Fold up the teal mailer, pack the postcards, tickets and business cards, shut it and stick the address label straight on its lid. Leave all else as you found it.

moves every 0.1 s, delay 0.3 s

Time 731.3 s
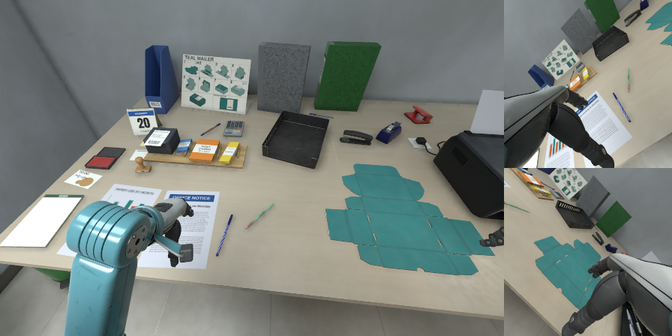C544 R624602289500600500504500600096t515488623i521606624m504606625e607592207 L460607312500600500496500400096t515512623i521394624m504394625e434612246 E502544

hold
B500497500
B499491499
B497482498
B496472497
B495463497
B494456496
B493449495
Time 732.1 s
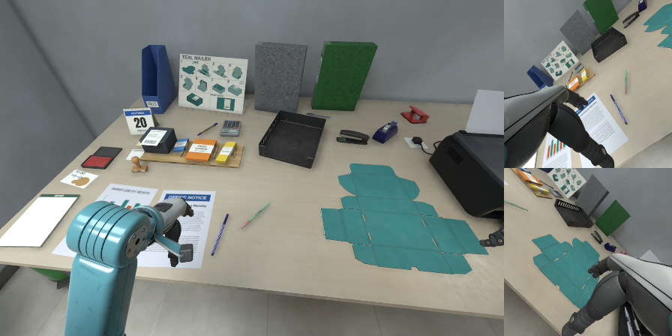C544 R624602289500600500504500600096t515488623i521606624m504606625e606592208 L460607312500600500496500400096t515512623i521394624m504394625e433612247 E502544

B493443494
B492438494
B491435494
B491433494
B491432494
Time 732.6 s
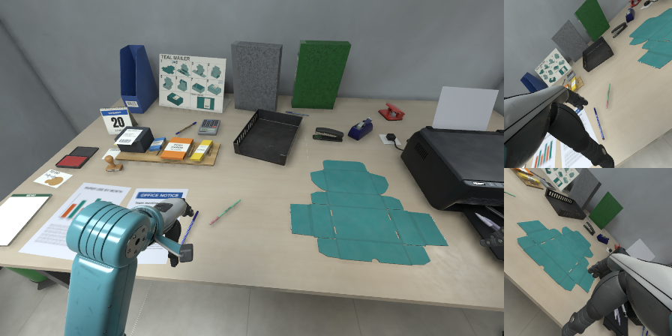C544 R624602289500600500504500600096t515488623i521606624m504606625e608592207 L460607312500600500496500400096t515512623i521394624m504394625e434612247 E502544

B491432493
B491434493
B491436494
B492440495
B493445495
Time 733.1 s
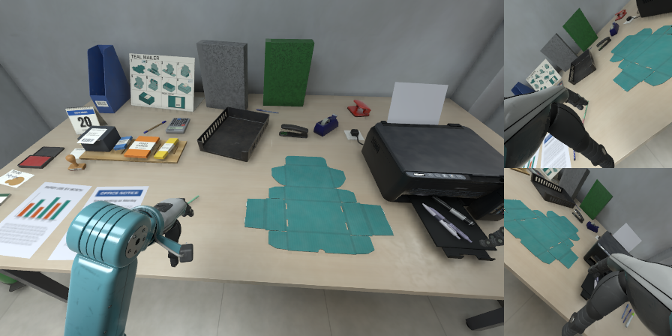C544 R624603289500600500504500600096t515488623i521606624m504606625e603592208 L460607312500600500496500400096t515512623i521394624m504394625e430612247 E502544

B493452495
B494459496
B496467497
B497475497
B498484498
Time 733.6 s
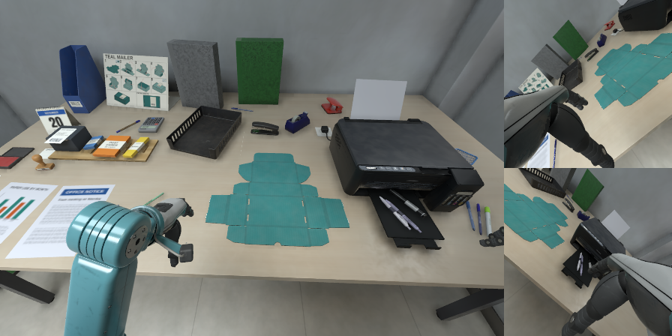C544 R623603289500600500504500600096t515488623i521606624m504606625e605592208 L460607312500600500496500400096t515512623i521394624m504394625e431612247 E502544

hold
hold
hold
hold
hold
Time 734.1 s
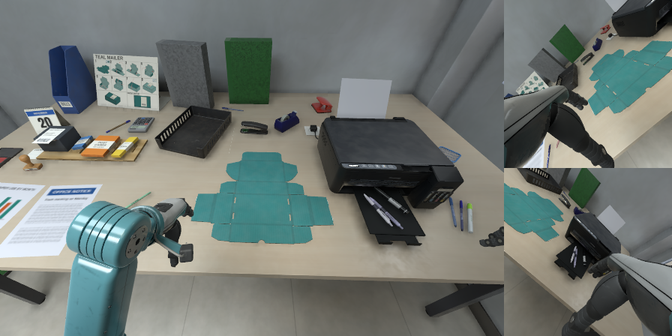C544 R623603289500600500504500600096t515488623i521606624m504606625e607592208 L460607312500600500496500400096t515512623i521394624m504394625e433612247 E502544

hold
hold
hold
R500505500e502502498 L500505500e502505500
R500513500e503507496 L500513501e505513499
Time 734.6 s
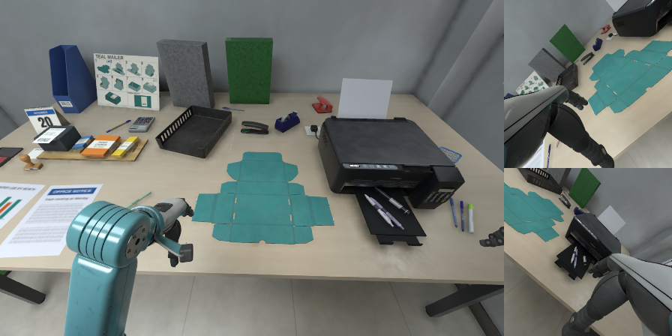C544 R624603289500600500504500600096t515488623i521606624m504606625e607592207 L460607312500600500496500400096t515512623i521394624m504394625e434612246 E502544

R500521500e503513495 L500523502499500500500e509521498
R500526501e501516495 L501530502498500500500e506524497
R500527501e500518496 L500534502497500500500e501524496
R500524500e500517496 L500531502e499523498
R500518499e502516498 L500524501498500500500e501522504
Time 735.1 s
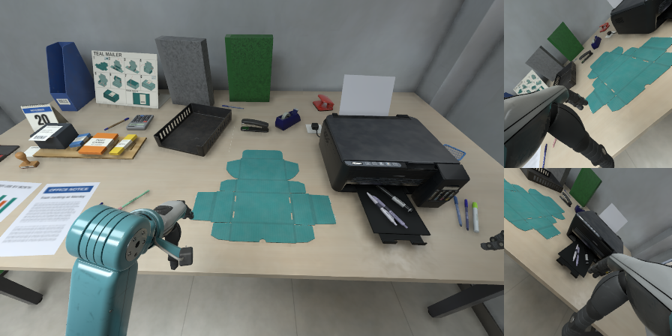C544 R624603287500600500504500600096t515488623i521606624m504606625e608589204 L460608311500600499496499400096t515512623i521394624m504394625e435611244 E502544

R500509499e504510499 L500513500e502517507
Re503503499
hold
hold
hold
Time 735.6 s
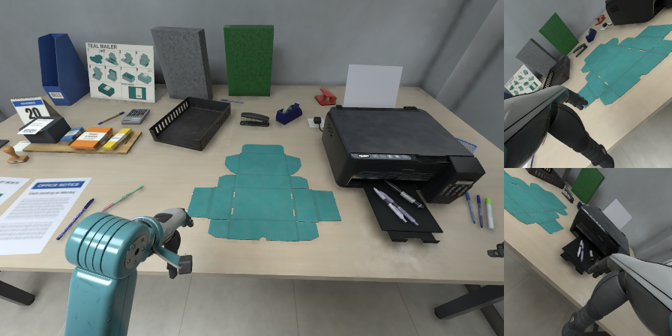C544 R623603284500600500504500600096t515488623i521606624m504606625e608587198 L460610307500600495496495400096t515512623i521394624m504394625e436613241 E502544

hold
E498503
R500500500 L500500500 E490515
E480530
E478534
hold
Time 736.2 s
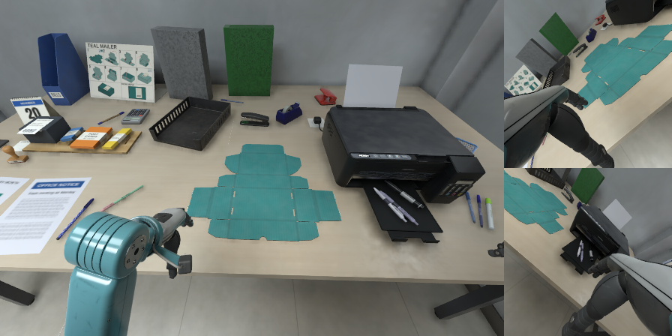C544 R623602284500600500503500600096t515488623i521606624m504606625e608587198 L460610307500600495496495400096t515512623i521394624m504394625e436612241 E501544

hold
hold
hold
hold
hold
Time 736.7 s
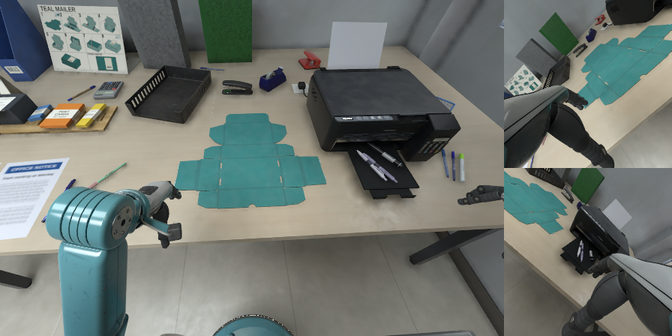C551 R619600296500600500495500600096t515488623i521606624m504606625e611584210 L454608306500600495504495400096t515512623i521394624m504394625e436610238 E497551

hold
R486506515499500499500t500504501i500496501m500496500 L500507521500500502500t500496501i500504501m500504500e485496517
R473512531499500498500t500510501i500490501m500490500 L500514542499500503500t500490501i500510501m500510500e471491535
R466514540499500498500t500511501i500488501m500488500 L498518553498500503500t500489501i500512501m500512500e467486543
R466514539499500498500t500512500i500488500m500488500 L498517553498500503500t500488500i500512500m500512500e472483542
R466513538499501498500t500512500i500489500m500488500 L498516551498500503500t500488500i500511500m500512500e486483538
R466514538499501498500t500512500i500489500m500488500 L499516552498500503500t500488500i500511500m500512500e498484535
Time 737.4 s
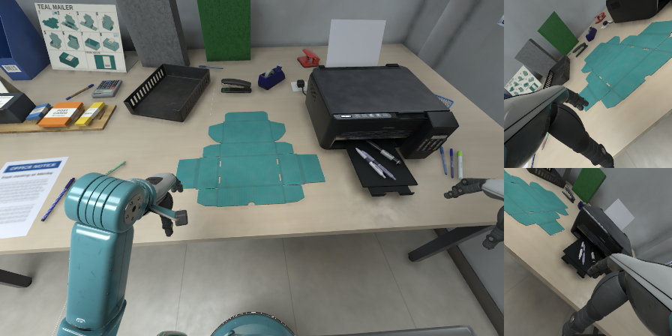C552 R613602303501600499495501600095t515492624i521601625m504602625e613584215 L453610314498600495505495400094t515508624i521399625m504398625e430609245 E497552

R466514539499500498500t500513500i500489500m500488500 L500517553499500503500t500487500i500511500m500512500e498482535
R466514539499500498500t500512500i500489500m500488500e490509547 L500517552499500503500t500488500i500511500m500512500e499480536
R465514539499500498500t500511500i500488500m500488500e482513548 L498517552499500503500t500489500i500512500m500512500e500476536
R465514539499500498500t500509500i500488500m500488500e476514546 L500517552499500503500t500491500i500512500m500512500e502472538
R466514538499500498500t500509500i500487500m500488500 L499517552499500503500t500491500i500513500m500512500e508469538
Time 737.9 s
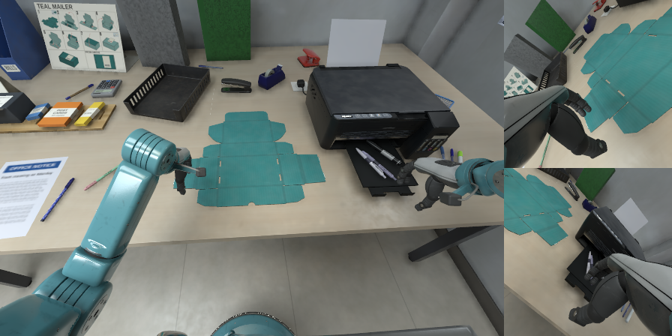C552 R598609320505600496496504600061t515509624i521584626m504585625e617584236 L453618338492599490505491401061t515491624i521416626m504415625e424600265 E497552

R466514537499500498500t500510500i500487500m500488500 L499516551499500502500t500490500i500513500m500512500e518469536
R470512533499500498500t500510500i500494500m500495500 L499514545500500502500t500490500i500506500m500505500e524470530
R475510528t500510500i500495500m500494500 L500512538500500502500t500490500i500505500m500506500e527470526
R478508525500500499500t500503499i500495499m500497499 L500510533500500502500t500497499i500505499m500503499
R475511528500500498500t500500499i500498500m500498500 L500507521t499500500i500502500m500502500
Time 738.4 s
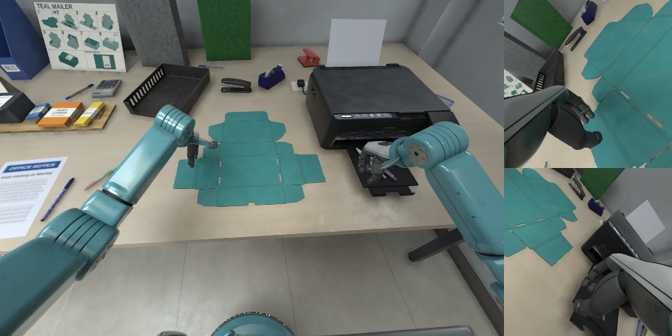C552 R579617342509599492496508600024t515525625i521564626m504565626e605590260 L452628367486598486507487401024t515475625i521436626m504435626e428585285 E497552

R470513534499500498500t500503499i500497499m500499499 L500503509t500497499i500503499m500501499
R466514537499500498500t501514496i499492497m500496498 Lt501486496i499508497m500504498
R465513538499500498500t500501501i500501500m500499500 Lt500497500i500499500m500501500
R466514538499500498500t500502500i500499500m500499500 L501500500t500496499i500502499m500502500
R466514538499500498500t499494502i501505501m500502501 Lt499506502i501495501m500498501
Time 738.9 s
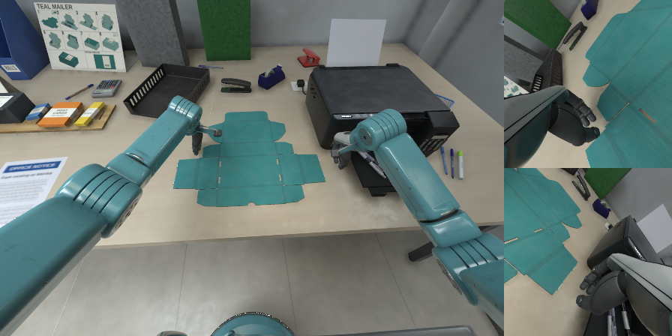C552 R565623358513599490497510599011t515533624i521558625m504560625e590591275 L452632380484597485508486401011t515467624i521442625m504440625e439572295 E497552

R467514537499500498500t500498501m500500501 Lt500504501i500497501m500499501
R469513535500500498500t500498501
R476509526
R488505513i500500501
hold
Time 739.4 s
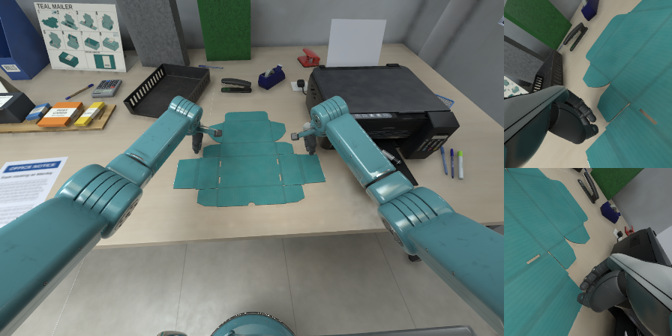C552 R550629375516598487498514599006t515536624i521557625m504559625e569583293 L452632380484598486507487401005t515462623i521444624m504442625e439572295 E497552

R501501500500500500500
R500500500
hold
R500502500 L500502500
R501511498 L500510498
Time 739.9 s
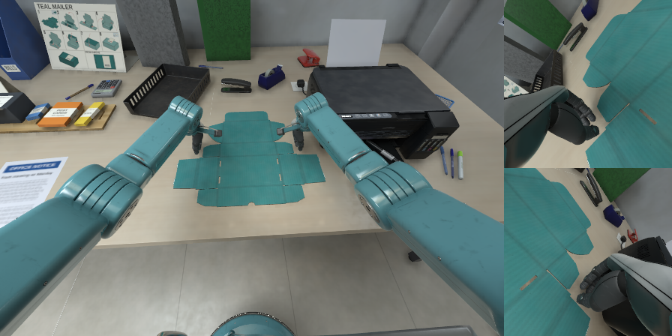C552 R542632384518598487498514599008t515535625i521558626m504558626e559576299 L452632380484598486507487401009t515465624i521441625m504441626e439572295 E497552

R501518497 L501518497
R500515498 L501515497
hold
R500500500
hold
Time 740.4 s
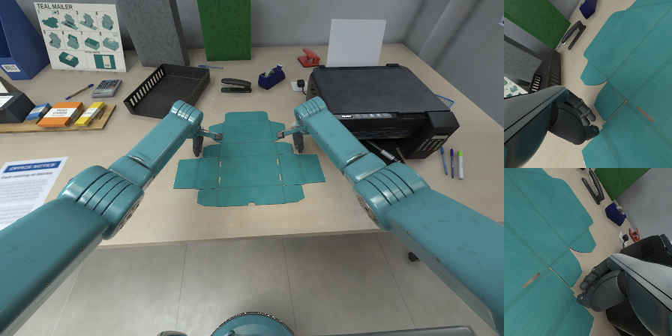C552 R542636384518597486498514599008t515535625i521558626m504558626e559577298 L452636380484598485507486401009t515465624i521441625m504441626e440572294 E497552

hold
R500500500
L500501500
R500501497 L500502497
R500502492 L500502492
R501502484 L500502485
R502502476 L501503477
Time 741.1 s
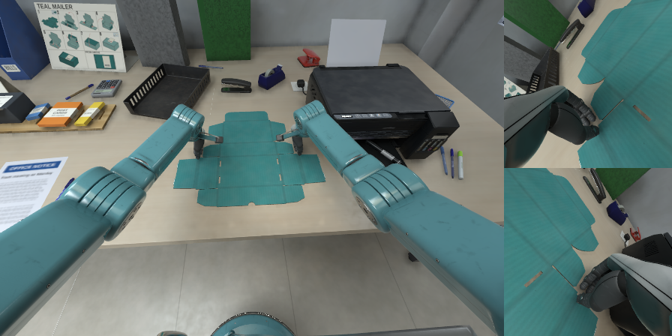C552 R542638383518597487498514599008t515535625i521558626m504558626e558577298 L452638379484598485507487401009t515465624i521441625m504441626e441573294 E497552

R503503470 L502504470
R503503465 L502504464
R503502461 L501504461i501501500
R503502460499501500500i499501499 L501503461
R503503460 L501503461
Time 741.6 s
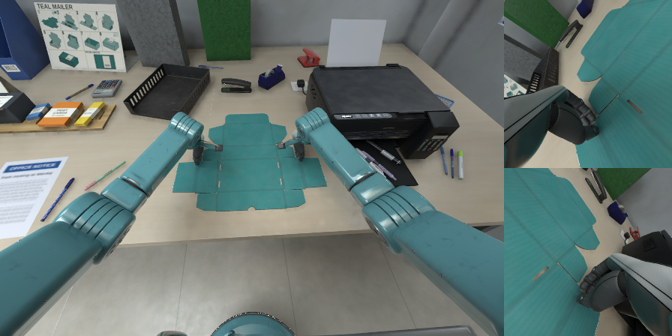C552 R543638375518598488498513599008t515535625i521558626m504558626e565586291 L453638371484598487507488401009t515465624i521441625m504441626e433583287 E497552

R503502461 L502503461
R503502460 L502503461i500499500
R502502460 L502503461498501501500
R502502461i501500501 L502503462
R503502464 L502503463i500498501
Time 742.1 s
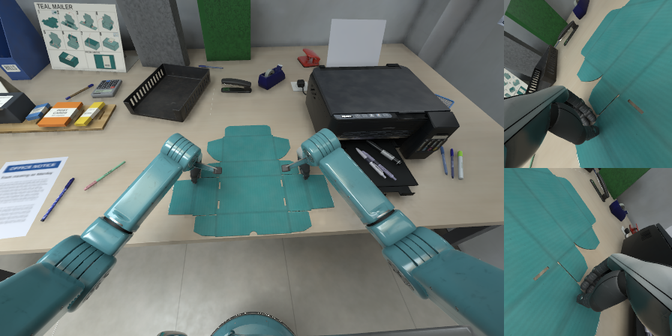C552 R544638355517598488498513599008t515535625i520559625m504558626e575597276 L454638352484598487507488401008t515465624i522443625m504441626e424595272 E497552

R502503469 L501503469
R501503477 L501503477
R501503486i500499500 L501504486
R501503493 L500504493
L500504497
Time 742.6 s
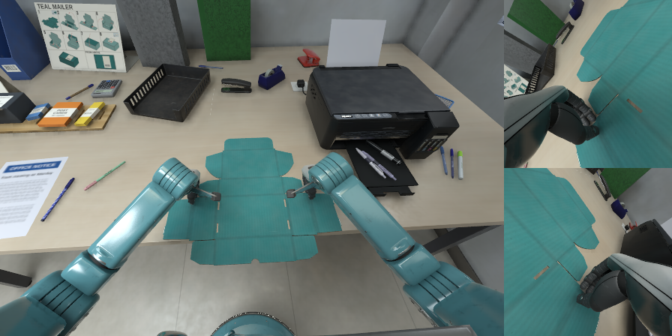C552 R545638338517598488498512599009t515535625i521559625m504558626e581602263 L454638335483598487506487401009t515465624i521442625m504441626e419601260 E497552

Li499500500
hold
R500502499 L500503499
R500496501 L499497501
R500490501499500501500 L499491503500500499500i500501500
R497485493500499507500 L497487509501499492500i501501500
R494485482499498514500 L495489512502499485500
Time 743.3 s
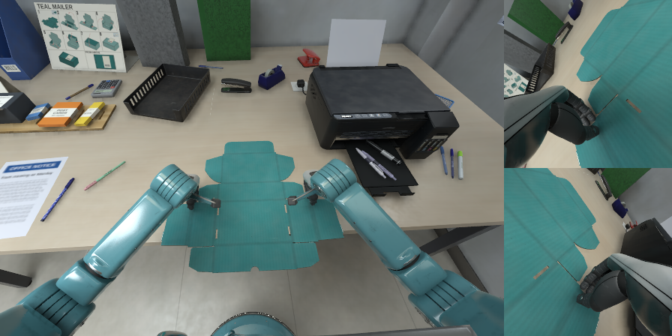C552 R545637333517598487498513599008t515535625i521559626m504558626e582602260 L455638330483598486506487401009t515465624i520441626m504441626e418602258 E497552

R492487477499498517500 L495492515502499482500
R492490477499498518500 L495495516503499481500
R492494478499498519500 L495497517503499481500
R492497479499497519500 L495499517503499481500
R492501481499497518500 L495500517503499480500
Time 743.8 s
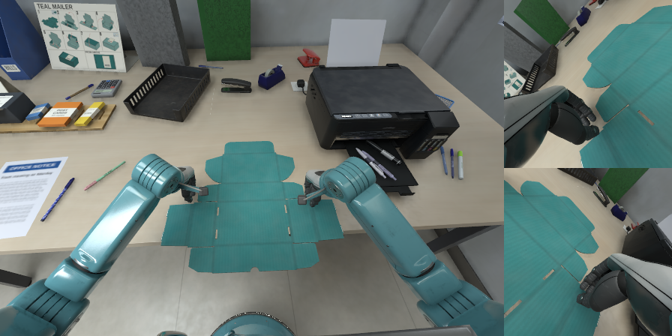C552 R542631328502599487494513599008t515535625i521558625m504558626e585603255 L454633335500599487505487401009t515465624i521442626m504441626e415601258 E497552

R492504482499498518500 L495502517503499480500
R491505481499498518500 L495502515503499481500
R489505479499497518500 L496501513504499481500
R487503476499497518500 L496501511504498481500
R486500473498498519500 L496501510503498481500
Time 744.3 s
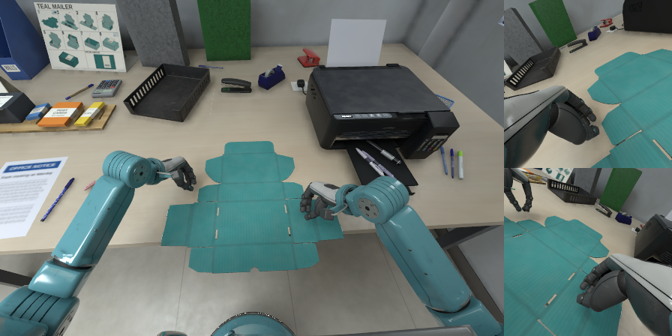C552 R536630317470594485486511598008t515535625i521558625m504558626e590604240 L453632344535593492503490400009t515465624i521442626m504441626e413600256 E497552

R485498470498498519500 L497501509503499481500
R483498467499498518500 L497502509503499481500
R482501468499497518500 L497503511503499481500
R482505470499497519500 L498504513503499481500
R483512473498497519500 L499507516502499481500
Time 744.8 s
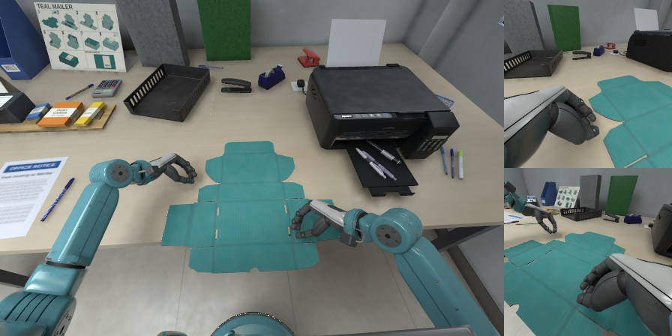C552 R528630304442579481478507597008t515535625i521558625m504558626e592602224 L452632350564577498502495400009t515465624i521442626m504441626e412601255 E497552

R485515477498498517500 L499509518502499481500
R491511487499499511500 L499509519502499482500
L500510519502499484500
R500501499 L501508515502499489500
L502505507501500495500
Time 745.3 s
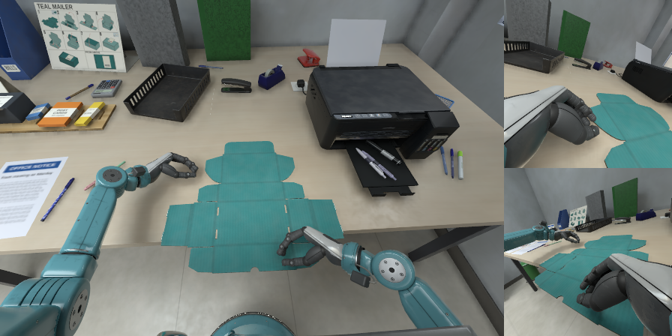C552 R519633289421556477472501596008t515535625i521558625m504558626e592599211 L452634357587550502503498400009t515465624i521442626m504441626e417599262 E497552

L500502501500500499500
hold
hold
hold
hold
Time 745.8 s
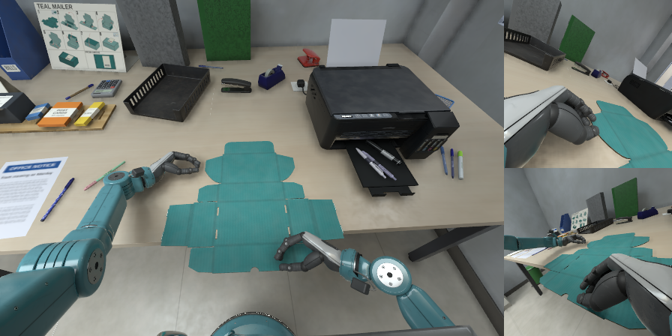C552 R518634288419553476472500596008t515535625i521558625m504558626e592599211 L452636363594534503503500400009t515465624i521442626m504441626e422593274 E497552

R500504500
R499509500
R499511500
R500511499
R500511499500501500500
R500511499m500501500
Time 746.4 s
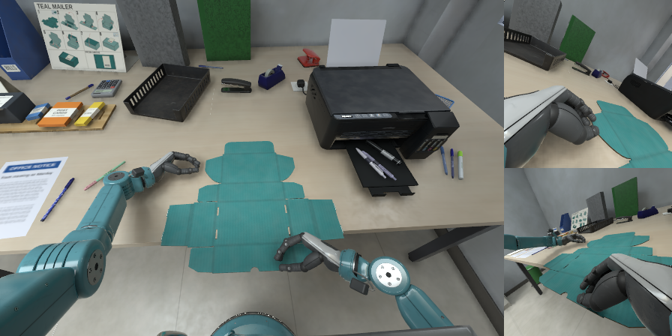C552 R518635288419553476472500596008t515535625i521558625m504558626e592599211 L452636363594535503504500400009t515465624i521442626m504441626e422593274 E497552

R499511500
R499510500 L502500500
R500507500 L513500501
L525500501
L531500501
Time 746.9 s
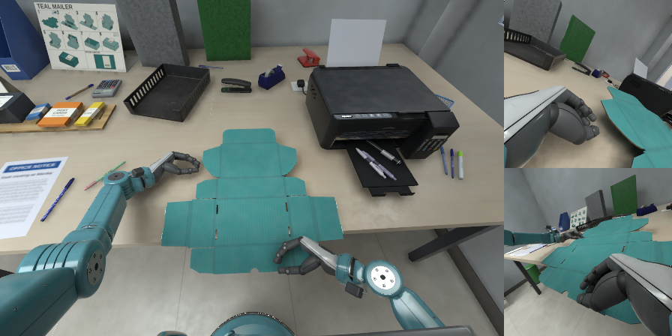C552 R517641287418553477473500596008t515535625i521558625m504558625e590600211 L452636363594535503504500400009t515465624i521442626m504441626e422593274 E497552

L531500501
L531500501
R500499500 L529500501
R500495500m499500500 L519501500
R500490500
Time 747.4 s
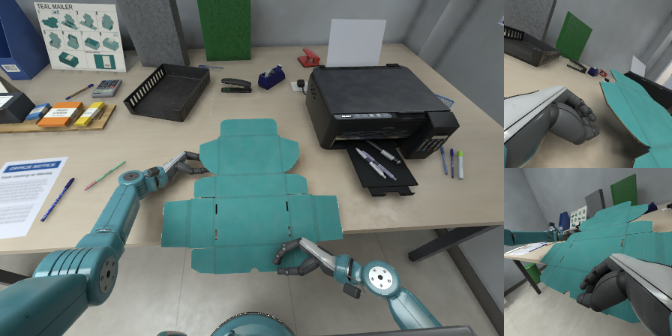C552 R517643287418553477473500596008t515535625i521558625m504559625e589600211 L464636364594535503504500400009t515465624i521442626m504441626e427596272 E497552

R500487500
R500485500
R500481501500500501500m501500500
R500479505500502502500
R500485515499506506500e492504500
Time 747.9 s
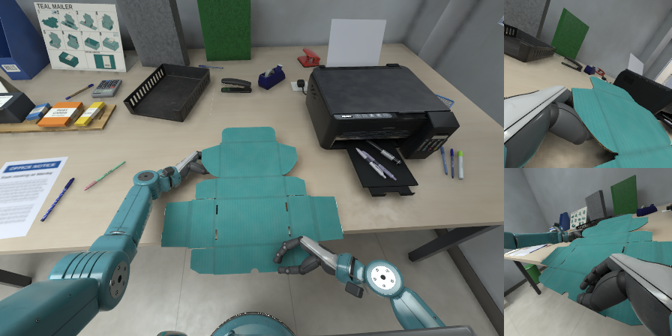C552 R517639287418553477473500596008t515535625i521558625m503558625e591599211 L472636364594535503504500400009t515465624i521442626m504441626e431597271 E497552

R500492525499510510500
R500497530498513513500
R501498532499514513500
R500498532499514513500
R499498530499514512500
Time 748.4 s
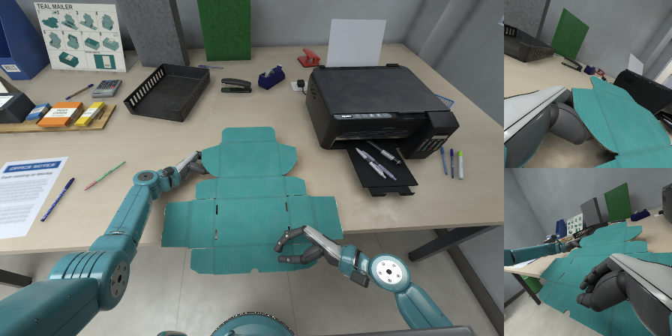C552 R517631293413546483480499598008t515535625i521558625m504558625e589600211 L472636364594535503504500400009t515465624i521442626m504441626e431597271 E497552

R499502524499515510500
R500506517499516507500e479504495
R499511507500516504500e484501490
R499515500500515501500e486499486
R499516498500511500500e489499490
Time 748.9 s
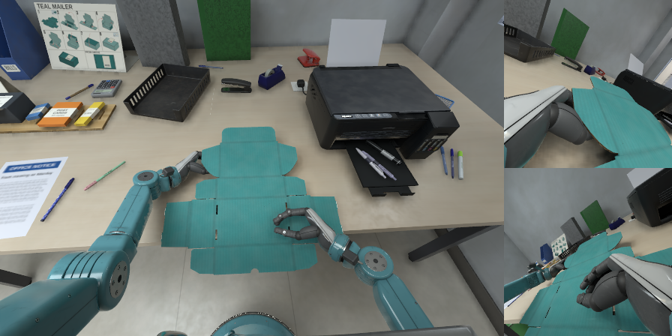C552 R517629308404527503503499600008t515535625i521558625m504558625e577605214 L472636364594535503504500400009t515465624i521442626m504441626e431597271 E497552

R499516498500506500500e493499496
R500516499500503500500e496501501
R500517499m499500500e498502503
R500515499e500501503 L500499501
hold
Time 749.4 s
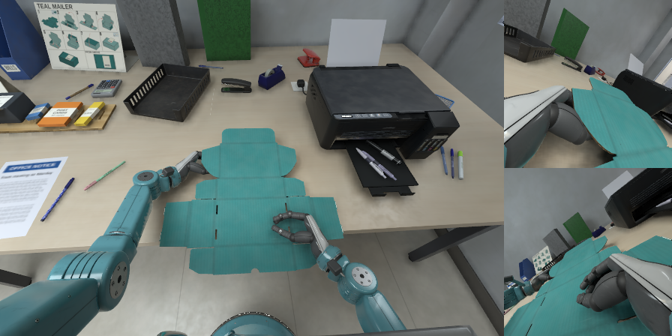C552 R517636312406522526527500596008t515535625i521558625m505558625e571605210 L472636364594535503504500400009t515465624i521442626m504441626e431597271 E497552

Lt501500501
hold
Rm498502502 Lt502499501
L500493499499500503500
L500479494499500507500t503498500
Rm498503502 L501467490499499509500e474511474
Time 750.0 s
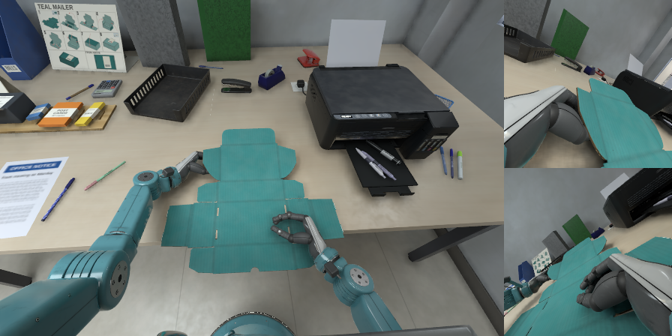C552 R517638313406520528528499596008t515535625i521558625m505557624e570606211 L472636364594534504504500400010t514466625i521442626m504441626e432597271 E497552

L503464486499499508500t503499499e470508476
L504467482500500506500
Rm497503502 L503472479500503504500
L503478478500505504500t503501500
L503484476499508504500
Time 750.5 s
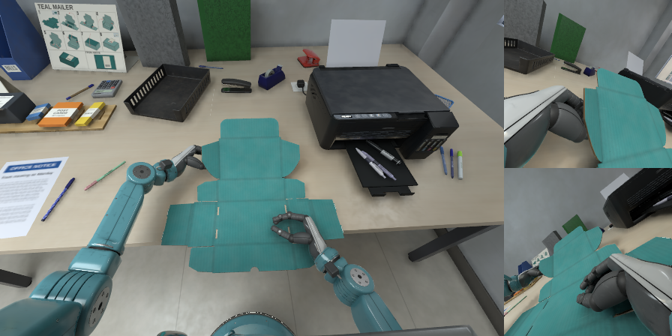C552 R517637313406520528528498596008t515535625i521558625m505558625e570606211 L472626360589545504505500400008t514464625i521442626m504441626e423601262 E497552

Rm497503502 L503488475499511505500t504502501
L503491474500512505500t504503501
Rm497503503 L504495474500512506500
Rm497503503 L504501474500512506500t502503501
Rm497504503 L505507476501512506500t501504501
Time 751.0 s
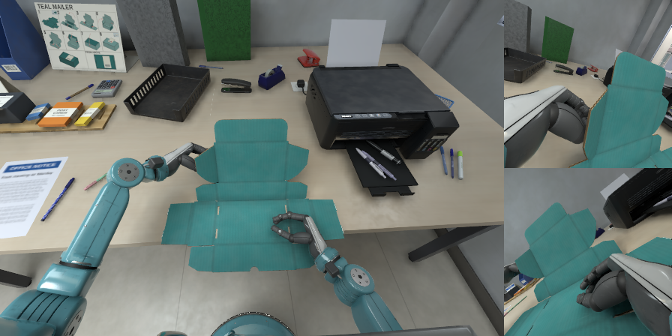C552 R517637313406520528528498596008t515535625i521558625m505558625e570606211 L473616349586551497496500400006t515463624i521442626m504441626e415602256 E497552

L506513478501512505500
L506518481501512505500t499504501
Rm497505502 L506519485501510505500t498504501
L507518487502508505500t497504501
L507516490502505505500
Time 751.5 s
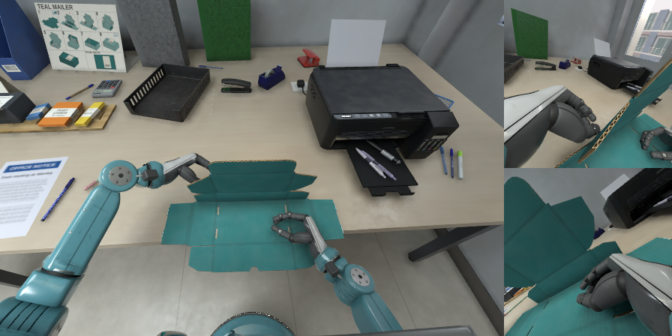C552 R517637313406520528528498596008t515535625i521558625m504557625e570606211 L475616333577561479473500404007t518464624i521442626m504441626e410601253 E497552

L507515492501503505500t497504500
Rm497505503 L506512493501501504500t497503500
L505511494502500504500t497503500
L504510494502498503500
L503510493501496503500t497504501
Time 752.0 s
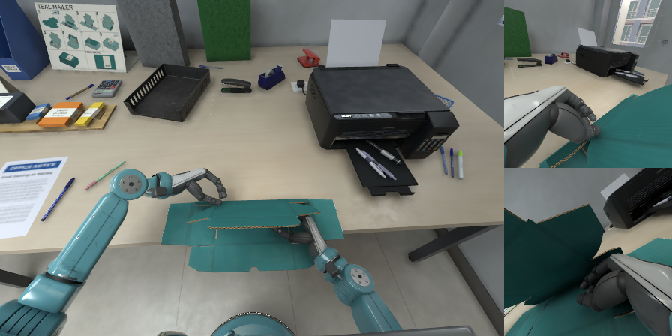C552 R517637313406520528528498596008t515535625i521558625m504558625e570606211 L477624327568567472462500408009t517465625i521442626m504441626e410601251 E497552

Rm497506503 L504511492500495503500
L505512492500495503500
L505511494t496507502
L505511496499499501500
Lt497509503
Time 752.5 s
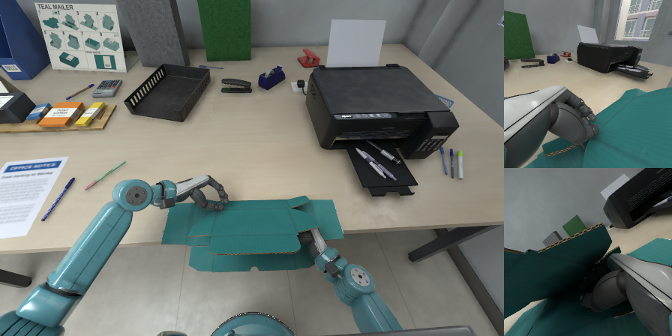C552 R517637313406520528528498596008t515535625i521558625m504558625e570606211 L479628324565572476465501406006t516463623i521442626m504441626e410602247 E497552

Lt497510503
hold
Lt497511503
hold
Lt497512502
Rm498506503
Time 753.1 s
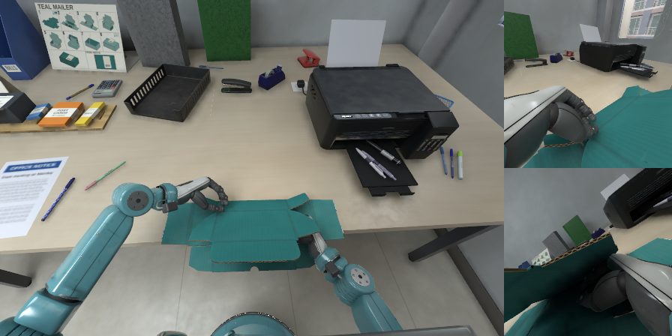C552 R517637313406520528528498596008t515535625i521558625m504558625e570606211 L479628323564574479468501405006t515462624i521442626m504441626e410603246 E497552

Lt497513502
hold
Lt497514503
Rm497507503
hold
Lt497515503
hold
Lt496515502
Lt496516502
hold
hold
Lt497516503
Rm497506504
Lt497517503
hold
L504510495
Rm497507503
hold
Lt497518503
hold
hold
Rm496507503
Lt497519503
hold
Rm497508503
Lt497520502
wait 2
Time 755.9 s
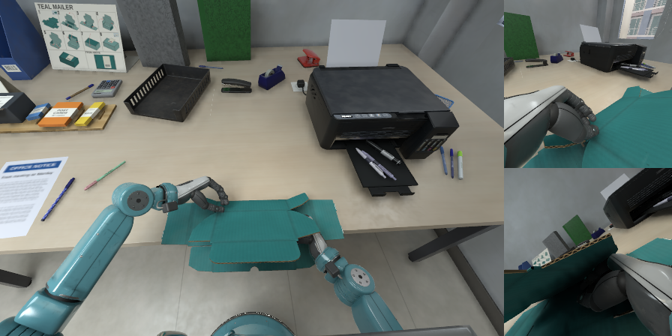C552 R517637313406520528528498596008t515535625i521558625m504558625e571606211 L479628323564574479468501405007t515464624i521442626m504441626e410603246 E497552

hold
Rm497508504
hold
hold
Lt497519503
hold
hold
Rm498508504
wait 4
Rm497508504
hold
hold
hold
L503507498498502499500
Rm496508504 L501502503497505497500t497518503
L498496508497506495500
Rm496508504 L494489511497504494500
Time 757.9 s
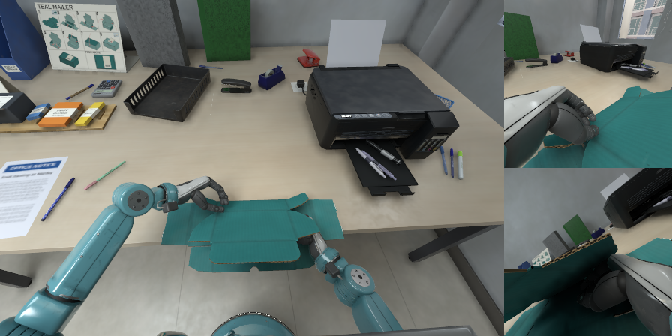C552 R517637313406520528528498596008t515535625i521558625m504559625e571606211 L479628323564574479468501405008t515464624i521442626m504441626e410603246 E497552

L491484514498500493500t498512502
L490482516498496493500t499505501
L491481518498492493500t500498500
L492481520498489494500t501494499
L494484522498488494500t502492499
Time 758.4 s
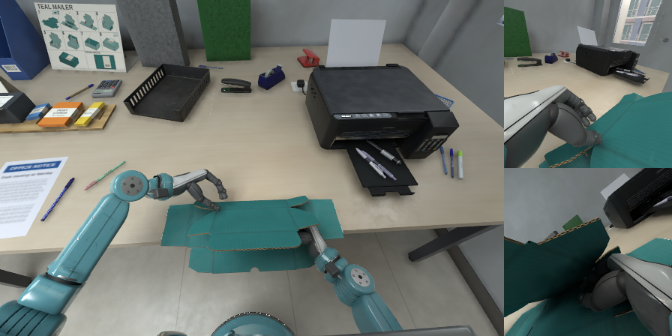C552 R517637313406520528528498596008t515535625i521558625m504558625e570606211 L478625326568568472462500407021t513477627i521442626m504441626e409601252 E497552

L495489524498488494500t502491499
L496495525499488494500t501491498
Rm497509504 L496499526499489494500
L497503526499489495500t500496499
L497506526500489495500
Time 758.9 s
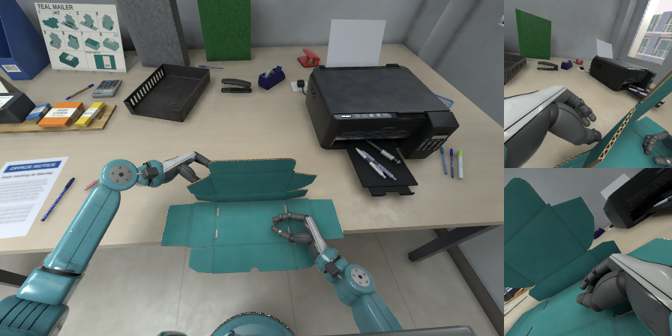C552 R517637313406520528528498596008t515535625i521558625m504558625e570606211 L474615337580558483480500402016t514472626i521442626m504441626e410601254 E497552

L498507521500491496500
L499505512
hold
L500502501500499500500
Rm497510504
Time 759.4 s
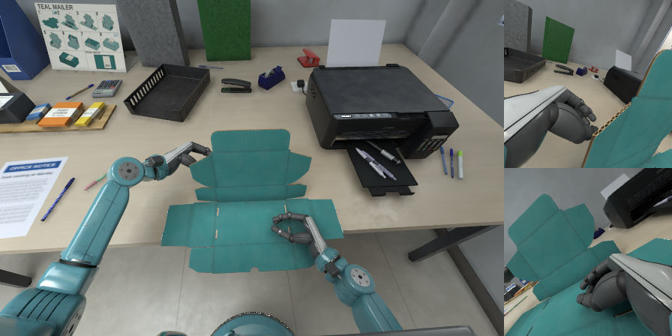C552 R517637313406520528528498596008t515535625i521558625m504558625e570606211 L473615350587550498498500400009t515466625i521442626m504441626e416602257 E497552

hold
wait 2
L500501502
L500502503
hold
hold
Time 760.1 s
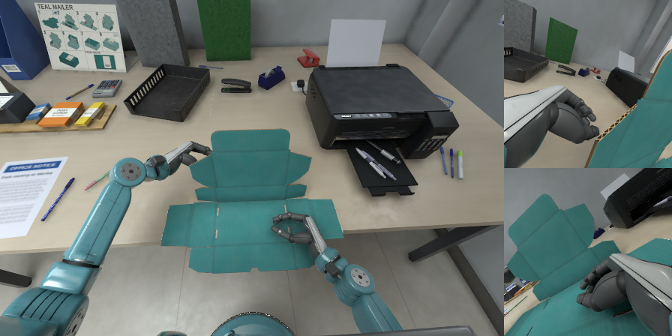C552 R517637313406520528528498596008t515535625i521558625m504558625e570606211 L473616351587549500500500400009t515465625i521442626m504441626e416602257 E497552

hold
R500506499t500496500i500505500m497515503 L484502495504505504500
R500499499t500490500i500510500m497522502e518497502 L469504487509509508500
R500492500t500485500i500515500m497527501 L463505480511510510500
R501486498500499500500t500482500i500518500m497530498 L468506474512510510500
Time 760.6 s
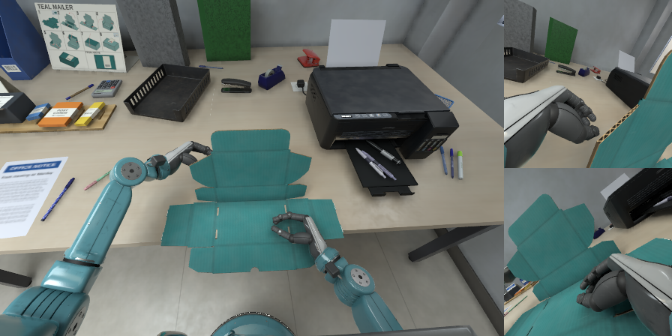C552 R517637313406520528528498596008t515535625i521558625m504558625e570606211 L472616351587550499499500400009t515465625i521442626m504441626e416602257 E497552

R501486481504494501500t500481500i500518500m500522496 L475507465512510510500
R501488463509490502500t500481500i500518500m502510498e492491473 L482509458513509510500
R501488454511488502500t500481500i500518500m503506500e493488469 L495510453513509509500
R502488452511488502500t500481499i500518499m502507501e501485472 L509510453513509509500
R502490451508489501500t500483498i500513499m501511501 L523509460512509510500
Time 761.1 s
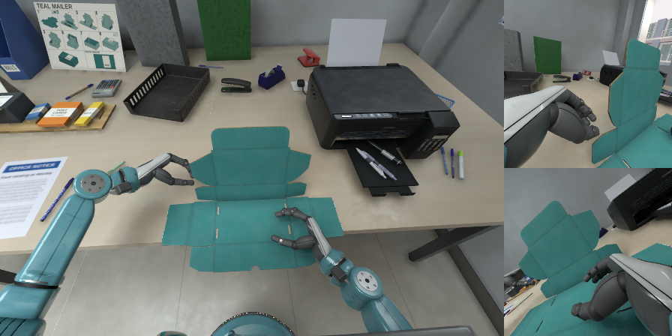C552 R517632309406521525525498597054t515516625i521579626m501592625e577603208 L457619339577564497482517403009t515465625i521442626m504441626e404600247 E497552

R502494451506490501500 L533507469512509511500
R502502451503491501500i500505499e506482477 L539505482510509512500
R503511453501493501500e506483480 L541503492508509513500
R503522457498494501500 L539503499507509513500
R502531462497495502500i500501500 L536503503506510514500
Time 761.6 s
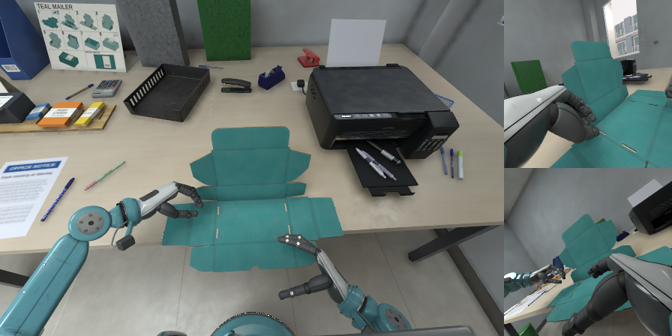C552 R518627281402516508505482598096t515488623i521603625m504606625e577595193 L464624317563578503461535415009t515465625i521442626m504441626e402601229 E497552

R498539471494496506500e496508508 L532505507505510514500
R494543482493496509500e499518522 L529506508504510515500
R488537500492495511500 L527508508504510515500
R483526516491495513500 L525508508504511515500
R478514528491495515500 L522508508503511514500
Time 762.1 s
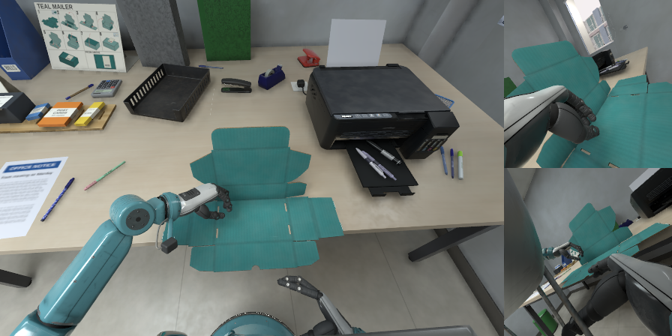C552 R518641261401510499497487599096t515487623i521606624m504607625e576592188 L482627318542591504439532428009t515465625i521442626m504441626e410604238 E497552

R478506532492496514500 L520509508502511514500
R485501522495498509500 L520510507502511515500
R494500509498499503500 L518509506503510514500
L511505504502506508500
L504502502
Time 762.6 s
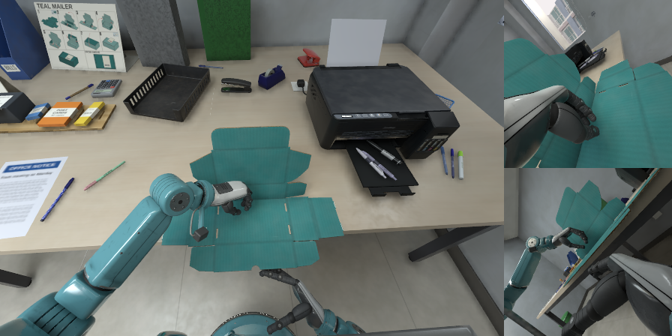C552 R508649271402485491491499600096t515487623i521606624m504607625e571604207 L493631322517598503419516443009t515465625i521442626m504441626e419604253 E497552

hold
L500500500500500500500
hold
R501498500 L500504501
R501495502 L500511502
R501493503 L500515501500499500500
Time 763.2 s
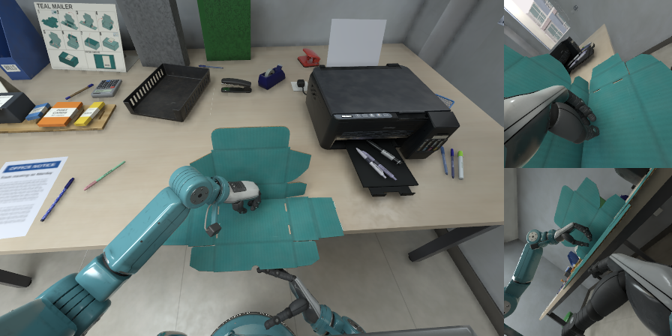C552 R508649272402484491491500600096t515487623i521606624m504607625e569605209 L497633323507600505414509450009t515465625i521442626m504441626e424602260 E497552

R501492502500499500500 L499514500
R502491501500498501500 L499513497
R502490502500497503500 L497516494t500499500e501504490
R503489502500496504500 L497518494t501500500
R503487503500495504500 L498518495
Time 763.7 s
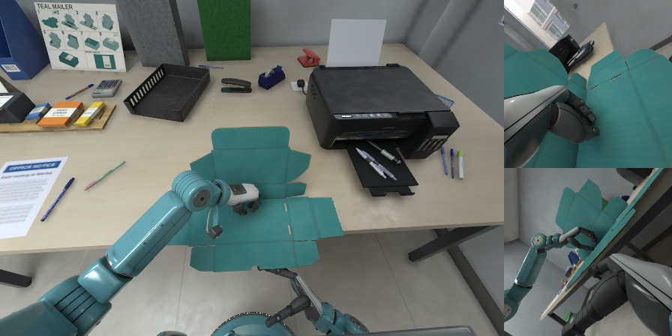C552 R508647273402484491490500600096t515487623i521606624m504607625e571605208 L497637324508600505414509449009t515466625i521442626m504441626e424603259 E497552

R503486504500494504500 Lt503504501
R503486505500494504500
R503486506501495503500 Lt504506502
R502486508501497501500 Lt504507503
R501485509502499498500e513497500
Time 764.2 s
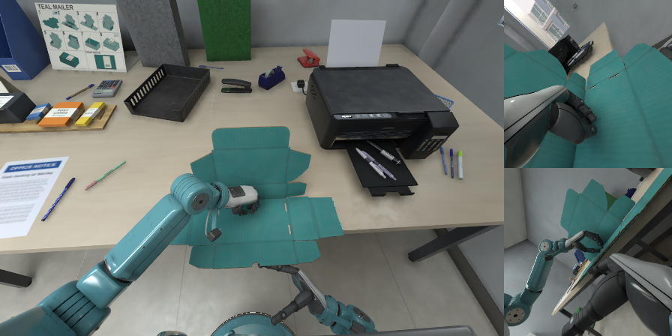C552 R510640274404478482482500598096t515487623i518606624m504607625e575605210 L496638323508600506414510449005t513461623i521442626m504441626e424603258 E497552

R500485509502501494500i505500500e514494495 Lt505508504
R499485510503503490500 Lt505509503
R498486510503505487500i506502500 Lt506510503
R498487511503505486500i506505499
R498487513504505486500i506505498 Lt506510503
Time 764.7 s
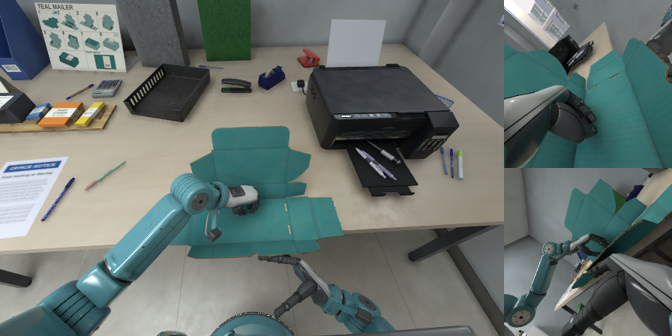C552 R510634277404481478478500598096t515487623i518604625m504607625e581603210 L496638323508600506414510449005t513461623i521442626m504441626e424603258 E497552

R498489515504503486500i502503499m503501499 Lt506511503
R499491516504500486500i498501500m504502499 Lt507512503
R501493517504496486500m504503498
R503494517503492487500m503504499 Lt507513503
R505496517503488487500i499500500m502505499e538489549
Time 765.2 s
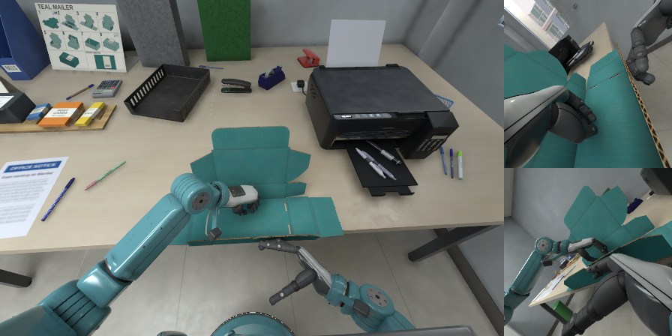C552 R509629282401508485485501599096t515487623i524605624m502604626e589599207 L496638324508599507414510449006t514462624i521442626m504441626e424603258 E497552

R506497517503486487500 Lt507513503
R506499517503486487500 Lt508514504
R505499516502487487500m500503499
R503501515502493487500m499503499 Lt508514503
R500504512503500487500 Lt508515503
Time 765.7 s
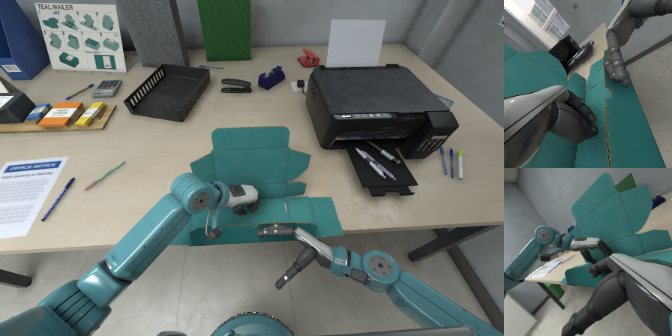C552 R510626289410531469468501595096t515487623i521606624m506606625e606594226 L496638324508599507414510449007t514463624i521442626m504441626e424603258 E497552

R496505508504507488500m498503499
R494504506504511490500m498503499
R493505506504512492500m497503499 Lt508515503
R494506506504512492500 Lt508516503
R495507506503511492500
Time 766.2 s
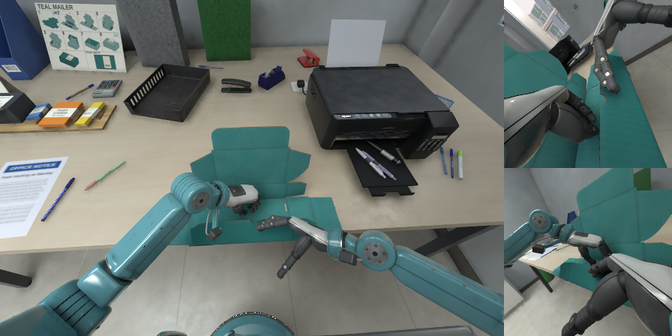C552 R510627293420551469466504594096t515487623i521606624m506606625e612589240 L496638324508599507414510449007t515463624i521442626m504441626e424603258 E497552

R496508505502510493500
R496509505502510493500m497506499 Lt508517503
R495510505502510492500m496508499
R496510505501508493500m495510499 Lt509517502
Rm495513498 Lt509518502
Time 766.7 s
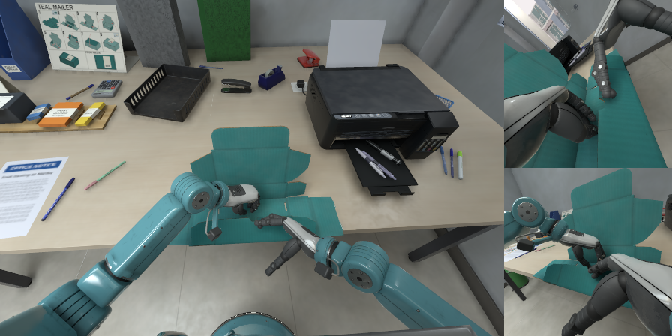C552 R507630296422561488485501599096t515487623i521606624m507602625e600598227 L496638324508599507414510449007t515463624i521442626m504441626e424603258 E497552

Rm494515498
Rm494517497
Rm493519497 Lt509518504
R501508504m492520497
R501509504m492522496 Lt510519504
R502510505m491523496
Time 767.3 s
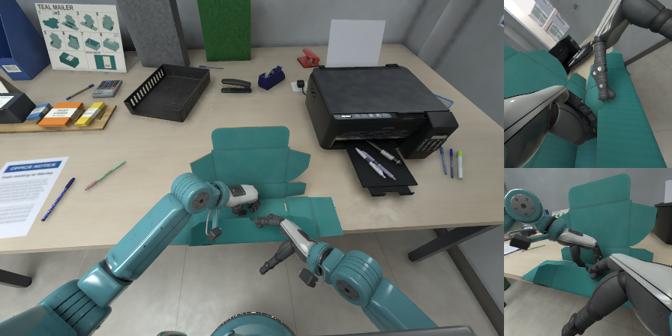C552 R505630297425566497494497600096t515487623i521606624m508598626e590602219 L496638324508599507414510449008t515464623i521442626m504441626e424603258 E497552

R502511505497500498500m490524495
R502512506497500497500m490525494
Rm489527494
Rm488528493 Lt511519504
Rm488529492
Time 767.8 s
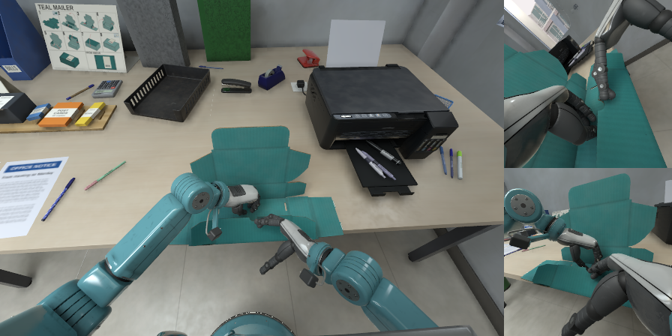C552 R505631297425566498494497600096t515487623i521606624m508599626e590602219 L496638324508599507414510449007t515464623i521442626m504441626e424603259 E497552

Rm487531492
Rm486532491
Rm485533490
R502511506496500498500m485532489
Rm484533489 Lt512519504
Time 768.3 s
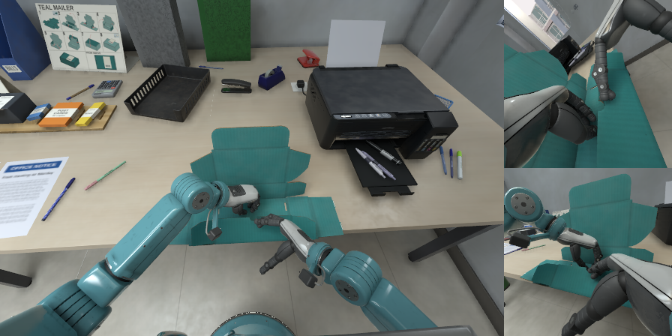C552 R505631297425567498494496600096t515487623i521606624m507600626e590602219 L496638325508599507414511449007t515464624i521442626m504441626e424603259 E497552

R503511506m483533488
Rm482533488 Lt512519503
hold
Rm482533487 Lt512520502
Rm482533487 Lt511520503
Rm481534487 Lt511520503
Rm481534486
Lt510520503
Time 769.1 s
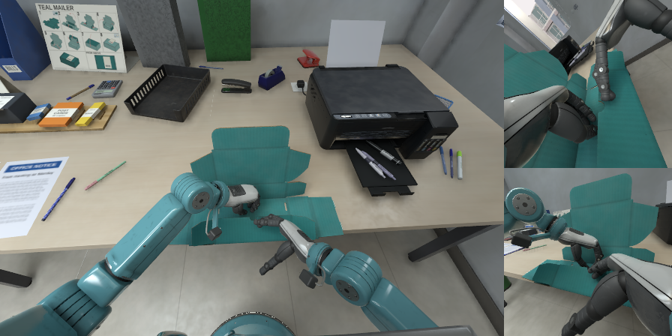C552 R505631297425566497493497600096t515487623i521606624m505602625e590602219 L496638325508599507414511449007t515463624i521442626m504441626e424603259 E497552

hold
Rm481534486
R504512508m481534485
Rm481535485 Lt509520504
hold
hold
Lt509520503
Lt508520503
hold
Rm482536484
hold
hold
hold
hold
Lt508521504
hold
hold
hold
hold
Lt508521503
hold
Lt507521503
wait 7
R507507506495496501500t500506501i500495501m496503499
R511502504494491504500t500511501i500489501m499490500
R512498503493488507500t500512501i500487501m500487501
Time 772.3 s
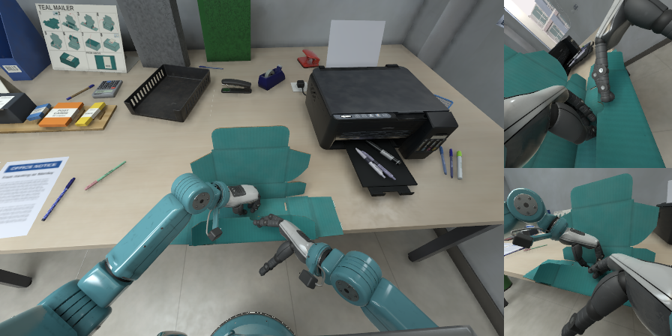C551 R505631297425566497493497600096t515487623i521606624m504604625e591602220 L497638324508599507414511449007t513464624i521442626m504441626e424604259 E497552

R510496498493487508500t500513500i500488500m500486501 Lt507520503
R508495495494487509500t500513500i500488500m500487501
R509496496494487509500t500513500i500488500m500488500 Lt507518503
R510498497494489510500t500514500i500488500m500488500e522475533
R509500497495492510500t500512500i500488500m500488500e508490511
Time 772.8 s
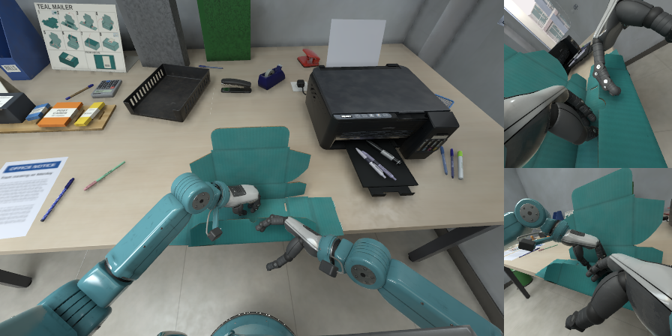C552 R508629295421558481477501597077t515500624i521592625m504592625e605595232 L497638324508599507414510449009t514465624i521442626m504441626e424603258 E497552

R505501494496498512500t500510500i500488500m499488500
R501501490496504513500t500509500i500488500m499488500 Lt507518504
R499502488497508513500t500509500i500495500m500494500 Lt507517504
R497504488497511512500t500508500i500494500m500495500
R496505487497512512500t500505499i500494499m500497499 Lt507517503
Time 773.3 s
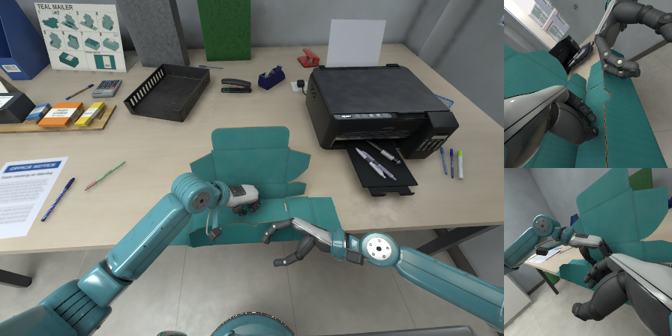C552 R512627292416541464462503592039t515519624i521573626m504573626e613587241 L497638324508599507414510449008t514465624i521442626m504441626e424603258 E497552

R496506487497512513500t501515495i499486496m500492497
R498506485498510512500t503524491i499482493m500491496
R500506483498507510500t500496501i500503501m500502501
R515503483500505502500t499490504
R534500486501505492500 Lt506517503
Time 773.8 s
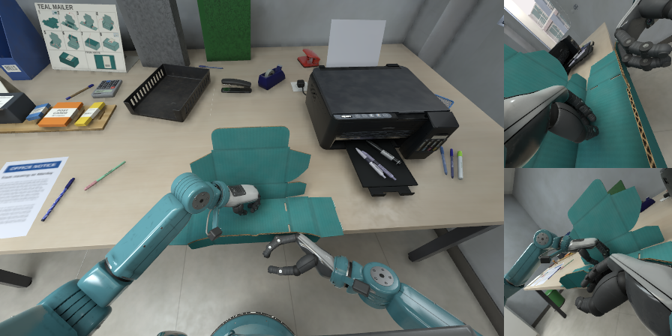C552 R510627286404519479479501598016t515531623i521561624m504563624e602595219 L497638324508599507414510449008t514464624i521442626m504441626e424603258 E497552

R547498492501505486500e533467483
R549498499500506485500e535465490
R549499505499506485500
R547501510499505485500
R542504520501502485500
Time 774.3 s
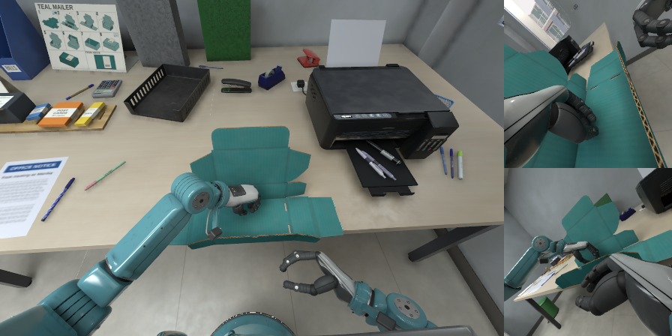C552 R522628278403522490490501600019t515530624i521563625m504564625e602588203 L497638324508599507414510449008t514464624i521442626m504441626e424603258 E497552

R535506530503498486500
R522505525503497491500
R509503512
hold
hold
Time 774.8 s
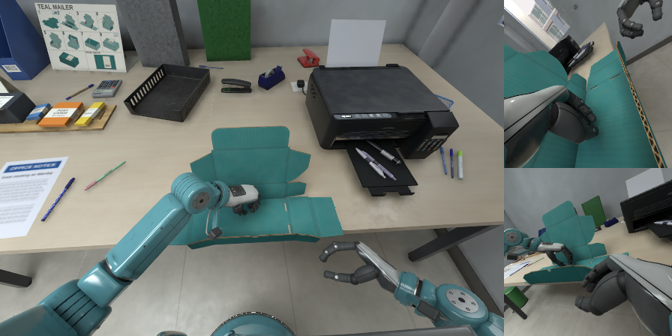C552 R545630286412547496496501600020t515529624i521564625m504565625e617575208 L497638324508599507414510449008t514464624i521442626m504441626e424603258 E497552

hold
Lt506517503
hold
R499501501 Lt506517502
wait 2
Lt505516503
hold
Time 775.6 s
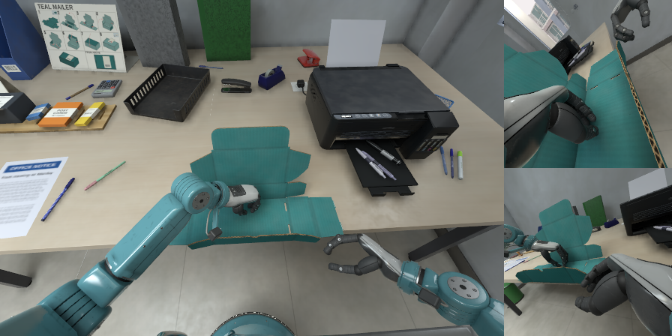C552 R547631288413550495495500600020t515529624i521564625m504565625e618575210 L497638324508599507414510449008t514464624i521442626m504441626e424603258 E497552

R499501501
R490503502
R478506504500501500500
R479506510 Lt506515504
R488504516500501501500
R496502521499500502500e500508519 L498517495
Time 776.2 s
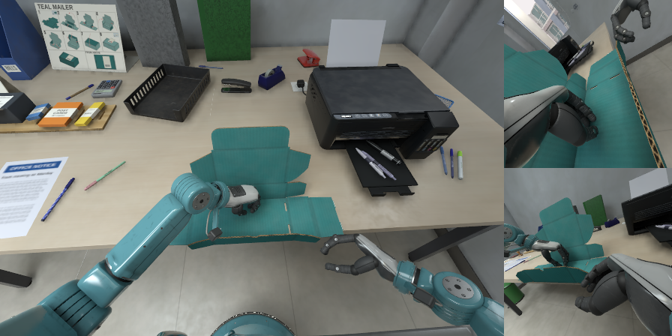C552 R544632289413550496495500600020t515529624i521564625m504565625e618575211 L497638324508599507414510449008t514464623i521442626m504441626e424603258 E497552

R498501524499500504500e498510519 Lt506515504
R499501525500500504500
R497501525500500504500
R493502522500500504500
R488502516499500505500
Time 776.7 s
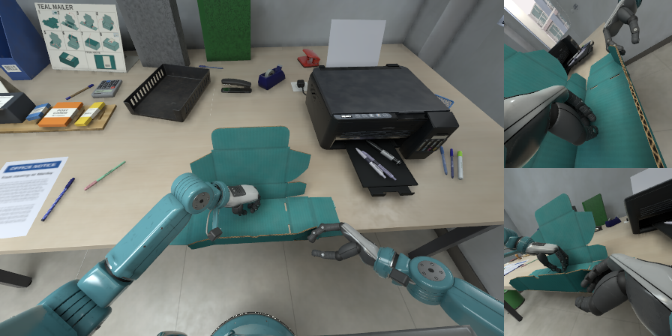C552 R539633298411546496496500600020t515529624i521564625m504564625e617581220 L497638324508599507414510449008t514464623i521442626m504441626e424603258 E497552

R484502506499500505500i500501500 Lt507515504
R480502498500500504500
R477502495500500504500i500502501
R475501496500500504500
R475502498500500503500
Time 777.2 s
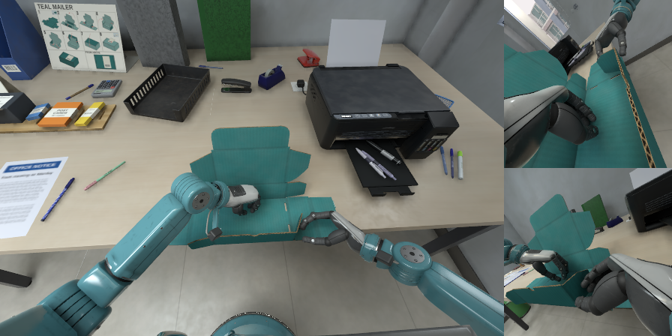C552 R534633305408539496495500600020t515529624i521563625m504565625e612588226 L497638324508599507414510449008t514464624i521442626m504441626e424603258 E497552

R475501499499500503500
R475501500499500503500 Lt506515503
R476501501i500500499
R483501501500500501500i500499499
Rm500499500
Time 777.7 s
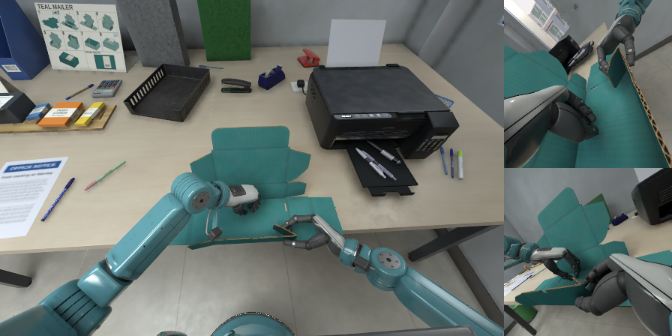C552 R521633304406533496495500600021t515529624i521565626m504565625e606594226 L497637324508599507414510449007t514464624i521442626m504441626e424603258 E497552

R499501501
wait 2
Rt500502499
R508501503 Lt506516503
R518501505e506495498
R525500505500500498500m500499499
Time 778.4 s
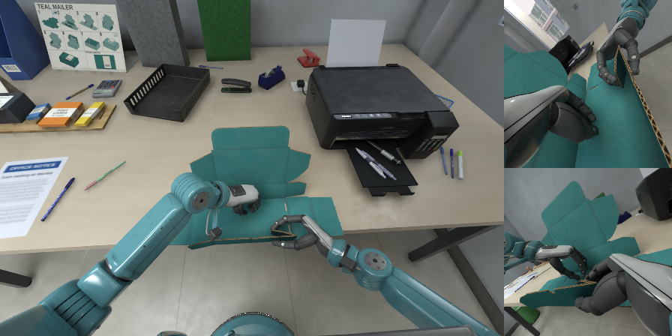C552 R515633304405531496495500600021t515528625i521564625m504564626e603596228 L497637324508599507414510449007t514464624i521442626m504441626e424603258 E497552

R528500504500500496500t501502500
R529499503500500494500t501503500 Lt505516502
R530499504500500493500
R531499505500500492500m500501501
R531499507501500491500t500501500
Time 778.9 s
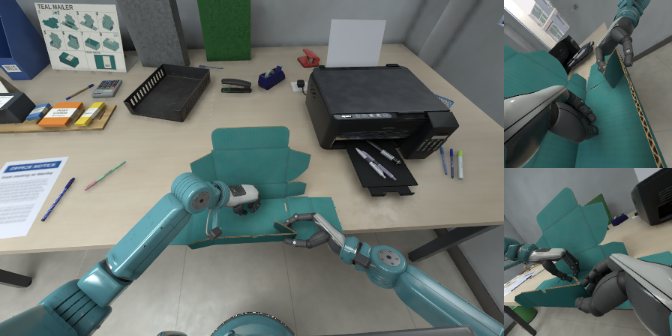C552 R525633305406534496495500600021t515528624i521564625m504564625e607593227 L497638324508599507414510449008t514464624i521442626m504441626e424603258 E497552

R524493520500500492500t499499500
R517487535499499494500
R516486545498500495500
R518490546498501495500e508484539
R519494546499502496500e501492534 Lt506515504
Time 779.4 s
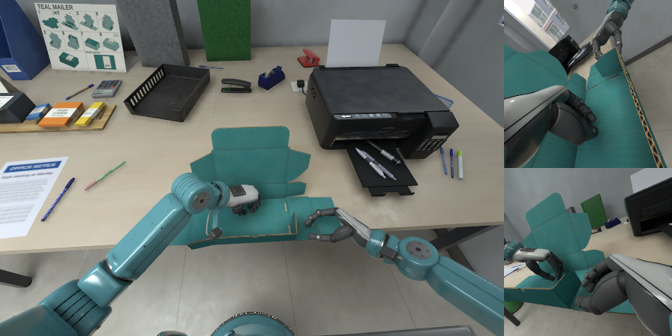C552 R540632309412547496495500600019t516531624i521564625m504565626e618583231 L497638324508599507414510449008t514464623i521442626m504441626e424603258 E497552

R517497547499502498500
R511500549
R506501550501501500500
R493507543502500501500
R480515532502499503500
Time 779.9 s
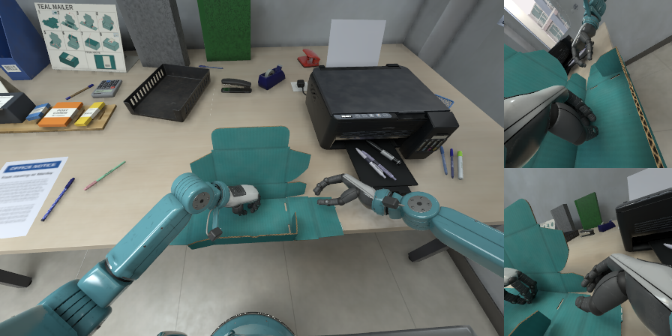C552 R549627332415553496497503600020t515530624i521564625m504565626e620578249 L497638324508599507414510449008t514464624i521442626m504441626e424603258 E497552

R480514519502499502500
R490507508
hold
R500501500500500500500
hold
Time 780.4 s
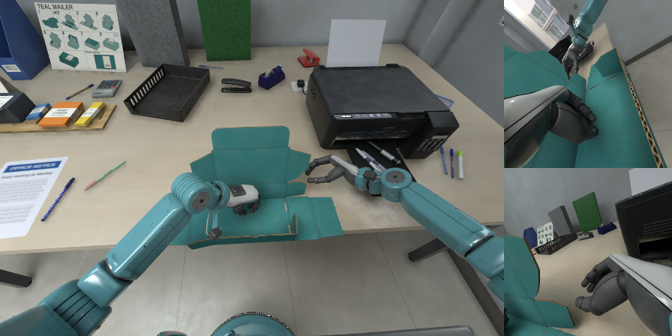C552 R545631350413550496496501600020t515530624i521564625m504565626e606588263 L497638324508599507414510449008t514464624i521442626m504441626e424603258 E497552

hold
R487504498
R475507494
R479507487500500501500
R493504481500500503500
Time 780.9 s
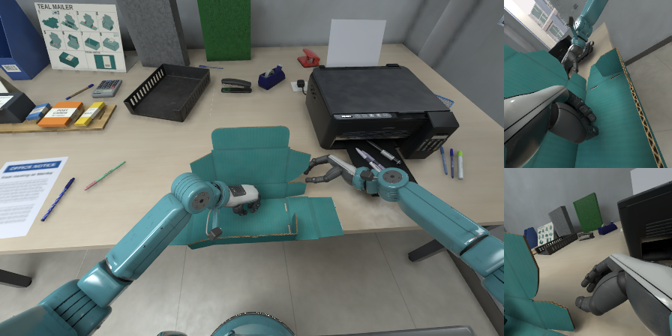C552 R544631351414550496496500600020t515530624i521564625m504565626e606588263 L497638324508599507414510449008t514464624i521442626m504441626e424603258 E497552

R501502476499500504500 Lt506515503
R501502474499500505500e509501478
R498502475500500505500
R493502478500500506500t500499500
R486502488499500506500
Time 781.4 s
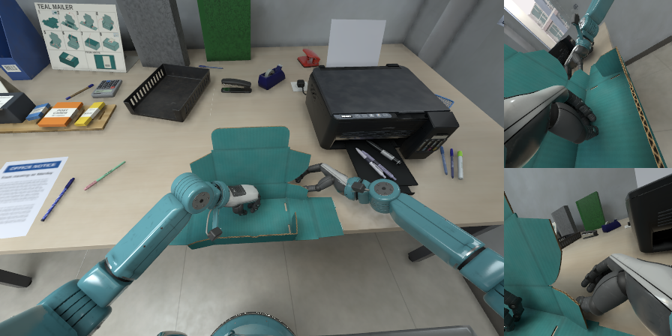C552 R537633345412548496496500600020t515530624i521564625m504565626e606590258 L497638324508599507414510449008t514464624i521442626m504441626e424603258 E497552

R480502498499499505500t501497501
R475502503500499505500
R473502503500500504500
R472502501500500504500t501499500
R472502500500500504500
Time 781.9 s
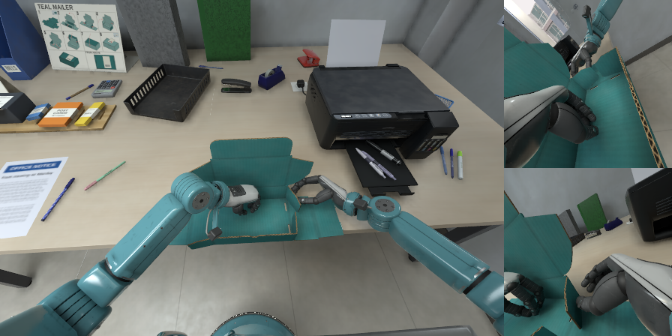C552 R532634335408539496495500600019t514530624i521564625m504565626e605593251 L497638324508599507414510449008t514464624i521442626m504441626e424603258 E497552

R472502498499500503500
R474501498499501502500
R484501499t500501500
R494501500500500501500i500499500
Rt500502500
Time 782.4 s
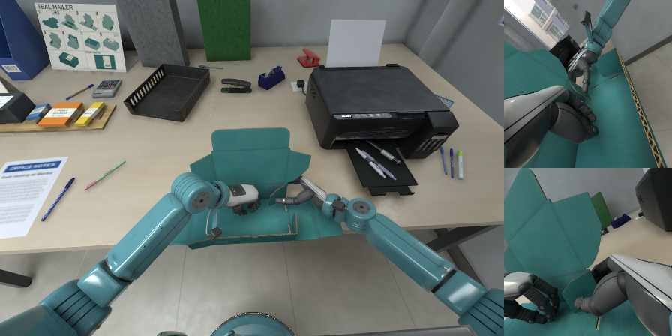C552 R518634335405532495495500600022t515528625i521565625m504565626e596599253 L497638324508599507414510449008t514464624i521442626m504441626e424603258 E497552

hold
Rt500502500i500498500
R501501500
R510501500
R519500499500500499500
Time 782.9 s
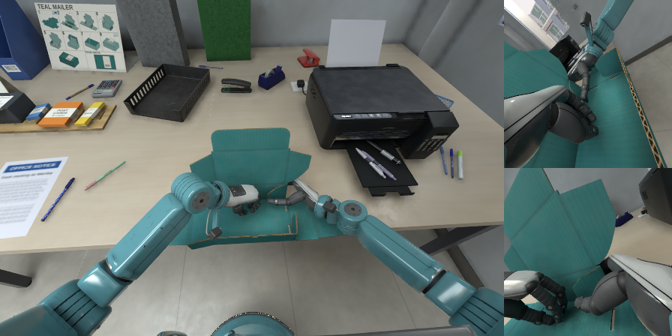C552 R514634334405531496495500600022t515528625i521565625m504565626e594600253 L497638324508599507414510449008t514464624i521442626m504441626e424603258 E497552

R527500500500500497500i500497499e517491497
R529500501500500495500t500501499e520488499
R530500502500500494500i500496499m500499499e521486499
R530500500500500493500
R531499499501500492500
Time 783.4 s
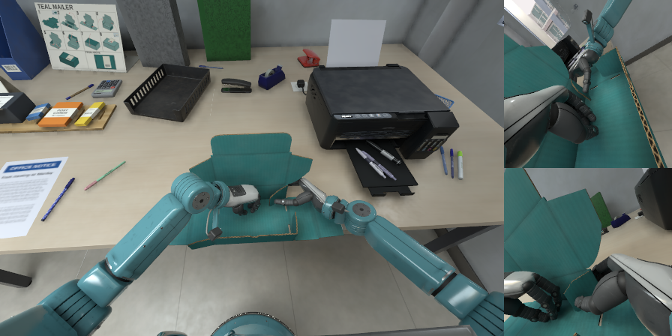C552 R521634334406533496495500600021t515529625i521566626m504565626e598598251 L497638324508599507414510449008t514464624i521442626m504441626e424603258 E497552

R530499499501500491500i500499500
R520500500500500494500t500499500i500502500 Lt506516503
R507500501
hold
hold
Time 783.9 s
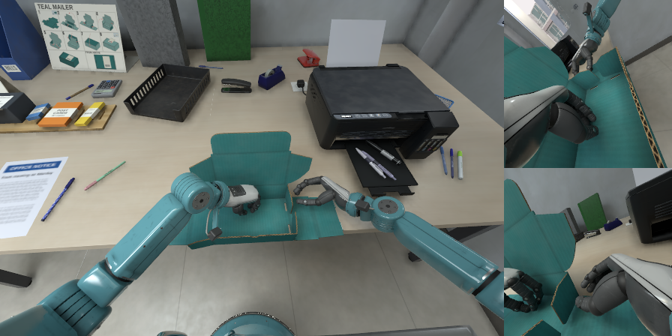C552 R536634333411545496496500600018t516530624i521562625m504564625e609590250 L497638324508599507414510449008t514464624i521442626m504441626e424603258 E497552

hold
R510503479500503503500t500493500i500507500m500507500 Lt506516503
R519506458500506506500t500488500i500513500m500513500 Lt506516502
R525507447501508508500t500483500i500517500m500517500
R524506448501508509500
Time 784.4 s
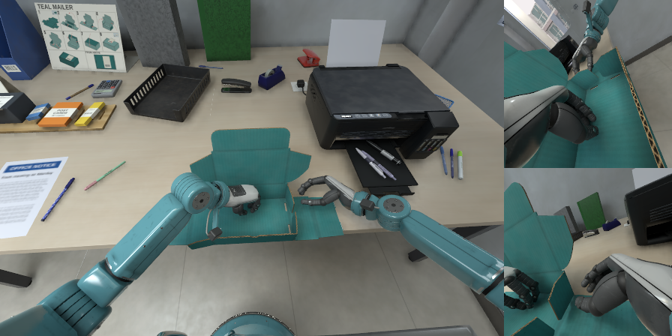C552 R538634333412547496495500600020t515529624i521564625m504564625e610589250 L497638324508599507414510449008t514464624i521442626m504441626e424603258 E497552

R525507447501509509500e485501433 Lt506515503
R525507447501509509500
R524510450501508509500
R520514457501508509500 Lt506515504
R514527471500508508500
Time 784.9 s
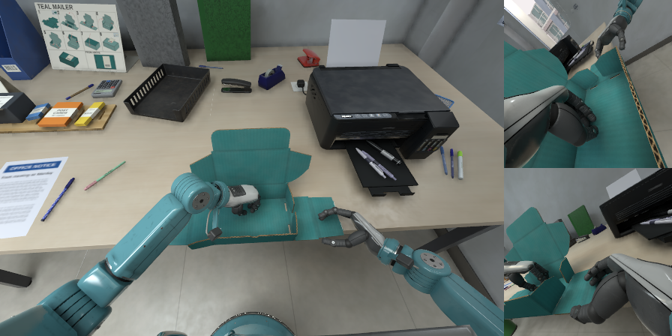C552 R551636306406534510511499599055t515512624i521582625m504582625e608590219 L497638324508599506414510449008t514464623i521442626m504441626e424603258 E497552

R508538485499508507500m498497500e462521496 Lt506515504
R502530505500506506500e470523511 Lt506515504
R498516516500503504500
R499503518 Lt506514504
R500494514500500500500
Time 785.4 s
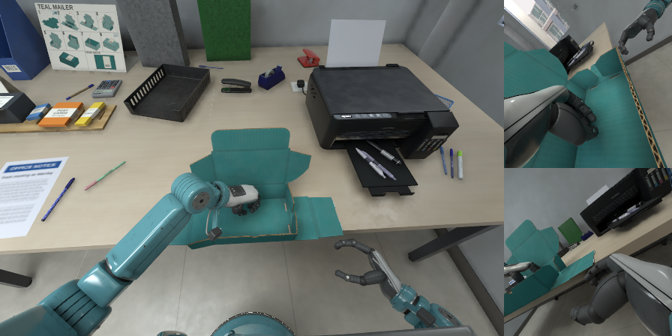C552 R558645292405521523524499597056t515511624i521582625m504582625e592594202 L496638324508599507414510449008t514464623i521442626m504441626e424603258 E497552

R500487509504498497500
R500481507509496494500m500502500
R500477508513494492500m501505500
R500477509515493491500m502508500
R499479511517492490500m502510500
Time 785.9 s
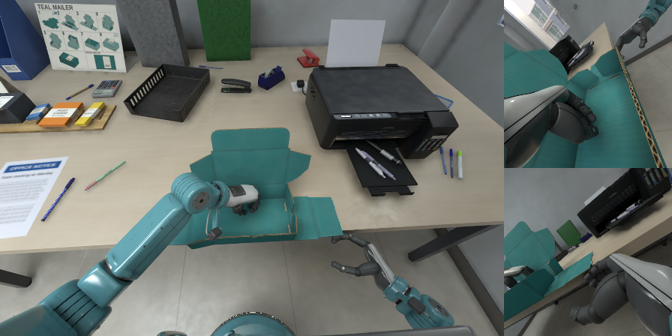C552 R558646298405519525525496597054t515511624i521582625m503577625e589598207 L496638324508599507414510449007t514464624i521442626m504441626e424603258 E497552

R498484511517491489500m502512500
R498488507516492489500m500503500
R498490506516492489500m500498500e506502510 Lt506515503
R497491506516492490500m499497500e506502511
R497491507516493490500i500501501
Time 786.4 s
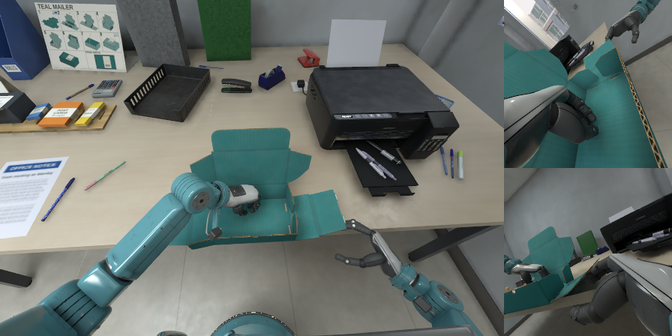C552 R557637300407529521512468594057t515511624i521582625m505585625e590598207 L497638324508599507414510449007t514464624i521442626m504441626e424603258 E497552

R497491507515493490500
R497491506515493490500
R496491506516493490500i500501500
R495491507516493490500
R495491507516493490500
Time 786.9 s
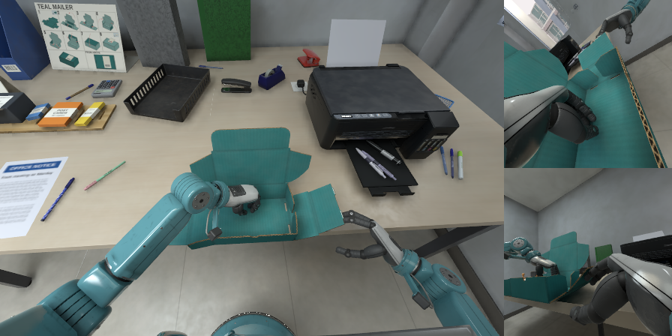C552 R556633303410540519494445583056t515511624i521582626m504583625e592599213 L497638324508599507414510449008t514464624i521442626m504441626e424603258 E497552

R495492507515493489500 Lt506515503
R495492507515493489500i501502499
R494492508515493490500
R494492508516493490500i501503500 Lt505515503
R493492508516493490500
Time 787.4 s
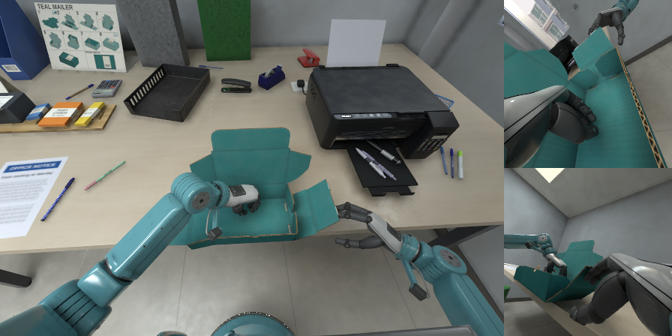C552 R554628306417552522470426560056t515511624i521582626m504583625e593600218 L497637324508599507414510449008t514464624i521442626m504441626e424603258 E497552

R493492508516493490500e506498511
R493492508515493490500
R493492508515493490500
R492492508515493490500
R491492508516494490500
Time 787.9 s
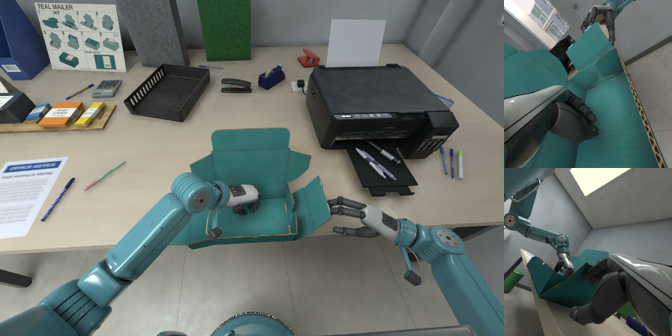C552 R551624310424559528449420532057t515511624i522583626m504583625e595600224 L497638324508599507414510449008t514464624i521442626m504441626e424603258 E497552

R490493508516494490500i499501500
R490493508515493490500i499500500
R490493508515493489500
R489493507515493489500
R488493507515493490500
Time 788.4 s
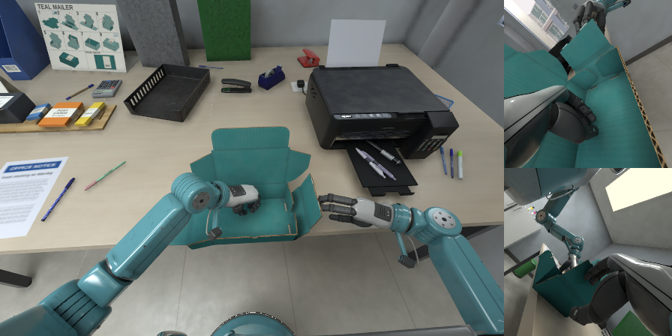C552 R548620314431563536434425506057t515511624i522583626m504583625e597600229 L497638324508599507414510449008t514464624i521442626m504441626e424603258 E497552

R488493507516493490500
R487493507516493490500
R487494508515494490500i500499500
R487495508513495491500e506496512
R485497507510496493500e505497510
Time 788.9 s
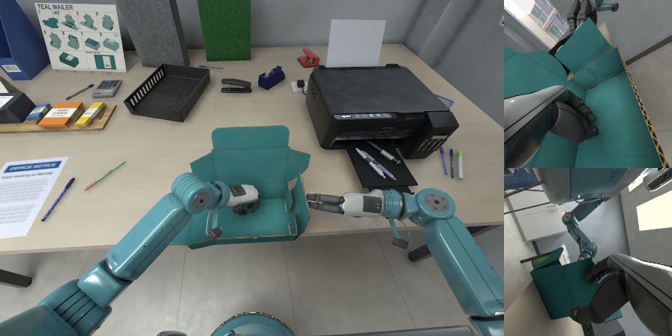C552 R542617317438564545422441478057t515511624i521583626m504582625e598600235 L497638324508599507414510449008t514464624i521442626m504441626e424603258 E497552

R483500506507498495500e499500509
R481504506
R481507507501501499500
R482511507501501498500i501502500
R484514506501502498500i501503500
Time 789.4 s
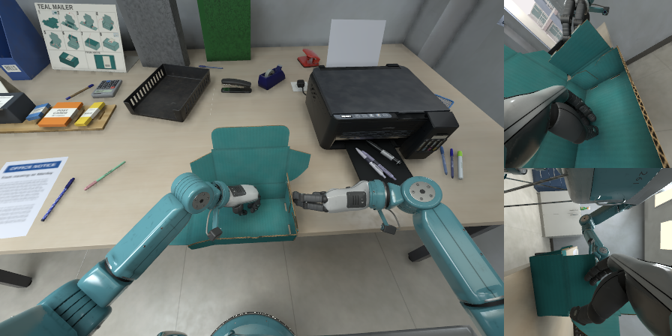C552 R535614321444563554417460461056t515511624i521581625m504583625e599599240 L497638324508599507414510449008t514464624i521442626m504441626e424603258 E497552

R486516506501503498500
R489518506502504496500i500503500
R494520507504507493500
R498520507505509491500i500501500
R501518506506511489500
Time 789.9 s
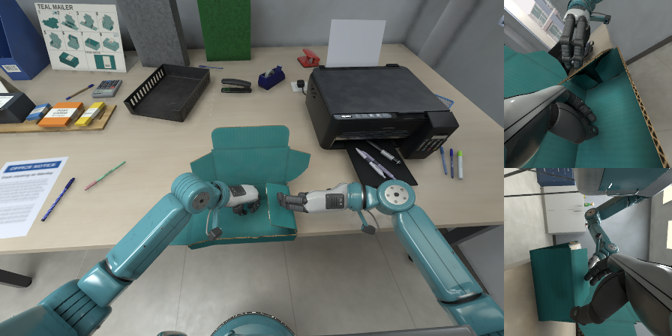C552 R526620324448563557415464462056t515511624i521582625m504583625e594602242 L497638324508599507414510449008t514464624i521442626m504441626e424603258 E497552

R503516505507512489500i501497500 Lt505516503
R503511504505509492500i501495500
Ri501495500
Ri501494500
hold
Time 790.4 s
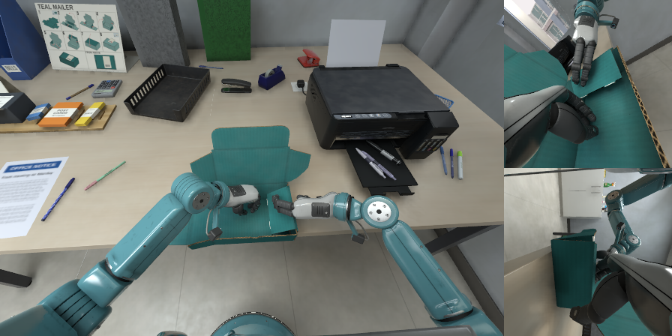C552 R526628327468563571405481474058t515511624i521586625m504583625e591604237 L497638324508599507414510449008t514464624i521442626m504441626e424603258 E497552

Ri500494500
Ri500494501
Ri500494501
Rt500503500i500497500m500497500
R501505503499502497500t500505500i500499500m500495500
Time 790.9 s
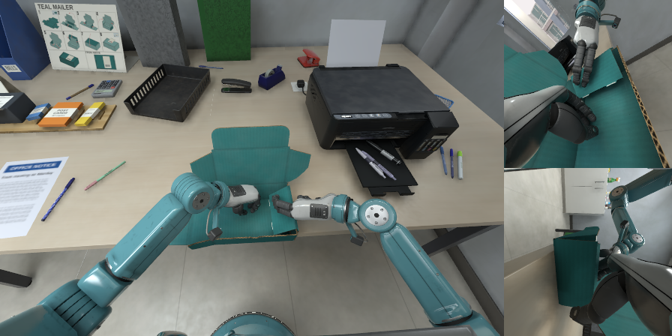C552 R526629327470563572405482476057t515511624i521584625m504583625e590604236 L497638324508599507414510449008t514464624i521442626m504441626e424603258 E497552

R500508503498504495500i500500499
R499509503497505494500t500505500i500499500m500495500
R499510503496506494500i500499500m500495500
R499510503496506494500t500504500
R500510503496506494500t500502500i501495500m500499500
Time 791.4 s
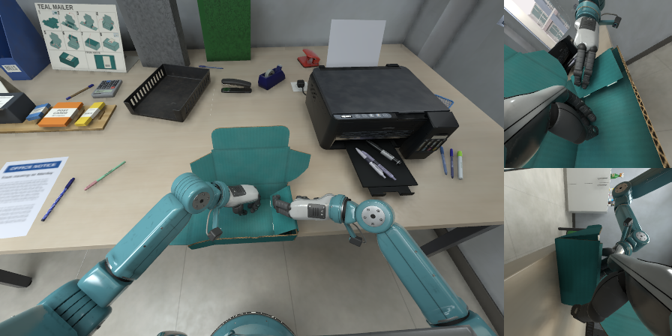C552 R526630328475565572403486479051t516515624i521585625m504578625e589604236 L497638324508599507414510449008t514464624i521442626m504441626e424603258 E497552

R500511504496505494500t500513498i500488500m501495499
R501512504496505494500t502524494i500480498m501491497
R501514504496506493500t503531490i500475497m501488497
R503514504496506493500t502521493i501479497
R504514504496504494500t501513496i501486498m501494499
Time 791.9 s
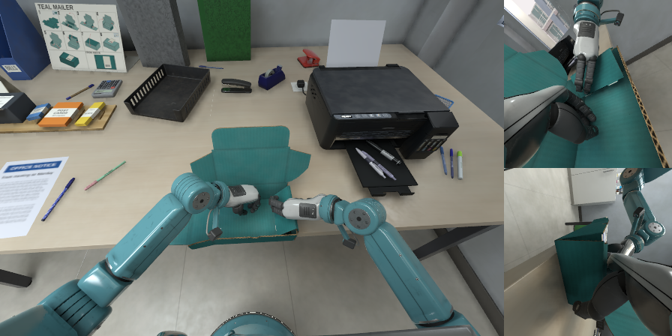C552 R525633329487571570401493489041t516524623i520583625m504576625e585606237 L497638324508599507414510449007t514464624i521442626m504441626e424603258 E497552

Rt501506499i501492500m501497500
R505514504t501498501i501497501m501500501 Lt506517503
Rt501495501i501499501m501501501
Rt501495501i501499501
Rt501504499i501492500m500496500
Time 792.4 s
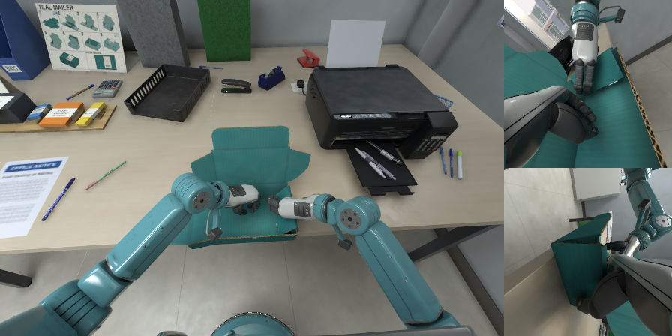C552 R524634329494573568400497494033t515529623i520579624m504574624e581608237 L497638324508599507414510449007t513463624i521442626m504441626e424603259 E497552

Rt501518495i501482498m500490498
Rt502527491i501475496m501487497 Lt506517504
Rt502523491m501487497
Rt503526490i501473495m501483496
hold
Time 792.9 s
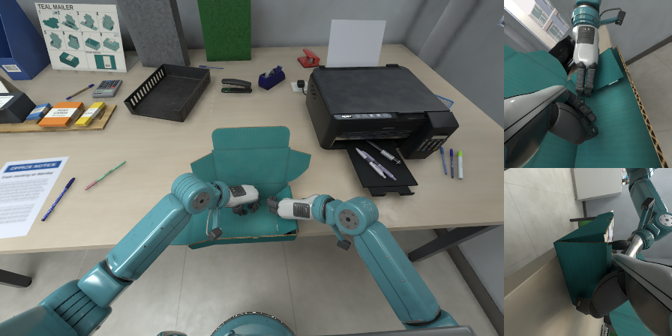C552 R524635329495574568400498495037t516528623i519583625m504578625e581608237 L497638324508599507414510449007t514464623i521442626m504441626e424603258 E497552

R500501501500500500500 L500501501500500500500t507517503
Ri501475495
hold
L499504499t501506501
Lt500503501
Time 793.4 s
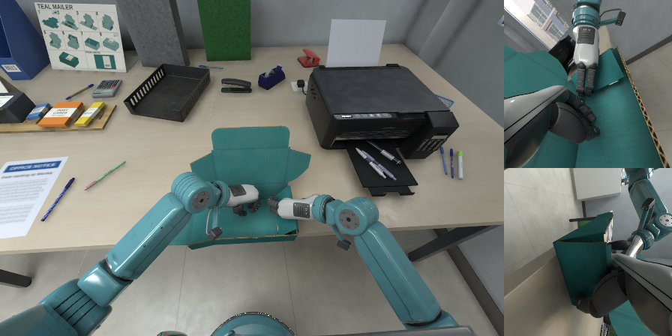C552 R524635328494573568400496494033t517528623i520579625m504574625e580607237 L497637324508599507414510450015t518471626i521442626m504441626e424603258 E497552

R503503502 L499506499499500500500t499501500
R506506503499501497500t501528488i500478495m500487496 L498512497498500500500t498499500
R509507504498502495500 L497516496497500501500t498497500
L497517497t497496500
Rt502526490 Lt498496499
Lt497497499
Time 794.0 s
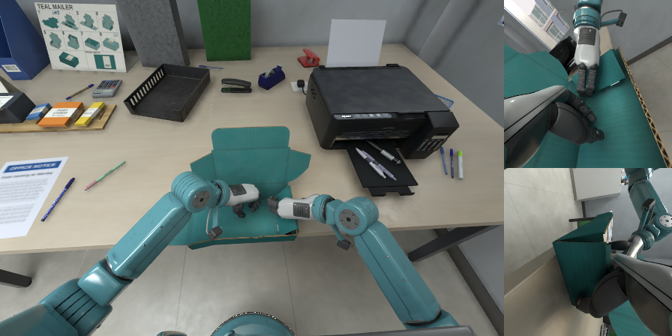C552 R524635329494573568400497494033t517528623i520579625m504574625e581607237 L497637324508599507414510449018t519474627i521442626m504441626e424603258 E497552

Lt497496499
R506507503 Lt497497499
R506506502
R506506502 Lt497498500
hold
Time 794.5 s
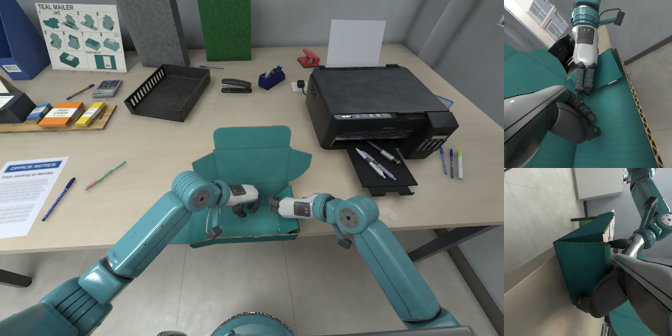C552 R525635330496574567400499495033t517529623i520579625m503574625e581608238 L497638324507600504414508449011t517467625i521442626m504441626e425603259 E497552

Lt496499500
R506505502 Lt496500500
hold
R507505502 Lt496500500
Lt496501500
R505504501
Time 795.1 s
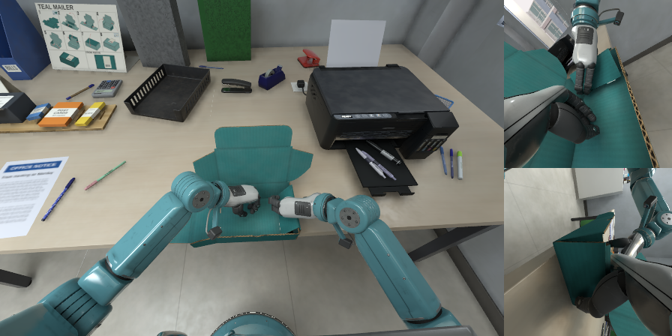C552 R526635330496574567400499495033t517529623i520579625m503574625e581607238 L497638323507600504414509449007t516464624i521442626m504441626e425603259 E497552

R505504501t501527489 Lt495504501
R505504501
Lt495505502
Lt495506502
R505504501
Lt495507502
hold
Lt495508502
R505503501 Lt495508501
Lt495509501
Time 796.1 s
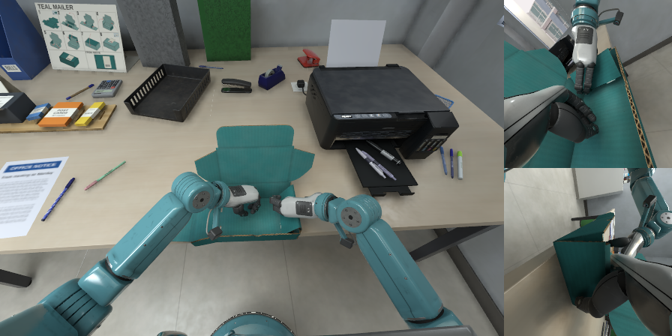C552 R526635330497574567400499496032t517529623i520579625m503574625e582607238 L497638323508600504414509449006t515462624i521442626m504441626e425603259 E497552

hold
R505502501
Lt494509502
R505501501t500526490m502486496
Lt494510502
hold
R505501501
hold
Lt494510502
Lt494511502
R505502501t499517494i500485498m501490497
R504503501t500504499i500496500m500498500
R503504501t500499500i500501500m500501500
R501506501t500499500i500501500m500501500
R500507501 Lt495512502
R500507501
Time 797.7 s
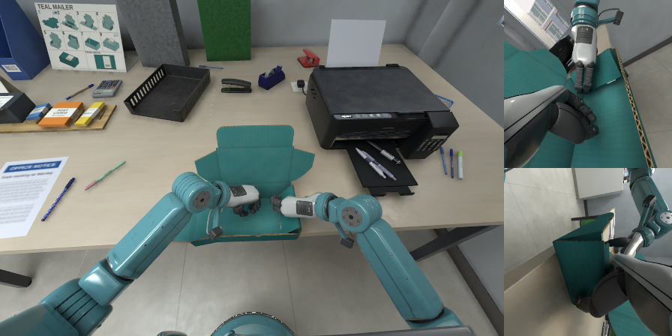C552 R526635330497574567400499496033t517529623i520580625m504575625e582607238 L497638323508600504414509449007t515463624i521442626m504441626e425603259 E497552

R500507501t498498501i502499500
R500506501t499503500i501495500m500497499
Rt500510498i501492500m501495499
Rt501515496i500490499m501494499
Rt501513497i500493500
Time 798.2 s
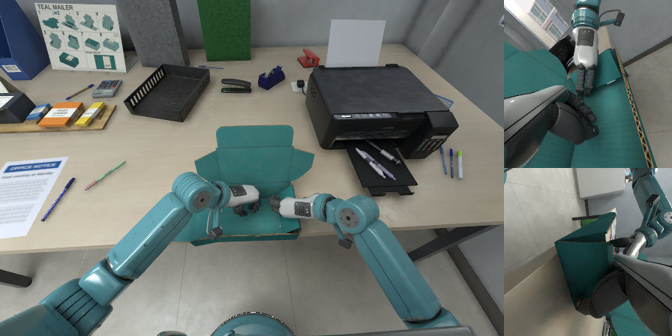C552 R526636330498574567400500496039t517526624i520583625m504577625e581607238 L497638323508600505414509449008t515464624i521442626m504441626e425603259 E497552

Rt501509498i499495500m501496500
Ri499496500
Rt503518495i499489499m501493499 Lt495511503
Rt504530489i499480496m501488497
Rt504533487i499478496m500487497
Rt505533486i499478495m500486496
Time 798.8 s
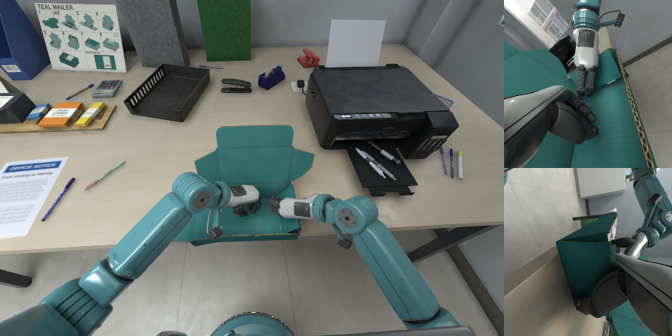C552 R526636330498574567400501496036t516527624i521580626m504576625e581608238 L497638323508600505414509449008t515464624i521442626m504441626e425603259 E497552

hold
R500501501
Lt495512502
R500500501 Lt495512501
R501500501
hold
R501500501
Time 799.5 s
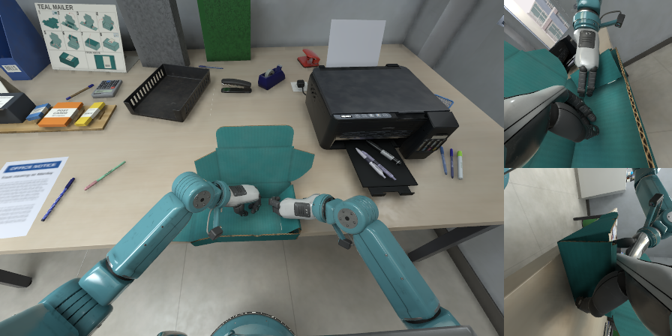C552 R526637330498574567400501496032t515529623i521578625m503575625e581607238 L497638323508600505414509449008t515464625i521442626m504441626e424603259 E497552

R501499501 Lt495512502
R502499501t507532486
hold
R503499501
R503498501
R503498501
R503498501
hold
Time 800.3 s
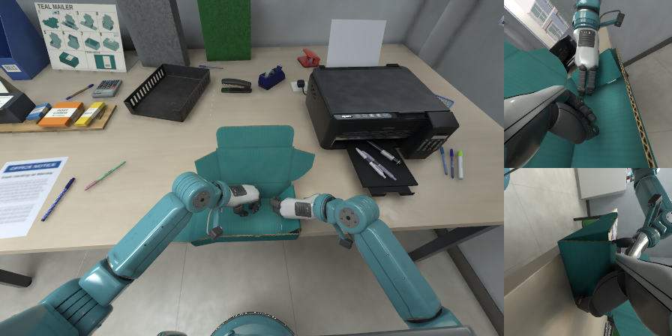C552 R527637329498575567400501496032t516530623i521579626m503576625e581607238 L497638323508600504414509449008t515464624i521442626m504441626e425603258 E497552

R503498501t507530487i498477495m501485496 Lt495513502
hold
Lt494513502
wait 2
R503498502
R503497502
hold
R503496502
hold
R503496502
R503495502
hold
Lt493512503
hold
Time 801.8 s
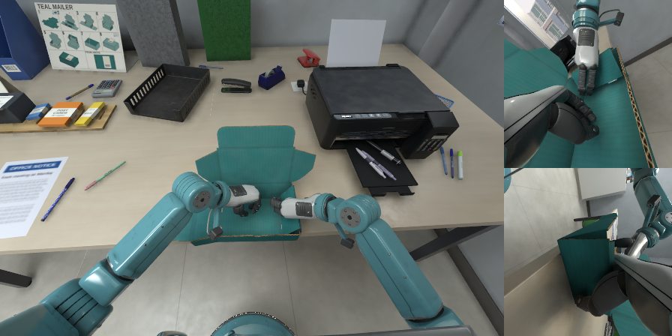C552 R527636329498575566400502495032t517531623i521580626m504576625e582607238 L497638323508600504414509449008t516464624i521442626m504441626e425603258 E497552

hold
Lt492513502
Rt501527489i500480496m501489497
R501500501t500513496i500491499m500495499 Lt492513501
R500501501t500499500i500501500m500501500 Lt492514501
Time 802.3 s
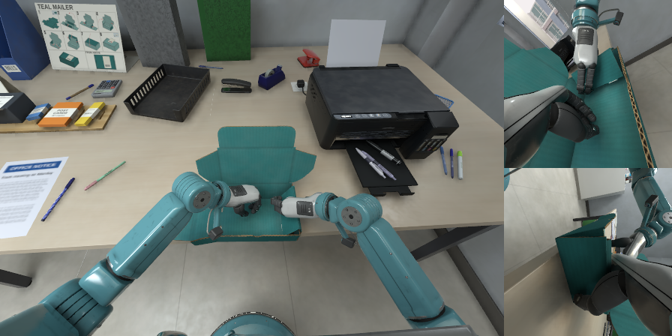C552 R527635330497575566400501495030t521531623i519578625m504574625e582607238 L497638323508600504414509449007t516464625i521442626m504441626e425603259 E497552

R499503501t500499500
R498504501t500499500i500501500m500502500
R497505501t500500499m500502500
R497506501
R498506501
Rt495499500i503499500m500499500
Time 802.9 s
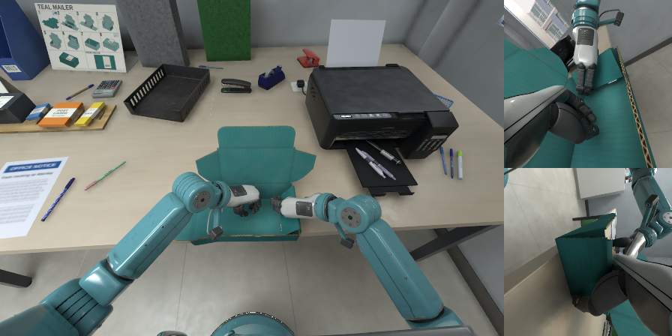C552 R527636330498574567400500496036t521528624i518581625m504575625e582607238 L497638323508600504414509449008t515464624i521442626m504441626e425603259 E497552

R499502501t496504500i502496500m500497500
Rt497511498i502492499m501494499
Rt500516496i500490499
Rt500512497i500495500
Rm500496499
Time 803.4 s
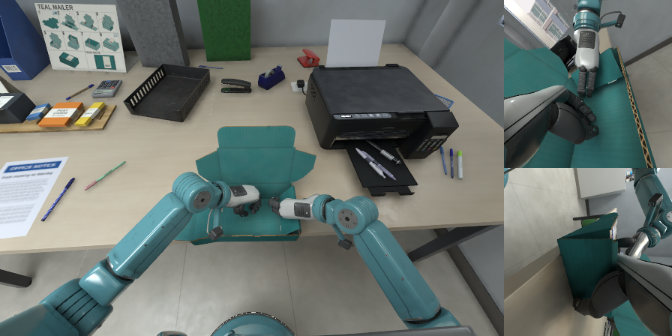C552 R526637330498574567400501496039t518525624i520581625m504577625e581607238 L497638323508600504414509449008t515464624i521442626m504441626e425603259 E497552

Rt501510498i500497500
Rt502520494i500490498m500493498
Rt503531488i500482496m500489497
Rt504534486i500480495m500488496
Rt504534486i500480496m500488497
R498500501i500480495
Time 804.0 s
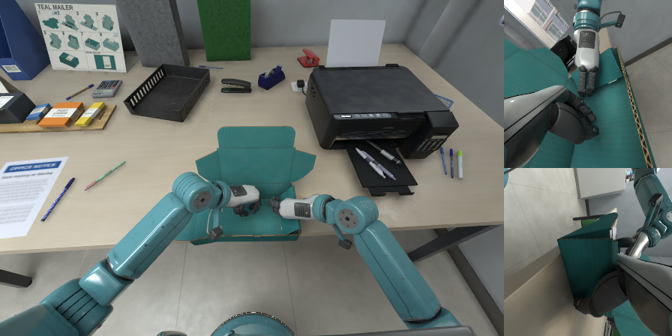C552 R526637330498575567400501496034t518527624i520577625m504575625e581607238 L497638323508600504414509449008t515464624i521442626m504441626e424603259 E497552

hold
hold
R499500501
hold
Rt505533485
R499499501
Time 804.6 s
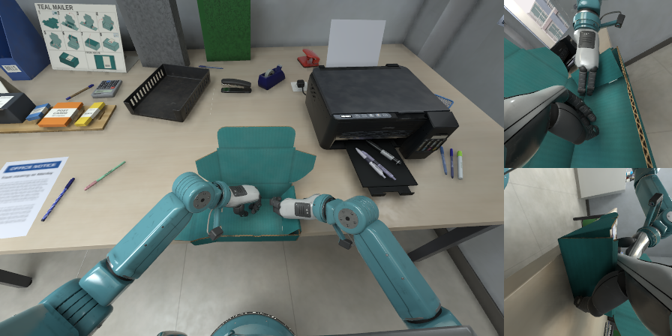C552 R526637330498575567400501496030t518529624i521575625m504572625e581607238 L497638323508600504414509449008t515464624i521442626m504441626e424603259 E497552

R500499501
R500499501
R500499501
R500498501
R501498501
hold
R501498501
hold
Rt505531487i499478495
hold
R501498500
hold
R501498500
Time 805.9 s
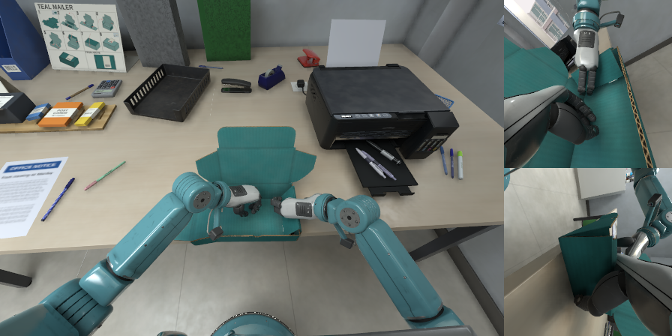C552 R527637330498575566400501495029t520531623i522577625m504573625e582607238 L497638323508600504414509449008t515464624i521442626m504441626e425603258 E497552

R501497501
Re497501498
R501496501
hold
R501495501 Lt492514502
hold
R501495501
R501495501
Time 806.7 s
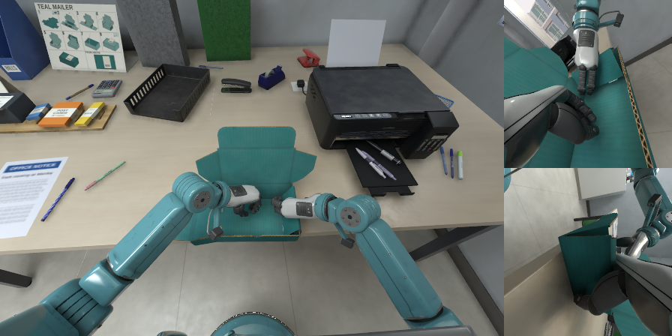C552 R527637330498575566400502495029t520531623i522577626m504573625e581607238 L497638323508600504414509449008t515464624i521442626m504441626e425603258 E497552

Rt505530487i498476494m500488496
hold
hold
R501496501503501501500t502519493i498485497m501493498
R502498500506502500500t497503499i501499500m500501500
R502498500508503500500t496499500i502502501m500503501
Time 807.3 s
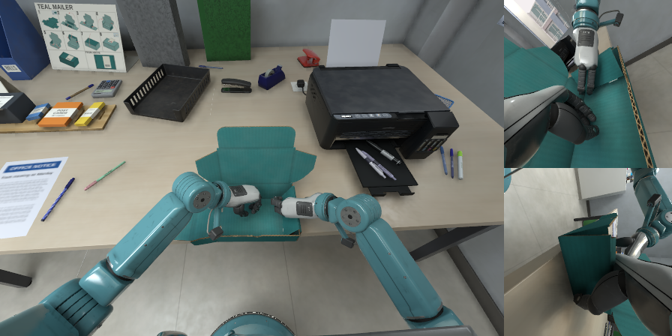C552 R527636330498575566400502495028t521532623i522577626m504573625e581607238 L497638323508600504414509449008t516464624i521442626m504441626e425603258 E497552

R503498500509503500500t496498500i501502501m500504501
R503500501508503500500t497498500i500501500m500503500
R502502501506502500500t499497500i500501500m500503500
R501504501504501500500t498489500i500505499m500507500 Lt491513502
R501507501502501500500t496486501i499506499
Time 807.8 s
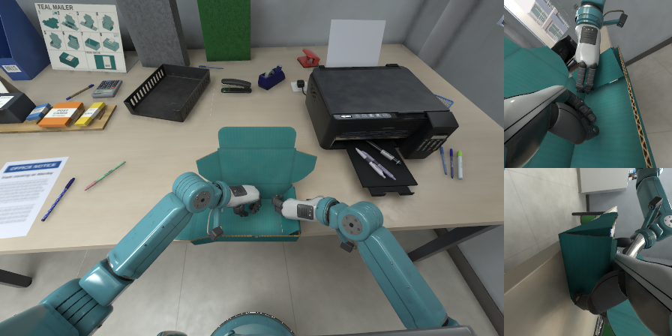C552 R528635330499567574400501498032t522531624i522581626m504574626e582607234 L497638323508600504414509449008t516464624i521442626m504441626e425603259 E497552

R501509501t496488501i499505499m500504500
R501511500t496493500i499503499m500499499
R501512501i499501500
R501514501
R502514501502499499500t499499500i500499500m501499500
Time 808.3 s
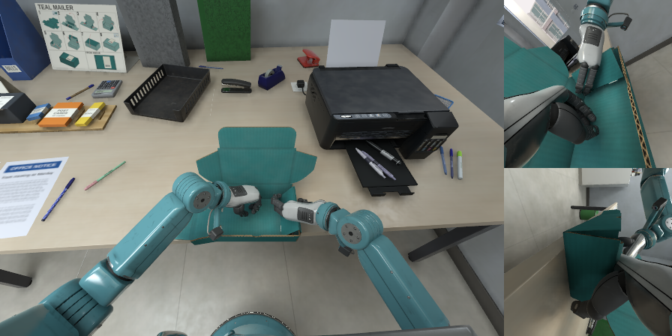C552 R528635330501562578400500501052t518518624i521588625m504581626e582607231 L497638323508600504414510449008t515464624i521442626m504441626e425603259 E497552

R502513501i501498500
Lt492514502
Lt492515502
Ri500498501m500499501
hold
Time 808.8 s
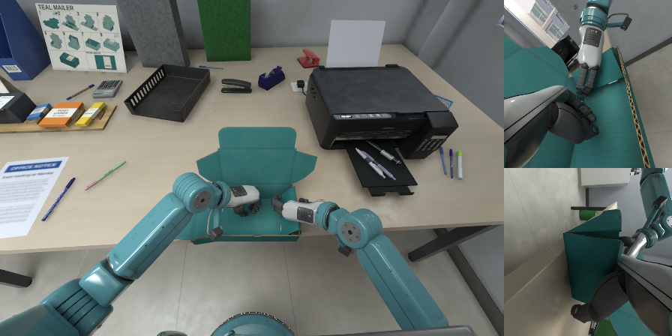C552 R529635330501564577400500501055t515514624i521588625m504580625e581607232 L497638323509600505414510449007t515463624i521442626m504441626e425603259 E497552

Lt493515502
Ri500498500m500499500
Rt500504500i500501499
R502513501504499499500
R502514500t500504500i500501500 Lt494515502
R503514500t500503500 Lt494516502
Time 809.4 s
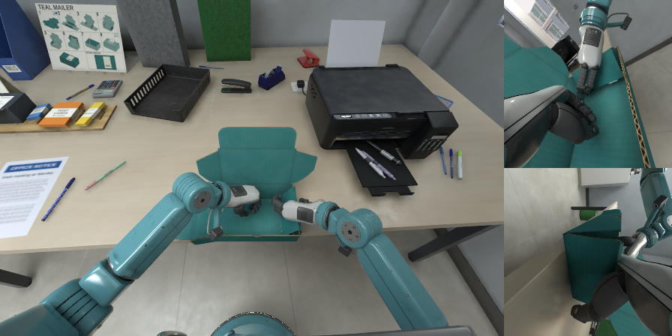C552 R529635330501565576400500502054t515514624i521587626m504580626e581607232 L497638323509600505414510449007t515464624i521442626m504441626e425603259 E497552

R503515500504499499500t500503500
R503516499t500503500
R503516499504499499500t500503500
hold
Rt500502500
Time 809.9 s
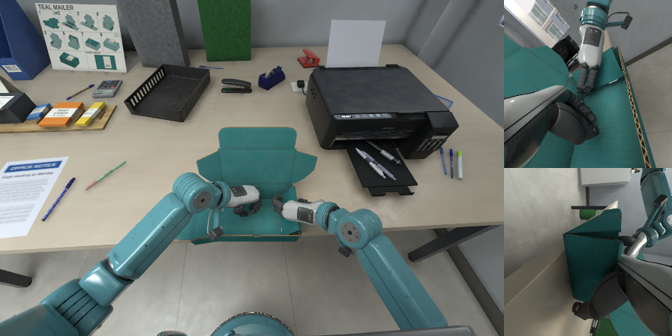C552 R529636330502565576400500503050t515520624i521588625m504580626e581607231 L497638324509600505414510449007t516464623i521442626m504441626e425603259 E497552

Rt500502500
Rt500502500 Lt494516503
Rt500502500
Rt500502500
Rt499502500
Rt499502500
Rt500502500
Rt500502500
Rt500502500
Rt500502500
Rt500502500
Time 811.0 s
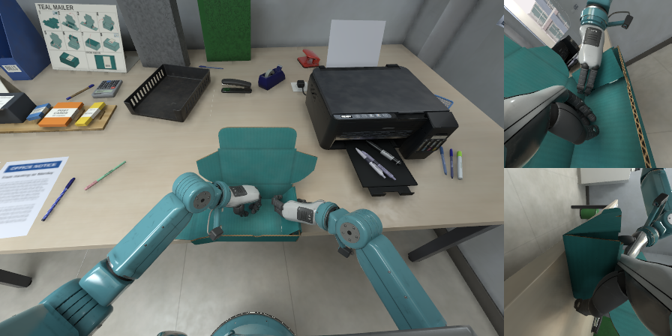C552 R529636330503566575400500504043t515526624i521588625m504580626e580608231 L497638324509600505414510449008t516464624i521442626m504441626e425603259 E497552

Rt500502500
Rt500502500
Rt500502500
Rt500502500
Rt500502500
Rt500502500
Lt495516503
Rt499499500
Rt500500499i500497500m500498499
Rt500504498i500494500m500496499
Rt501509497i500492500m500495499
hold
Ri500494500
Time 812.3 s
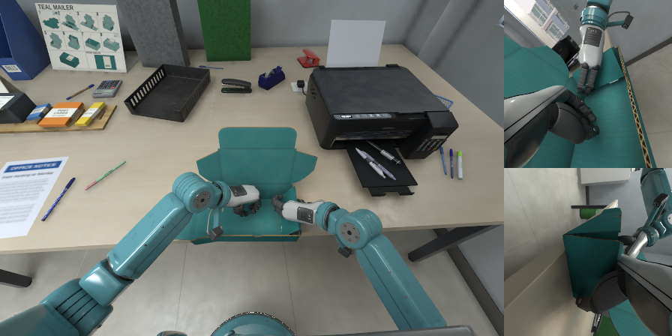C552 R529636330503566575400500504038t515531624i521588625m504580626e580608231 L497638324509600505414510449008t516464624i521442626m504441626e425603259 E497552

Rm501496499 Lt494516503
Rt500505499
Ri500495500
hold
R503515500t501506499i500495500 Lt494517502
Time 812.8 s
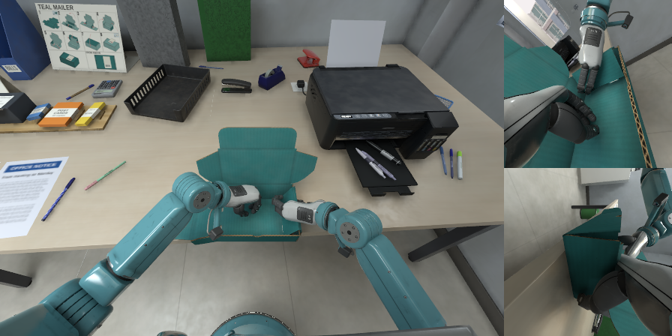C552 R529636330503566575400501504031t516536623i521584625m504578625e580608231 L497638324509600505414510449007t516464624i521442626m504441626e425603259 E497552

hold
Rm500496499
Ri500494500m500495499
Rt500506498
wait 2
R503515500t501510497i500492499m500494499 Lt494518502
Rt502520492i499484498m500490498
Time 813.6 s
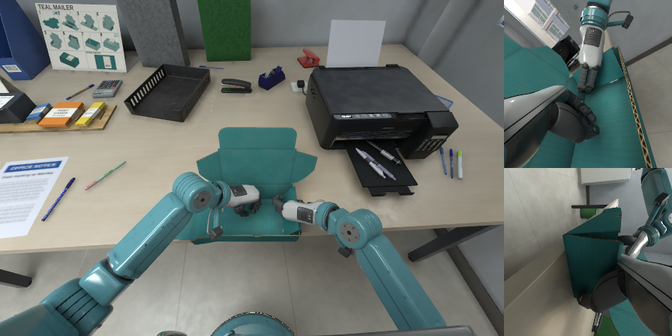C552 R529636330504566575400501504029t516536623i521583626m504577625e580608231 L498638324509600505414510449007t516464624i521442626m504441626e425603259 E497552

Rt504528486i499478496m500487497
hold
R503515500t504529486i499479496m500487497
hold
hold
Ri500481496
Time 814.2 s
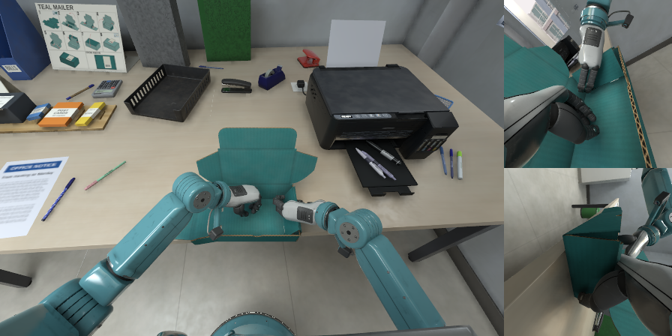C552 R529636330504566575400501505023t516539622i521579625m504574625e580608231 L498638324509600505414510449008t516464624i521442626m504441626e425603259 E497552

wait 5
R501511500504496500500t502515494i500490499m500494498 Lt493518502
R499508500502496500500t500499500i500499500m500499500e505499499
R497505500501496501500i500501500m500501500
R496502500498497501500t500499500i500501500m500502500
R496502500495498500500t500500499i500502500m500502500
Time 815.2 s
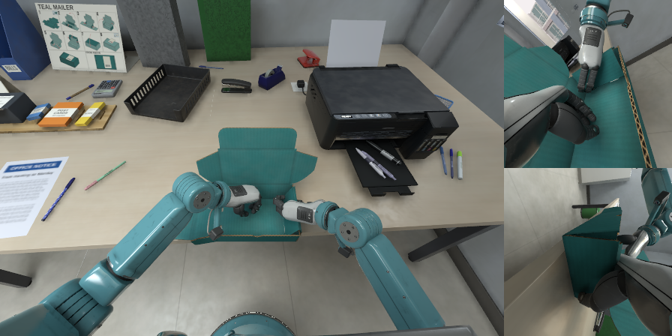C552 R529636330505567574400502505022t515538623i521578625m504574625e579608231 L498638324509600505414510449008t516464624i521442626m504441626e425603259 E497552

R495502501493498500500t501500500i500502500m500503500 Lt494516503
R494502500491499500500t501488500i500508500m500507500
R495503500490499500500t501482500i501508500 Lt494515503
R496505500491500500500t502481500i501507500m501502500 Lt494515502
R498504501492500500500t501489500i500501500
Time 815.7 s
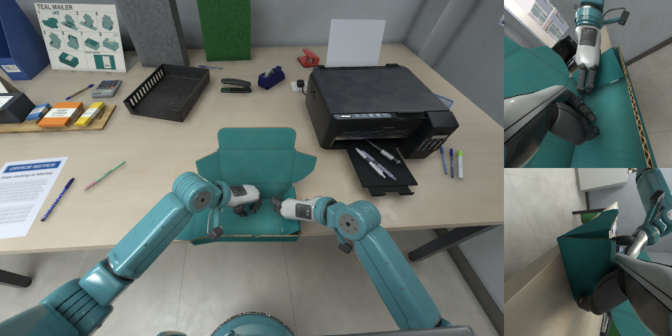C552 R527636329502573568400501502033t514531624i521582625m504577625e579608234 L497638323508600505414510449009t516465624i521442626m504441626e425603259 E497552

R498505501493500500500t500498500i500497500
R499506501495500500500i500496500
R500506501497500500500i501496500 Lt494515502
hold
Rt500499500i501494500
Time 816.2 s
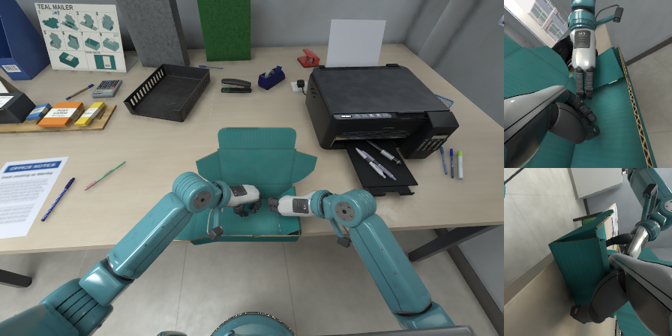C552 R526637329501582557400501501055t516514624i520587625m504581626e577608240 L497638323508600505414510449008t516465624i521442626m504441626e425603259 E497552

hold
hold
Lt493515502
L496510502
Rt500503500i502497500m500498499 L498503505
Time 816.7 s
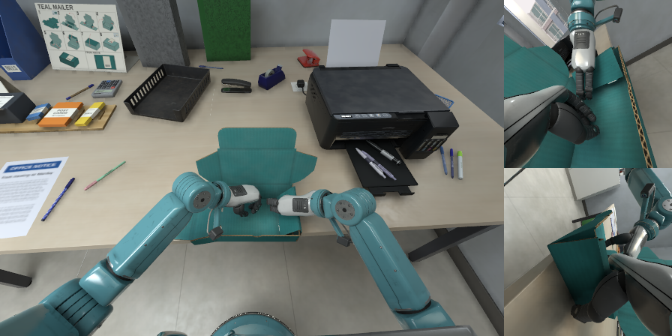C552 R525637329500583556400500501054t515514624i519586625m504581626e577608241 L497638323508600505414510449008t516464624i521442626m504441626e425603259 E497552

Rt501517498i501488500m500494499 L499493507
Rt502530494i501479498m500489498 L499481505t495511502
Rt502530492i501476497m500488497 L497470495500502499500t501497501
Rt501521494i501480497m500486497 L491468480501504500500t504489499
R500504500t500514497i502490499m500490498 L487470468501507499500t505488498
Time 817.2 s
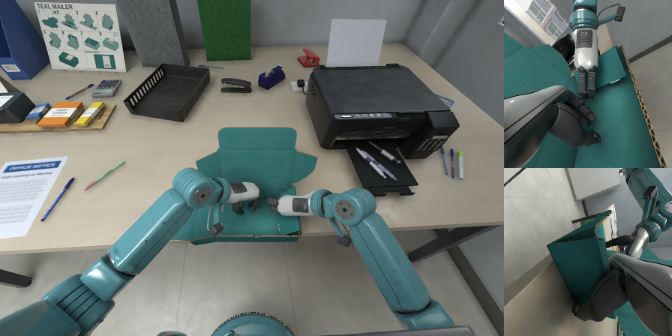C552 R525637328500583556400499501046t516521623i519584625m504580625e578608240 L497635325507600504414508449021t510477626i521442626m504441626e425603260 E497552

Rt500507499i502494500m500493499 L489470463501508498500t503491498
Rt499504499i502498500m500496499 L494473461501509498500
Rt499502500i502500501m499497499 L500480457501509497500
Rt499500500i502502501 L504493455501509497500
Rt499499500i502503501m499497499 L507507455502509498500
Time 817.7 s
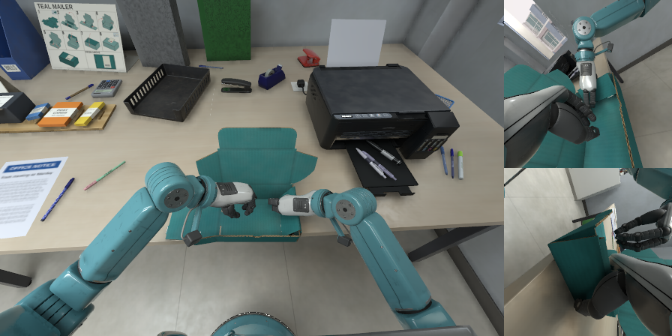C552 R526637328501583556400500501036t516525624i519575624m505576625e578608241 L493619312510599506410511458010t515466625i521442626m504441626e417601258 E497552

Rt499499500i502504500m500498499 L505521467503508500500
Rt499498501i502505501m500498500 L500534486503507502500e493503478
L497533502503505503500
Rt499498500 L498518509
L500503510
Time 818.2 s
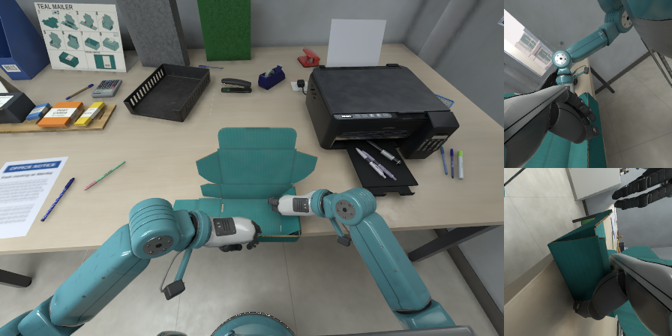C552 R526637329501583556400500501039t515522624i519575624m504577625e578608241 L494621292513599508405515472009t515465625i521442626m504441626e411603247 E497552

L500498509
Rt501499500 L500498507
L500498506
L500498505m500501500
hold
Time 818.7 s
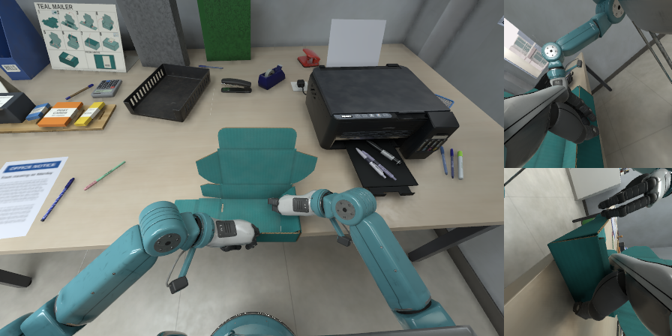C552 R526637329501583556400500501041t514520624i519575625m504577626e578608241 L494627296511599510404514476009t515465625i521442626m504441626e410603246 E497552

Rm500498499 L500500501
Rt500496500i502503500m500501499 L501501499m499499500
Ri502504501 L500502498
L500502497
Ri503505501 L500502497m500498500
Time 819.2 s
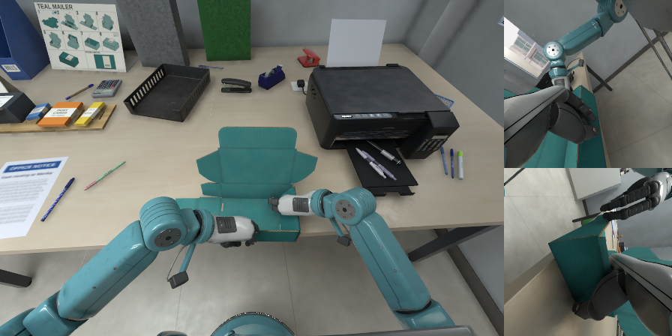C552 R526637329501583556400500501042t515520624i519575625m504577626e577608241 L494627297511599510404513476008t515465625i521442626m504443625e411603247 E497552

Ri503505501m500499500 L500502497
Ri503505501 L500502495m501500500
Ri503506501 L500503490
Ri503506501m500498500 L492495489496499499500
Ri503506501 L477481493489498496500
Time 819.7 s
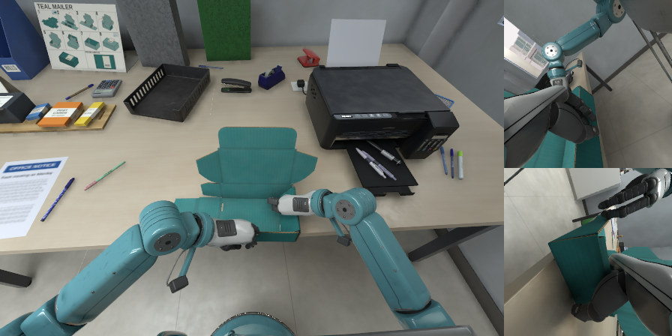C552 R526637329501583556400500501047t515516624i520576625m504579625e577608241 L494627295511599510404514476009t515465625i521442626m504441625e410603246 E497552

L464473500485496494500
Ri503506501 L460473504483494494500
L460479509483493494500
L461485514483493494500
Ri503506501m499497500 L462491521484492493500e485488502
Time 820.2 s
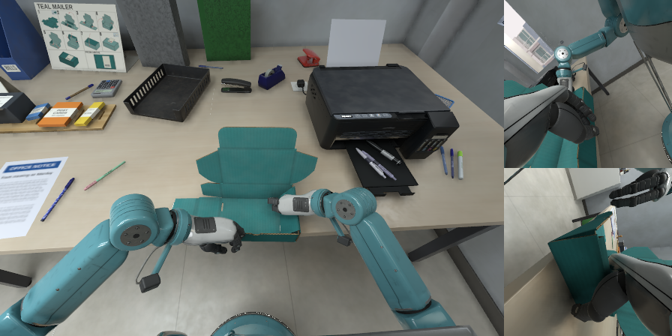C552 R526637329501583556400500501047t515516624i521577625m504579625e577608241 L486621292516599498405515471008t515465625i521442626m504442625e403600244 E497552

L463496526485491493500e491492504
Ri503507501 L466500532485491492500
L470503537486490492500
Rm500497499 L474504542487489492500
L479505545487489492500
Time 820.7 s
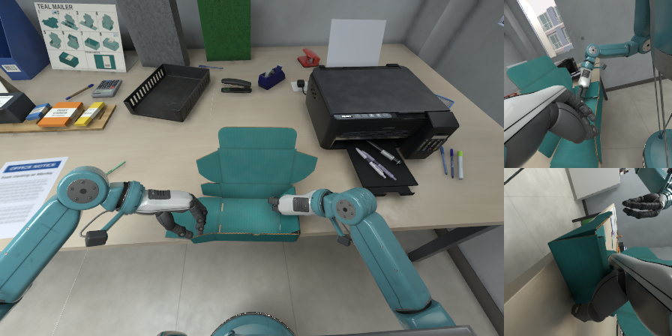C552 R526637329501583556400500501047t515516624i521577626m504578626e578608241 L464614300531591471413515452008t515465625i521442626m504442625e393592246 E497552

Ri503507500m501497499 L485504549488489492500
L490505551488489492500
Ri502508500 L496504551488489491500
L503504550489488491500
L511505547489488491500
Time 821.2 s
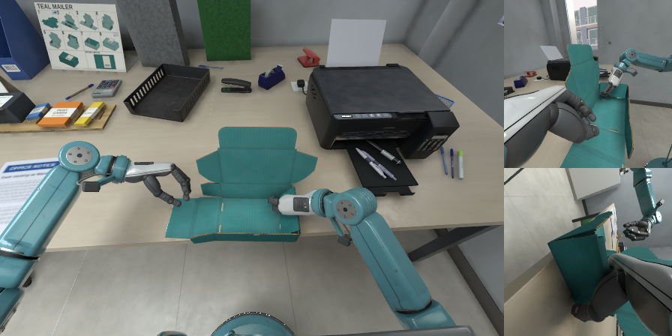C552 R526637329501583556400500501047t515516624i521577626m504578625e578608241 L455614320549577460425514435008t515465625i521442626m504442625e396591257 E497552

L518508543489489491500
L525513534488489491500
L532520522488490491500
Rm500498499 L536528508488491492500
L538533495489492493500
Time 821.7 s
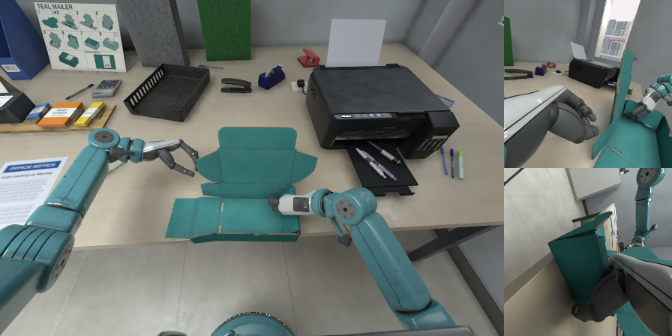C552 R526637329501583556400500501047t515516624i521577625m504578625e578608241 L459616347571555457443509418008t515465625i521442626m504442625e410586277 E497552

L530529490492494495500
L515516494
Ri503508501
L500501501500500500500
hold
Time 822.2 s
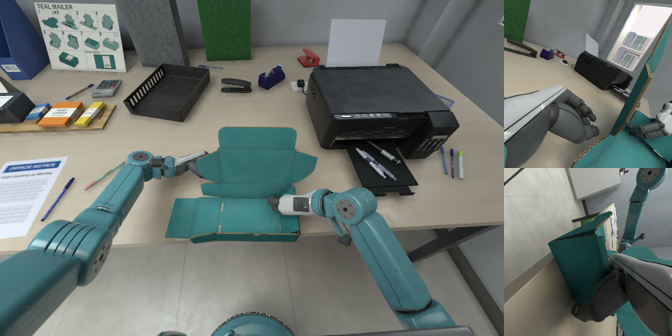C552 R526637329501583556400500501047t515516624i521578625m504578625e578608241 L476629347583537458455500411008t515465625i521442626m504442625e424589280 E497552

hold
L499500500
Rm500497500
Ri502508501 L504500498
L511499496500501500500
L514499494
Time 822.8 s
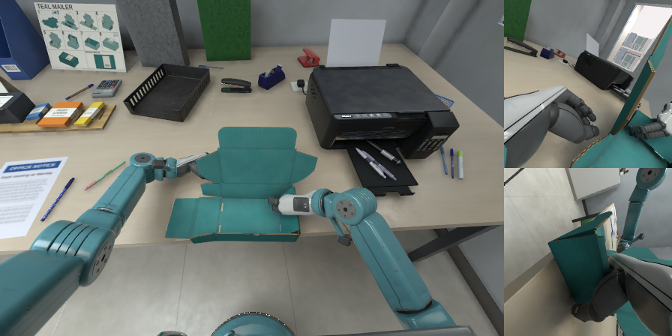C552 R526637329501583556400500501047t515516624i521578625m504578625e578608241 L477629347583537458455500411008t515465625i521442626m504442625e425589280 E497552

L511498494500501500500
L505498493
L501497493
L500498494
Ri503508500 Lt501501500
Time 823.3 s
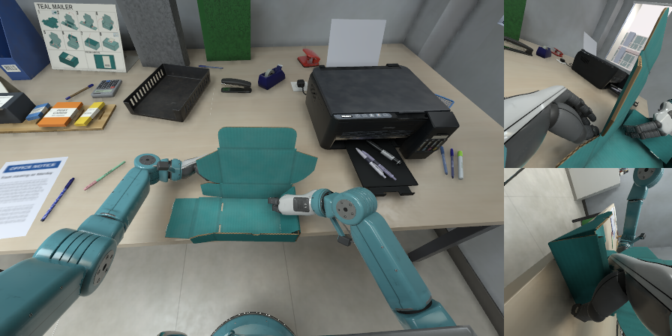C552 R526637329500583556400500501047t515516624i521577626m504578625e578608241 L481628345582537457454500411008t515465625i521442626m504442625e425592277 E497552

Rm500498500
hold
Ri502505500
Rm500499499 Lt501502500
Ri502504500
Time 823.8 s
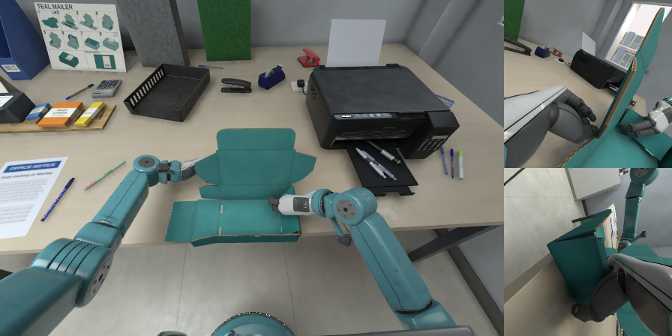C552 R526637329500583556400500501048t515516624i521580626m504577625e578608241 L481627343582537457454500411007t515464624i521442626m504442625e424594274 E497552

Rm500500499 L501500500
Ri502503501 L501499499
Lt502501501
Ri502502501m500499500
hold
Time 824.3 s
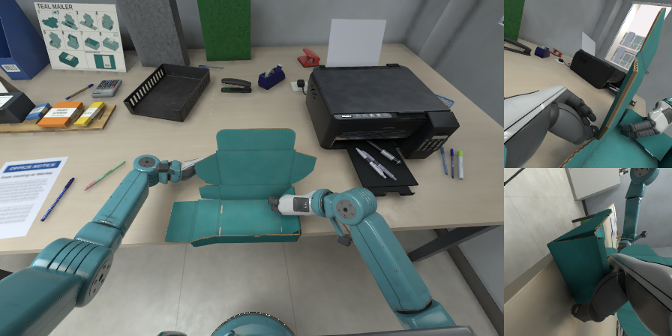C552 R526637329500583556400500501048t515516624i521580625m504577625e578608240 L481627343582537457454500411008t515465624i521442626m504442625e424594274 E497552

Lt501501500
Ri502502500
R500508500 Lt500501500
R500509500i502501500m500499501
R501510500
R502511500m500500501
R502511500 L500501499t499501500
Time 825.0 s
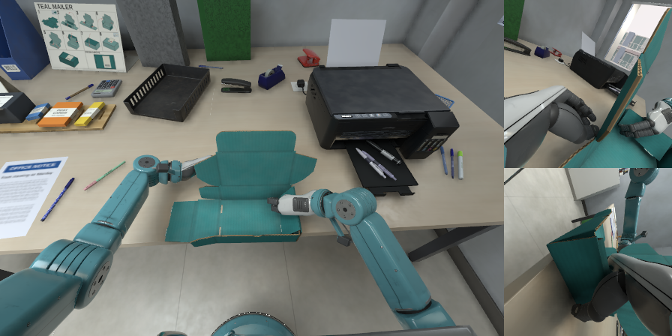C552 R526637329500583556400499501047t515516624i521579625m504577625e578608241 L482627342582537457454500411008t516465624i521442626m504442625e424594274 E497552

Ri503502501 L500500497
R502511500 L500500496
Rm500499499 L500500497
L500501498
hold
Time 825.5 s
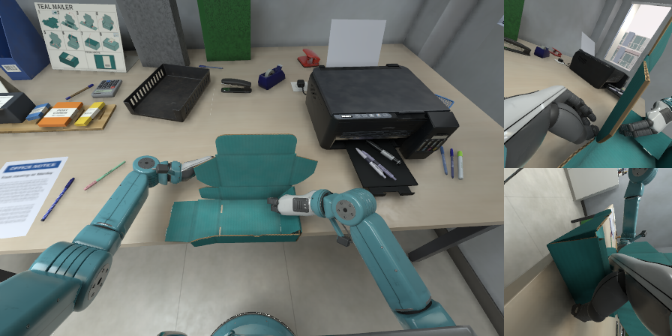C552 R525637329499583556400498501047t515516624i521578625m504578626e578608241 L482627342582537457454500411008t515465624i521442626m504442625e424595273 E497552

hold
hold
Ri504502502
Ri502499501
Ri501496500m500499500
Ri500494500
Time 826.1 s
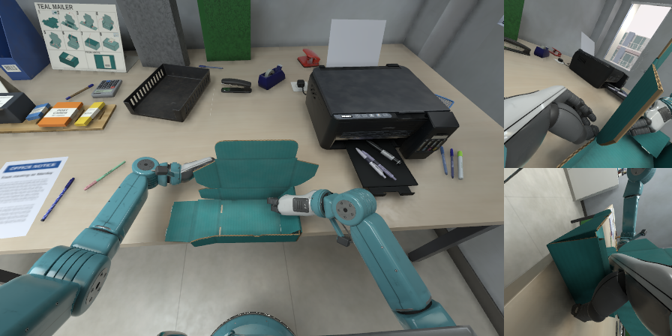C552 R525637329499583556400498501047t515516624i521578625m504578625e578608241 L482627341582537457454500411008t515465624i521442626m504442625e423596271 E497552

Ri501495500m500499500 Lt499502501
hold
Ri502495500
hold
Rt500507499m500497499
Rt501521496i501487497m500493498
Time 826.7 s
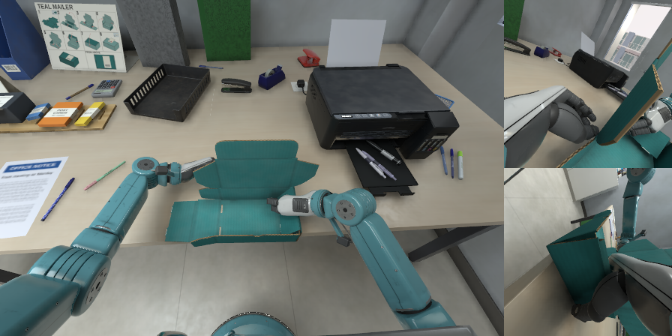C552 R525637329499583556400498500047t515515624i520576625m504578625e578608241 L482627341582537457454500411008t515465624i521442626m504442625e423596271 E497552

Rt503533491i501478495m500488497 Lt500502500
Rt503531490i501476494m500488497
Rt503530490i501476494m500488497
Rt503529490i501477494m501492499
Rt503527490i501485496m501493499 Lt500501500
Rt503524490i500489497m500494499 Lt500499500
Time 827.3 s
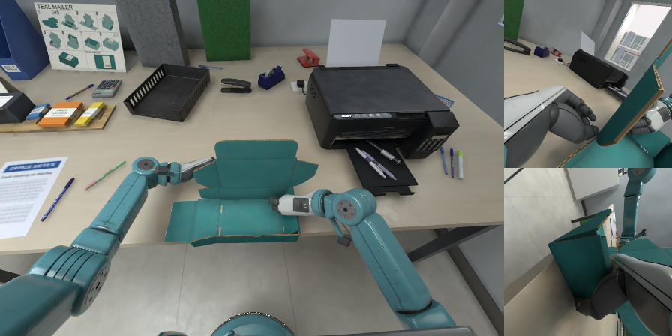C552 R526638329499583556400498501028t516527623i519571624m504569623e578608241 L482627341582537457454500411008t515465624i521442626m504442625e423596271 E497552

Rt503524490i500488497m500494499
Rt503525489i500487496m500495499
Rt503526489i500486496m500496500
R498507499t504528487i500485494m500495499
hold
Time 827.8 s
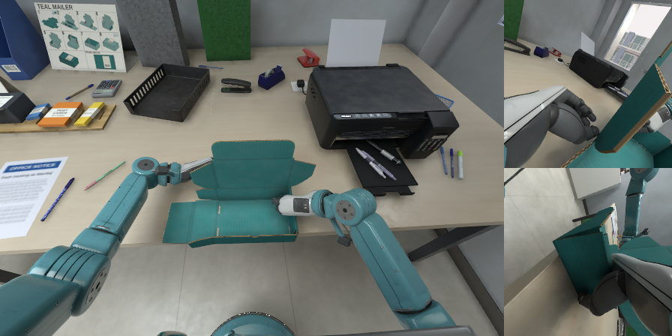C552 R526638329501583556400500501005t516536622i520555622m504557621e578608241 L482627341582537457454500411009t515465625i521442626m504442625e423596271 E497552

hold
R499506500
R499505500
hold
R499504500
hold
Re495501499
R499503500
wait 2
R500504500504499500500t504522491i502489496m500498499
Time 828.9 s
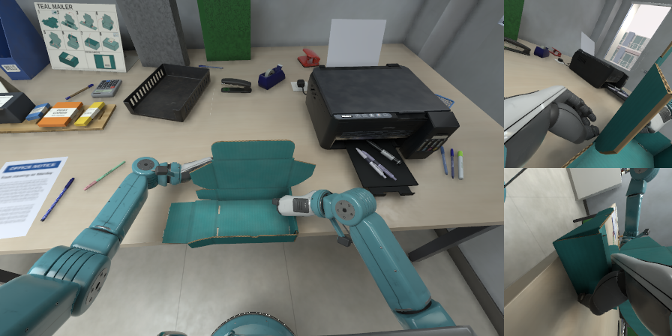C552 R526638328501583556400501501004t515536622i518554622m504556622e577608240 L482627340582537457454500411008t515465625i521442626m504442625e423596271 E497552

R501504500508499500500t503518494i502492497m500499500
R501505500510499499500t502514495i501494498m500501500
R502506500511499499500t500512496i500495498
R502506500511499499500t500510497i500496499m500501500
R503507501511499499500t500508497i500497499
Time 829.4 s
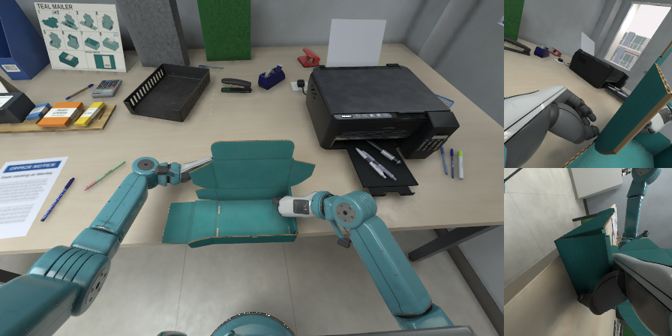C552 R526638329500580560400500500004t516536622i520555623m504556622e578608238 L482627341582537457454500411008t515465625i521442626m504442625e423596271 E497552

R503507501513498499500t499507498
R504508501513498500500t499510497i500495499m500499501
R503508501510499500500t499509497i500495499
Rt499509498
Ri500496499
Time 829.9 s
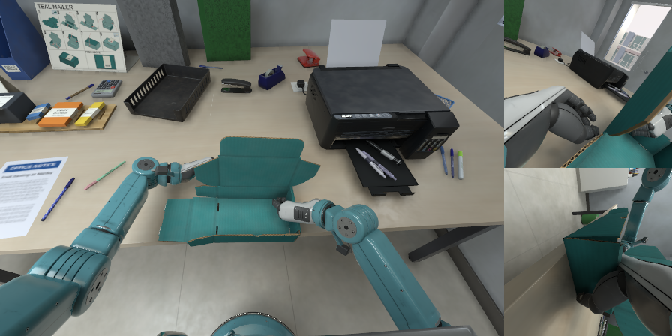C552 R526637329500569573400501499006t518536623i521556623m504558623e580608233 L482627341582537457454500411008t515465625i521442626m504442625e423596271 E497552

hold
Rt498508497m500501500 L500500501
hold
hold
R501511501
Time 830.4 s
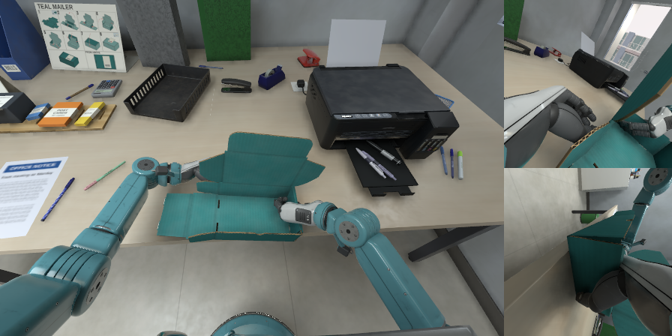C552 R527637329499566575400501499005t519536624i521556624m504557624e581607232 L482627341582537457454500411008t515465625i521442626m504442625e423596271 E497552

R501513501
R500515501
R500517500
R501517500
hold
hold
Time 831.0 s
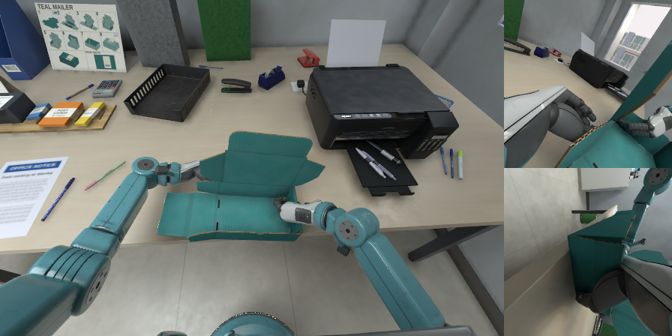C552 R527637330499566575400500499006t519536623i521556624m504558624e581607232 L482627341582537457454500411008t515465625i521442626m504442625e423596272 E497552

R501513500506499499500 L496501505
R501509501505499499500e500500493 L491501508
R501505501503499499500 L489500509
R501502501502500500500 L489500508
R501501501500500500500 L489500509
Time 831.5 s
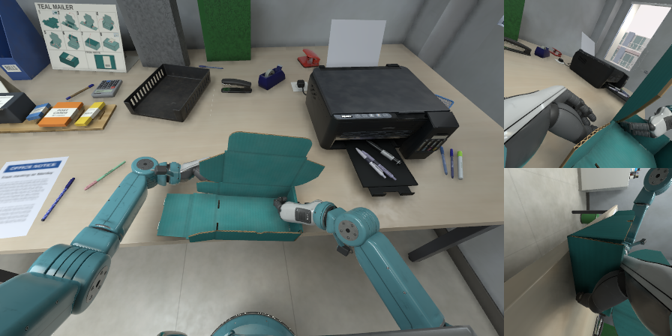C552 R527637330499567574400501499006t518536623i521556624m504558624e581607232 L481627341582537457454500411008t515465625i521442626m504442625e423595272 E497552

R501500501497500500500 L490501507
R501500501494499500500 L493500504
R500499500493499500500t500504499i500498499
R500499500495500500500
hold
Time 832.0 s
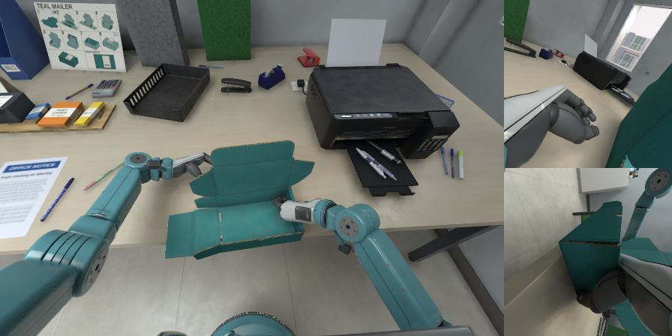C552 R527637329500571571400501499006t517536623i521557624m504559624e580608233 L475627345582537457454500411008t515465625i521442626m504442625e422591277 E497552

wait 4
Rt501505499
R501500500
hold
hold
hold
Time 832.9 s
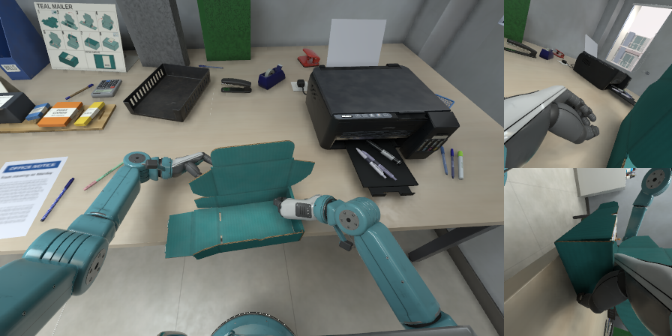C552 R527637329500575567400501498007t517536623i521557624m504559624e580608236 L474627345582537457454500411008t515465625i521442626m504442625e422591277 E497552

Rt502508498i499494499m500498500 L493501501500493502500t500505500i500495500m500495500
Rt502509497 L485502501501485503500i500494500m500494500
R500500499500501500500i499493498m500497499 L476503500501481504500t500505500
R501500499500503500500t502510497i499492498m500496499 L473504500501481504500e479513466
R502501500500504500500i500492497 L471506500501482505500
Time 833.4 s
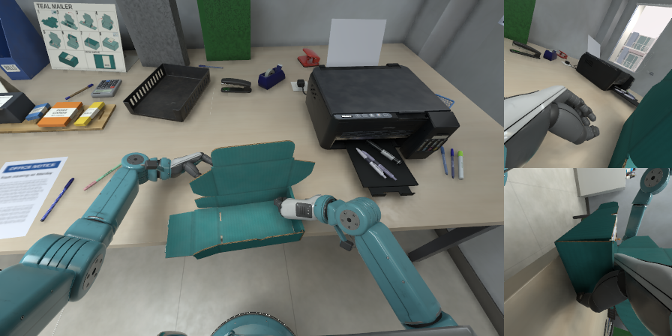C552 R527637329499575567400501498006t517537624i521557625m504559624e580608236 L473627346584539463460499409012t515467625i521440626m504440625e421592275 E497552

R502501500500505500500 L471508498501482505500
R502502499500505500500 L476506493501482505500
R502501499500504500500 L484503488501483504500
Rt503512496 L493500491501489502500
R502501500t503514495i499492497
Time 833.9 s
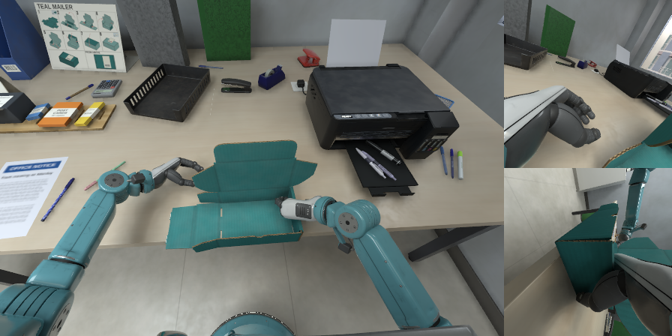C552 R528637329503575567400501504006t517536624i521556625m504558624e579608234 L459630347588547493492499400020t515471624i521436626m504436625e411599257 E497552

Rt503511497i499494498 L500501500
Rt503511496i499493497 L500501500500500500500
Rt503513496i499491497
Rt503515494i499490496m500496498
Rt503511496i500492497m500497499
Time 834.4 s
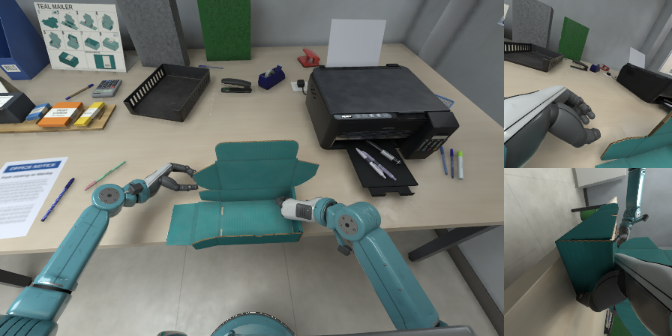C552 R529637329505574567400501506005t518537624i521556625m504558624e578608233 L456631344587549504505500400020t515471624i521436626m504436625e408602247 E497552

R501501500500499500500t503513495
Rt503514494i500490496m500496498
R501501500t503515494i499489496
hold
hold
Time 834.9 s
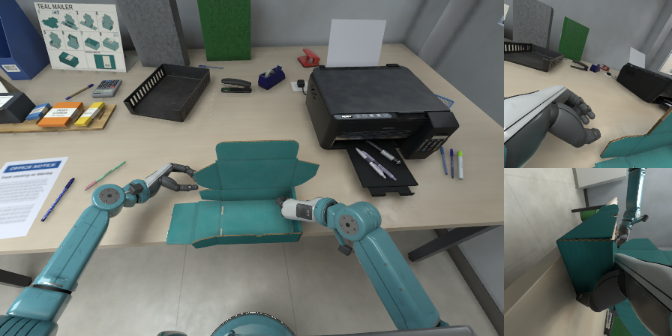C552 R529637329504574567400501506005t518537624i521556625m504558625e578608233 L456631344587550505505500400020t515471624i521436626m504436625e408602247 E497552

Rt502508498i500495498m500498499
Rt501500500i501500500m500500501
Rt500499500i500501500m500501500
Rt500499500i500502500m500502500
Rt500498500i500503500m500503500
Rt500497500i500503500m500503500
Rt499493500i500510500m500506500
Ri500512500m500506500
Rt498495501i501512501
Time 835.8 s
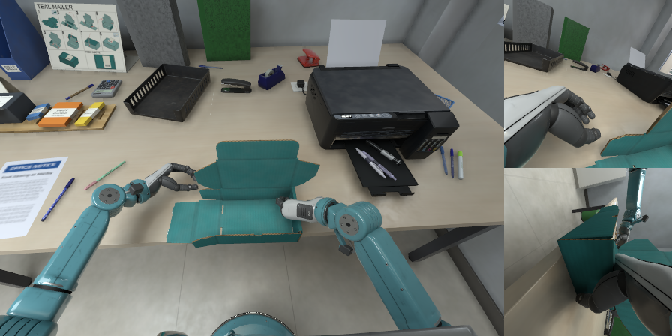C552 R529637329504574567400501506010t518534624i521558625m504560625e578608233 L456631344587550504505500400020t515471624i521436626m504436625e408602247 E497552

Ri501509501
R500499500t499498500
R500495500m501501501
R500494500i501503502
R500496501i500497500
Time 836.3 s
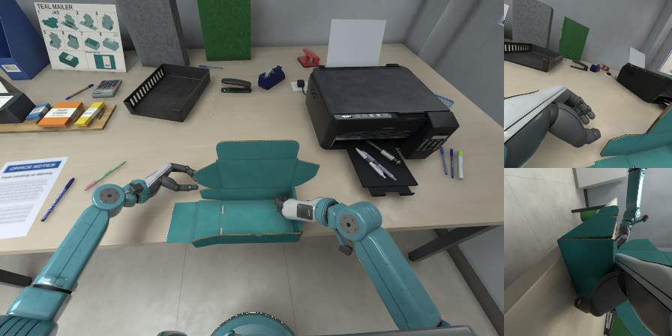C552 R529637329504574567400501506026t516527625i521569625m504567625e578608233 L456631344587550504505500400020t515471624i521436626m504436625e408602247 E497552

Ri500495500
Ri499495499
hold
R500497500
R500483500e497501504
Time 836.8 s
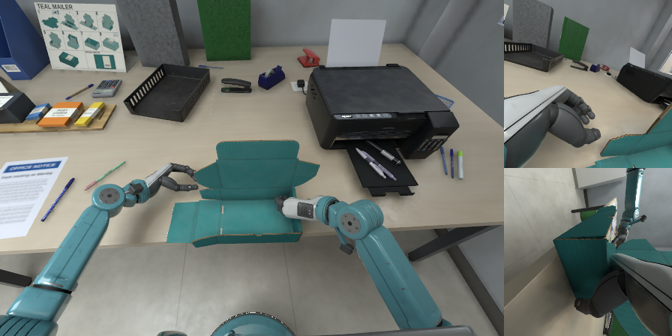C552 R529636329504575566400501506027t516527624i522569625m504568626e579608233 L456631344587550504505500400020t515471624i521436626m504436625e408602247 E497552

R500469500e497501508
R500461500e499500513
R499462499498500500500e499500516
R497472495493504501500
R494484490487508503500
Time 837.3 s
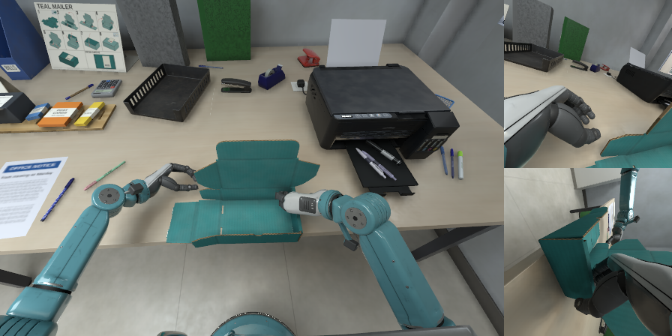C552 R529629329504574567400501506026t516527624i521568625m505568626e578608235 L456631344587550504505500400020t515471624i521436626m504436625e408602247 E497552

R492490487484510504500 L500500500
R492491486483511504500e494500515
R493493486484511503500e500498516
R494495487484512503500e502497516
R493497488485513503500e499498513
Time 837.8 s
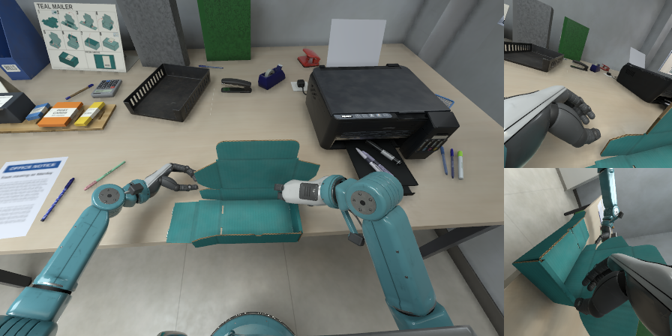C552 R527616325507584554401499515026t516527624i521568625m505568626e573609242 L456631344587550504505500400020t515471624i521436626m504436625e408602247 E497552

R492499489485513503500e500498512
R491502491486514504500e498499509
R492505493487515504500e499499508
R491507495488515504500e498500505
R490508496489516505500e499499503
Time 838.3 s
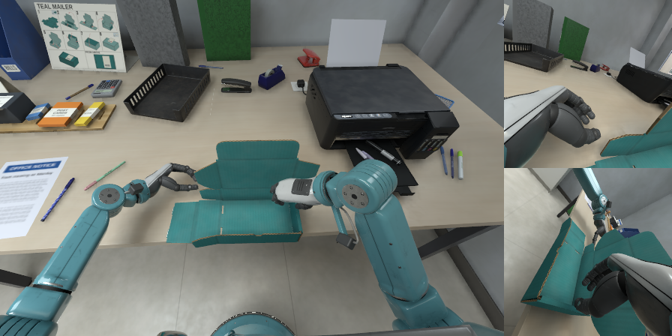C552 R523615316510596524408500539026t516527624i521568625m505568626e573608249 L456631344587550504505500400020t515471624i521436626m504436625e408602247 E497552

R489509499491516506500e498500500
R489510500492516507500e500500499
R489511502493516508500e496502494
R489511503494517509500e497502492
R489511503495516511500e499502491
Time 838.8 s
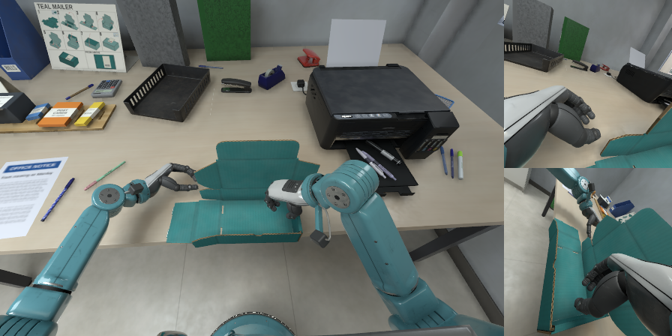C552 R518619314505600502422502563026t516527624i521568625m505568626e572608252 L456631344587550504505500400020t515471624i521436626m504436625e408602247 E497552

R489512502495516511500e504502490
R490512502495515512500e504502488
R489512502496515513500e499502484
R490512501496514514500e502502484
R491511500496513513500e502501485
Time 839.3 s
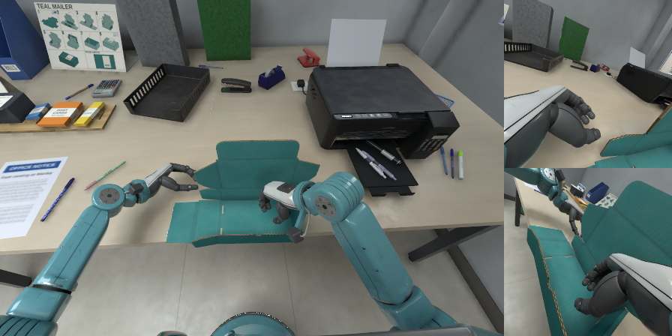C552 R511625314486599493444499583026t516527624i521568625m505568626e572608248 L456631344587550504505500400020t515471624i521436626m504436625e408602247 E497552

R495507500498508508500
hold
R499500500
hold
hold
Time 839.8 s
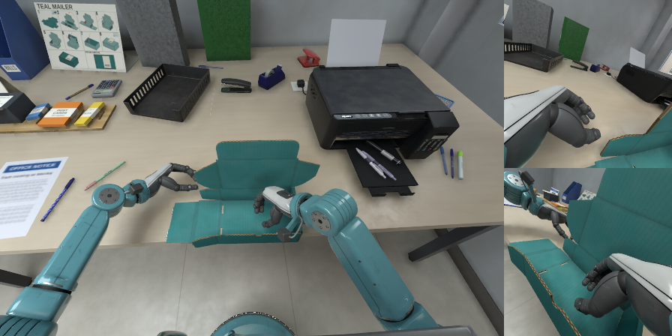C552 R506629315466594492462494592026t516527624i521568625m505568626e572609241 L456631344587550504505500400020t515471624i521436626m504436625e408602247 E497552

R500507501500501500500
R500514501
R500518501500502500500
R500517502
R500517502500502500500
R501516502
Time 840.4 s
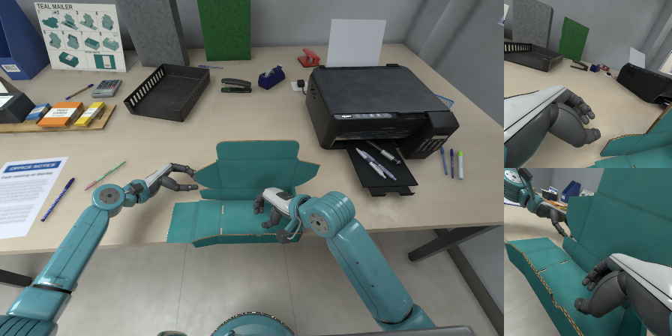C552 R506632315466594492463494593026t516527624i521568625m505568626e572609240 L456631344587550504505500400020t515471624i521436626m504436625e408602247 E497552

R501512500
Rm499502501
Rt500505500i500497500m499500501
Rt500510498i500493498m499499500
Rt501514497i500491498m499497500
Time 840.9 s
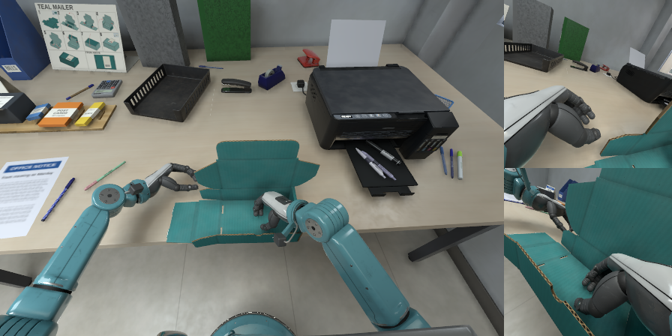C552 R506638317465593494465493593025t516526624i521568625m505566624e571610239 L456631345587550505505500400020t515471624i521436626m504436625e408602247 E497552

R502509499t500512497i500494498
R502506498t500503499i500499500m499499501
R503505496t499488503i500508502m499504503
R503505496498499499500m499504503
R503506496m499504503
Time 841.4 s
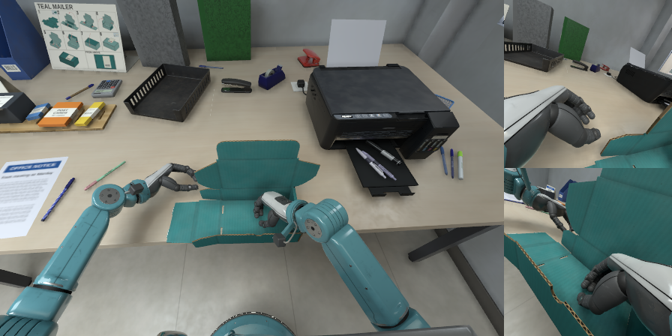C552 R506638317465593494465493593009t517538621i521560623m505564623e571610238 L456631344587549504505500400020t515471624i521436626m504436625e408602247 E497552

Rm499503503
R500500500500500500500m499503503
Rt499497500
Rt499499500
hold
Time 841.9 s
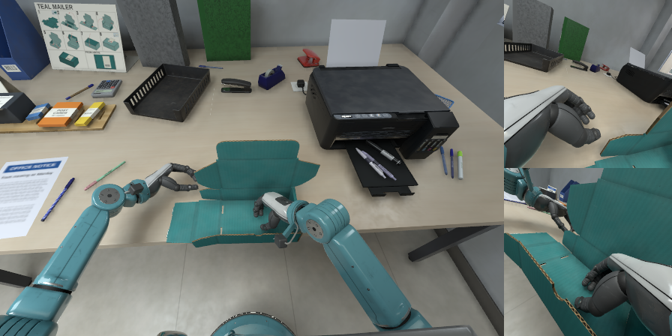C552 R506637316465594494464493593024t516528624i521567625m504567624e572609238 L456631344587550505505500400020t515471624i521436626m504436625e408602247 E497552

hold
R500505498
R500508496498500499500m500503501 L499501500
R500508495498499499500
R500509495498498499500
R500510495
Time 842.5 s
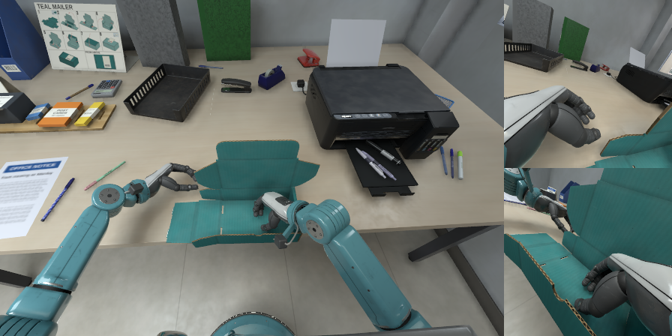C552 R506637316465594495464492593027t515526624i521567625m504567626e572610238 L456631344587550505505500400020t515471624i521436626m504436625e408602247 E497552

R500511495 L500500500
R500512496m501501502
Rm501500502
hold
Rm500499502
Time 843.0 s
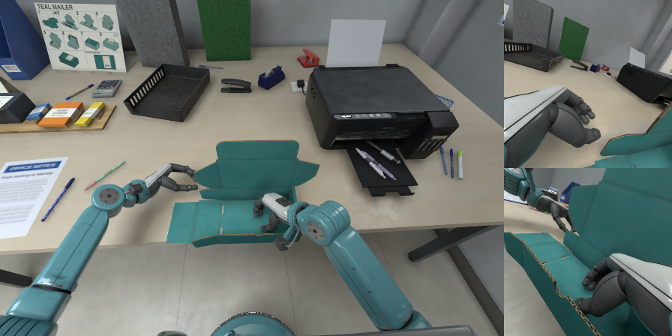C552 R506637316465594495463491593026t515527624i521567625m504569625e572609238 L456631344587550505505500400020t515471624i521436626m504436625e408602247 E497552

hold
R499509496 L501500505499503499500
R499506497497501499500 L505498513499510497500
R499503499497502500500m500499501 L511498516499515496500
R499499500497503500500m499498501e500500504 L519500513499517495500
R499498501 L529502506499517495500
R499498501 L539501502499517495500
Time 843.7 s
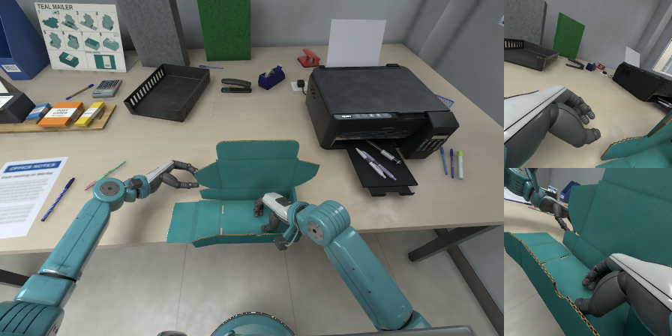C552 R506637316466594495464492593027t515526624i521567625m504569626e572609238 L457630347588547496496499400020t515471624i521436626m504436625e409601252 E497552

L543501497499516496500
Rm500500499 L543504491500517496500
L532505487500513497500
L516503487500507499500
L504502488
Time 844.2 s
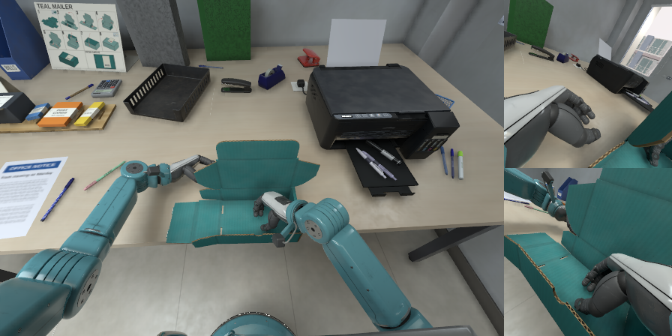C552 R506636316466594494466494594026t515526624i521567625m504567627e572609239 L472630348587540471469499405020t515471624i521436626m504436625e420595270 E497552

L500501490
L500500491
L499500493
R500502499 L499500499
R500506498500499500500 L500500510
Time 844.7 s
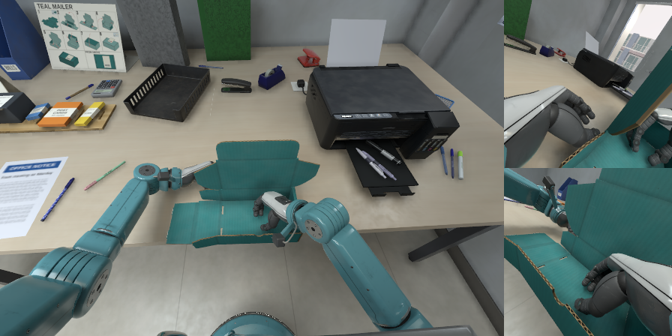C552 R506636316466594494466494594026t515526624i521567625m504567626e572609239 L481632341584538461458500409020t515471624i521436626m504436625e424596271 E497552

R501509498500497500500 L494499516500496500500
R501511497499496500500 L483498516500489502500
R501511497 L474498511500484504500
R501511496m500502501 L471497506500483504500
L467498501501482504500
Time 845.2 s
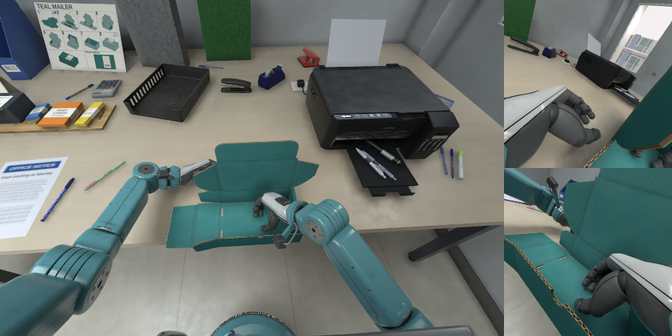C552 R506637316465594494464493593026t515526624i521567625m504566625e573609239 L479631344585538464461500408020t515471624i521436626m504436625e424595271 E497552

R500511497 L464500497501482504500
R500511497 L465501492501483505500e475505464
Rm500501502 L472501489501484506500e477503463
L482500489501487505500
hold
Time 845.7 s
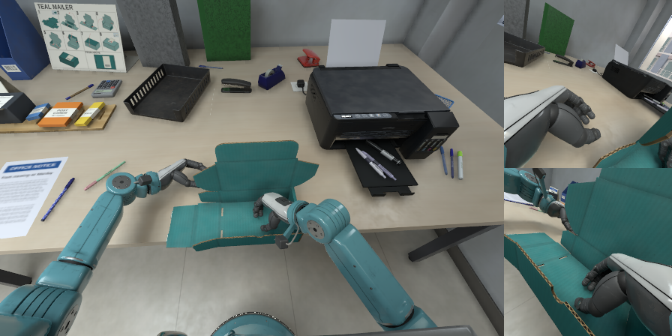C552 R506637316465594493463493592025t516527624i521567625m504567624e574609239 L463631347589545492492499400020t515471624i521436626m504436625e414600257 E497552

L498500500
Rt498498501m500502503
hold
L503501500
L514503500
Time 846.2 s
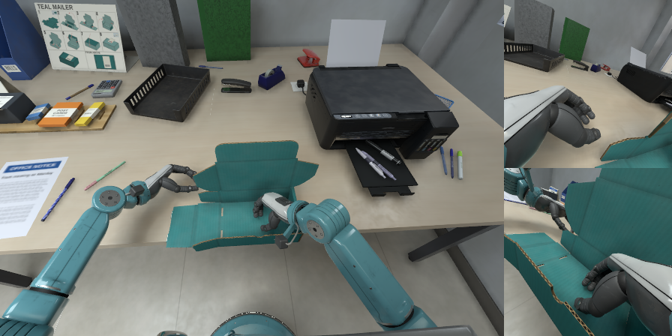C552 R506637316465594494463493593025t516527624i521567625m504567624e574609239 L456631344586550505506500400020t515471624i521436626m504436625e407601246 E497552

Rt497498500 L524506499
L521506493500500499500
Rm499503503 L511504484500500498500
Rm499504503 L504502478500500496500
L504502476500500495500
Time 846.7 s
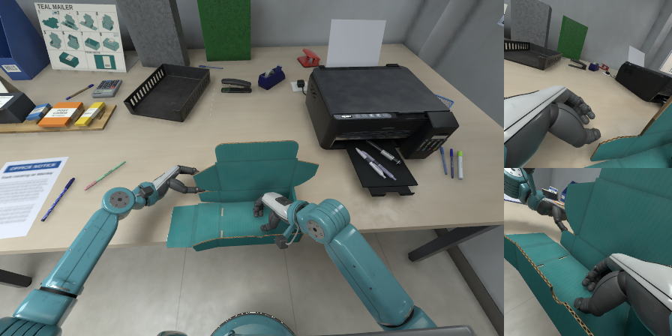C552 R506637316465594494463492593025t516527625i521567625m505566625e574609239 L462632343587550505506500400020t515471624i521436626m504436625e409602246 E497552

Rt497499500 L507502477500501494500
L511501481500501494500
Rm499505503 L517501491500500494500
Rt496499500 L521502500501500495500t501503500
L524502505500500495500
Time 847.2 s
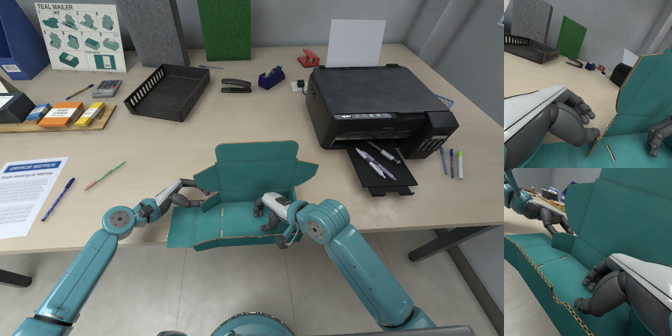C552 R506637316465594494463492593026t516526624i521567625m504566625e574609239 L466633332590543505506500400018t515469624i521436626m504436625e410605236 E497552

Rm500506503 L526502505500500496500
Rt497498500 L527501504500500496500
L527501503500500497500
L527501503500500497500t502500501
Rm500506503 L525501503500500497500
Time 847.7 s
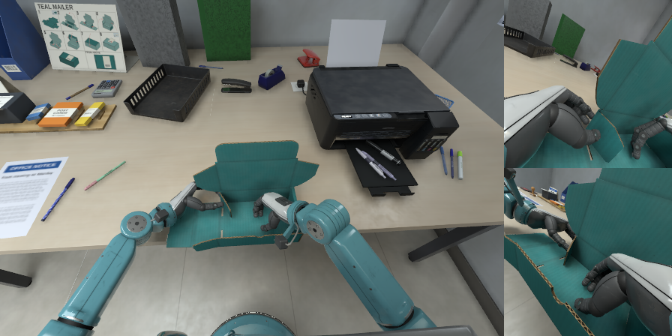C552 R506637316465594494463492593025t515526624i521567625m504566625e574609239 L477633332594535505506500400021t514472624i521436626m504436625e417607236 E497552

L516501502
Rm500507503 Lt501498500
hold
Lt500498499
R500511497498499499500t496497501m500507504
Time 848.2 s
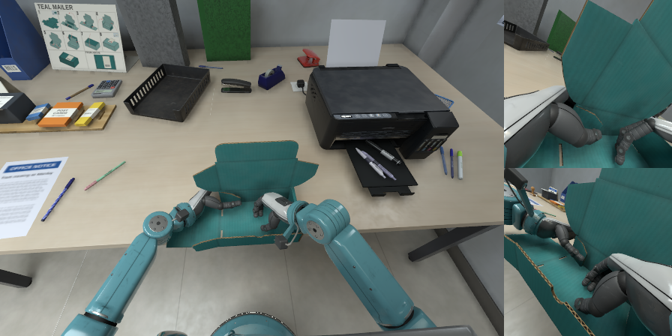C552 R506637316465594494463492593025t515527624i521567625m504567625e574609239 L489633332595531505505500400022t516472625i521436626m504436625e424609238 E497552

L498500501
L490500499t499498500
L480500497500500501500
L474501496500500503500
L472500498500500505500
L471500498500500506500
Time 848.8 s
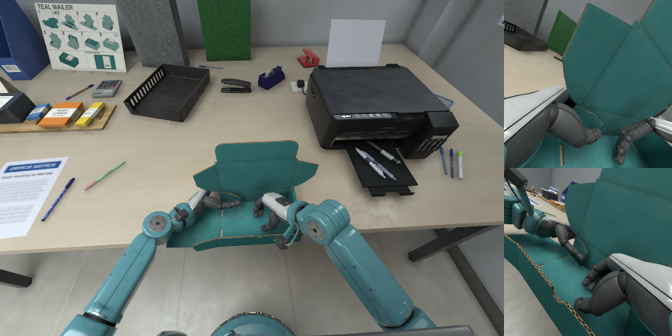C552 R506637316465594494463492593025t516527625i521567625m504567625e574609239 L487633332595531505505500400020t516471624i521436626m504436625e424609237 E497552

Rt495496500m499508503 L470499497499500507500
L469499496499500508500t500500499
L469497493500500509500t500501500
L474491481501500509500
Rt496496500 L480485468503501508500
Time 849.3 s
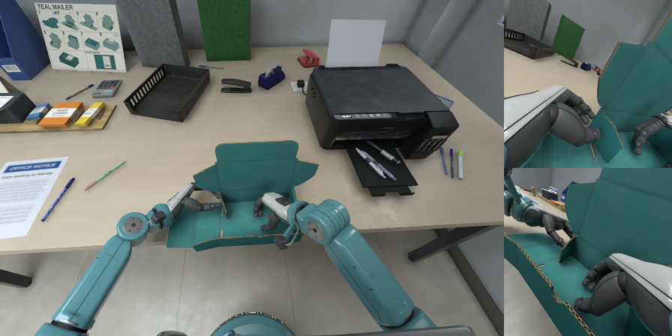C552 R506637316465594494463492593025t515527625i521567625m504567625e574609239 L472633330592539505506500400019t515470625i521436626m504436625e414606234 E497552

Rm500508504 L483487459503501505500
Rt496495500 L483492456503501503500
L485498454
Rm500509504 L488500454
L493501453499500498500
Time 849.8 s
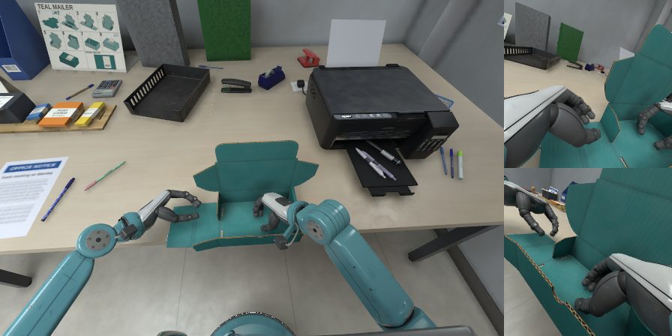C552 R506637316465594494463492592025t515527624i521567625m504567625e574609239 L459629318585552506505504400020t515471625i521436626m504436625e401600221 E497552

L499502454
L512505459497500497500
L521507468495499497500
L517506482496500498500
Rm500510504 L507503494
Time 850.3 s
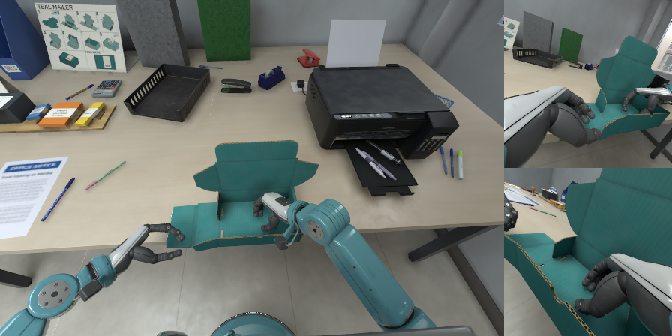C552 R506637316465594494463492592026t515526624i521567625m504567625e574609239 L454628294585552507505505400020t515471625i521436626m504436625e396590199 E497552

hold
hold
hold
Rt497497501
hold
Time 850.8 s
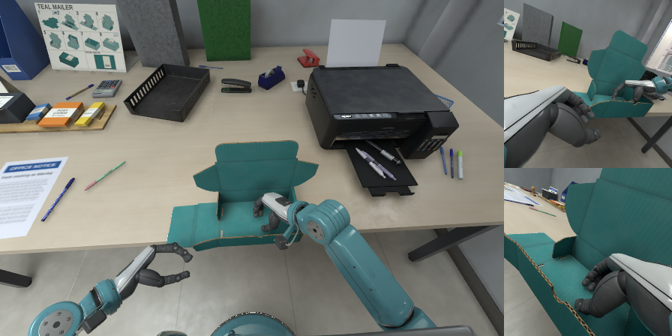C552 R506637316465594494463492592026t515526624i521567625m504567625e574609239 L460630284587550505505500400020t515471625i521436626m504436625e399588192 E497552

Rm499510504 L500501501
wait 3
L513504504
L524507508
Rt498496500 L519506515500500499500
L506503521500500497500
Rm500510503 L499502525500500496500e505514520
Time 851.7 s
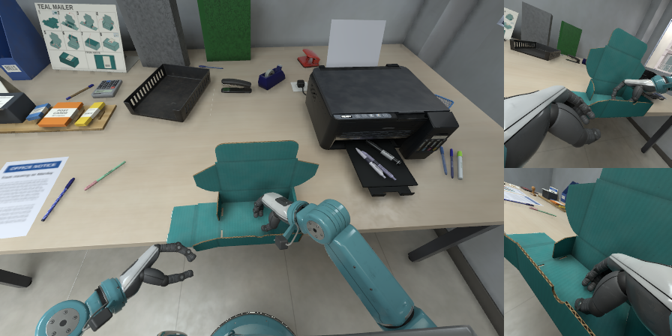C552 R506637316466594494463492592026t514527624i521567625m504567625e574609239 L464631285587550505505500400020t515471625i521436626m504436625e400589193 E497552

L499502527500500496500
Rt499496501 L502501527500500495500m499499500
L506501524500500495500
L513502515500499495500
L519502505500499495500
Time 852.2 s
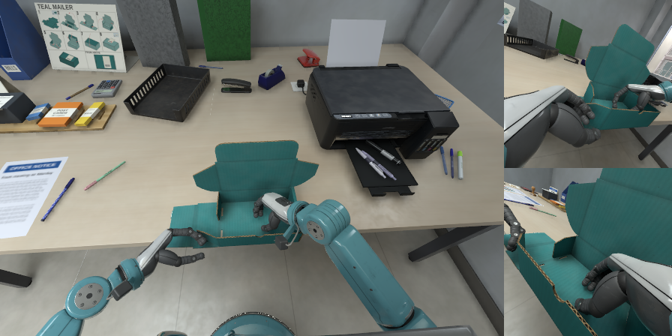C552 R506637316466594494463492592026t515526624i521567625m504568625e574609239 L467632295589545505505500400020t515471625i521436626m504436625e404597202 E497552

Rm499510504 L524502500500500495500i500498500
L527502499500500496500
Rt499495501 L528502500500500496500i500499500m501500500
L528501501500500497500
L527501502500500497500
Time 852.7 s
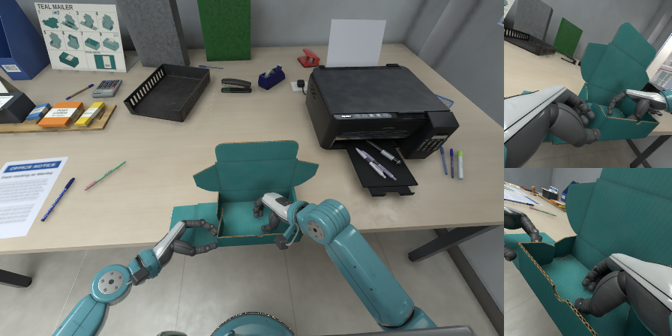C552 R506637316466594494463492592026t515527624i521567625m504568625e574609239 L474632301593537505506500400020t515471625i521436626m504435625e410602208 E497552

L525501503500500498500
L516501502i500501500
Rt500495501 L506500501500500499500
hold
hold
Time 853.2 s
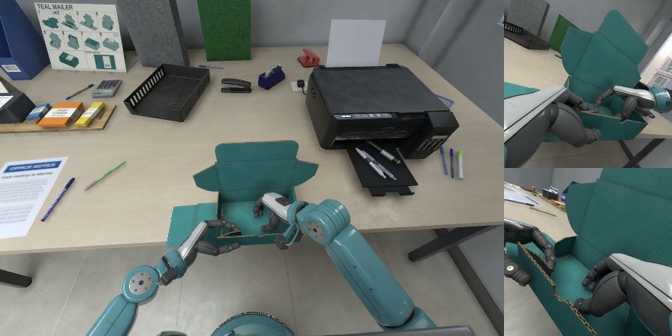C552 R506637316466594494463492592026t515527624i521567625m504568625e574609239 L489633302595531505506500400021t515471625i521434626m504435625e419605209 E497552

Li500501500
L498501501i499502500
Rt500494501 L490501502
L481501502500500501500i500502499
L474500501500500503500
L472499500500500505500
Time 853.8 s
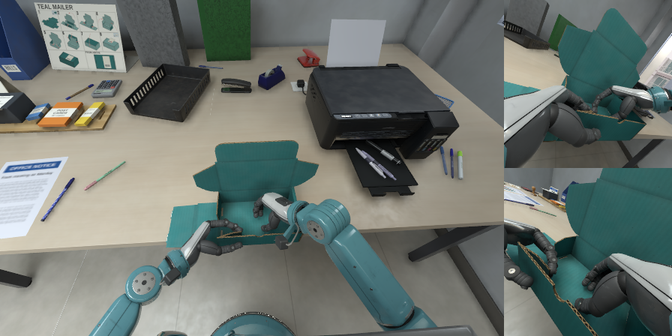C552 R506637316466594494462492592026t515527624i521567625m504568625e574609239 L490633302595531505506500400021t515471625i521435626m504435625e420606209 E497552

L471499500499500506500
Rt501494501 L469500501499500507500
L468499502499500508500i500499500
L470499502499500509500
L482499502500500506500
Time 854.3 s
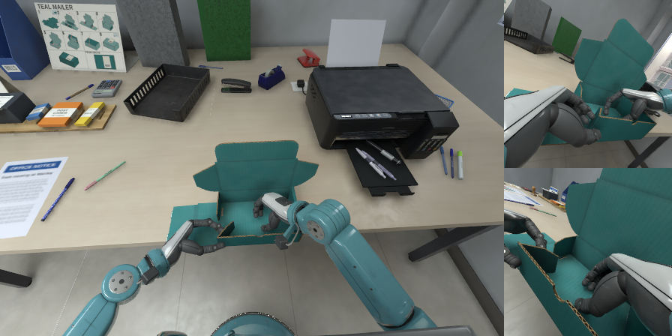C552 R506637316466594494462492592026t515527624i521567625m504568625e574609239 L477633302593537505506500400021t515472625i521437625m505435625e411602208 E497552

L493500501
Rm500510505
L500501501
Rt501494501
L502493506500499499500e505502501
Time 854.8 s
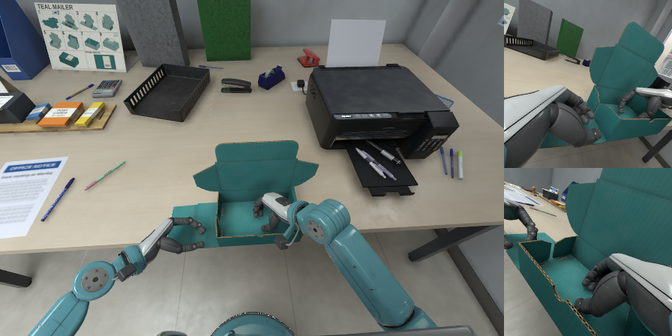C552 R506637316466594494462492592026t515527624i521567625m504567625e574609239 L466632302588547505506500400021t515471625i521436625m505435625e403598208 E497552

L505478513500497498500e508505503
Rm499511504 L508467519500494496500
Rt499497501 L509464521500493495500
Rt499498500 L509464522501494495500
L509464521501494495500
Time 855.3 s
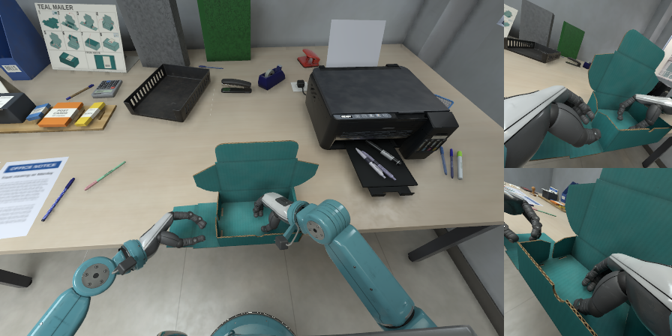C552 R506637316466594495463492592028t516524625i521567625m505567626e574609239 L467627306589545508509500400021t515471625i521436625m505435625e405600209 E497552

Rt499498500 L506472521501495496500
L499486520500497498500
Rt498499500m499511503 L494497519
L492500517
Rt498500500 L493501516
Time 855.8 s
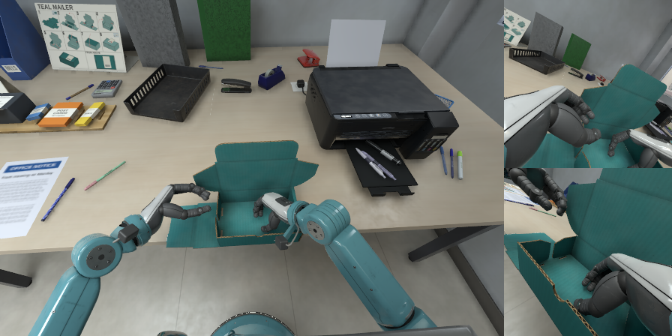C552 R506637316465594495463492592028t516524625i521567625m504567626e574609239 L471610316591538517519500402021t515471625i521436625m505435625e414605214 E497552

L494501516
Rt498500500 L496501517m499500501
Rm499510504 L498501517
L500501517m499499501
Rt498500500 L502501517
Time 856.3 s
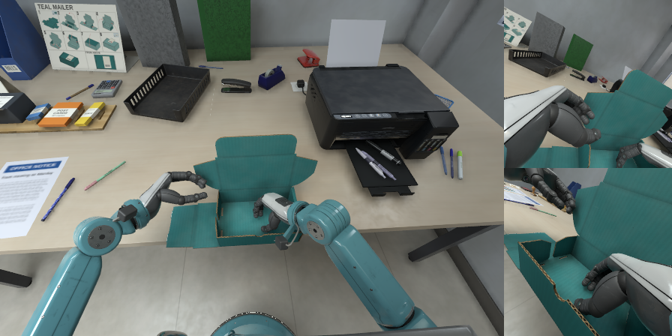C552 R506637316466594494463492592028t516525624i521567625m504568625e574609239 L468609324591537518519500402020t515471625i521436625m505436625e412606222 E497552

Rm499509504 L502500514m500498500
Rt498501500 L501500508
Lm501497500
hold
L500501497m501496501
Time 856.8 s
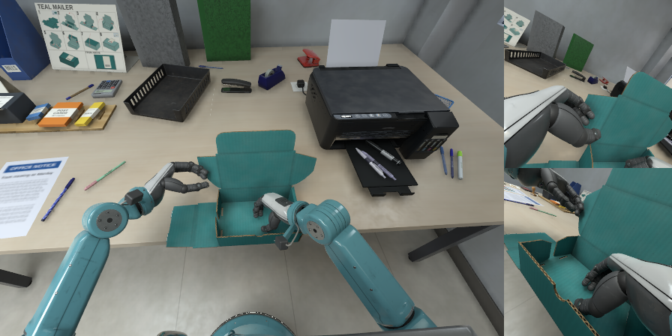C552 R506637316466594494463492592028t515525624i521567625m504568625e574609239 L468609332591537518519500402019t515471625i521436625m503437625e413606230 E497552

Rt498501500 L499501488
Rt498502500 L500501479m500497501
Rm500508504 L504501475
L507501473
L510501472m500501500
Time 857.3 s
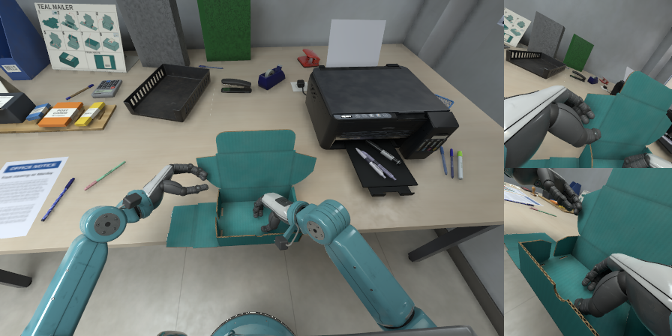C552 R506637316465594494463492592027t515525625i521567625m504568625e574609239 L468609329591537518520500402021t515471625i521436625m505435625e413606228 E497552

L508501477m500502500
L505500489
Rt497502499
Rm500507503 L500501501
hold
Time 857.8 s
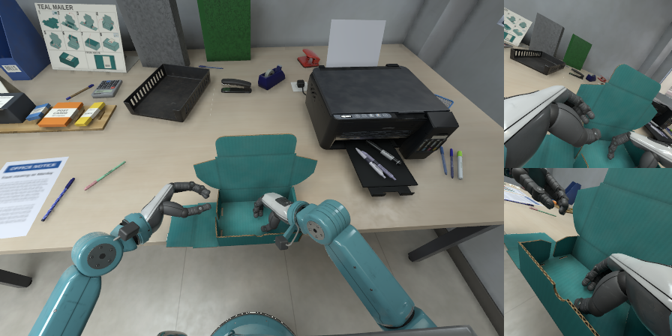C552 R506637316465594494463492592027t516526625i521567625m504568626e574609239 L471609316591538518520500402021t515471625i521436625m504435626e414605215 E497552

L498503498t500503500i500497501m500498500e501500496
L489514486501498498500t500508500i500492501m500492500
L480527471501497495500t500514500i500486501m500487500
Rt498501500 L474535463501496494500t500515500i500485500m500485500e472473460
L472536463501495495500e490478461
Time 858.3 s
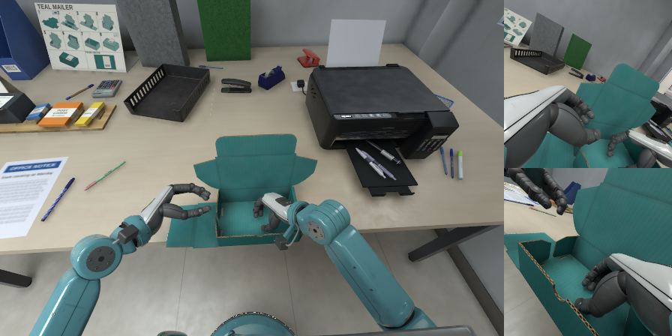C552 R506637316465594494463492592026t515527624i521567625m504568625e574609239 L471610315591537518520500402023t515472625i521434625m504434626e414605213 E497552

Rm499507503 L472536463501495495500e518488461
L473535463502495495500
Rt499500500 L475535465502496495500
L478537469502496494500
L486540481502496494500e522508502
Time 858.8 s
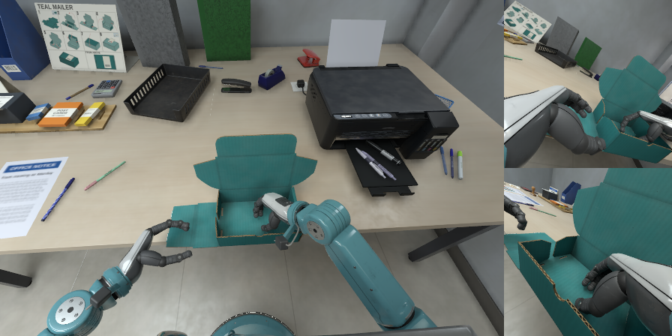C552 R506637316465594494463492592026t515527624i521567625m504568625e574609239 L457627296592528526527500404055t515488625i521418626m504418626e410596194 E497552

L494540493502496495500e510512514
Rm499506504 L498530508501497497500e503513520
Rt500499501 L499517517500499498500
L499503518500500499500
L499494515501500501500
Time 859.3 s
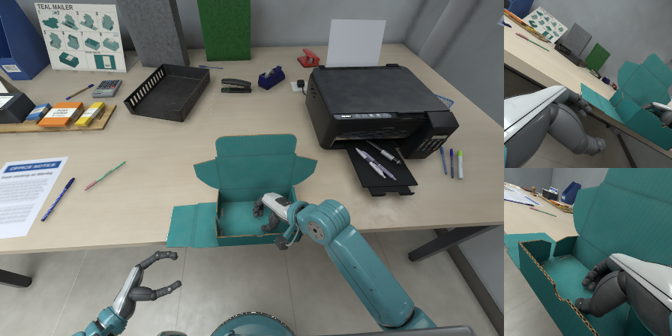C552 R506637316466594494463492592026t514527624i521567625m504568625e574609239 L449646286592518535535500406055t515488625i521418626m504418626e424598189 E497552

L499486510504502504500
Rt500499500 L499480507508504507500
L499478508511506509500m501495499
L499477509513507511500m501493499
Rt501499500m500507503 L500479511515508512500m502490500
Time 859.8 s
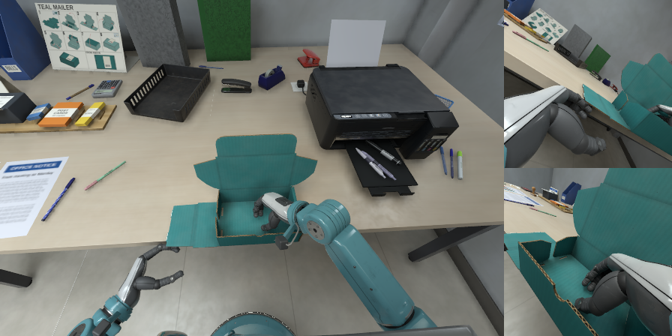C552 R506637316466594495463492592025t514527625i521567625m504567626e574609239 L449646292592518535535502406054t515488625i521418626m503421626e424601195 E497552

L501485509515509513500m501489500
Rt501499500 L502488506515508512500m500499500
Rm499507503 L502489506515508512500i500499499
L502491507515507512500m499503500
L502491507515507512500
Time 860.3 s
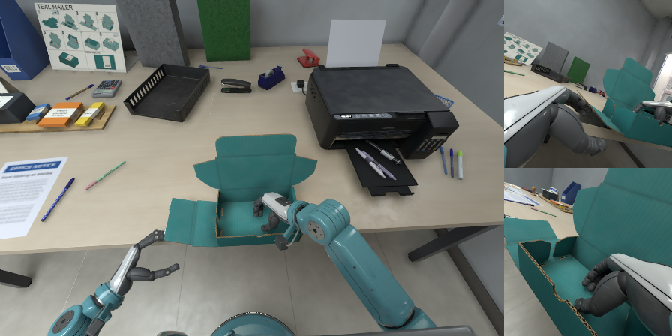C552 R506637316466594494463492592026t515527625i521567625m504567626e574609239 L448637294591529530521531407057t515488625i521418626m505415625e422601196 E497552

L502491506514507512500e492502510
Rm499508502 L502491506514507512500e490501510
L503492507514507512500
L504491507514507512500i501498501
Rt501498500m499507503 L504491507514507512500
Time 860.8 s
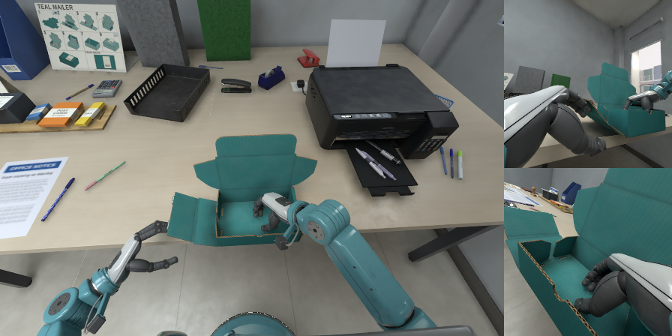C552 R506637316465594495462492592026t515526624i521567625m504567625e574609239 L449632297587541528499557418056t515489625i521418625m504417625e419603201 E497552

L504491508515507512500
Rt501497500m499506503 L505492508515507512500
L505492508514507512500
L506492508514507512500
Rt501498501 L506491508514507512500
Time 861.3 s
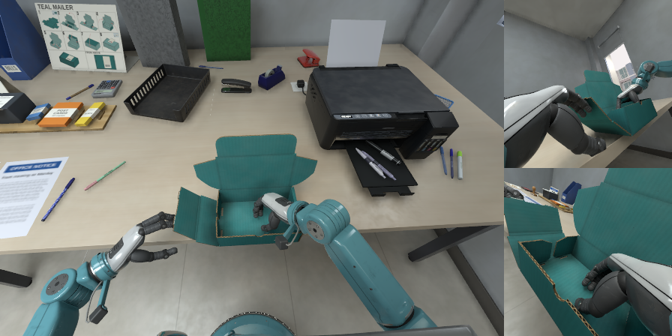C552 R506638316466594494462492592026t515527624i521567625m504568625e574609239 L451628301580551530476574437056t515489625i521418626m504417625e416604206 E497552

L506492508514507512500
Rm499506504 L506492509514507512500
L507492509514507511500
L507492509514507511500
L508492509514507512500
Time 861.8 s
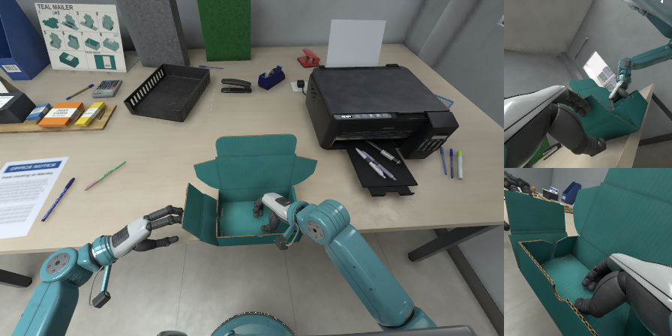C552 R506638316466594494462492592026t515527624i521567625m504568625e574609239 L454624305572560535453580462056t515489625i522418626m504417625e414604212 E497552

Rt502498501 L508492509514507512500i499499500
L509492508514507512500
L509493508515506512500i499499499
L511493508515506512500
L511493509514507512500
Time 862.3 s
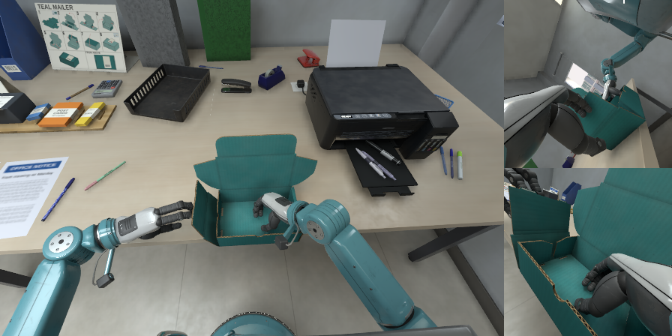C552 R506637316466594494462492592026t515526624i521567625m504567625e574609239 L457620309564564542433574490056t515489625i521418626m504417625e411605219 E497552

Rm500507504 L511493509514507512500
L511493509514507512500
R500512497 L512494508513506511500i501500501
Rt500498500m499508503 L513494508512506510500
L515497508510504508500
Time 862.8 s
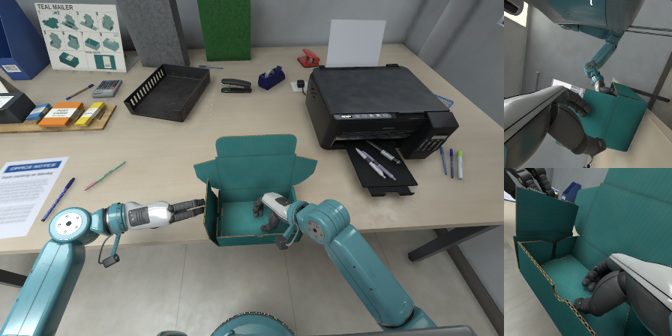C552 R506637316466594494462492592026t516526625i521567625m504567625e574609239 L463616314556564552419557517056t515489625i521417625m504418625e409605226 E497552

L517500509506502506500
Rt499498500 L518504509503500503500
L518507508501499502500
Rt499498501 L517510508501498502500
L516513508501498502500
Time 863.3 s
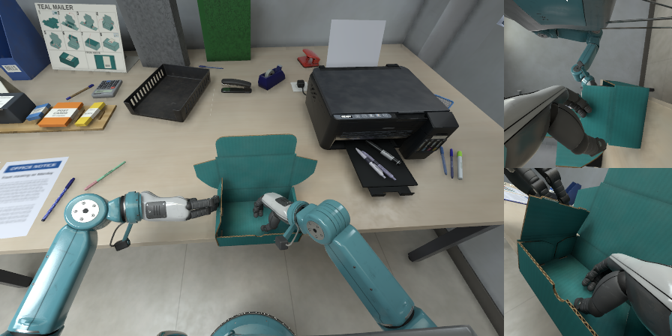C552 R506637316466594495462492592026t516526624i521567625m504567625e574609239 L470614318551563559414540531056t515489625i522418626m504418625e410605232 E497552

L512516508501497502500
L509519508501496504500i499498500
L505520507503494507500
Rt498497500 L502520506504491509500
L499517505505489511500
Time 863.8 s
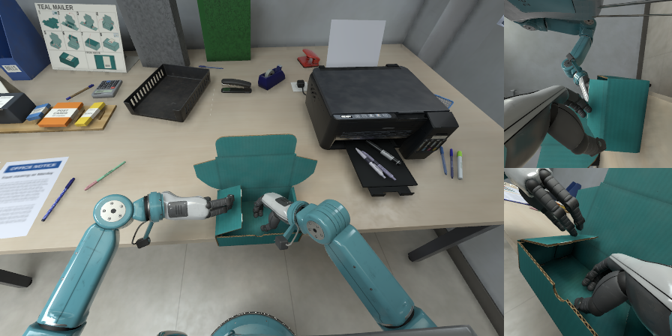C552 R506637316466594494463492592026t516527625i521567625m504568625e574609239 L477620321546563562411536529056t515489625i521417626m504418625e415607235 E497552

L497514505506488512500i501502500
L497508504504492508500
L498503502502496503500i501503500
Li501504500
Rt498497500m499507504 Li501505500
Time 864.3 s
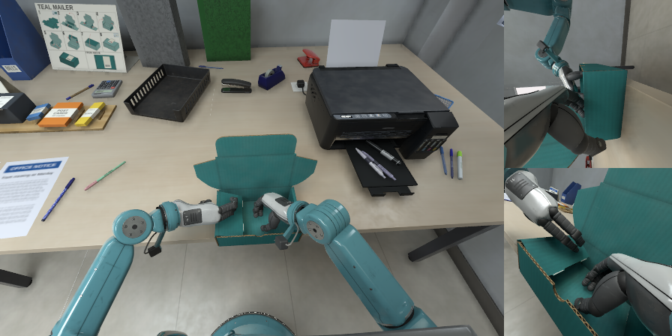C552 R506637316465594494463492592026t516527624i521567625m504568625e574609239 L477628324526563573404520517057t515489625i520415625m504418625e419608230 E497552

hold
L500504502499499502500t500496500i500501500m500505500
Rt497497501 L500507503497497504500i499500500
L501508503496496505500t500496500i500499500m500505500
L501509503496495505500t500496500m500505500
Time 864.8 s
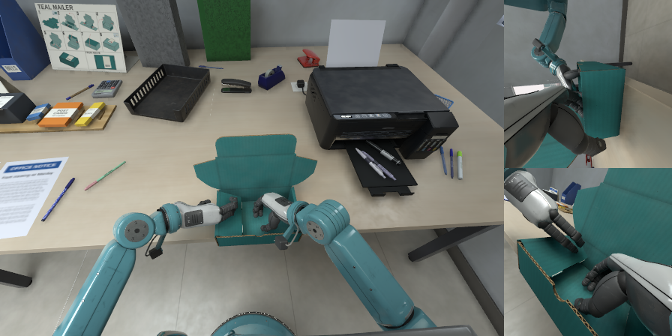C552 R506637316465594495463491592026t515526624i521567625m504567625e574609239 L477628324522563575403517514057t515488625i522415625m504418625e420608228 E497552

L502509503496495505500t500496500
L502509503496494505500t500496500e508502502
L502508503496494505500t500498499i500503500m500501500e505502504
Rm500508503 L501509503496495505500t501487498i500511500m501504499e504501505
L501509503496495505500t502476494i499519499m501509498e505501505
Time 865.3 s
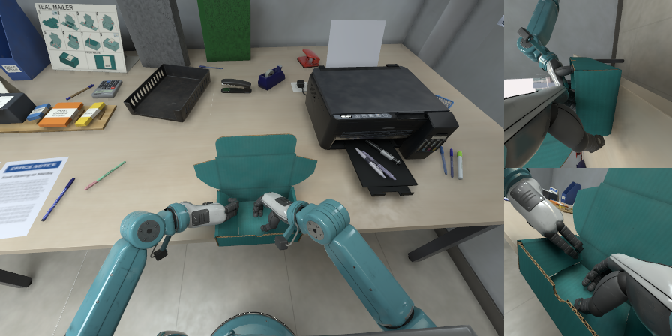C552 R506637316465594495463492592026t515526625i521567625m504567625e574609239 L477632325512568572401511507049t515483625i521413625m504424625e424609229 E497552

L501509503496495505500t503469490i499523497m501511497e506501505
Rt497497500 L501507503497496504500t501481494i499514498m500507498e505501504
L502504502498498502500t499517503i501498500m500494502e503500503
Lt499521504i501497501m500492503
Rt497497500 Lt500522503m500492503
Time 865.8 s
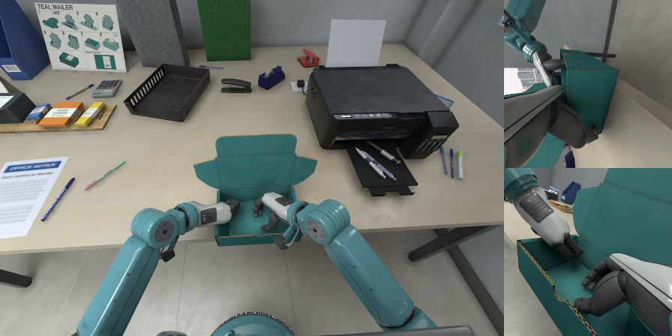C552 R506637316465594494463492592026t515526625i521567625m504568625e574609239 L477636326498573568400501496020t516465621i520429625m504432623e427610231 E497552

Lt500508501i501498501m500498501
Lt500498500
Li500501500m500502499
hold
Lt500493500m500506500
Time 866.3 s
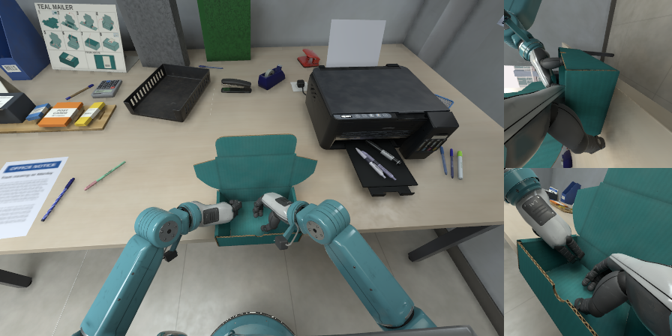C552 R506637316465594494463492592026t515526624i521567625m504568625e574609239 L478637326496574567400500495046t515486625i521425626m504424626e428610231 E497552

Lm500505500e494499502
Lt500494500m500505500
L499500501t500495500m500500499
Lt500495500
Lt500495500
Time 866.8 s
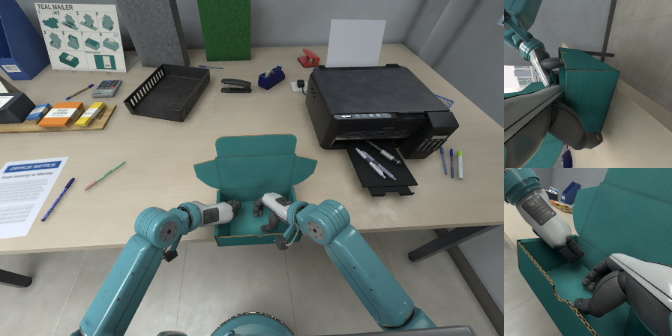C552 R506637316465594494463492592026t515526624i521567625m504568625e574609239 L478636326497574567400500495036t515477625i521424626m504429626e427610231 E497552

Rt496498500m499508504 Lt500495500
Lt500495499
Lt500495499m500499500
Lt500500499
Lt501487496i499511498m500505499
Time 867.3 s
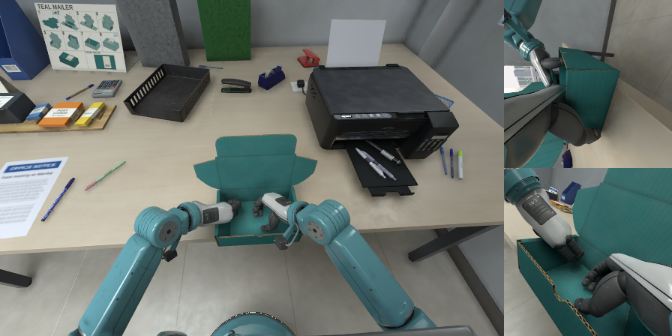C552 R506637316465594494463492592026t515526624i521567625m504567625e574609239 L478636326497574567400500495028t515470625i521424626m504428625e426610232 E497552

Lt503475490i499520495m500509497
Lt504466484i499525492m500512496
Lt504468485i500522493m500509497
Rm500508504
Rt497499500 Li500516495e494499502
Lt504472486m500505499
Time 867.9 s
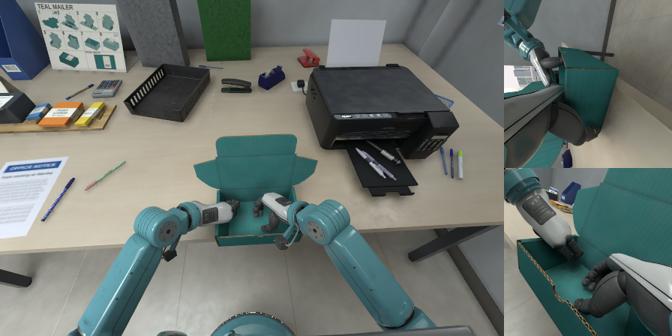C552 R506637316465594495463492592027t515526624i521567625m504567625e574609239 L477637326496574567400500495017t516464623i521431624m504433623e426610232 E497552

hold
L505498499i499509497
Rt497500500m500509504 Lt504472485m500504499
Li499510497
L505498499
L504498499m500505498
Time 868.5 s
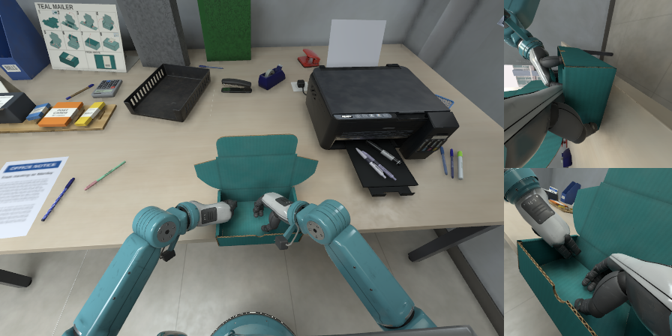C552 R506637316466594495463492593027t515526624i521567625m504567625e574609239 L476637326496574567400499494004t515459622i521440623m504439623e424609232 E497552

Rt497500501
Rt497501501 L503498500
L503497500m501505497
Rt497500500 Lt503473486
L503497500t503471486i499512496m501508497
L502497499m500508497
hold
L502497500i500513495m500509496
hold
Rt497499499
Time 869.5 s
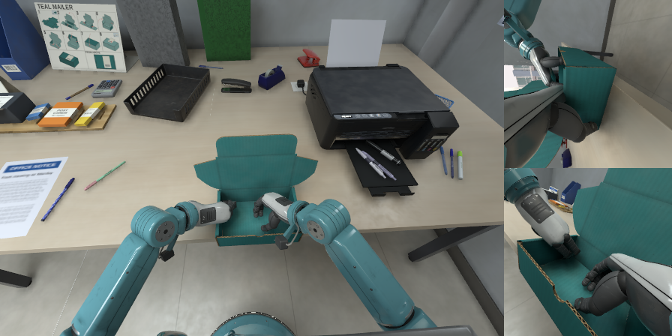C552 R506637316466594494463492592026t515527625i521567625m504568626e574609239 L476636326496574567400499495004t515458623i520439624m505439623e423609232 E497552

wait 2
Rm500509503 L502496500505500500500t503475487i499511496
Rt498500500 L502496500510500500500t502481491i499507497m500507496
L502496501512500500500t501485494i499505499m500506497
L503497501512500500500t499487495i500503499m500505497
L502501501509500500500t498489496i500501500m500504498
L502506500506501500500t495490496
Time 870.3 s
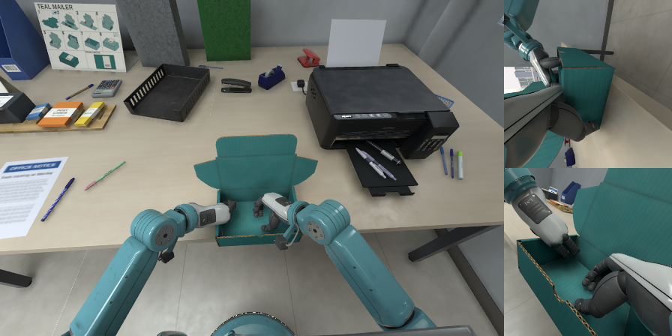C552 R506637316465594494463492592026t515526624i521567625m504567625e574609239 L476636326496571571400499494004t516458623i521439624m505439623e422609230 E497552

Rm499508504 L501511500t495491496i500499500m500503499
L501513500m500502499
L501513500t499489496i500502499m500499501
Lt499490496
hold
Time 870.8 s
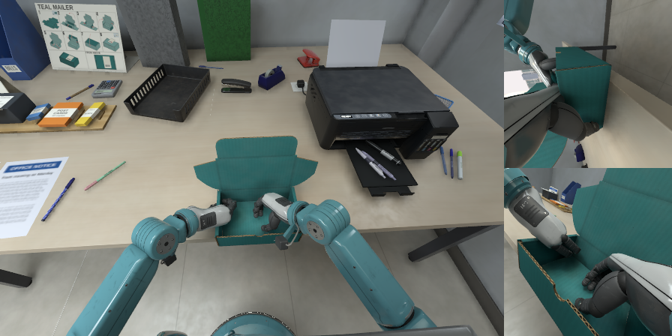C552 R506637316466594494463492592026t515527624i521567625m504568625e574609239 L476635327496564576400501494006t518460624i521439624m505439622e422609228 E497552

Rt499498501m499507504 Lt499490497i500501500
hold
Lt499491497
hold
L501510500503501501500t499495498
Rm500507504 L501506499498501501500t500499500i500500499
L502501498495502501500t500501500i500499500m500499500
Rt500498500 L502494496495502500500t501502500i500498500m500498500
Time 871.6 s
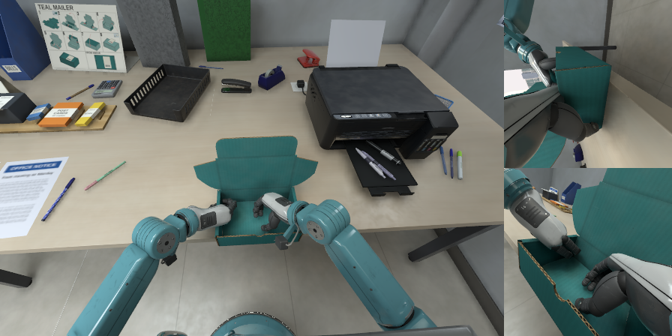C552 R506637316465594495463492592026t514527624i521567625m504568625e574609240 L476636327496565576400501494006t517460624i521439624m504438623e422609229 E497552

L502485491495501500500t502502500i500497501m500497500
L502477484496500500500t501502499i500496500m500496500
L502473478t500514500i500490501m500490501e502500487
L501470474t499522499i500485501m500486501e502500483
L501470480497498497500t498518500m500489501e504501490
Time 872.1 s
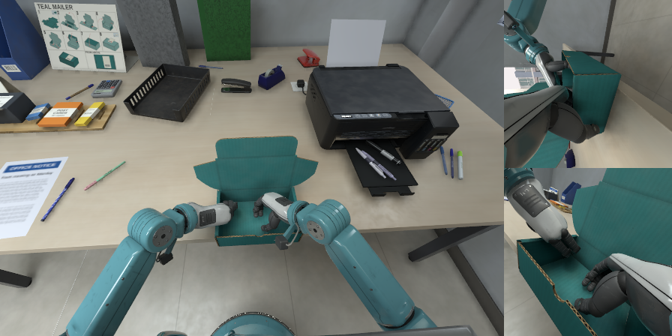C552 R506637316465594495463492592026t515526624i521567625m504567626e574609239 L477632323497574568400500495013t517464624i521437624m504436624e422609231 E497552

Rm499508503 L500474493493494492500t498509500i500494501m500495501e510502502
L500479504490491488500i500500501m500500501e508502512
L498481507489489487500i500502500e500500517
Rm499508503 L496483506488489487500t500499500e500500515
L493487505488490487500e501500510
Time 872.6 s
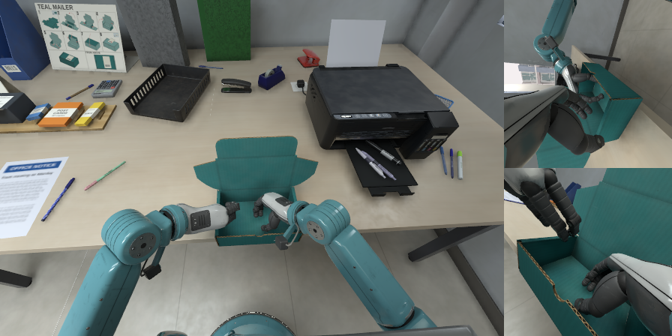C552 R506637316465594495463491592026t515526624i521567625m504567625e574609239 L477618314499578562401507490046t515484624i521422625m504422625e424609227 E497552

L492490504489490487500e493498508
Rt500499501 L489493504489489487500e490498504
L485496503489489487500e495499500
L484499502488490487500e500500496
L482501502488490487500e501500495
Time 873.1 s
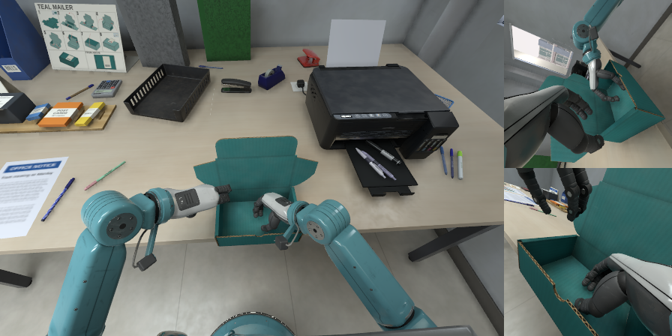C552 R506637316465594494463492592026t515526624i521567625m504568625e574609239 L474611316508589545409525468044t515483624i521424625m504423626e423609233 E497552

L481501503489490487500
L480502503489490487500
Rt501498500 L480503504489490487500
Rt501497500 L480503506488490488500
L480502507488490488500
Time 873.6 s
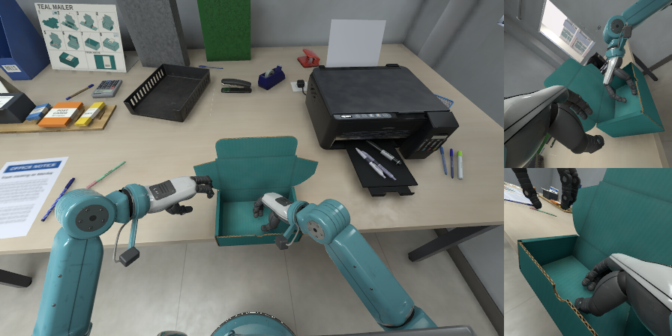C552 R506637316466594494462492592026t515527625i521567625m504568625e574609239 L466610316523593529424536446044t515483624i521424625m504423626e422609232 E497552

L481501509489490487500
L483500511489489487500e490497505
Rm499507504 L485498514488489488500e489497509
L486497516488490488500
L489496518489490487500
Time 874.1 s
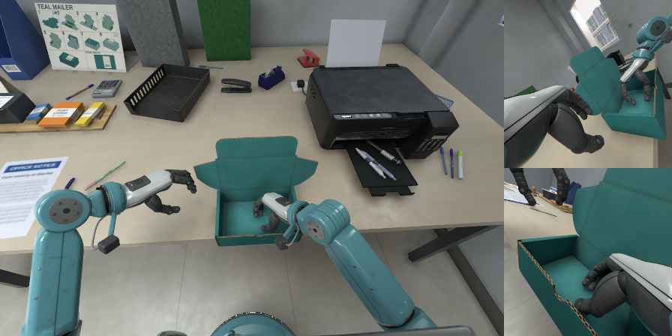C552 R506637316466594494462492592026t515526624i521567625m504568625e574609239 L458611318538591517442538428044t515483624i521424625m504423626e422609232 E497552

Rt501498501 L492495520489490487500
L494494522488490488500
L496494523488490488500
L499496523488489488500e498496516
L501498524488489488500e497496515
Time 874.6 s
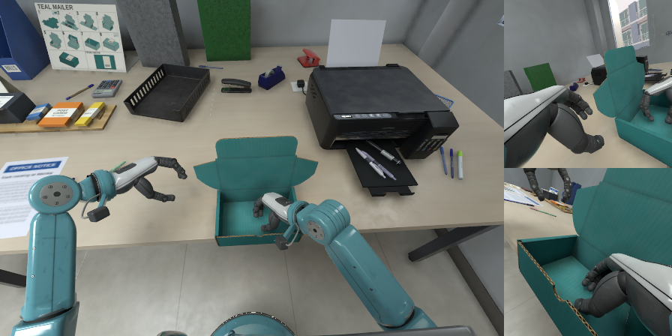C552 R506637316465594495462492592026t515526624i521567625m504567625e574609239 L452608327558581506467530410044t515483624i521424625m504423626e420608239 E497552

L502500524489489488500e503497515
L504504523489489488500e503498512
L506508521489489488500e501498509
L506511520488489488500e497497506
Rm500508503 L506510515491491490500e497498504
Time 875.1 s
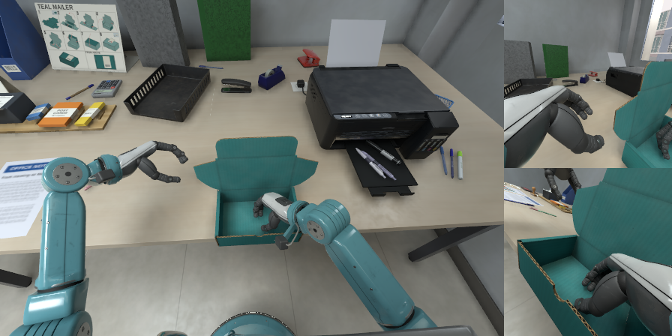C552 R506637316466594494462492592026t515526625i521567625m504567625e574609239 L452606338572569502488516402044t515483624i521424625m504423626e420606248 E497552

L503505508
L500502502499499499500
Rm499508503 L499501501
hold
L502501501
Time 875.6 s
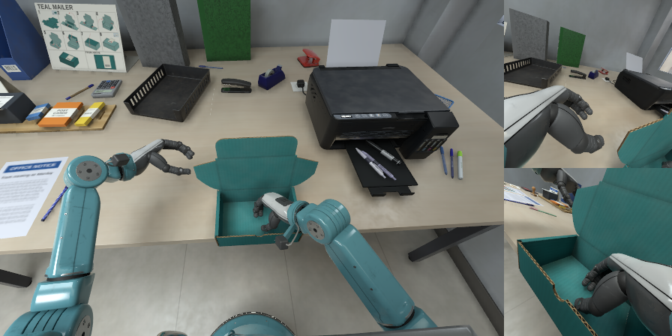C552 R506637316466594494462492592026t515527625i521567625m504567625e574609239 L455609346583556504505500400044t515483624i521424625m504424626e420605251 E497552

L513500501
L524500501e506502499
Rt501497500 L523500497e499501495
L514501491e496502490
L506501487500500499500e497503487
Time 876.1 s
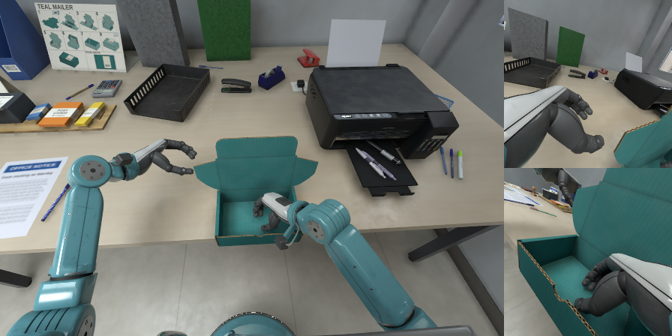C552 R506637316466594494462492592026t515527625i521567625m504568625e574609239 L459609346583556504505500400044t515483624i521424625m504424626e421605251 E497552

L502501486
L502500485500500499500
L504499484500500498500
L508499483500500497500t500501501
L513498483500500497500
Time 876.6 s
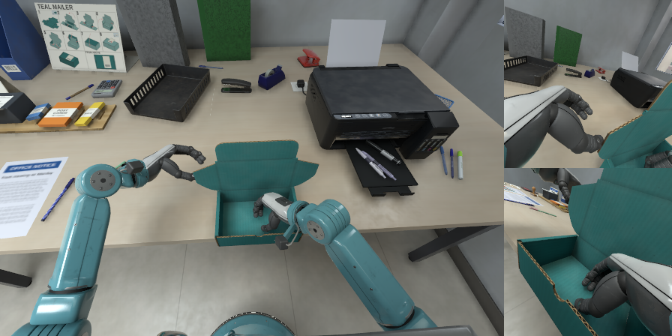C552 R506637316465594494462492592026t515526624i521567625m504567625e574609239 L464609340583555504505500400043t515482624i521424625m504424626e420606247 E497552

L519497485500500496500t501502501
Rt501498501 L523497489500500494500e507503489
L526497494500500493500t502505500e502501493
L527497498500500493500t504505500e500500498
Rm498508503 L527498503500500493500t504505500e501500503
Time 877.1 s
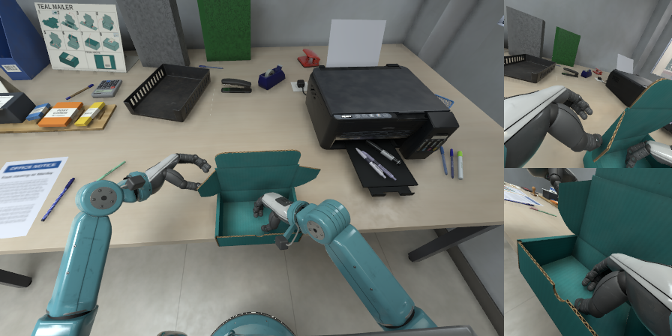C552 R506637316466594494462492592026t515526624i521567625m504567625e574609239 L470607332586551505505500400041t513480624i521424625m504424626e422608238 E497552

L524500506500500493500t504503501
L515500506500500495500
hold
Lt502499500
Rm499508504
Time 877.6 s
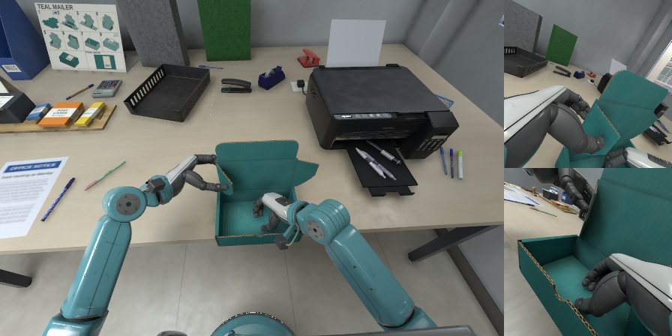C552 R506637316466594494462492592026t515527624i521567625m504568625e574609239 L483606332592540504505500400046t515485625i521424625m504424626e423609238 E497552

Lt502498500
Rm500508504 Lt501498500
L501501502500500499500t500499500i500504501m500505500
L503501502t499499499i500504500e496499502
L504501503500500499500i500505500m500506500e493498503
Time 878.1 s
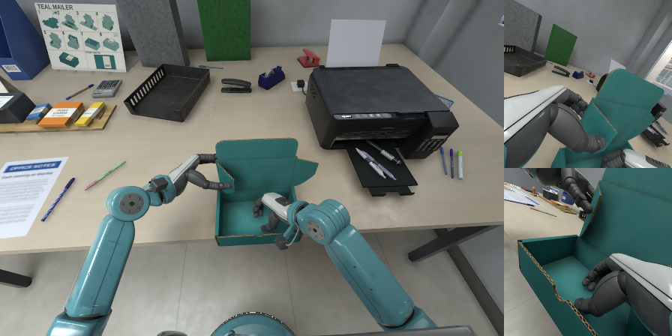C552 R506637316465594494462492592026t515526624i521567625m504568625e574609239 L483606332592539504505500400046t516485625i521424625m504424626e424609238 E497552

L504501503500500499500i500506500m500506500e493498503
L504501503500500498500i500505500m500506500e497499502
L504501503i500505500m500506500e500500502
L504501503500500499500i500506500m500506500
L505501503500500498500i500505500m500506500
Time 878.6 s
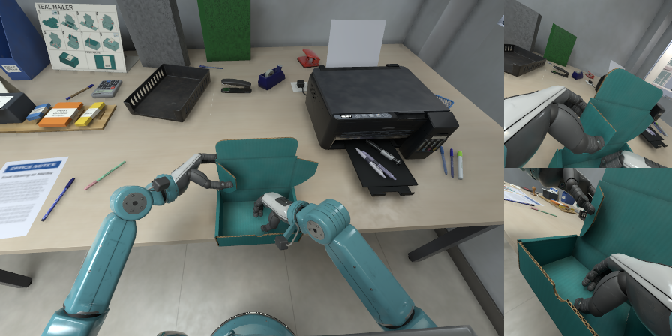C552 R506637316466594494462492592026t516526625i521567625m504567625e574609239 L485605333593538504505500400038t515484624i521431626m504431626e422608239 E497552

L505501503i500506500m500506500
L504501503500499499500i500506500m500506500
L503501503500499499500i500506500m500506500
Li500506500m500506500
Li500506500m500506500
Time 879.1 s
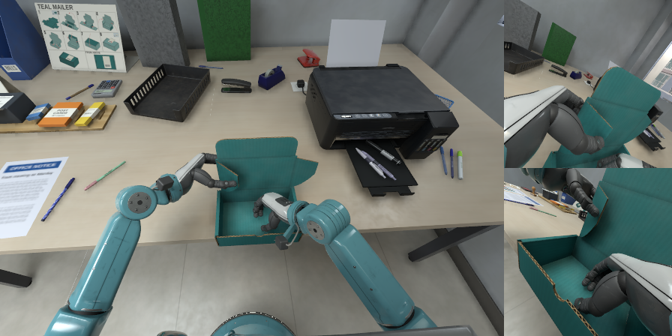C552 R506637316466594494462492592026t516526625i521567625m504567625e574609239 L487605334594535504504500400030t515484624i521439626m504440626e423608240 E497552

Li500506500
Rt500498500 Lt501493500i500503499m500502499
Lt501485499i499506497m500502498
Rm499508504 Lt502479497i499509495m500504497
L500500501t502481496i499509495m500505496
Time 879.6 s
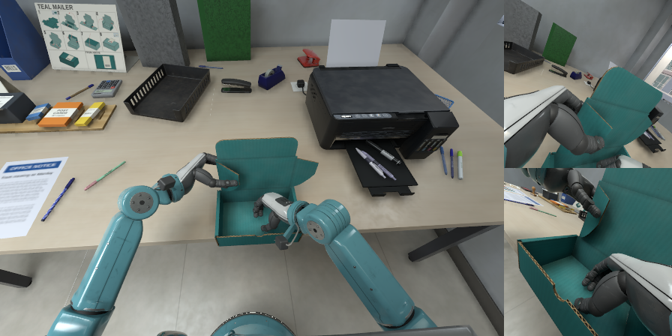C552 R506637316466594494462492592026t516526625i521567625m504567625e574609239 L487606334594534505505500400023t515485624i521447626m504447626e424608240 E497552

Rt499498500 Lt501485497i499512496m500509497
Li499511496m500509497
hold
Lt501486496i499512495m501509497
Lt501484496
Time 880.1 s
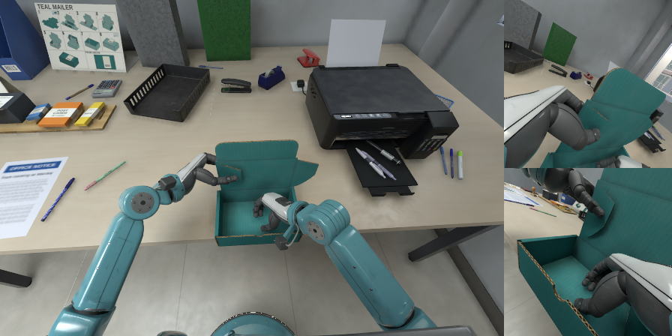C552 R506637316465594495463491592026t515526624i521567625m504567625e574609239 L488606334594534505505500400005t515471623i520452624m504451624e424608240 E497552

hold
Rt499499501m499509504
Li498509496
hold
Rt499499500 Lt500487497i498507497m501505497
L500500500t500495499i498502499m500502499
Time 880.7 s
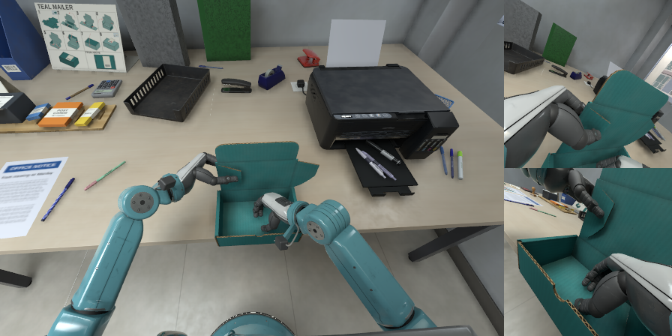C552 R506637316465594495463491592026t515526624i521567625m504567625e574609239 L487605334594534505505500400004t515473624i522455624m503454625e424608240 E497552

L499500499t500501500i499499500m500499500
L497500499i500498500m500499500
L494500499t500502500i500498500m500498500
L487499499500500502500t500502500i500498500m500498500
L479498499500500504500t500504500i501491501m500493499
L472496499499500506500t501508499i500480500m499482498
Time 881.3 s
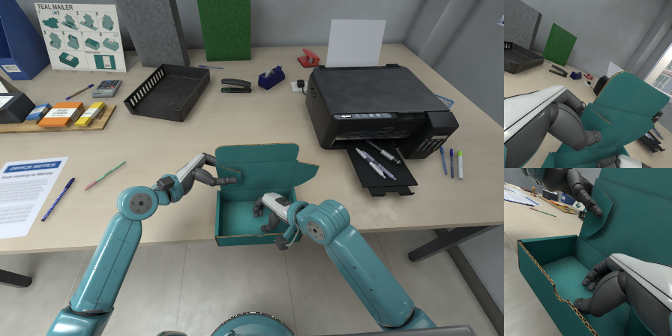C552 R506637316465594495463491592026t515526624i521567625m504567625e574609239 L487605334594534505505500400008t515475624i523453624m503452626e424608240 E497552

L468495499499500506500t501510499i499476499m500479499
L465494499499501507500t501506500i499484500m501484500
L465494499500501507500t500500501i498494501m502494501
L477496500t500496501i499501501
Rm499509503 Lt500494500
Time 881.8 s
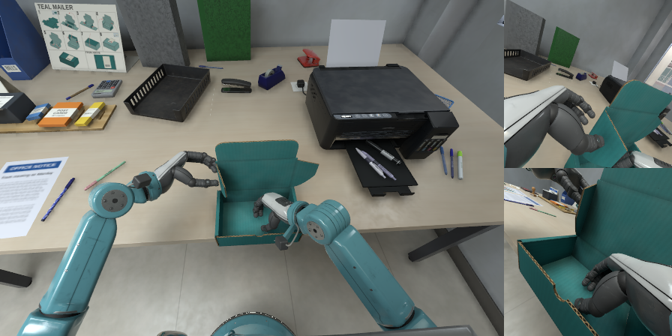C552 R506637316465594495463491592026t515526624i521567625m504567625e574609239 L476604333591541505505500400033t515484624i523435625m502435624e415606239 E497552

Lt500494500
Lt500495500
Lt500496500
R500508498t499495500i500503500m499512503 L500500499502501503500
R500501498m499513503 L502499496507505507500
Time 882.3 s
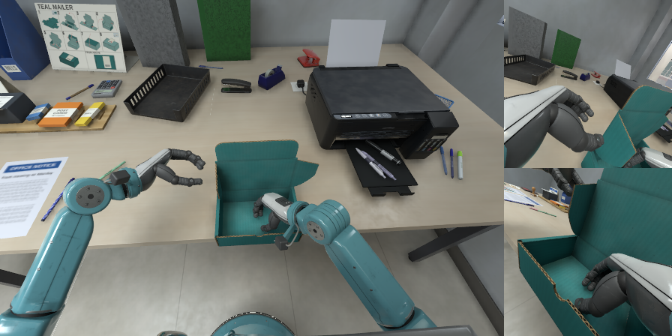C552 R506637316465594494463492592026t515527624i521567625m504568625e574609239 L466602332588547504505500400036t515480624i521430625m504429625e408603239 E497552

R500493498t499494500 L502499493511508511500
R499487500t500498500 L503499491513509511500
R502483500502497499500t500501500m501498499 L502500490514509511500
R508482500506491496500t501502500m501492498 L502501489513510511500
R511483499510487494500m501491498 L501503489513510512500
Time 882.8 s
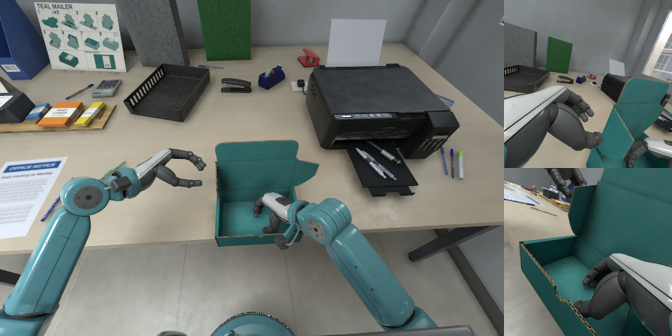C552 R506635315466594493462494592038t514521624i521570625m503579628e574609239 L467602330583556503496511401033t516477624i521430625m504429625e406602239 E497552

R510486498512486493500 L500505488512510512500
R508487497512486493500m500497499 L499507486512510511500
R506489496511486492500 L499509484512511510500
R504491496511486492500 L499511483512511510500
R503491496512487492500 L499513482512511510500
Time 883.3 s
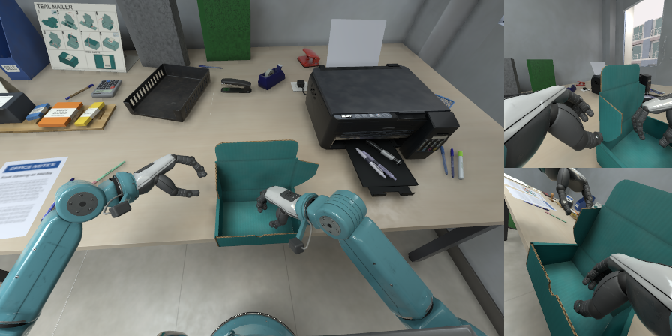C552 R510627315475597502446485582033t515523624i521570625m504571626e581607243 L466604324571571505475531408033t516477624i521430625m504429625e400600237 E497552

R503492496512487492500 L500513481512512510500
R504492497511487492500 L501513480512513510500e493495490
R504492499511486492500 L504512480511513510500
R506492500511486492500 L507510481511512510500
R507492501511487491500 L510506484512512510500
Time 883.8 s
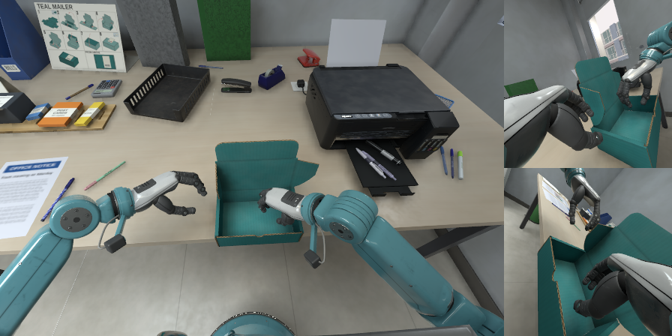C552 R513622313488598518425479563032t515523624i521570625m504571625e589603246 L466610315558581509451544425033t516477624i521430625m504429625e394596231 E497552

R509492502511487491500 L512503487512511510500
R511492503512487491500 L513500490512510511500
R513492503512487492500 L513500493512509512500
R514494503511487492500 L513499495513508512500
R516496502511487492500 L512499498513508512500
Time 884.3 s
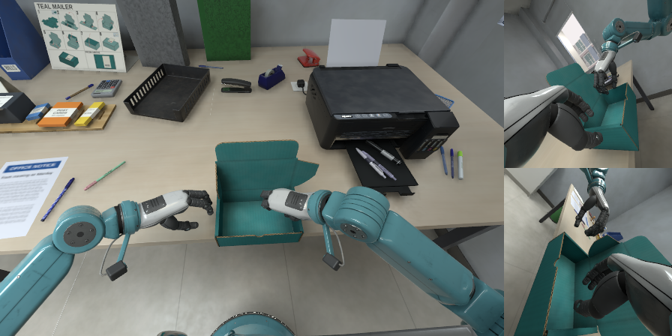C552 R516618314496594534411482541032t515523624i521570625m504571625e597598252 L469614307547587515431547445033t516477624i521430625m504429625e392594229 E497552

R517499500512487492500 L510500499513507513500
R517502498512487492500 L509500501513506513500
R516507494512487492500 L507501501513506513500
R516512491513487492500 L506502502513506513500
R512511491510490494500 L505504502513506514500
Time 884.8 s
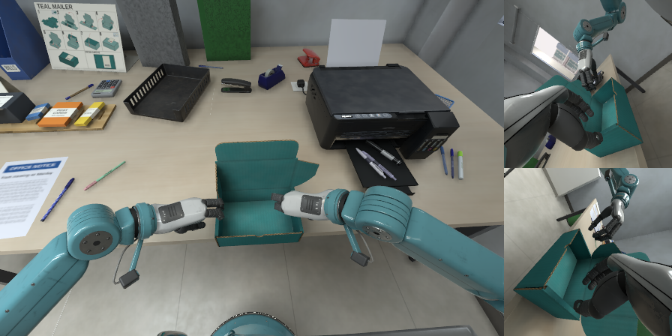C552 R525615316499584554401491513032t515523624i521570625m504571625e609589253 L475614306528590532413538469033t516477624i521430625m504429625e394595232 E497552

R506506495505495497500 L504504503513505514500
L502506504512505514500
L502506505512505514500
R500500500 L502506505512505514500
L502507504512504514500
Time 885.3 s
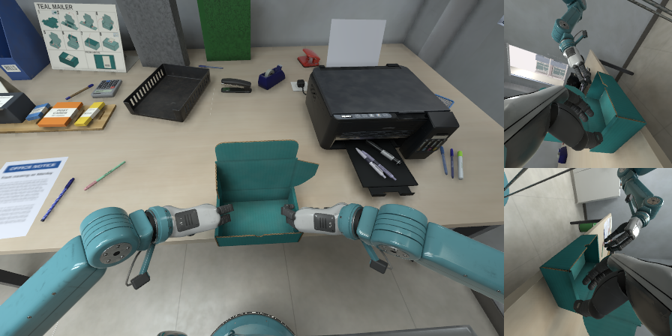C552 R531618313497574567400500496032t515523624i521570625m504571625e618581248 L477615308511585551403521485033t516477624i521430625m504429625e397597236 E497552

L501506503509503512500
L500503502505502506500
hold
hold
hold
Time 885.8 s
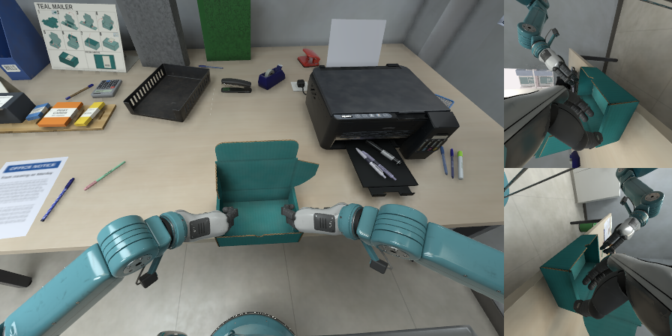C552 R531618313498574567400500496032t515523624i521570625m504571625e618581248 L477618310497575566400501495033t516477624i521430625m504429625e400599238 E497552

hold
hold
L501499499
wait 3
R500509509 L499510508
R499519517 L499519517e505502503
R499524522 L499524522
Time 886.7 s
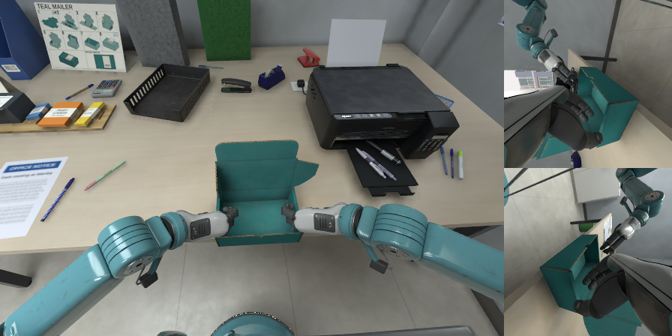C552 R531618313498574567400500496032t515523624i521570625m504571625e618581248 L477618310497574567400500495033t516477624i521430625m504429625e400599238 E497552

R499523521 L499523521
R499522520 L498522519
R499522519 L498521519
R499518517 L499518517
R499514513 L499515513
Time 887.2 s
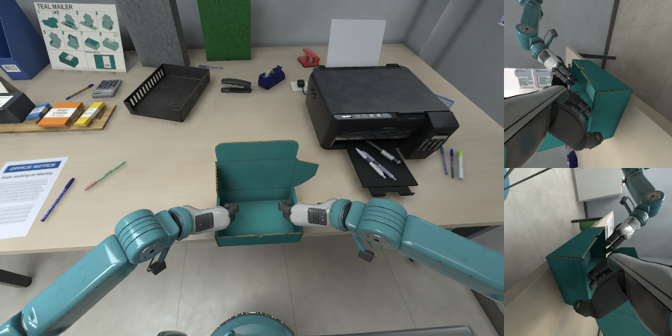C552 R530627321498575567400500496032t515523624i521570625m504571625e614584252 L477627318497574567400500495033t516477624i521430625m504429625e402600240 E497552

R500508507 L500508507
L500503502
R500500500 L500500500
hold
hold
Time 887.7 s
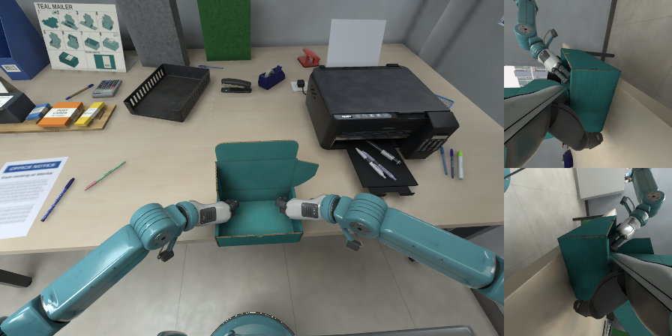C552 R530636328498575567400500496032t515523624i521570625m504571625e611586256 L476635326497574567400500495033t516477624i521430625m504429625e403600244 E497552

Rt500504500i500496500m500495500 Lt500495500i500505500m500505500
hold
Rt500504500i500496500m500495500 Li500505500m500505500
Rt500504500i500495500m500495500 Lt499495500i500505500m500505500
Rt500504500m500495500 Li500505500m500505500
Ri500495500m500495500 Lt500496500i500505500m500505500
Rt500504500i500495500m500495500 Lt500496500i500505500m500505500
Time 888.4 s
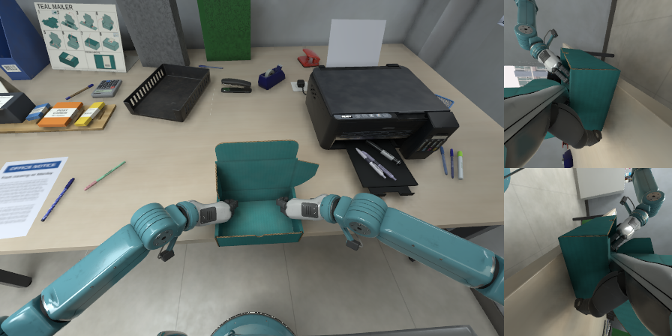C552 R530636328498575567400500496025t515527624i521567625m504566625e610586256 L476635326497574567400500495024t516473624i521434625m504434625e403600244 E497552

Rt500504500i500495500m500497500 Lt500495500i500505500m500505500
Ri500499500m500500499 Lt500495500i500501500m500501500
Rt500504500m500501499 Lt500495500
Rt500504500 Lt500495500m500499499
Rt499504500i500501500 Lt500495500
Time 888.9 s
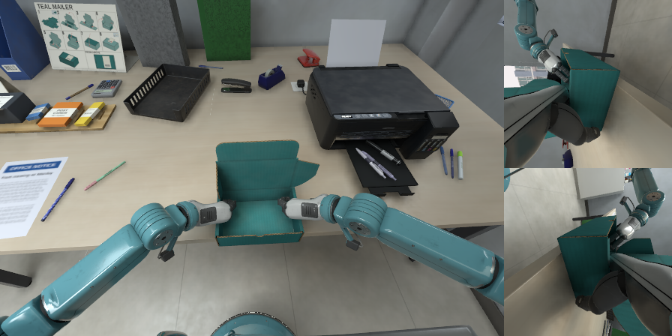C552 R530636328497575567400500496013t516532624i521560626m504560626e610586256 L477635326497574567400501495012t515467625i522440626m504440626e403600244 E497552

Rt499504500 Lt500499499i500502499m500502499
Rt500504500 Lt501494498i499507498m500504499
Rt500504500 Lt501489496i499510497m500506498
Rt500502499i500497499 Lt501485494i499511496m500506498
Rt501507497i500492498m500497499
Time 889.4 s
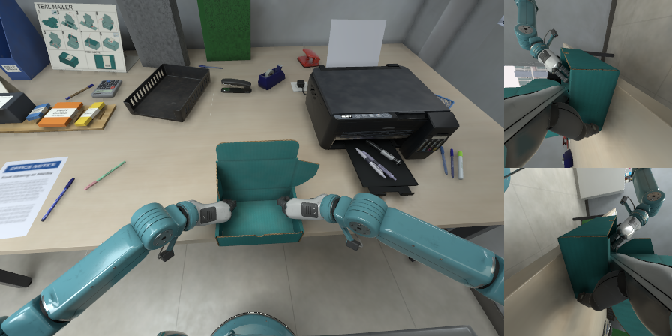C552 R530636328498575567400500496009t515537624i521562626m504562625e610586256 L476635326497574567400500495007t515462625i522440626m504439625e403600244 E497552

Rt501512495i500489496m500495498 Lt502485494
Rt501514495i499489497m500494498
hold
hold
R501493504 L501493503
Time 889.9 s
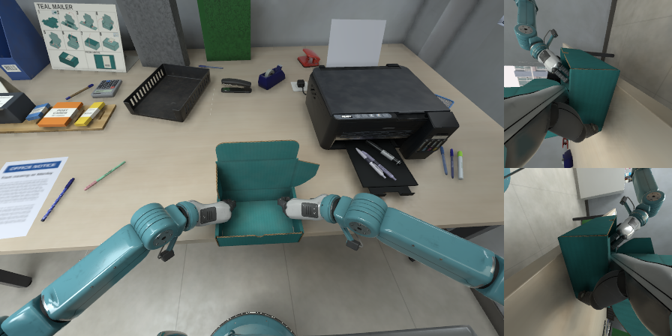C552 R530636328498575567400500496005t515540624i521560625m504561625e610586256 L476635326497574567400500495005t515461624i521442625m504441625e403600244 E497552

R502487509m501496498 L502487509
R504489519 L505488520
R507494529 L507494528
R508497534 L508497533
R508497535 L508498535
R508497535 L508497535
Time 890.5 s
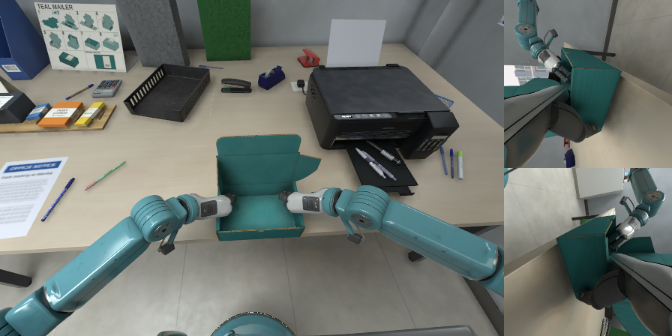C552 R531632332498574567400500496005t515540624i520559626m504560625e611584259 L477632330497574567400500495005t515461624i521442625m504442625e405600248 E497552

R508497533 L507497532
R505499521 L505498520
hold
L500500500
hold
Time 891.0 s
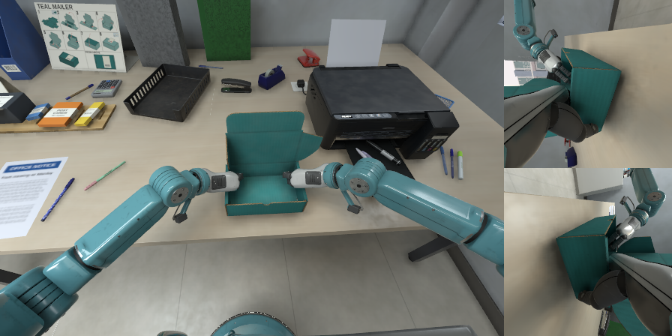C552 R535631350497575567400500496005t515540624i520559626m504560624e608580270 L482630347497574567400500495005t515461624i521442625m504442625e412597263 E497552

R500500500
B500502499
B500506497
B501513493
B502521489
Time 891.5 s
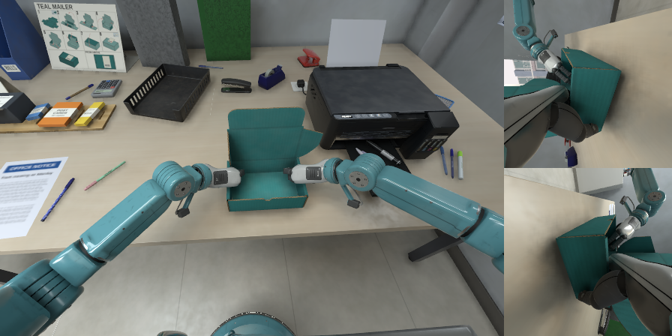C552 R536631352497575567400500496005t515540624i520559626m504560624e608579271 L482630349497574567400500495005t515461624i521442625m504442625e413596264 E497552

B502529486
Lt501485495 B503536483
B503542480
B504547477
B505552474
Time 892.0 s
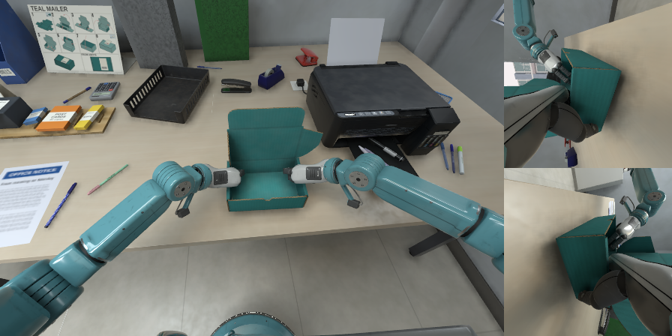C552 R535631352497575567400500496005t515540624i520559626m504560624e609579272 L482630349497574567400500495005t515461624i521442625m504442625e414596264 E497552

B505557471
B506561469
B506565468
B506568467
B507569466
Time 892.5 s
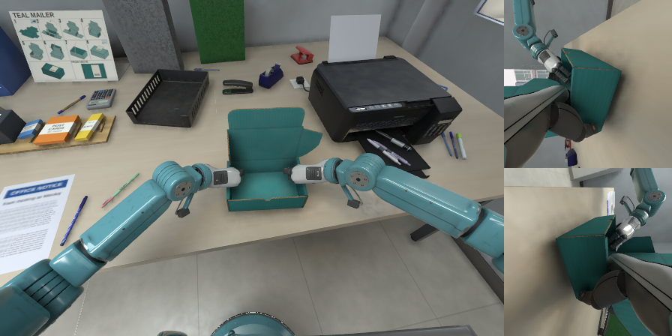C552 R535631352497575567400500496005t515540624i520559626m504560624e611579273 L482630349497574567400500495005t515461624i521442625m504442625e416596263 E497552

B507570465
B507571464
B507572464
B507571465
B506568466
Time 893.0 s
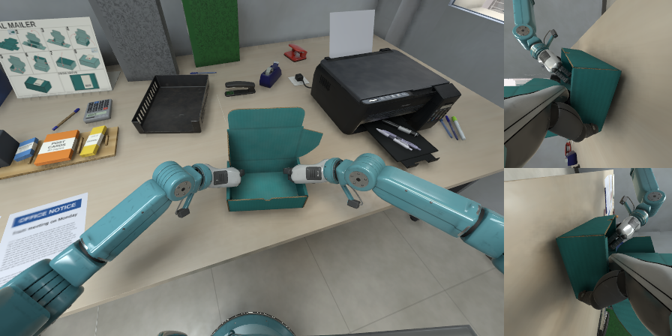C552 R535631352497575567400500496005t515540624i520559626m504560624e611579273 L482630349497574567400500495005t515461624i521442625m504442625e416596263 E497552

B506566467
B506563469
B506559471
B505554473
B504549475
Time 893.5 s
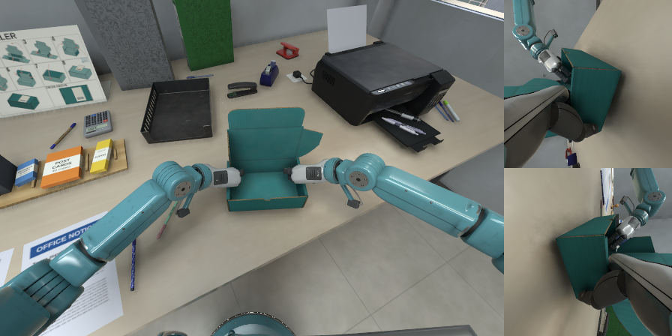C552 R535631352497574567400500496005t515540624i520559626m504560624e611579273 L482630349497574567400500495005t515461624i521442625m504442625e416597263 E497552

B503544478
Rt502513495i500491496m500497499 B503538481
B503532484
B502525488
B501517491
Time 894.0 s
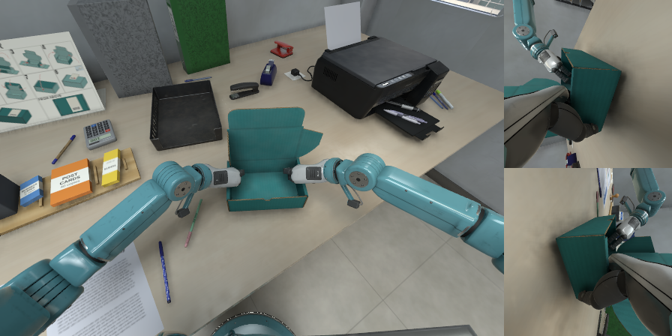C552 R536631352498574567400500496005t515540624i520559626m504560624e610579272 L482630349497574567400500495005t515461624i521442625m504442625e415597264 E497552

B500510495
hold
hold
hold
hold
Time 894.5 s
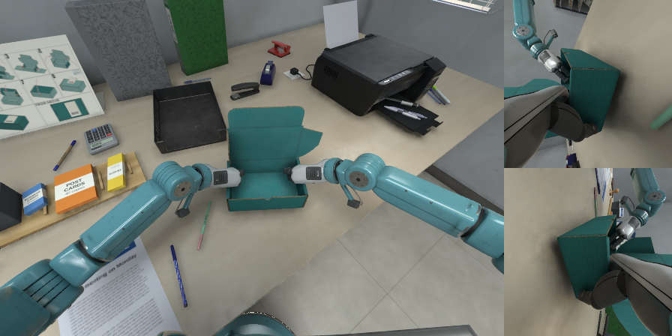C552 R536631352498574567400500496005t515540624i521559625m504560625e608579272 L482630349497574567400500495005t515461624i521442625m504442625e413596264 E497552

hold
E504499
E523494
E554487
E585480
E603476
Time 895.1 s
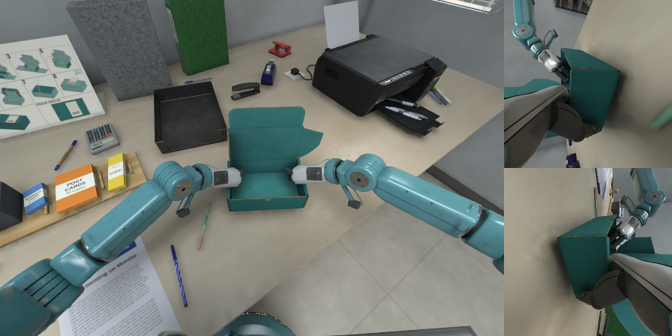C552 R537631352498574567400500497005t515540624i521559625m504560625e608579270 L483630349498574567400500496005t515461624i521442625m504442625e413597265 E497551

E601476
E579481
E547489
hold
hold
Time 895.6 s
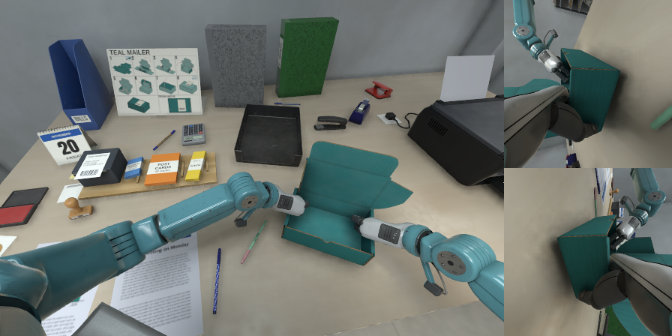C546 R580632325525574562407500537005t515540624i521559625m504560625e614581223 L530632344524574562407500536005t515461624i521442625m504442625e433598295 E520546

hold
Lt500485494
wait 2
R499506498500499500500 L499507498
R499511497 L499513497
R499513498500499500500 L499515498
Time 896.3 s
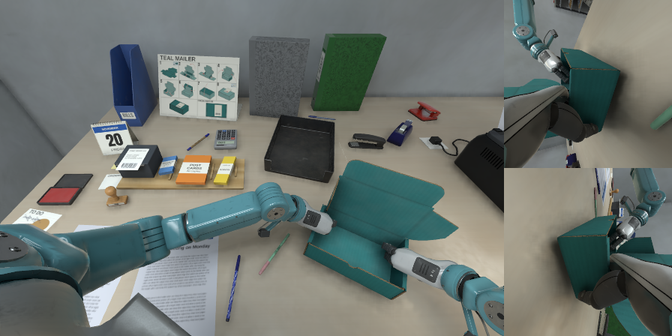C544 R595633310534574557414500551005t515540624i521559625m504560625e611582203 L548633337534574558414500551005t515461624i521442625m504442625e444599304 E530544

R500511500 L500511500
R500507500 L500507500
L500502500
hold
hold
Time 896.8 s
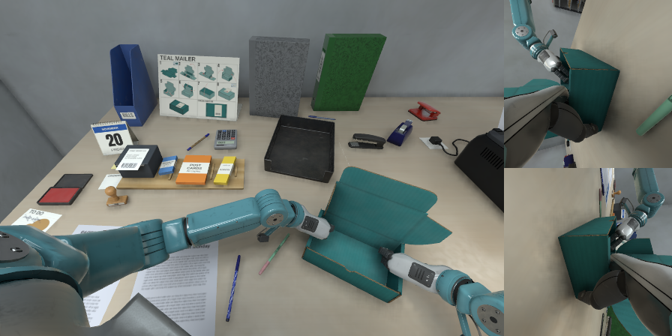C544 R594638310534574558414500550005t515540624i521559625m504560625e610583203 L548638337534574558414501551004t515461624i521442625m504442625e444600303 E530544

R500502500503500498500t500506498i500495499m500498500 L500503500503500499500t500492498i500505499m500503499
R500503499506500497500t500499500i500499500m500499500 L500504500506500498500t500501500i500501500m500501500
R500504499507500496500i500501500m500501500 L499505500507500497500i500499500m500499500
R500505499507501496500t500499500i500502500m500502500 L499506501507500496500t500501500i500498500m500498500
R500506498507501495500t500499500i500503500m500503500 L499506501507500496500t500501500i500497500m500497500
R500508498506500495500t500498500i500503500m500503500 L499506501507501497500t500502500i500497500m500497500
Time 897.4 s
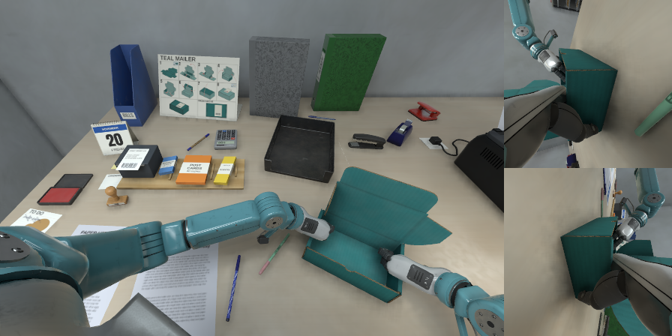C544 R594638310535572560414500550005t515540624i521560625m504560625e610584202 L548638337535572560414500551005t514462624i521442625m504442625e443601302 E530544

R499510497504500496500t500489500i500507500m500507500 L499507500505501498500t500510500i500492500m500492500
R500510497503500497500t500487500i500505500m500505500 Lt501512499i500494500m500494500
Rt500490500i500503500m500502500 Lt501508500
Rt500496500 Lt501503500
L498508501
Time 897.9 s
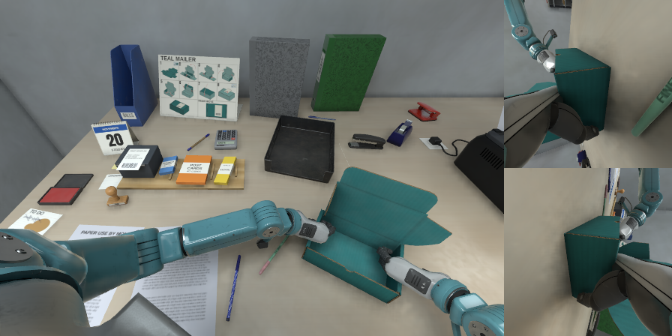C544 R594638310539564566414499551014t515535624i521564625m504565625e608587200 L549638337540563566414501551014t514466624i521437625m504437625e442602299 E530544

R501508498499499499500t500495500i500505500m500505500 L498505501500500502500t500499500
R500503497494499502500t500492500i500509500m500509500 L498501500494500505500
R498495494492500504500m500509500 L497493497492500506500
R495485489493500503500 L494483491493500504500
R491476484496500502500 L490475484496500502500
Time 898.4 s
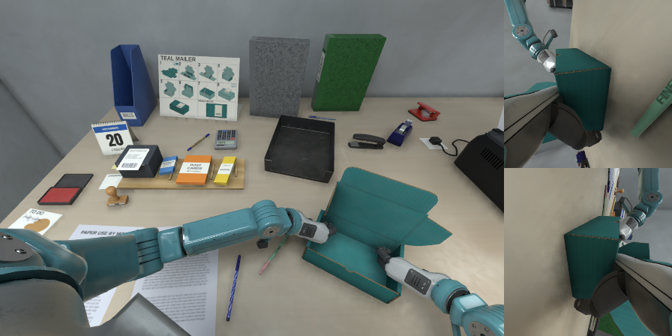C544 R594638310538566565414499551028t515525624i521568625m504568625e608586200 L548638337539565565414501551026t515474624i521433625m504433625e442602300 E530544

R488472480 L487472479498500501500
R486470477 L487471477
R487469477 L487470477
R490476482499502504500 L492474480497497500500
R496488491498506510500 L501482487492492501500
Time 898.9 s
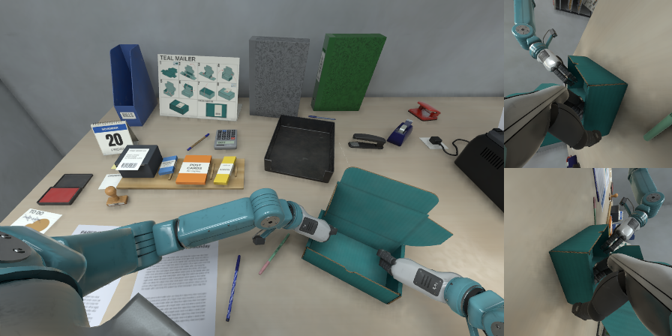C544 R590630303534574557414500551044t515518624i521576625m504576625e612581196 L544630330534574557414500551026t515474624i521433625m504433625e439600302 E530544

R501495499497509515500 L509489492488489502500
R504498501497510517500 L512491494487487502500
R505498501497510518500 L512493494488486501500
R507499499497510518500 L512495493488486501500
R509498499496510517500 L512498493488486500500
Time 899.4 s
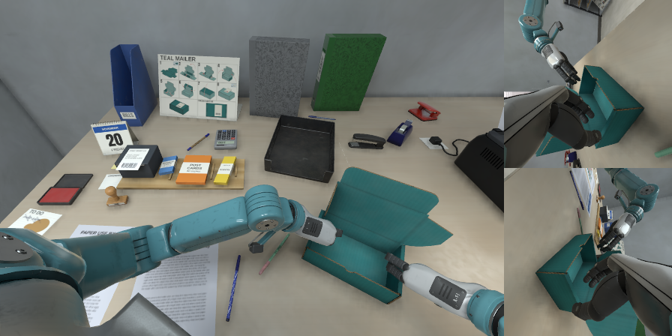C544 R586620296529579553419491557044t515518624i521576625m504577625e613578190 L542619321528580553410503543026t515474624i521433625m504433625e441602300 E530544

R511498498496509517500 L513500494488485500500e520502494
R514497498496510517500 L513503494489485499500e516499499
R517498497496510517500 L513505494489485499500e513498501
R519498496496510517500 L512507495489485498500e511498500
R521497496496510516500 L513508495489485498500e510498500
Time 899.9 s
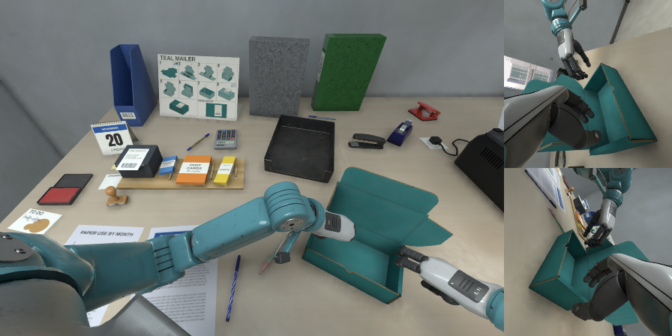C544 R589619295511589544436472572044t515518624i521576625m504577625e614576188 L548617318515591539402509517026t515474624i521433625m504433625e453604295 E530544

R523498496496510516500 L512508497490485498500e510498500
R525498497496510517500 L512508497490485497500e509498500
R526498499495510517500 L512509497490485497500e508499500
R525497501495510516500 L511509498490485497500e508498500
R524497503495510516500 L511508499490485497500e509500496
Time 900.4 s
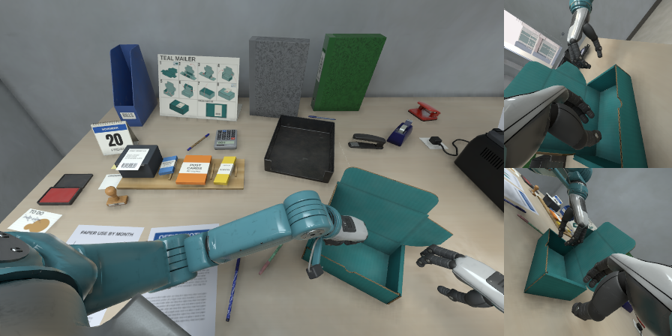C544 R599618293491592538461462584044t515518624i521576625m504577625e615573185 L554621314508597524401512487026t515474624i521433625m504433625e460603296 E530544

R523497505495510516500 L511507499491485497500e511502490
R521498508495511516500 L510508498491484497500e511503489
R518498511495511516500 L509508497491484497500e509501493
R515498513495510516500 L509509497492483497500e508501493
R513497515495510516500 L509510497493483497500
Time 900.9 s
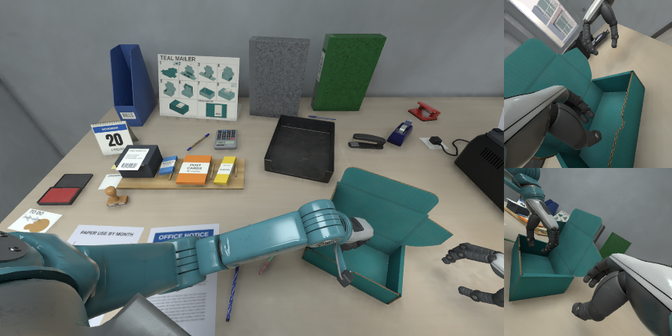C544 R611617293469589533488462592044t515518624i521576625m504577625e615574187 L560625313509599508410512459026t515474624i521433625m504433625e465603294 E530544

R511497517495511516500 L509510496493483497500e510503487
R509498517495511516500 L508510496494483497500e508501491
R507498518495511516500 L506508497496487497500e506499496
R506497519495510516500 L503504499498493498500
R505496519495510516500
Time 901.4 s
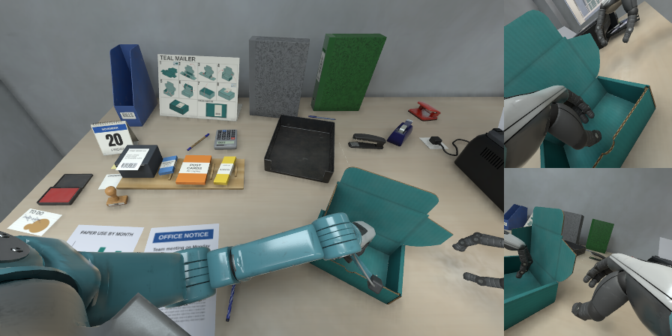C544 R617615299452581533513469594044t515518624i521576625m504577625e615576195 L564629311513599498425508435026t515474624i521433625m504433625e470604288 E530544

R504496518495511516500
R503497518495511516500
R503497518496510516500
R503497514497508513500
R501499507
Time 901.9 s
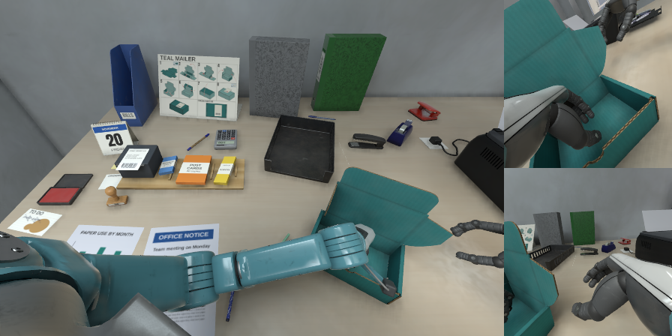C544 R620613310435566538540488591044t515518624i521576625m504577625e615576204 L567632310517598495436507423026t515474624i521433625m504433625e471603287 E530544

hold
R500500500
hold
L500502500
L500507500e498499506
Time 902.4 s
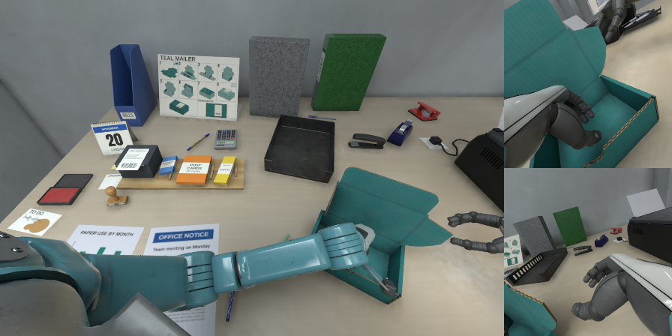C544 R621611316428556542551500586044t515518624i521576625m504577625e614577209 L566632310517598495436507424026t515474624i521433625m504433625e471603287 E530544

L500514500e496498510
L500517500e496499507
L500518500
L501517499500501500500
L500517499
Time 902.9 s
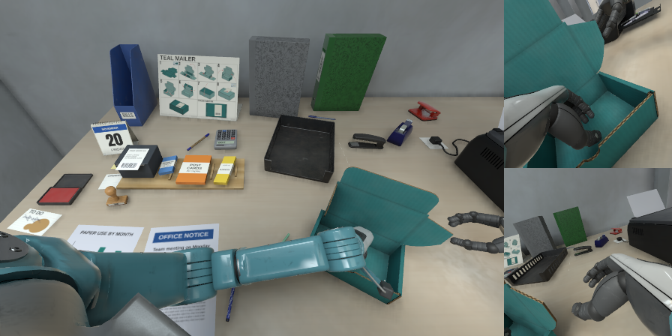C544 R621611315429556542551500586044t515518624i521576625m504577625e614577209 L566635310517598495436507424026t515474624i521433625m504433625e471603289 E530544

L500511499
hold
Lt502501501
hold
hold
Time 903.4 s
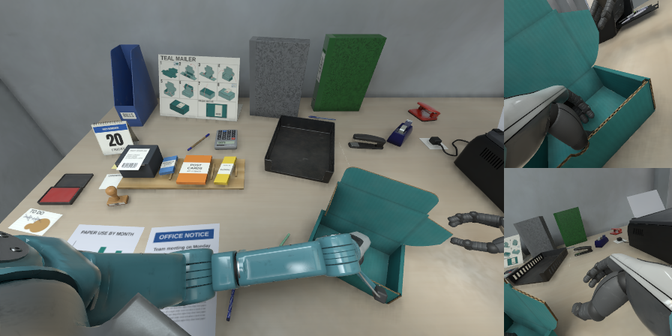C544 R621611316429556542551499586044t515518624i521576625m504577625e614577210 L567640310517598495435507424025t514473624i521433625m504433625e470603289 E530544

R489500507
R479500512500501500500 Lt503501501
R478501508
R485501498
R490501491500500501500
R492501488 Lt503501501
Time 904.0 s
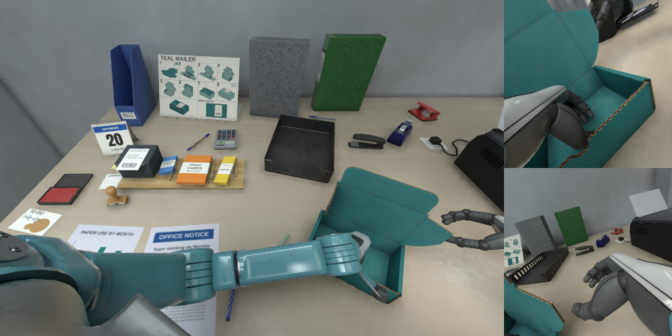C544 R617611318429556543551500586044t515518624i521576625m504577625e614577210 L567640310516599495435507424025t514473624i521433625m504433625e470603289 E530544

R491501488500500502500
R489501488501500502500t500499500 Lt504501502
R485500489501500502500
R480499491502500503500t501497500 Lt504502501
R476499495502499504500t501496501e500499490
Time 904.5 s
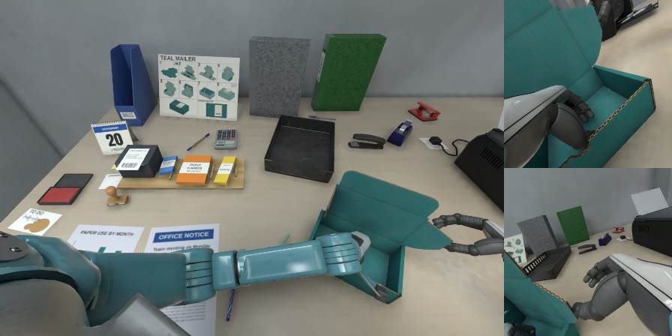C544 R610611314429555543552500586043t515519624i521576625m504577625e615577203 L567640310516599495435507424025t514473624i521433625m504433625e470603289 E530544

R475499500503499505500
R476498506503500506500t502495501 Lt505502501
R476497510503500506500t503495501
R479497515503500506500
R482499517503500507500t503497500
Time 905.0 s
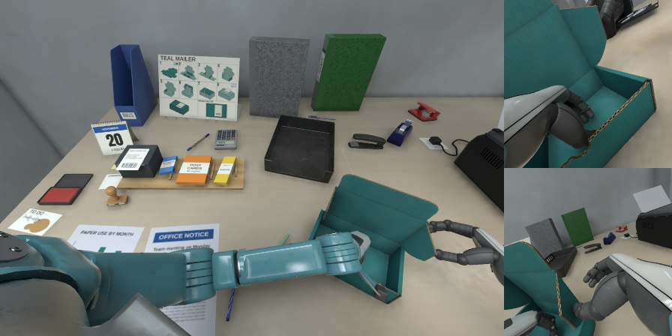C544 R601610310426551544551500586042t513519624i521576625m504577625e615577197 L567640310516599495435507424026t514474625i521433625m504433625e470603290 E530544

R490500512t503499500 Lt505502500
R496500506501500502500t503500500
R501500502t502501500
Rt502502500
hold
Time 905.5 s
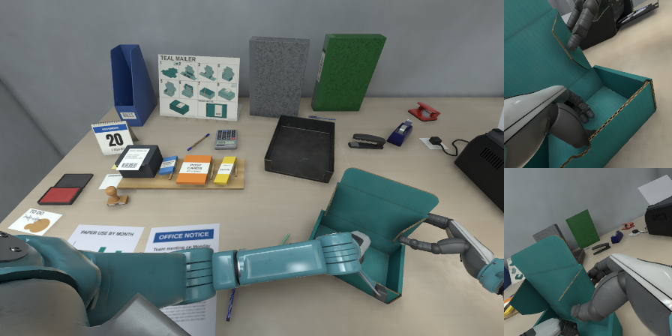C544 R590609316421540547551501586047t515514625i521576625m504577625e611582201 L567640310516599495435507424026t515473625i521433625m504433625e470603289 E530544

Rt501503499
R500501502t499500500i500495500m500495500
R499501503501500501500t499500500
R498500504i500495500 Lt505502501
R498501504501500501500i500495500m500495500
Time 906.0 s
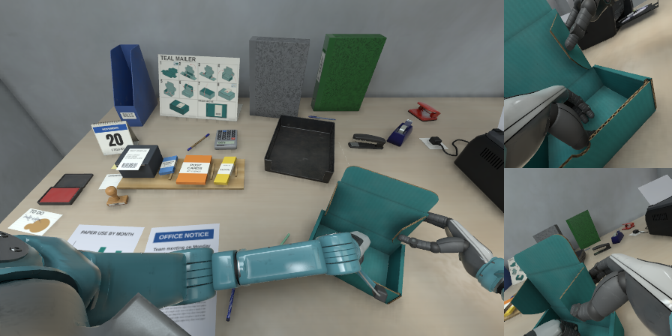C544 R590609316421539547551500586046t516516625i521576625m504577625e611582202 L567640310516599495435507424026t515474624i521433625m504433625e470603290 E530544

R498501505i500495500m500495500
R498501505500501502500i500495500 Lt505502502
R498500505i500495500m500495500
R498500504501500501500i500495500m500495500
R498500504501500501500i500495500m500495500
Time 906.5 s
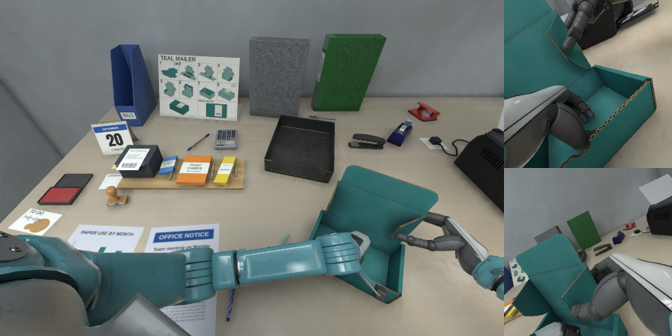C544 R589608318420537547551500586040t515515624i521570625m504570625e610584203 L567640310516599495435507424026t515474624i521433625m504433625e470603290 E530544

R498501504501500502500i500495500m500495500
R499501504i500495500m500495500
R499501503i500499500m500495500 Lt505502500
Ri500501500m500495500
Rt501505500i500498500m499500500
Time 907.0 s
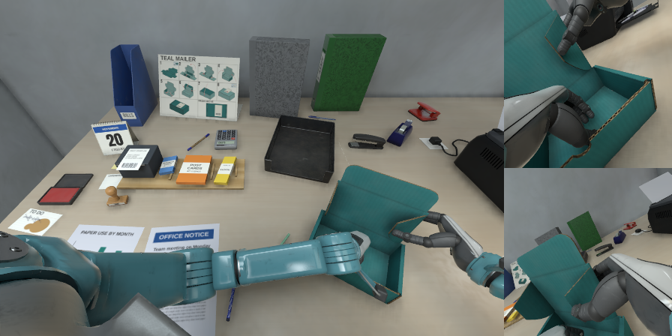C544 R588608320420535548551500586032t514515625i521562626m504562625e609585204 L567640310516599495435507424025t515473625i521433625m504433625e470603290 E530544

Rt501512499i500494498m500499499 Lt504502500
Rt502519497i499489497m500497498
Rt502520496i499488495m501494497
Rt501514497m500494497
Rt500511498i499488496m500494499 Lt504502501
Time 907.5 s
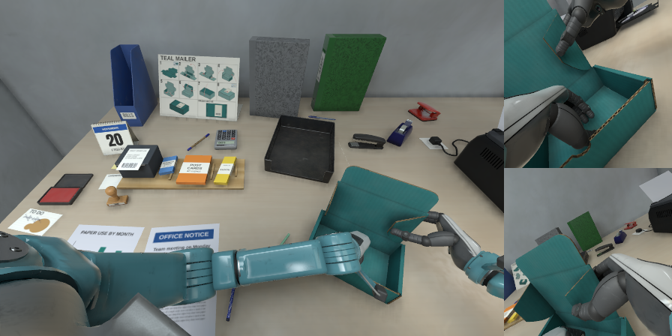C544 R587608320419534548551500586026t514517625i521559626m504559625e609585205 L567640310516599495435507424026t515474624i521433625m504433625e470603290 E530544

Rm500495499
Rt500508498i500489497m500495499 Lt501500501i500502500m500501500
Rt501511497i500488496m500494498 Lt500495499i500504499m500502499
Rt501513496 Lt500493499i500505499m501503499
Rm501494498 Lt500501501i500498500m500499500
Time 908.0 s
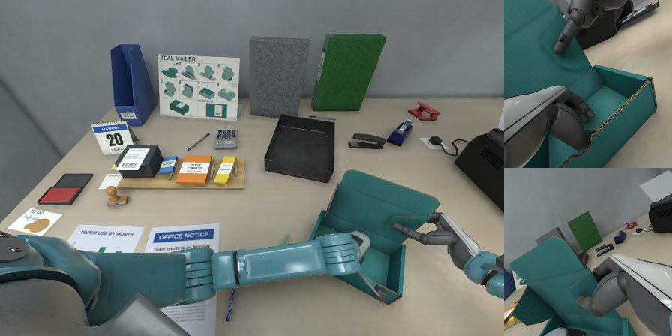C544 R587608320419534548551500586005t515531623i520550623m504552623e609585205 L567640310516599495435507424026t516474624i521433625m504433625e470603289 E530544

Rt501515496i498489496m501494498
Lm500498501
Lt501502501
hold
Lt502502501
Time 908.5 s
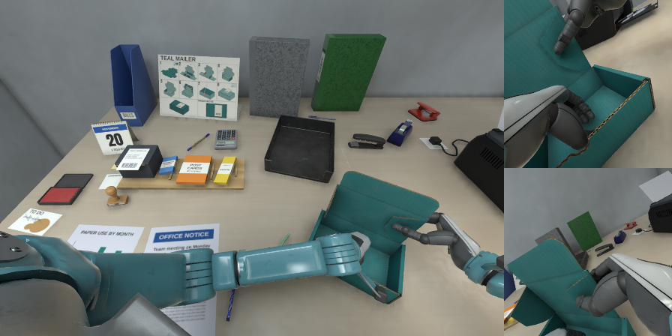C544 R587608320419534548551500586004t515530623i521548624m504550624e609585205 L567640310516598495435507424024t514472624i521434625m504433625e470603289 E530544

hold
R501502501 Lt502503501
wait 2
R500502500t500512497i500493497
R501502499t500504499i500497499m500498499 Lt502503502
R502502498t500499500i500501500m500501500
R505501497499500499500t500499500m500502500
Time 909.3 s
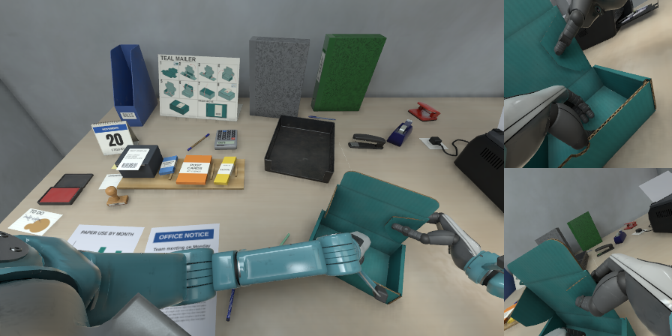C544 R588608320419534548551500586004t515530624i521548625m504550624e609586205 L567640310517598495435507424025t515473624i521433625m504433625e471603289 E530544

R511500493499500498500t500498500i500502500m500502500 Lt503503501
R518498489498500497500t500498500i500502500m500502500
R525496485497500496500t500497499i499503499m500503499
R529494484497500495500i499502499m500503499 Lt502504500
R532494482497500494500t500498499i499502499e512482486
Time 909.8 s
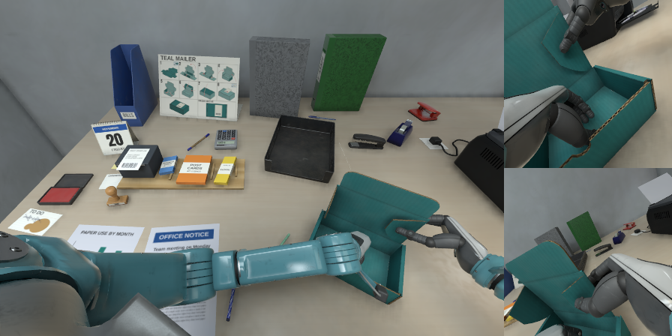C544 R589608319420536548551500586010t515527624i521551625m504553625e609585203 L567640310517598495435507424025t515473625i521433625m504433625e471603289 E530544

R530494483496500494500t500501500
R520496489497500496500t500503501i500507501m500505501
Rt500505501i501507501m500505501
Rt500506501i501506501m500505501 Lt503504501
R501501501i501503500
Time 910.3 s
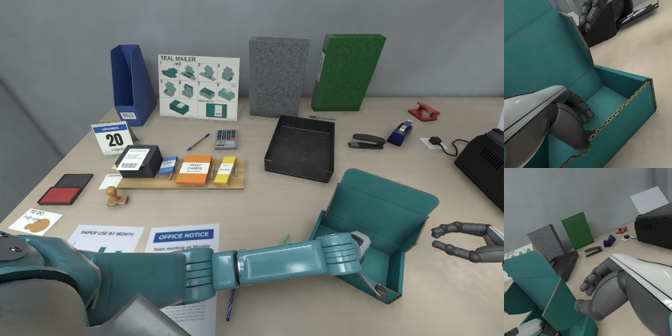C544 R605605309424546546552500586016t515524623i520555624m504557624e615577196 L567640310516598495435507424026t515474624i521433625m504433625e470603289 E530544

hold
hold
R501483499501500502500 Lt503503502
R500467498502500503500
R492470502
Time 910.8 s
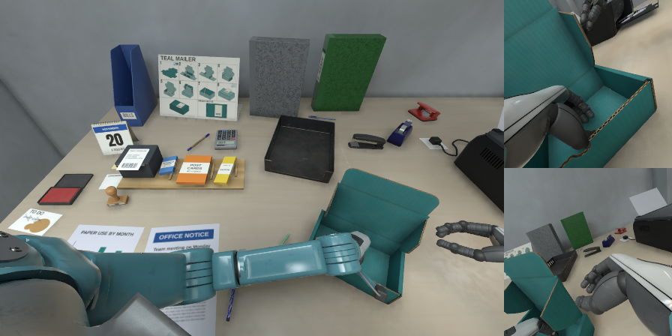C544 R606605308424547545552500586017t515531625i521562625m504562625e615576196 L567640310517598495435507424026t515474624i521433625m504433625e470603289 E530544

R483485509501500500500
R477495514502500498500
R475499515504500496500 Lt503504501
R477501513507500494500
R479501512509500493500
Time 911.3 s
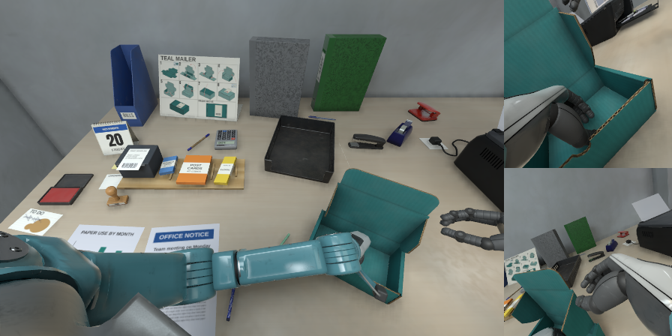C544 R601594310424545547552499586016t515531625i521562625m504562625e618572195 L567640310517598495435507424025t515473625i521433625m504433625e470603289 E530544

R481500509512500492500
R484500507515500491500e495510501 Lt502504500
R488500506516500490500e491516500
R489500506516500490500
R492499504516500490500 Lt502504501
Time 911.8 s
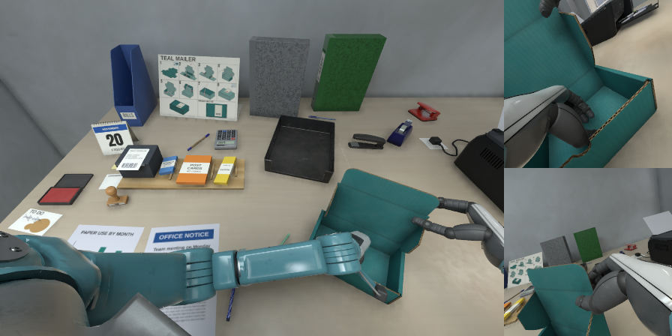C544 R590594316430546554550479584017t515531625i521562625m504562625e616574198 L567640310516598495435507424026t515473625i521433625m504433625e471603289 E530544

R495499502517501490500
R497500501517501490500
R497501501516501490500
R497500501516501489500
R497500501516501489500
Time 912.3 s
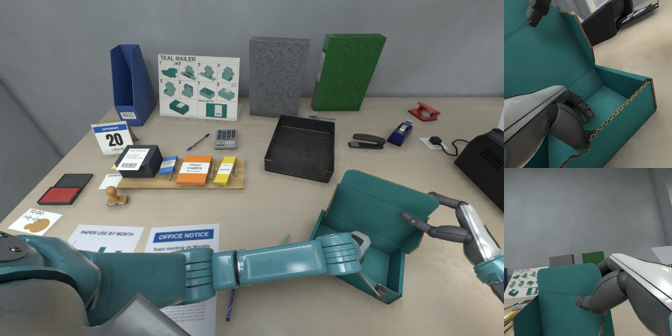C544 R585593318437541566544450574017t515531625i521562625m504562625e605590198 L567640310516598495435507424026t515474624i521433625m504433625e470603289 E530544

R497501500516501489500
R497501500517502489500i500500501
R497501500517502489500
R496501500516502489500t500502499e479506513 Lt503504502
R496501500516502488500t499503499e487503511
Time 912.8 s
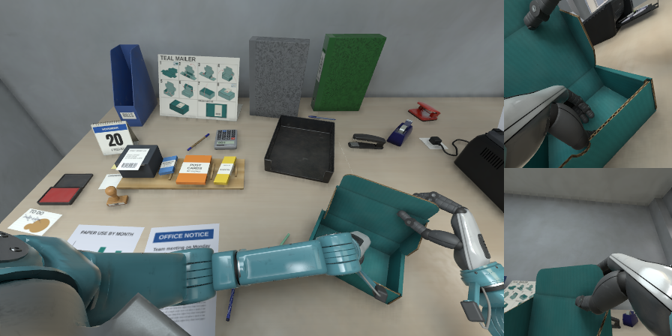C544 R584592319446530578532421553017t515530625i521562625m504562625e582606203 L567640310516598495435507424026t515474624i521433625m504433625e470603289 E530544

R496501501516502488500t498504499i500498499e487502513
R496501502516502488500t497505499e486501517
R495500502514502490500t496506499e488501515 Lt503505501
R492497498504501496500t496507499
R489493495492500504500
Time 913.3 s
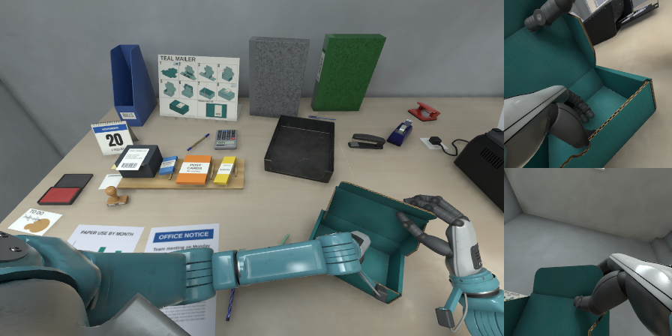C544 R583592318453518586519406529020t518528625i521563626m504562625e570610209 L567640310516599495435507424025t515473625i521433625m504433625e470603290 E530544

R488491492485500508500t496507499
R488490490484500510500t498507498
R490492490484500510500
R491492490485499509500t502498500
R494495494491499506500t502496501
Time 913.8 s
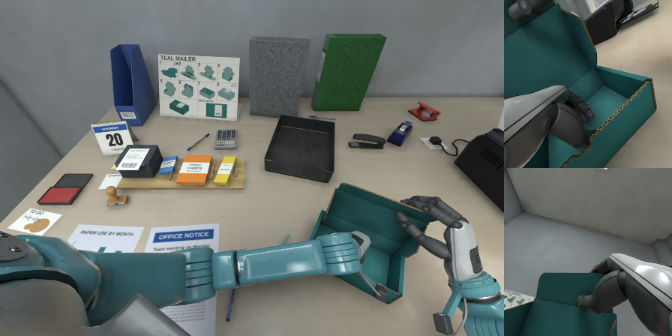C544 R579589315453521586519408533014t513533624i521562625m504562625e569611205 L567640310517598495435507424026t515473625i521433625m504433625e470603289 E530544

R497498498497500503500t502496501 Lt503505501
Rt501497501
hold
hold
R501501500
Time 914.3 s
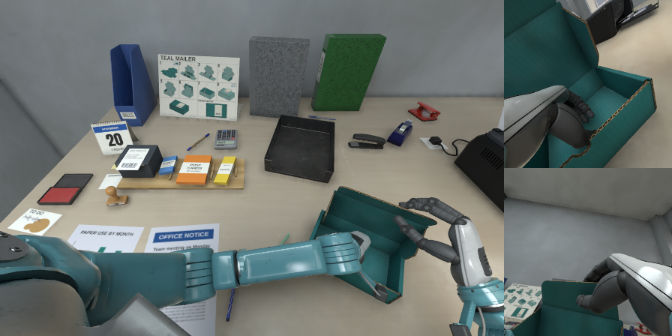C544 R575586311450530582529417548015t515533624i521562626m504562625e579607193 L567640310517598495435507424026t515474624i521433625m504433625e470603289 E530544

Rt500504500m500497500
Rt500506500m500495500
Rt500506500m500495500
Rt500506500m500495500
Rt500505500m500495500 Lt502506501
Rt500505500m500495500
Rm500499500
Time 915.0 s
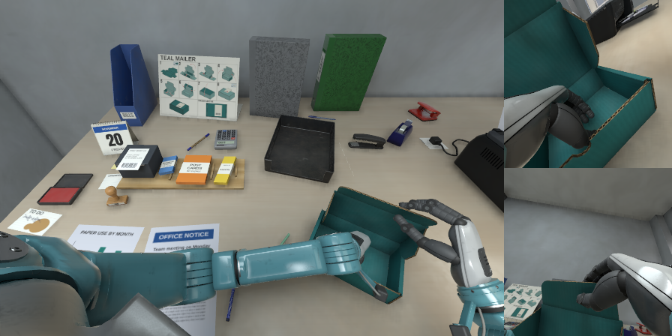C544 R575587311450530582529417548011t515535625i521563626m504559626e578608193 L567640310517598495435507424026t515474624i521433625m504433625e470603289 E530544

Rt501508497i500494498m500498498
Rt502517492i499488496m500495496
Rt502520490i499486495m500493496
Rt502518492 L498511499
Ri500487495m501493497
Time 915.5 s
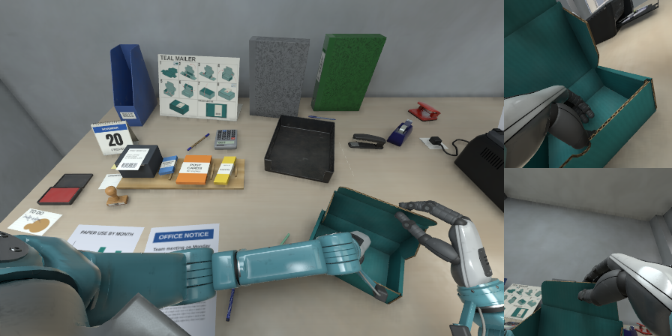C544 R575586311450529582529417548002t515541625i521562625m504555626e578608193 L567640310517598495435507424026t515474624i521433625m504433625e470603289 E530544

Rt501517493
hold
R500504498503500498500t501520490i499485494m500493496
R497511494507501494500t502523489i499483494m500492496
R495518492511503492500t501521490i499484494
R496523494512504490500t501521489i499483493m500491495e461510506
R499526498511505491500t501523488i499480492m501488494e470506509
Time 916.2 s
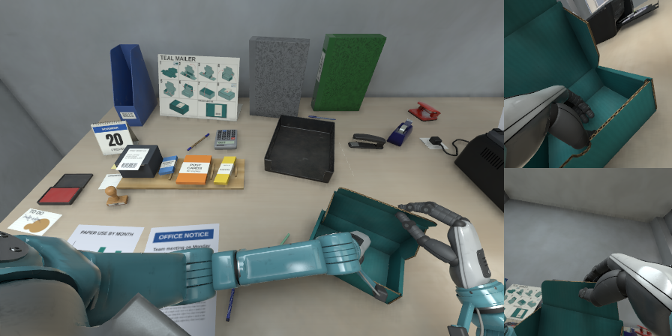C544 R575587310451528582527415545000t516545623i521560625m504554625e577608194 L567640310517598495435507424026t515474624i521433625m504433625e470603289 E530544

R501529502509505492500t500521489e477504511
R503528505507504493500i498482492m501484492
R504525507505503495500i497485493m500482491
R504520507502502498500t503524488i498488495m500480491 Lt501507501
Rt505525487i499489495m500482492
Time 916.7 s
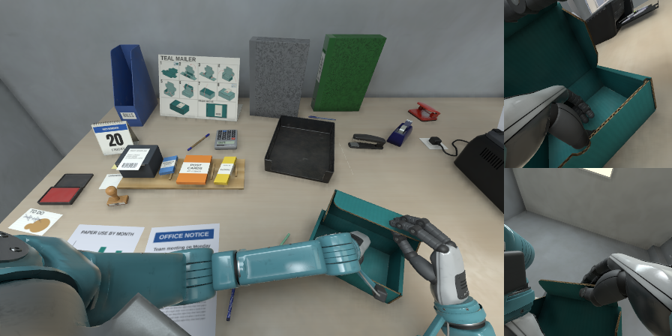C544 R574596308461517590515404524000t516545623i523556624m506560627e559613198 L567640310517598495435507424025t516473624i521433625m504433625e470603290 E530544

R503510503497501500500m496477489
hold
R503509502t507523488
Rm495475488 Lt500507502
hold
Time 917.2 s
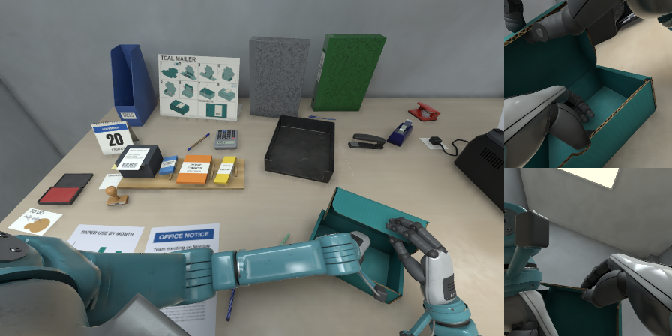C544 R574600310463512592512402518000t513545623i520556624m510563627e556613203 L567640310517598495435507424025t516473624i521433625m504433625e471603290 E530544

Rt508523488m495479490
Lt500508502
R502501501500500500500t508525487i500486494m500480491
hold
hold
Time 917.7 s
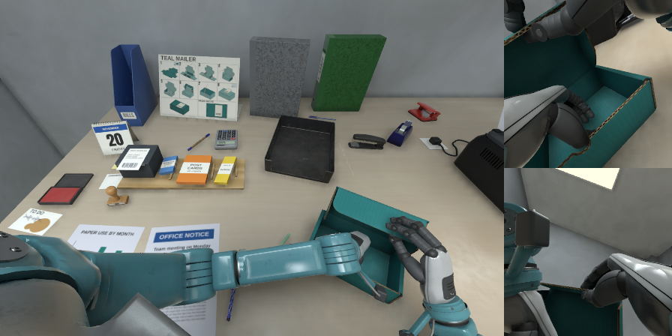C544 R574599310463512592512402517000t511545623i520556623m505564628e556613203 L567640310517598495435507424025t516473624i521433625m504433625e471603290 E530544

Rt506525487m499483493
hold
R501501501500500500500 Lt500508501
hold
hold
hold
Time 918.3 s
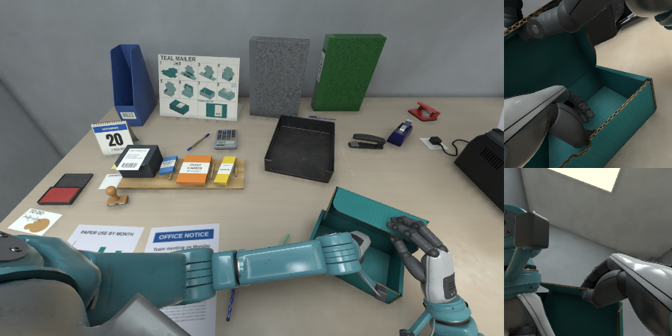C544 R574598310462510592511402516000t511545623i520556623m504562628e556613203 L567640310517598495435507424025t515473625i521433625m504433625e471603290 E530544

Rt505520491i500489496m501488495
Rt502507498i500496499m500496499
Rt500499500i500501500m500501500
Rt500499500i500501500m500501500
Rt500498500i500502500m500502500
Rt500498499m500501499
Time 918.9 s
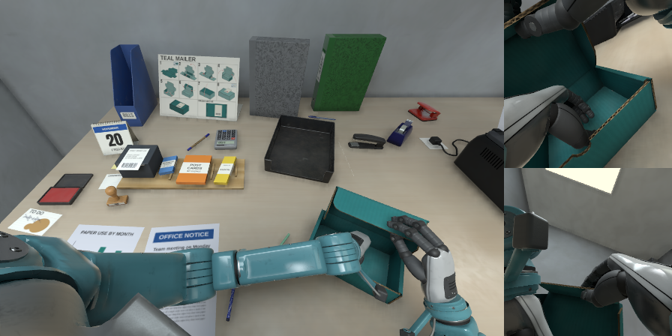C544 R574598310462509592511402514000t511545623i520556624m503562628e556613204 L567640310517598495435507424026t515474624i521433625m504433625e470603290 E530544

Rt501492500i500505500m500504498 Lt500507501
Rt502484501i501514500m500508498
Rt503479502i501523500m501512497
Rt503481501i502525499m501513497
Ri501518499m501509497 Lt500507501
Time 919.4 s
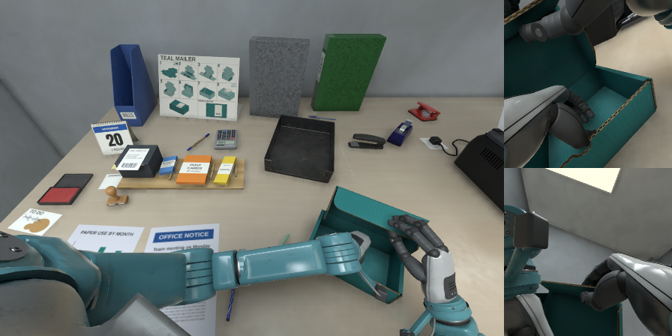C544 R574598310462510592511402515007t511542623i520561624m503566627e556613203 L567640310517598495435507424026t515474624i521433625m504433625e470603289 E530544

Ri501502501
Ri500493501m500500499
Ri500489501m500497500
Ri500491500m500496500
Ri500492500m500495501
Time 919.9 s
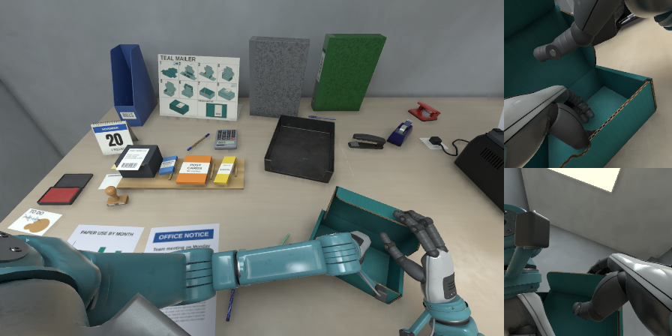C544 R574598310463510592511402516052t515518624i521587625m504584624e556613203 L567640310517598495435507424026t515474624i521433625m504433625e470603289 E530544

Ri499493500m500496501 Lt500506501
Rm500497501
Rm500498501
R501500500
R502497499501498500500i500497500m500498501
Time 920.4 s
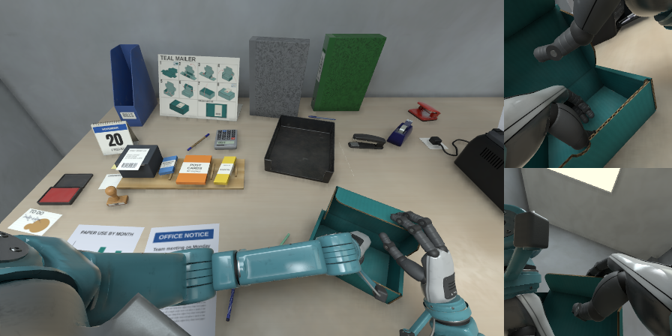C544 R574598310463510592511402515045t515518624i521578625m504578625e556613203 L567640310517598495435507424026t515474624i521433625m504433625e470603289 E530544

R503493499501496501500
R505486503501493502500m500499500
R505480506500491502500i500499500
R505479506500490503500 Lt499506502
R503480501499491503500i500502500
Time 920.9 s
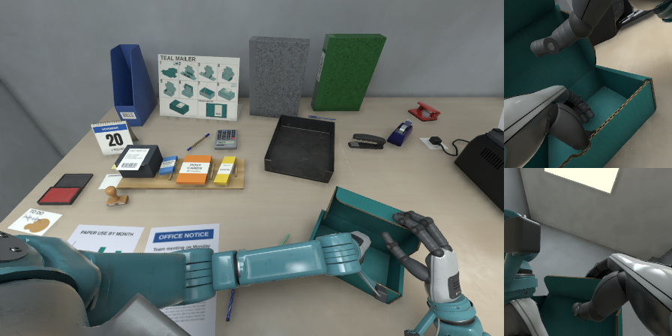C544 R574596309459509591512402515043t515518624i521575626m504576626e557613204 L567640310517598495435507424026t515474624i521433625m504433625e470603289 E530544

R498482494499494503500
R493484488499496502500 Lt500505501
R490485484
R492486485500498501500e501500483
R495493491 Lt500506501
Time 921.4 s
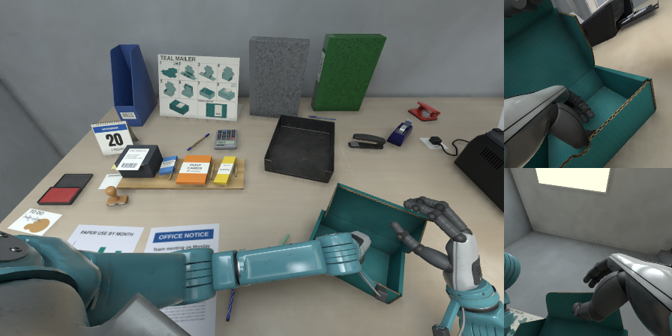C544 R574586309446508584514403518043t515518624i521576626m504576625e566611205 L567640310517598495435507424026t515473625i521433625m504433625e470603289 E530544

R499498498 L498511500
hold
hold
hold
hold
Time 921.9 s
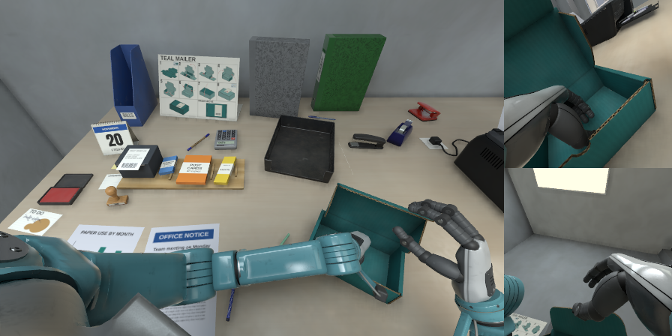C544 R571581304444508583514403519043t515518624i521577626m504576625e566612199 L567640310517598495435507424026t515473624i521433625m504433625e470603289 E530544

hold
R502501501
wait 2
Lt500505501
hold
R500500501 Lt500507501i500498500m500499500
R498498501496497499500 L498504500t499513501i500493500m500493500
R494494500490492498500 L498493499t499521500i500487500m500487500
R494492499485489497500 L498481498t499529499i500484500m500483500
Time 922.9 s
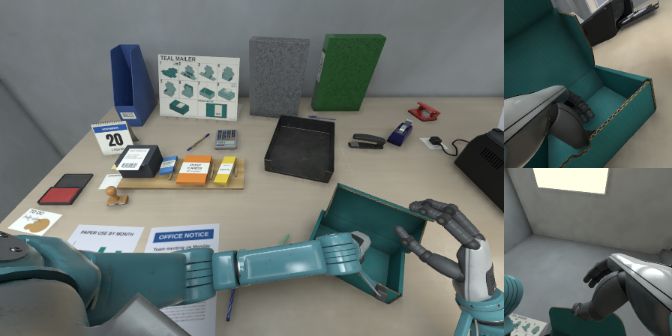C544 R571581304444507583514403518043t515518624i521577626m504576625e566612200 L567640310517598495435507424026t515474624i521433625m504433625e470603289 E530544

R496493499483490496500 L498470498t500522499i500482500m500482500
R500495500483492496500 L498465496t501508500
R504497501482495497500 L497461494
R508498501481497497500 L494460490t501496500
R511498502481499496500e547466495 L491461487e506496505
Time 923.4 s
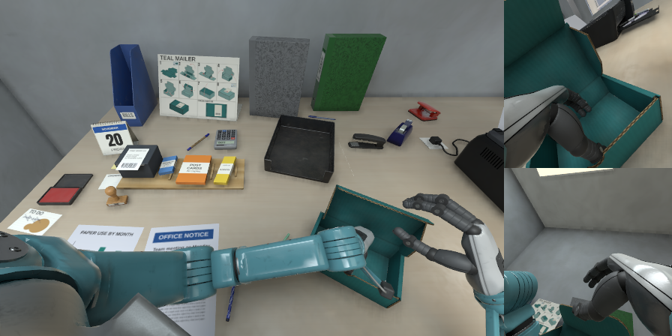C544 R569579303434527570506409540043t515518624i521577626m504576625e580607196 L566632309516599495435507424073t514501624i521413625m504413626e470603290 E530544

R514499502481500497500 L479473490504503500500e489500508
R516499502481502497500 L462490498509508500500
R518500502481505497500 L449502505511512501500
R520501502482507497500 L446505510512514501500
R523502501483508498500 L450505517512514501500
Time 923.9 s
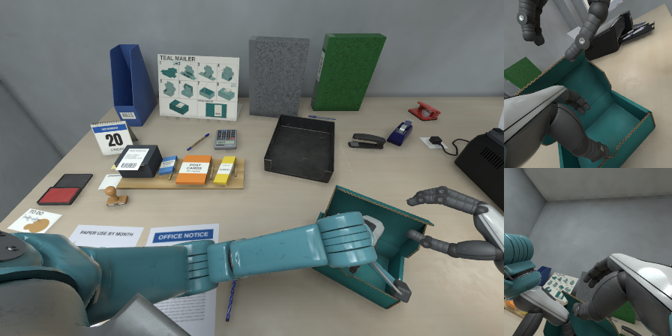C544 R574579303434552554499427569043t515518624i521577626m504576625e602592193 L559614305517599499433511426074t515498624i521409625m504409626e471601292 E530544

R524503500483510498500 L454505523512513501500e436487520
R525503500484512498500 L459505531510513501500
R525503500485513499500 L463505537508513501500
R526503500486514499500 L467505542506512501500
R527502499487515499500 L471505545505510501500
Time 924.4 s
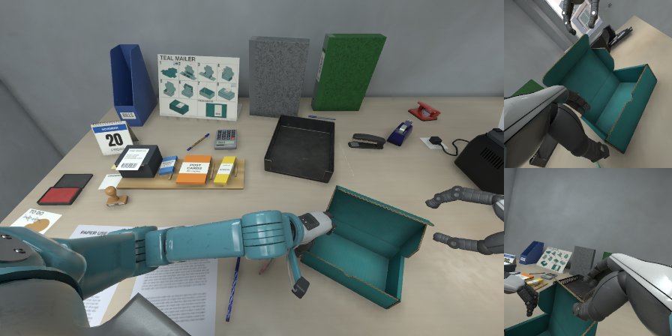C544 R585581303443570543508452587043t515518624i521577626m504576625e616573191 L534616314518597516418524448074t515498624i521409625m504409626e440601300 E530544

R527501499488516499500 L473505546504509501500
R528500499490517499500 L473505546504509501500
R528499498491518499500 L472504546503509501500
R528497498493518499500 L472504546503509501500
R520498498495513500500 L472505545503509502500
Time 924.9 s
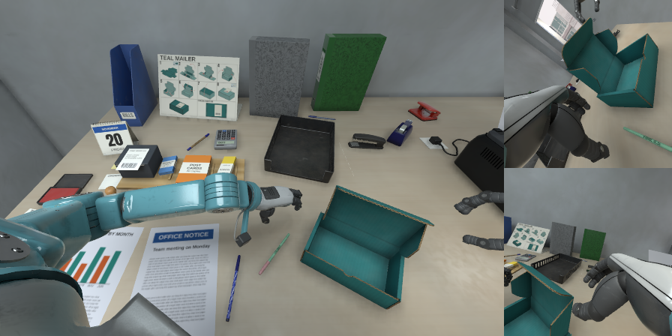C544 R598582303454580539529472592043t515518624i521577626m504576625e620564191 L519618334520596522410526466074t515498624i521409625m504409626e416586310 E530544

R510499499498506500500 L471505544503509502500
L470504544503508502500
L468504544503508503500
L468504543503509504500
L468503542504510504500
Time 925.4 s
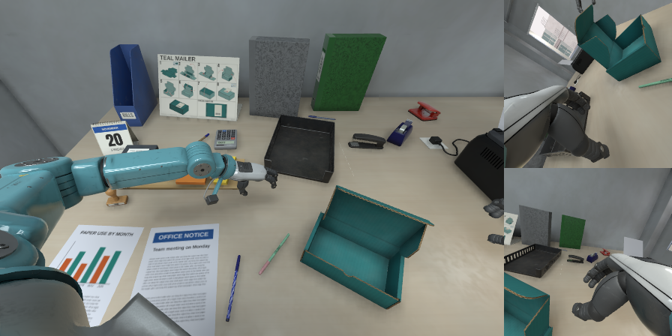C544 R610581302464584540550481584043t515518624i521577626m504576625e621562191 L503621360521595524404525485074t515498624i521409625m504409626e406569316 E530544

L468503541505511504500
L467503540506512505500
L467502541507513506500
L467501540507513507500
L477501528505510505500
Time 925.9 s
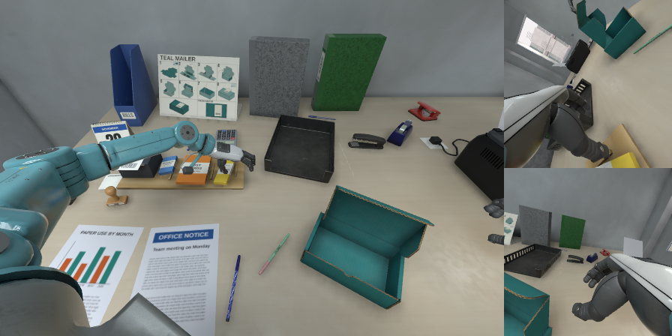C544 R610581302464584540550481584043t515518624i521577626m504576625e621562191 L486622383519594527402519503074t515498624i521409625m504409626e408566319 E530544

L489500513
hold
hold
hold
L500501500
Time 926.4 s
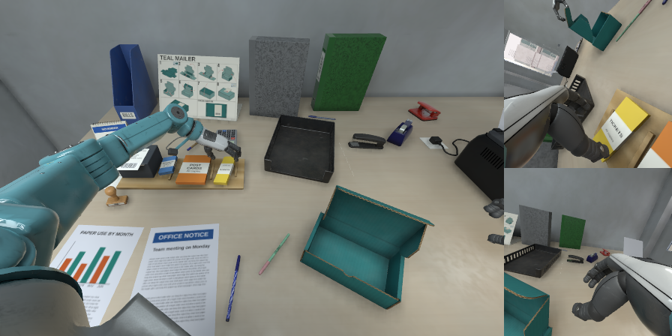C544 R610581302464584540550481584043t515518624i521577626m504576625e621562191 L475623396518593532403512520074t515498624i521409625m504409626e419567325 E530544

hold
R499500499
hold
R499500500
hold
hold
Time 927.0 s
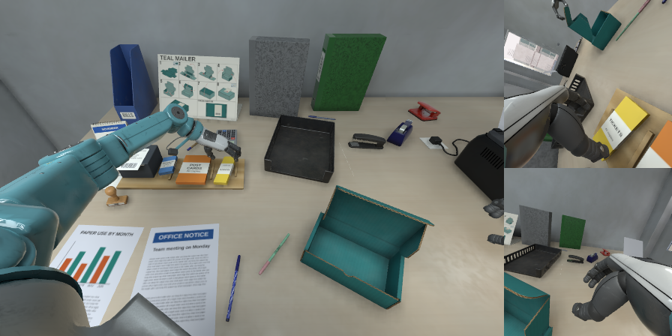C544 R610581302464584540550481584043t515518624i521577626m504576625e621562191 L475623397517593532403511520074t515498624i521409625m504409626e419567325 E530544

L499512499500501499500
L498524497499502498500
R500500500 L498529497
L499525499
L500520499
L500515500
L500509500500500500500
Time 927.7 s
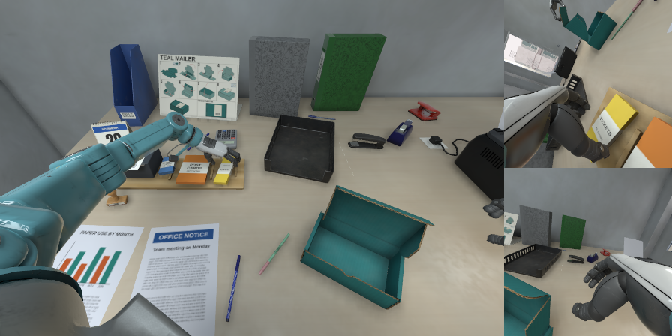C544 R609581302464584540550481584043t515518624i521577626m504576625e621562191 L475630396520593531403513521074t515498624i521409625m504409626e423570324 E530544

L499505500
Lt501503500
hold
Lt501505500
Lt501497500i500506500m500505500
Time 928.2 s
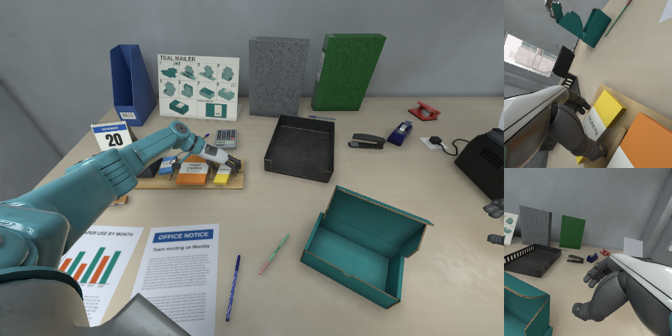C544 R609581302464584540550481584043t515518624i521577626m504576625e621562191 L475637396520593531403514521071t514495624i521409625m504409626e427572324 E530544

hold
Lm500505500
Lt501496500i500505500m500505500
Lt501496500i500505500m500505500
Li500505500m500505500
Lt500496500i500505500m500505500
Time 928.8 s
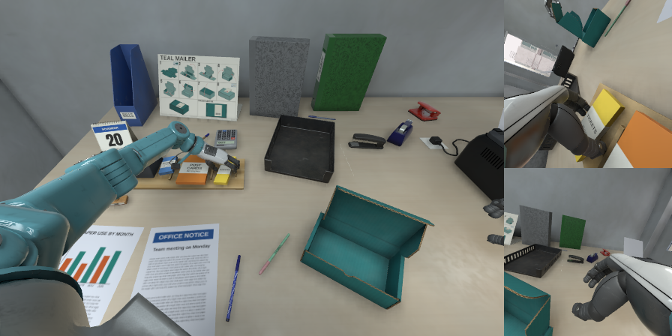C544 R609581302464584540550481584043t515518624i521577626m504576625e621562191 L474637396520593531403513521063t514492624i521414625m504414626e427572324 E530544

Lt500496500i500505500m500505500
Lt500496500i500505500m500505500
Lt500496500i500505500m500506500
Lt500501500i500499500m500506500
Lt500498500i500501500m500501500
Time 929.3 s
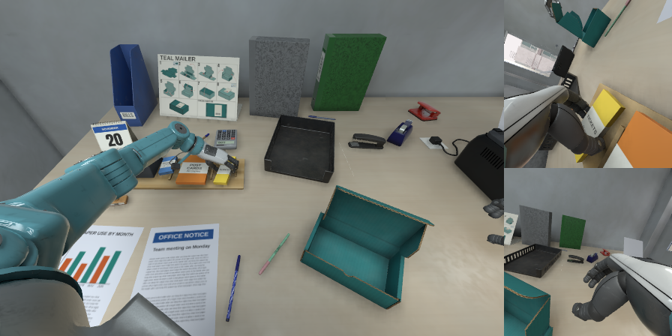C544 R609581302464584540550481584043t515518624i521577626m504576625e621562191 L474637396520593531403513521050t515486624i521422625m504422626e427572324 E530544

Lt501490499i500505499m500502499
Lt501482497i500510498m500503498
Lt501482497i500511498m500505498
Lt501482497i499512498m500507498
hold
hold
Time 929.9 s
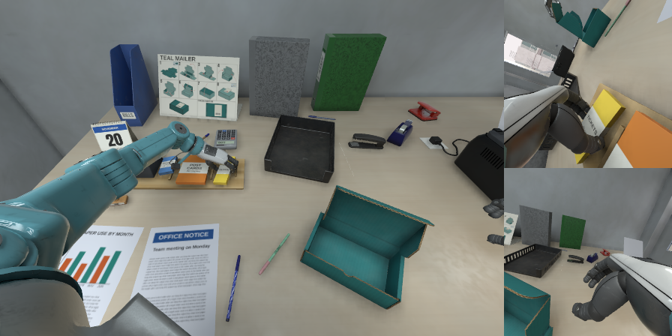C544 R609581302464584540550481584043t515518624i521577626m504576625e621562191 L474637396520593531403514521045t515485624i521424625m504424625e427572324 E530544

L500494500
L500488500
L500481500
L500478500e486490500
L500484500e489491501
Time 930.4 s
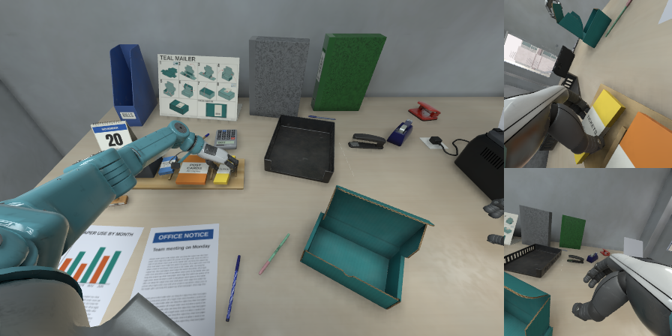C544 R609581302464584540550481584043t515518624i521577626m504576625e621562191 L475636396520593531403514521045t515484624i521425625m504424625e426572324 E530544

L500493500
hold
hold
hold
L512496483498495497500
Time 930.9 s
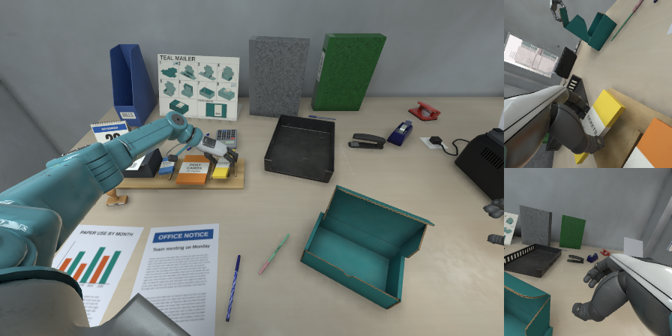C544 R609581302464584540550481584043t515518624i521577626m504576625e621562191 L475628396520593531403513521045t515484624i521425625m504425625e421569324 E530544

L525492466495491494500
L531489455493489493500
L532488455492488493500
L532488455492488493500t500482497i500512498
L531487456492488494500
L529486457492489495500e489484499
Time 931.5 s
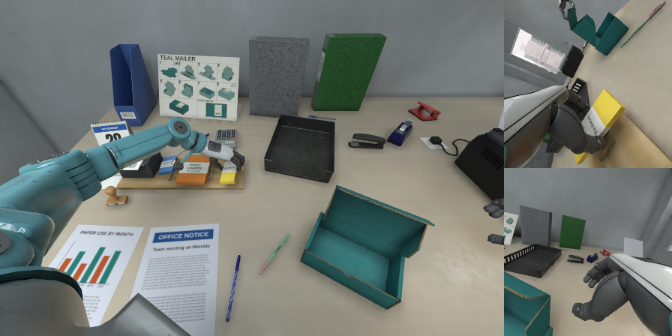C544 R609581302464584540550481584043t515518624i521577626m504576625e621562191 L483625385522594528403520510045t515484624i521425625m504425625e411569319 E530544

L529486458492489496500e494490500
L529486457492489498500e499504497
L529486455492488500500e504516495
L529486456494487501500
L528488456495487502500
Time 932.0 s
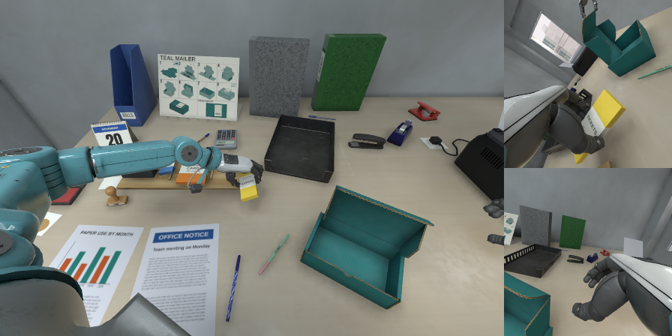C544 R609581302464584540550481584043t515518624i521577626m504576625e621562191 L496620364525595521405528488045t515484624i521425625m504424625e402563316 E530544

L529489455495488503500
L529491454496488505500
L530494454497488506500
L532496455497488507500
L535499457498488508500
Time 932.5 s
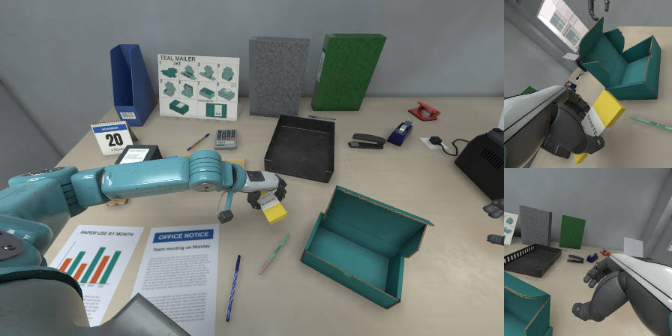C544 R609581302464584540550481584043t515518624i521577626m504576625e621562191 L511613340520597515409524465045t514484624i521425625m504424625e409575315 E530544

L538502459498487509500e577521497
L543505465499486510500e582511495
L547506472500486510500e583505488
L551509480501485511500e580499480
L553511489501485511500e575491477
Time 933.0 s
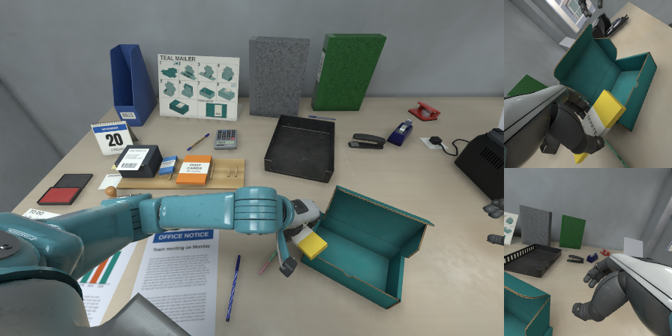C544 R609581302464584540550481584043t515518624i521577626m504576625e621562191 L527612317505599513417511445045t514484624i521425625m504424625e441591313 E530544

L554512498502485511500e569478482
L552513506503486510500e563466487
L537509508502490506500e543470492
L516503505501496502500
hold
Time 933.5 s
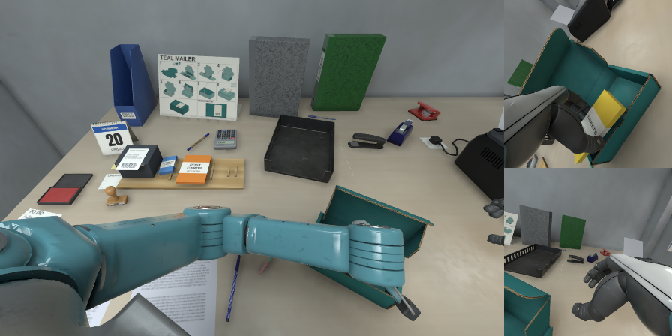C544 R609581302464584540550481584043t515518624i521577626m504576625e621562191 L554617306480597512436496423045t514484624i521425625m504424625e481588304 E530544

hold
L500501500
hold
hold
L502508504500499500500e502496503
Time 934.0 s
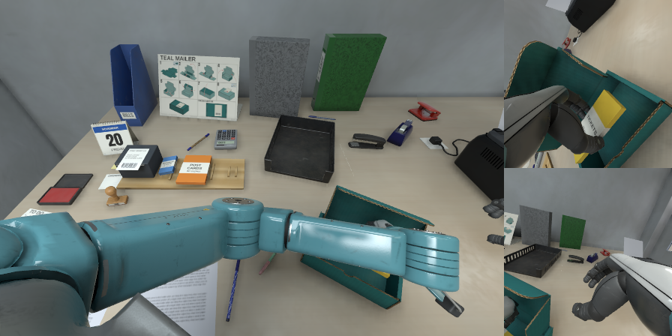C544 R609581302464584540550481584043t515518624i521577626m504576625e621562191 L564619308474596512444495418045t514484624i521425625m504424625e493580302 E530544

L505519509500499501500e504492505
L505528509500499501500e504491505
L503531504e502493503
L500531501e501499500
L500529501
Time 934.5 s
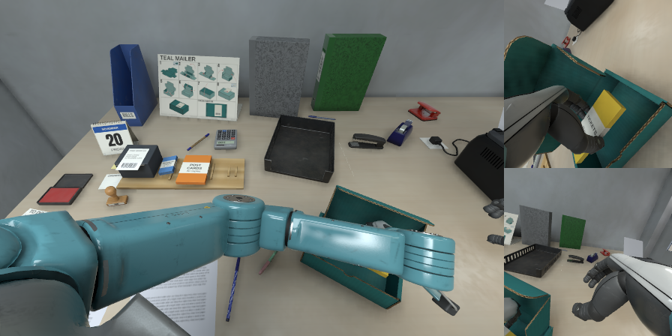C544 R609581302464584540550481584043t515518624i521577626m504576625e621562191 L564621309473596512444495417045t514484624i521425625m504424625e493579303 E530544

L500524500
L500518500
L499510499
L500504500
hold
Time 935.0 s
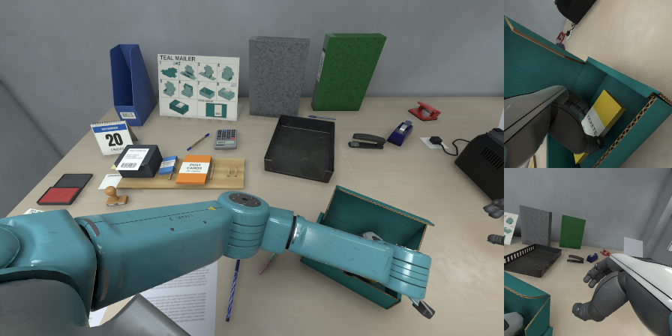C544 R609581302464584540550481584043t515518624i521577626m504576625e621562191 L565637311472595512445494417045t514484624i521425625m504424625e494579302 E530544

hold
L500500500500500500500
hold
hold
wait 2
L500500500500500500500t502482497
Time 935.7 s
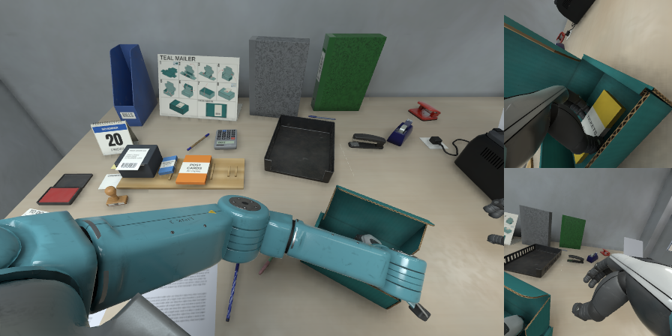C544 R609581302464584540550481584043t515518624i521577626m504576625e621562191 L565640311473596512445495417045t514485624i521425625m504425625e494580301 E530544

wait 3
Lt501489498i500507499m500504499
Lt500498500i500501500m500501500
Lt500501500i500499500m500499500
Lt500501500i500498500m500498500
Lt500501500i500497500m500497500
Lt500502500i500497500m500497500
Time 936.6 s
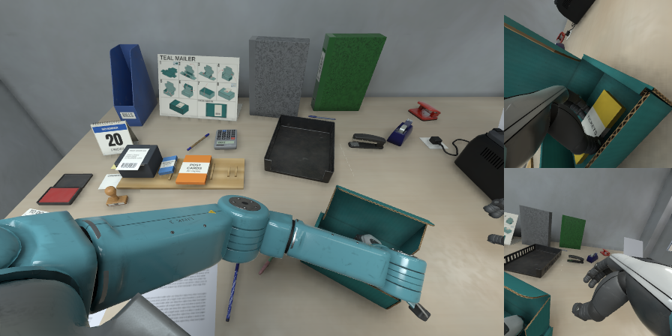C544 R609581302464584540550481584043t515518624i521577626m504576625e621562191 L565640311473596512445495417047t515486624i521425625m504424625e494580301 E530544

Lt500505500i500493500m500494500
Lt500504500i500492500
Lt500501500i500493500
Li500495500
L500498500
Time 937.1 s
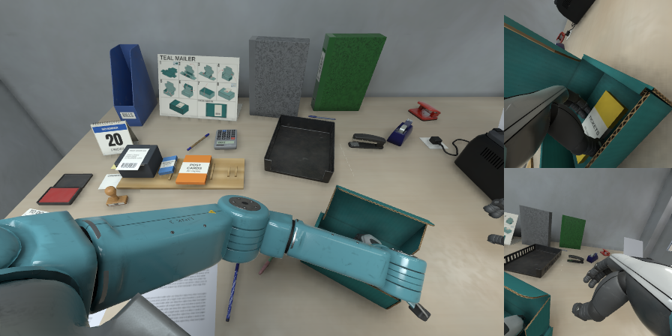C544 R609581302464584540550481584043t515518624i521577626m504576625e621562191 L565639311473596512445495417055t515490624i521420625m504419625e494580301 E530544

L500492500499500501500
L500484500i500501500
L500475500i500503500e501487511
L499469499e502481515
L498465498e502480514
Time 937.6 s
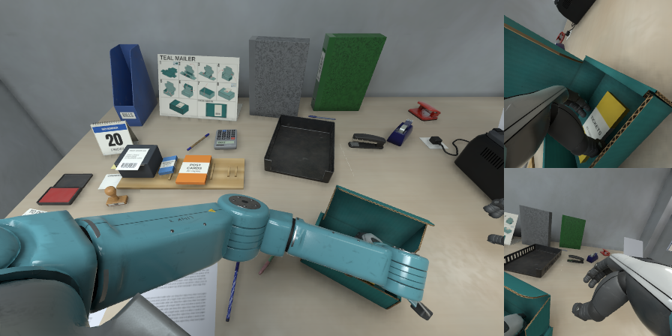C544 R609581302464584540550481584043t515518624i521577626m504576625e621562191 L565638311473596512445495417060t515490624i521414625m504417625e494579301 E530544

L496466494e502479513
L492469486e501481512
L490477484e501485509
L493488490e500492504
Le500497501
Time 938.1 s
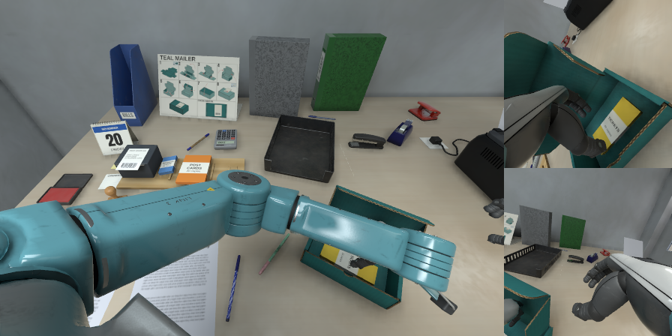C544 R609581302464584540550481584043t515518624i521577626m504576625e621562191 L564621309473596512445495417058t515490624i521416625m504417625e494571308 E530544

L500500499
hold
hold
hold
L478497498497497497500t500504500i500496500m500495500e483496517
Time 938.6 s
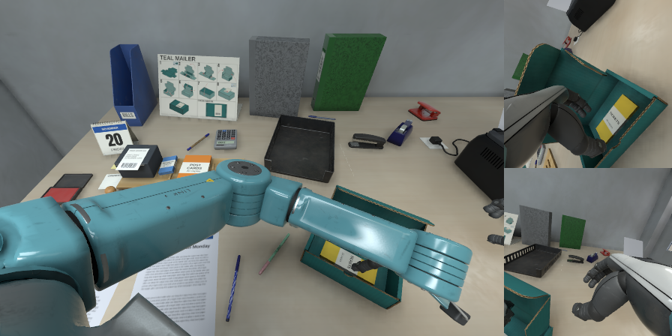C544 R609581302464584540550481584043t515518624i521577626m504576625e621562191 L562616305473595512445494417058t515490624i521416625m504417625e495567310 E530544

L456494496493495495500t500510500i500490500m500490500e465497530
L444493498492493494500t500515500i500486500m500485500e455493535
L443494500491493494500t501517499i500486500m500483500e452492532
L444494504491493494500t501514499i500490500m500486500e447496527
L445494509491493495500i500494500e441501521
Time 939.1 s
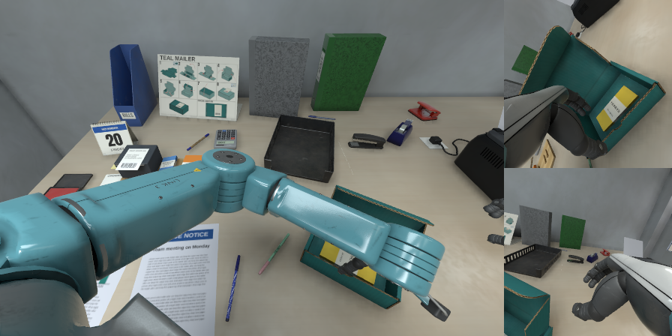C544 R609581302464584540550481584043t515518624i521577626m504576625e621562191 L551615304477597505448492415071t515496625i521410625m504410625e488566316 E530544

L446495515492494496500t500503499i500496499e436500517
L448496522493494496500e432496512
L451498528493495496500e429493507
L455499533494496496500e430489501
L458500537496496497500e434486495
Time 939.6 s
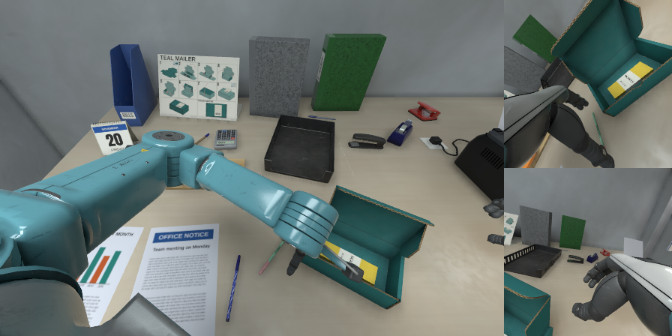C544 R609581302464584541550481584043t515518624i521577626m504576625e621562191 L526612307487599490456485411096t516512623i521397625m504394626e460564330 E530544

L460500539497497497500e439484490
L461501540497497497500e445483486
L462503540498498498500
L462503540499498498500
L462504540499497498500
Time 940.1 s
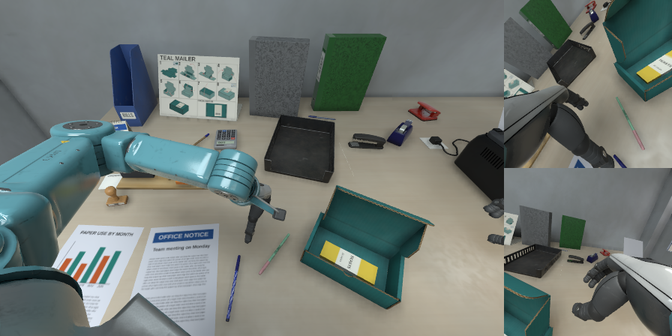C544 R609581302464584540550481584043t515518624i521577626m504576625e621562191 L501611326495598480462480410096t515512623i521397625m504394626e424558330 E530544

L461504539500497498500
L460505538501497498500
L459505536501497498500
L458505535502496498500
L457506533503495498500
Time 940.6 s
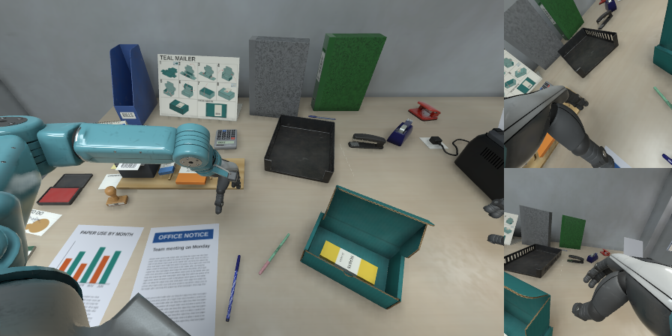C544 R609581302464584540550481584043t515518624i521577626m504576625e621562190 L481614346500598478465479409096t515512623i521397625m504394626e403551320 E530544

L456506533503494498500
L456506532503494499500
L456506532503493498500
L457506533504492498500i500498499
L457506534504491498500
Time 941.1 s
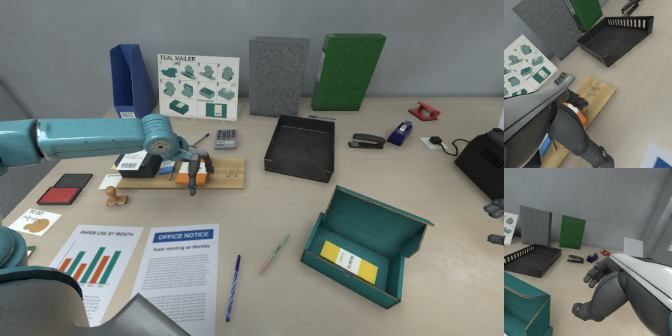C544 R609581302464584540550481584043t515518624i521577626m504576625e621562191 L459616365505598482472484405096t515512623i521396625m504394626e392546312 E530544

L458506535505491498500
L460506536505490497500
L462506538505489497500
L463506539505489497500
L464506540505488497500e512507512
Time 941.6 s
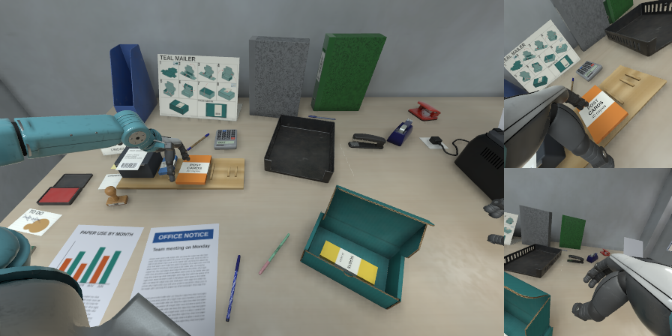C544 R609581302464584540550481584043t515518624i521577626m504576625e621562191 L437620383512599489486491401096t515512623i521398626m504394626e388544308 E530544

L466506538505489497500
L479503525504493498500
L492502509
hold
hold
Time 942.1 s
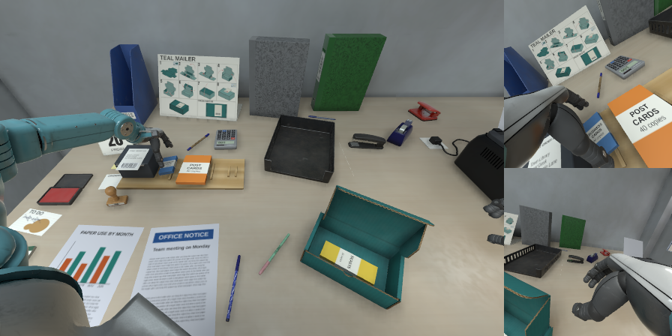C544 R609581302464584540550481584043t515518624i521577626m504576625e621562191 L421622402518598499504498400096t515512623i521399626m504394625e393548313 E530544

hold
hold
hold
hold
hold
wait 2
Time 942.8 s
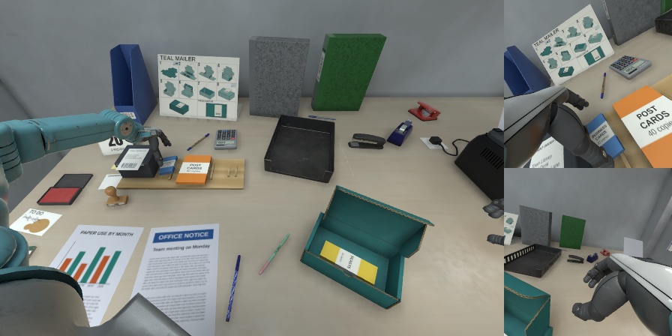C544 R609581302464584540550481584043t515518624i521577626m504576625e621562191 L419623404519598501506500400096t515512623i521399626m504394625e394549314 E530544

hold
L500500499499494505500t500499501i500497499m500501500
L500500498498489511500
L500499499498486513500
L499499500499486512500
L498499500499491508500
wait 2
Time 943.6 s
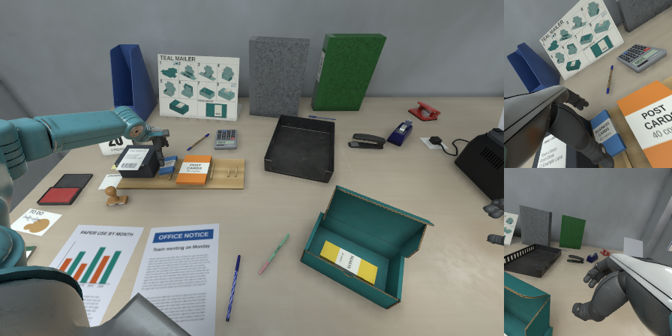C544 R609581302464584540550481584043t515518624i521577626m504576625e621562191 L418623403505600501521500402096t515511623i521398625m504395625e395549315 E530544

hold
hold
L500509500501505496500t500501500i500496499m500499500
L500518501502509491500
L499523501502511490500
L500521502502510491500
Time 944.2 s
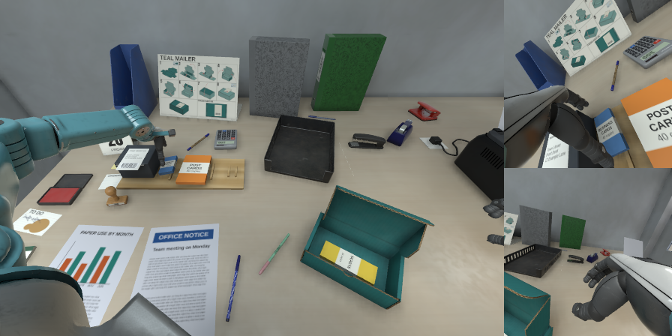C544 R609581302464584540550481584043t515518624i521577626m504576625e621562191 L418623403500600500525500403096t515511623i521398625m504395625e397549316 E530544

L500519502501506494500t500501500
L500517501
L500515500
L500512500
L500507500
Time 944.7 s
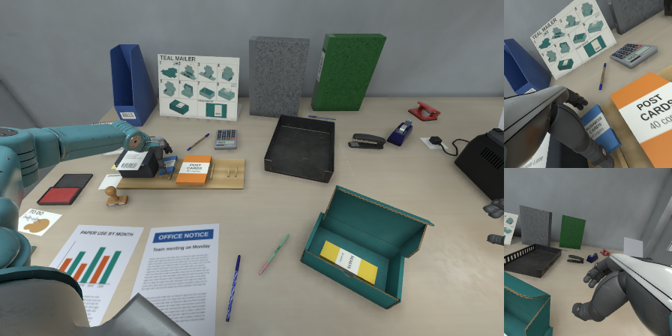C544 R609581302464584540550481584043t515518624i521577626m504576625e621562191 L418633404515599501511500401096t515512623i521394624m504394626e398553316 E530544

hold
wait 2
Lt500493502i500509502m500505500
hold
Lt500494501i500507501
Lt500496500m500505500
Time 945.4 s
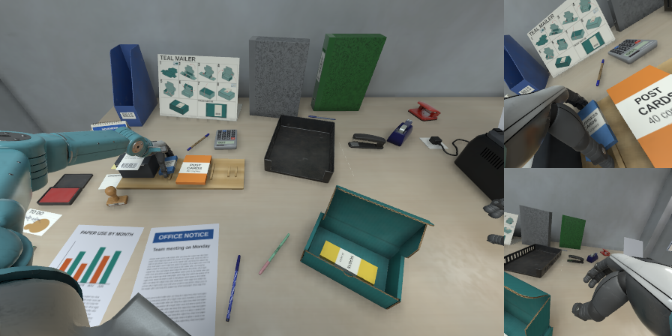C544 R609581302464584540550481584043t515518624i521577626m504576625e621562191 L418637404515599502511500401096t515512623i521394624m504394626e399556317 E530544

Lt500501500i500498500
Lm500505500
Lt500498501i500502500m500501500
Lt500491502i500508501m500502500
Lt500484503i500512501m500503500
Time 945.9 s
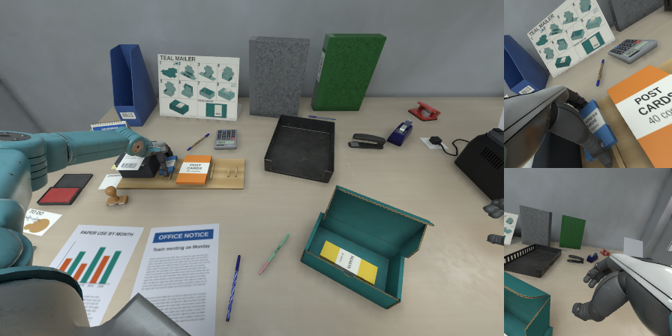C544 R609581302464584540550481584043t515518624i521577626m504576625e621562191 L418637404515599501511500401092t515508624i521401625m504401625e399556317 E530544

Lt500483503i500511501m500505500
Lt500483502i500511501m500506500
hold
hold
L500494500t500485502i500512501m500507500
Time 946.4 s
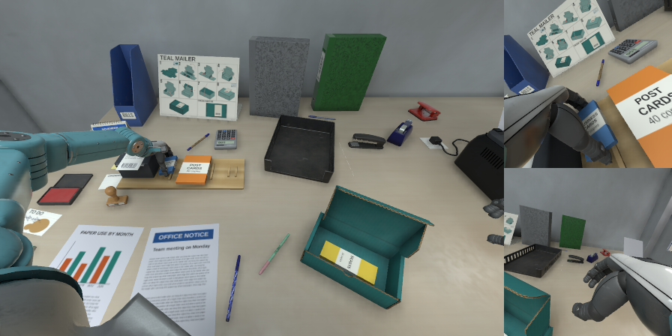C544 R609581302464584540550481584043t515518624i521577626m504576625e621562191 L418637404515599502511500401087t515505625i521403626m504402625e399556317 E530544

L500487500
L500480500
L500478500
L500484500
hold
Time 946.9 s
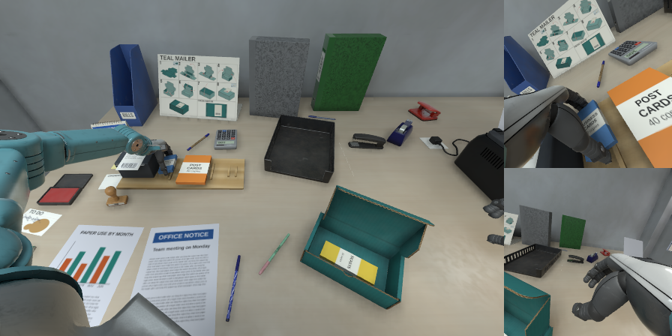C544 R609581302464584540550481584043t515518624i521577626m504576625e621562191 L418635404515599501511500401086t515504625i521404626m504402625e398554316 E530544

L500499500
hold
hold
L515496486501506499500
L531492471502512497500
L539490464502515496500
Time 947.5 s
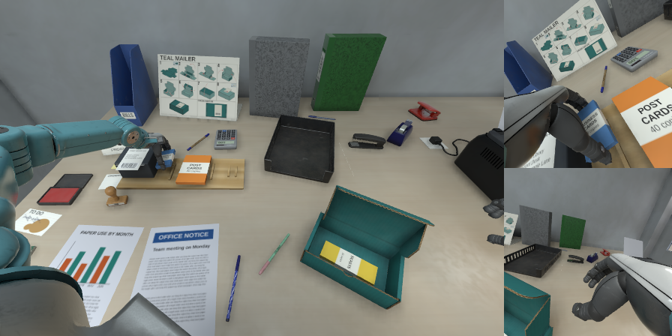C544 R609581302464584540550481584043t515518624i521577626m504576625e621562191 L418629404515599501511500401086t515505625i521404626m504403625e396551315 E530544

L540491464502515496500
L542492465502516497500
L542493465502516497500
L543494465502516498500
L543496465502517499500t501485502i499511501
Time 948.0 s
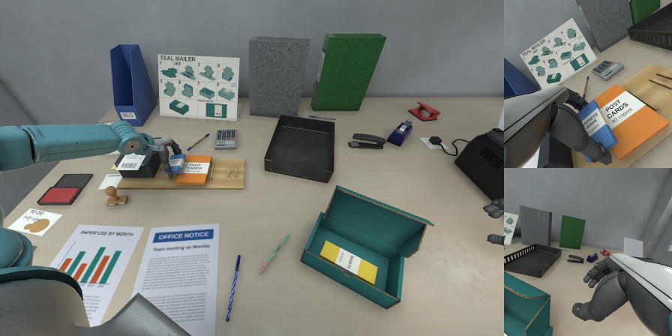C544 R609581302464584540550481584043t515518624i521577626m504576625e621562191 L432625391519598502492503400086t515505625i521404626m504403625e389547310 E530544

L543497466503517500500
L543498466503517500500
L543498466503517501500
L543498466503517502500
L543498465503516502500e509505510
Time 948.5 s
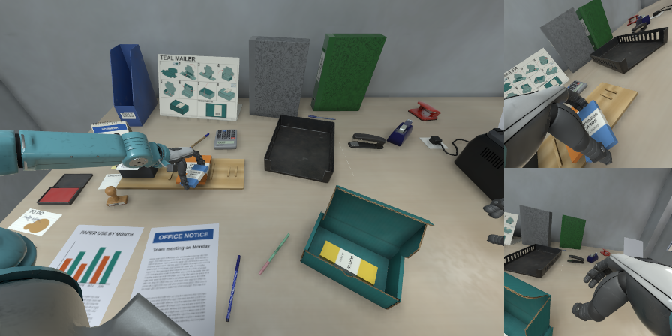C544 R609581302464584540550481584043t515518624i521577626m504576625e621562191 L454622373521598501464508407086t515505625i521404626m504403625e387545307 E530544

L542497465503516503500e510506511
L541495465503516504500
L540496463503516505500
L539494462503516504500
L539493462503515504500
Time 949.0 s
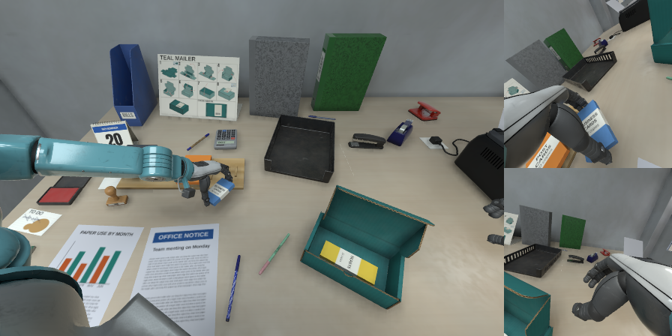C544 R609581302464584540550481584043t515518624i521577626m504576625e621562191 L476621355518598501438512422086t515505625i521404626m504403625e391548311 E530544

L539492462502514505500
L539492462502514505500
L539492462502513505500e537513521
L540492464501512505500e543512522
L542492466501511504500e549512521
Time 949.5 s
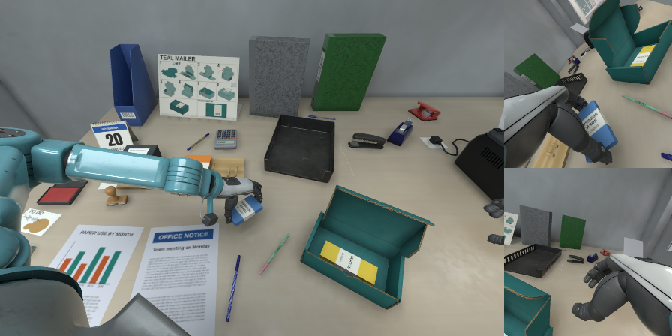C544 R609581302464584540550481584043t515518624i521577626m504576625e621562191 L496618335510600502418509443086t515505625i521404626m504403625e401555318 E530544

L544493469500511504500
L547495473500510503500
L549498478499508502500
L551501483499507501500
L553503488499506501500t500486502e555504501
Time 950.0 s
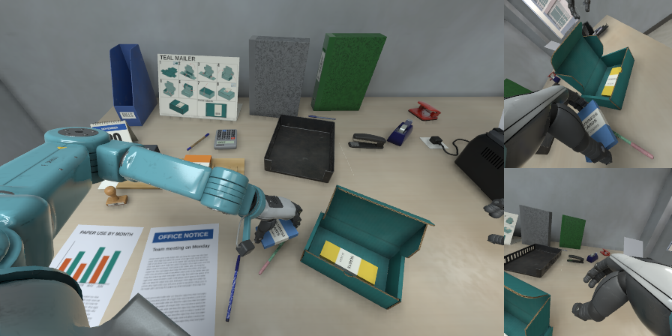C544 R609581302464584540550481584043t515518624i521577626m504576625e621562191 L517614317502600504407503462086t515505625i521404626m504403625e424561328 E530544

L553506494499505500500e552502497
L553508498498504499500e548503494
L552511501498503499500
L549510502498502498500
L532506502
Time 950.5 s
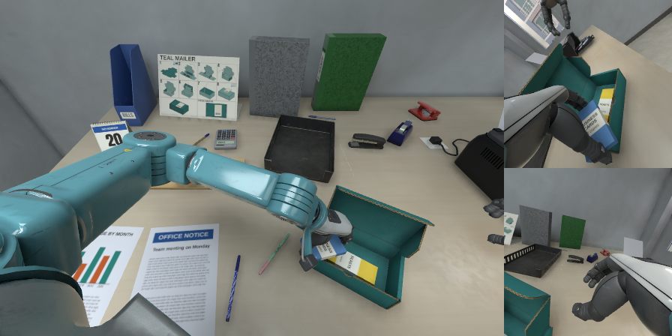C544 R609581302464584540550481584043t515518624i521577626m504576625e621562191 L544615309499600502403499474086t515505625i521404626m504403625e453565330 E530544

L512502501500501499500
hold
hold
hold
hold
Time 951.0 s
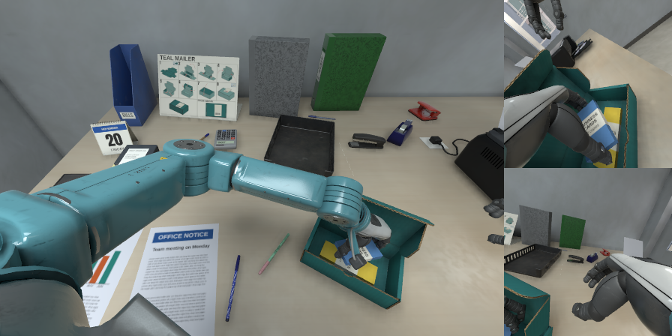C544 R609581302464584540550481584043t515518624i521577626m504576625e621562191 L563619309500600499403499478086t515505625i521404626m504403625e469567326 E530544

L502511504
L503522506500499500500
L503528505
L501527502
L500525500
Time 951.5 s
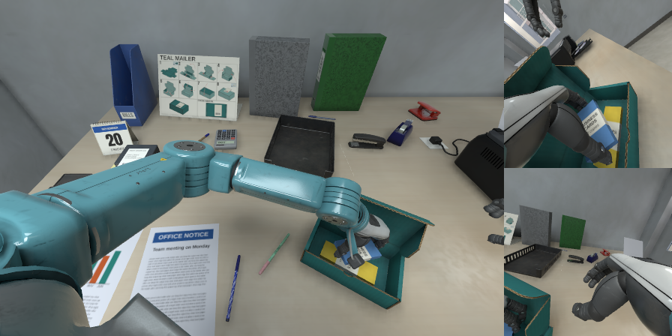C544 R609581302464584540550481584043t515518624i521577626m504576625e621562191 L563622310500600499403500478086t515505625i521404626m504403625e469567326 E530544

L500522500e501508495
L500517500e501505496
L500512500t499486502m501505501e500504497
L500507500
hold
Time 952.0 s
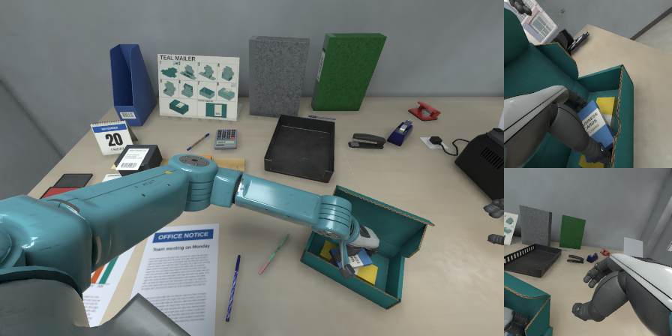C544 R609581302464584540550481584043t515518624i521577626m504576625e621562191 L564634311500600499403500477086t515505625i521404626m504403625e470574322 E530544

L500500500
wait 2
Lt500493501i500506501m500503500
Lt501500500i500501500m500501500
Lt500501500i500499500m500499500
Lt500501500i500498500m500498500
Lt500501500i500497500m500497500
Lt500501500i500497500m500497500
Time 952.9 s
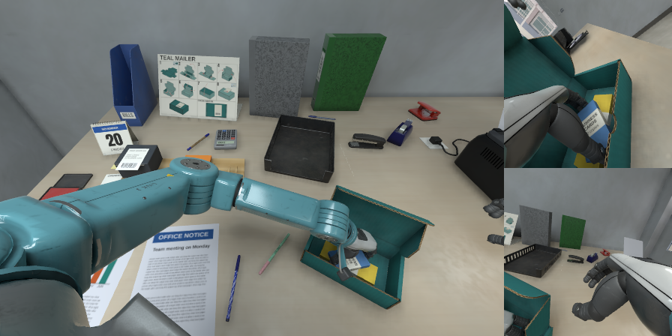C544 R609581302464584540550481584043t515518624i521577626m504576625e621562191 L564637311500600499403500477087t514505625i521404626m504403626e470575321 E530544

hold
Li500497500m500498500
L500495500i500497500m500498500
L500485500t500501500
L500474499
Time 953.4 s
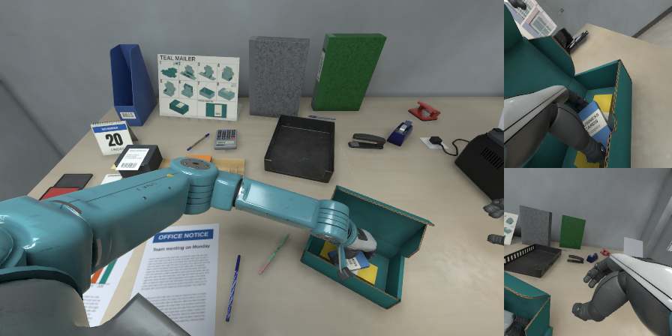C544 R609581302464584540550481584043t515518624i521577626m504576625e621562191 L564637311500600499403500477094t515509624i521400625m504399626e470575321 E530544

L499465499m500499499
L496462494
L490464484e496484509
L489474482
L494487491
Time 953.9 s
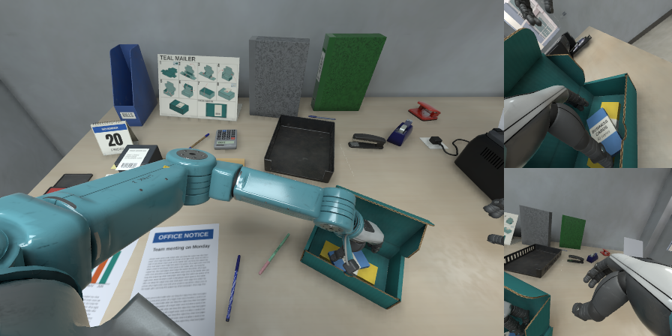C544 R609581302464584540550481584043t515518624i521577626m504576625e621562191 L564627310500600500403500477096t515509624i521398625m504397626e470571324 E530544

L499497498
hold
hold
L478501503502504500500t501502499i500497499m500498500
L456501506504507499500t501503499m500497500
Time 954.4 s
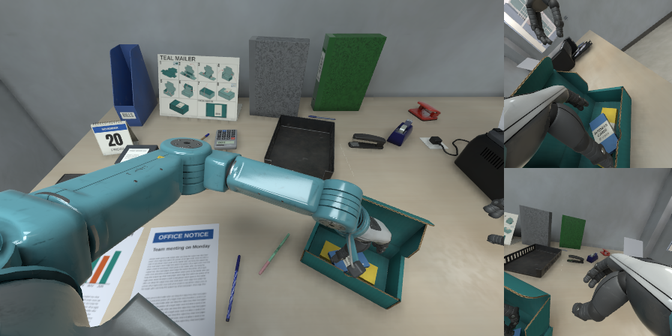C544 R609581302464584540550481584043t515518624i521577626m504576625e621562191 L560617305500600500403500477096t515509624i521398625m504397625e468567326 E530544

L445502510504508499500i500497499
L446502511504508499500e444491508
L447502515504508500500
L448501519503507500500
L450501524503505500500
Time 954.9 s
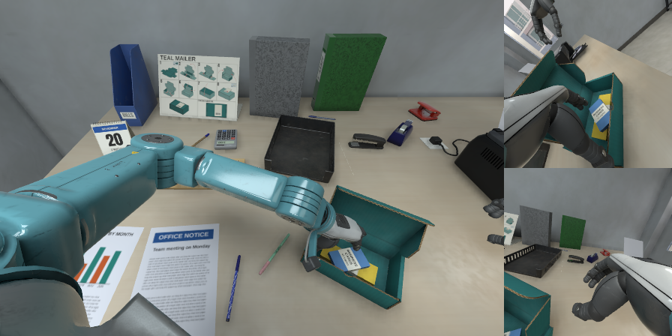C544 R609581302464584540550481584043t515518624i521577626m504576625e621562190 L544617308502600504401502486096t515512623i521395624m504394625e454566330 E530544

L453502528502504500500
L455502532502504500500
L457501534502503500500
L459500536501502500500
L460501538501502500500
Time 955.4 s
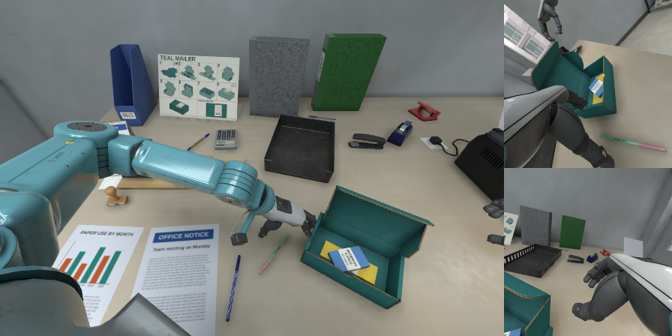C544 R609581302464584540550481584043t515518624i521577626m504576625e621562191 L518618321504599510400504496096t515512623i521394624m504394625e424559329 E530544

L461501539
L461501540
L462501540
L462500540
L462500539501500500500e490494493
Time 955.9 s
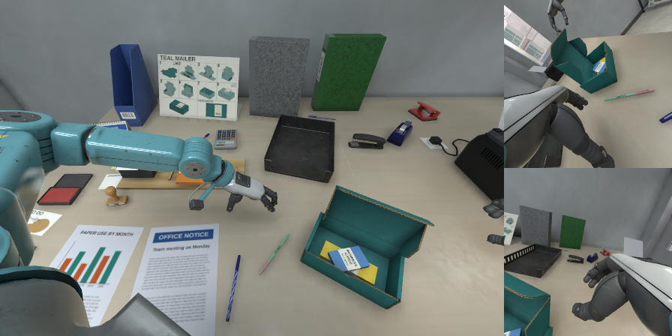C544 R609581302464584540550481584043t515518624i521577626m504576625e621562191 L499618338505599512400505500096t515512623i521394624m504394625e405550322 E530544

L462501539e493496495
L462501539501500501500e496498497
L462501539
L462501539501501502500
L462502539502501502500
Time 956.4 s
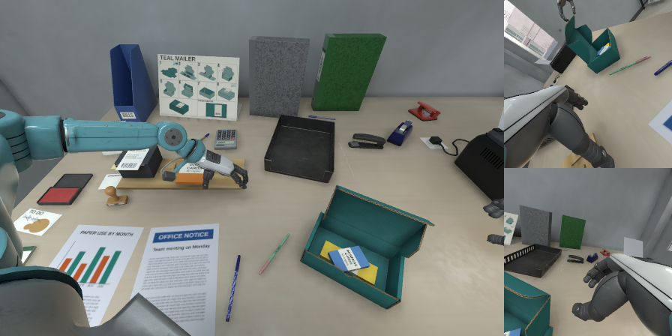C544 R609581302464584540550481584043t515518624i521577626m504576625e621562191 L477618361505599513400505500096t515512623i521394624m504394625e398546318 E530544

L463502539502501502500
L463502540502501502500
L463503541502502502500
L465503538502502502500
L478502524
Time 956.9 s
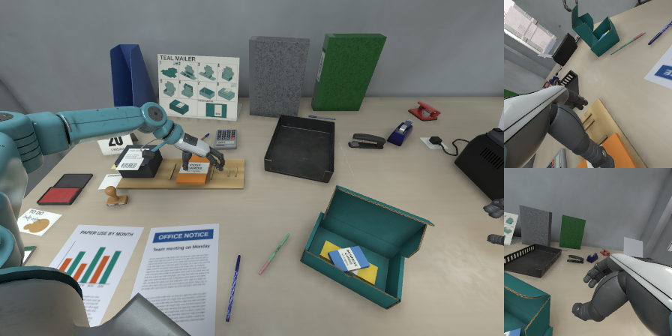C544 R609581302464584540550481584043t515518624i521577626m504576625e621562191 L459619380503599514400503501096t515512623i521394624m504394625e400548319 E530544

L491501509
hold
hold
hold
hold
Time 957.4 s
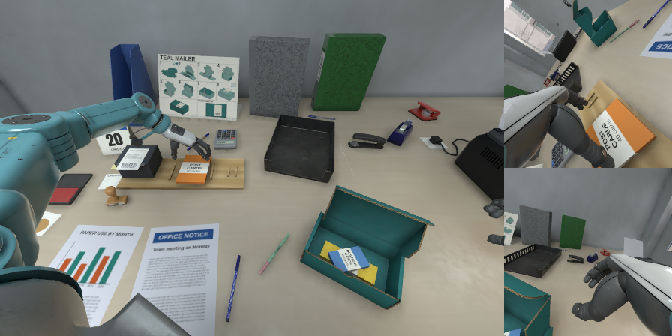C544 R609581302464584540550481584043t515518624i521577626m504576625e621562191 L446620394502599516400501504096t515512623i521394624m504394625e409552324 E530544

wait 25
Lt500502499i500496498m500498499
Lt500510495i500488494m500492496
Lt498517491i500483490m500484491
Lt499520487i500479485m500483488
Lt499515489i500483486m500484488
Lt500509491i500494493m500489491
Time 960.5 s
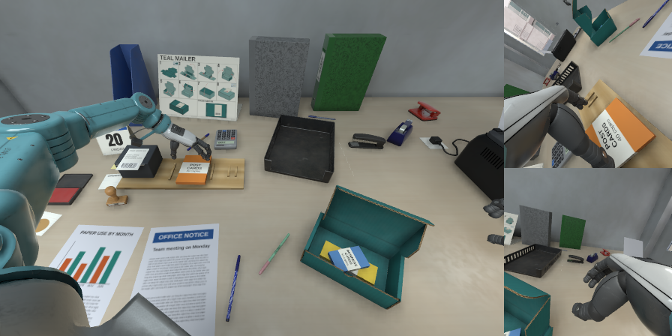C544 R609581302464584540550481584043t515518624i521577626m504576625e621562191 L446620394501599517400500503096t516515622i521393624m504392624e409552324 E530544

Lt501504495i500495494m500494495
hold
Lt500497502i500503502m500503502
L500506500t500491507i500510508m500509507e502499501
L500512500t500488510i500511510m500512510
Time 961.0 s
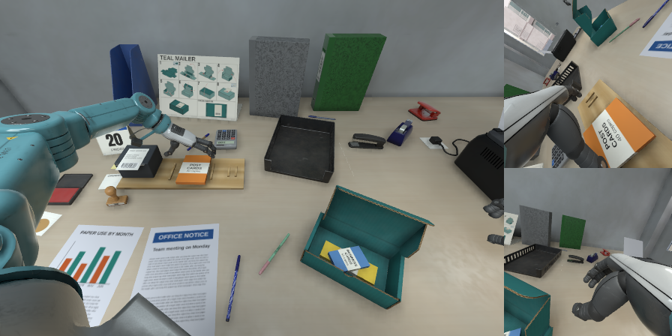C544 R609581302464584540550481584043t515518624i521577626m504576625e621562191 L446620394501599517400500503096t515536607i521373609m504370609e409552324 E530544

L501515500t500490508i500511508m500512509
L501517499500500501500t500492506i500505504m500505504
L500516500t500495503i500505503m500505503
L500516500t500496502m500503502
L500518500t500499500i500505502m500503501
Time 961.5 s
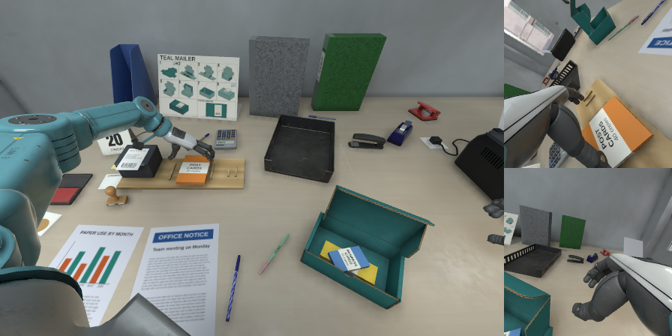C544 R609581302464584540550481584043t515518624i521577626m504576625e621562191 L446623394501599517400500503096t515527614i521380616m504379616e410553325 E530544

L500520500t500506496i500501501m500501501
L500519500t500502499
L500515500t500495502i500503501m500502501
L500509500t500482506i500511503m500506501
L500504500t500499500i500499499m499500500
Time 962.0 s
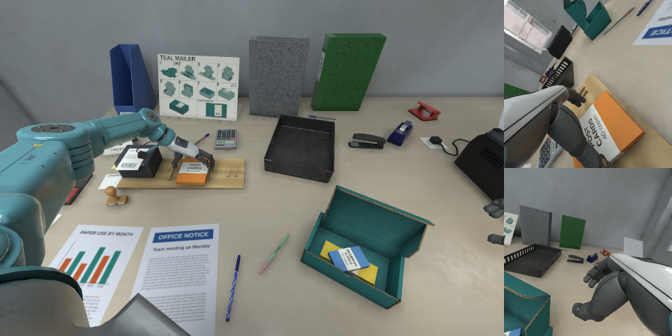C544 R609581302464584540550481584043t515518624i521577626m504576625e621562191 L446633394500599517400500503096t515521618i521388620m504386621e415558326 E530544

Lt500499500i501500500m500501500
Lt500499500i500500501
Lt500497501i500503501m500502500
Lt500502501i500500501m500502503
Lt500501502i500502502
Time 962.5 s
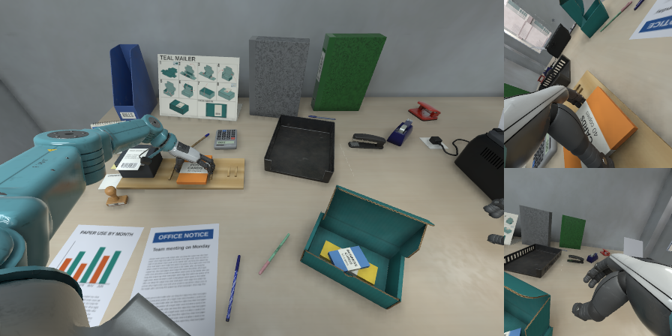C544 R609581302464584540550481584043t515518624i521577626m504576625e621562191 L446637394500599517400500503096t515516620i521390621m504388621e418561326 E530544

Lt500499502m500502503
Lt500494503i500505503m500506502
Lt500493502i500501500m500507501
Lt500498501i500501500
hold
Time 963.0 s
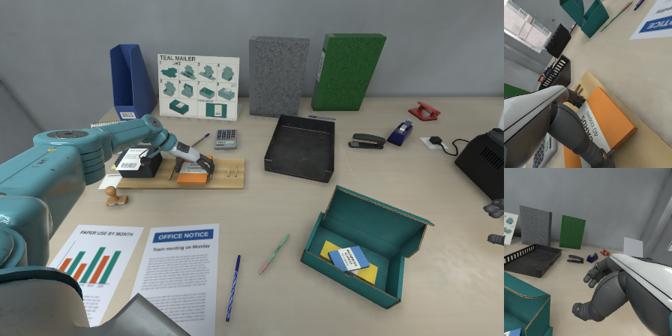C544 R609581302464584540550481584043t515518624i521577626m504576625e621562191 L446637394500599517400500503096t515516621i521391623m504390624e417561326 E530544

Li500501500m500499500
Lt500491502i500505501m500501500
Lt500483504i500510503m500504501
Lt500478504i500514504m500508501
hold
Lt501477504i499517505m500511502
hold
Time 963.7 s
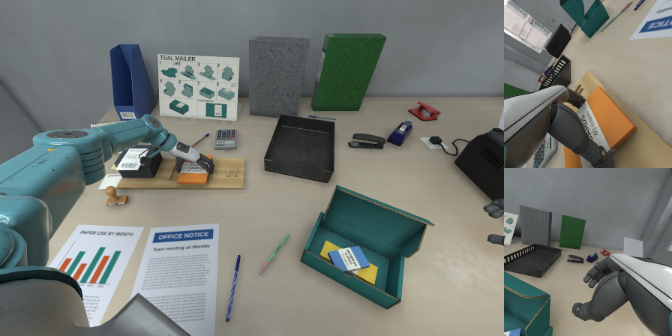C544 R609581302464584540550481584043t515518624i521577626m504576625e621562191 L446637394501599517400500503096t515510623i521393623m504393624e417561326 E530544

hold
hold
L500496501
L500490500
L500481500
L500477500
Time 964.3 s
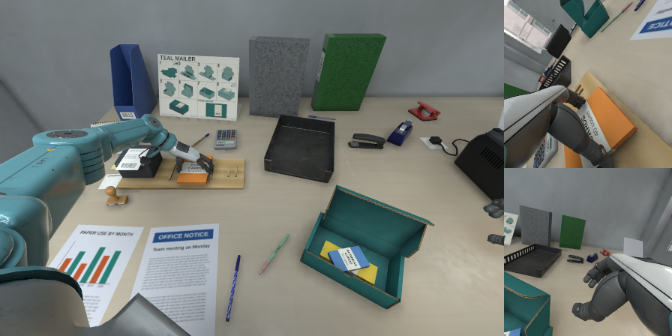C544 R609581302464584540550481584043t515518624i521577626m504576625e621562191 L446636394501599517400500503096t515511623i521393624m504395625e417561326 E530544

L500482500
hold
hold
hold
hold
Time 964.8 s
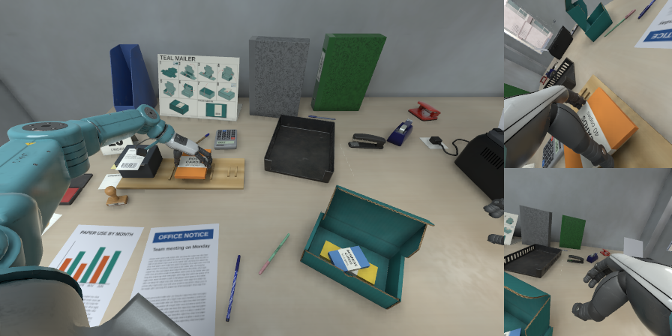C544 R609581302464584540550481584043t515518624i521577626m504576625e621562191 L446629394500599517400499503096t515511623i521394624m504395625e412556325 E530544

L512499489501496501500e483490493
L523499476501492502500e470483486
L530497466501490502500
L533496463501489502500
L537496462502489501500t499476504i500516504m501508500
L538495461502489500500
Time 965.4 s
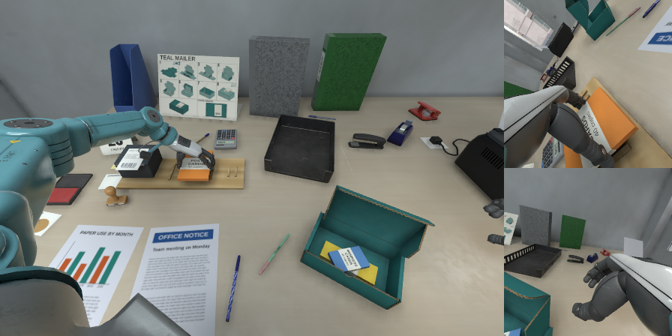C544 R609581302464584540550481584043t515518624i521577626m504576625e621562190 L450629389497598517400498498096t515511623i521394624m504395626e406553322 E530544

L538494461501489500500
L539493462501489500500
L540491463501490500500
L540490464501490499500
L539489465502490499500e515506510
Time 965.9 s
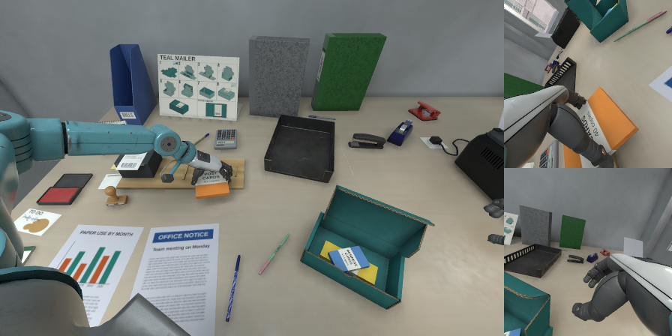C544 R609581302464584540550481584043t515518624i521577626m504576625e621562191 L468626370491598519403495478096t515511623i522394624m504395625e398547318 E530544

L539489465502491498500
L538489464501492497500
L537490463501493497500t501475504
L537491462501494497500
L536493461501495497500e535516514
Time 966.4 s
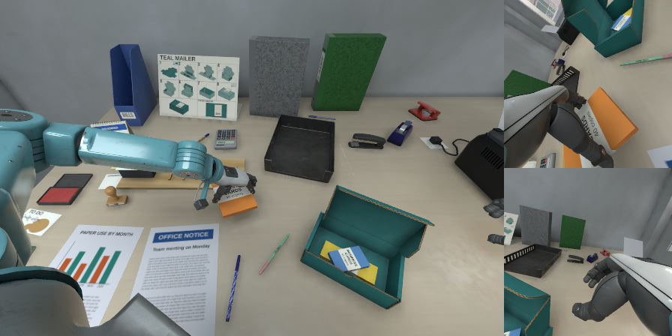C544 R609581302464584540550481584043t515518624i521577626m504576625e621562191 L486622353488597520407496463096t515511623i522394624m504395625e404549322 E530544

L535494460501495496500e539517512
L535496459501495496500e543521510
L534498458501495496500e547524506
L534499458501496496500e550526502
L534500459501496495500e552526497
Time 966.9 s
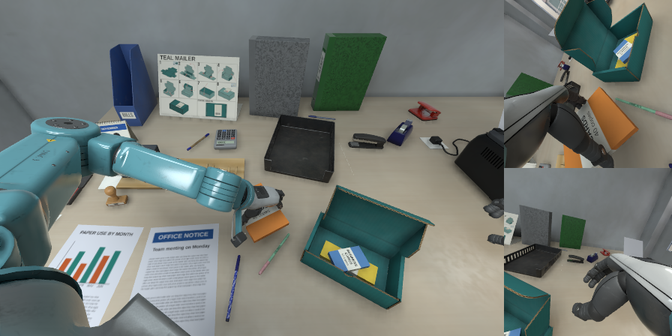C544 R609581302464584540550481584043t515518624i521577626m504576625e621562191 L507617331492597521413503452096t515511623i522394624m504395625e420557328 E530544

L534502459501495495500e555527492
L535503460502494495500e557527486
L537503461502494495500t502476504m500509501e558525480
L539503464503492494500e557522475
L543502471504490494500e556518470
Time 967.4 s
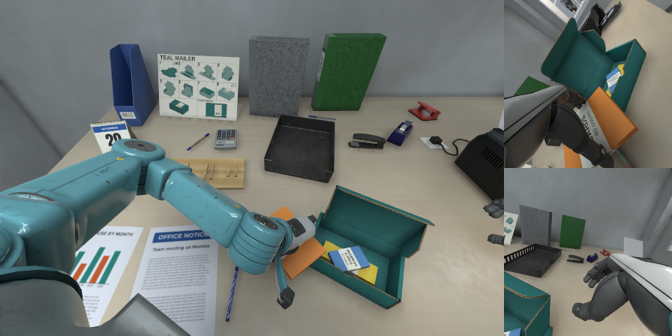C544 R609581302464584540550481584043t515518624i521577626m504576625e621562191 L525617309498597522418511444096t515511623i522394624m504395625e446571328 E530544

L546500483504488493500e551512470
L547497501505486493500e543504474
L545493517506485493500e536498480
L541490529506485494500e529492486
L531490530505487495500t499475504e521491491
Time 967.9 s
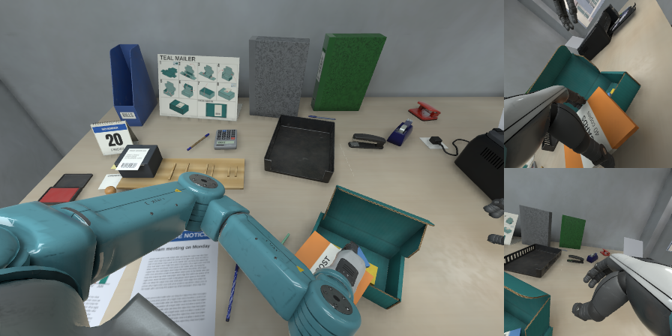C544 R609581302464584540550481584043t515518624i521577626m504576625e621562191 L546619294504596528430522432096t517511623i522394624m504395625e475581315 E530544

L516494519
L505498507
L500499502
L500499501501500499500
hold
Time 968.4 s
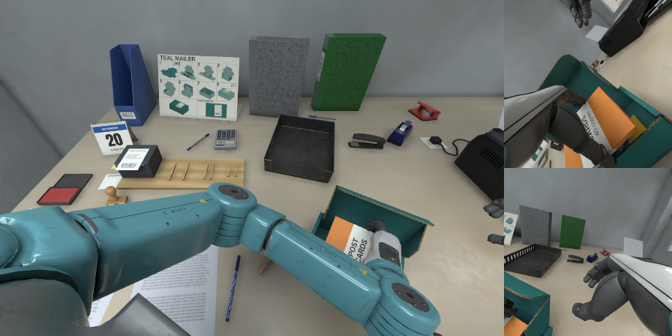C544 R609581302464584540550481584043t515518624i521577626m504576625e621562191 L564615304505593537450534421096t516511623i522394624m504395625e488579307 E530544

hold
L503506507498499501500
L506511513496498501500
L507514513
L505515509498500501500
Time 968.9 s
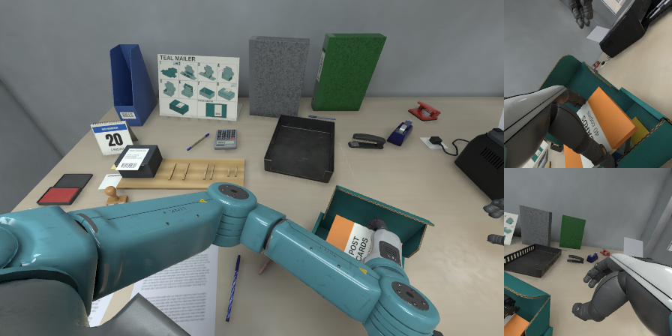C544 R609581302464584540550481584043t515518624i521577626m504576625e621562191 L565615305506593537450535421096t516511623i522394624m504395625e488579307 E530544

L503517505
L501517502498500501500
L501516501497500502500
L501514502495500503500
L501513502494500503500e501500500
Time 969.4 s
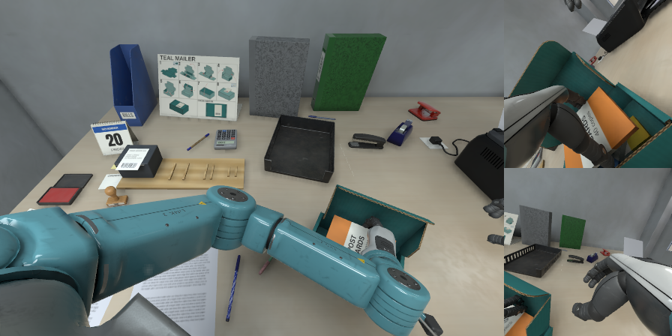C544 R609581302464584540550481584043t515518624i521577626m504576625e621562191 L567621309503594533451531419096t516511623i522394624m504395625e488580306 E530544

L501513501494500503500e501499500
L500512501495500503500
L500509500
L500506500498500501500
hold
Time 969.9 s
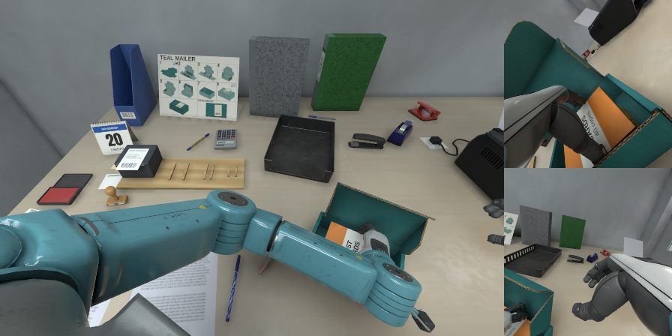C544 R609581302464584540550481584043t515518624i521577626m504576625e621562191 L568630310499597526450521416096t516511623i521394624m504395625e488582305 E530544

hold
hold
Lt499488503i500508503m500504501
Lt501500500i500501500m501500500
Lt500501500i500499500m500499500
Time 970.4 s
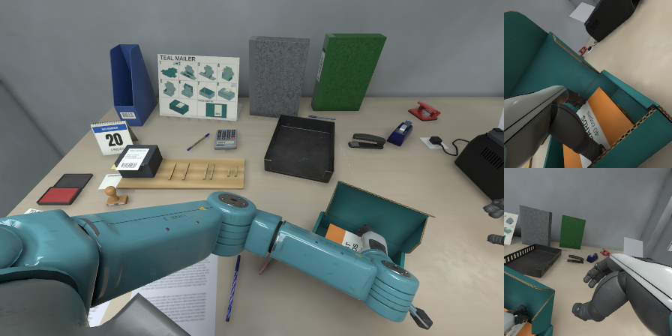C544 R609581302464584540550481584043t515518624i521577626m504576625e621562191 L568632310497597523449518416096t515511623i521394624m504395625e488582305 E530544

Lt500502499i500499499m500499499
Lt500503499i500499499m500498499
Lt500504499i500498499m500497499
Lt500509496i500495497m500495497
Lt500510495i500495497m500494497
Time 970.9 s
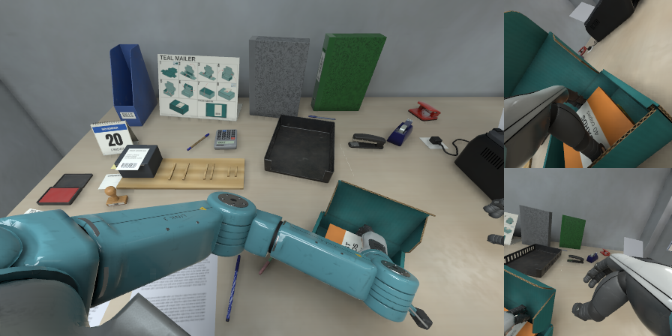C544 R609581302464584540550481584043t515518624i521577626m504576625e621562191 L568633310497597523449518416096t515511623i522391623m504393625e488582305 E530544

Lt500511494i500495496
Lt499512494i499495497m500494497
Lt499514493i499495497m500494497
Lt499516492i499494498
Lt500517491m500493498
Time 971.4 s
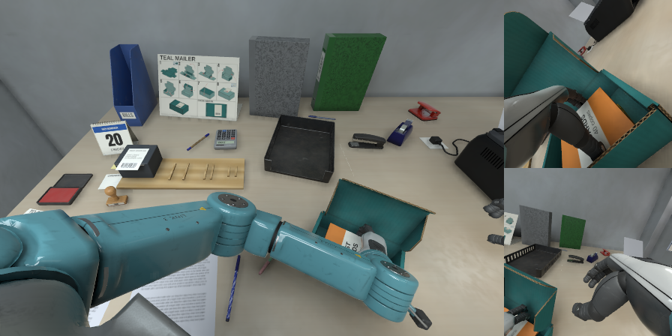C544 R609581302464584540550481584043t515518624i521577626m504576625e621562191 L567633310497597522449518416096t515511623i522389621m504391623e488582305 E530544

L500500500m501492498
Lt501516492i500493497
Lt501515493m501492498
Lt501514493i499492497m501492498
Lm501491498
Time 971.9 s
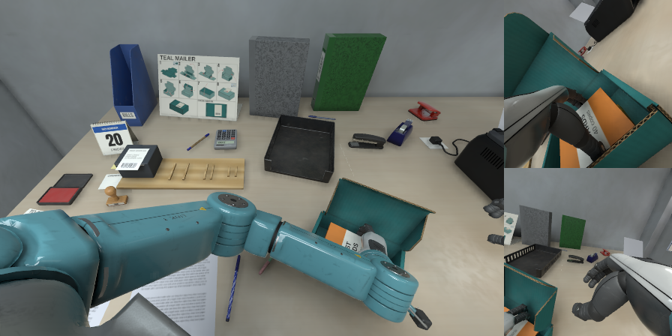C544 R609581302464584540550481584043t515518624i521577626m504576625e621562191 L568633310497597523449518416096t515512622i521389621m504391623e488582305 E530544

Lt501513493i499492496
Lt502513493i499491496
Lt501512493i499492496m500493497
Lt501507497i500498499m500500501
L500500499t499503501i500507504m500505502
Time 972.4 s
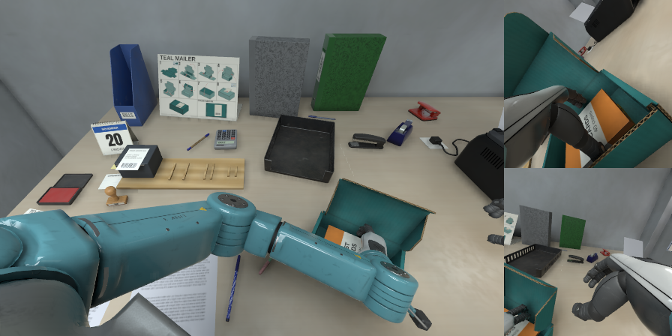C544 R609581302464584540550481584043t515518624i521577626m504576625e621562191 L567633310497597523449518416096t515511623i521388621m504389623e488582305 E530544

L499500499i500511505m500506502
L499501498i500511504m500507501
L498501498t499498501i500505502m500505501
Li500502501m500505501
L499499498m500503500
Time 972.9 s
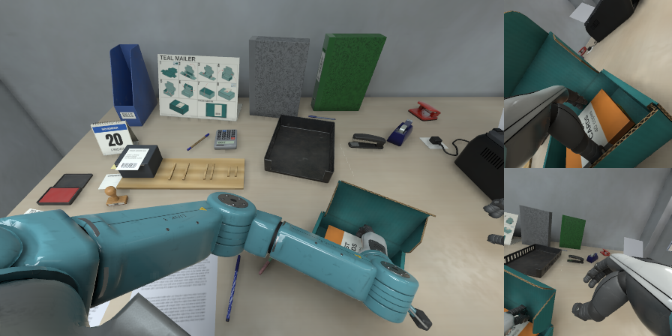C544 R609581302464584540550481584043t515518624i521577626m504576625e621562191 L568633310497597523449518416096t516511623i521392623m504392625e488582305 E530544

L500494499501500499500t500497501m499500500
L500489500503500498500t500486503i500508502m500503500
L500483500506500497500t500475503i500515503m500507501
L500479500508500496500t500476503i500515503
L499475500507500496500t500510498i500494498m500498500
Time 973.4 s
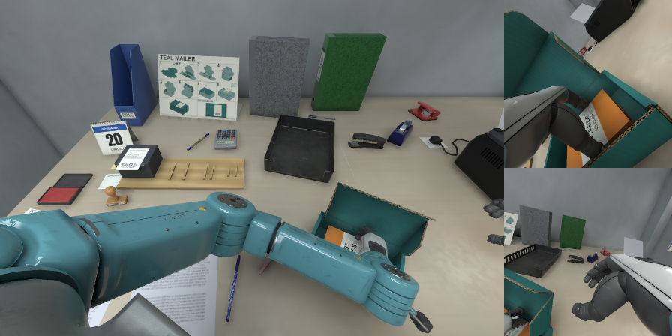C544 R609581302464584540550481584043t515518624i521577626m504576625e621562191 L567631309498597523449519416094t515508624i521399626m504398625e488582305 E530544

L498473498505500497500t500519497e502491507
L495471492m500495499e503490506
L492473486e503492504
L494482489
hold
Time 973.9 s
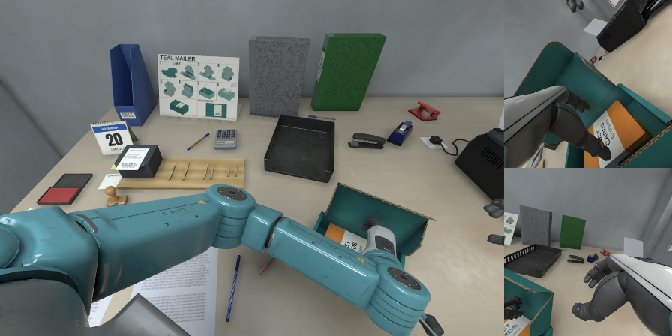C544 R609581302464584540550481584043t515518624i521577626m504576625e621562191 L567621309504594533451530418081t515500626i521406628m504401626e488580307 E530544

L500499500
hold
L500500500
R492499508500499500500 L489501501499502499500t500495500i500497498m500506500
R478498521500497501500 L469502502497506496500t500490500i500503498m500511500
R465498532499497501500 L453503506495508495500t500489500i500504498m500512500
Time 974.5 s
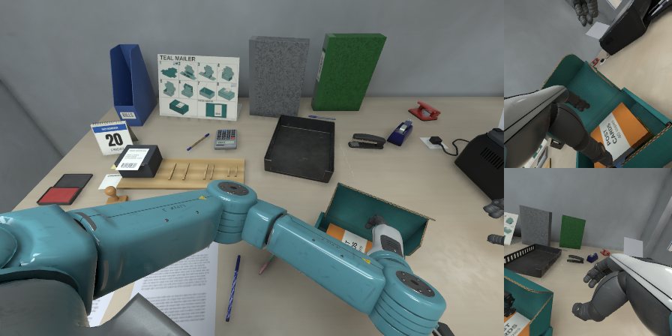C544 R609581302464584540550481584043t515518624i521577626m504576625e621562191 L565613305504594534451531419091t515507625i521404627m504399625e488578308 E530544

R460498535498499500500 L447504509494510495500t500491499m500512500e436503530
R461499534498501499500 L449503514493511495500t500490500i501506499m500512500e430495529
R461500533498502499500 L452502520492512496500t500490500i500511500m500512500e424487525
R459502531500503500500 L460501529491512497500t500489500i500513500m500512500e424479519
R457502529502504500500 L472503539490513498500t500490500i500512500m500512500e431471514
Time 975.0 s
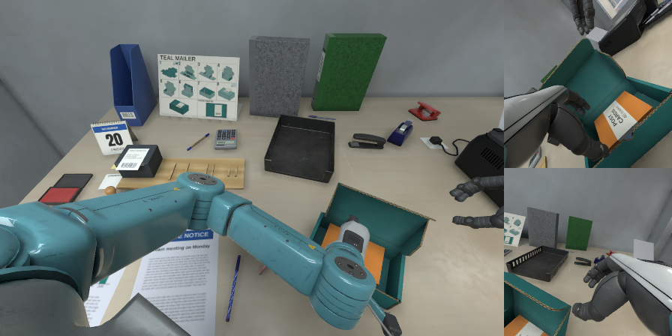C544 R597580313462584538547482586043t515518624i521577626m504576625e619568205 L549614307513595527444530422071t515496625i521408625m504412625e469580318 E530544

R466502521503504499500 L487506546490513499500t500491500i500512500m500505500e450470510
R483501510 L502509549489512500500t500495500i500507500e474474509
R496501502 L515511548489511500500t500493499i500505499m500504499e497479509
L524513545489511500500t500499500i500502500m500502500
L529516542489510501500t500499500m500501500
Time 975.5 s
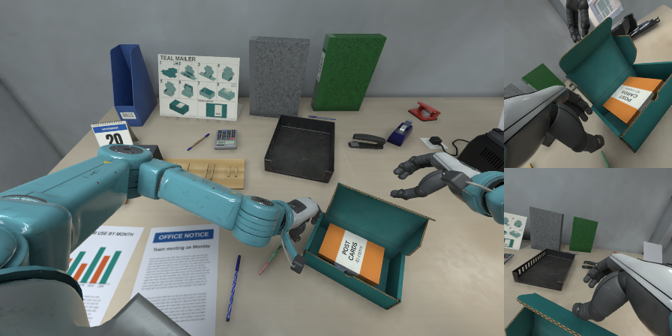C544 R577581328465585540552482584043t515518624i521577626m504576625e610575227 L532616323521597508429521433039t515481625i521425625m504429625e435569328 E530544

L531519539489510501500t501487497i500509498m500503499
L532519535490509501500t500498500i500501500m500500501e545501501
L530518530490508500500t500493499i500504500m500503500
L528518524490507500500t499505501i500497501m500499500
L519513515494505500500m500499500
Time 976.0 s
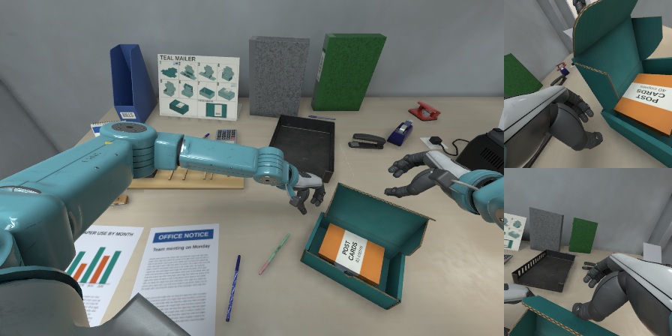C544 R576581329466584541552481583043t515518624i521577626m504576625e609575228 L543624344519597484417507445029t515475624i521431625m504431625e444561332 E530544

L509506504
hold
hold
hold
R498507497495500502500
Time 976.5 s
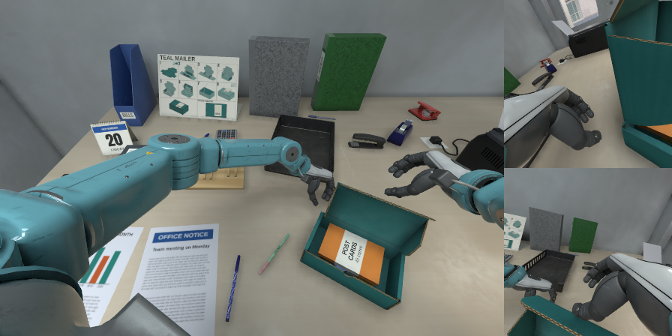C544 R576581329466584541552481583043t515518624i521577626m504576625e609575228 L554630354516594469412500453028t515474624i521432625m504431625e462566328 E530544

R495512493490500502500
R492512489491500502500
R491510486494500502500
R490509484496500502500
R490509484t500499501
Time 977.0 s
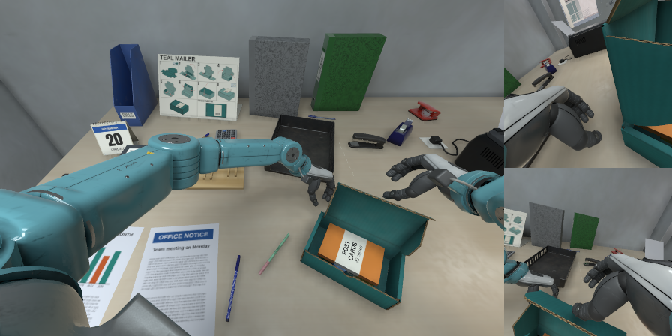C544 R575584327464586535553487584043t515518624i521577626m504576625e609575228 L554630354516594470412500453028t515475624i521432625m504431625e462565328 E530544

R491510485499500501500
R490511485t500498501
R490511485
R490512485t500497500 L502500499
R491513486 L514500492
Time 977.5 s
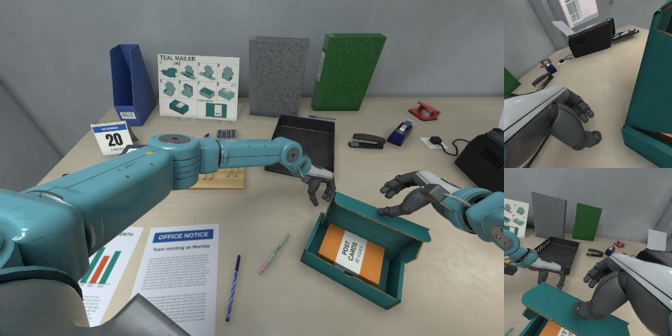C544 R570588319462587530553494585043t515519625i521577626m504576625e609577225 L554630354516594470412500453028t515475624i521432625m504431625e462565328 E530544

R491514487e500505489 L527500484
R492515487 L534500479
R493513488t499498500 L534500479
R495509492 L534500479
L532500481
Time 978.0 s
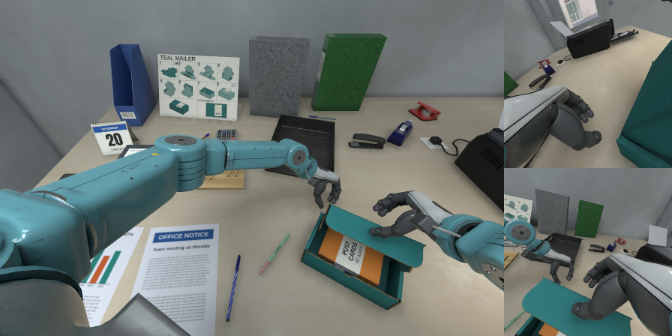C544 R566594313461587530553495585044t515518625i521577626m504576625e609581219 L558630352516594470412500453028t515475624i521432625m504431625e467566327 E530544

L521500488
L508500495
hold
hold
hold
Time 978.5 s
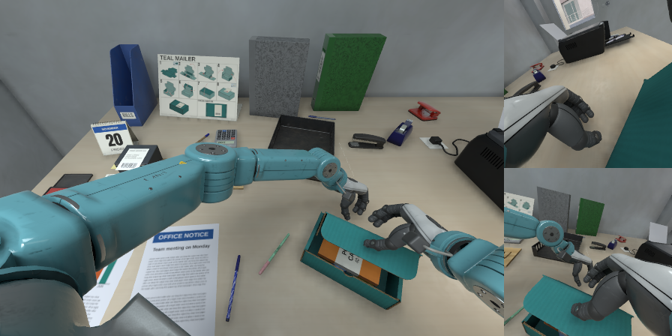C544 R563598309461587530553495585045t516516625i521577626m504576625e608583216 L575630341516594470412500453028t515475624i521432625m504431625e481566321 E530544

Rt498500500 L497500496
R500501500501500499500t498500499 L494500490e489496508
R499504499506500496500 L492500488e487495509
R499508497511500493500t498501499 L493500488e488496508
R499512497510500494500 L495500492e493498505
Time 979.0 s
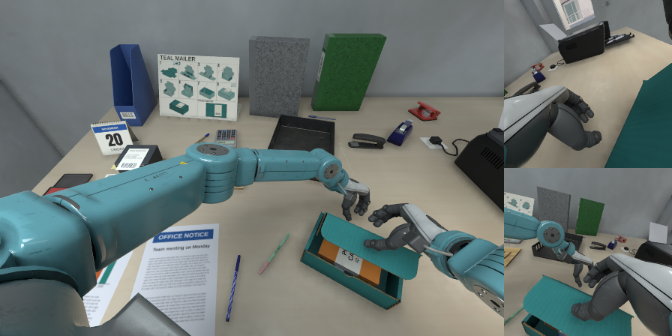C544 R563598309461587530553495585045t516516625i521577626m504576625e609583216 L575630341516594470412500453028t515475624i521432625m504431625e480566321 E530544

R500514499506500496500
R501515502500500500500t498502500 L500501499t501502501
R501517502497500502500
R500518499499500501500 Lt501503501
R498519496502500498500t498504501 Lt502503501
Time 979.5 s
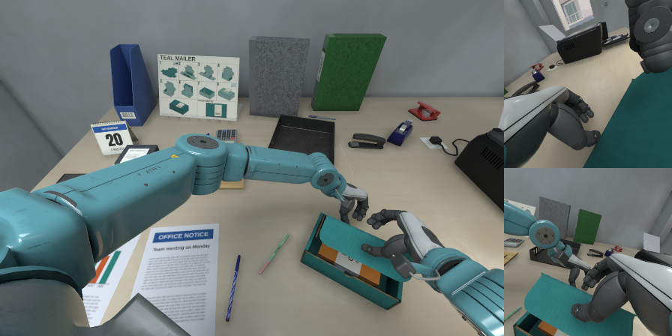C544 R563602308468586540552480583046t516516624i521577626m504576625e607586210 L572630336516594470412500453027t514473624i521432625m504431625e475564325 E530544

R497519494505500496500
R496517494506500496500t497506501 Lt502504500
R498511496505501497500t497508500
Rt498509499 Lt503504500
R501502501t498509499
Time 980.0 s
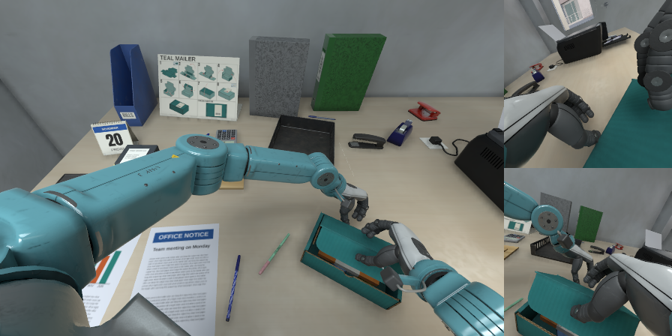C544 R563609307468586540552481583048t515513624i521577626m504576625e605589207 L572630336516594470412500453027t514474625i521432625m504431625e476564325 E530544

Rt498509499 Lt503505501
Rt498509499
Lt503506501
R500504500502500499500
R498510496505499497500t498508499
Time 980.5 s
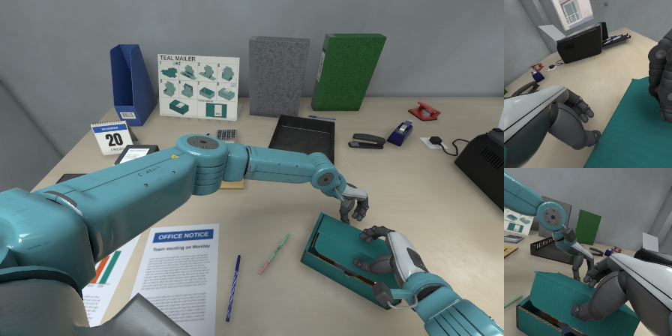C544 R562612305471585544552475582046t515515625i521577626m504576625e603591203 L572630336516594470412500453027t515474624i521432625m504431625e476564325 E530544

R496514493508499494500
R495514492511500490500t498507499e488511481
R494511493511502489500t498505499 Lt502506500
R494508494508502490500
R495506495502502494500t498503499
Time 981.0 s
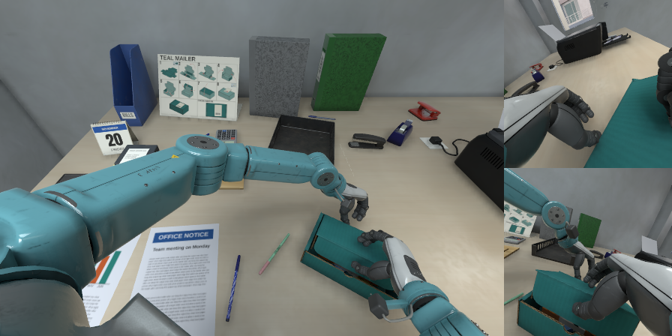C544 R561614304472584547550471581043t515519624i521577626m504576625e601593199 L572630336516594470412500453028t515474624i521432625m504431625e475564325 E530544

R496504495494501501500t498501500
R497502496488500506500 Lt503504501
R497503496485500508500t500498500
R498503496484500509500t501496501 Lt502500500
R498503497484500510500t502496501
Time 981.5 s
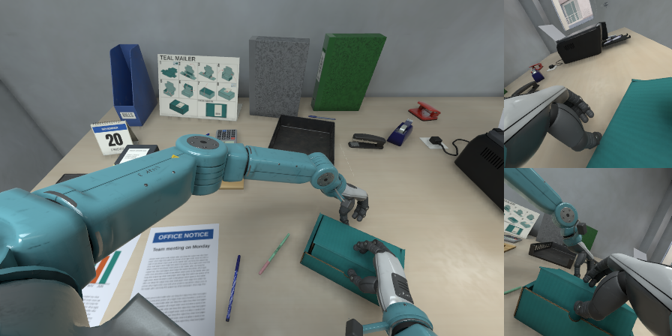C544 R558618301484582555547457577040t514522624i521577626m504578626e596597195 L572630336516594470412500453031t515478624i521432625m504431625e475564325 E530544

R499503498488500508500m499496499 Lt500498500
R499502499494500504500t501498500 Lt499497500
R499501499498500501500m499496499 Lt498497500
Lt498497500
hold
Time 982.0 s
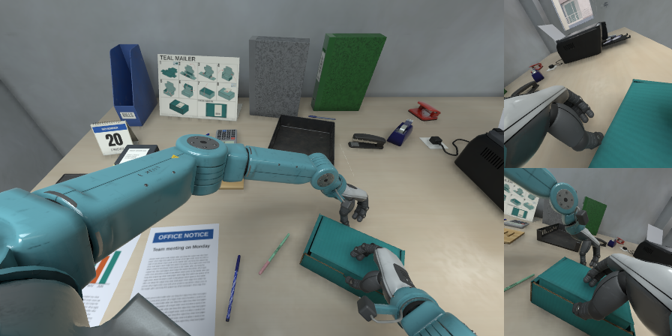C544 R557620298471590533552486584044t515518625i521577626m504578626e600594202 L572630336516594470412500453032t517479625i521432625m504431625e475564324 E530544

R500500500m500497500
R500501500499500501500 L500498501
R499503498496499502500e504496503 L500489504500499500500
R499507497493499504500 L498479509500497500500
R498508496492499505500 L485474517503494501500
R498508496492499505500 L469475524507491503500
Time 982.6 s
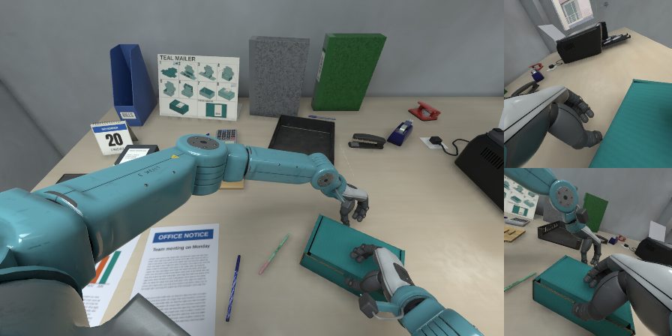C544 R556620298470590531552488585044t515517624i521577626m504576625e600594203 L572630336516594470412500453029t515475625i521432625m504431625e475564325 E530544

Rm501500500 L459475527509490504500
R500502499 L457477527510490505500e461477514
Rm500501500 L456480524510490505500e462480511
L454483522511489504500e460485507
R499502500m499501501 L450487518512488504500e459490504
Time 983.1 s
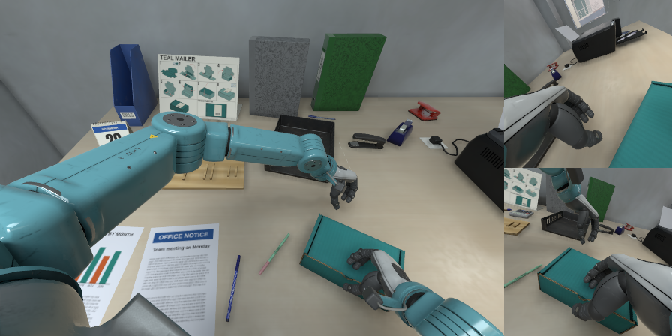C544 R556623296463591521551501586044t515517624i521577626m504575625e602593204 L562618345516597480418502443029t515475625i521432625m504431625e464555332 E530544

L448491515512487504500e459494501
L447497510512487503500e459499498
Rm500501501 L446502507513487503500
Rm499502501 L445506503513487503500
L445508501513487502500
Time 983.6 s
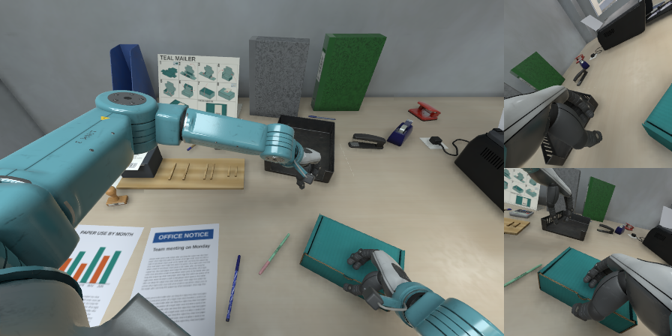C544 R556623296463591521550501586044t515517624i521577626m504575625e602593205 L537610357511599503431510429029t515475625i521432625m504431625e443548335 E530544

L446510500514486501500
Rm500503502 L446512499514486501500e469510487
L446512499514486501500e471509486
L446512500514487500500e472508485
L446511501514487500500e474508484
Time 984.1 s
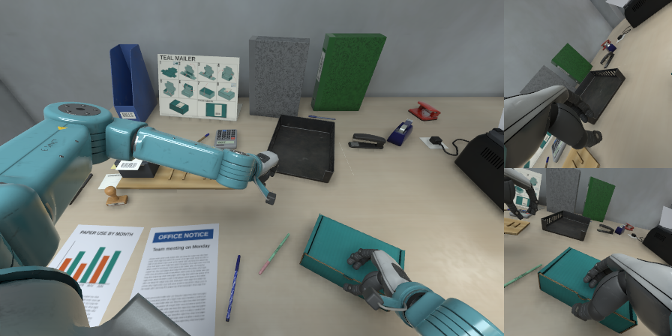C544 R555623296463591521550501586044t515517624i521577626m504575625e602593204 L508612360505596529449527418029t515475625i521432625m504431625e422552331 E530544

L446510503514487500500e475507484
Rm499504501 L446508504514487499500e477504485
L445507506513488498500
L446505508513489498500
L446504508513490498500
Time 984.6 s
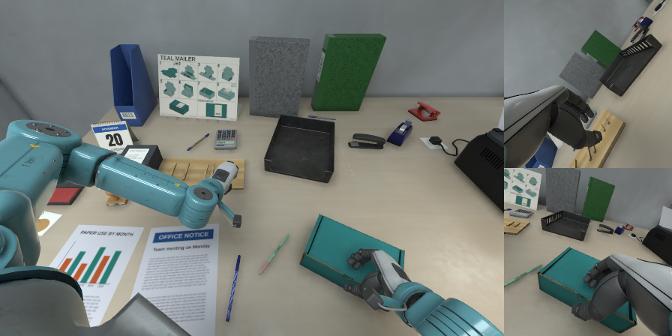C544 R556623296463591521551501586044t515517624i521577626m504575625e602593204 L480618362496585552469548418029t515475625i521432625m504431625e408556323 E530544

Rm500504502 L446503508513491498500
L445503509513491498500
Rm500505502 L445503509513493497500
L445503509512494496500
L445503508511495496500e491494492
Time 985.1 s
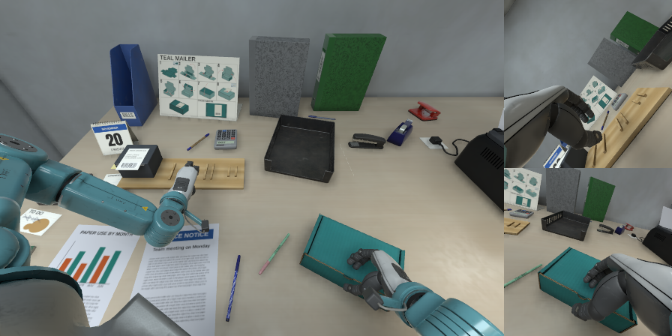C544 R555623296463591521550501586044t515517624i521577626m504576625e602593205 L451619366488571569487568428029t515475625i521432625m504431625e396556314 E530544

L445503507511495496500
L445504505511496496500
L444506503510497496500
Rm499506501 L444506503509497495500
L449506502508498495500
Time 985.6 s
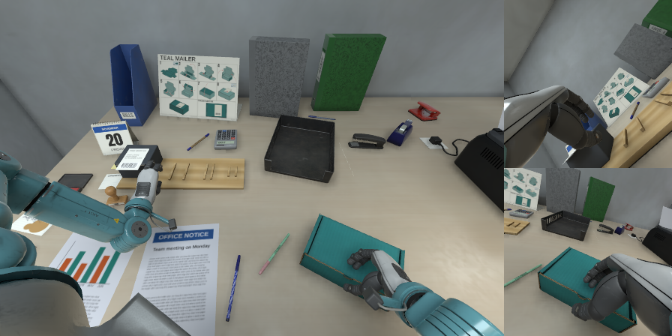C544 R556623296463591521551501586044t515517624i521577626m504576625e602593205 L425620370485557580498581442029t515475625i521432625m504431625e390554309 E530544

L468503501506498497500
L488501501
hold
hold
hold
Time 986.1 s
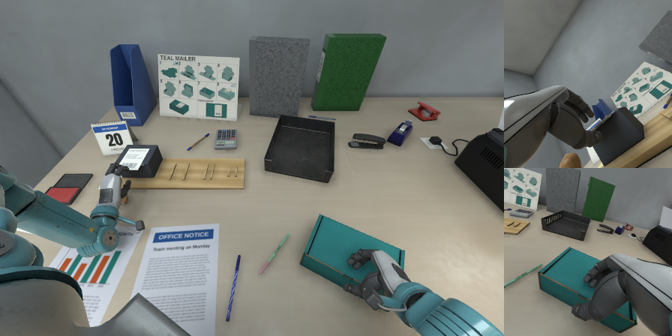C544 R555623296463591521551501586044t515517624i521577626m504576625e602593205 L397622372485544588507590456029t515475625i521432625m504431625e389556306 E530544

Rm500505502
hold
hold
L501501501
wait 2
Rm499506502
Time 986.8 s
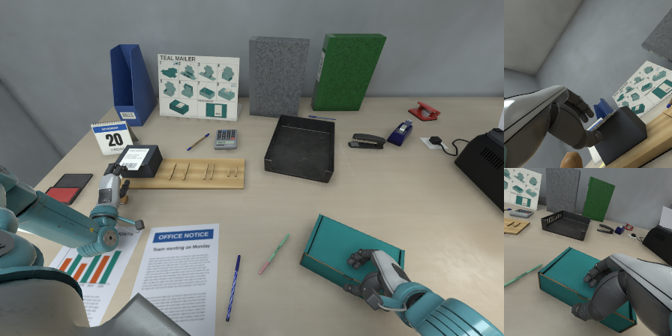C544 R555623296463591521551501586044t515517624i521577626m504576625e602593205 L396622373484544589508590457029t515475625i521432625m504431625e389556306 E530544

hold
R500500500t500506500i500494500m500496501 L499500504
R500494500t500511500i500488500m500489500 L498500512
R500489501t500512500i500487500m500487500 L498500517
R500485501t500511500i500487500m500486499 L498499517
R502486503500496499500t500509500i500494500m500494500 L498499515
R506490508501488497500t500504500i500495500m500494500 L497500514
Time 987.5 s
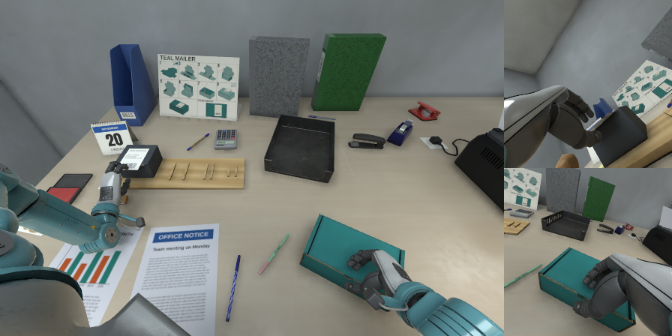C544 R555621296463591520551501586031t515524625i521569626m504570626e602593205 L396622376484544589508590457029t515475625i521432625m504431625e390557307 E530544

R510493512501483495500t500504500m500497500 L498500511
R511495512501482495500t501505498i500495498m500497499
R510495512502481495500t500502500i500499500m500499500
R510495512502481495500
R510494512502481495500e512481511
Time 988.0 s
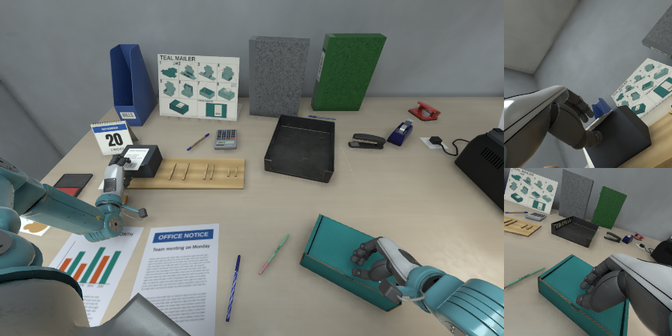C544 R558616298464592516538499593011t515533625i521559626m504559626e606588208 L395622382485544589508590457029t515475625i521432625m504431625e391558308 E530544

R510495512502482495500e511481512
R510495512502482495500e508483512
R509495512501481495500
R509495512501481495500
R509495512502481495500
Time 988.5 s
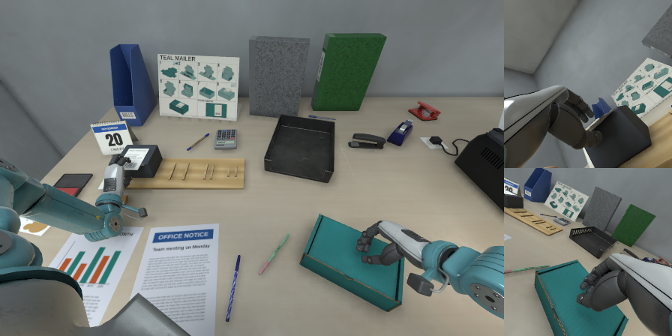C544 R563614304469595507505494600008t515535625i521558626m504558626e612579213 L395622383484544589508590457029t515475625i521432625m504431625e391558308 E530544

R510495512502481495500
R510495512502481494500
R509495512502482494500
R509495511502482494500
R509495511501481495500
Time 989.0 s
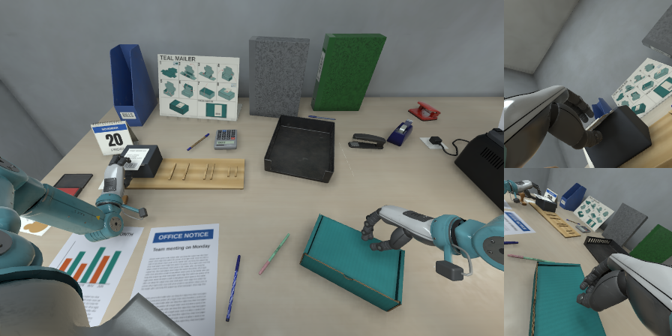C544 R569611311478597500467493594008t515535625i521558626m504558626e614572220 L395622383484544589508590457029t515475625i521432625m504431625e391558308 E530544

R510495512501481495500
R507496509501485496500
R504498504
R501499501501498499500
hold
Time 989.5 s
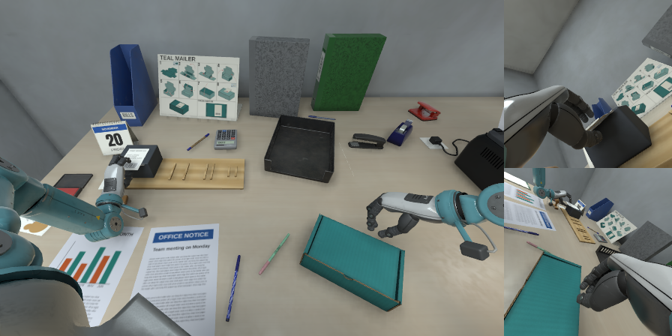C544 R574609317487599497438495578008t515535625i521558626m504558626e612568230 L395622383484544589508590457029t515475625i521432625m504431625e391558308 E530544

hold
Lt500496500i500502500m500503500
Lt500494500i500504500m500505500
Lm500505500
Lt500495500i500504500m500505500
Lt500495500i500504500m500505500
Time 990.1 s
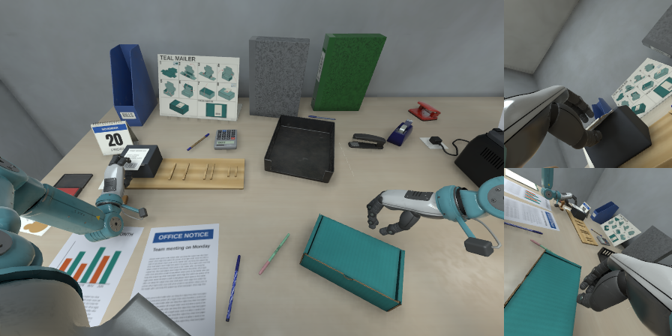C544 R574608317489599497435495576008t515535625i521558626m504558626e611567232 L395622383484544589508590457026t515474625i521433625m504432625e391558308 E530544

Lt500495500i500504500m500505500
Lt500495500i500504500m500505500
Lt500495500i500504500m500506500
Lt500495500i500504500m500506500
Lt499495500i500504500m500506500
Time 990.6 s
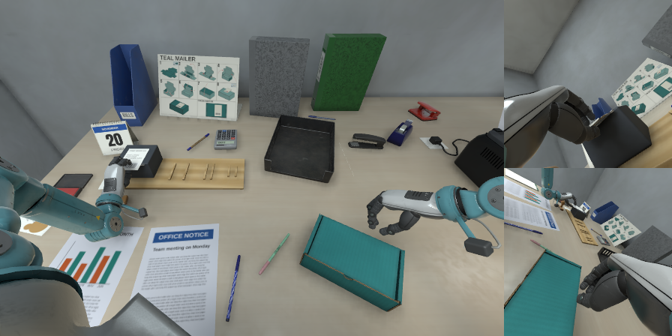C544 R574608317489599497435495576008t515535625i521558626m504558626e611568232 L395622383484544589508590457011t516466625i521439625m504440626e391558308 E530544

Lt499495499i500505500m500505499
Lt500499499i500505500m500501499
Li500505500
Lt500495499i500501500m500503499
Lt500490498i500502499m500504499
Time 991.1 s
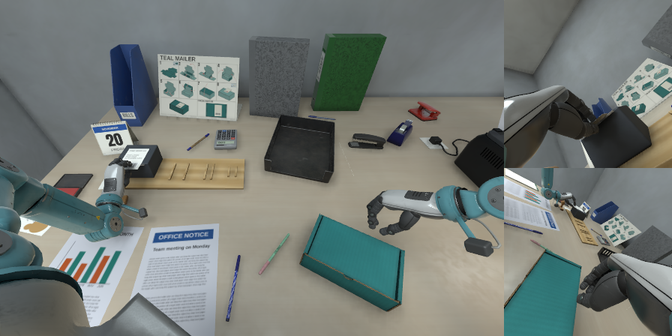C544 R574608317489599497435495576008t515535625i521558626m504558626e611568232 L395622383484544589508590457001t515461625i521444625m504446626e391558308 E530544

Lt501486496i500504497m500505498
Li499506497m501506497
hold
Lm501507497
Lt501490496i500506498
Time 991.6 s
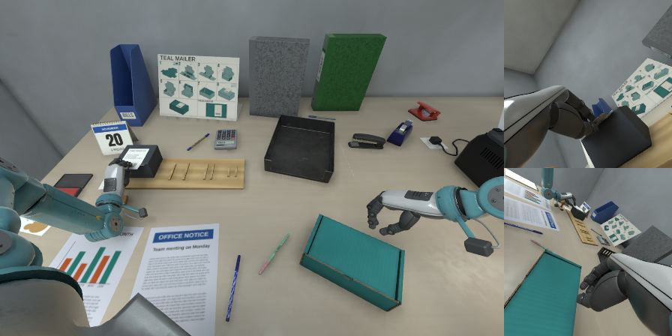C544 R574608317489599497435495576008t515535625i521558626m504558626e611568232 L395622383484543589508590457000t515459625i521446625m503446626e391558308 E530544

hold
hold
L500496499
L500491498
L501486496
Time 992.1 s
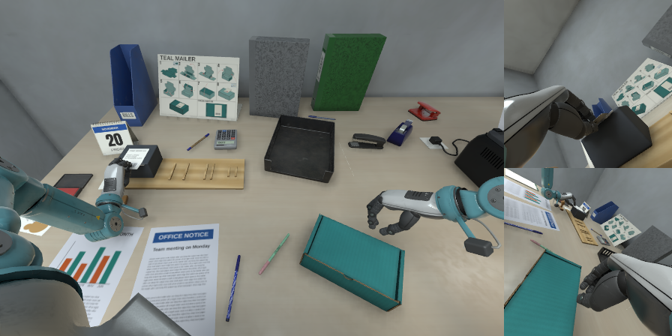C544 R574608317489599497435495576008t515535625i521558626m504558626e611568232 L395622383484543589507590457000t515459624i521447625m504446626e391558308 E530544

L501482494
L501478493
L501477492
L502475491500501500500
L502476491
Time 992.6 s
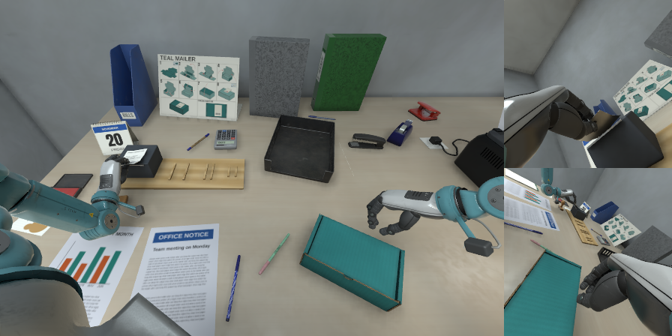C544 R574608317489599497435495576008t515535625i521558626m504558626e611568232 L395617381484544589508590457000t516458624i521447625m504448625e388553306 E530544

L501485494
hold
hold
L500500501
hold
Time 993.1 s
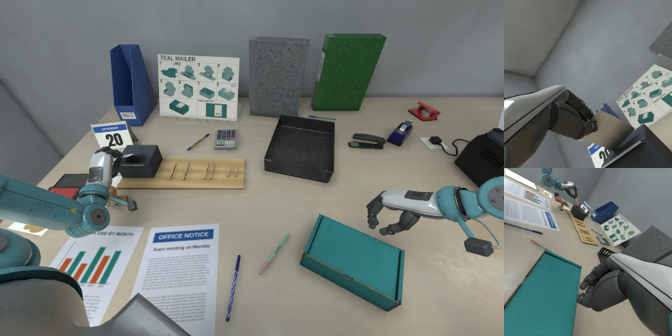C544 R574608317489599497435495576008t515535625i521558626m504558626e611568233 L396605377485544589507590457000t516458624i521447625m504448625e382544301 E530544

L510497495503499500500
L529493487507499501500
L545491481510499502500
L550490479511498503500
L546491482510498503500e516519517
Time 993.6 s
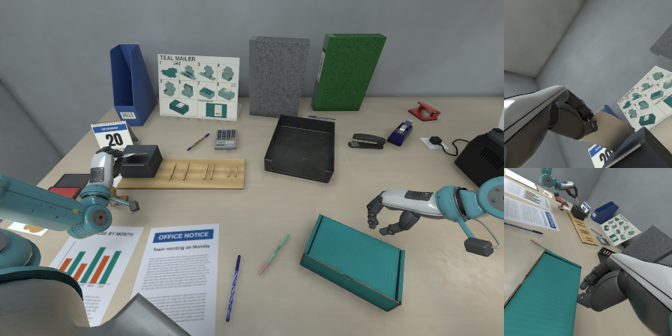C544 R575608317489599497435495576008t515535625i521558626m504558626e611568232 L399605376484541590508591459000t516458624i521447625m504448625e383544301 E530544

L538493487508499502500
L532494491507500502500e512519508
L530496491506500502500e506523498
L535496489506499501500e505531492
L541495488507499501500e509537491
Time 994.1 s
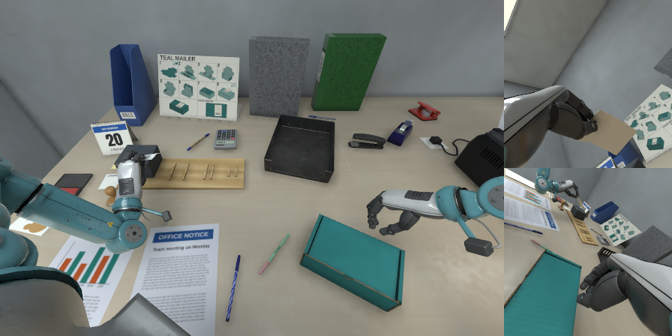C544 R574608317489599497435495576008t515535625i521558626m504558626e611567232 L421599367481525595504597475000t516458624i521447625m504448625e389553308 E530544

L546495488508499502500e515540493
L550496488508500502500e521541494
L553497486507500502500e526543493
L554498485506500502500e528544488
L553499484505501501500e530544483
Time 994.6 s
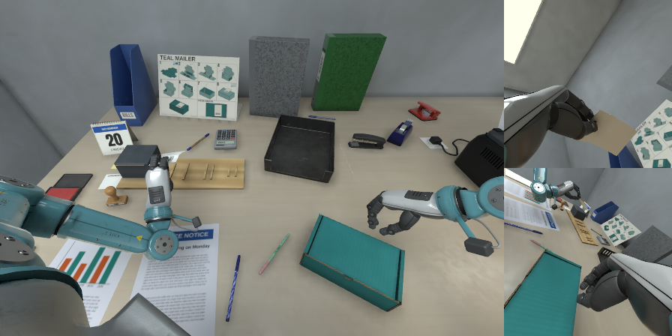C544 R574608317489599497435495576008t515535625i521558626m504558626e611567232 L439597361478515597502599485000t516458624i521447625m504448625e394569305 E530544

L552500483504502501500e532542479
L551501481503502501500e534539475
L550502478502502501500e535533477
L548503475501503501500
L547503472500505501500
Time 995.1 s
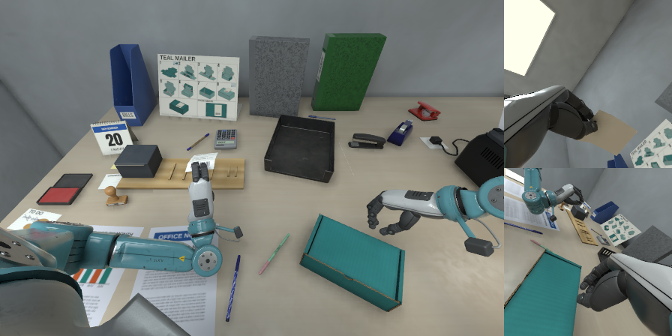C544 R574608317489599497435495576008t515535625i521558626m504558626e611567232 L469595352478504598500600496000t516458624i521447625m504448625e409592298 E530544

L546503470499505500500
L544503468497506500500
L543504467496507500500
L542504466495507500500
L542504466494508501500e528508486
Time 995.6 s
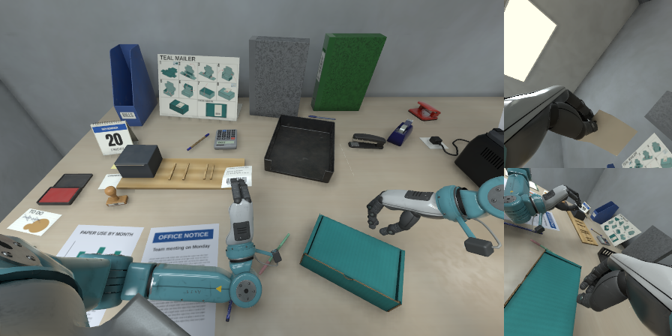C544 R574608317489599497435495576008t515535625i521558626m504558626e611567232 L491597340483503598498600496000t516458624i521447625m504448625e427605288 E530544

L542504467493509501500
L543504469493510500500t500491497i499507497m500504498
L544504471492510500500
L546504473491511501500
L547504476490512501500
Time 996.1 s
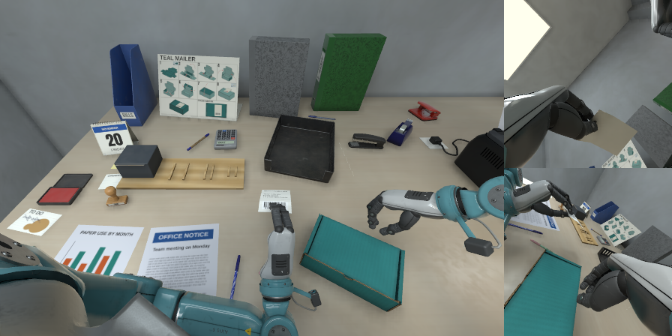C544 R574608317489599497435495576008t515535625i521558626m504558626e611567232 L514599322496513599497599487000t516458624i521447625m504448625e443610280 E530544

L548505480489513500500
L549505483488514500500e528496496
L550504485488514500500e531492508
L551504487489514500500e535488518
L539503491491511500500e527489516
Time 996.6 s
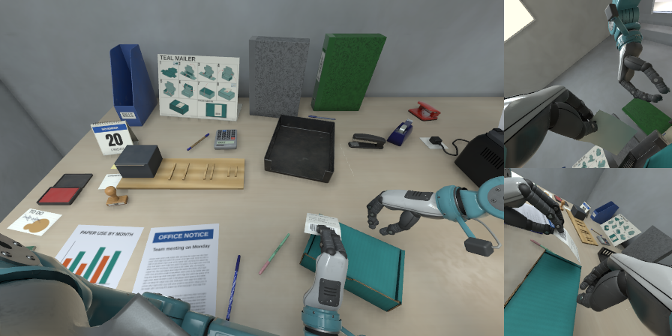C544 R574608317489599497435495576008t515535625i521558626m504558626e611567232 L541602307517531594491595470000t515458624i521447625m504448625e458611271 E530544

L518502496e512494508
hold
L499500500
hold
hold
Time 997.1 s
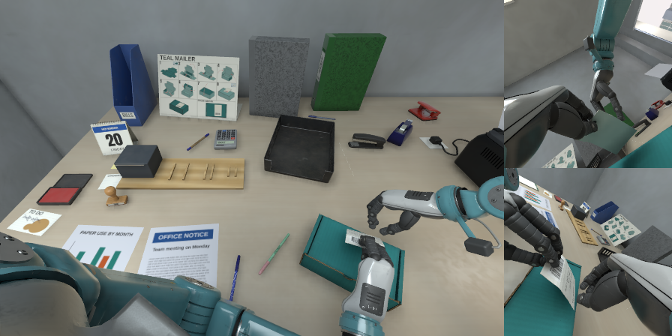C544 R574608317489599497435495576008t515535625i521558626m504558626e611567232 L560604302532543584485590459000t515458624i521447625m504448625e471607276 E530544

hold
hold
L499499500
hold
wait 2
L501507502502502504500e499498509
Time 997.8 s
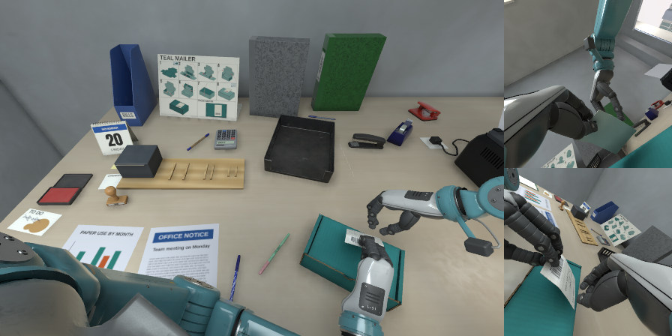C544 R574608317489599497435495576008t515535625i521558626m504558626e611567232 L559604302532543584485590459000t515458624i521447625m504448625e471607276 E530544

L502514503504504507500e499496517
L501517503504504507500e498497514
L500515501503503505500
L499514498
L498513497
L497512495500500501500
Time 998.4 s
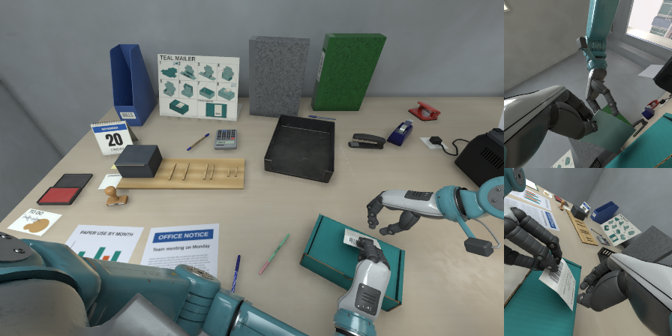C544 R574608317489599497435495576008t515535625i521558626m504558626e611567232 L560608303532542585477590464000t515458624i521447625m504448625e471606281 E530544

R499502500 L497512495
R495508501 L497513495
R491516501 L498512496
R490520501 L498507497
R490520501
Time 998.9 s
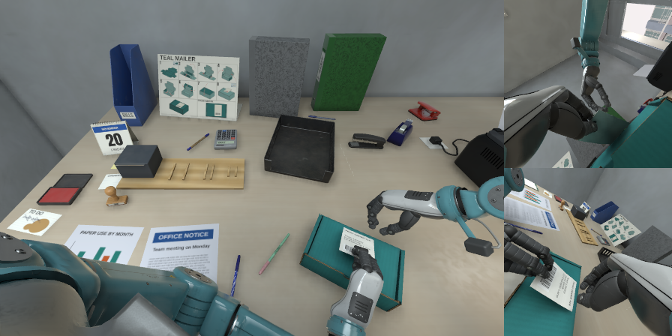C544 R574608317489599497435495576008t515535625i521558626m504558626e611568232 L559615301532542585474590466000t515458624i521447625m504448625e469607279 E530544

R492519501
R495517501
R498514500
R500512500
R500511500
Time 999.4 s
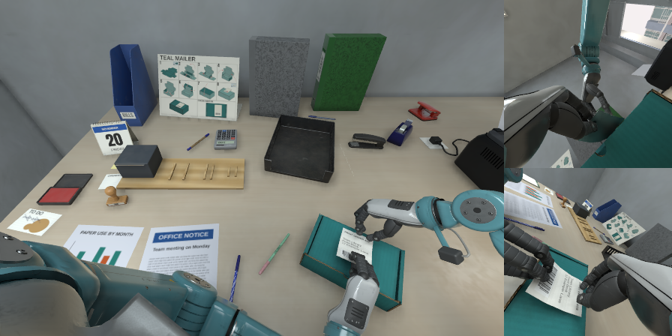C544 R570617318489599497435495576008t515535625i521558626m504558626e608572233 L558618300532542585474590466000t515458624i521447625m504448625e469607278 E530544

R500510500
R500506500
Rm500501500
hold
hold
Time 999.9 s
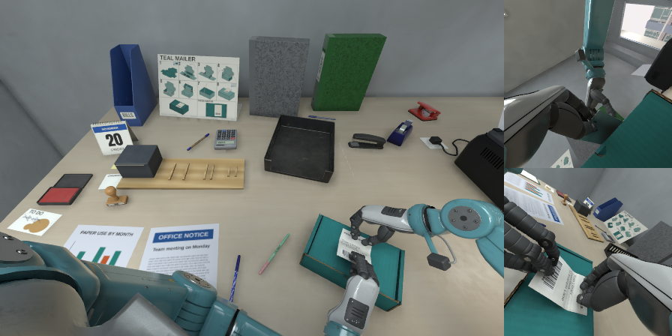C544 R569623318489599497435495576008t515535625i521558626m504558625e607575233 L558618300532542585474590466000t515458624i521447625m504447626e469607278 E530544

Lt500496499i500503499m500502499
Lt500499500i500500501m500501500
Lt500501500i500499500m500499500
Rt499500500 Lt500502500i500498500m500498500
Lt500502499i500498499m500497499
Lt500503500i500497500m500497500
Rt498500499 Lt500510500i500491500m500491500
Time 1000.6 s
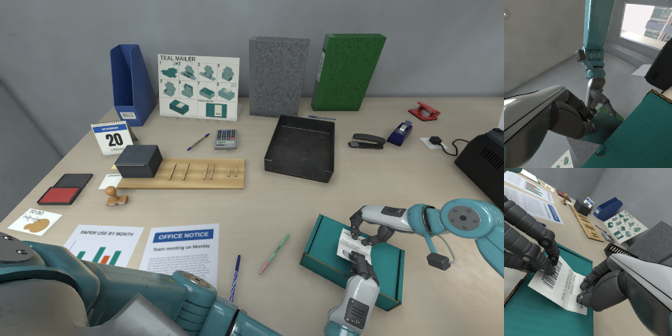C544 R569623318489599497435495576008t516535625i521558626m504558625e607575233 L558618300532542585474590466000t515459624i521446626m504447626e469607278 E530544

Lt499512500m500491500
Lt499512500
Rt498500500 Lt499509500
Rm500501501
hold
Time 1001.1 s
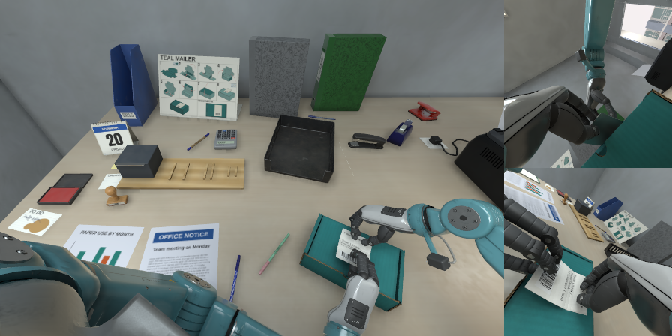C544 R569623318489599497435495576008t516535624i521558626m504558625e607575233 L558618300532542585474590466014t516468624i521439625m504439625e469607278 E530544

Lt499500500
Rm500502501 Lt499499500
Rt498501501 Lt498497500
Lt498497500
Lt498497500
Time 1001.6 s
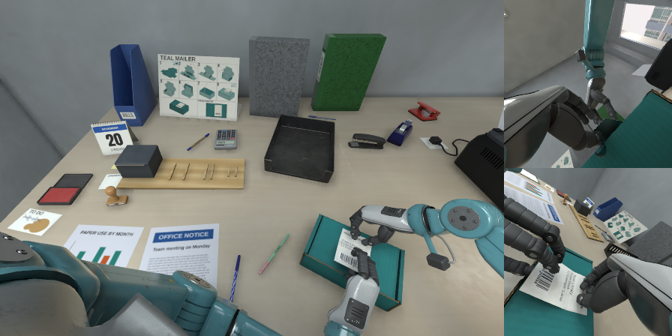C544 R569623318489599497435495576009t516535624i521558626m504558625e607575233 L558618300532542585474590466025t516476624i521436625m504435625e469607278 E530544

R500506500 Lt499497500
Rt498500500
Lt499498500
L499501498
Rt497500499 L496501494
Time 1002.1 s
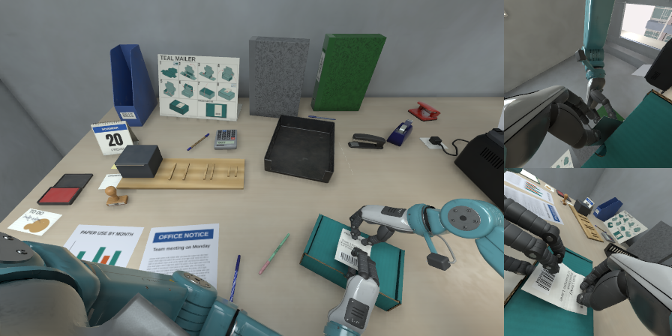C544 R569623318489599497435495576008t515535625i521558626m504559625e607575233 L558618300532542585474590466021t515472624i521436625m504435625e469607278 E530544

L494501489
L492500485t498498499
Rm500501501 L493500487t499499499
hold
R501505499499500500500t499499500 Lt501501500
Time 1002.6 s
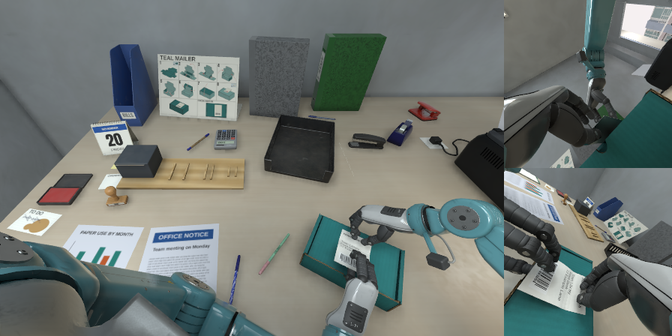C544 R569623318489599497435495576007t515536624i521558626m504558625e607575233 L557619298532542585474590466020t515471625i521436625m504435625e468608277 E530544

hold
hold
hold
hold
Rt500498501 L501500500
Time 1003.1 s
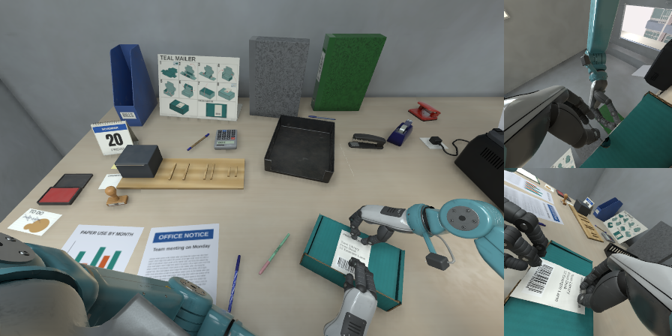C544 R569623318489599497435495576007t514536624i521558626m504558625e607575233 L555619295532542585474590466019t515470624i521436625m504435625e467609276 E530544

Rm500502502
L501501500
hold
hold
Rt500498501
R501506498502500498500
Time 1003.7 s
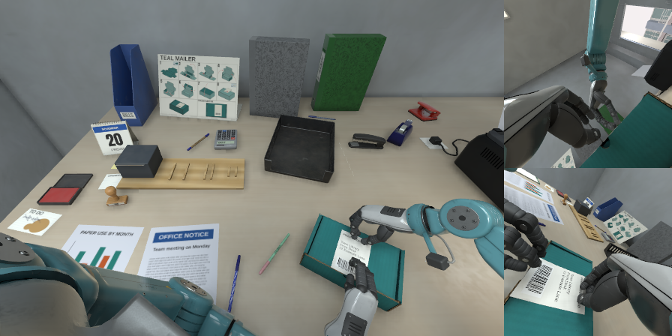C544 R569623318489599498435495576007t514536624i521558626m504558625e607575233 L555619295532542585474590466019t515470624i521436625m504435625e467608275 E530544

R500505497508500495500
R499505496512500492500m500503501
R499505496515500491500t500497500
R499505497513500492500t500496501m500499499e506503483
R501505499
R502505502t499496501
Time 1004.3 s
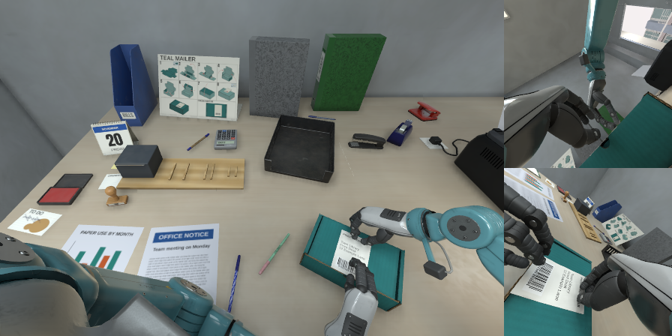C544 R569623318496600508435491575008t515536624i521558626m504560627e608576230 L555619295532542585474590466019t515470624i521436625m504435625e467609275 E530544

R503505504
R504506504
R504506505t496497500
R504506504
Rt495497501
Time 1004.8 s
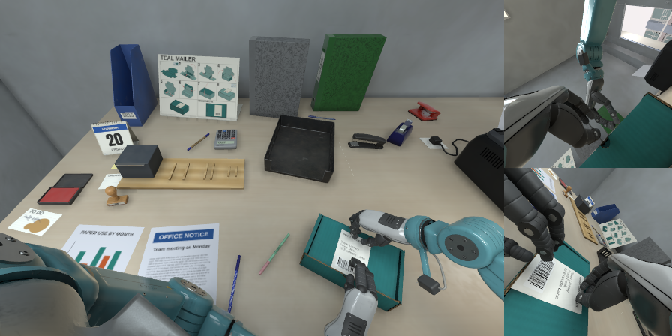C544 R569623319503598519434487574008t517535625i521558626m504559626e610576226 L555619295532542585474590466019t515470624i521436625m504435625e467609276 E530544

Rt494497501
hold
hold
R504501499499500500500t495496501 L500500502494500503500
R506497496498500501500 L500500503488500507500
R512495491494500504500 L500501503485500509500e496501503
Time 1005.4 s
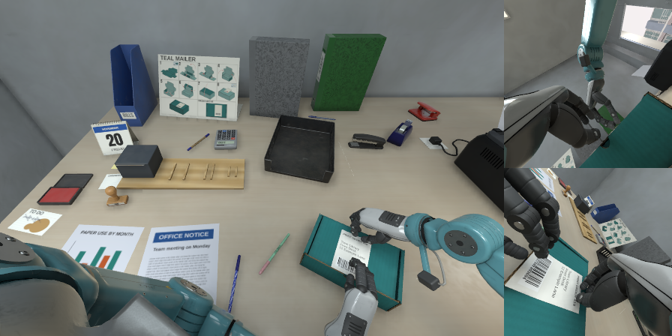C544 R570623320502598519434487574008t516536624i521558626m504559626e610576227 L555619295532542585474590466019t515470624i521436625m504435625e467609276 E530544

R516495485491500506500t501500500 L500502501487500508500
R518497483489500507500t503502499 L501504502491500505500
R518499483489500507500t503503499 L501505502495500502500
R514502486491499505500 L501504501498500501500
R511505489493499504500t501501500
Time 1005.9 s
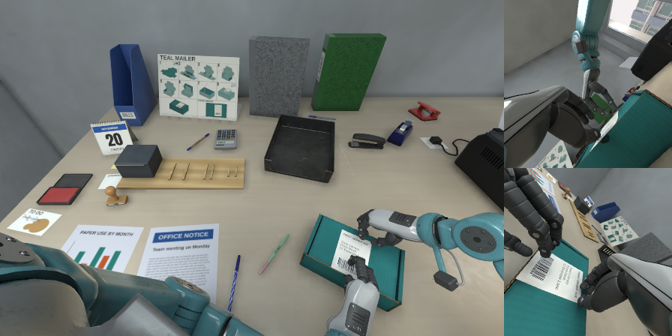C544 R574621316498599511434490575011t512532625i521558626m504559626e612573225 L555620295527559576465579450020t515470624i521436625m504435625e466609276 E530544

R507508493496500502500
R504510497 L500500501
R502508499 L501500502
L502500504
L503501505
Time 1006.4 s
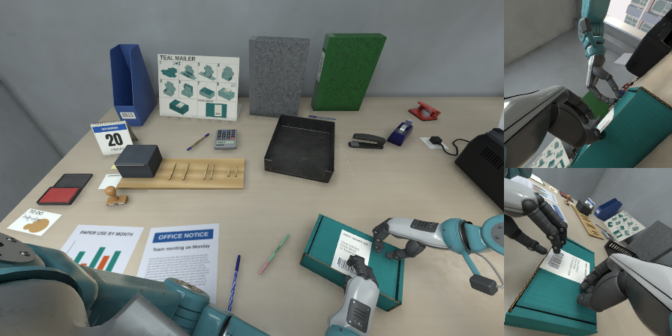C544 R580623309489599497435495576009t515535624i521558626m504559626e613572223 L555621295525563573463576447020t515470624i521436625m504435625e466609276 E530544

L503501505
L503500504
L503500505
L503501506
L503501506
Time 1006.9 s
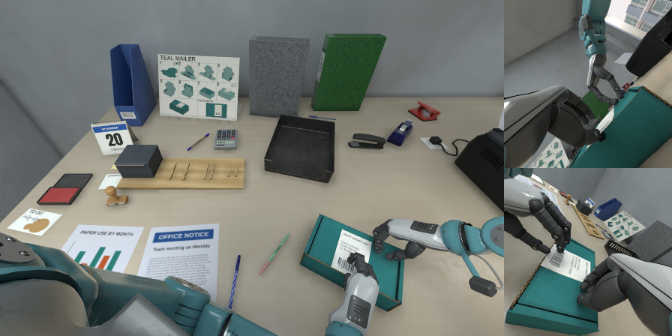C544 R581623309489599498435495575008t515536624i521558626m504559625e613573223 L556621297525563573463576447020t515471624i521436625m504435625e466609276 E530544

Rt501499500 Lt502498500
Rt501498500 L502501503
Rm499501501 Lt503497501
Lt504497501
Rm499502502
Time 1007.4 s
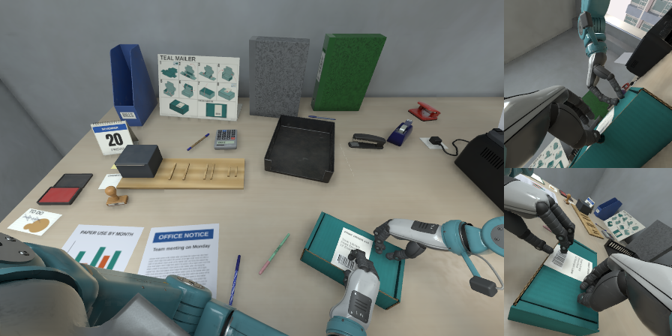C544 R581623309489599498435495576007t515536624i521558626m504558625e613573223 L557621299525564573463576447021t513472624i521436625m504435625e467608277 E530544

Rm500502502 Lt504498500
Rt501499501m500503502 Lt503497499
hold
R500508498 L500498502
R500510499m500504502 L498498503t503496499
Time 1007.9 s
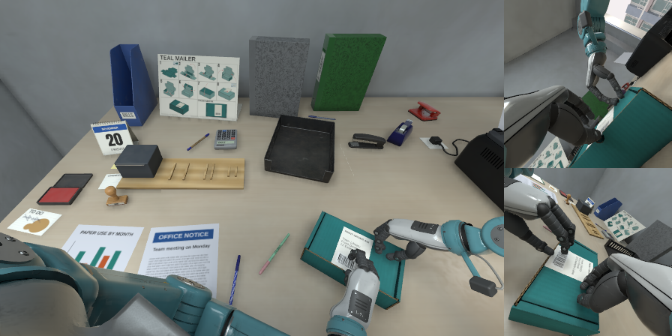C544 R581623309489599498435495576008t515535624i521558626m503557625e613573223 L557621299525564573463576447021t515472625i521436625m504435625e467608277 E530544

L498498503t502495498
Rm501504502 L499500504
L501501505
L502501506t500497499
R499510498t499497501m500504503 L503501506
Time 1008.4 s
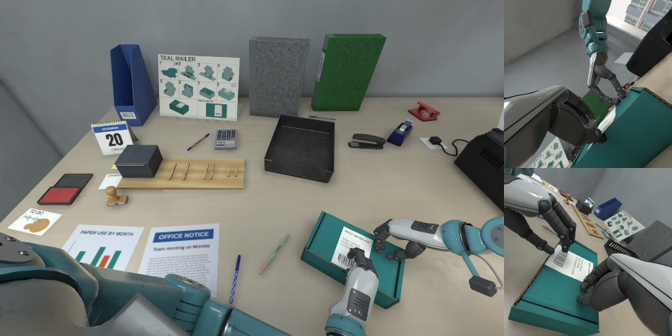C544 R581623309489599498435494576007t515536624i521558626m504557625e613573224 L557621300525563573463576447021t517472625i521436625m504435625e466608278 E530544

Rm500505503 L503502506t500496500
L504502507
hold
L503500504
Rt500496501m499506503 Lt504493499
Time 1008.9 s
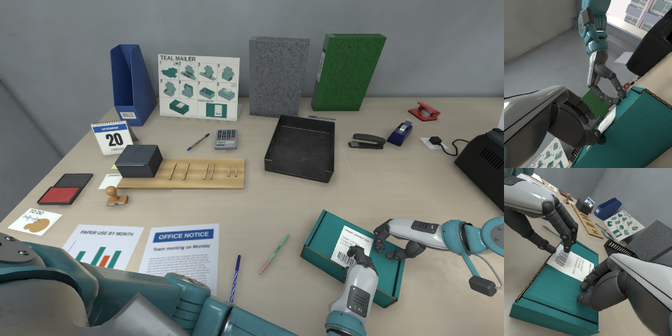C544 R581623309490599498435494576007t516536624i521558626m504557625e613573223 L557621301525564573463576447021t515472624i521436625m504435625e467608278 E530544

hold
Rt500495501 Lt505492498
Lt505491498
Rm500506503 L499501499
Rt500494500m500507503 L495501494t506490498
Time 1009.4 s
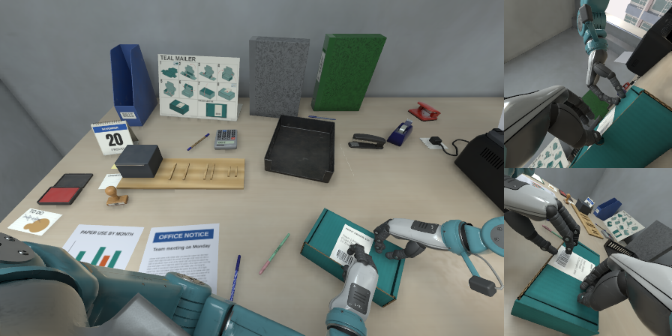C544 R581623309490599499435494576006t515537624i521558626m504558625e613573223 L557621302525564573463576446023t513474625i521436625m504435625e467608279 E530544

L490495495
Rt501494501 L485487501t501500500
R498504497498502500500 L481481509t497505501e483500514
R495497496498505500500t501497501i500499499m500504502 L478479514t497506502e480498518
R490491495499507501500t501505499i500496498m500499500 L475479519
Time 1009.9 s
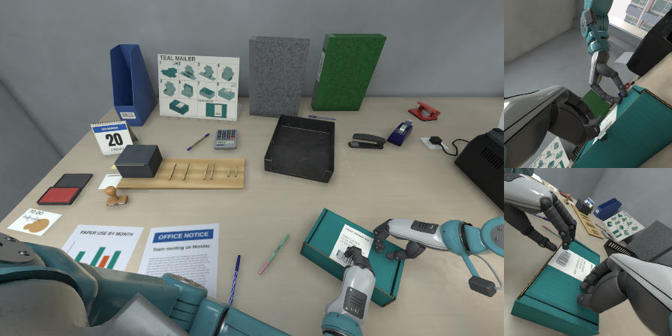C544 R581624309489599499435494576008t515535624i521558626m504558624e613573223 L554620300525563573463576447013t519464623i521436625m504435625e465609278 E530544

R487488496500506501500t500503500i500501500m500498499 L472480522
R483491496500504500500 L471482525t499501500
R478496495 L471483528e471492522
R475499494i500501500 L470484530e470490524
R474500493 L470484530e468488522
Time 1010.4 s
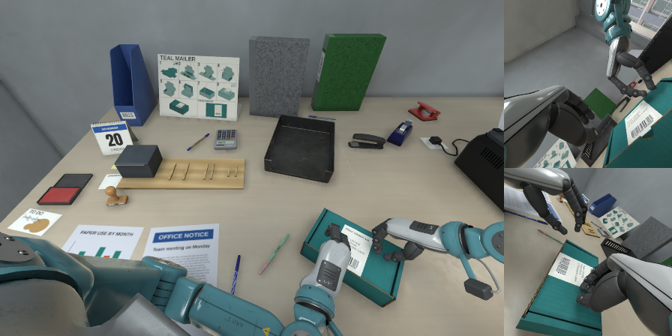C544 R578621307489599498441495581007t516535624i521556625m504559625e614572221 L543610308525564573463576447019t516470625i521436625m504435625e454608286 E530544

R474501494 L470485530e467486520
R476502494 L471485530e467484519
R480505496 L479490522e476487514
R486508498 L490495510e489494506
R491511500
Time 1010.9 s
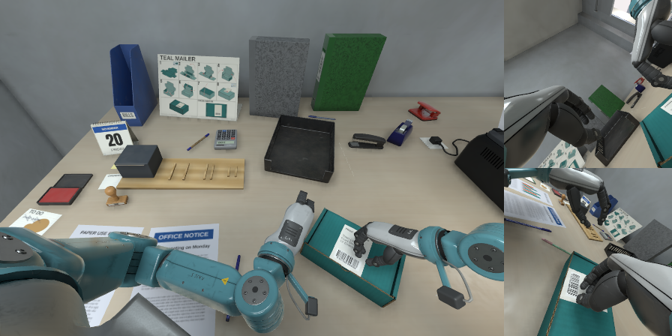C544 R564620304489599498442495582009t516534625i521559625m504559625e613573221 L526601324525564573463576447020t515471625i521436625m504435625e437603298 E530544

R495512501
R500509505
R505504509
R509504512t499501499
R511504513t497501499
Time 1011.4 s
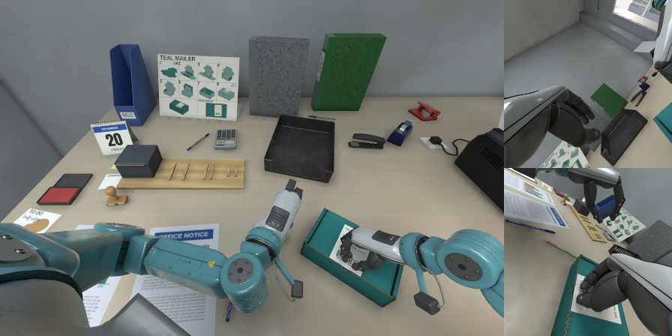C544 R558624304489599498442495582009t516534625i521559625m504559625e611576222 L522598328525563573463576447020t515471625i521436625m504435625e431599301 E530544

R511504513t497501500e499496509
R511503513t497499500
R511503513t499502499i500498499m500501501
R511504513t499506498i500495498m500499500
R511504513
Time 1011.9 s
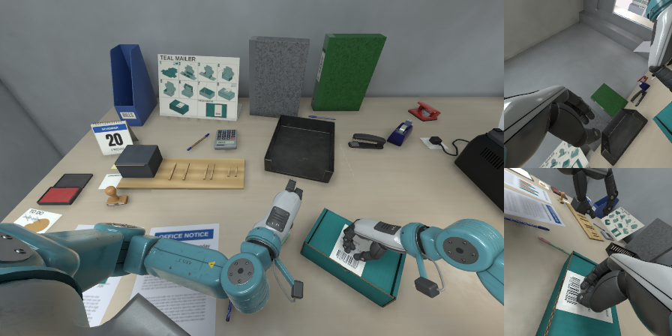C544 R562624310489599498442495582007t516536624i521559625m504557624e610576226 L522599328525563573463576447020t515471625i521436625m504435625e431599301 E530544

R510504512t500506499i500496499
R510503512499501500500
R511503512t500501500
R508503510t499499500i500500501
Rt499497501i500501501m500504503
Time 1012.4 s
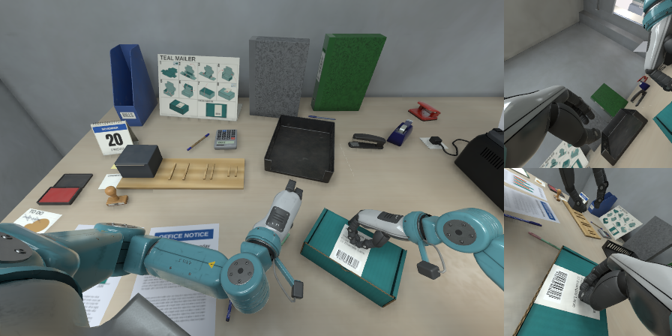C544 R567624316489599498442495582000t516542622i521554624m504553622e609574230 L522599328525563573463576447020t515471625i521436625m504435625e431599301 E530544

Rt499496501
R502504500i500502500
Rt499496501i500502500m500505502
R502500500t499495502i500503501m500506503 Lt500504500i500496501m500496500
R502490499t499484503i500513502m499517504 Lt500509500i500490501m500491500
R503478497t499469503i500529502m499528504 Lt500514500i500485500m500486500
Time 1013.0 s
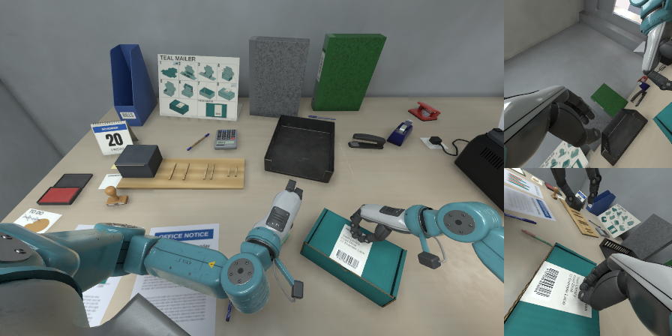C544 R569624319489599498443495582000t516541623i521555625m504553623e608574233 L522599328525563573463576447020t515471625i521436625m504435625e431599301 E530544

R507472491t500464500i500532500m500530501 Lt500517500i500483500m500483500
R513474483t500472499i500526499 Lt500519500i500482500m500482500
R521477473m500516498 Lt500517500i500484500m500484500
R526479467
R528480463m500505499
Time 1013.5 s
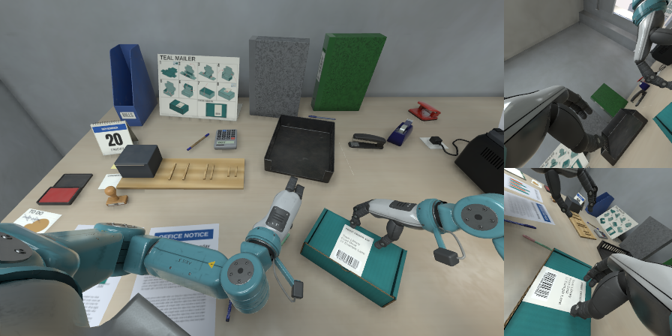C544 R571615317489599498443496582060t515509626i521585627m504583627e610571231 L522598328525563573463576447052t515486625i521419626m504419625e431599301 E530544

R528481463
R528481463e515481461
R529480463
R529480463
R525483467
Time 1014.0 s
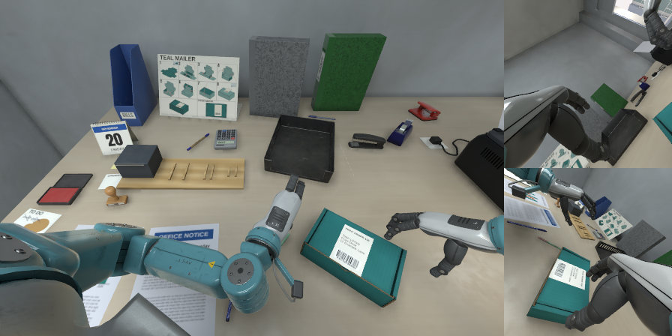C544 R585604299489599498443495582080t515499625i521594626m504594625e619565214 L522599328525563573463576447079t515501625i521406626m504406625e431599301 E530544

R514490481
hold
hold
hold
hold
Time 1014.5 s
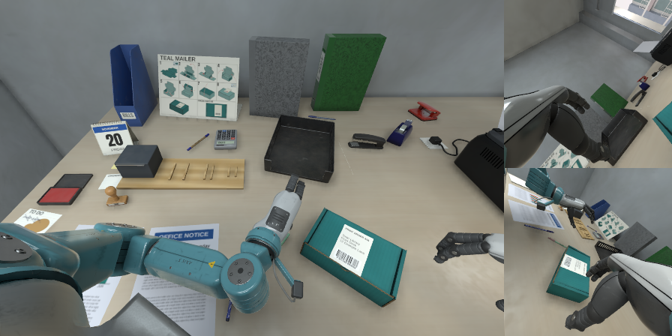C544 R596597284489599498443495582080t515499625i521594626m504594625e623556197 L522599329525563573463576447079t515501625i521406626m504406625e431599301 E530544

hold
R500500500
hold
hold
hold
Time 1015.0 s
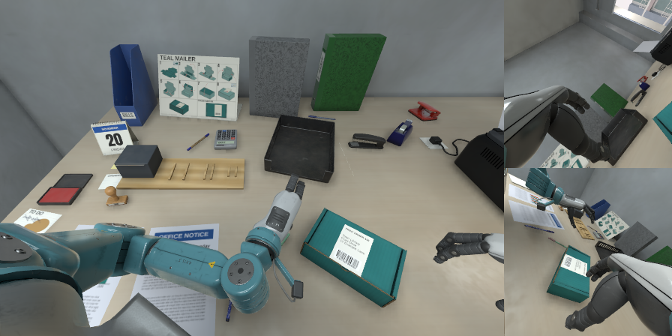C544 R596597284489599498443496582080t515499625i521594626m504594625e623556197 L522599328525563573463576447079t515501625i521406626m504406625e431599301 E530544

hold
hold
hold
hold
hold
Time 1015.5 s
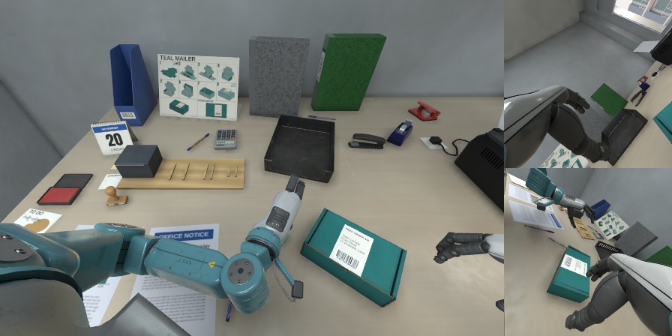C544 R596597284489599498443496582080t515499625i521594626m504594625e623556197 L522599328525563573463576447079t515501625i521406626m504406625e431599301 E530544

done
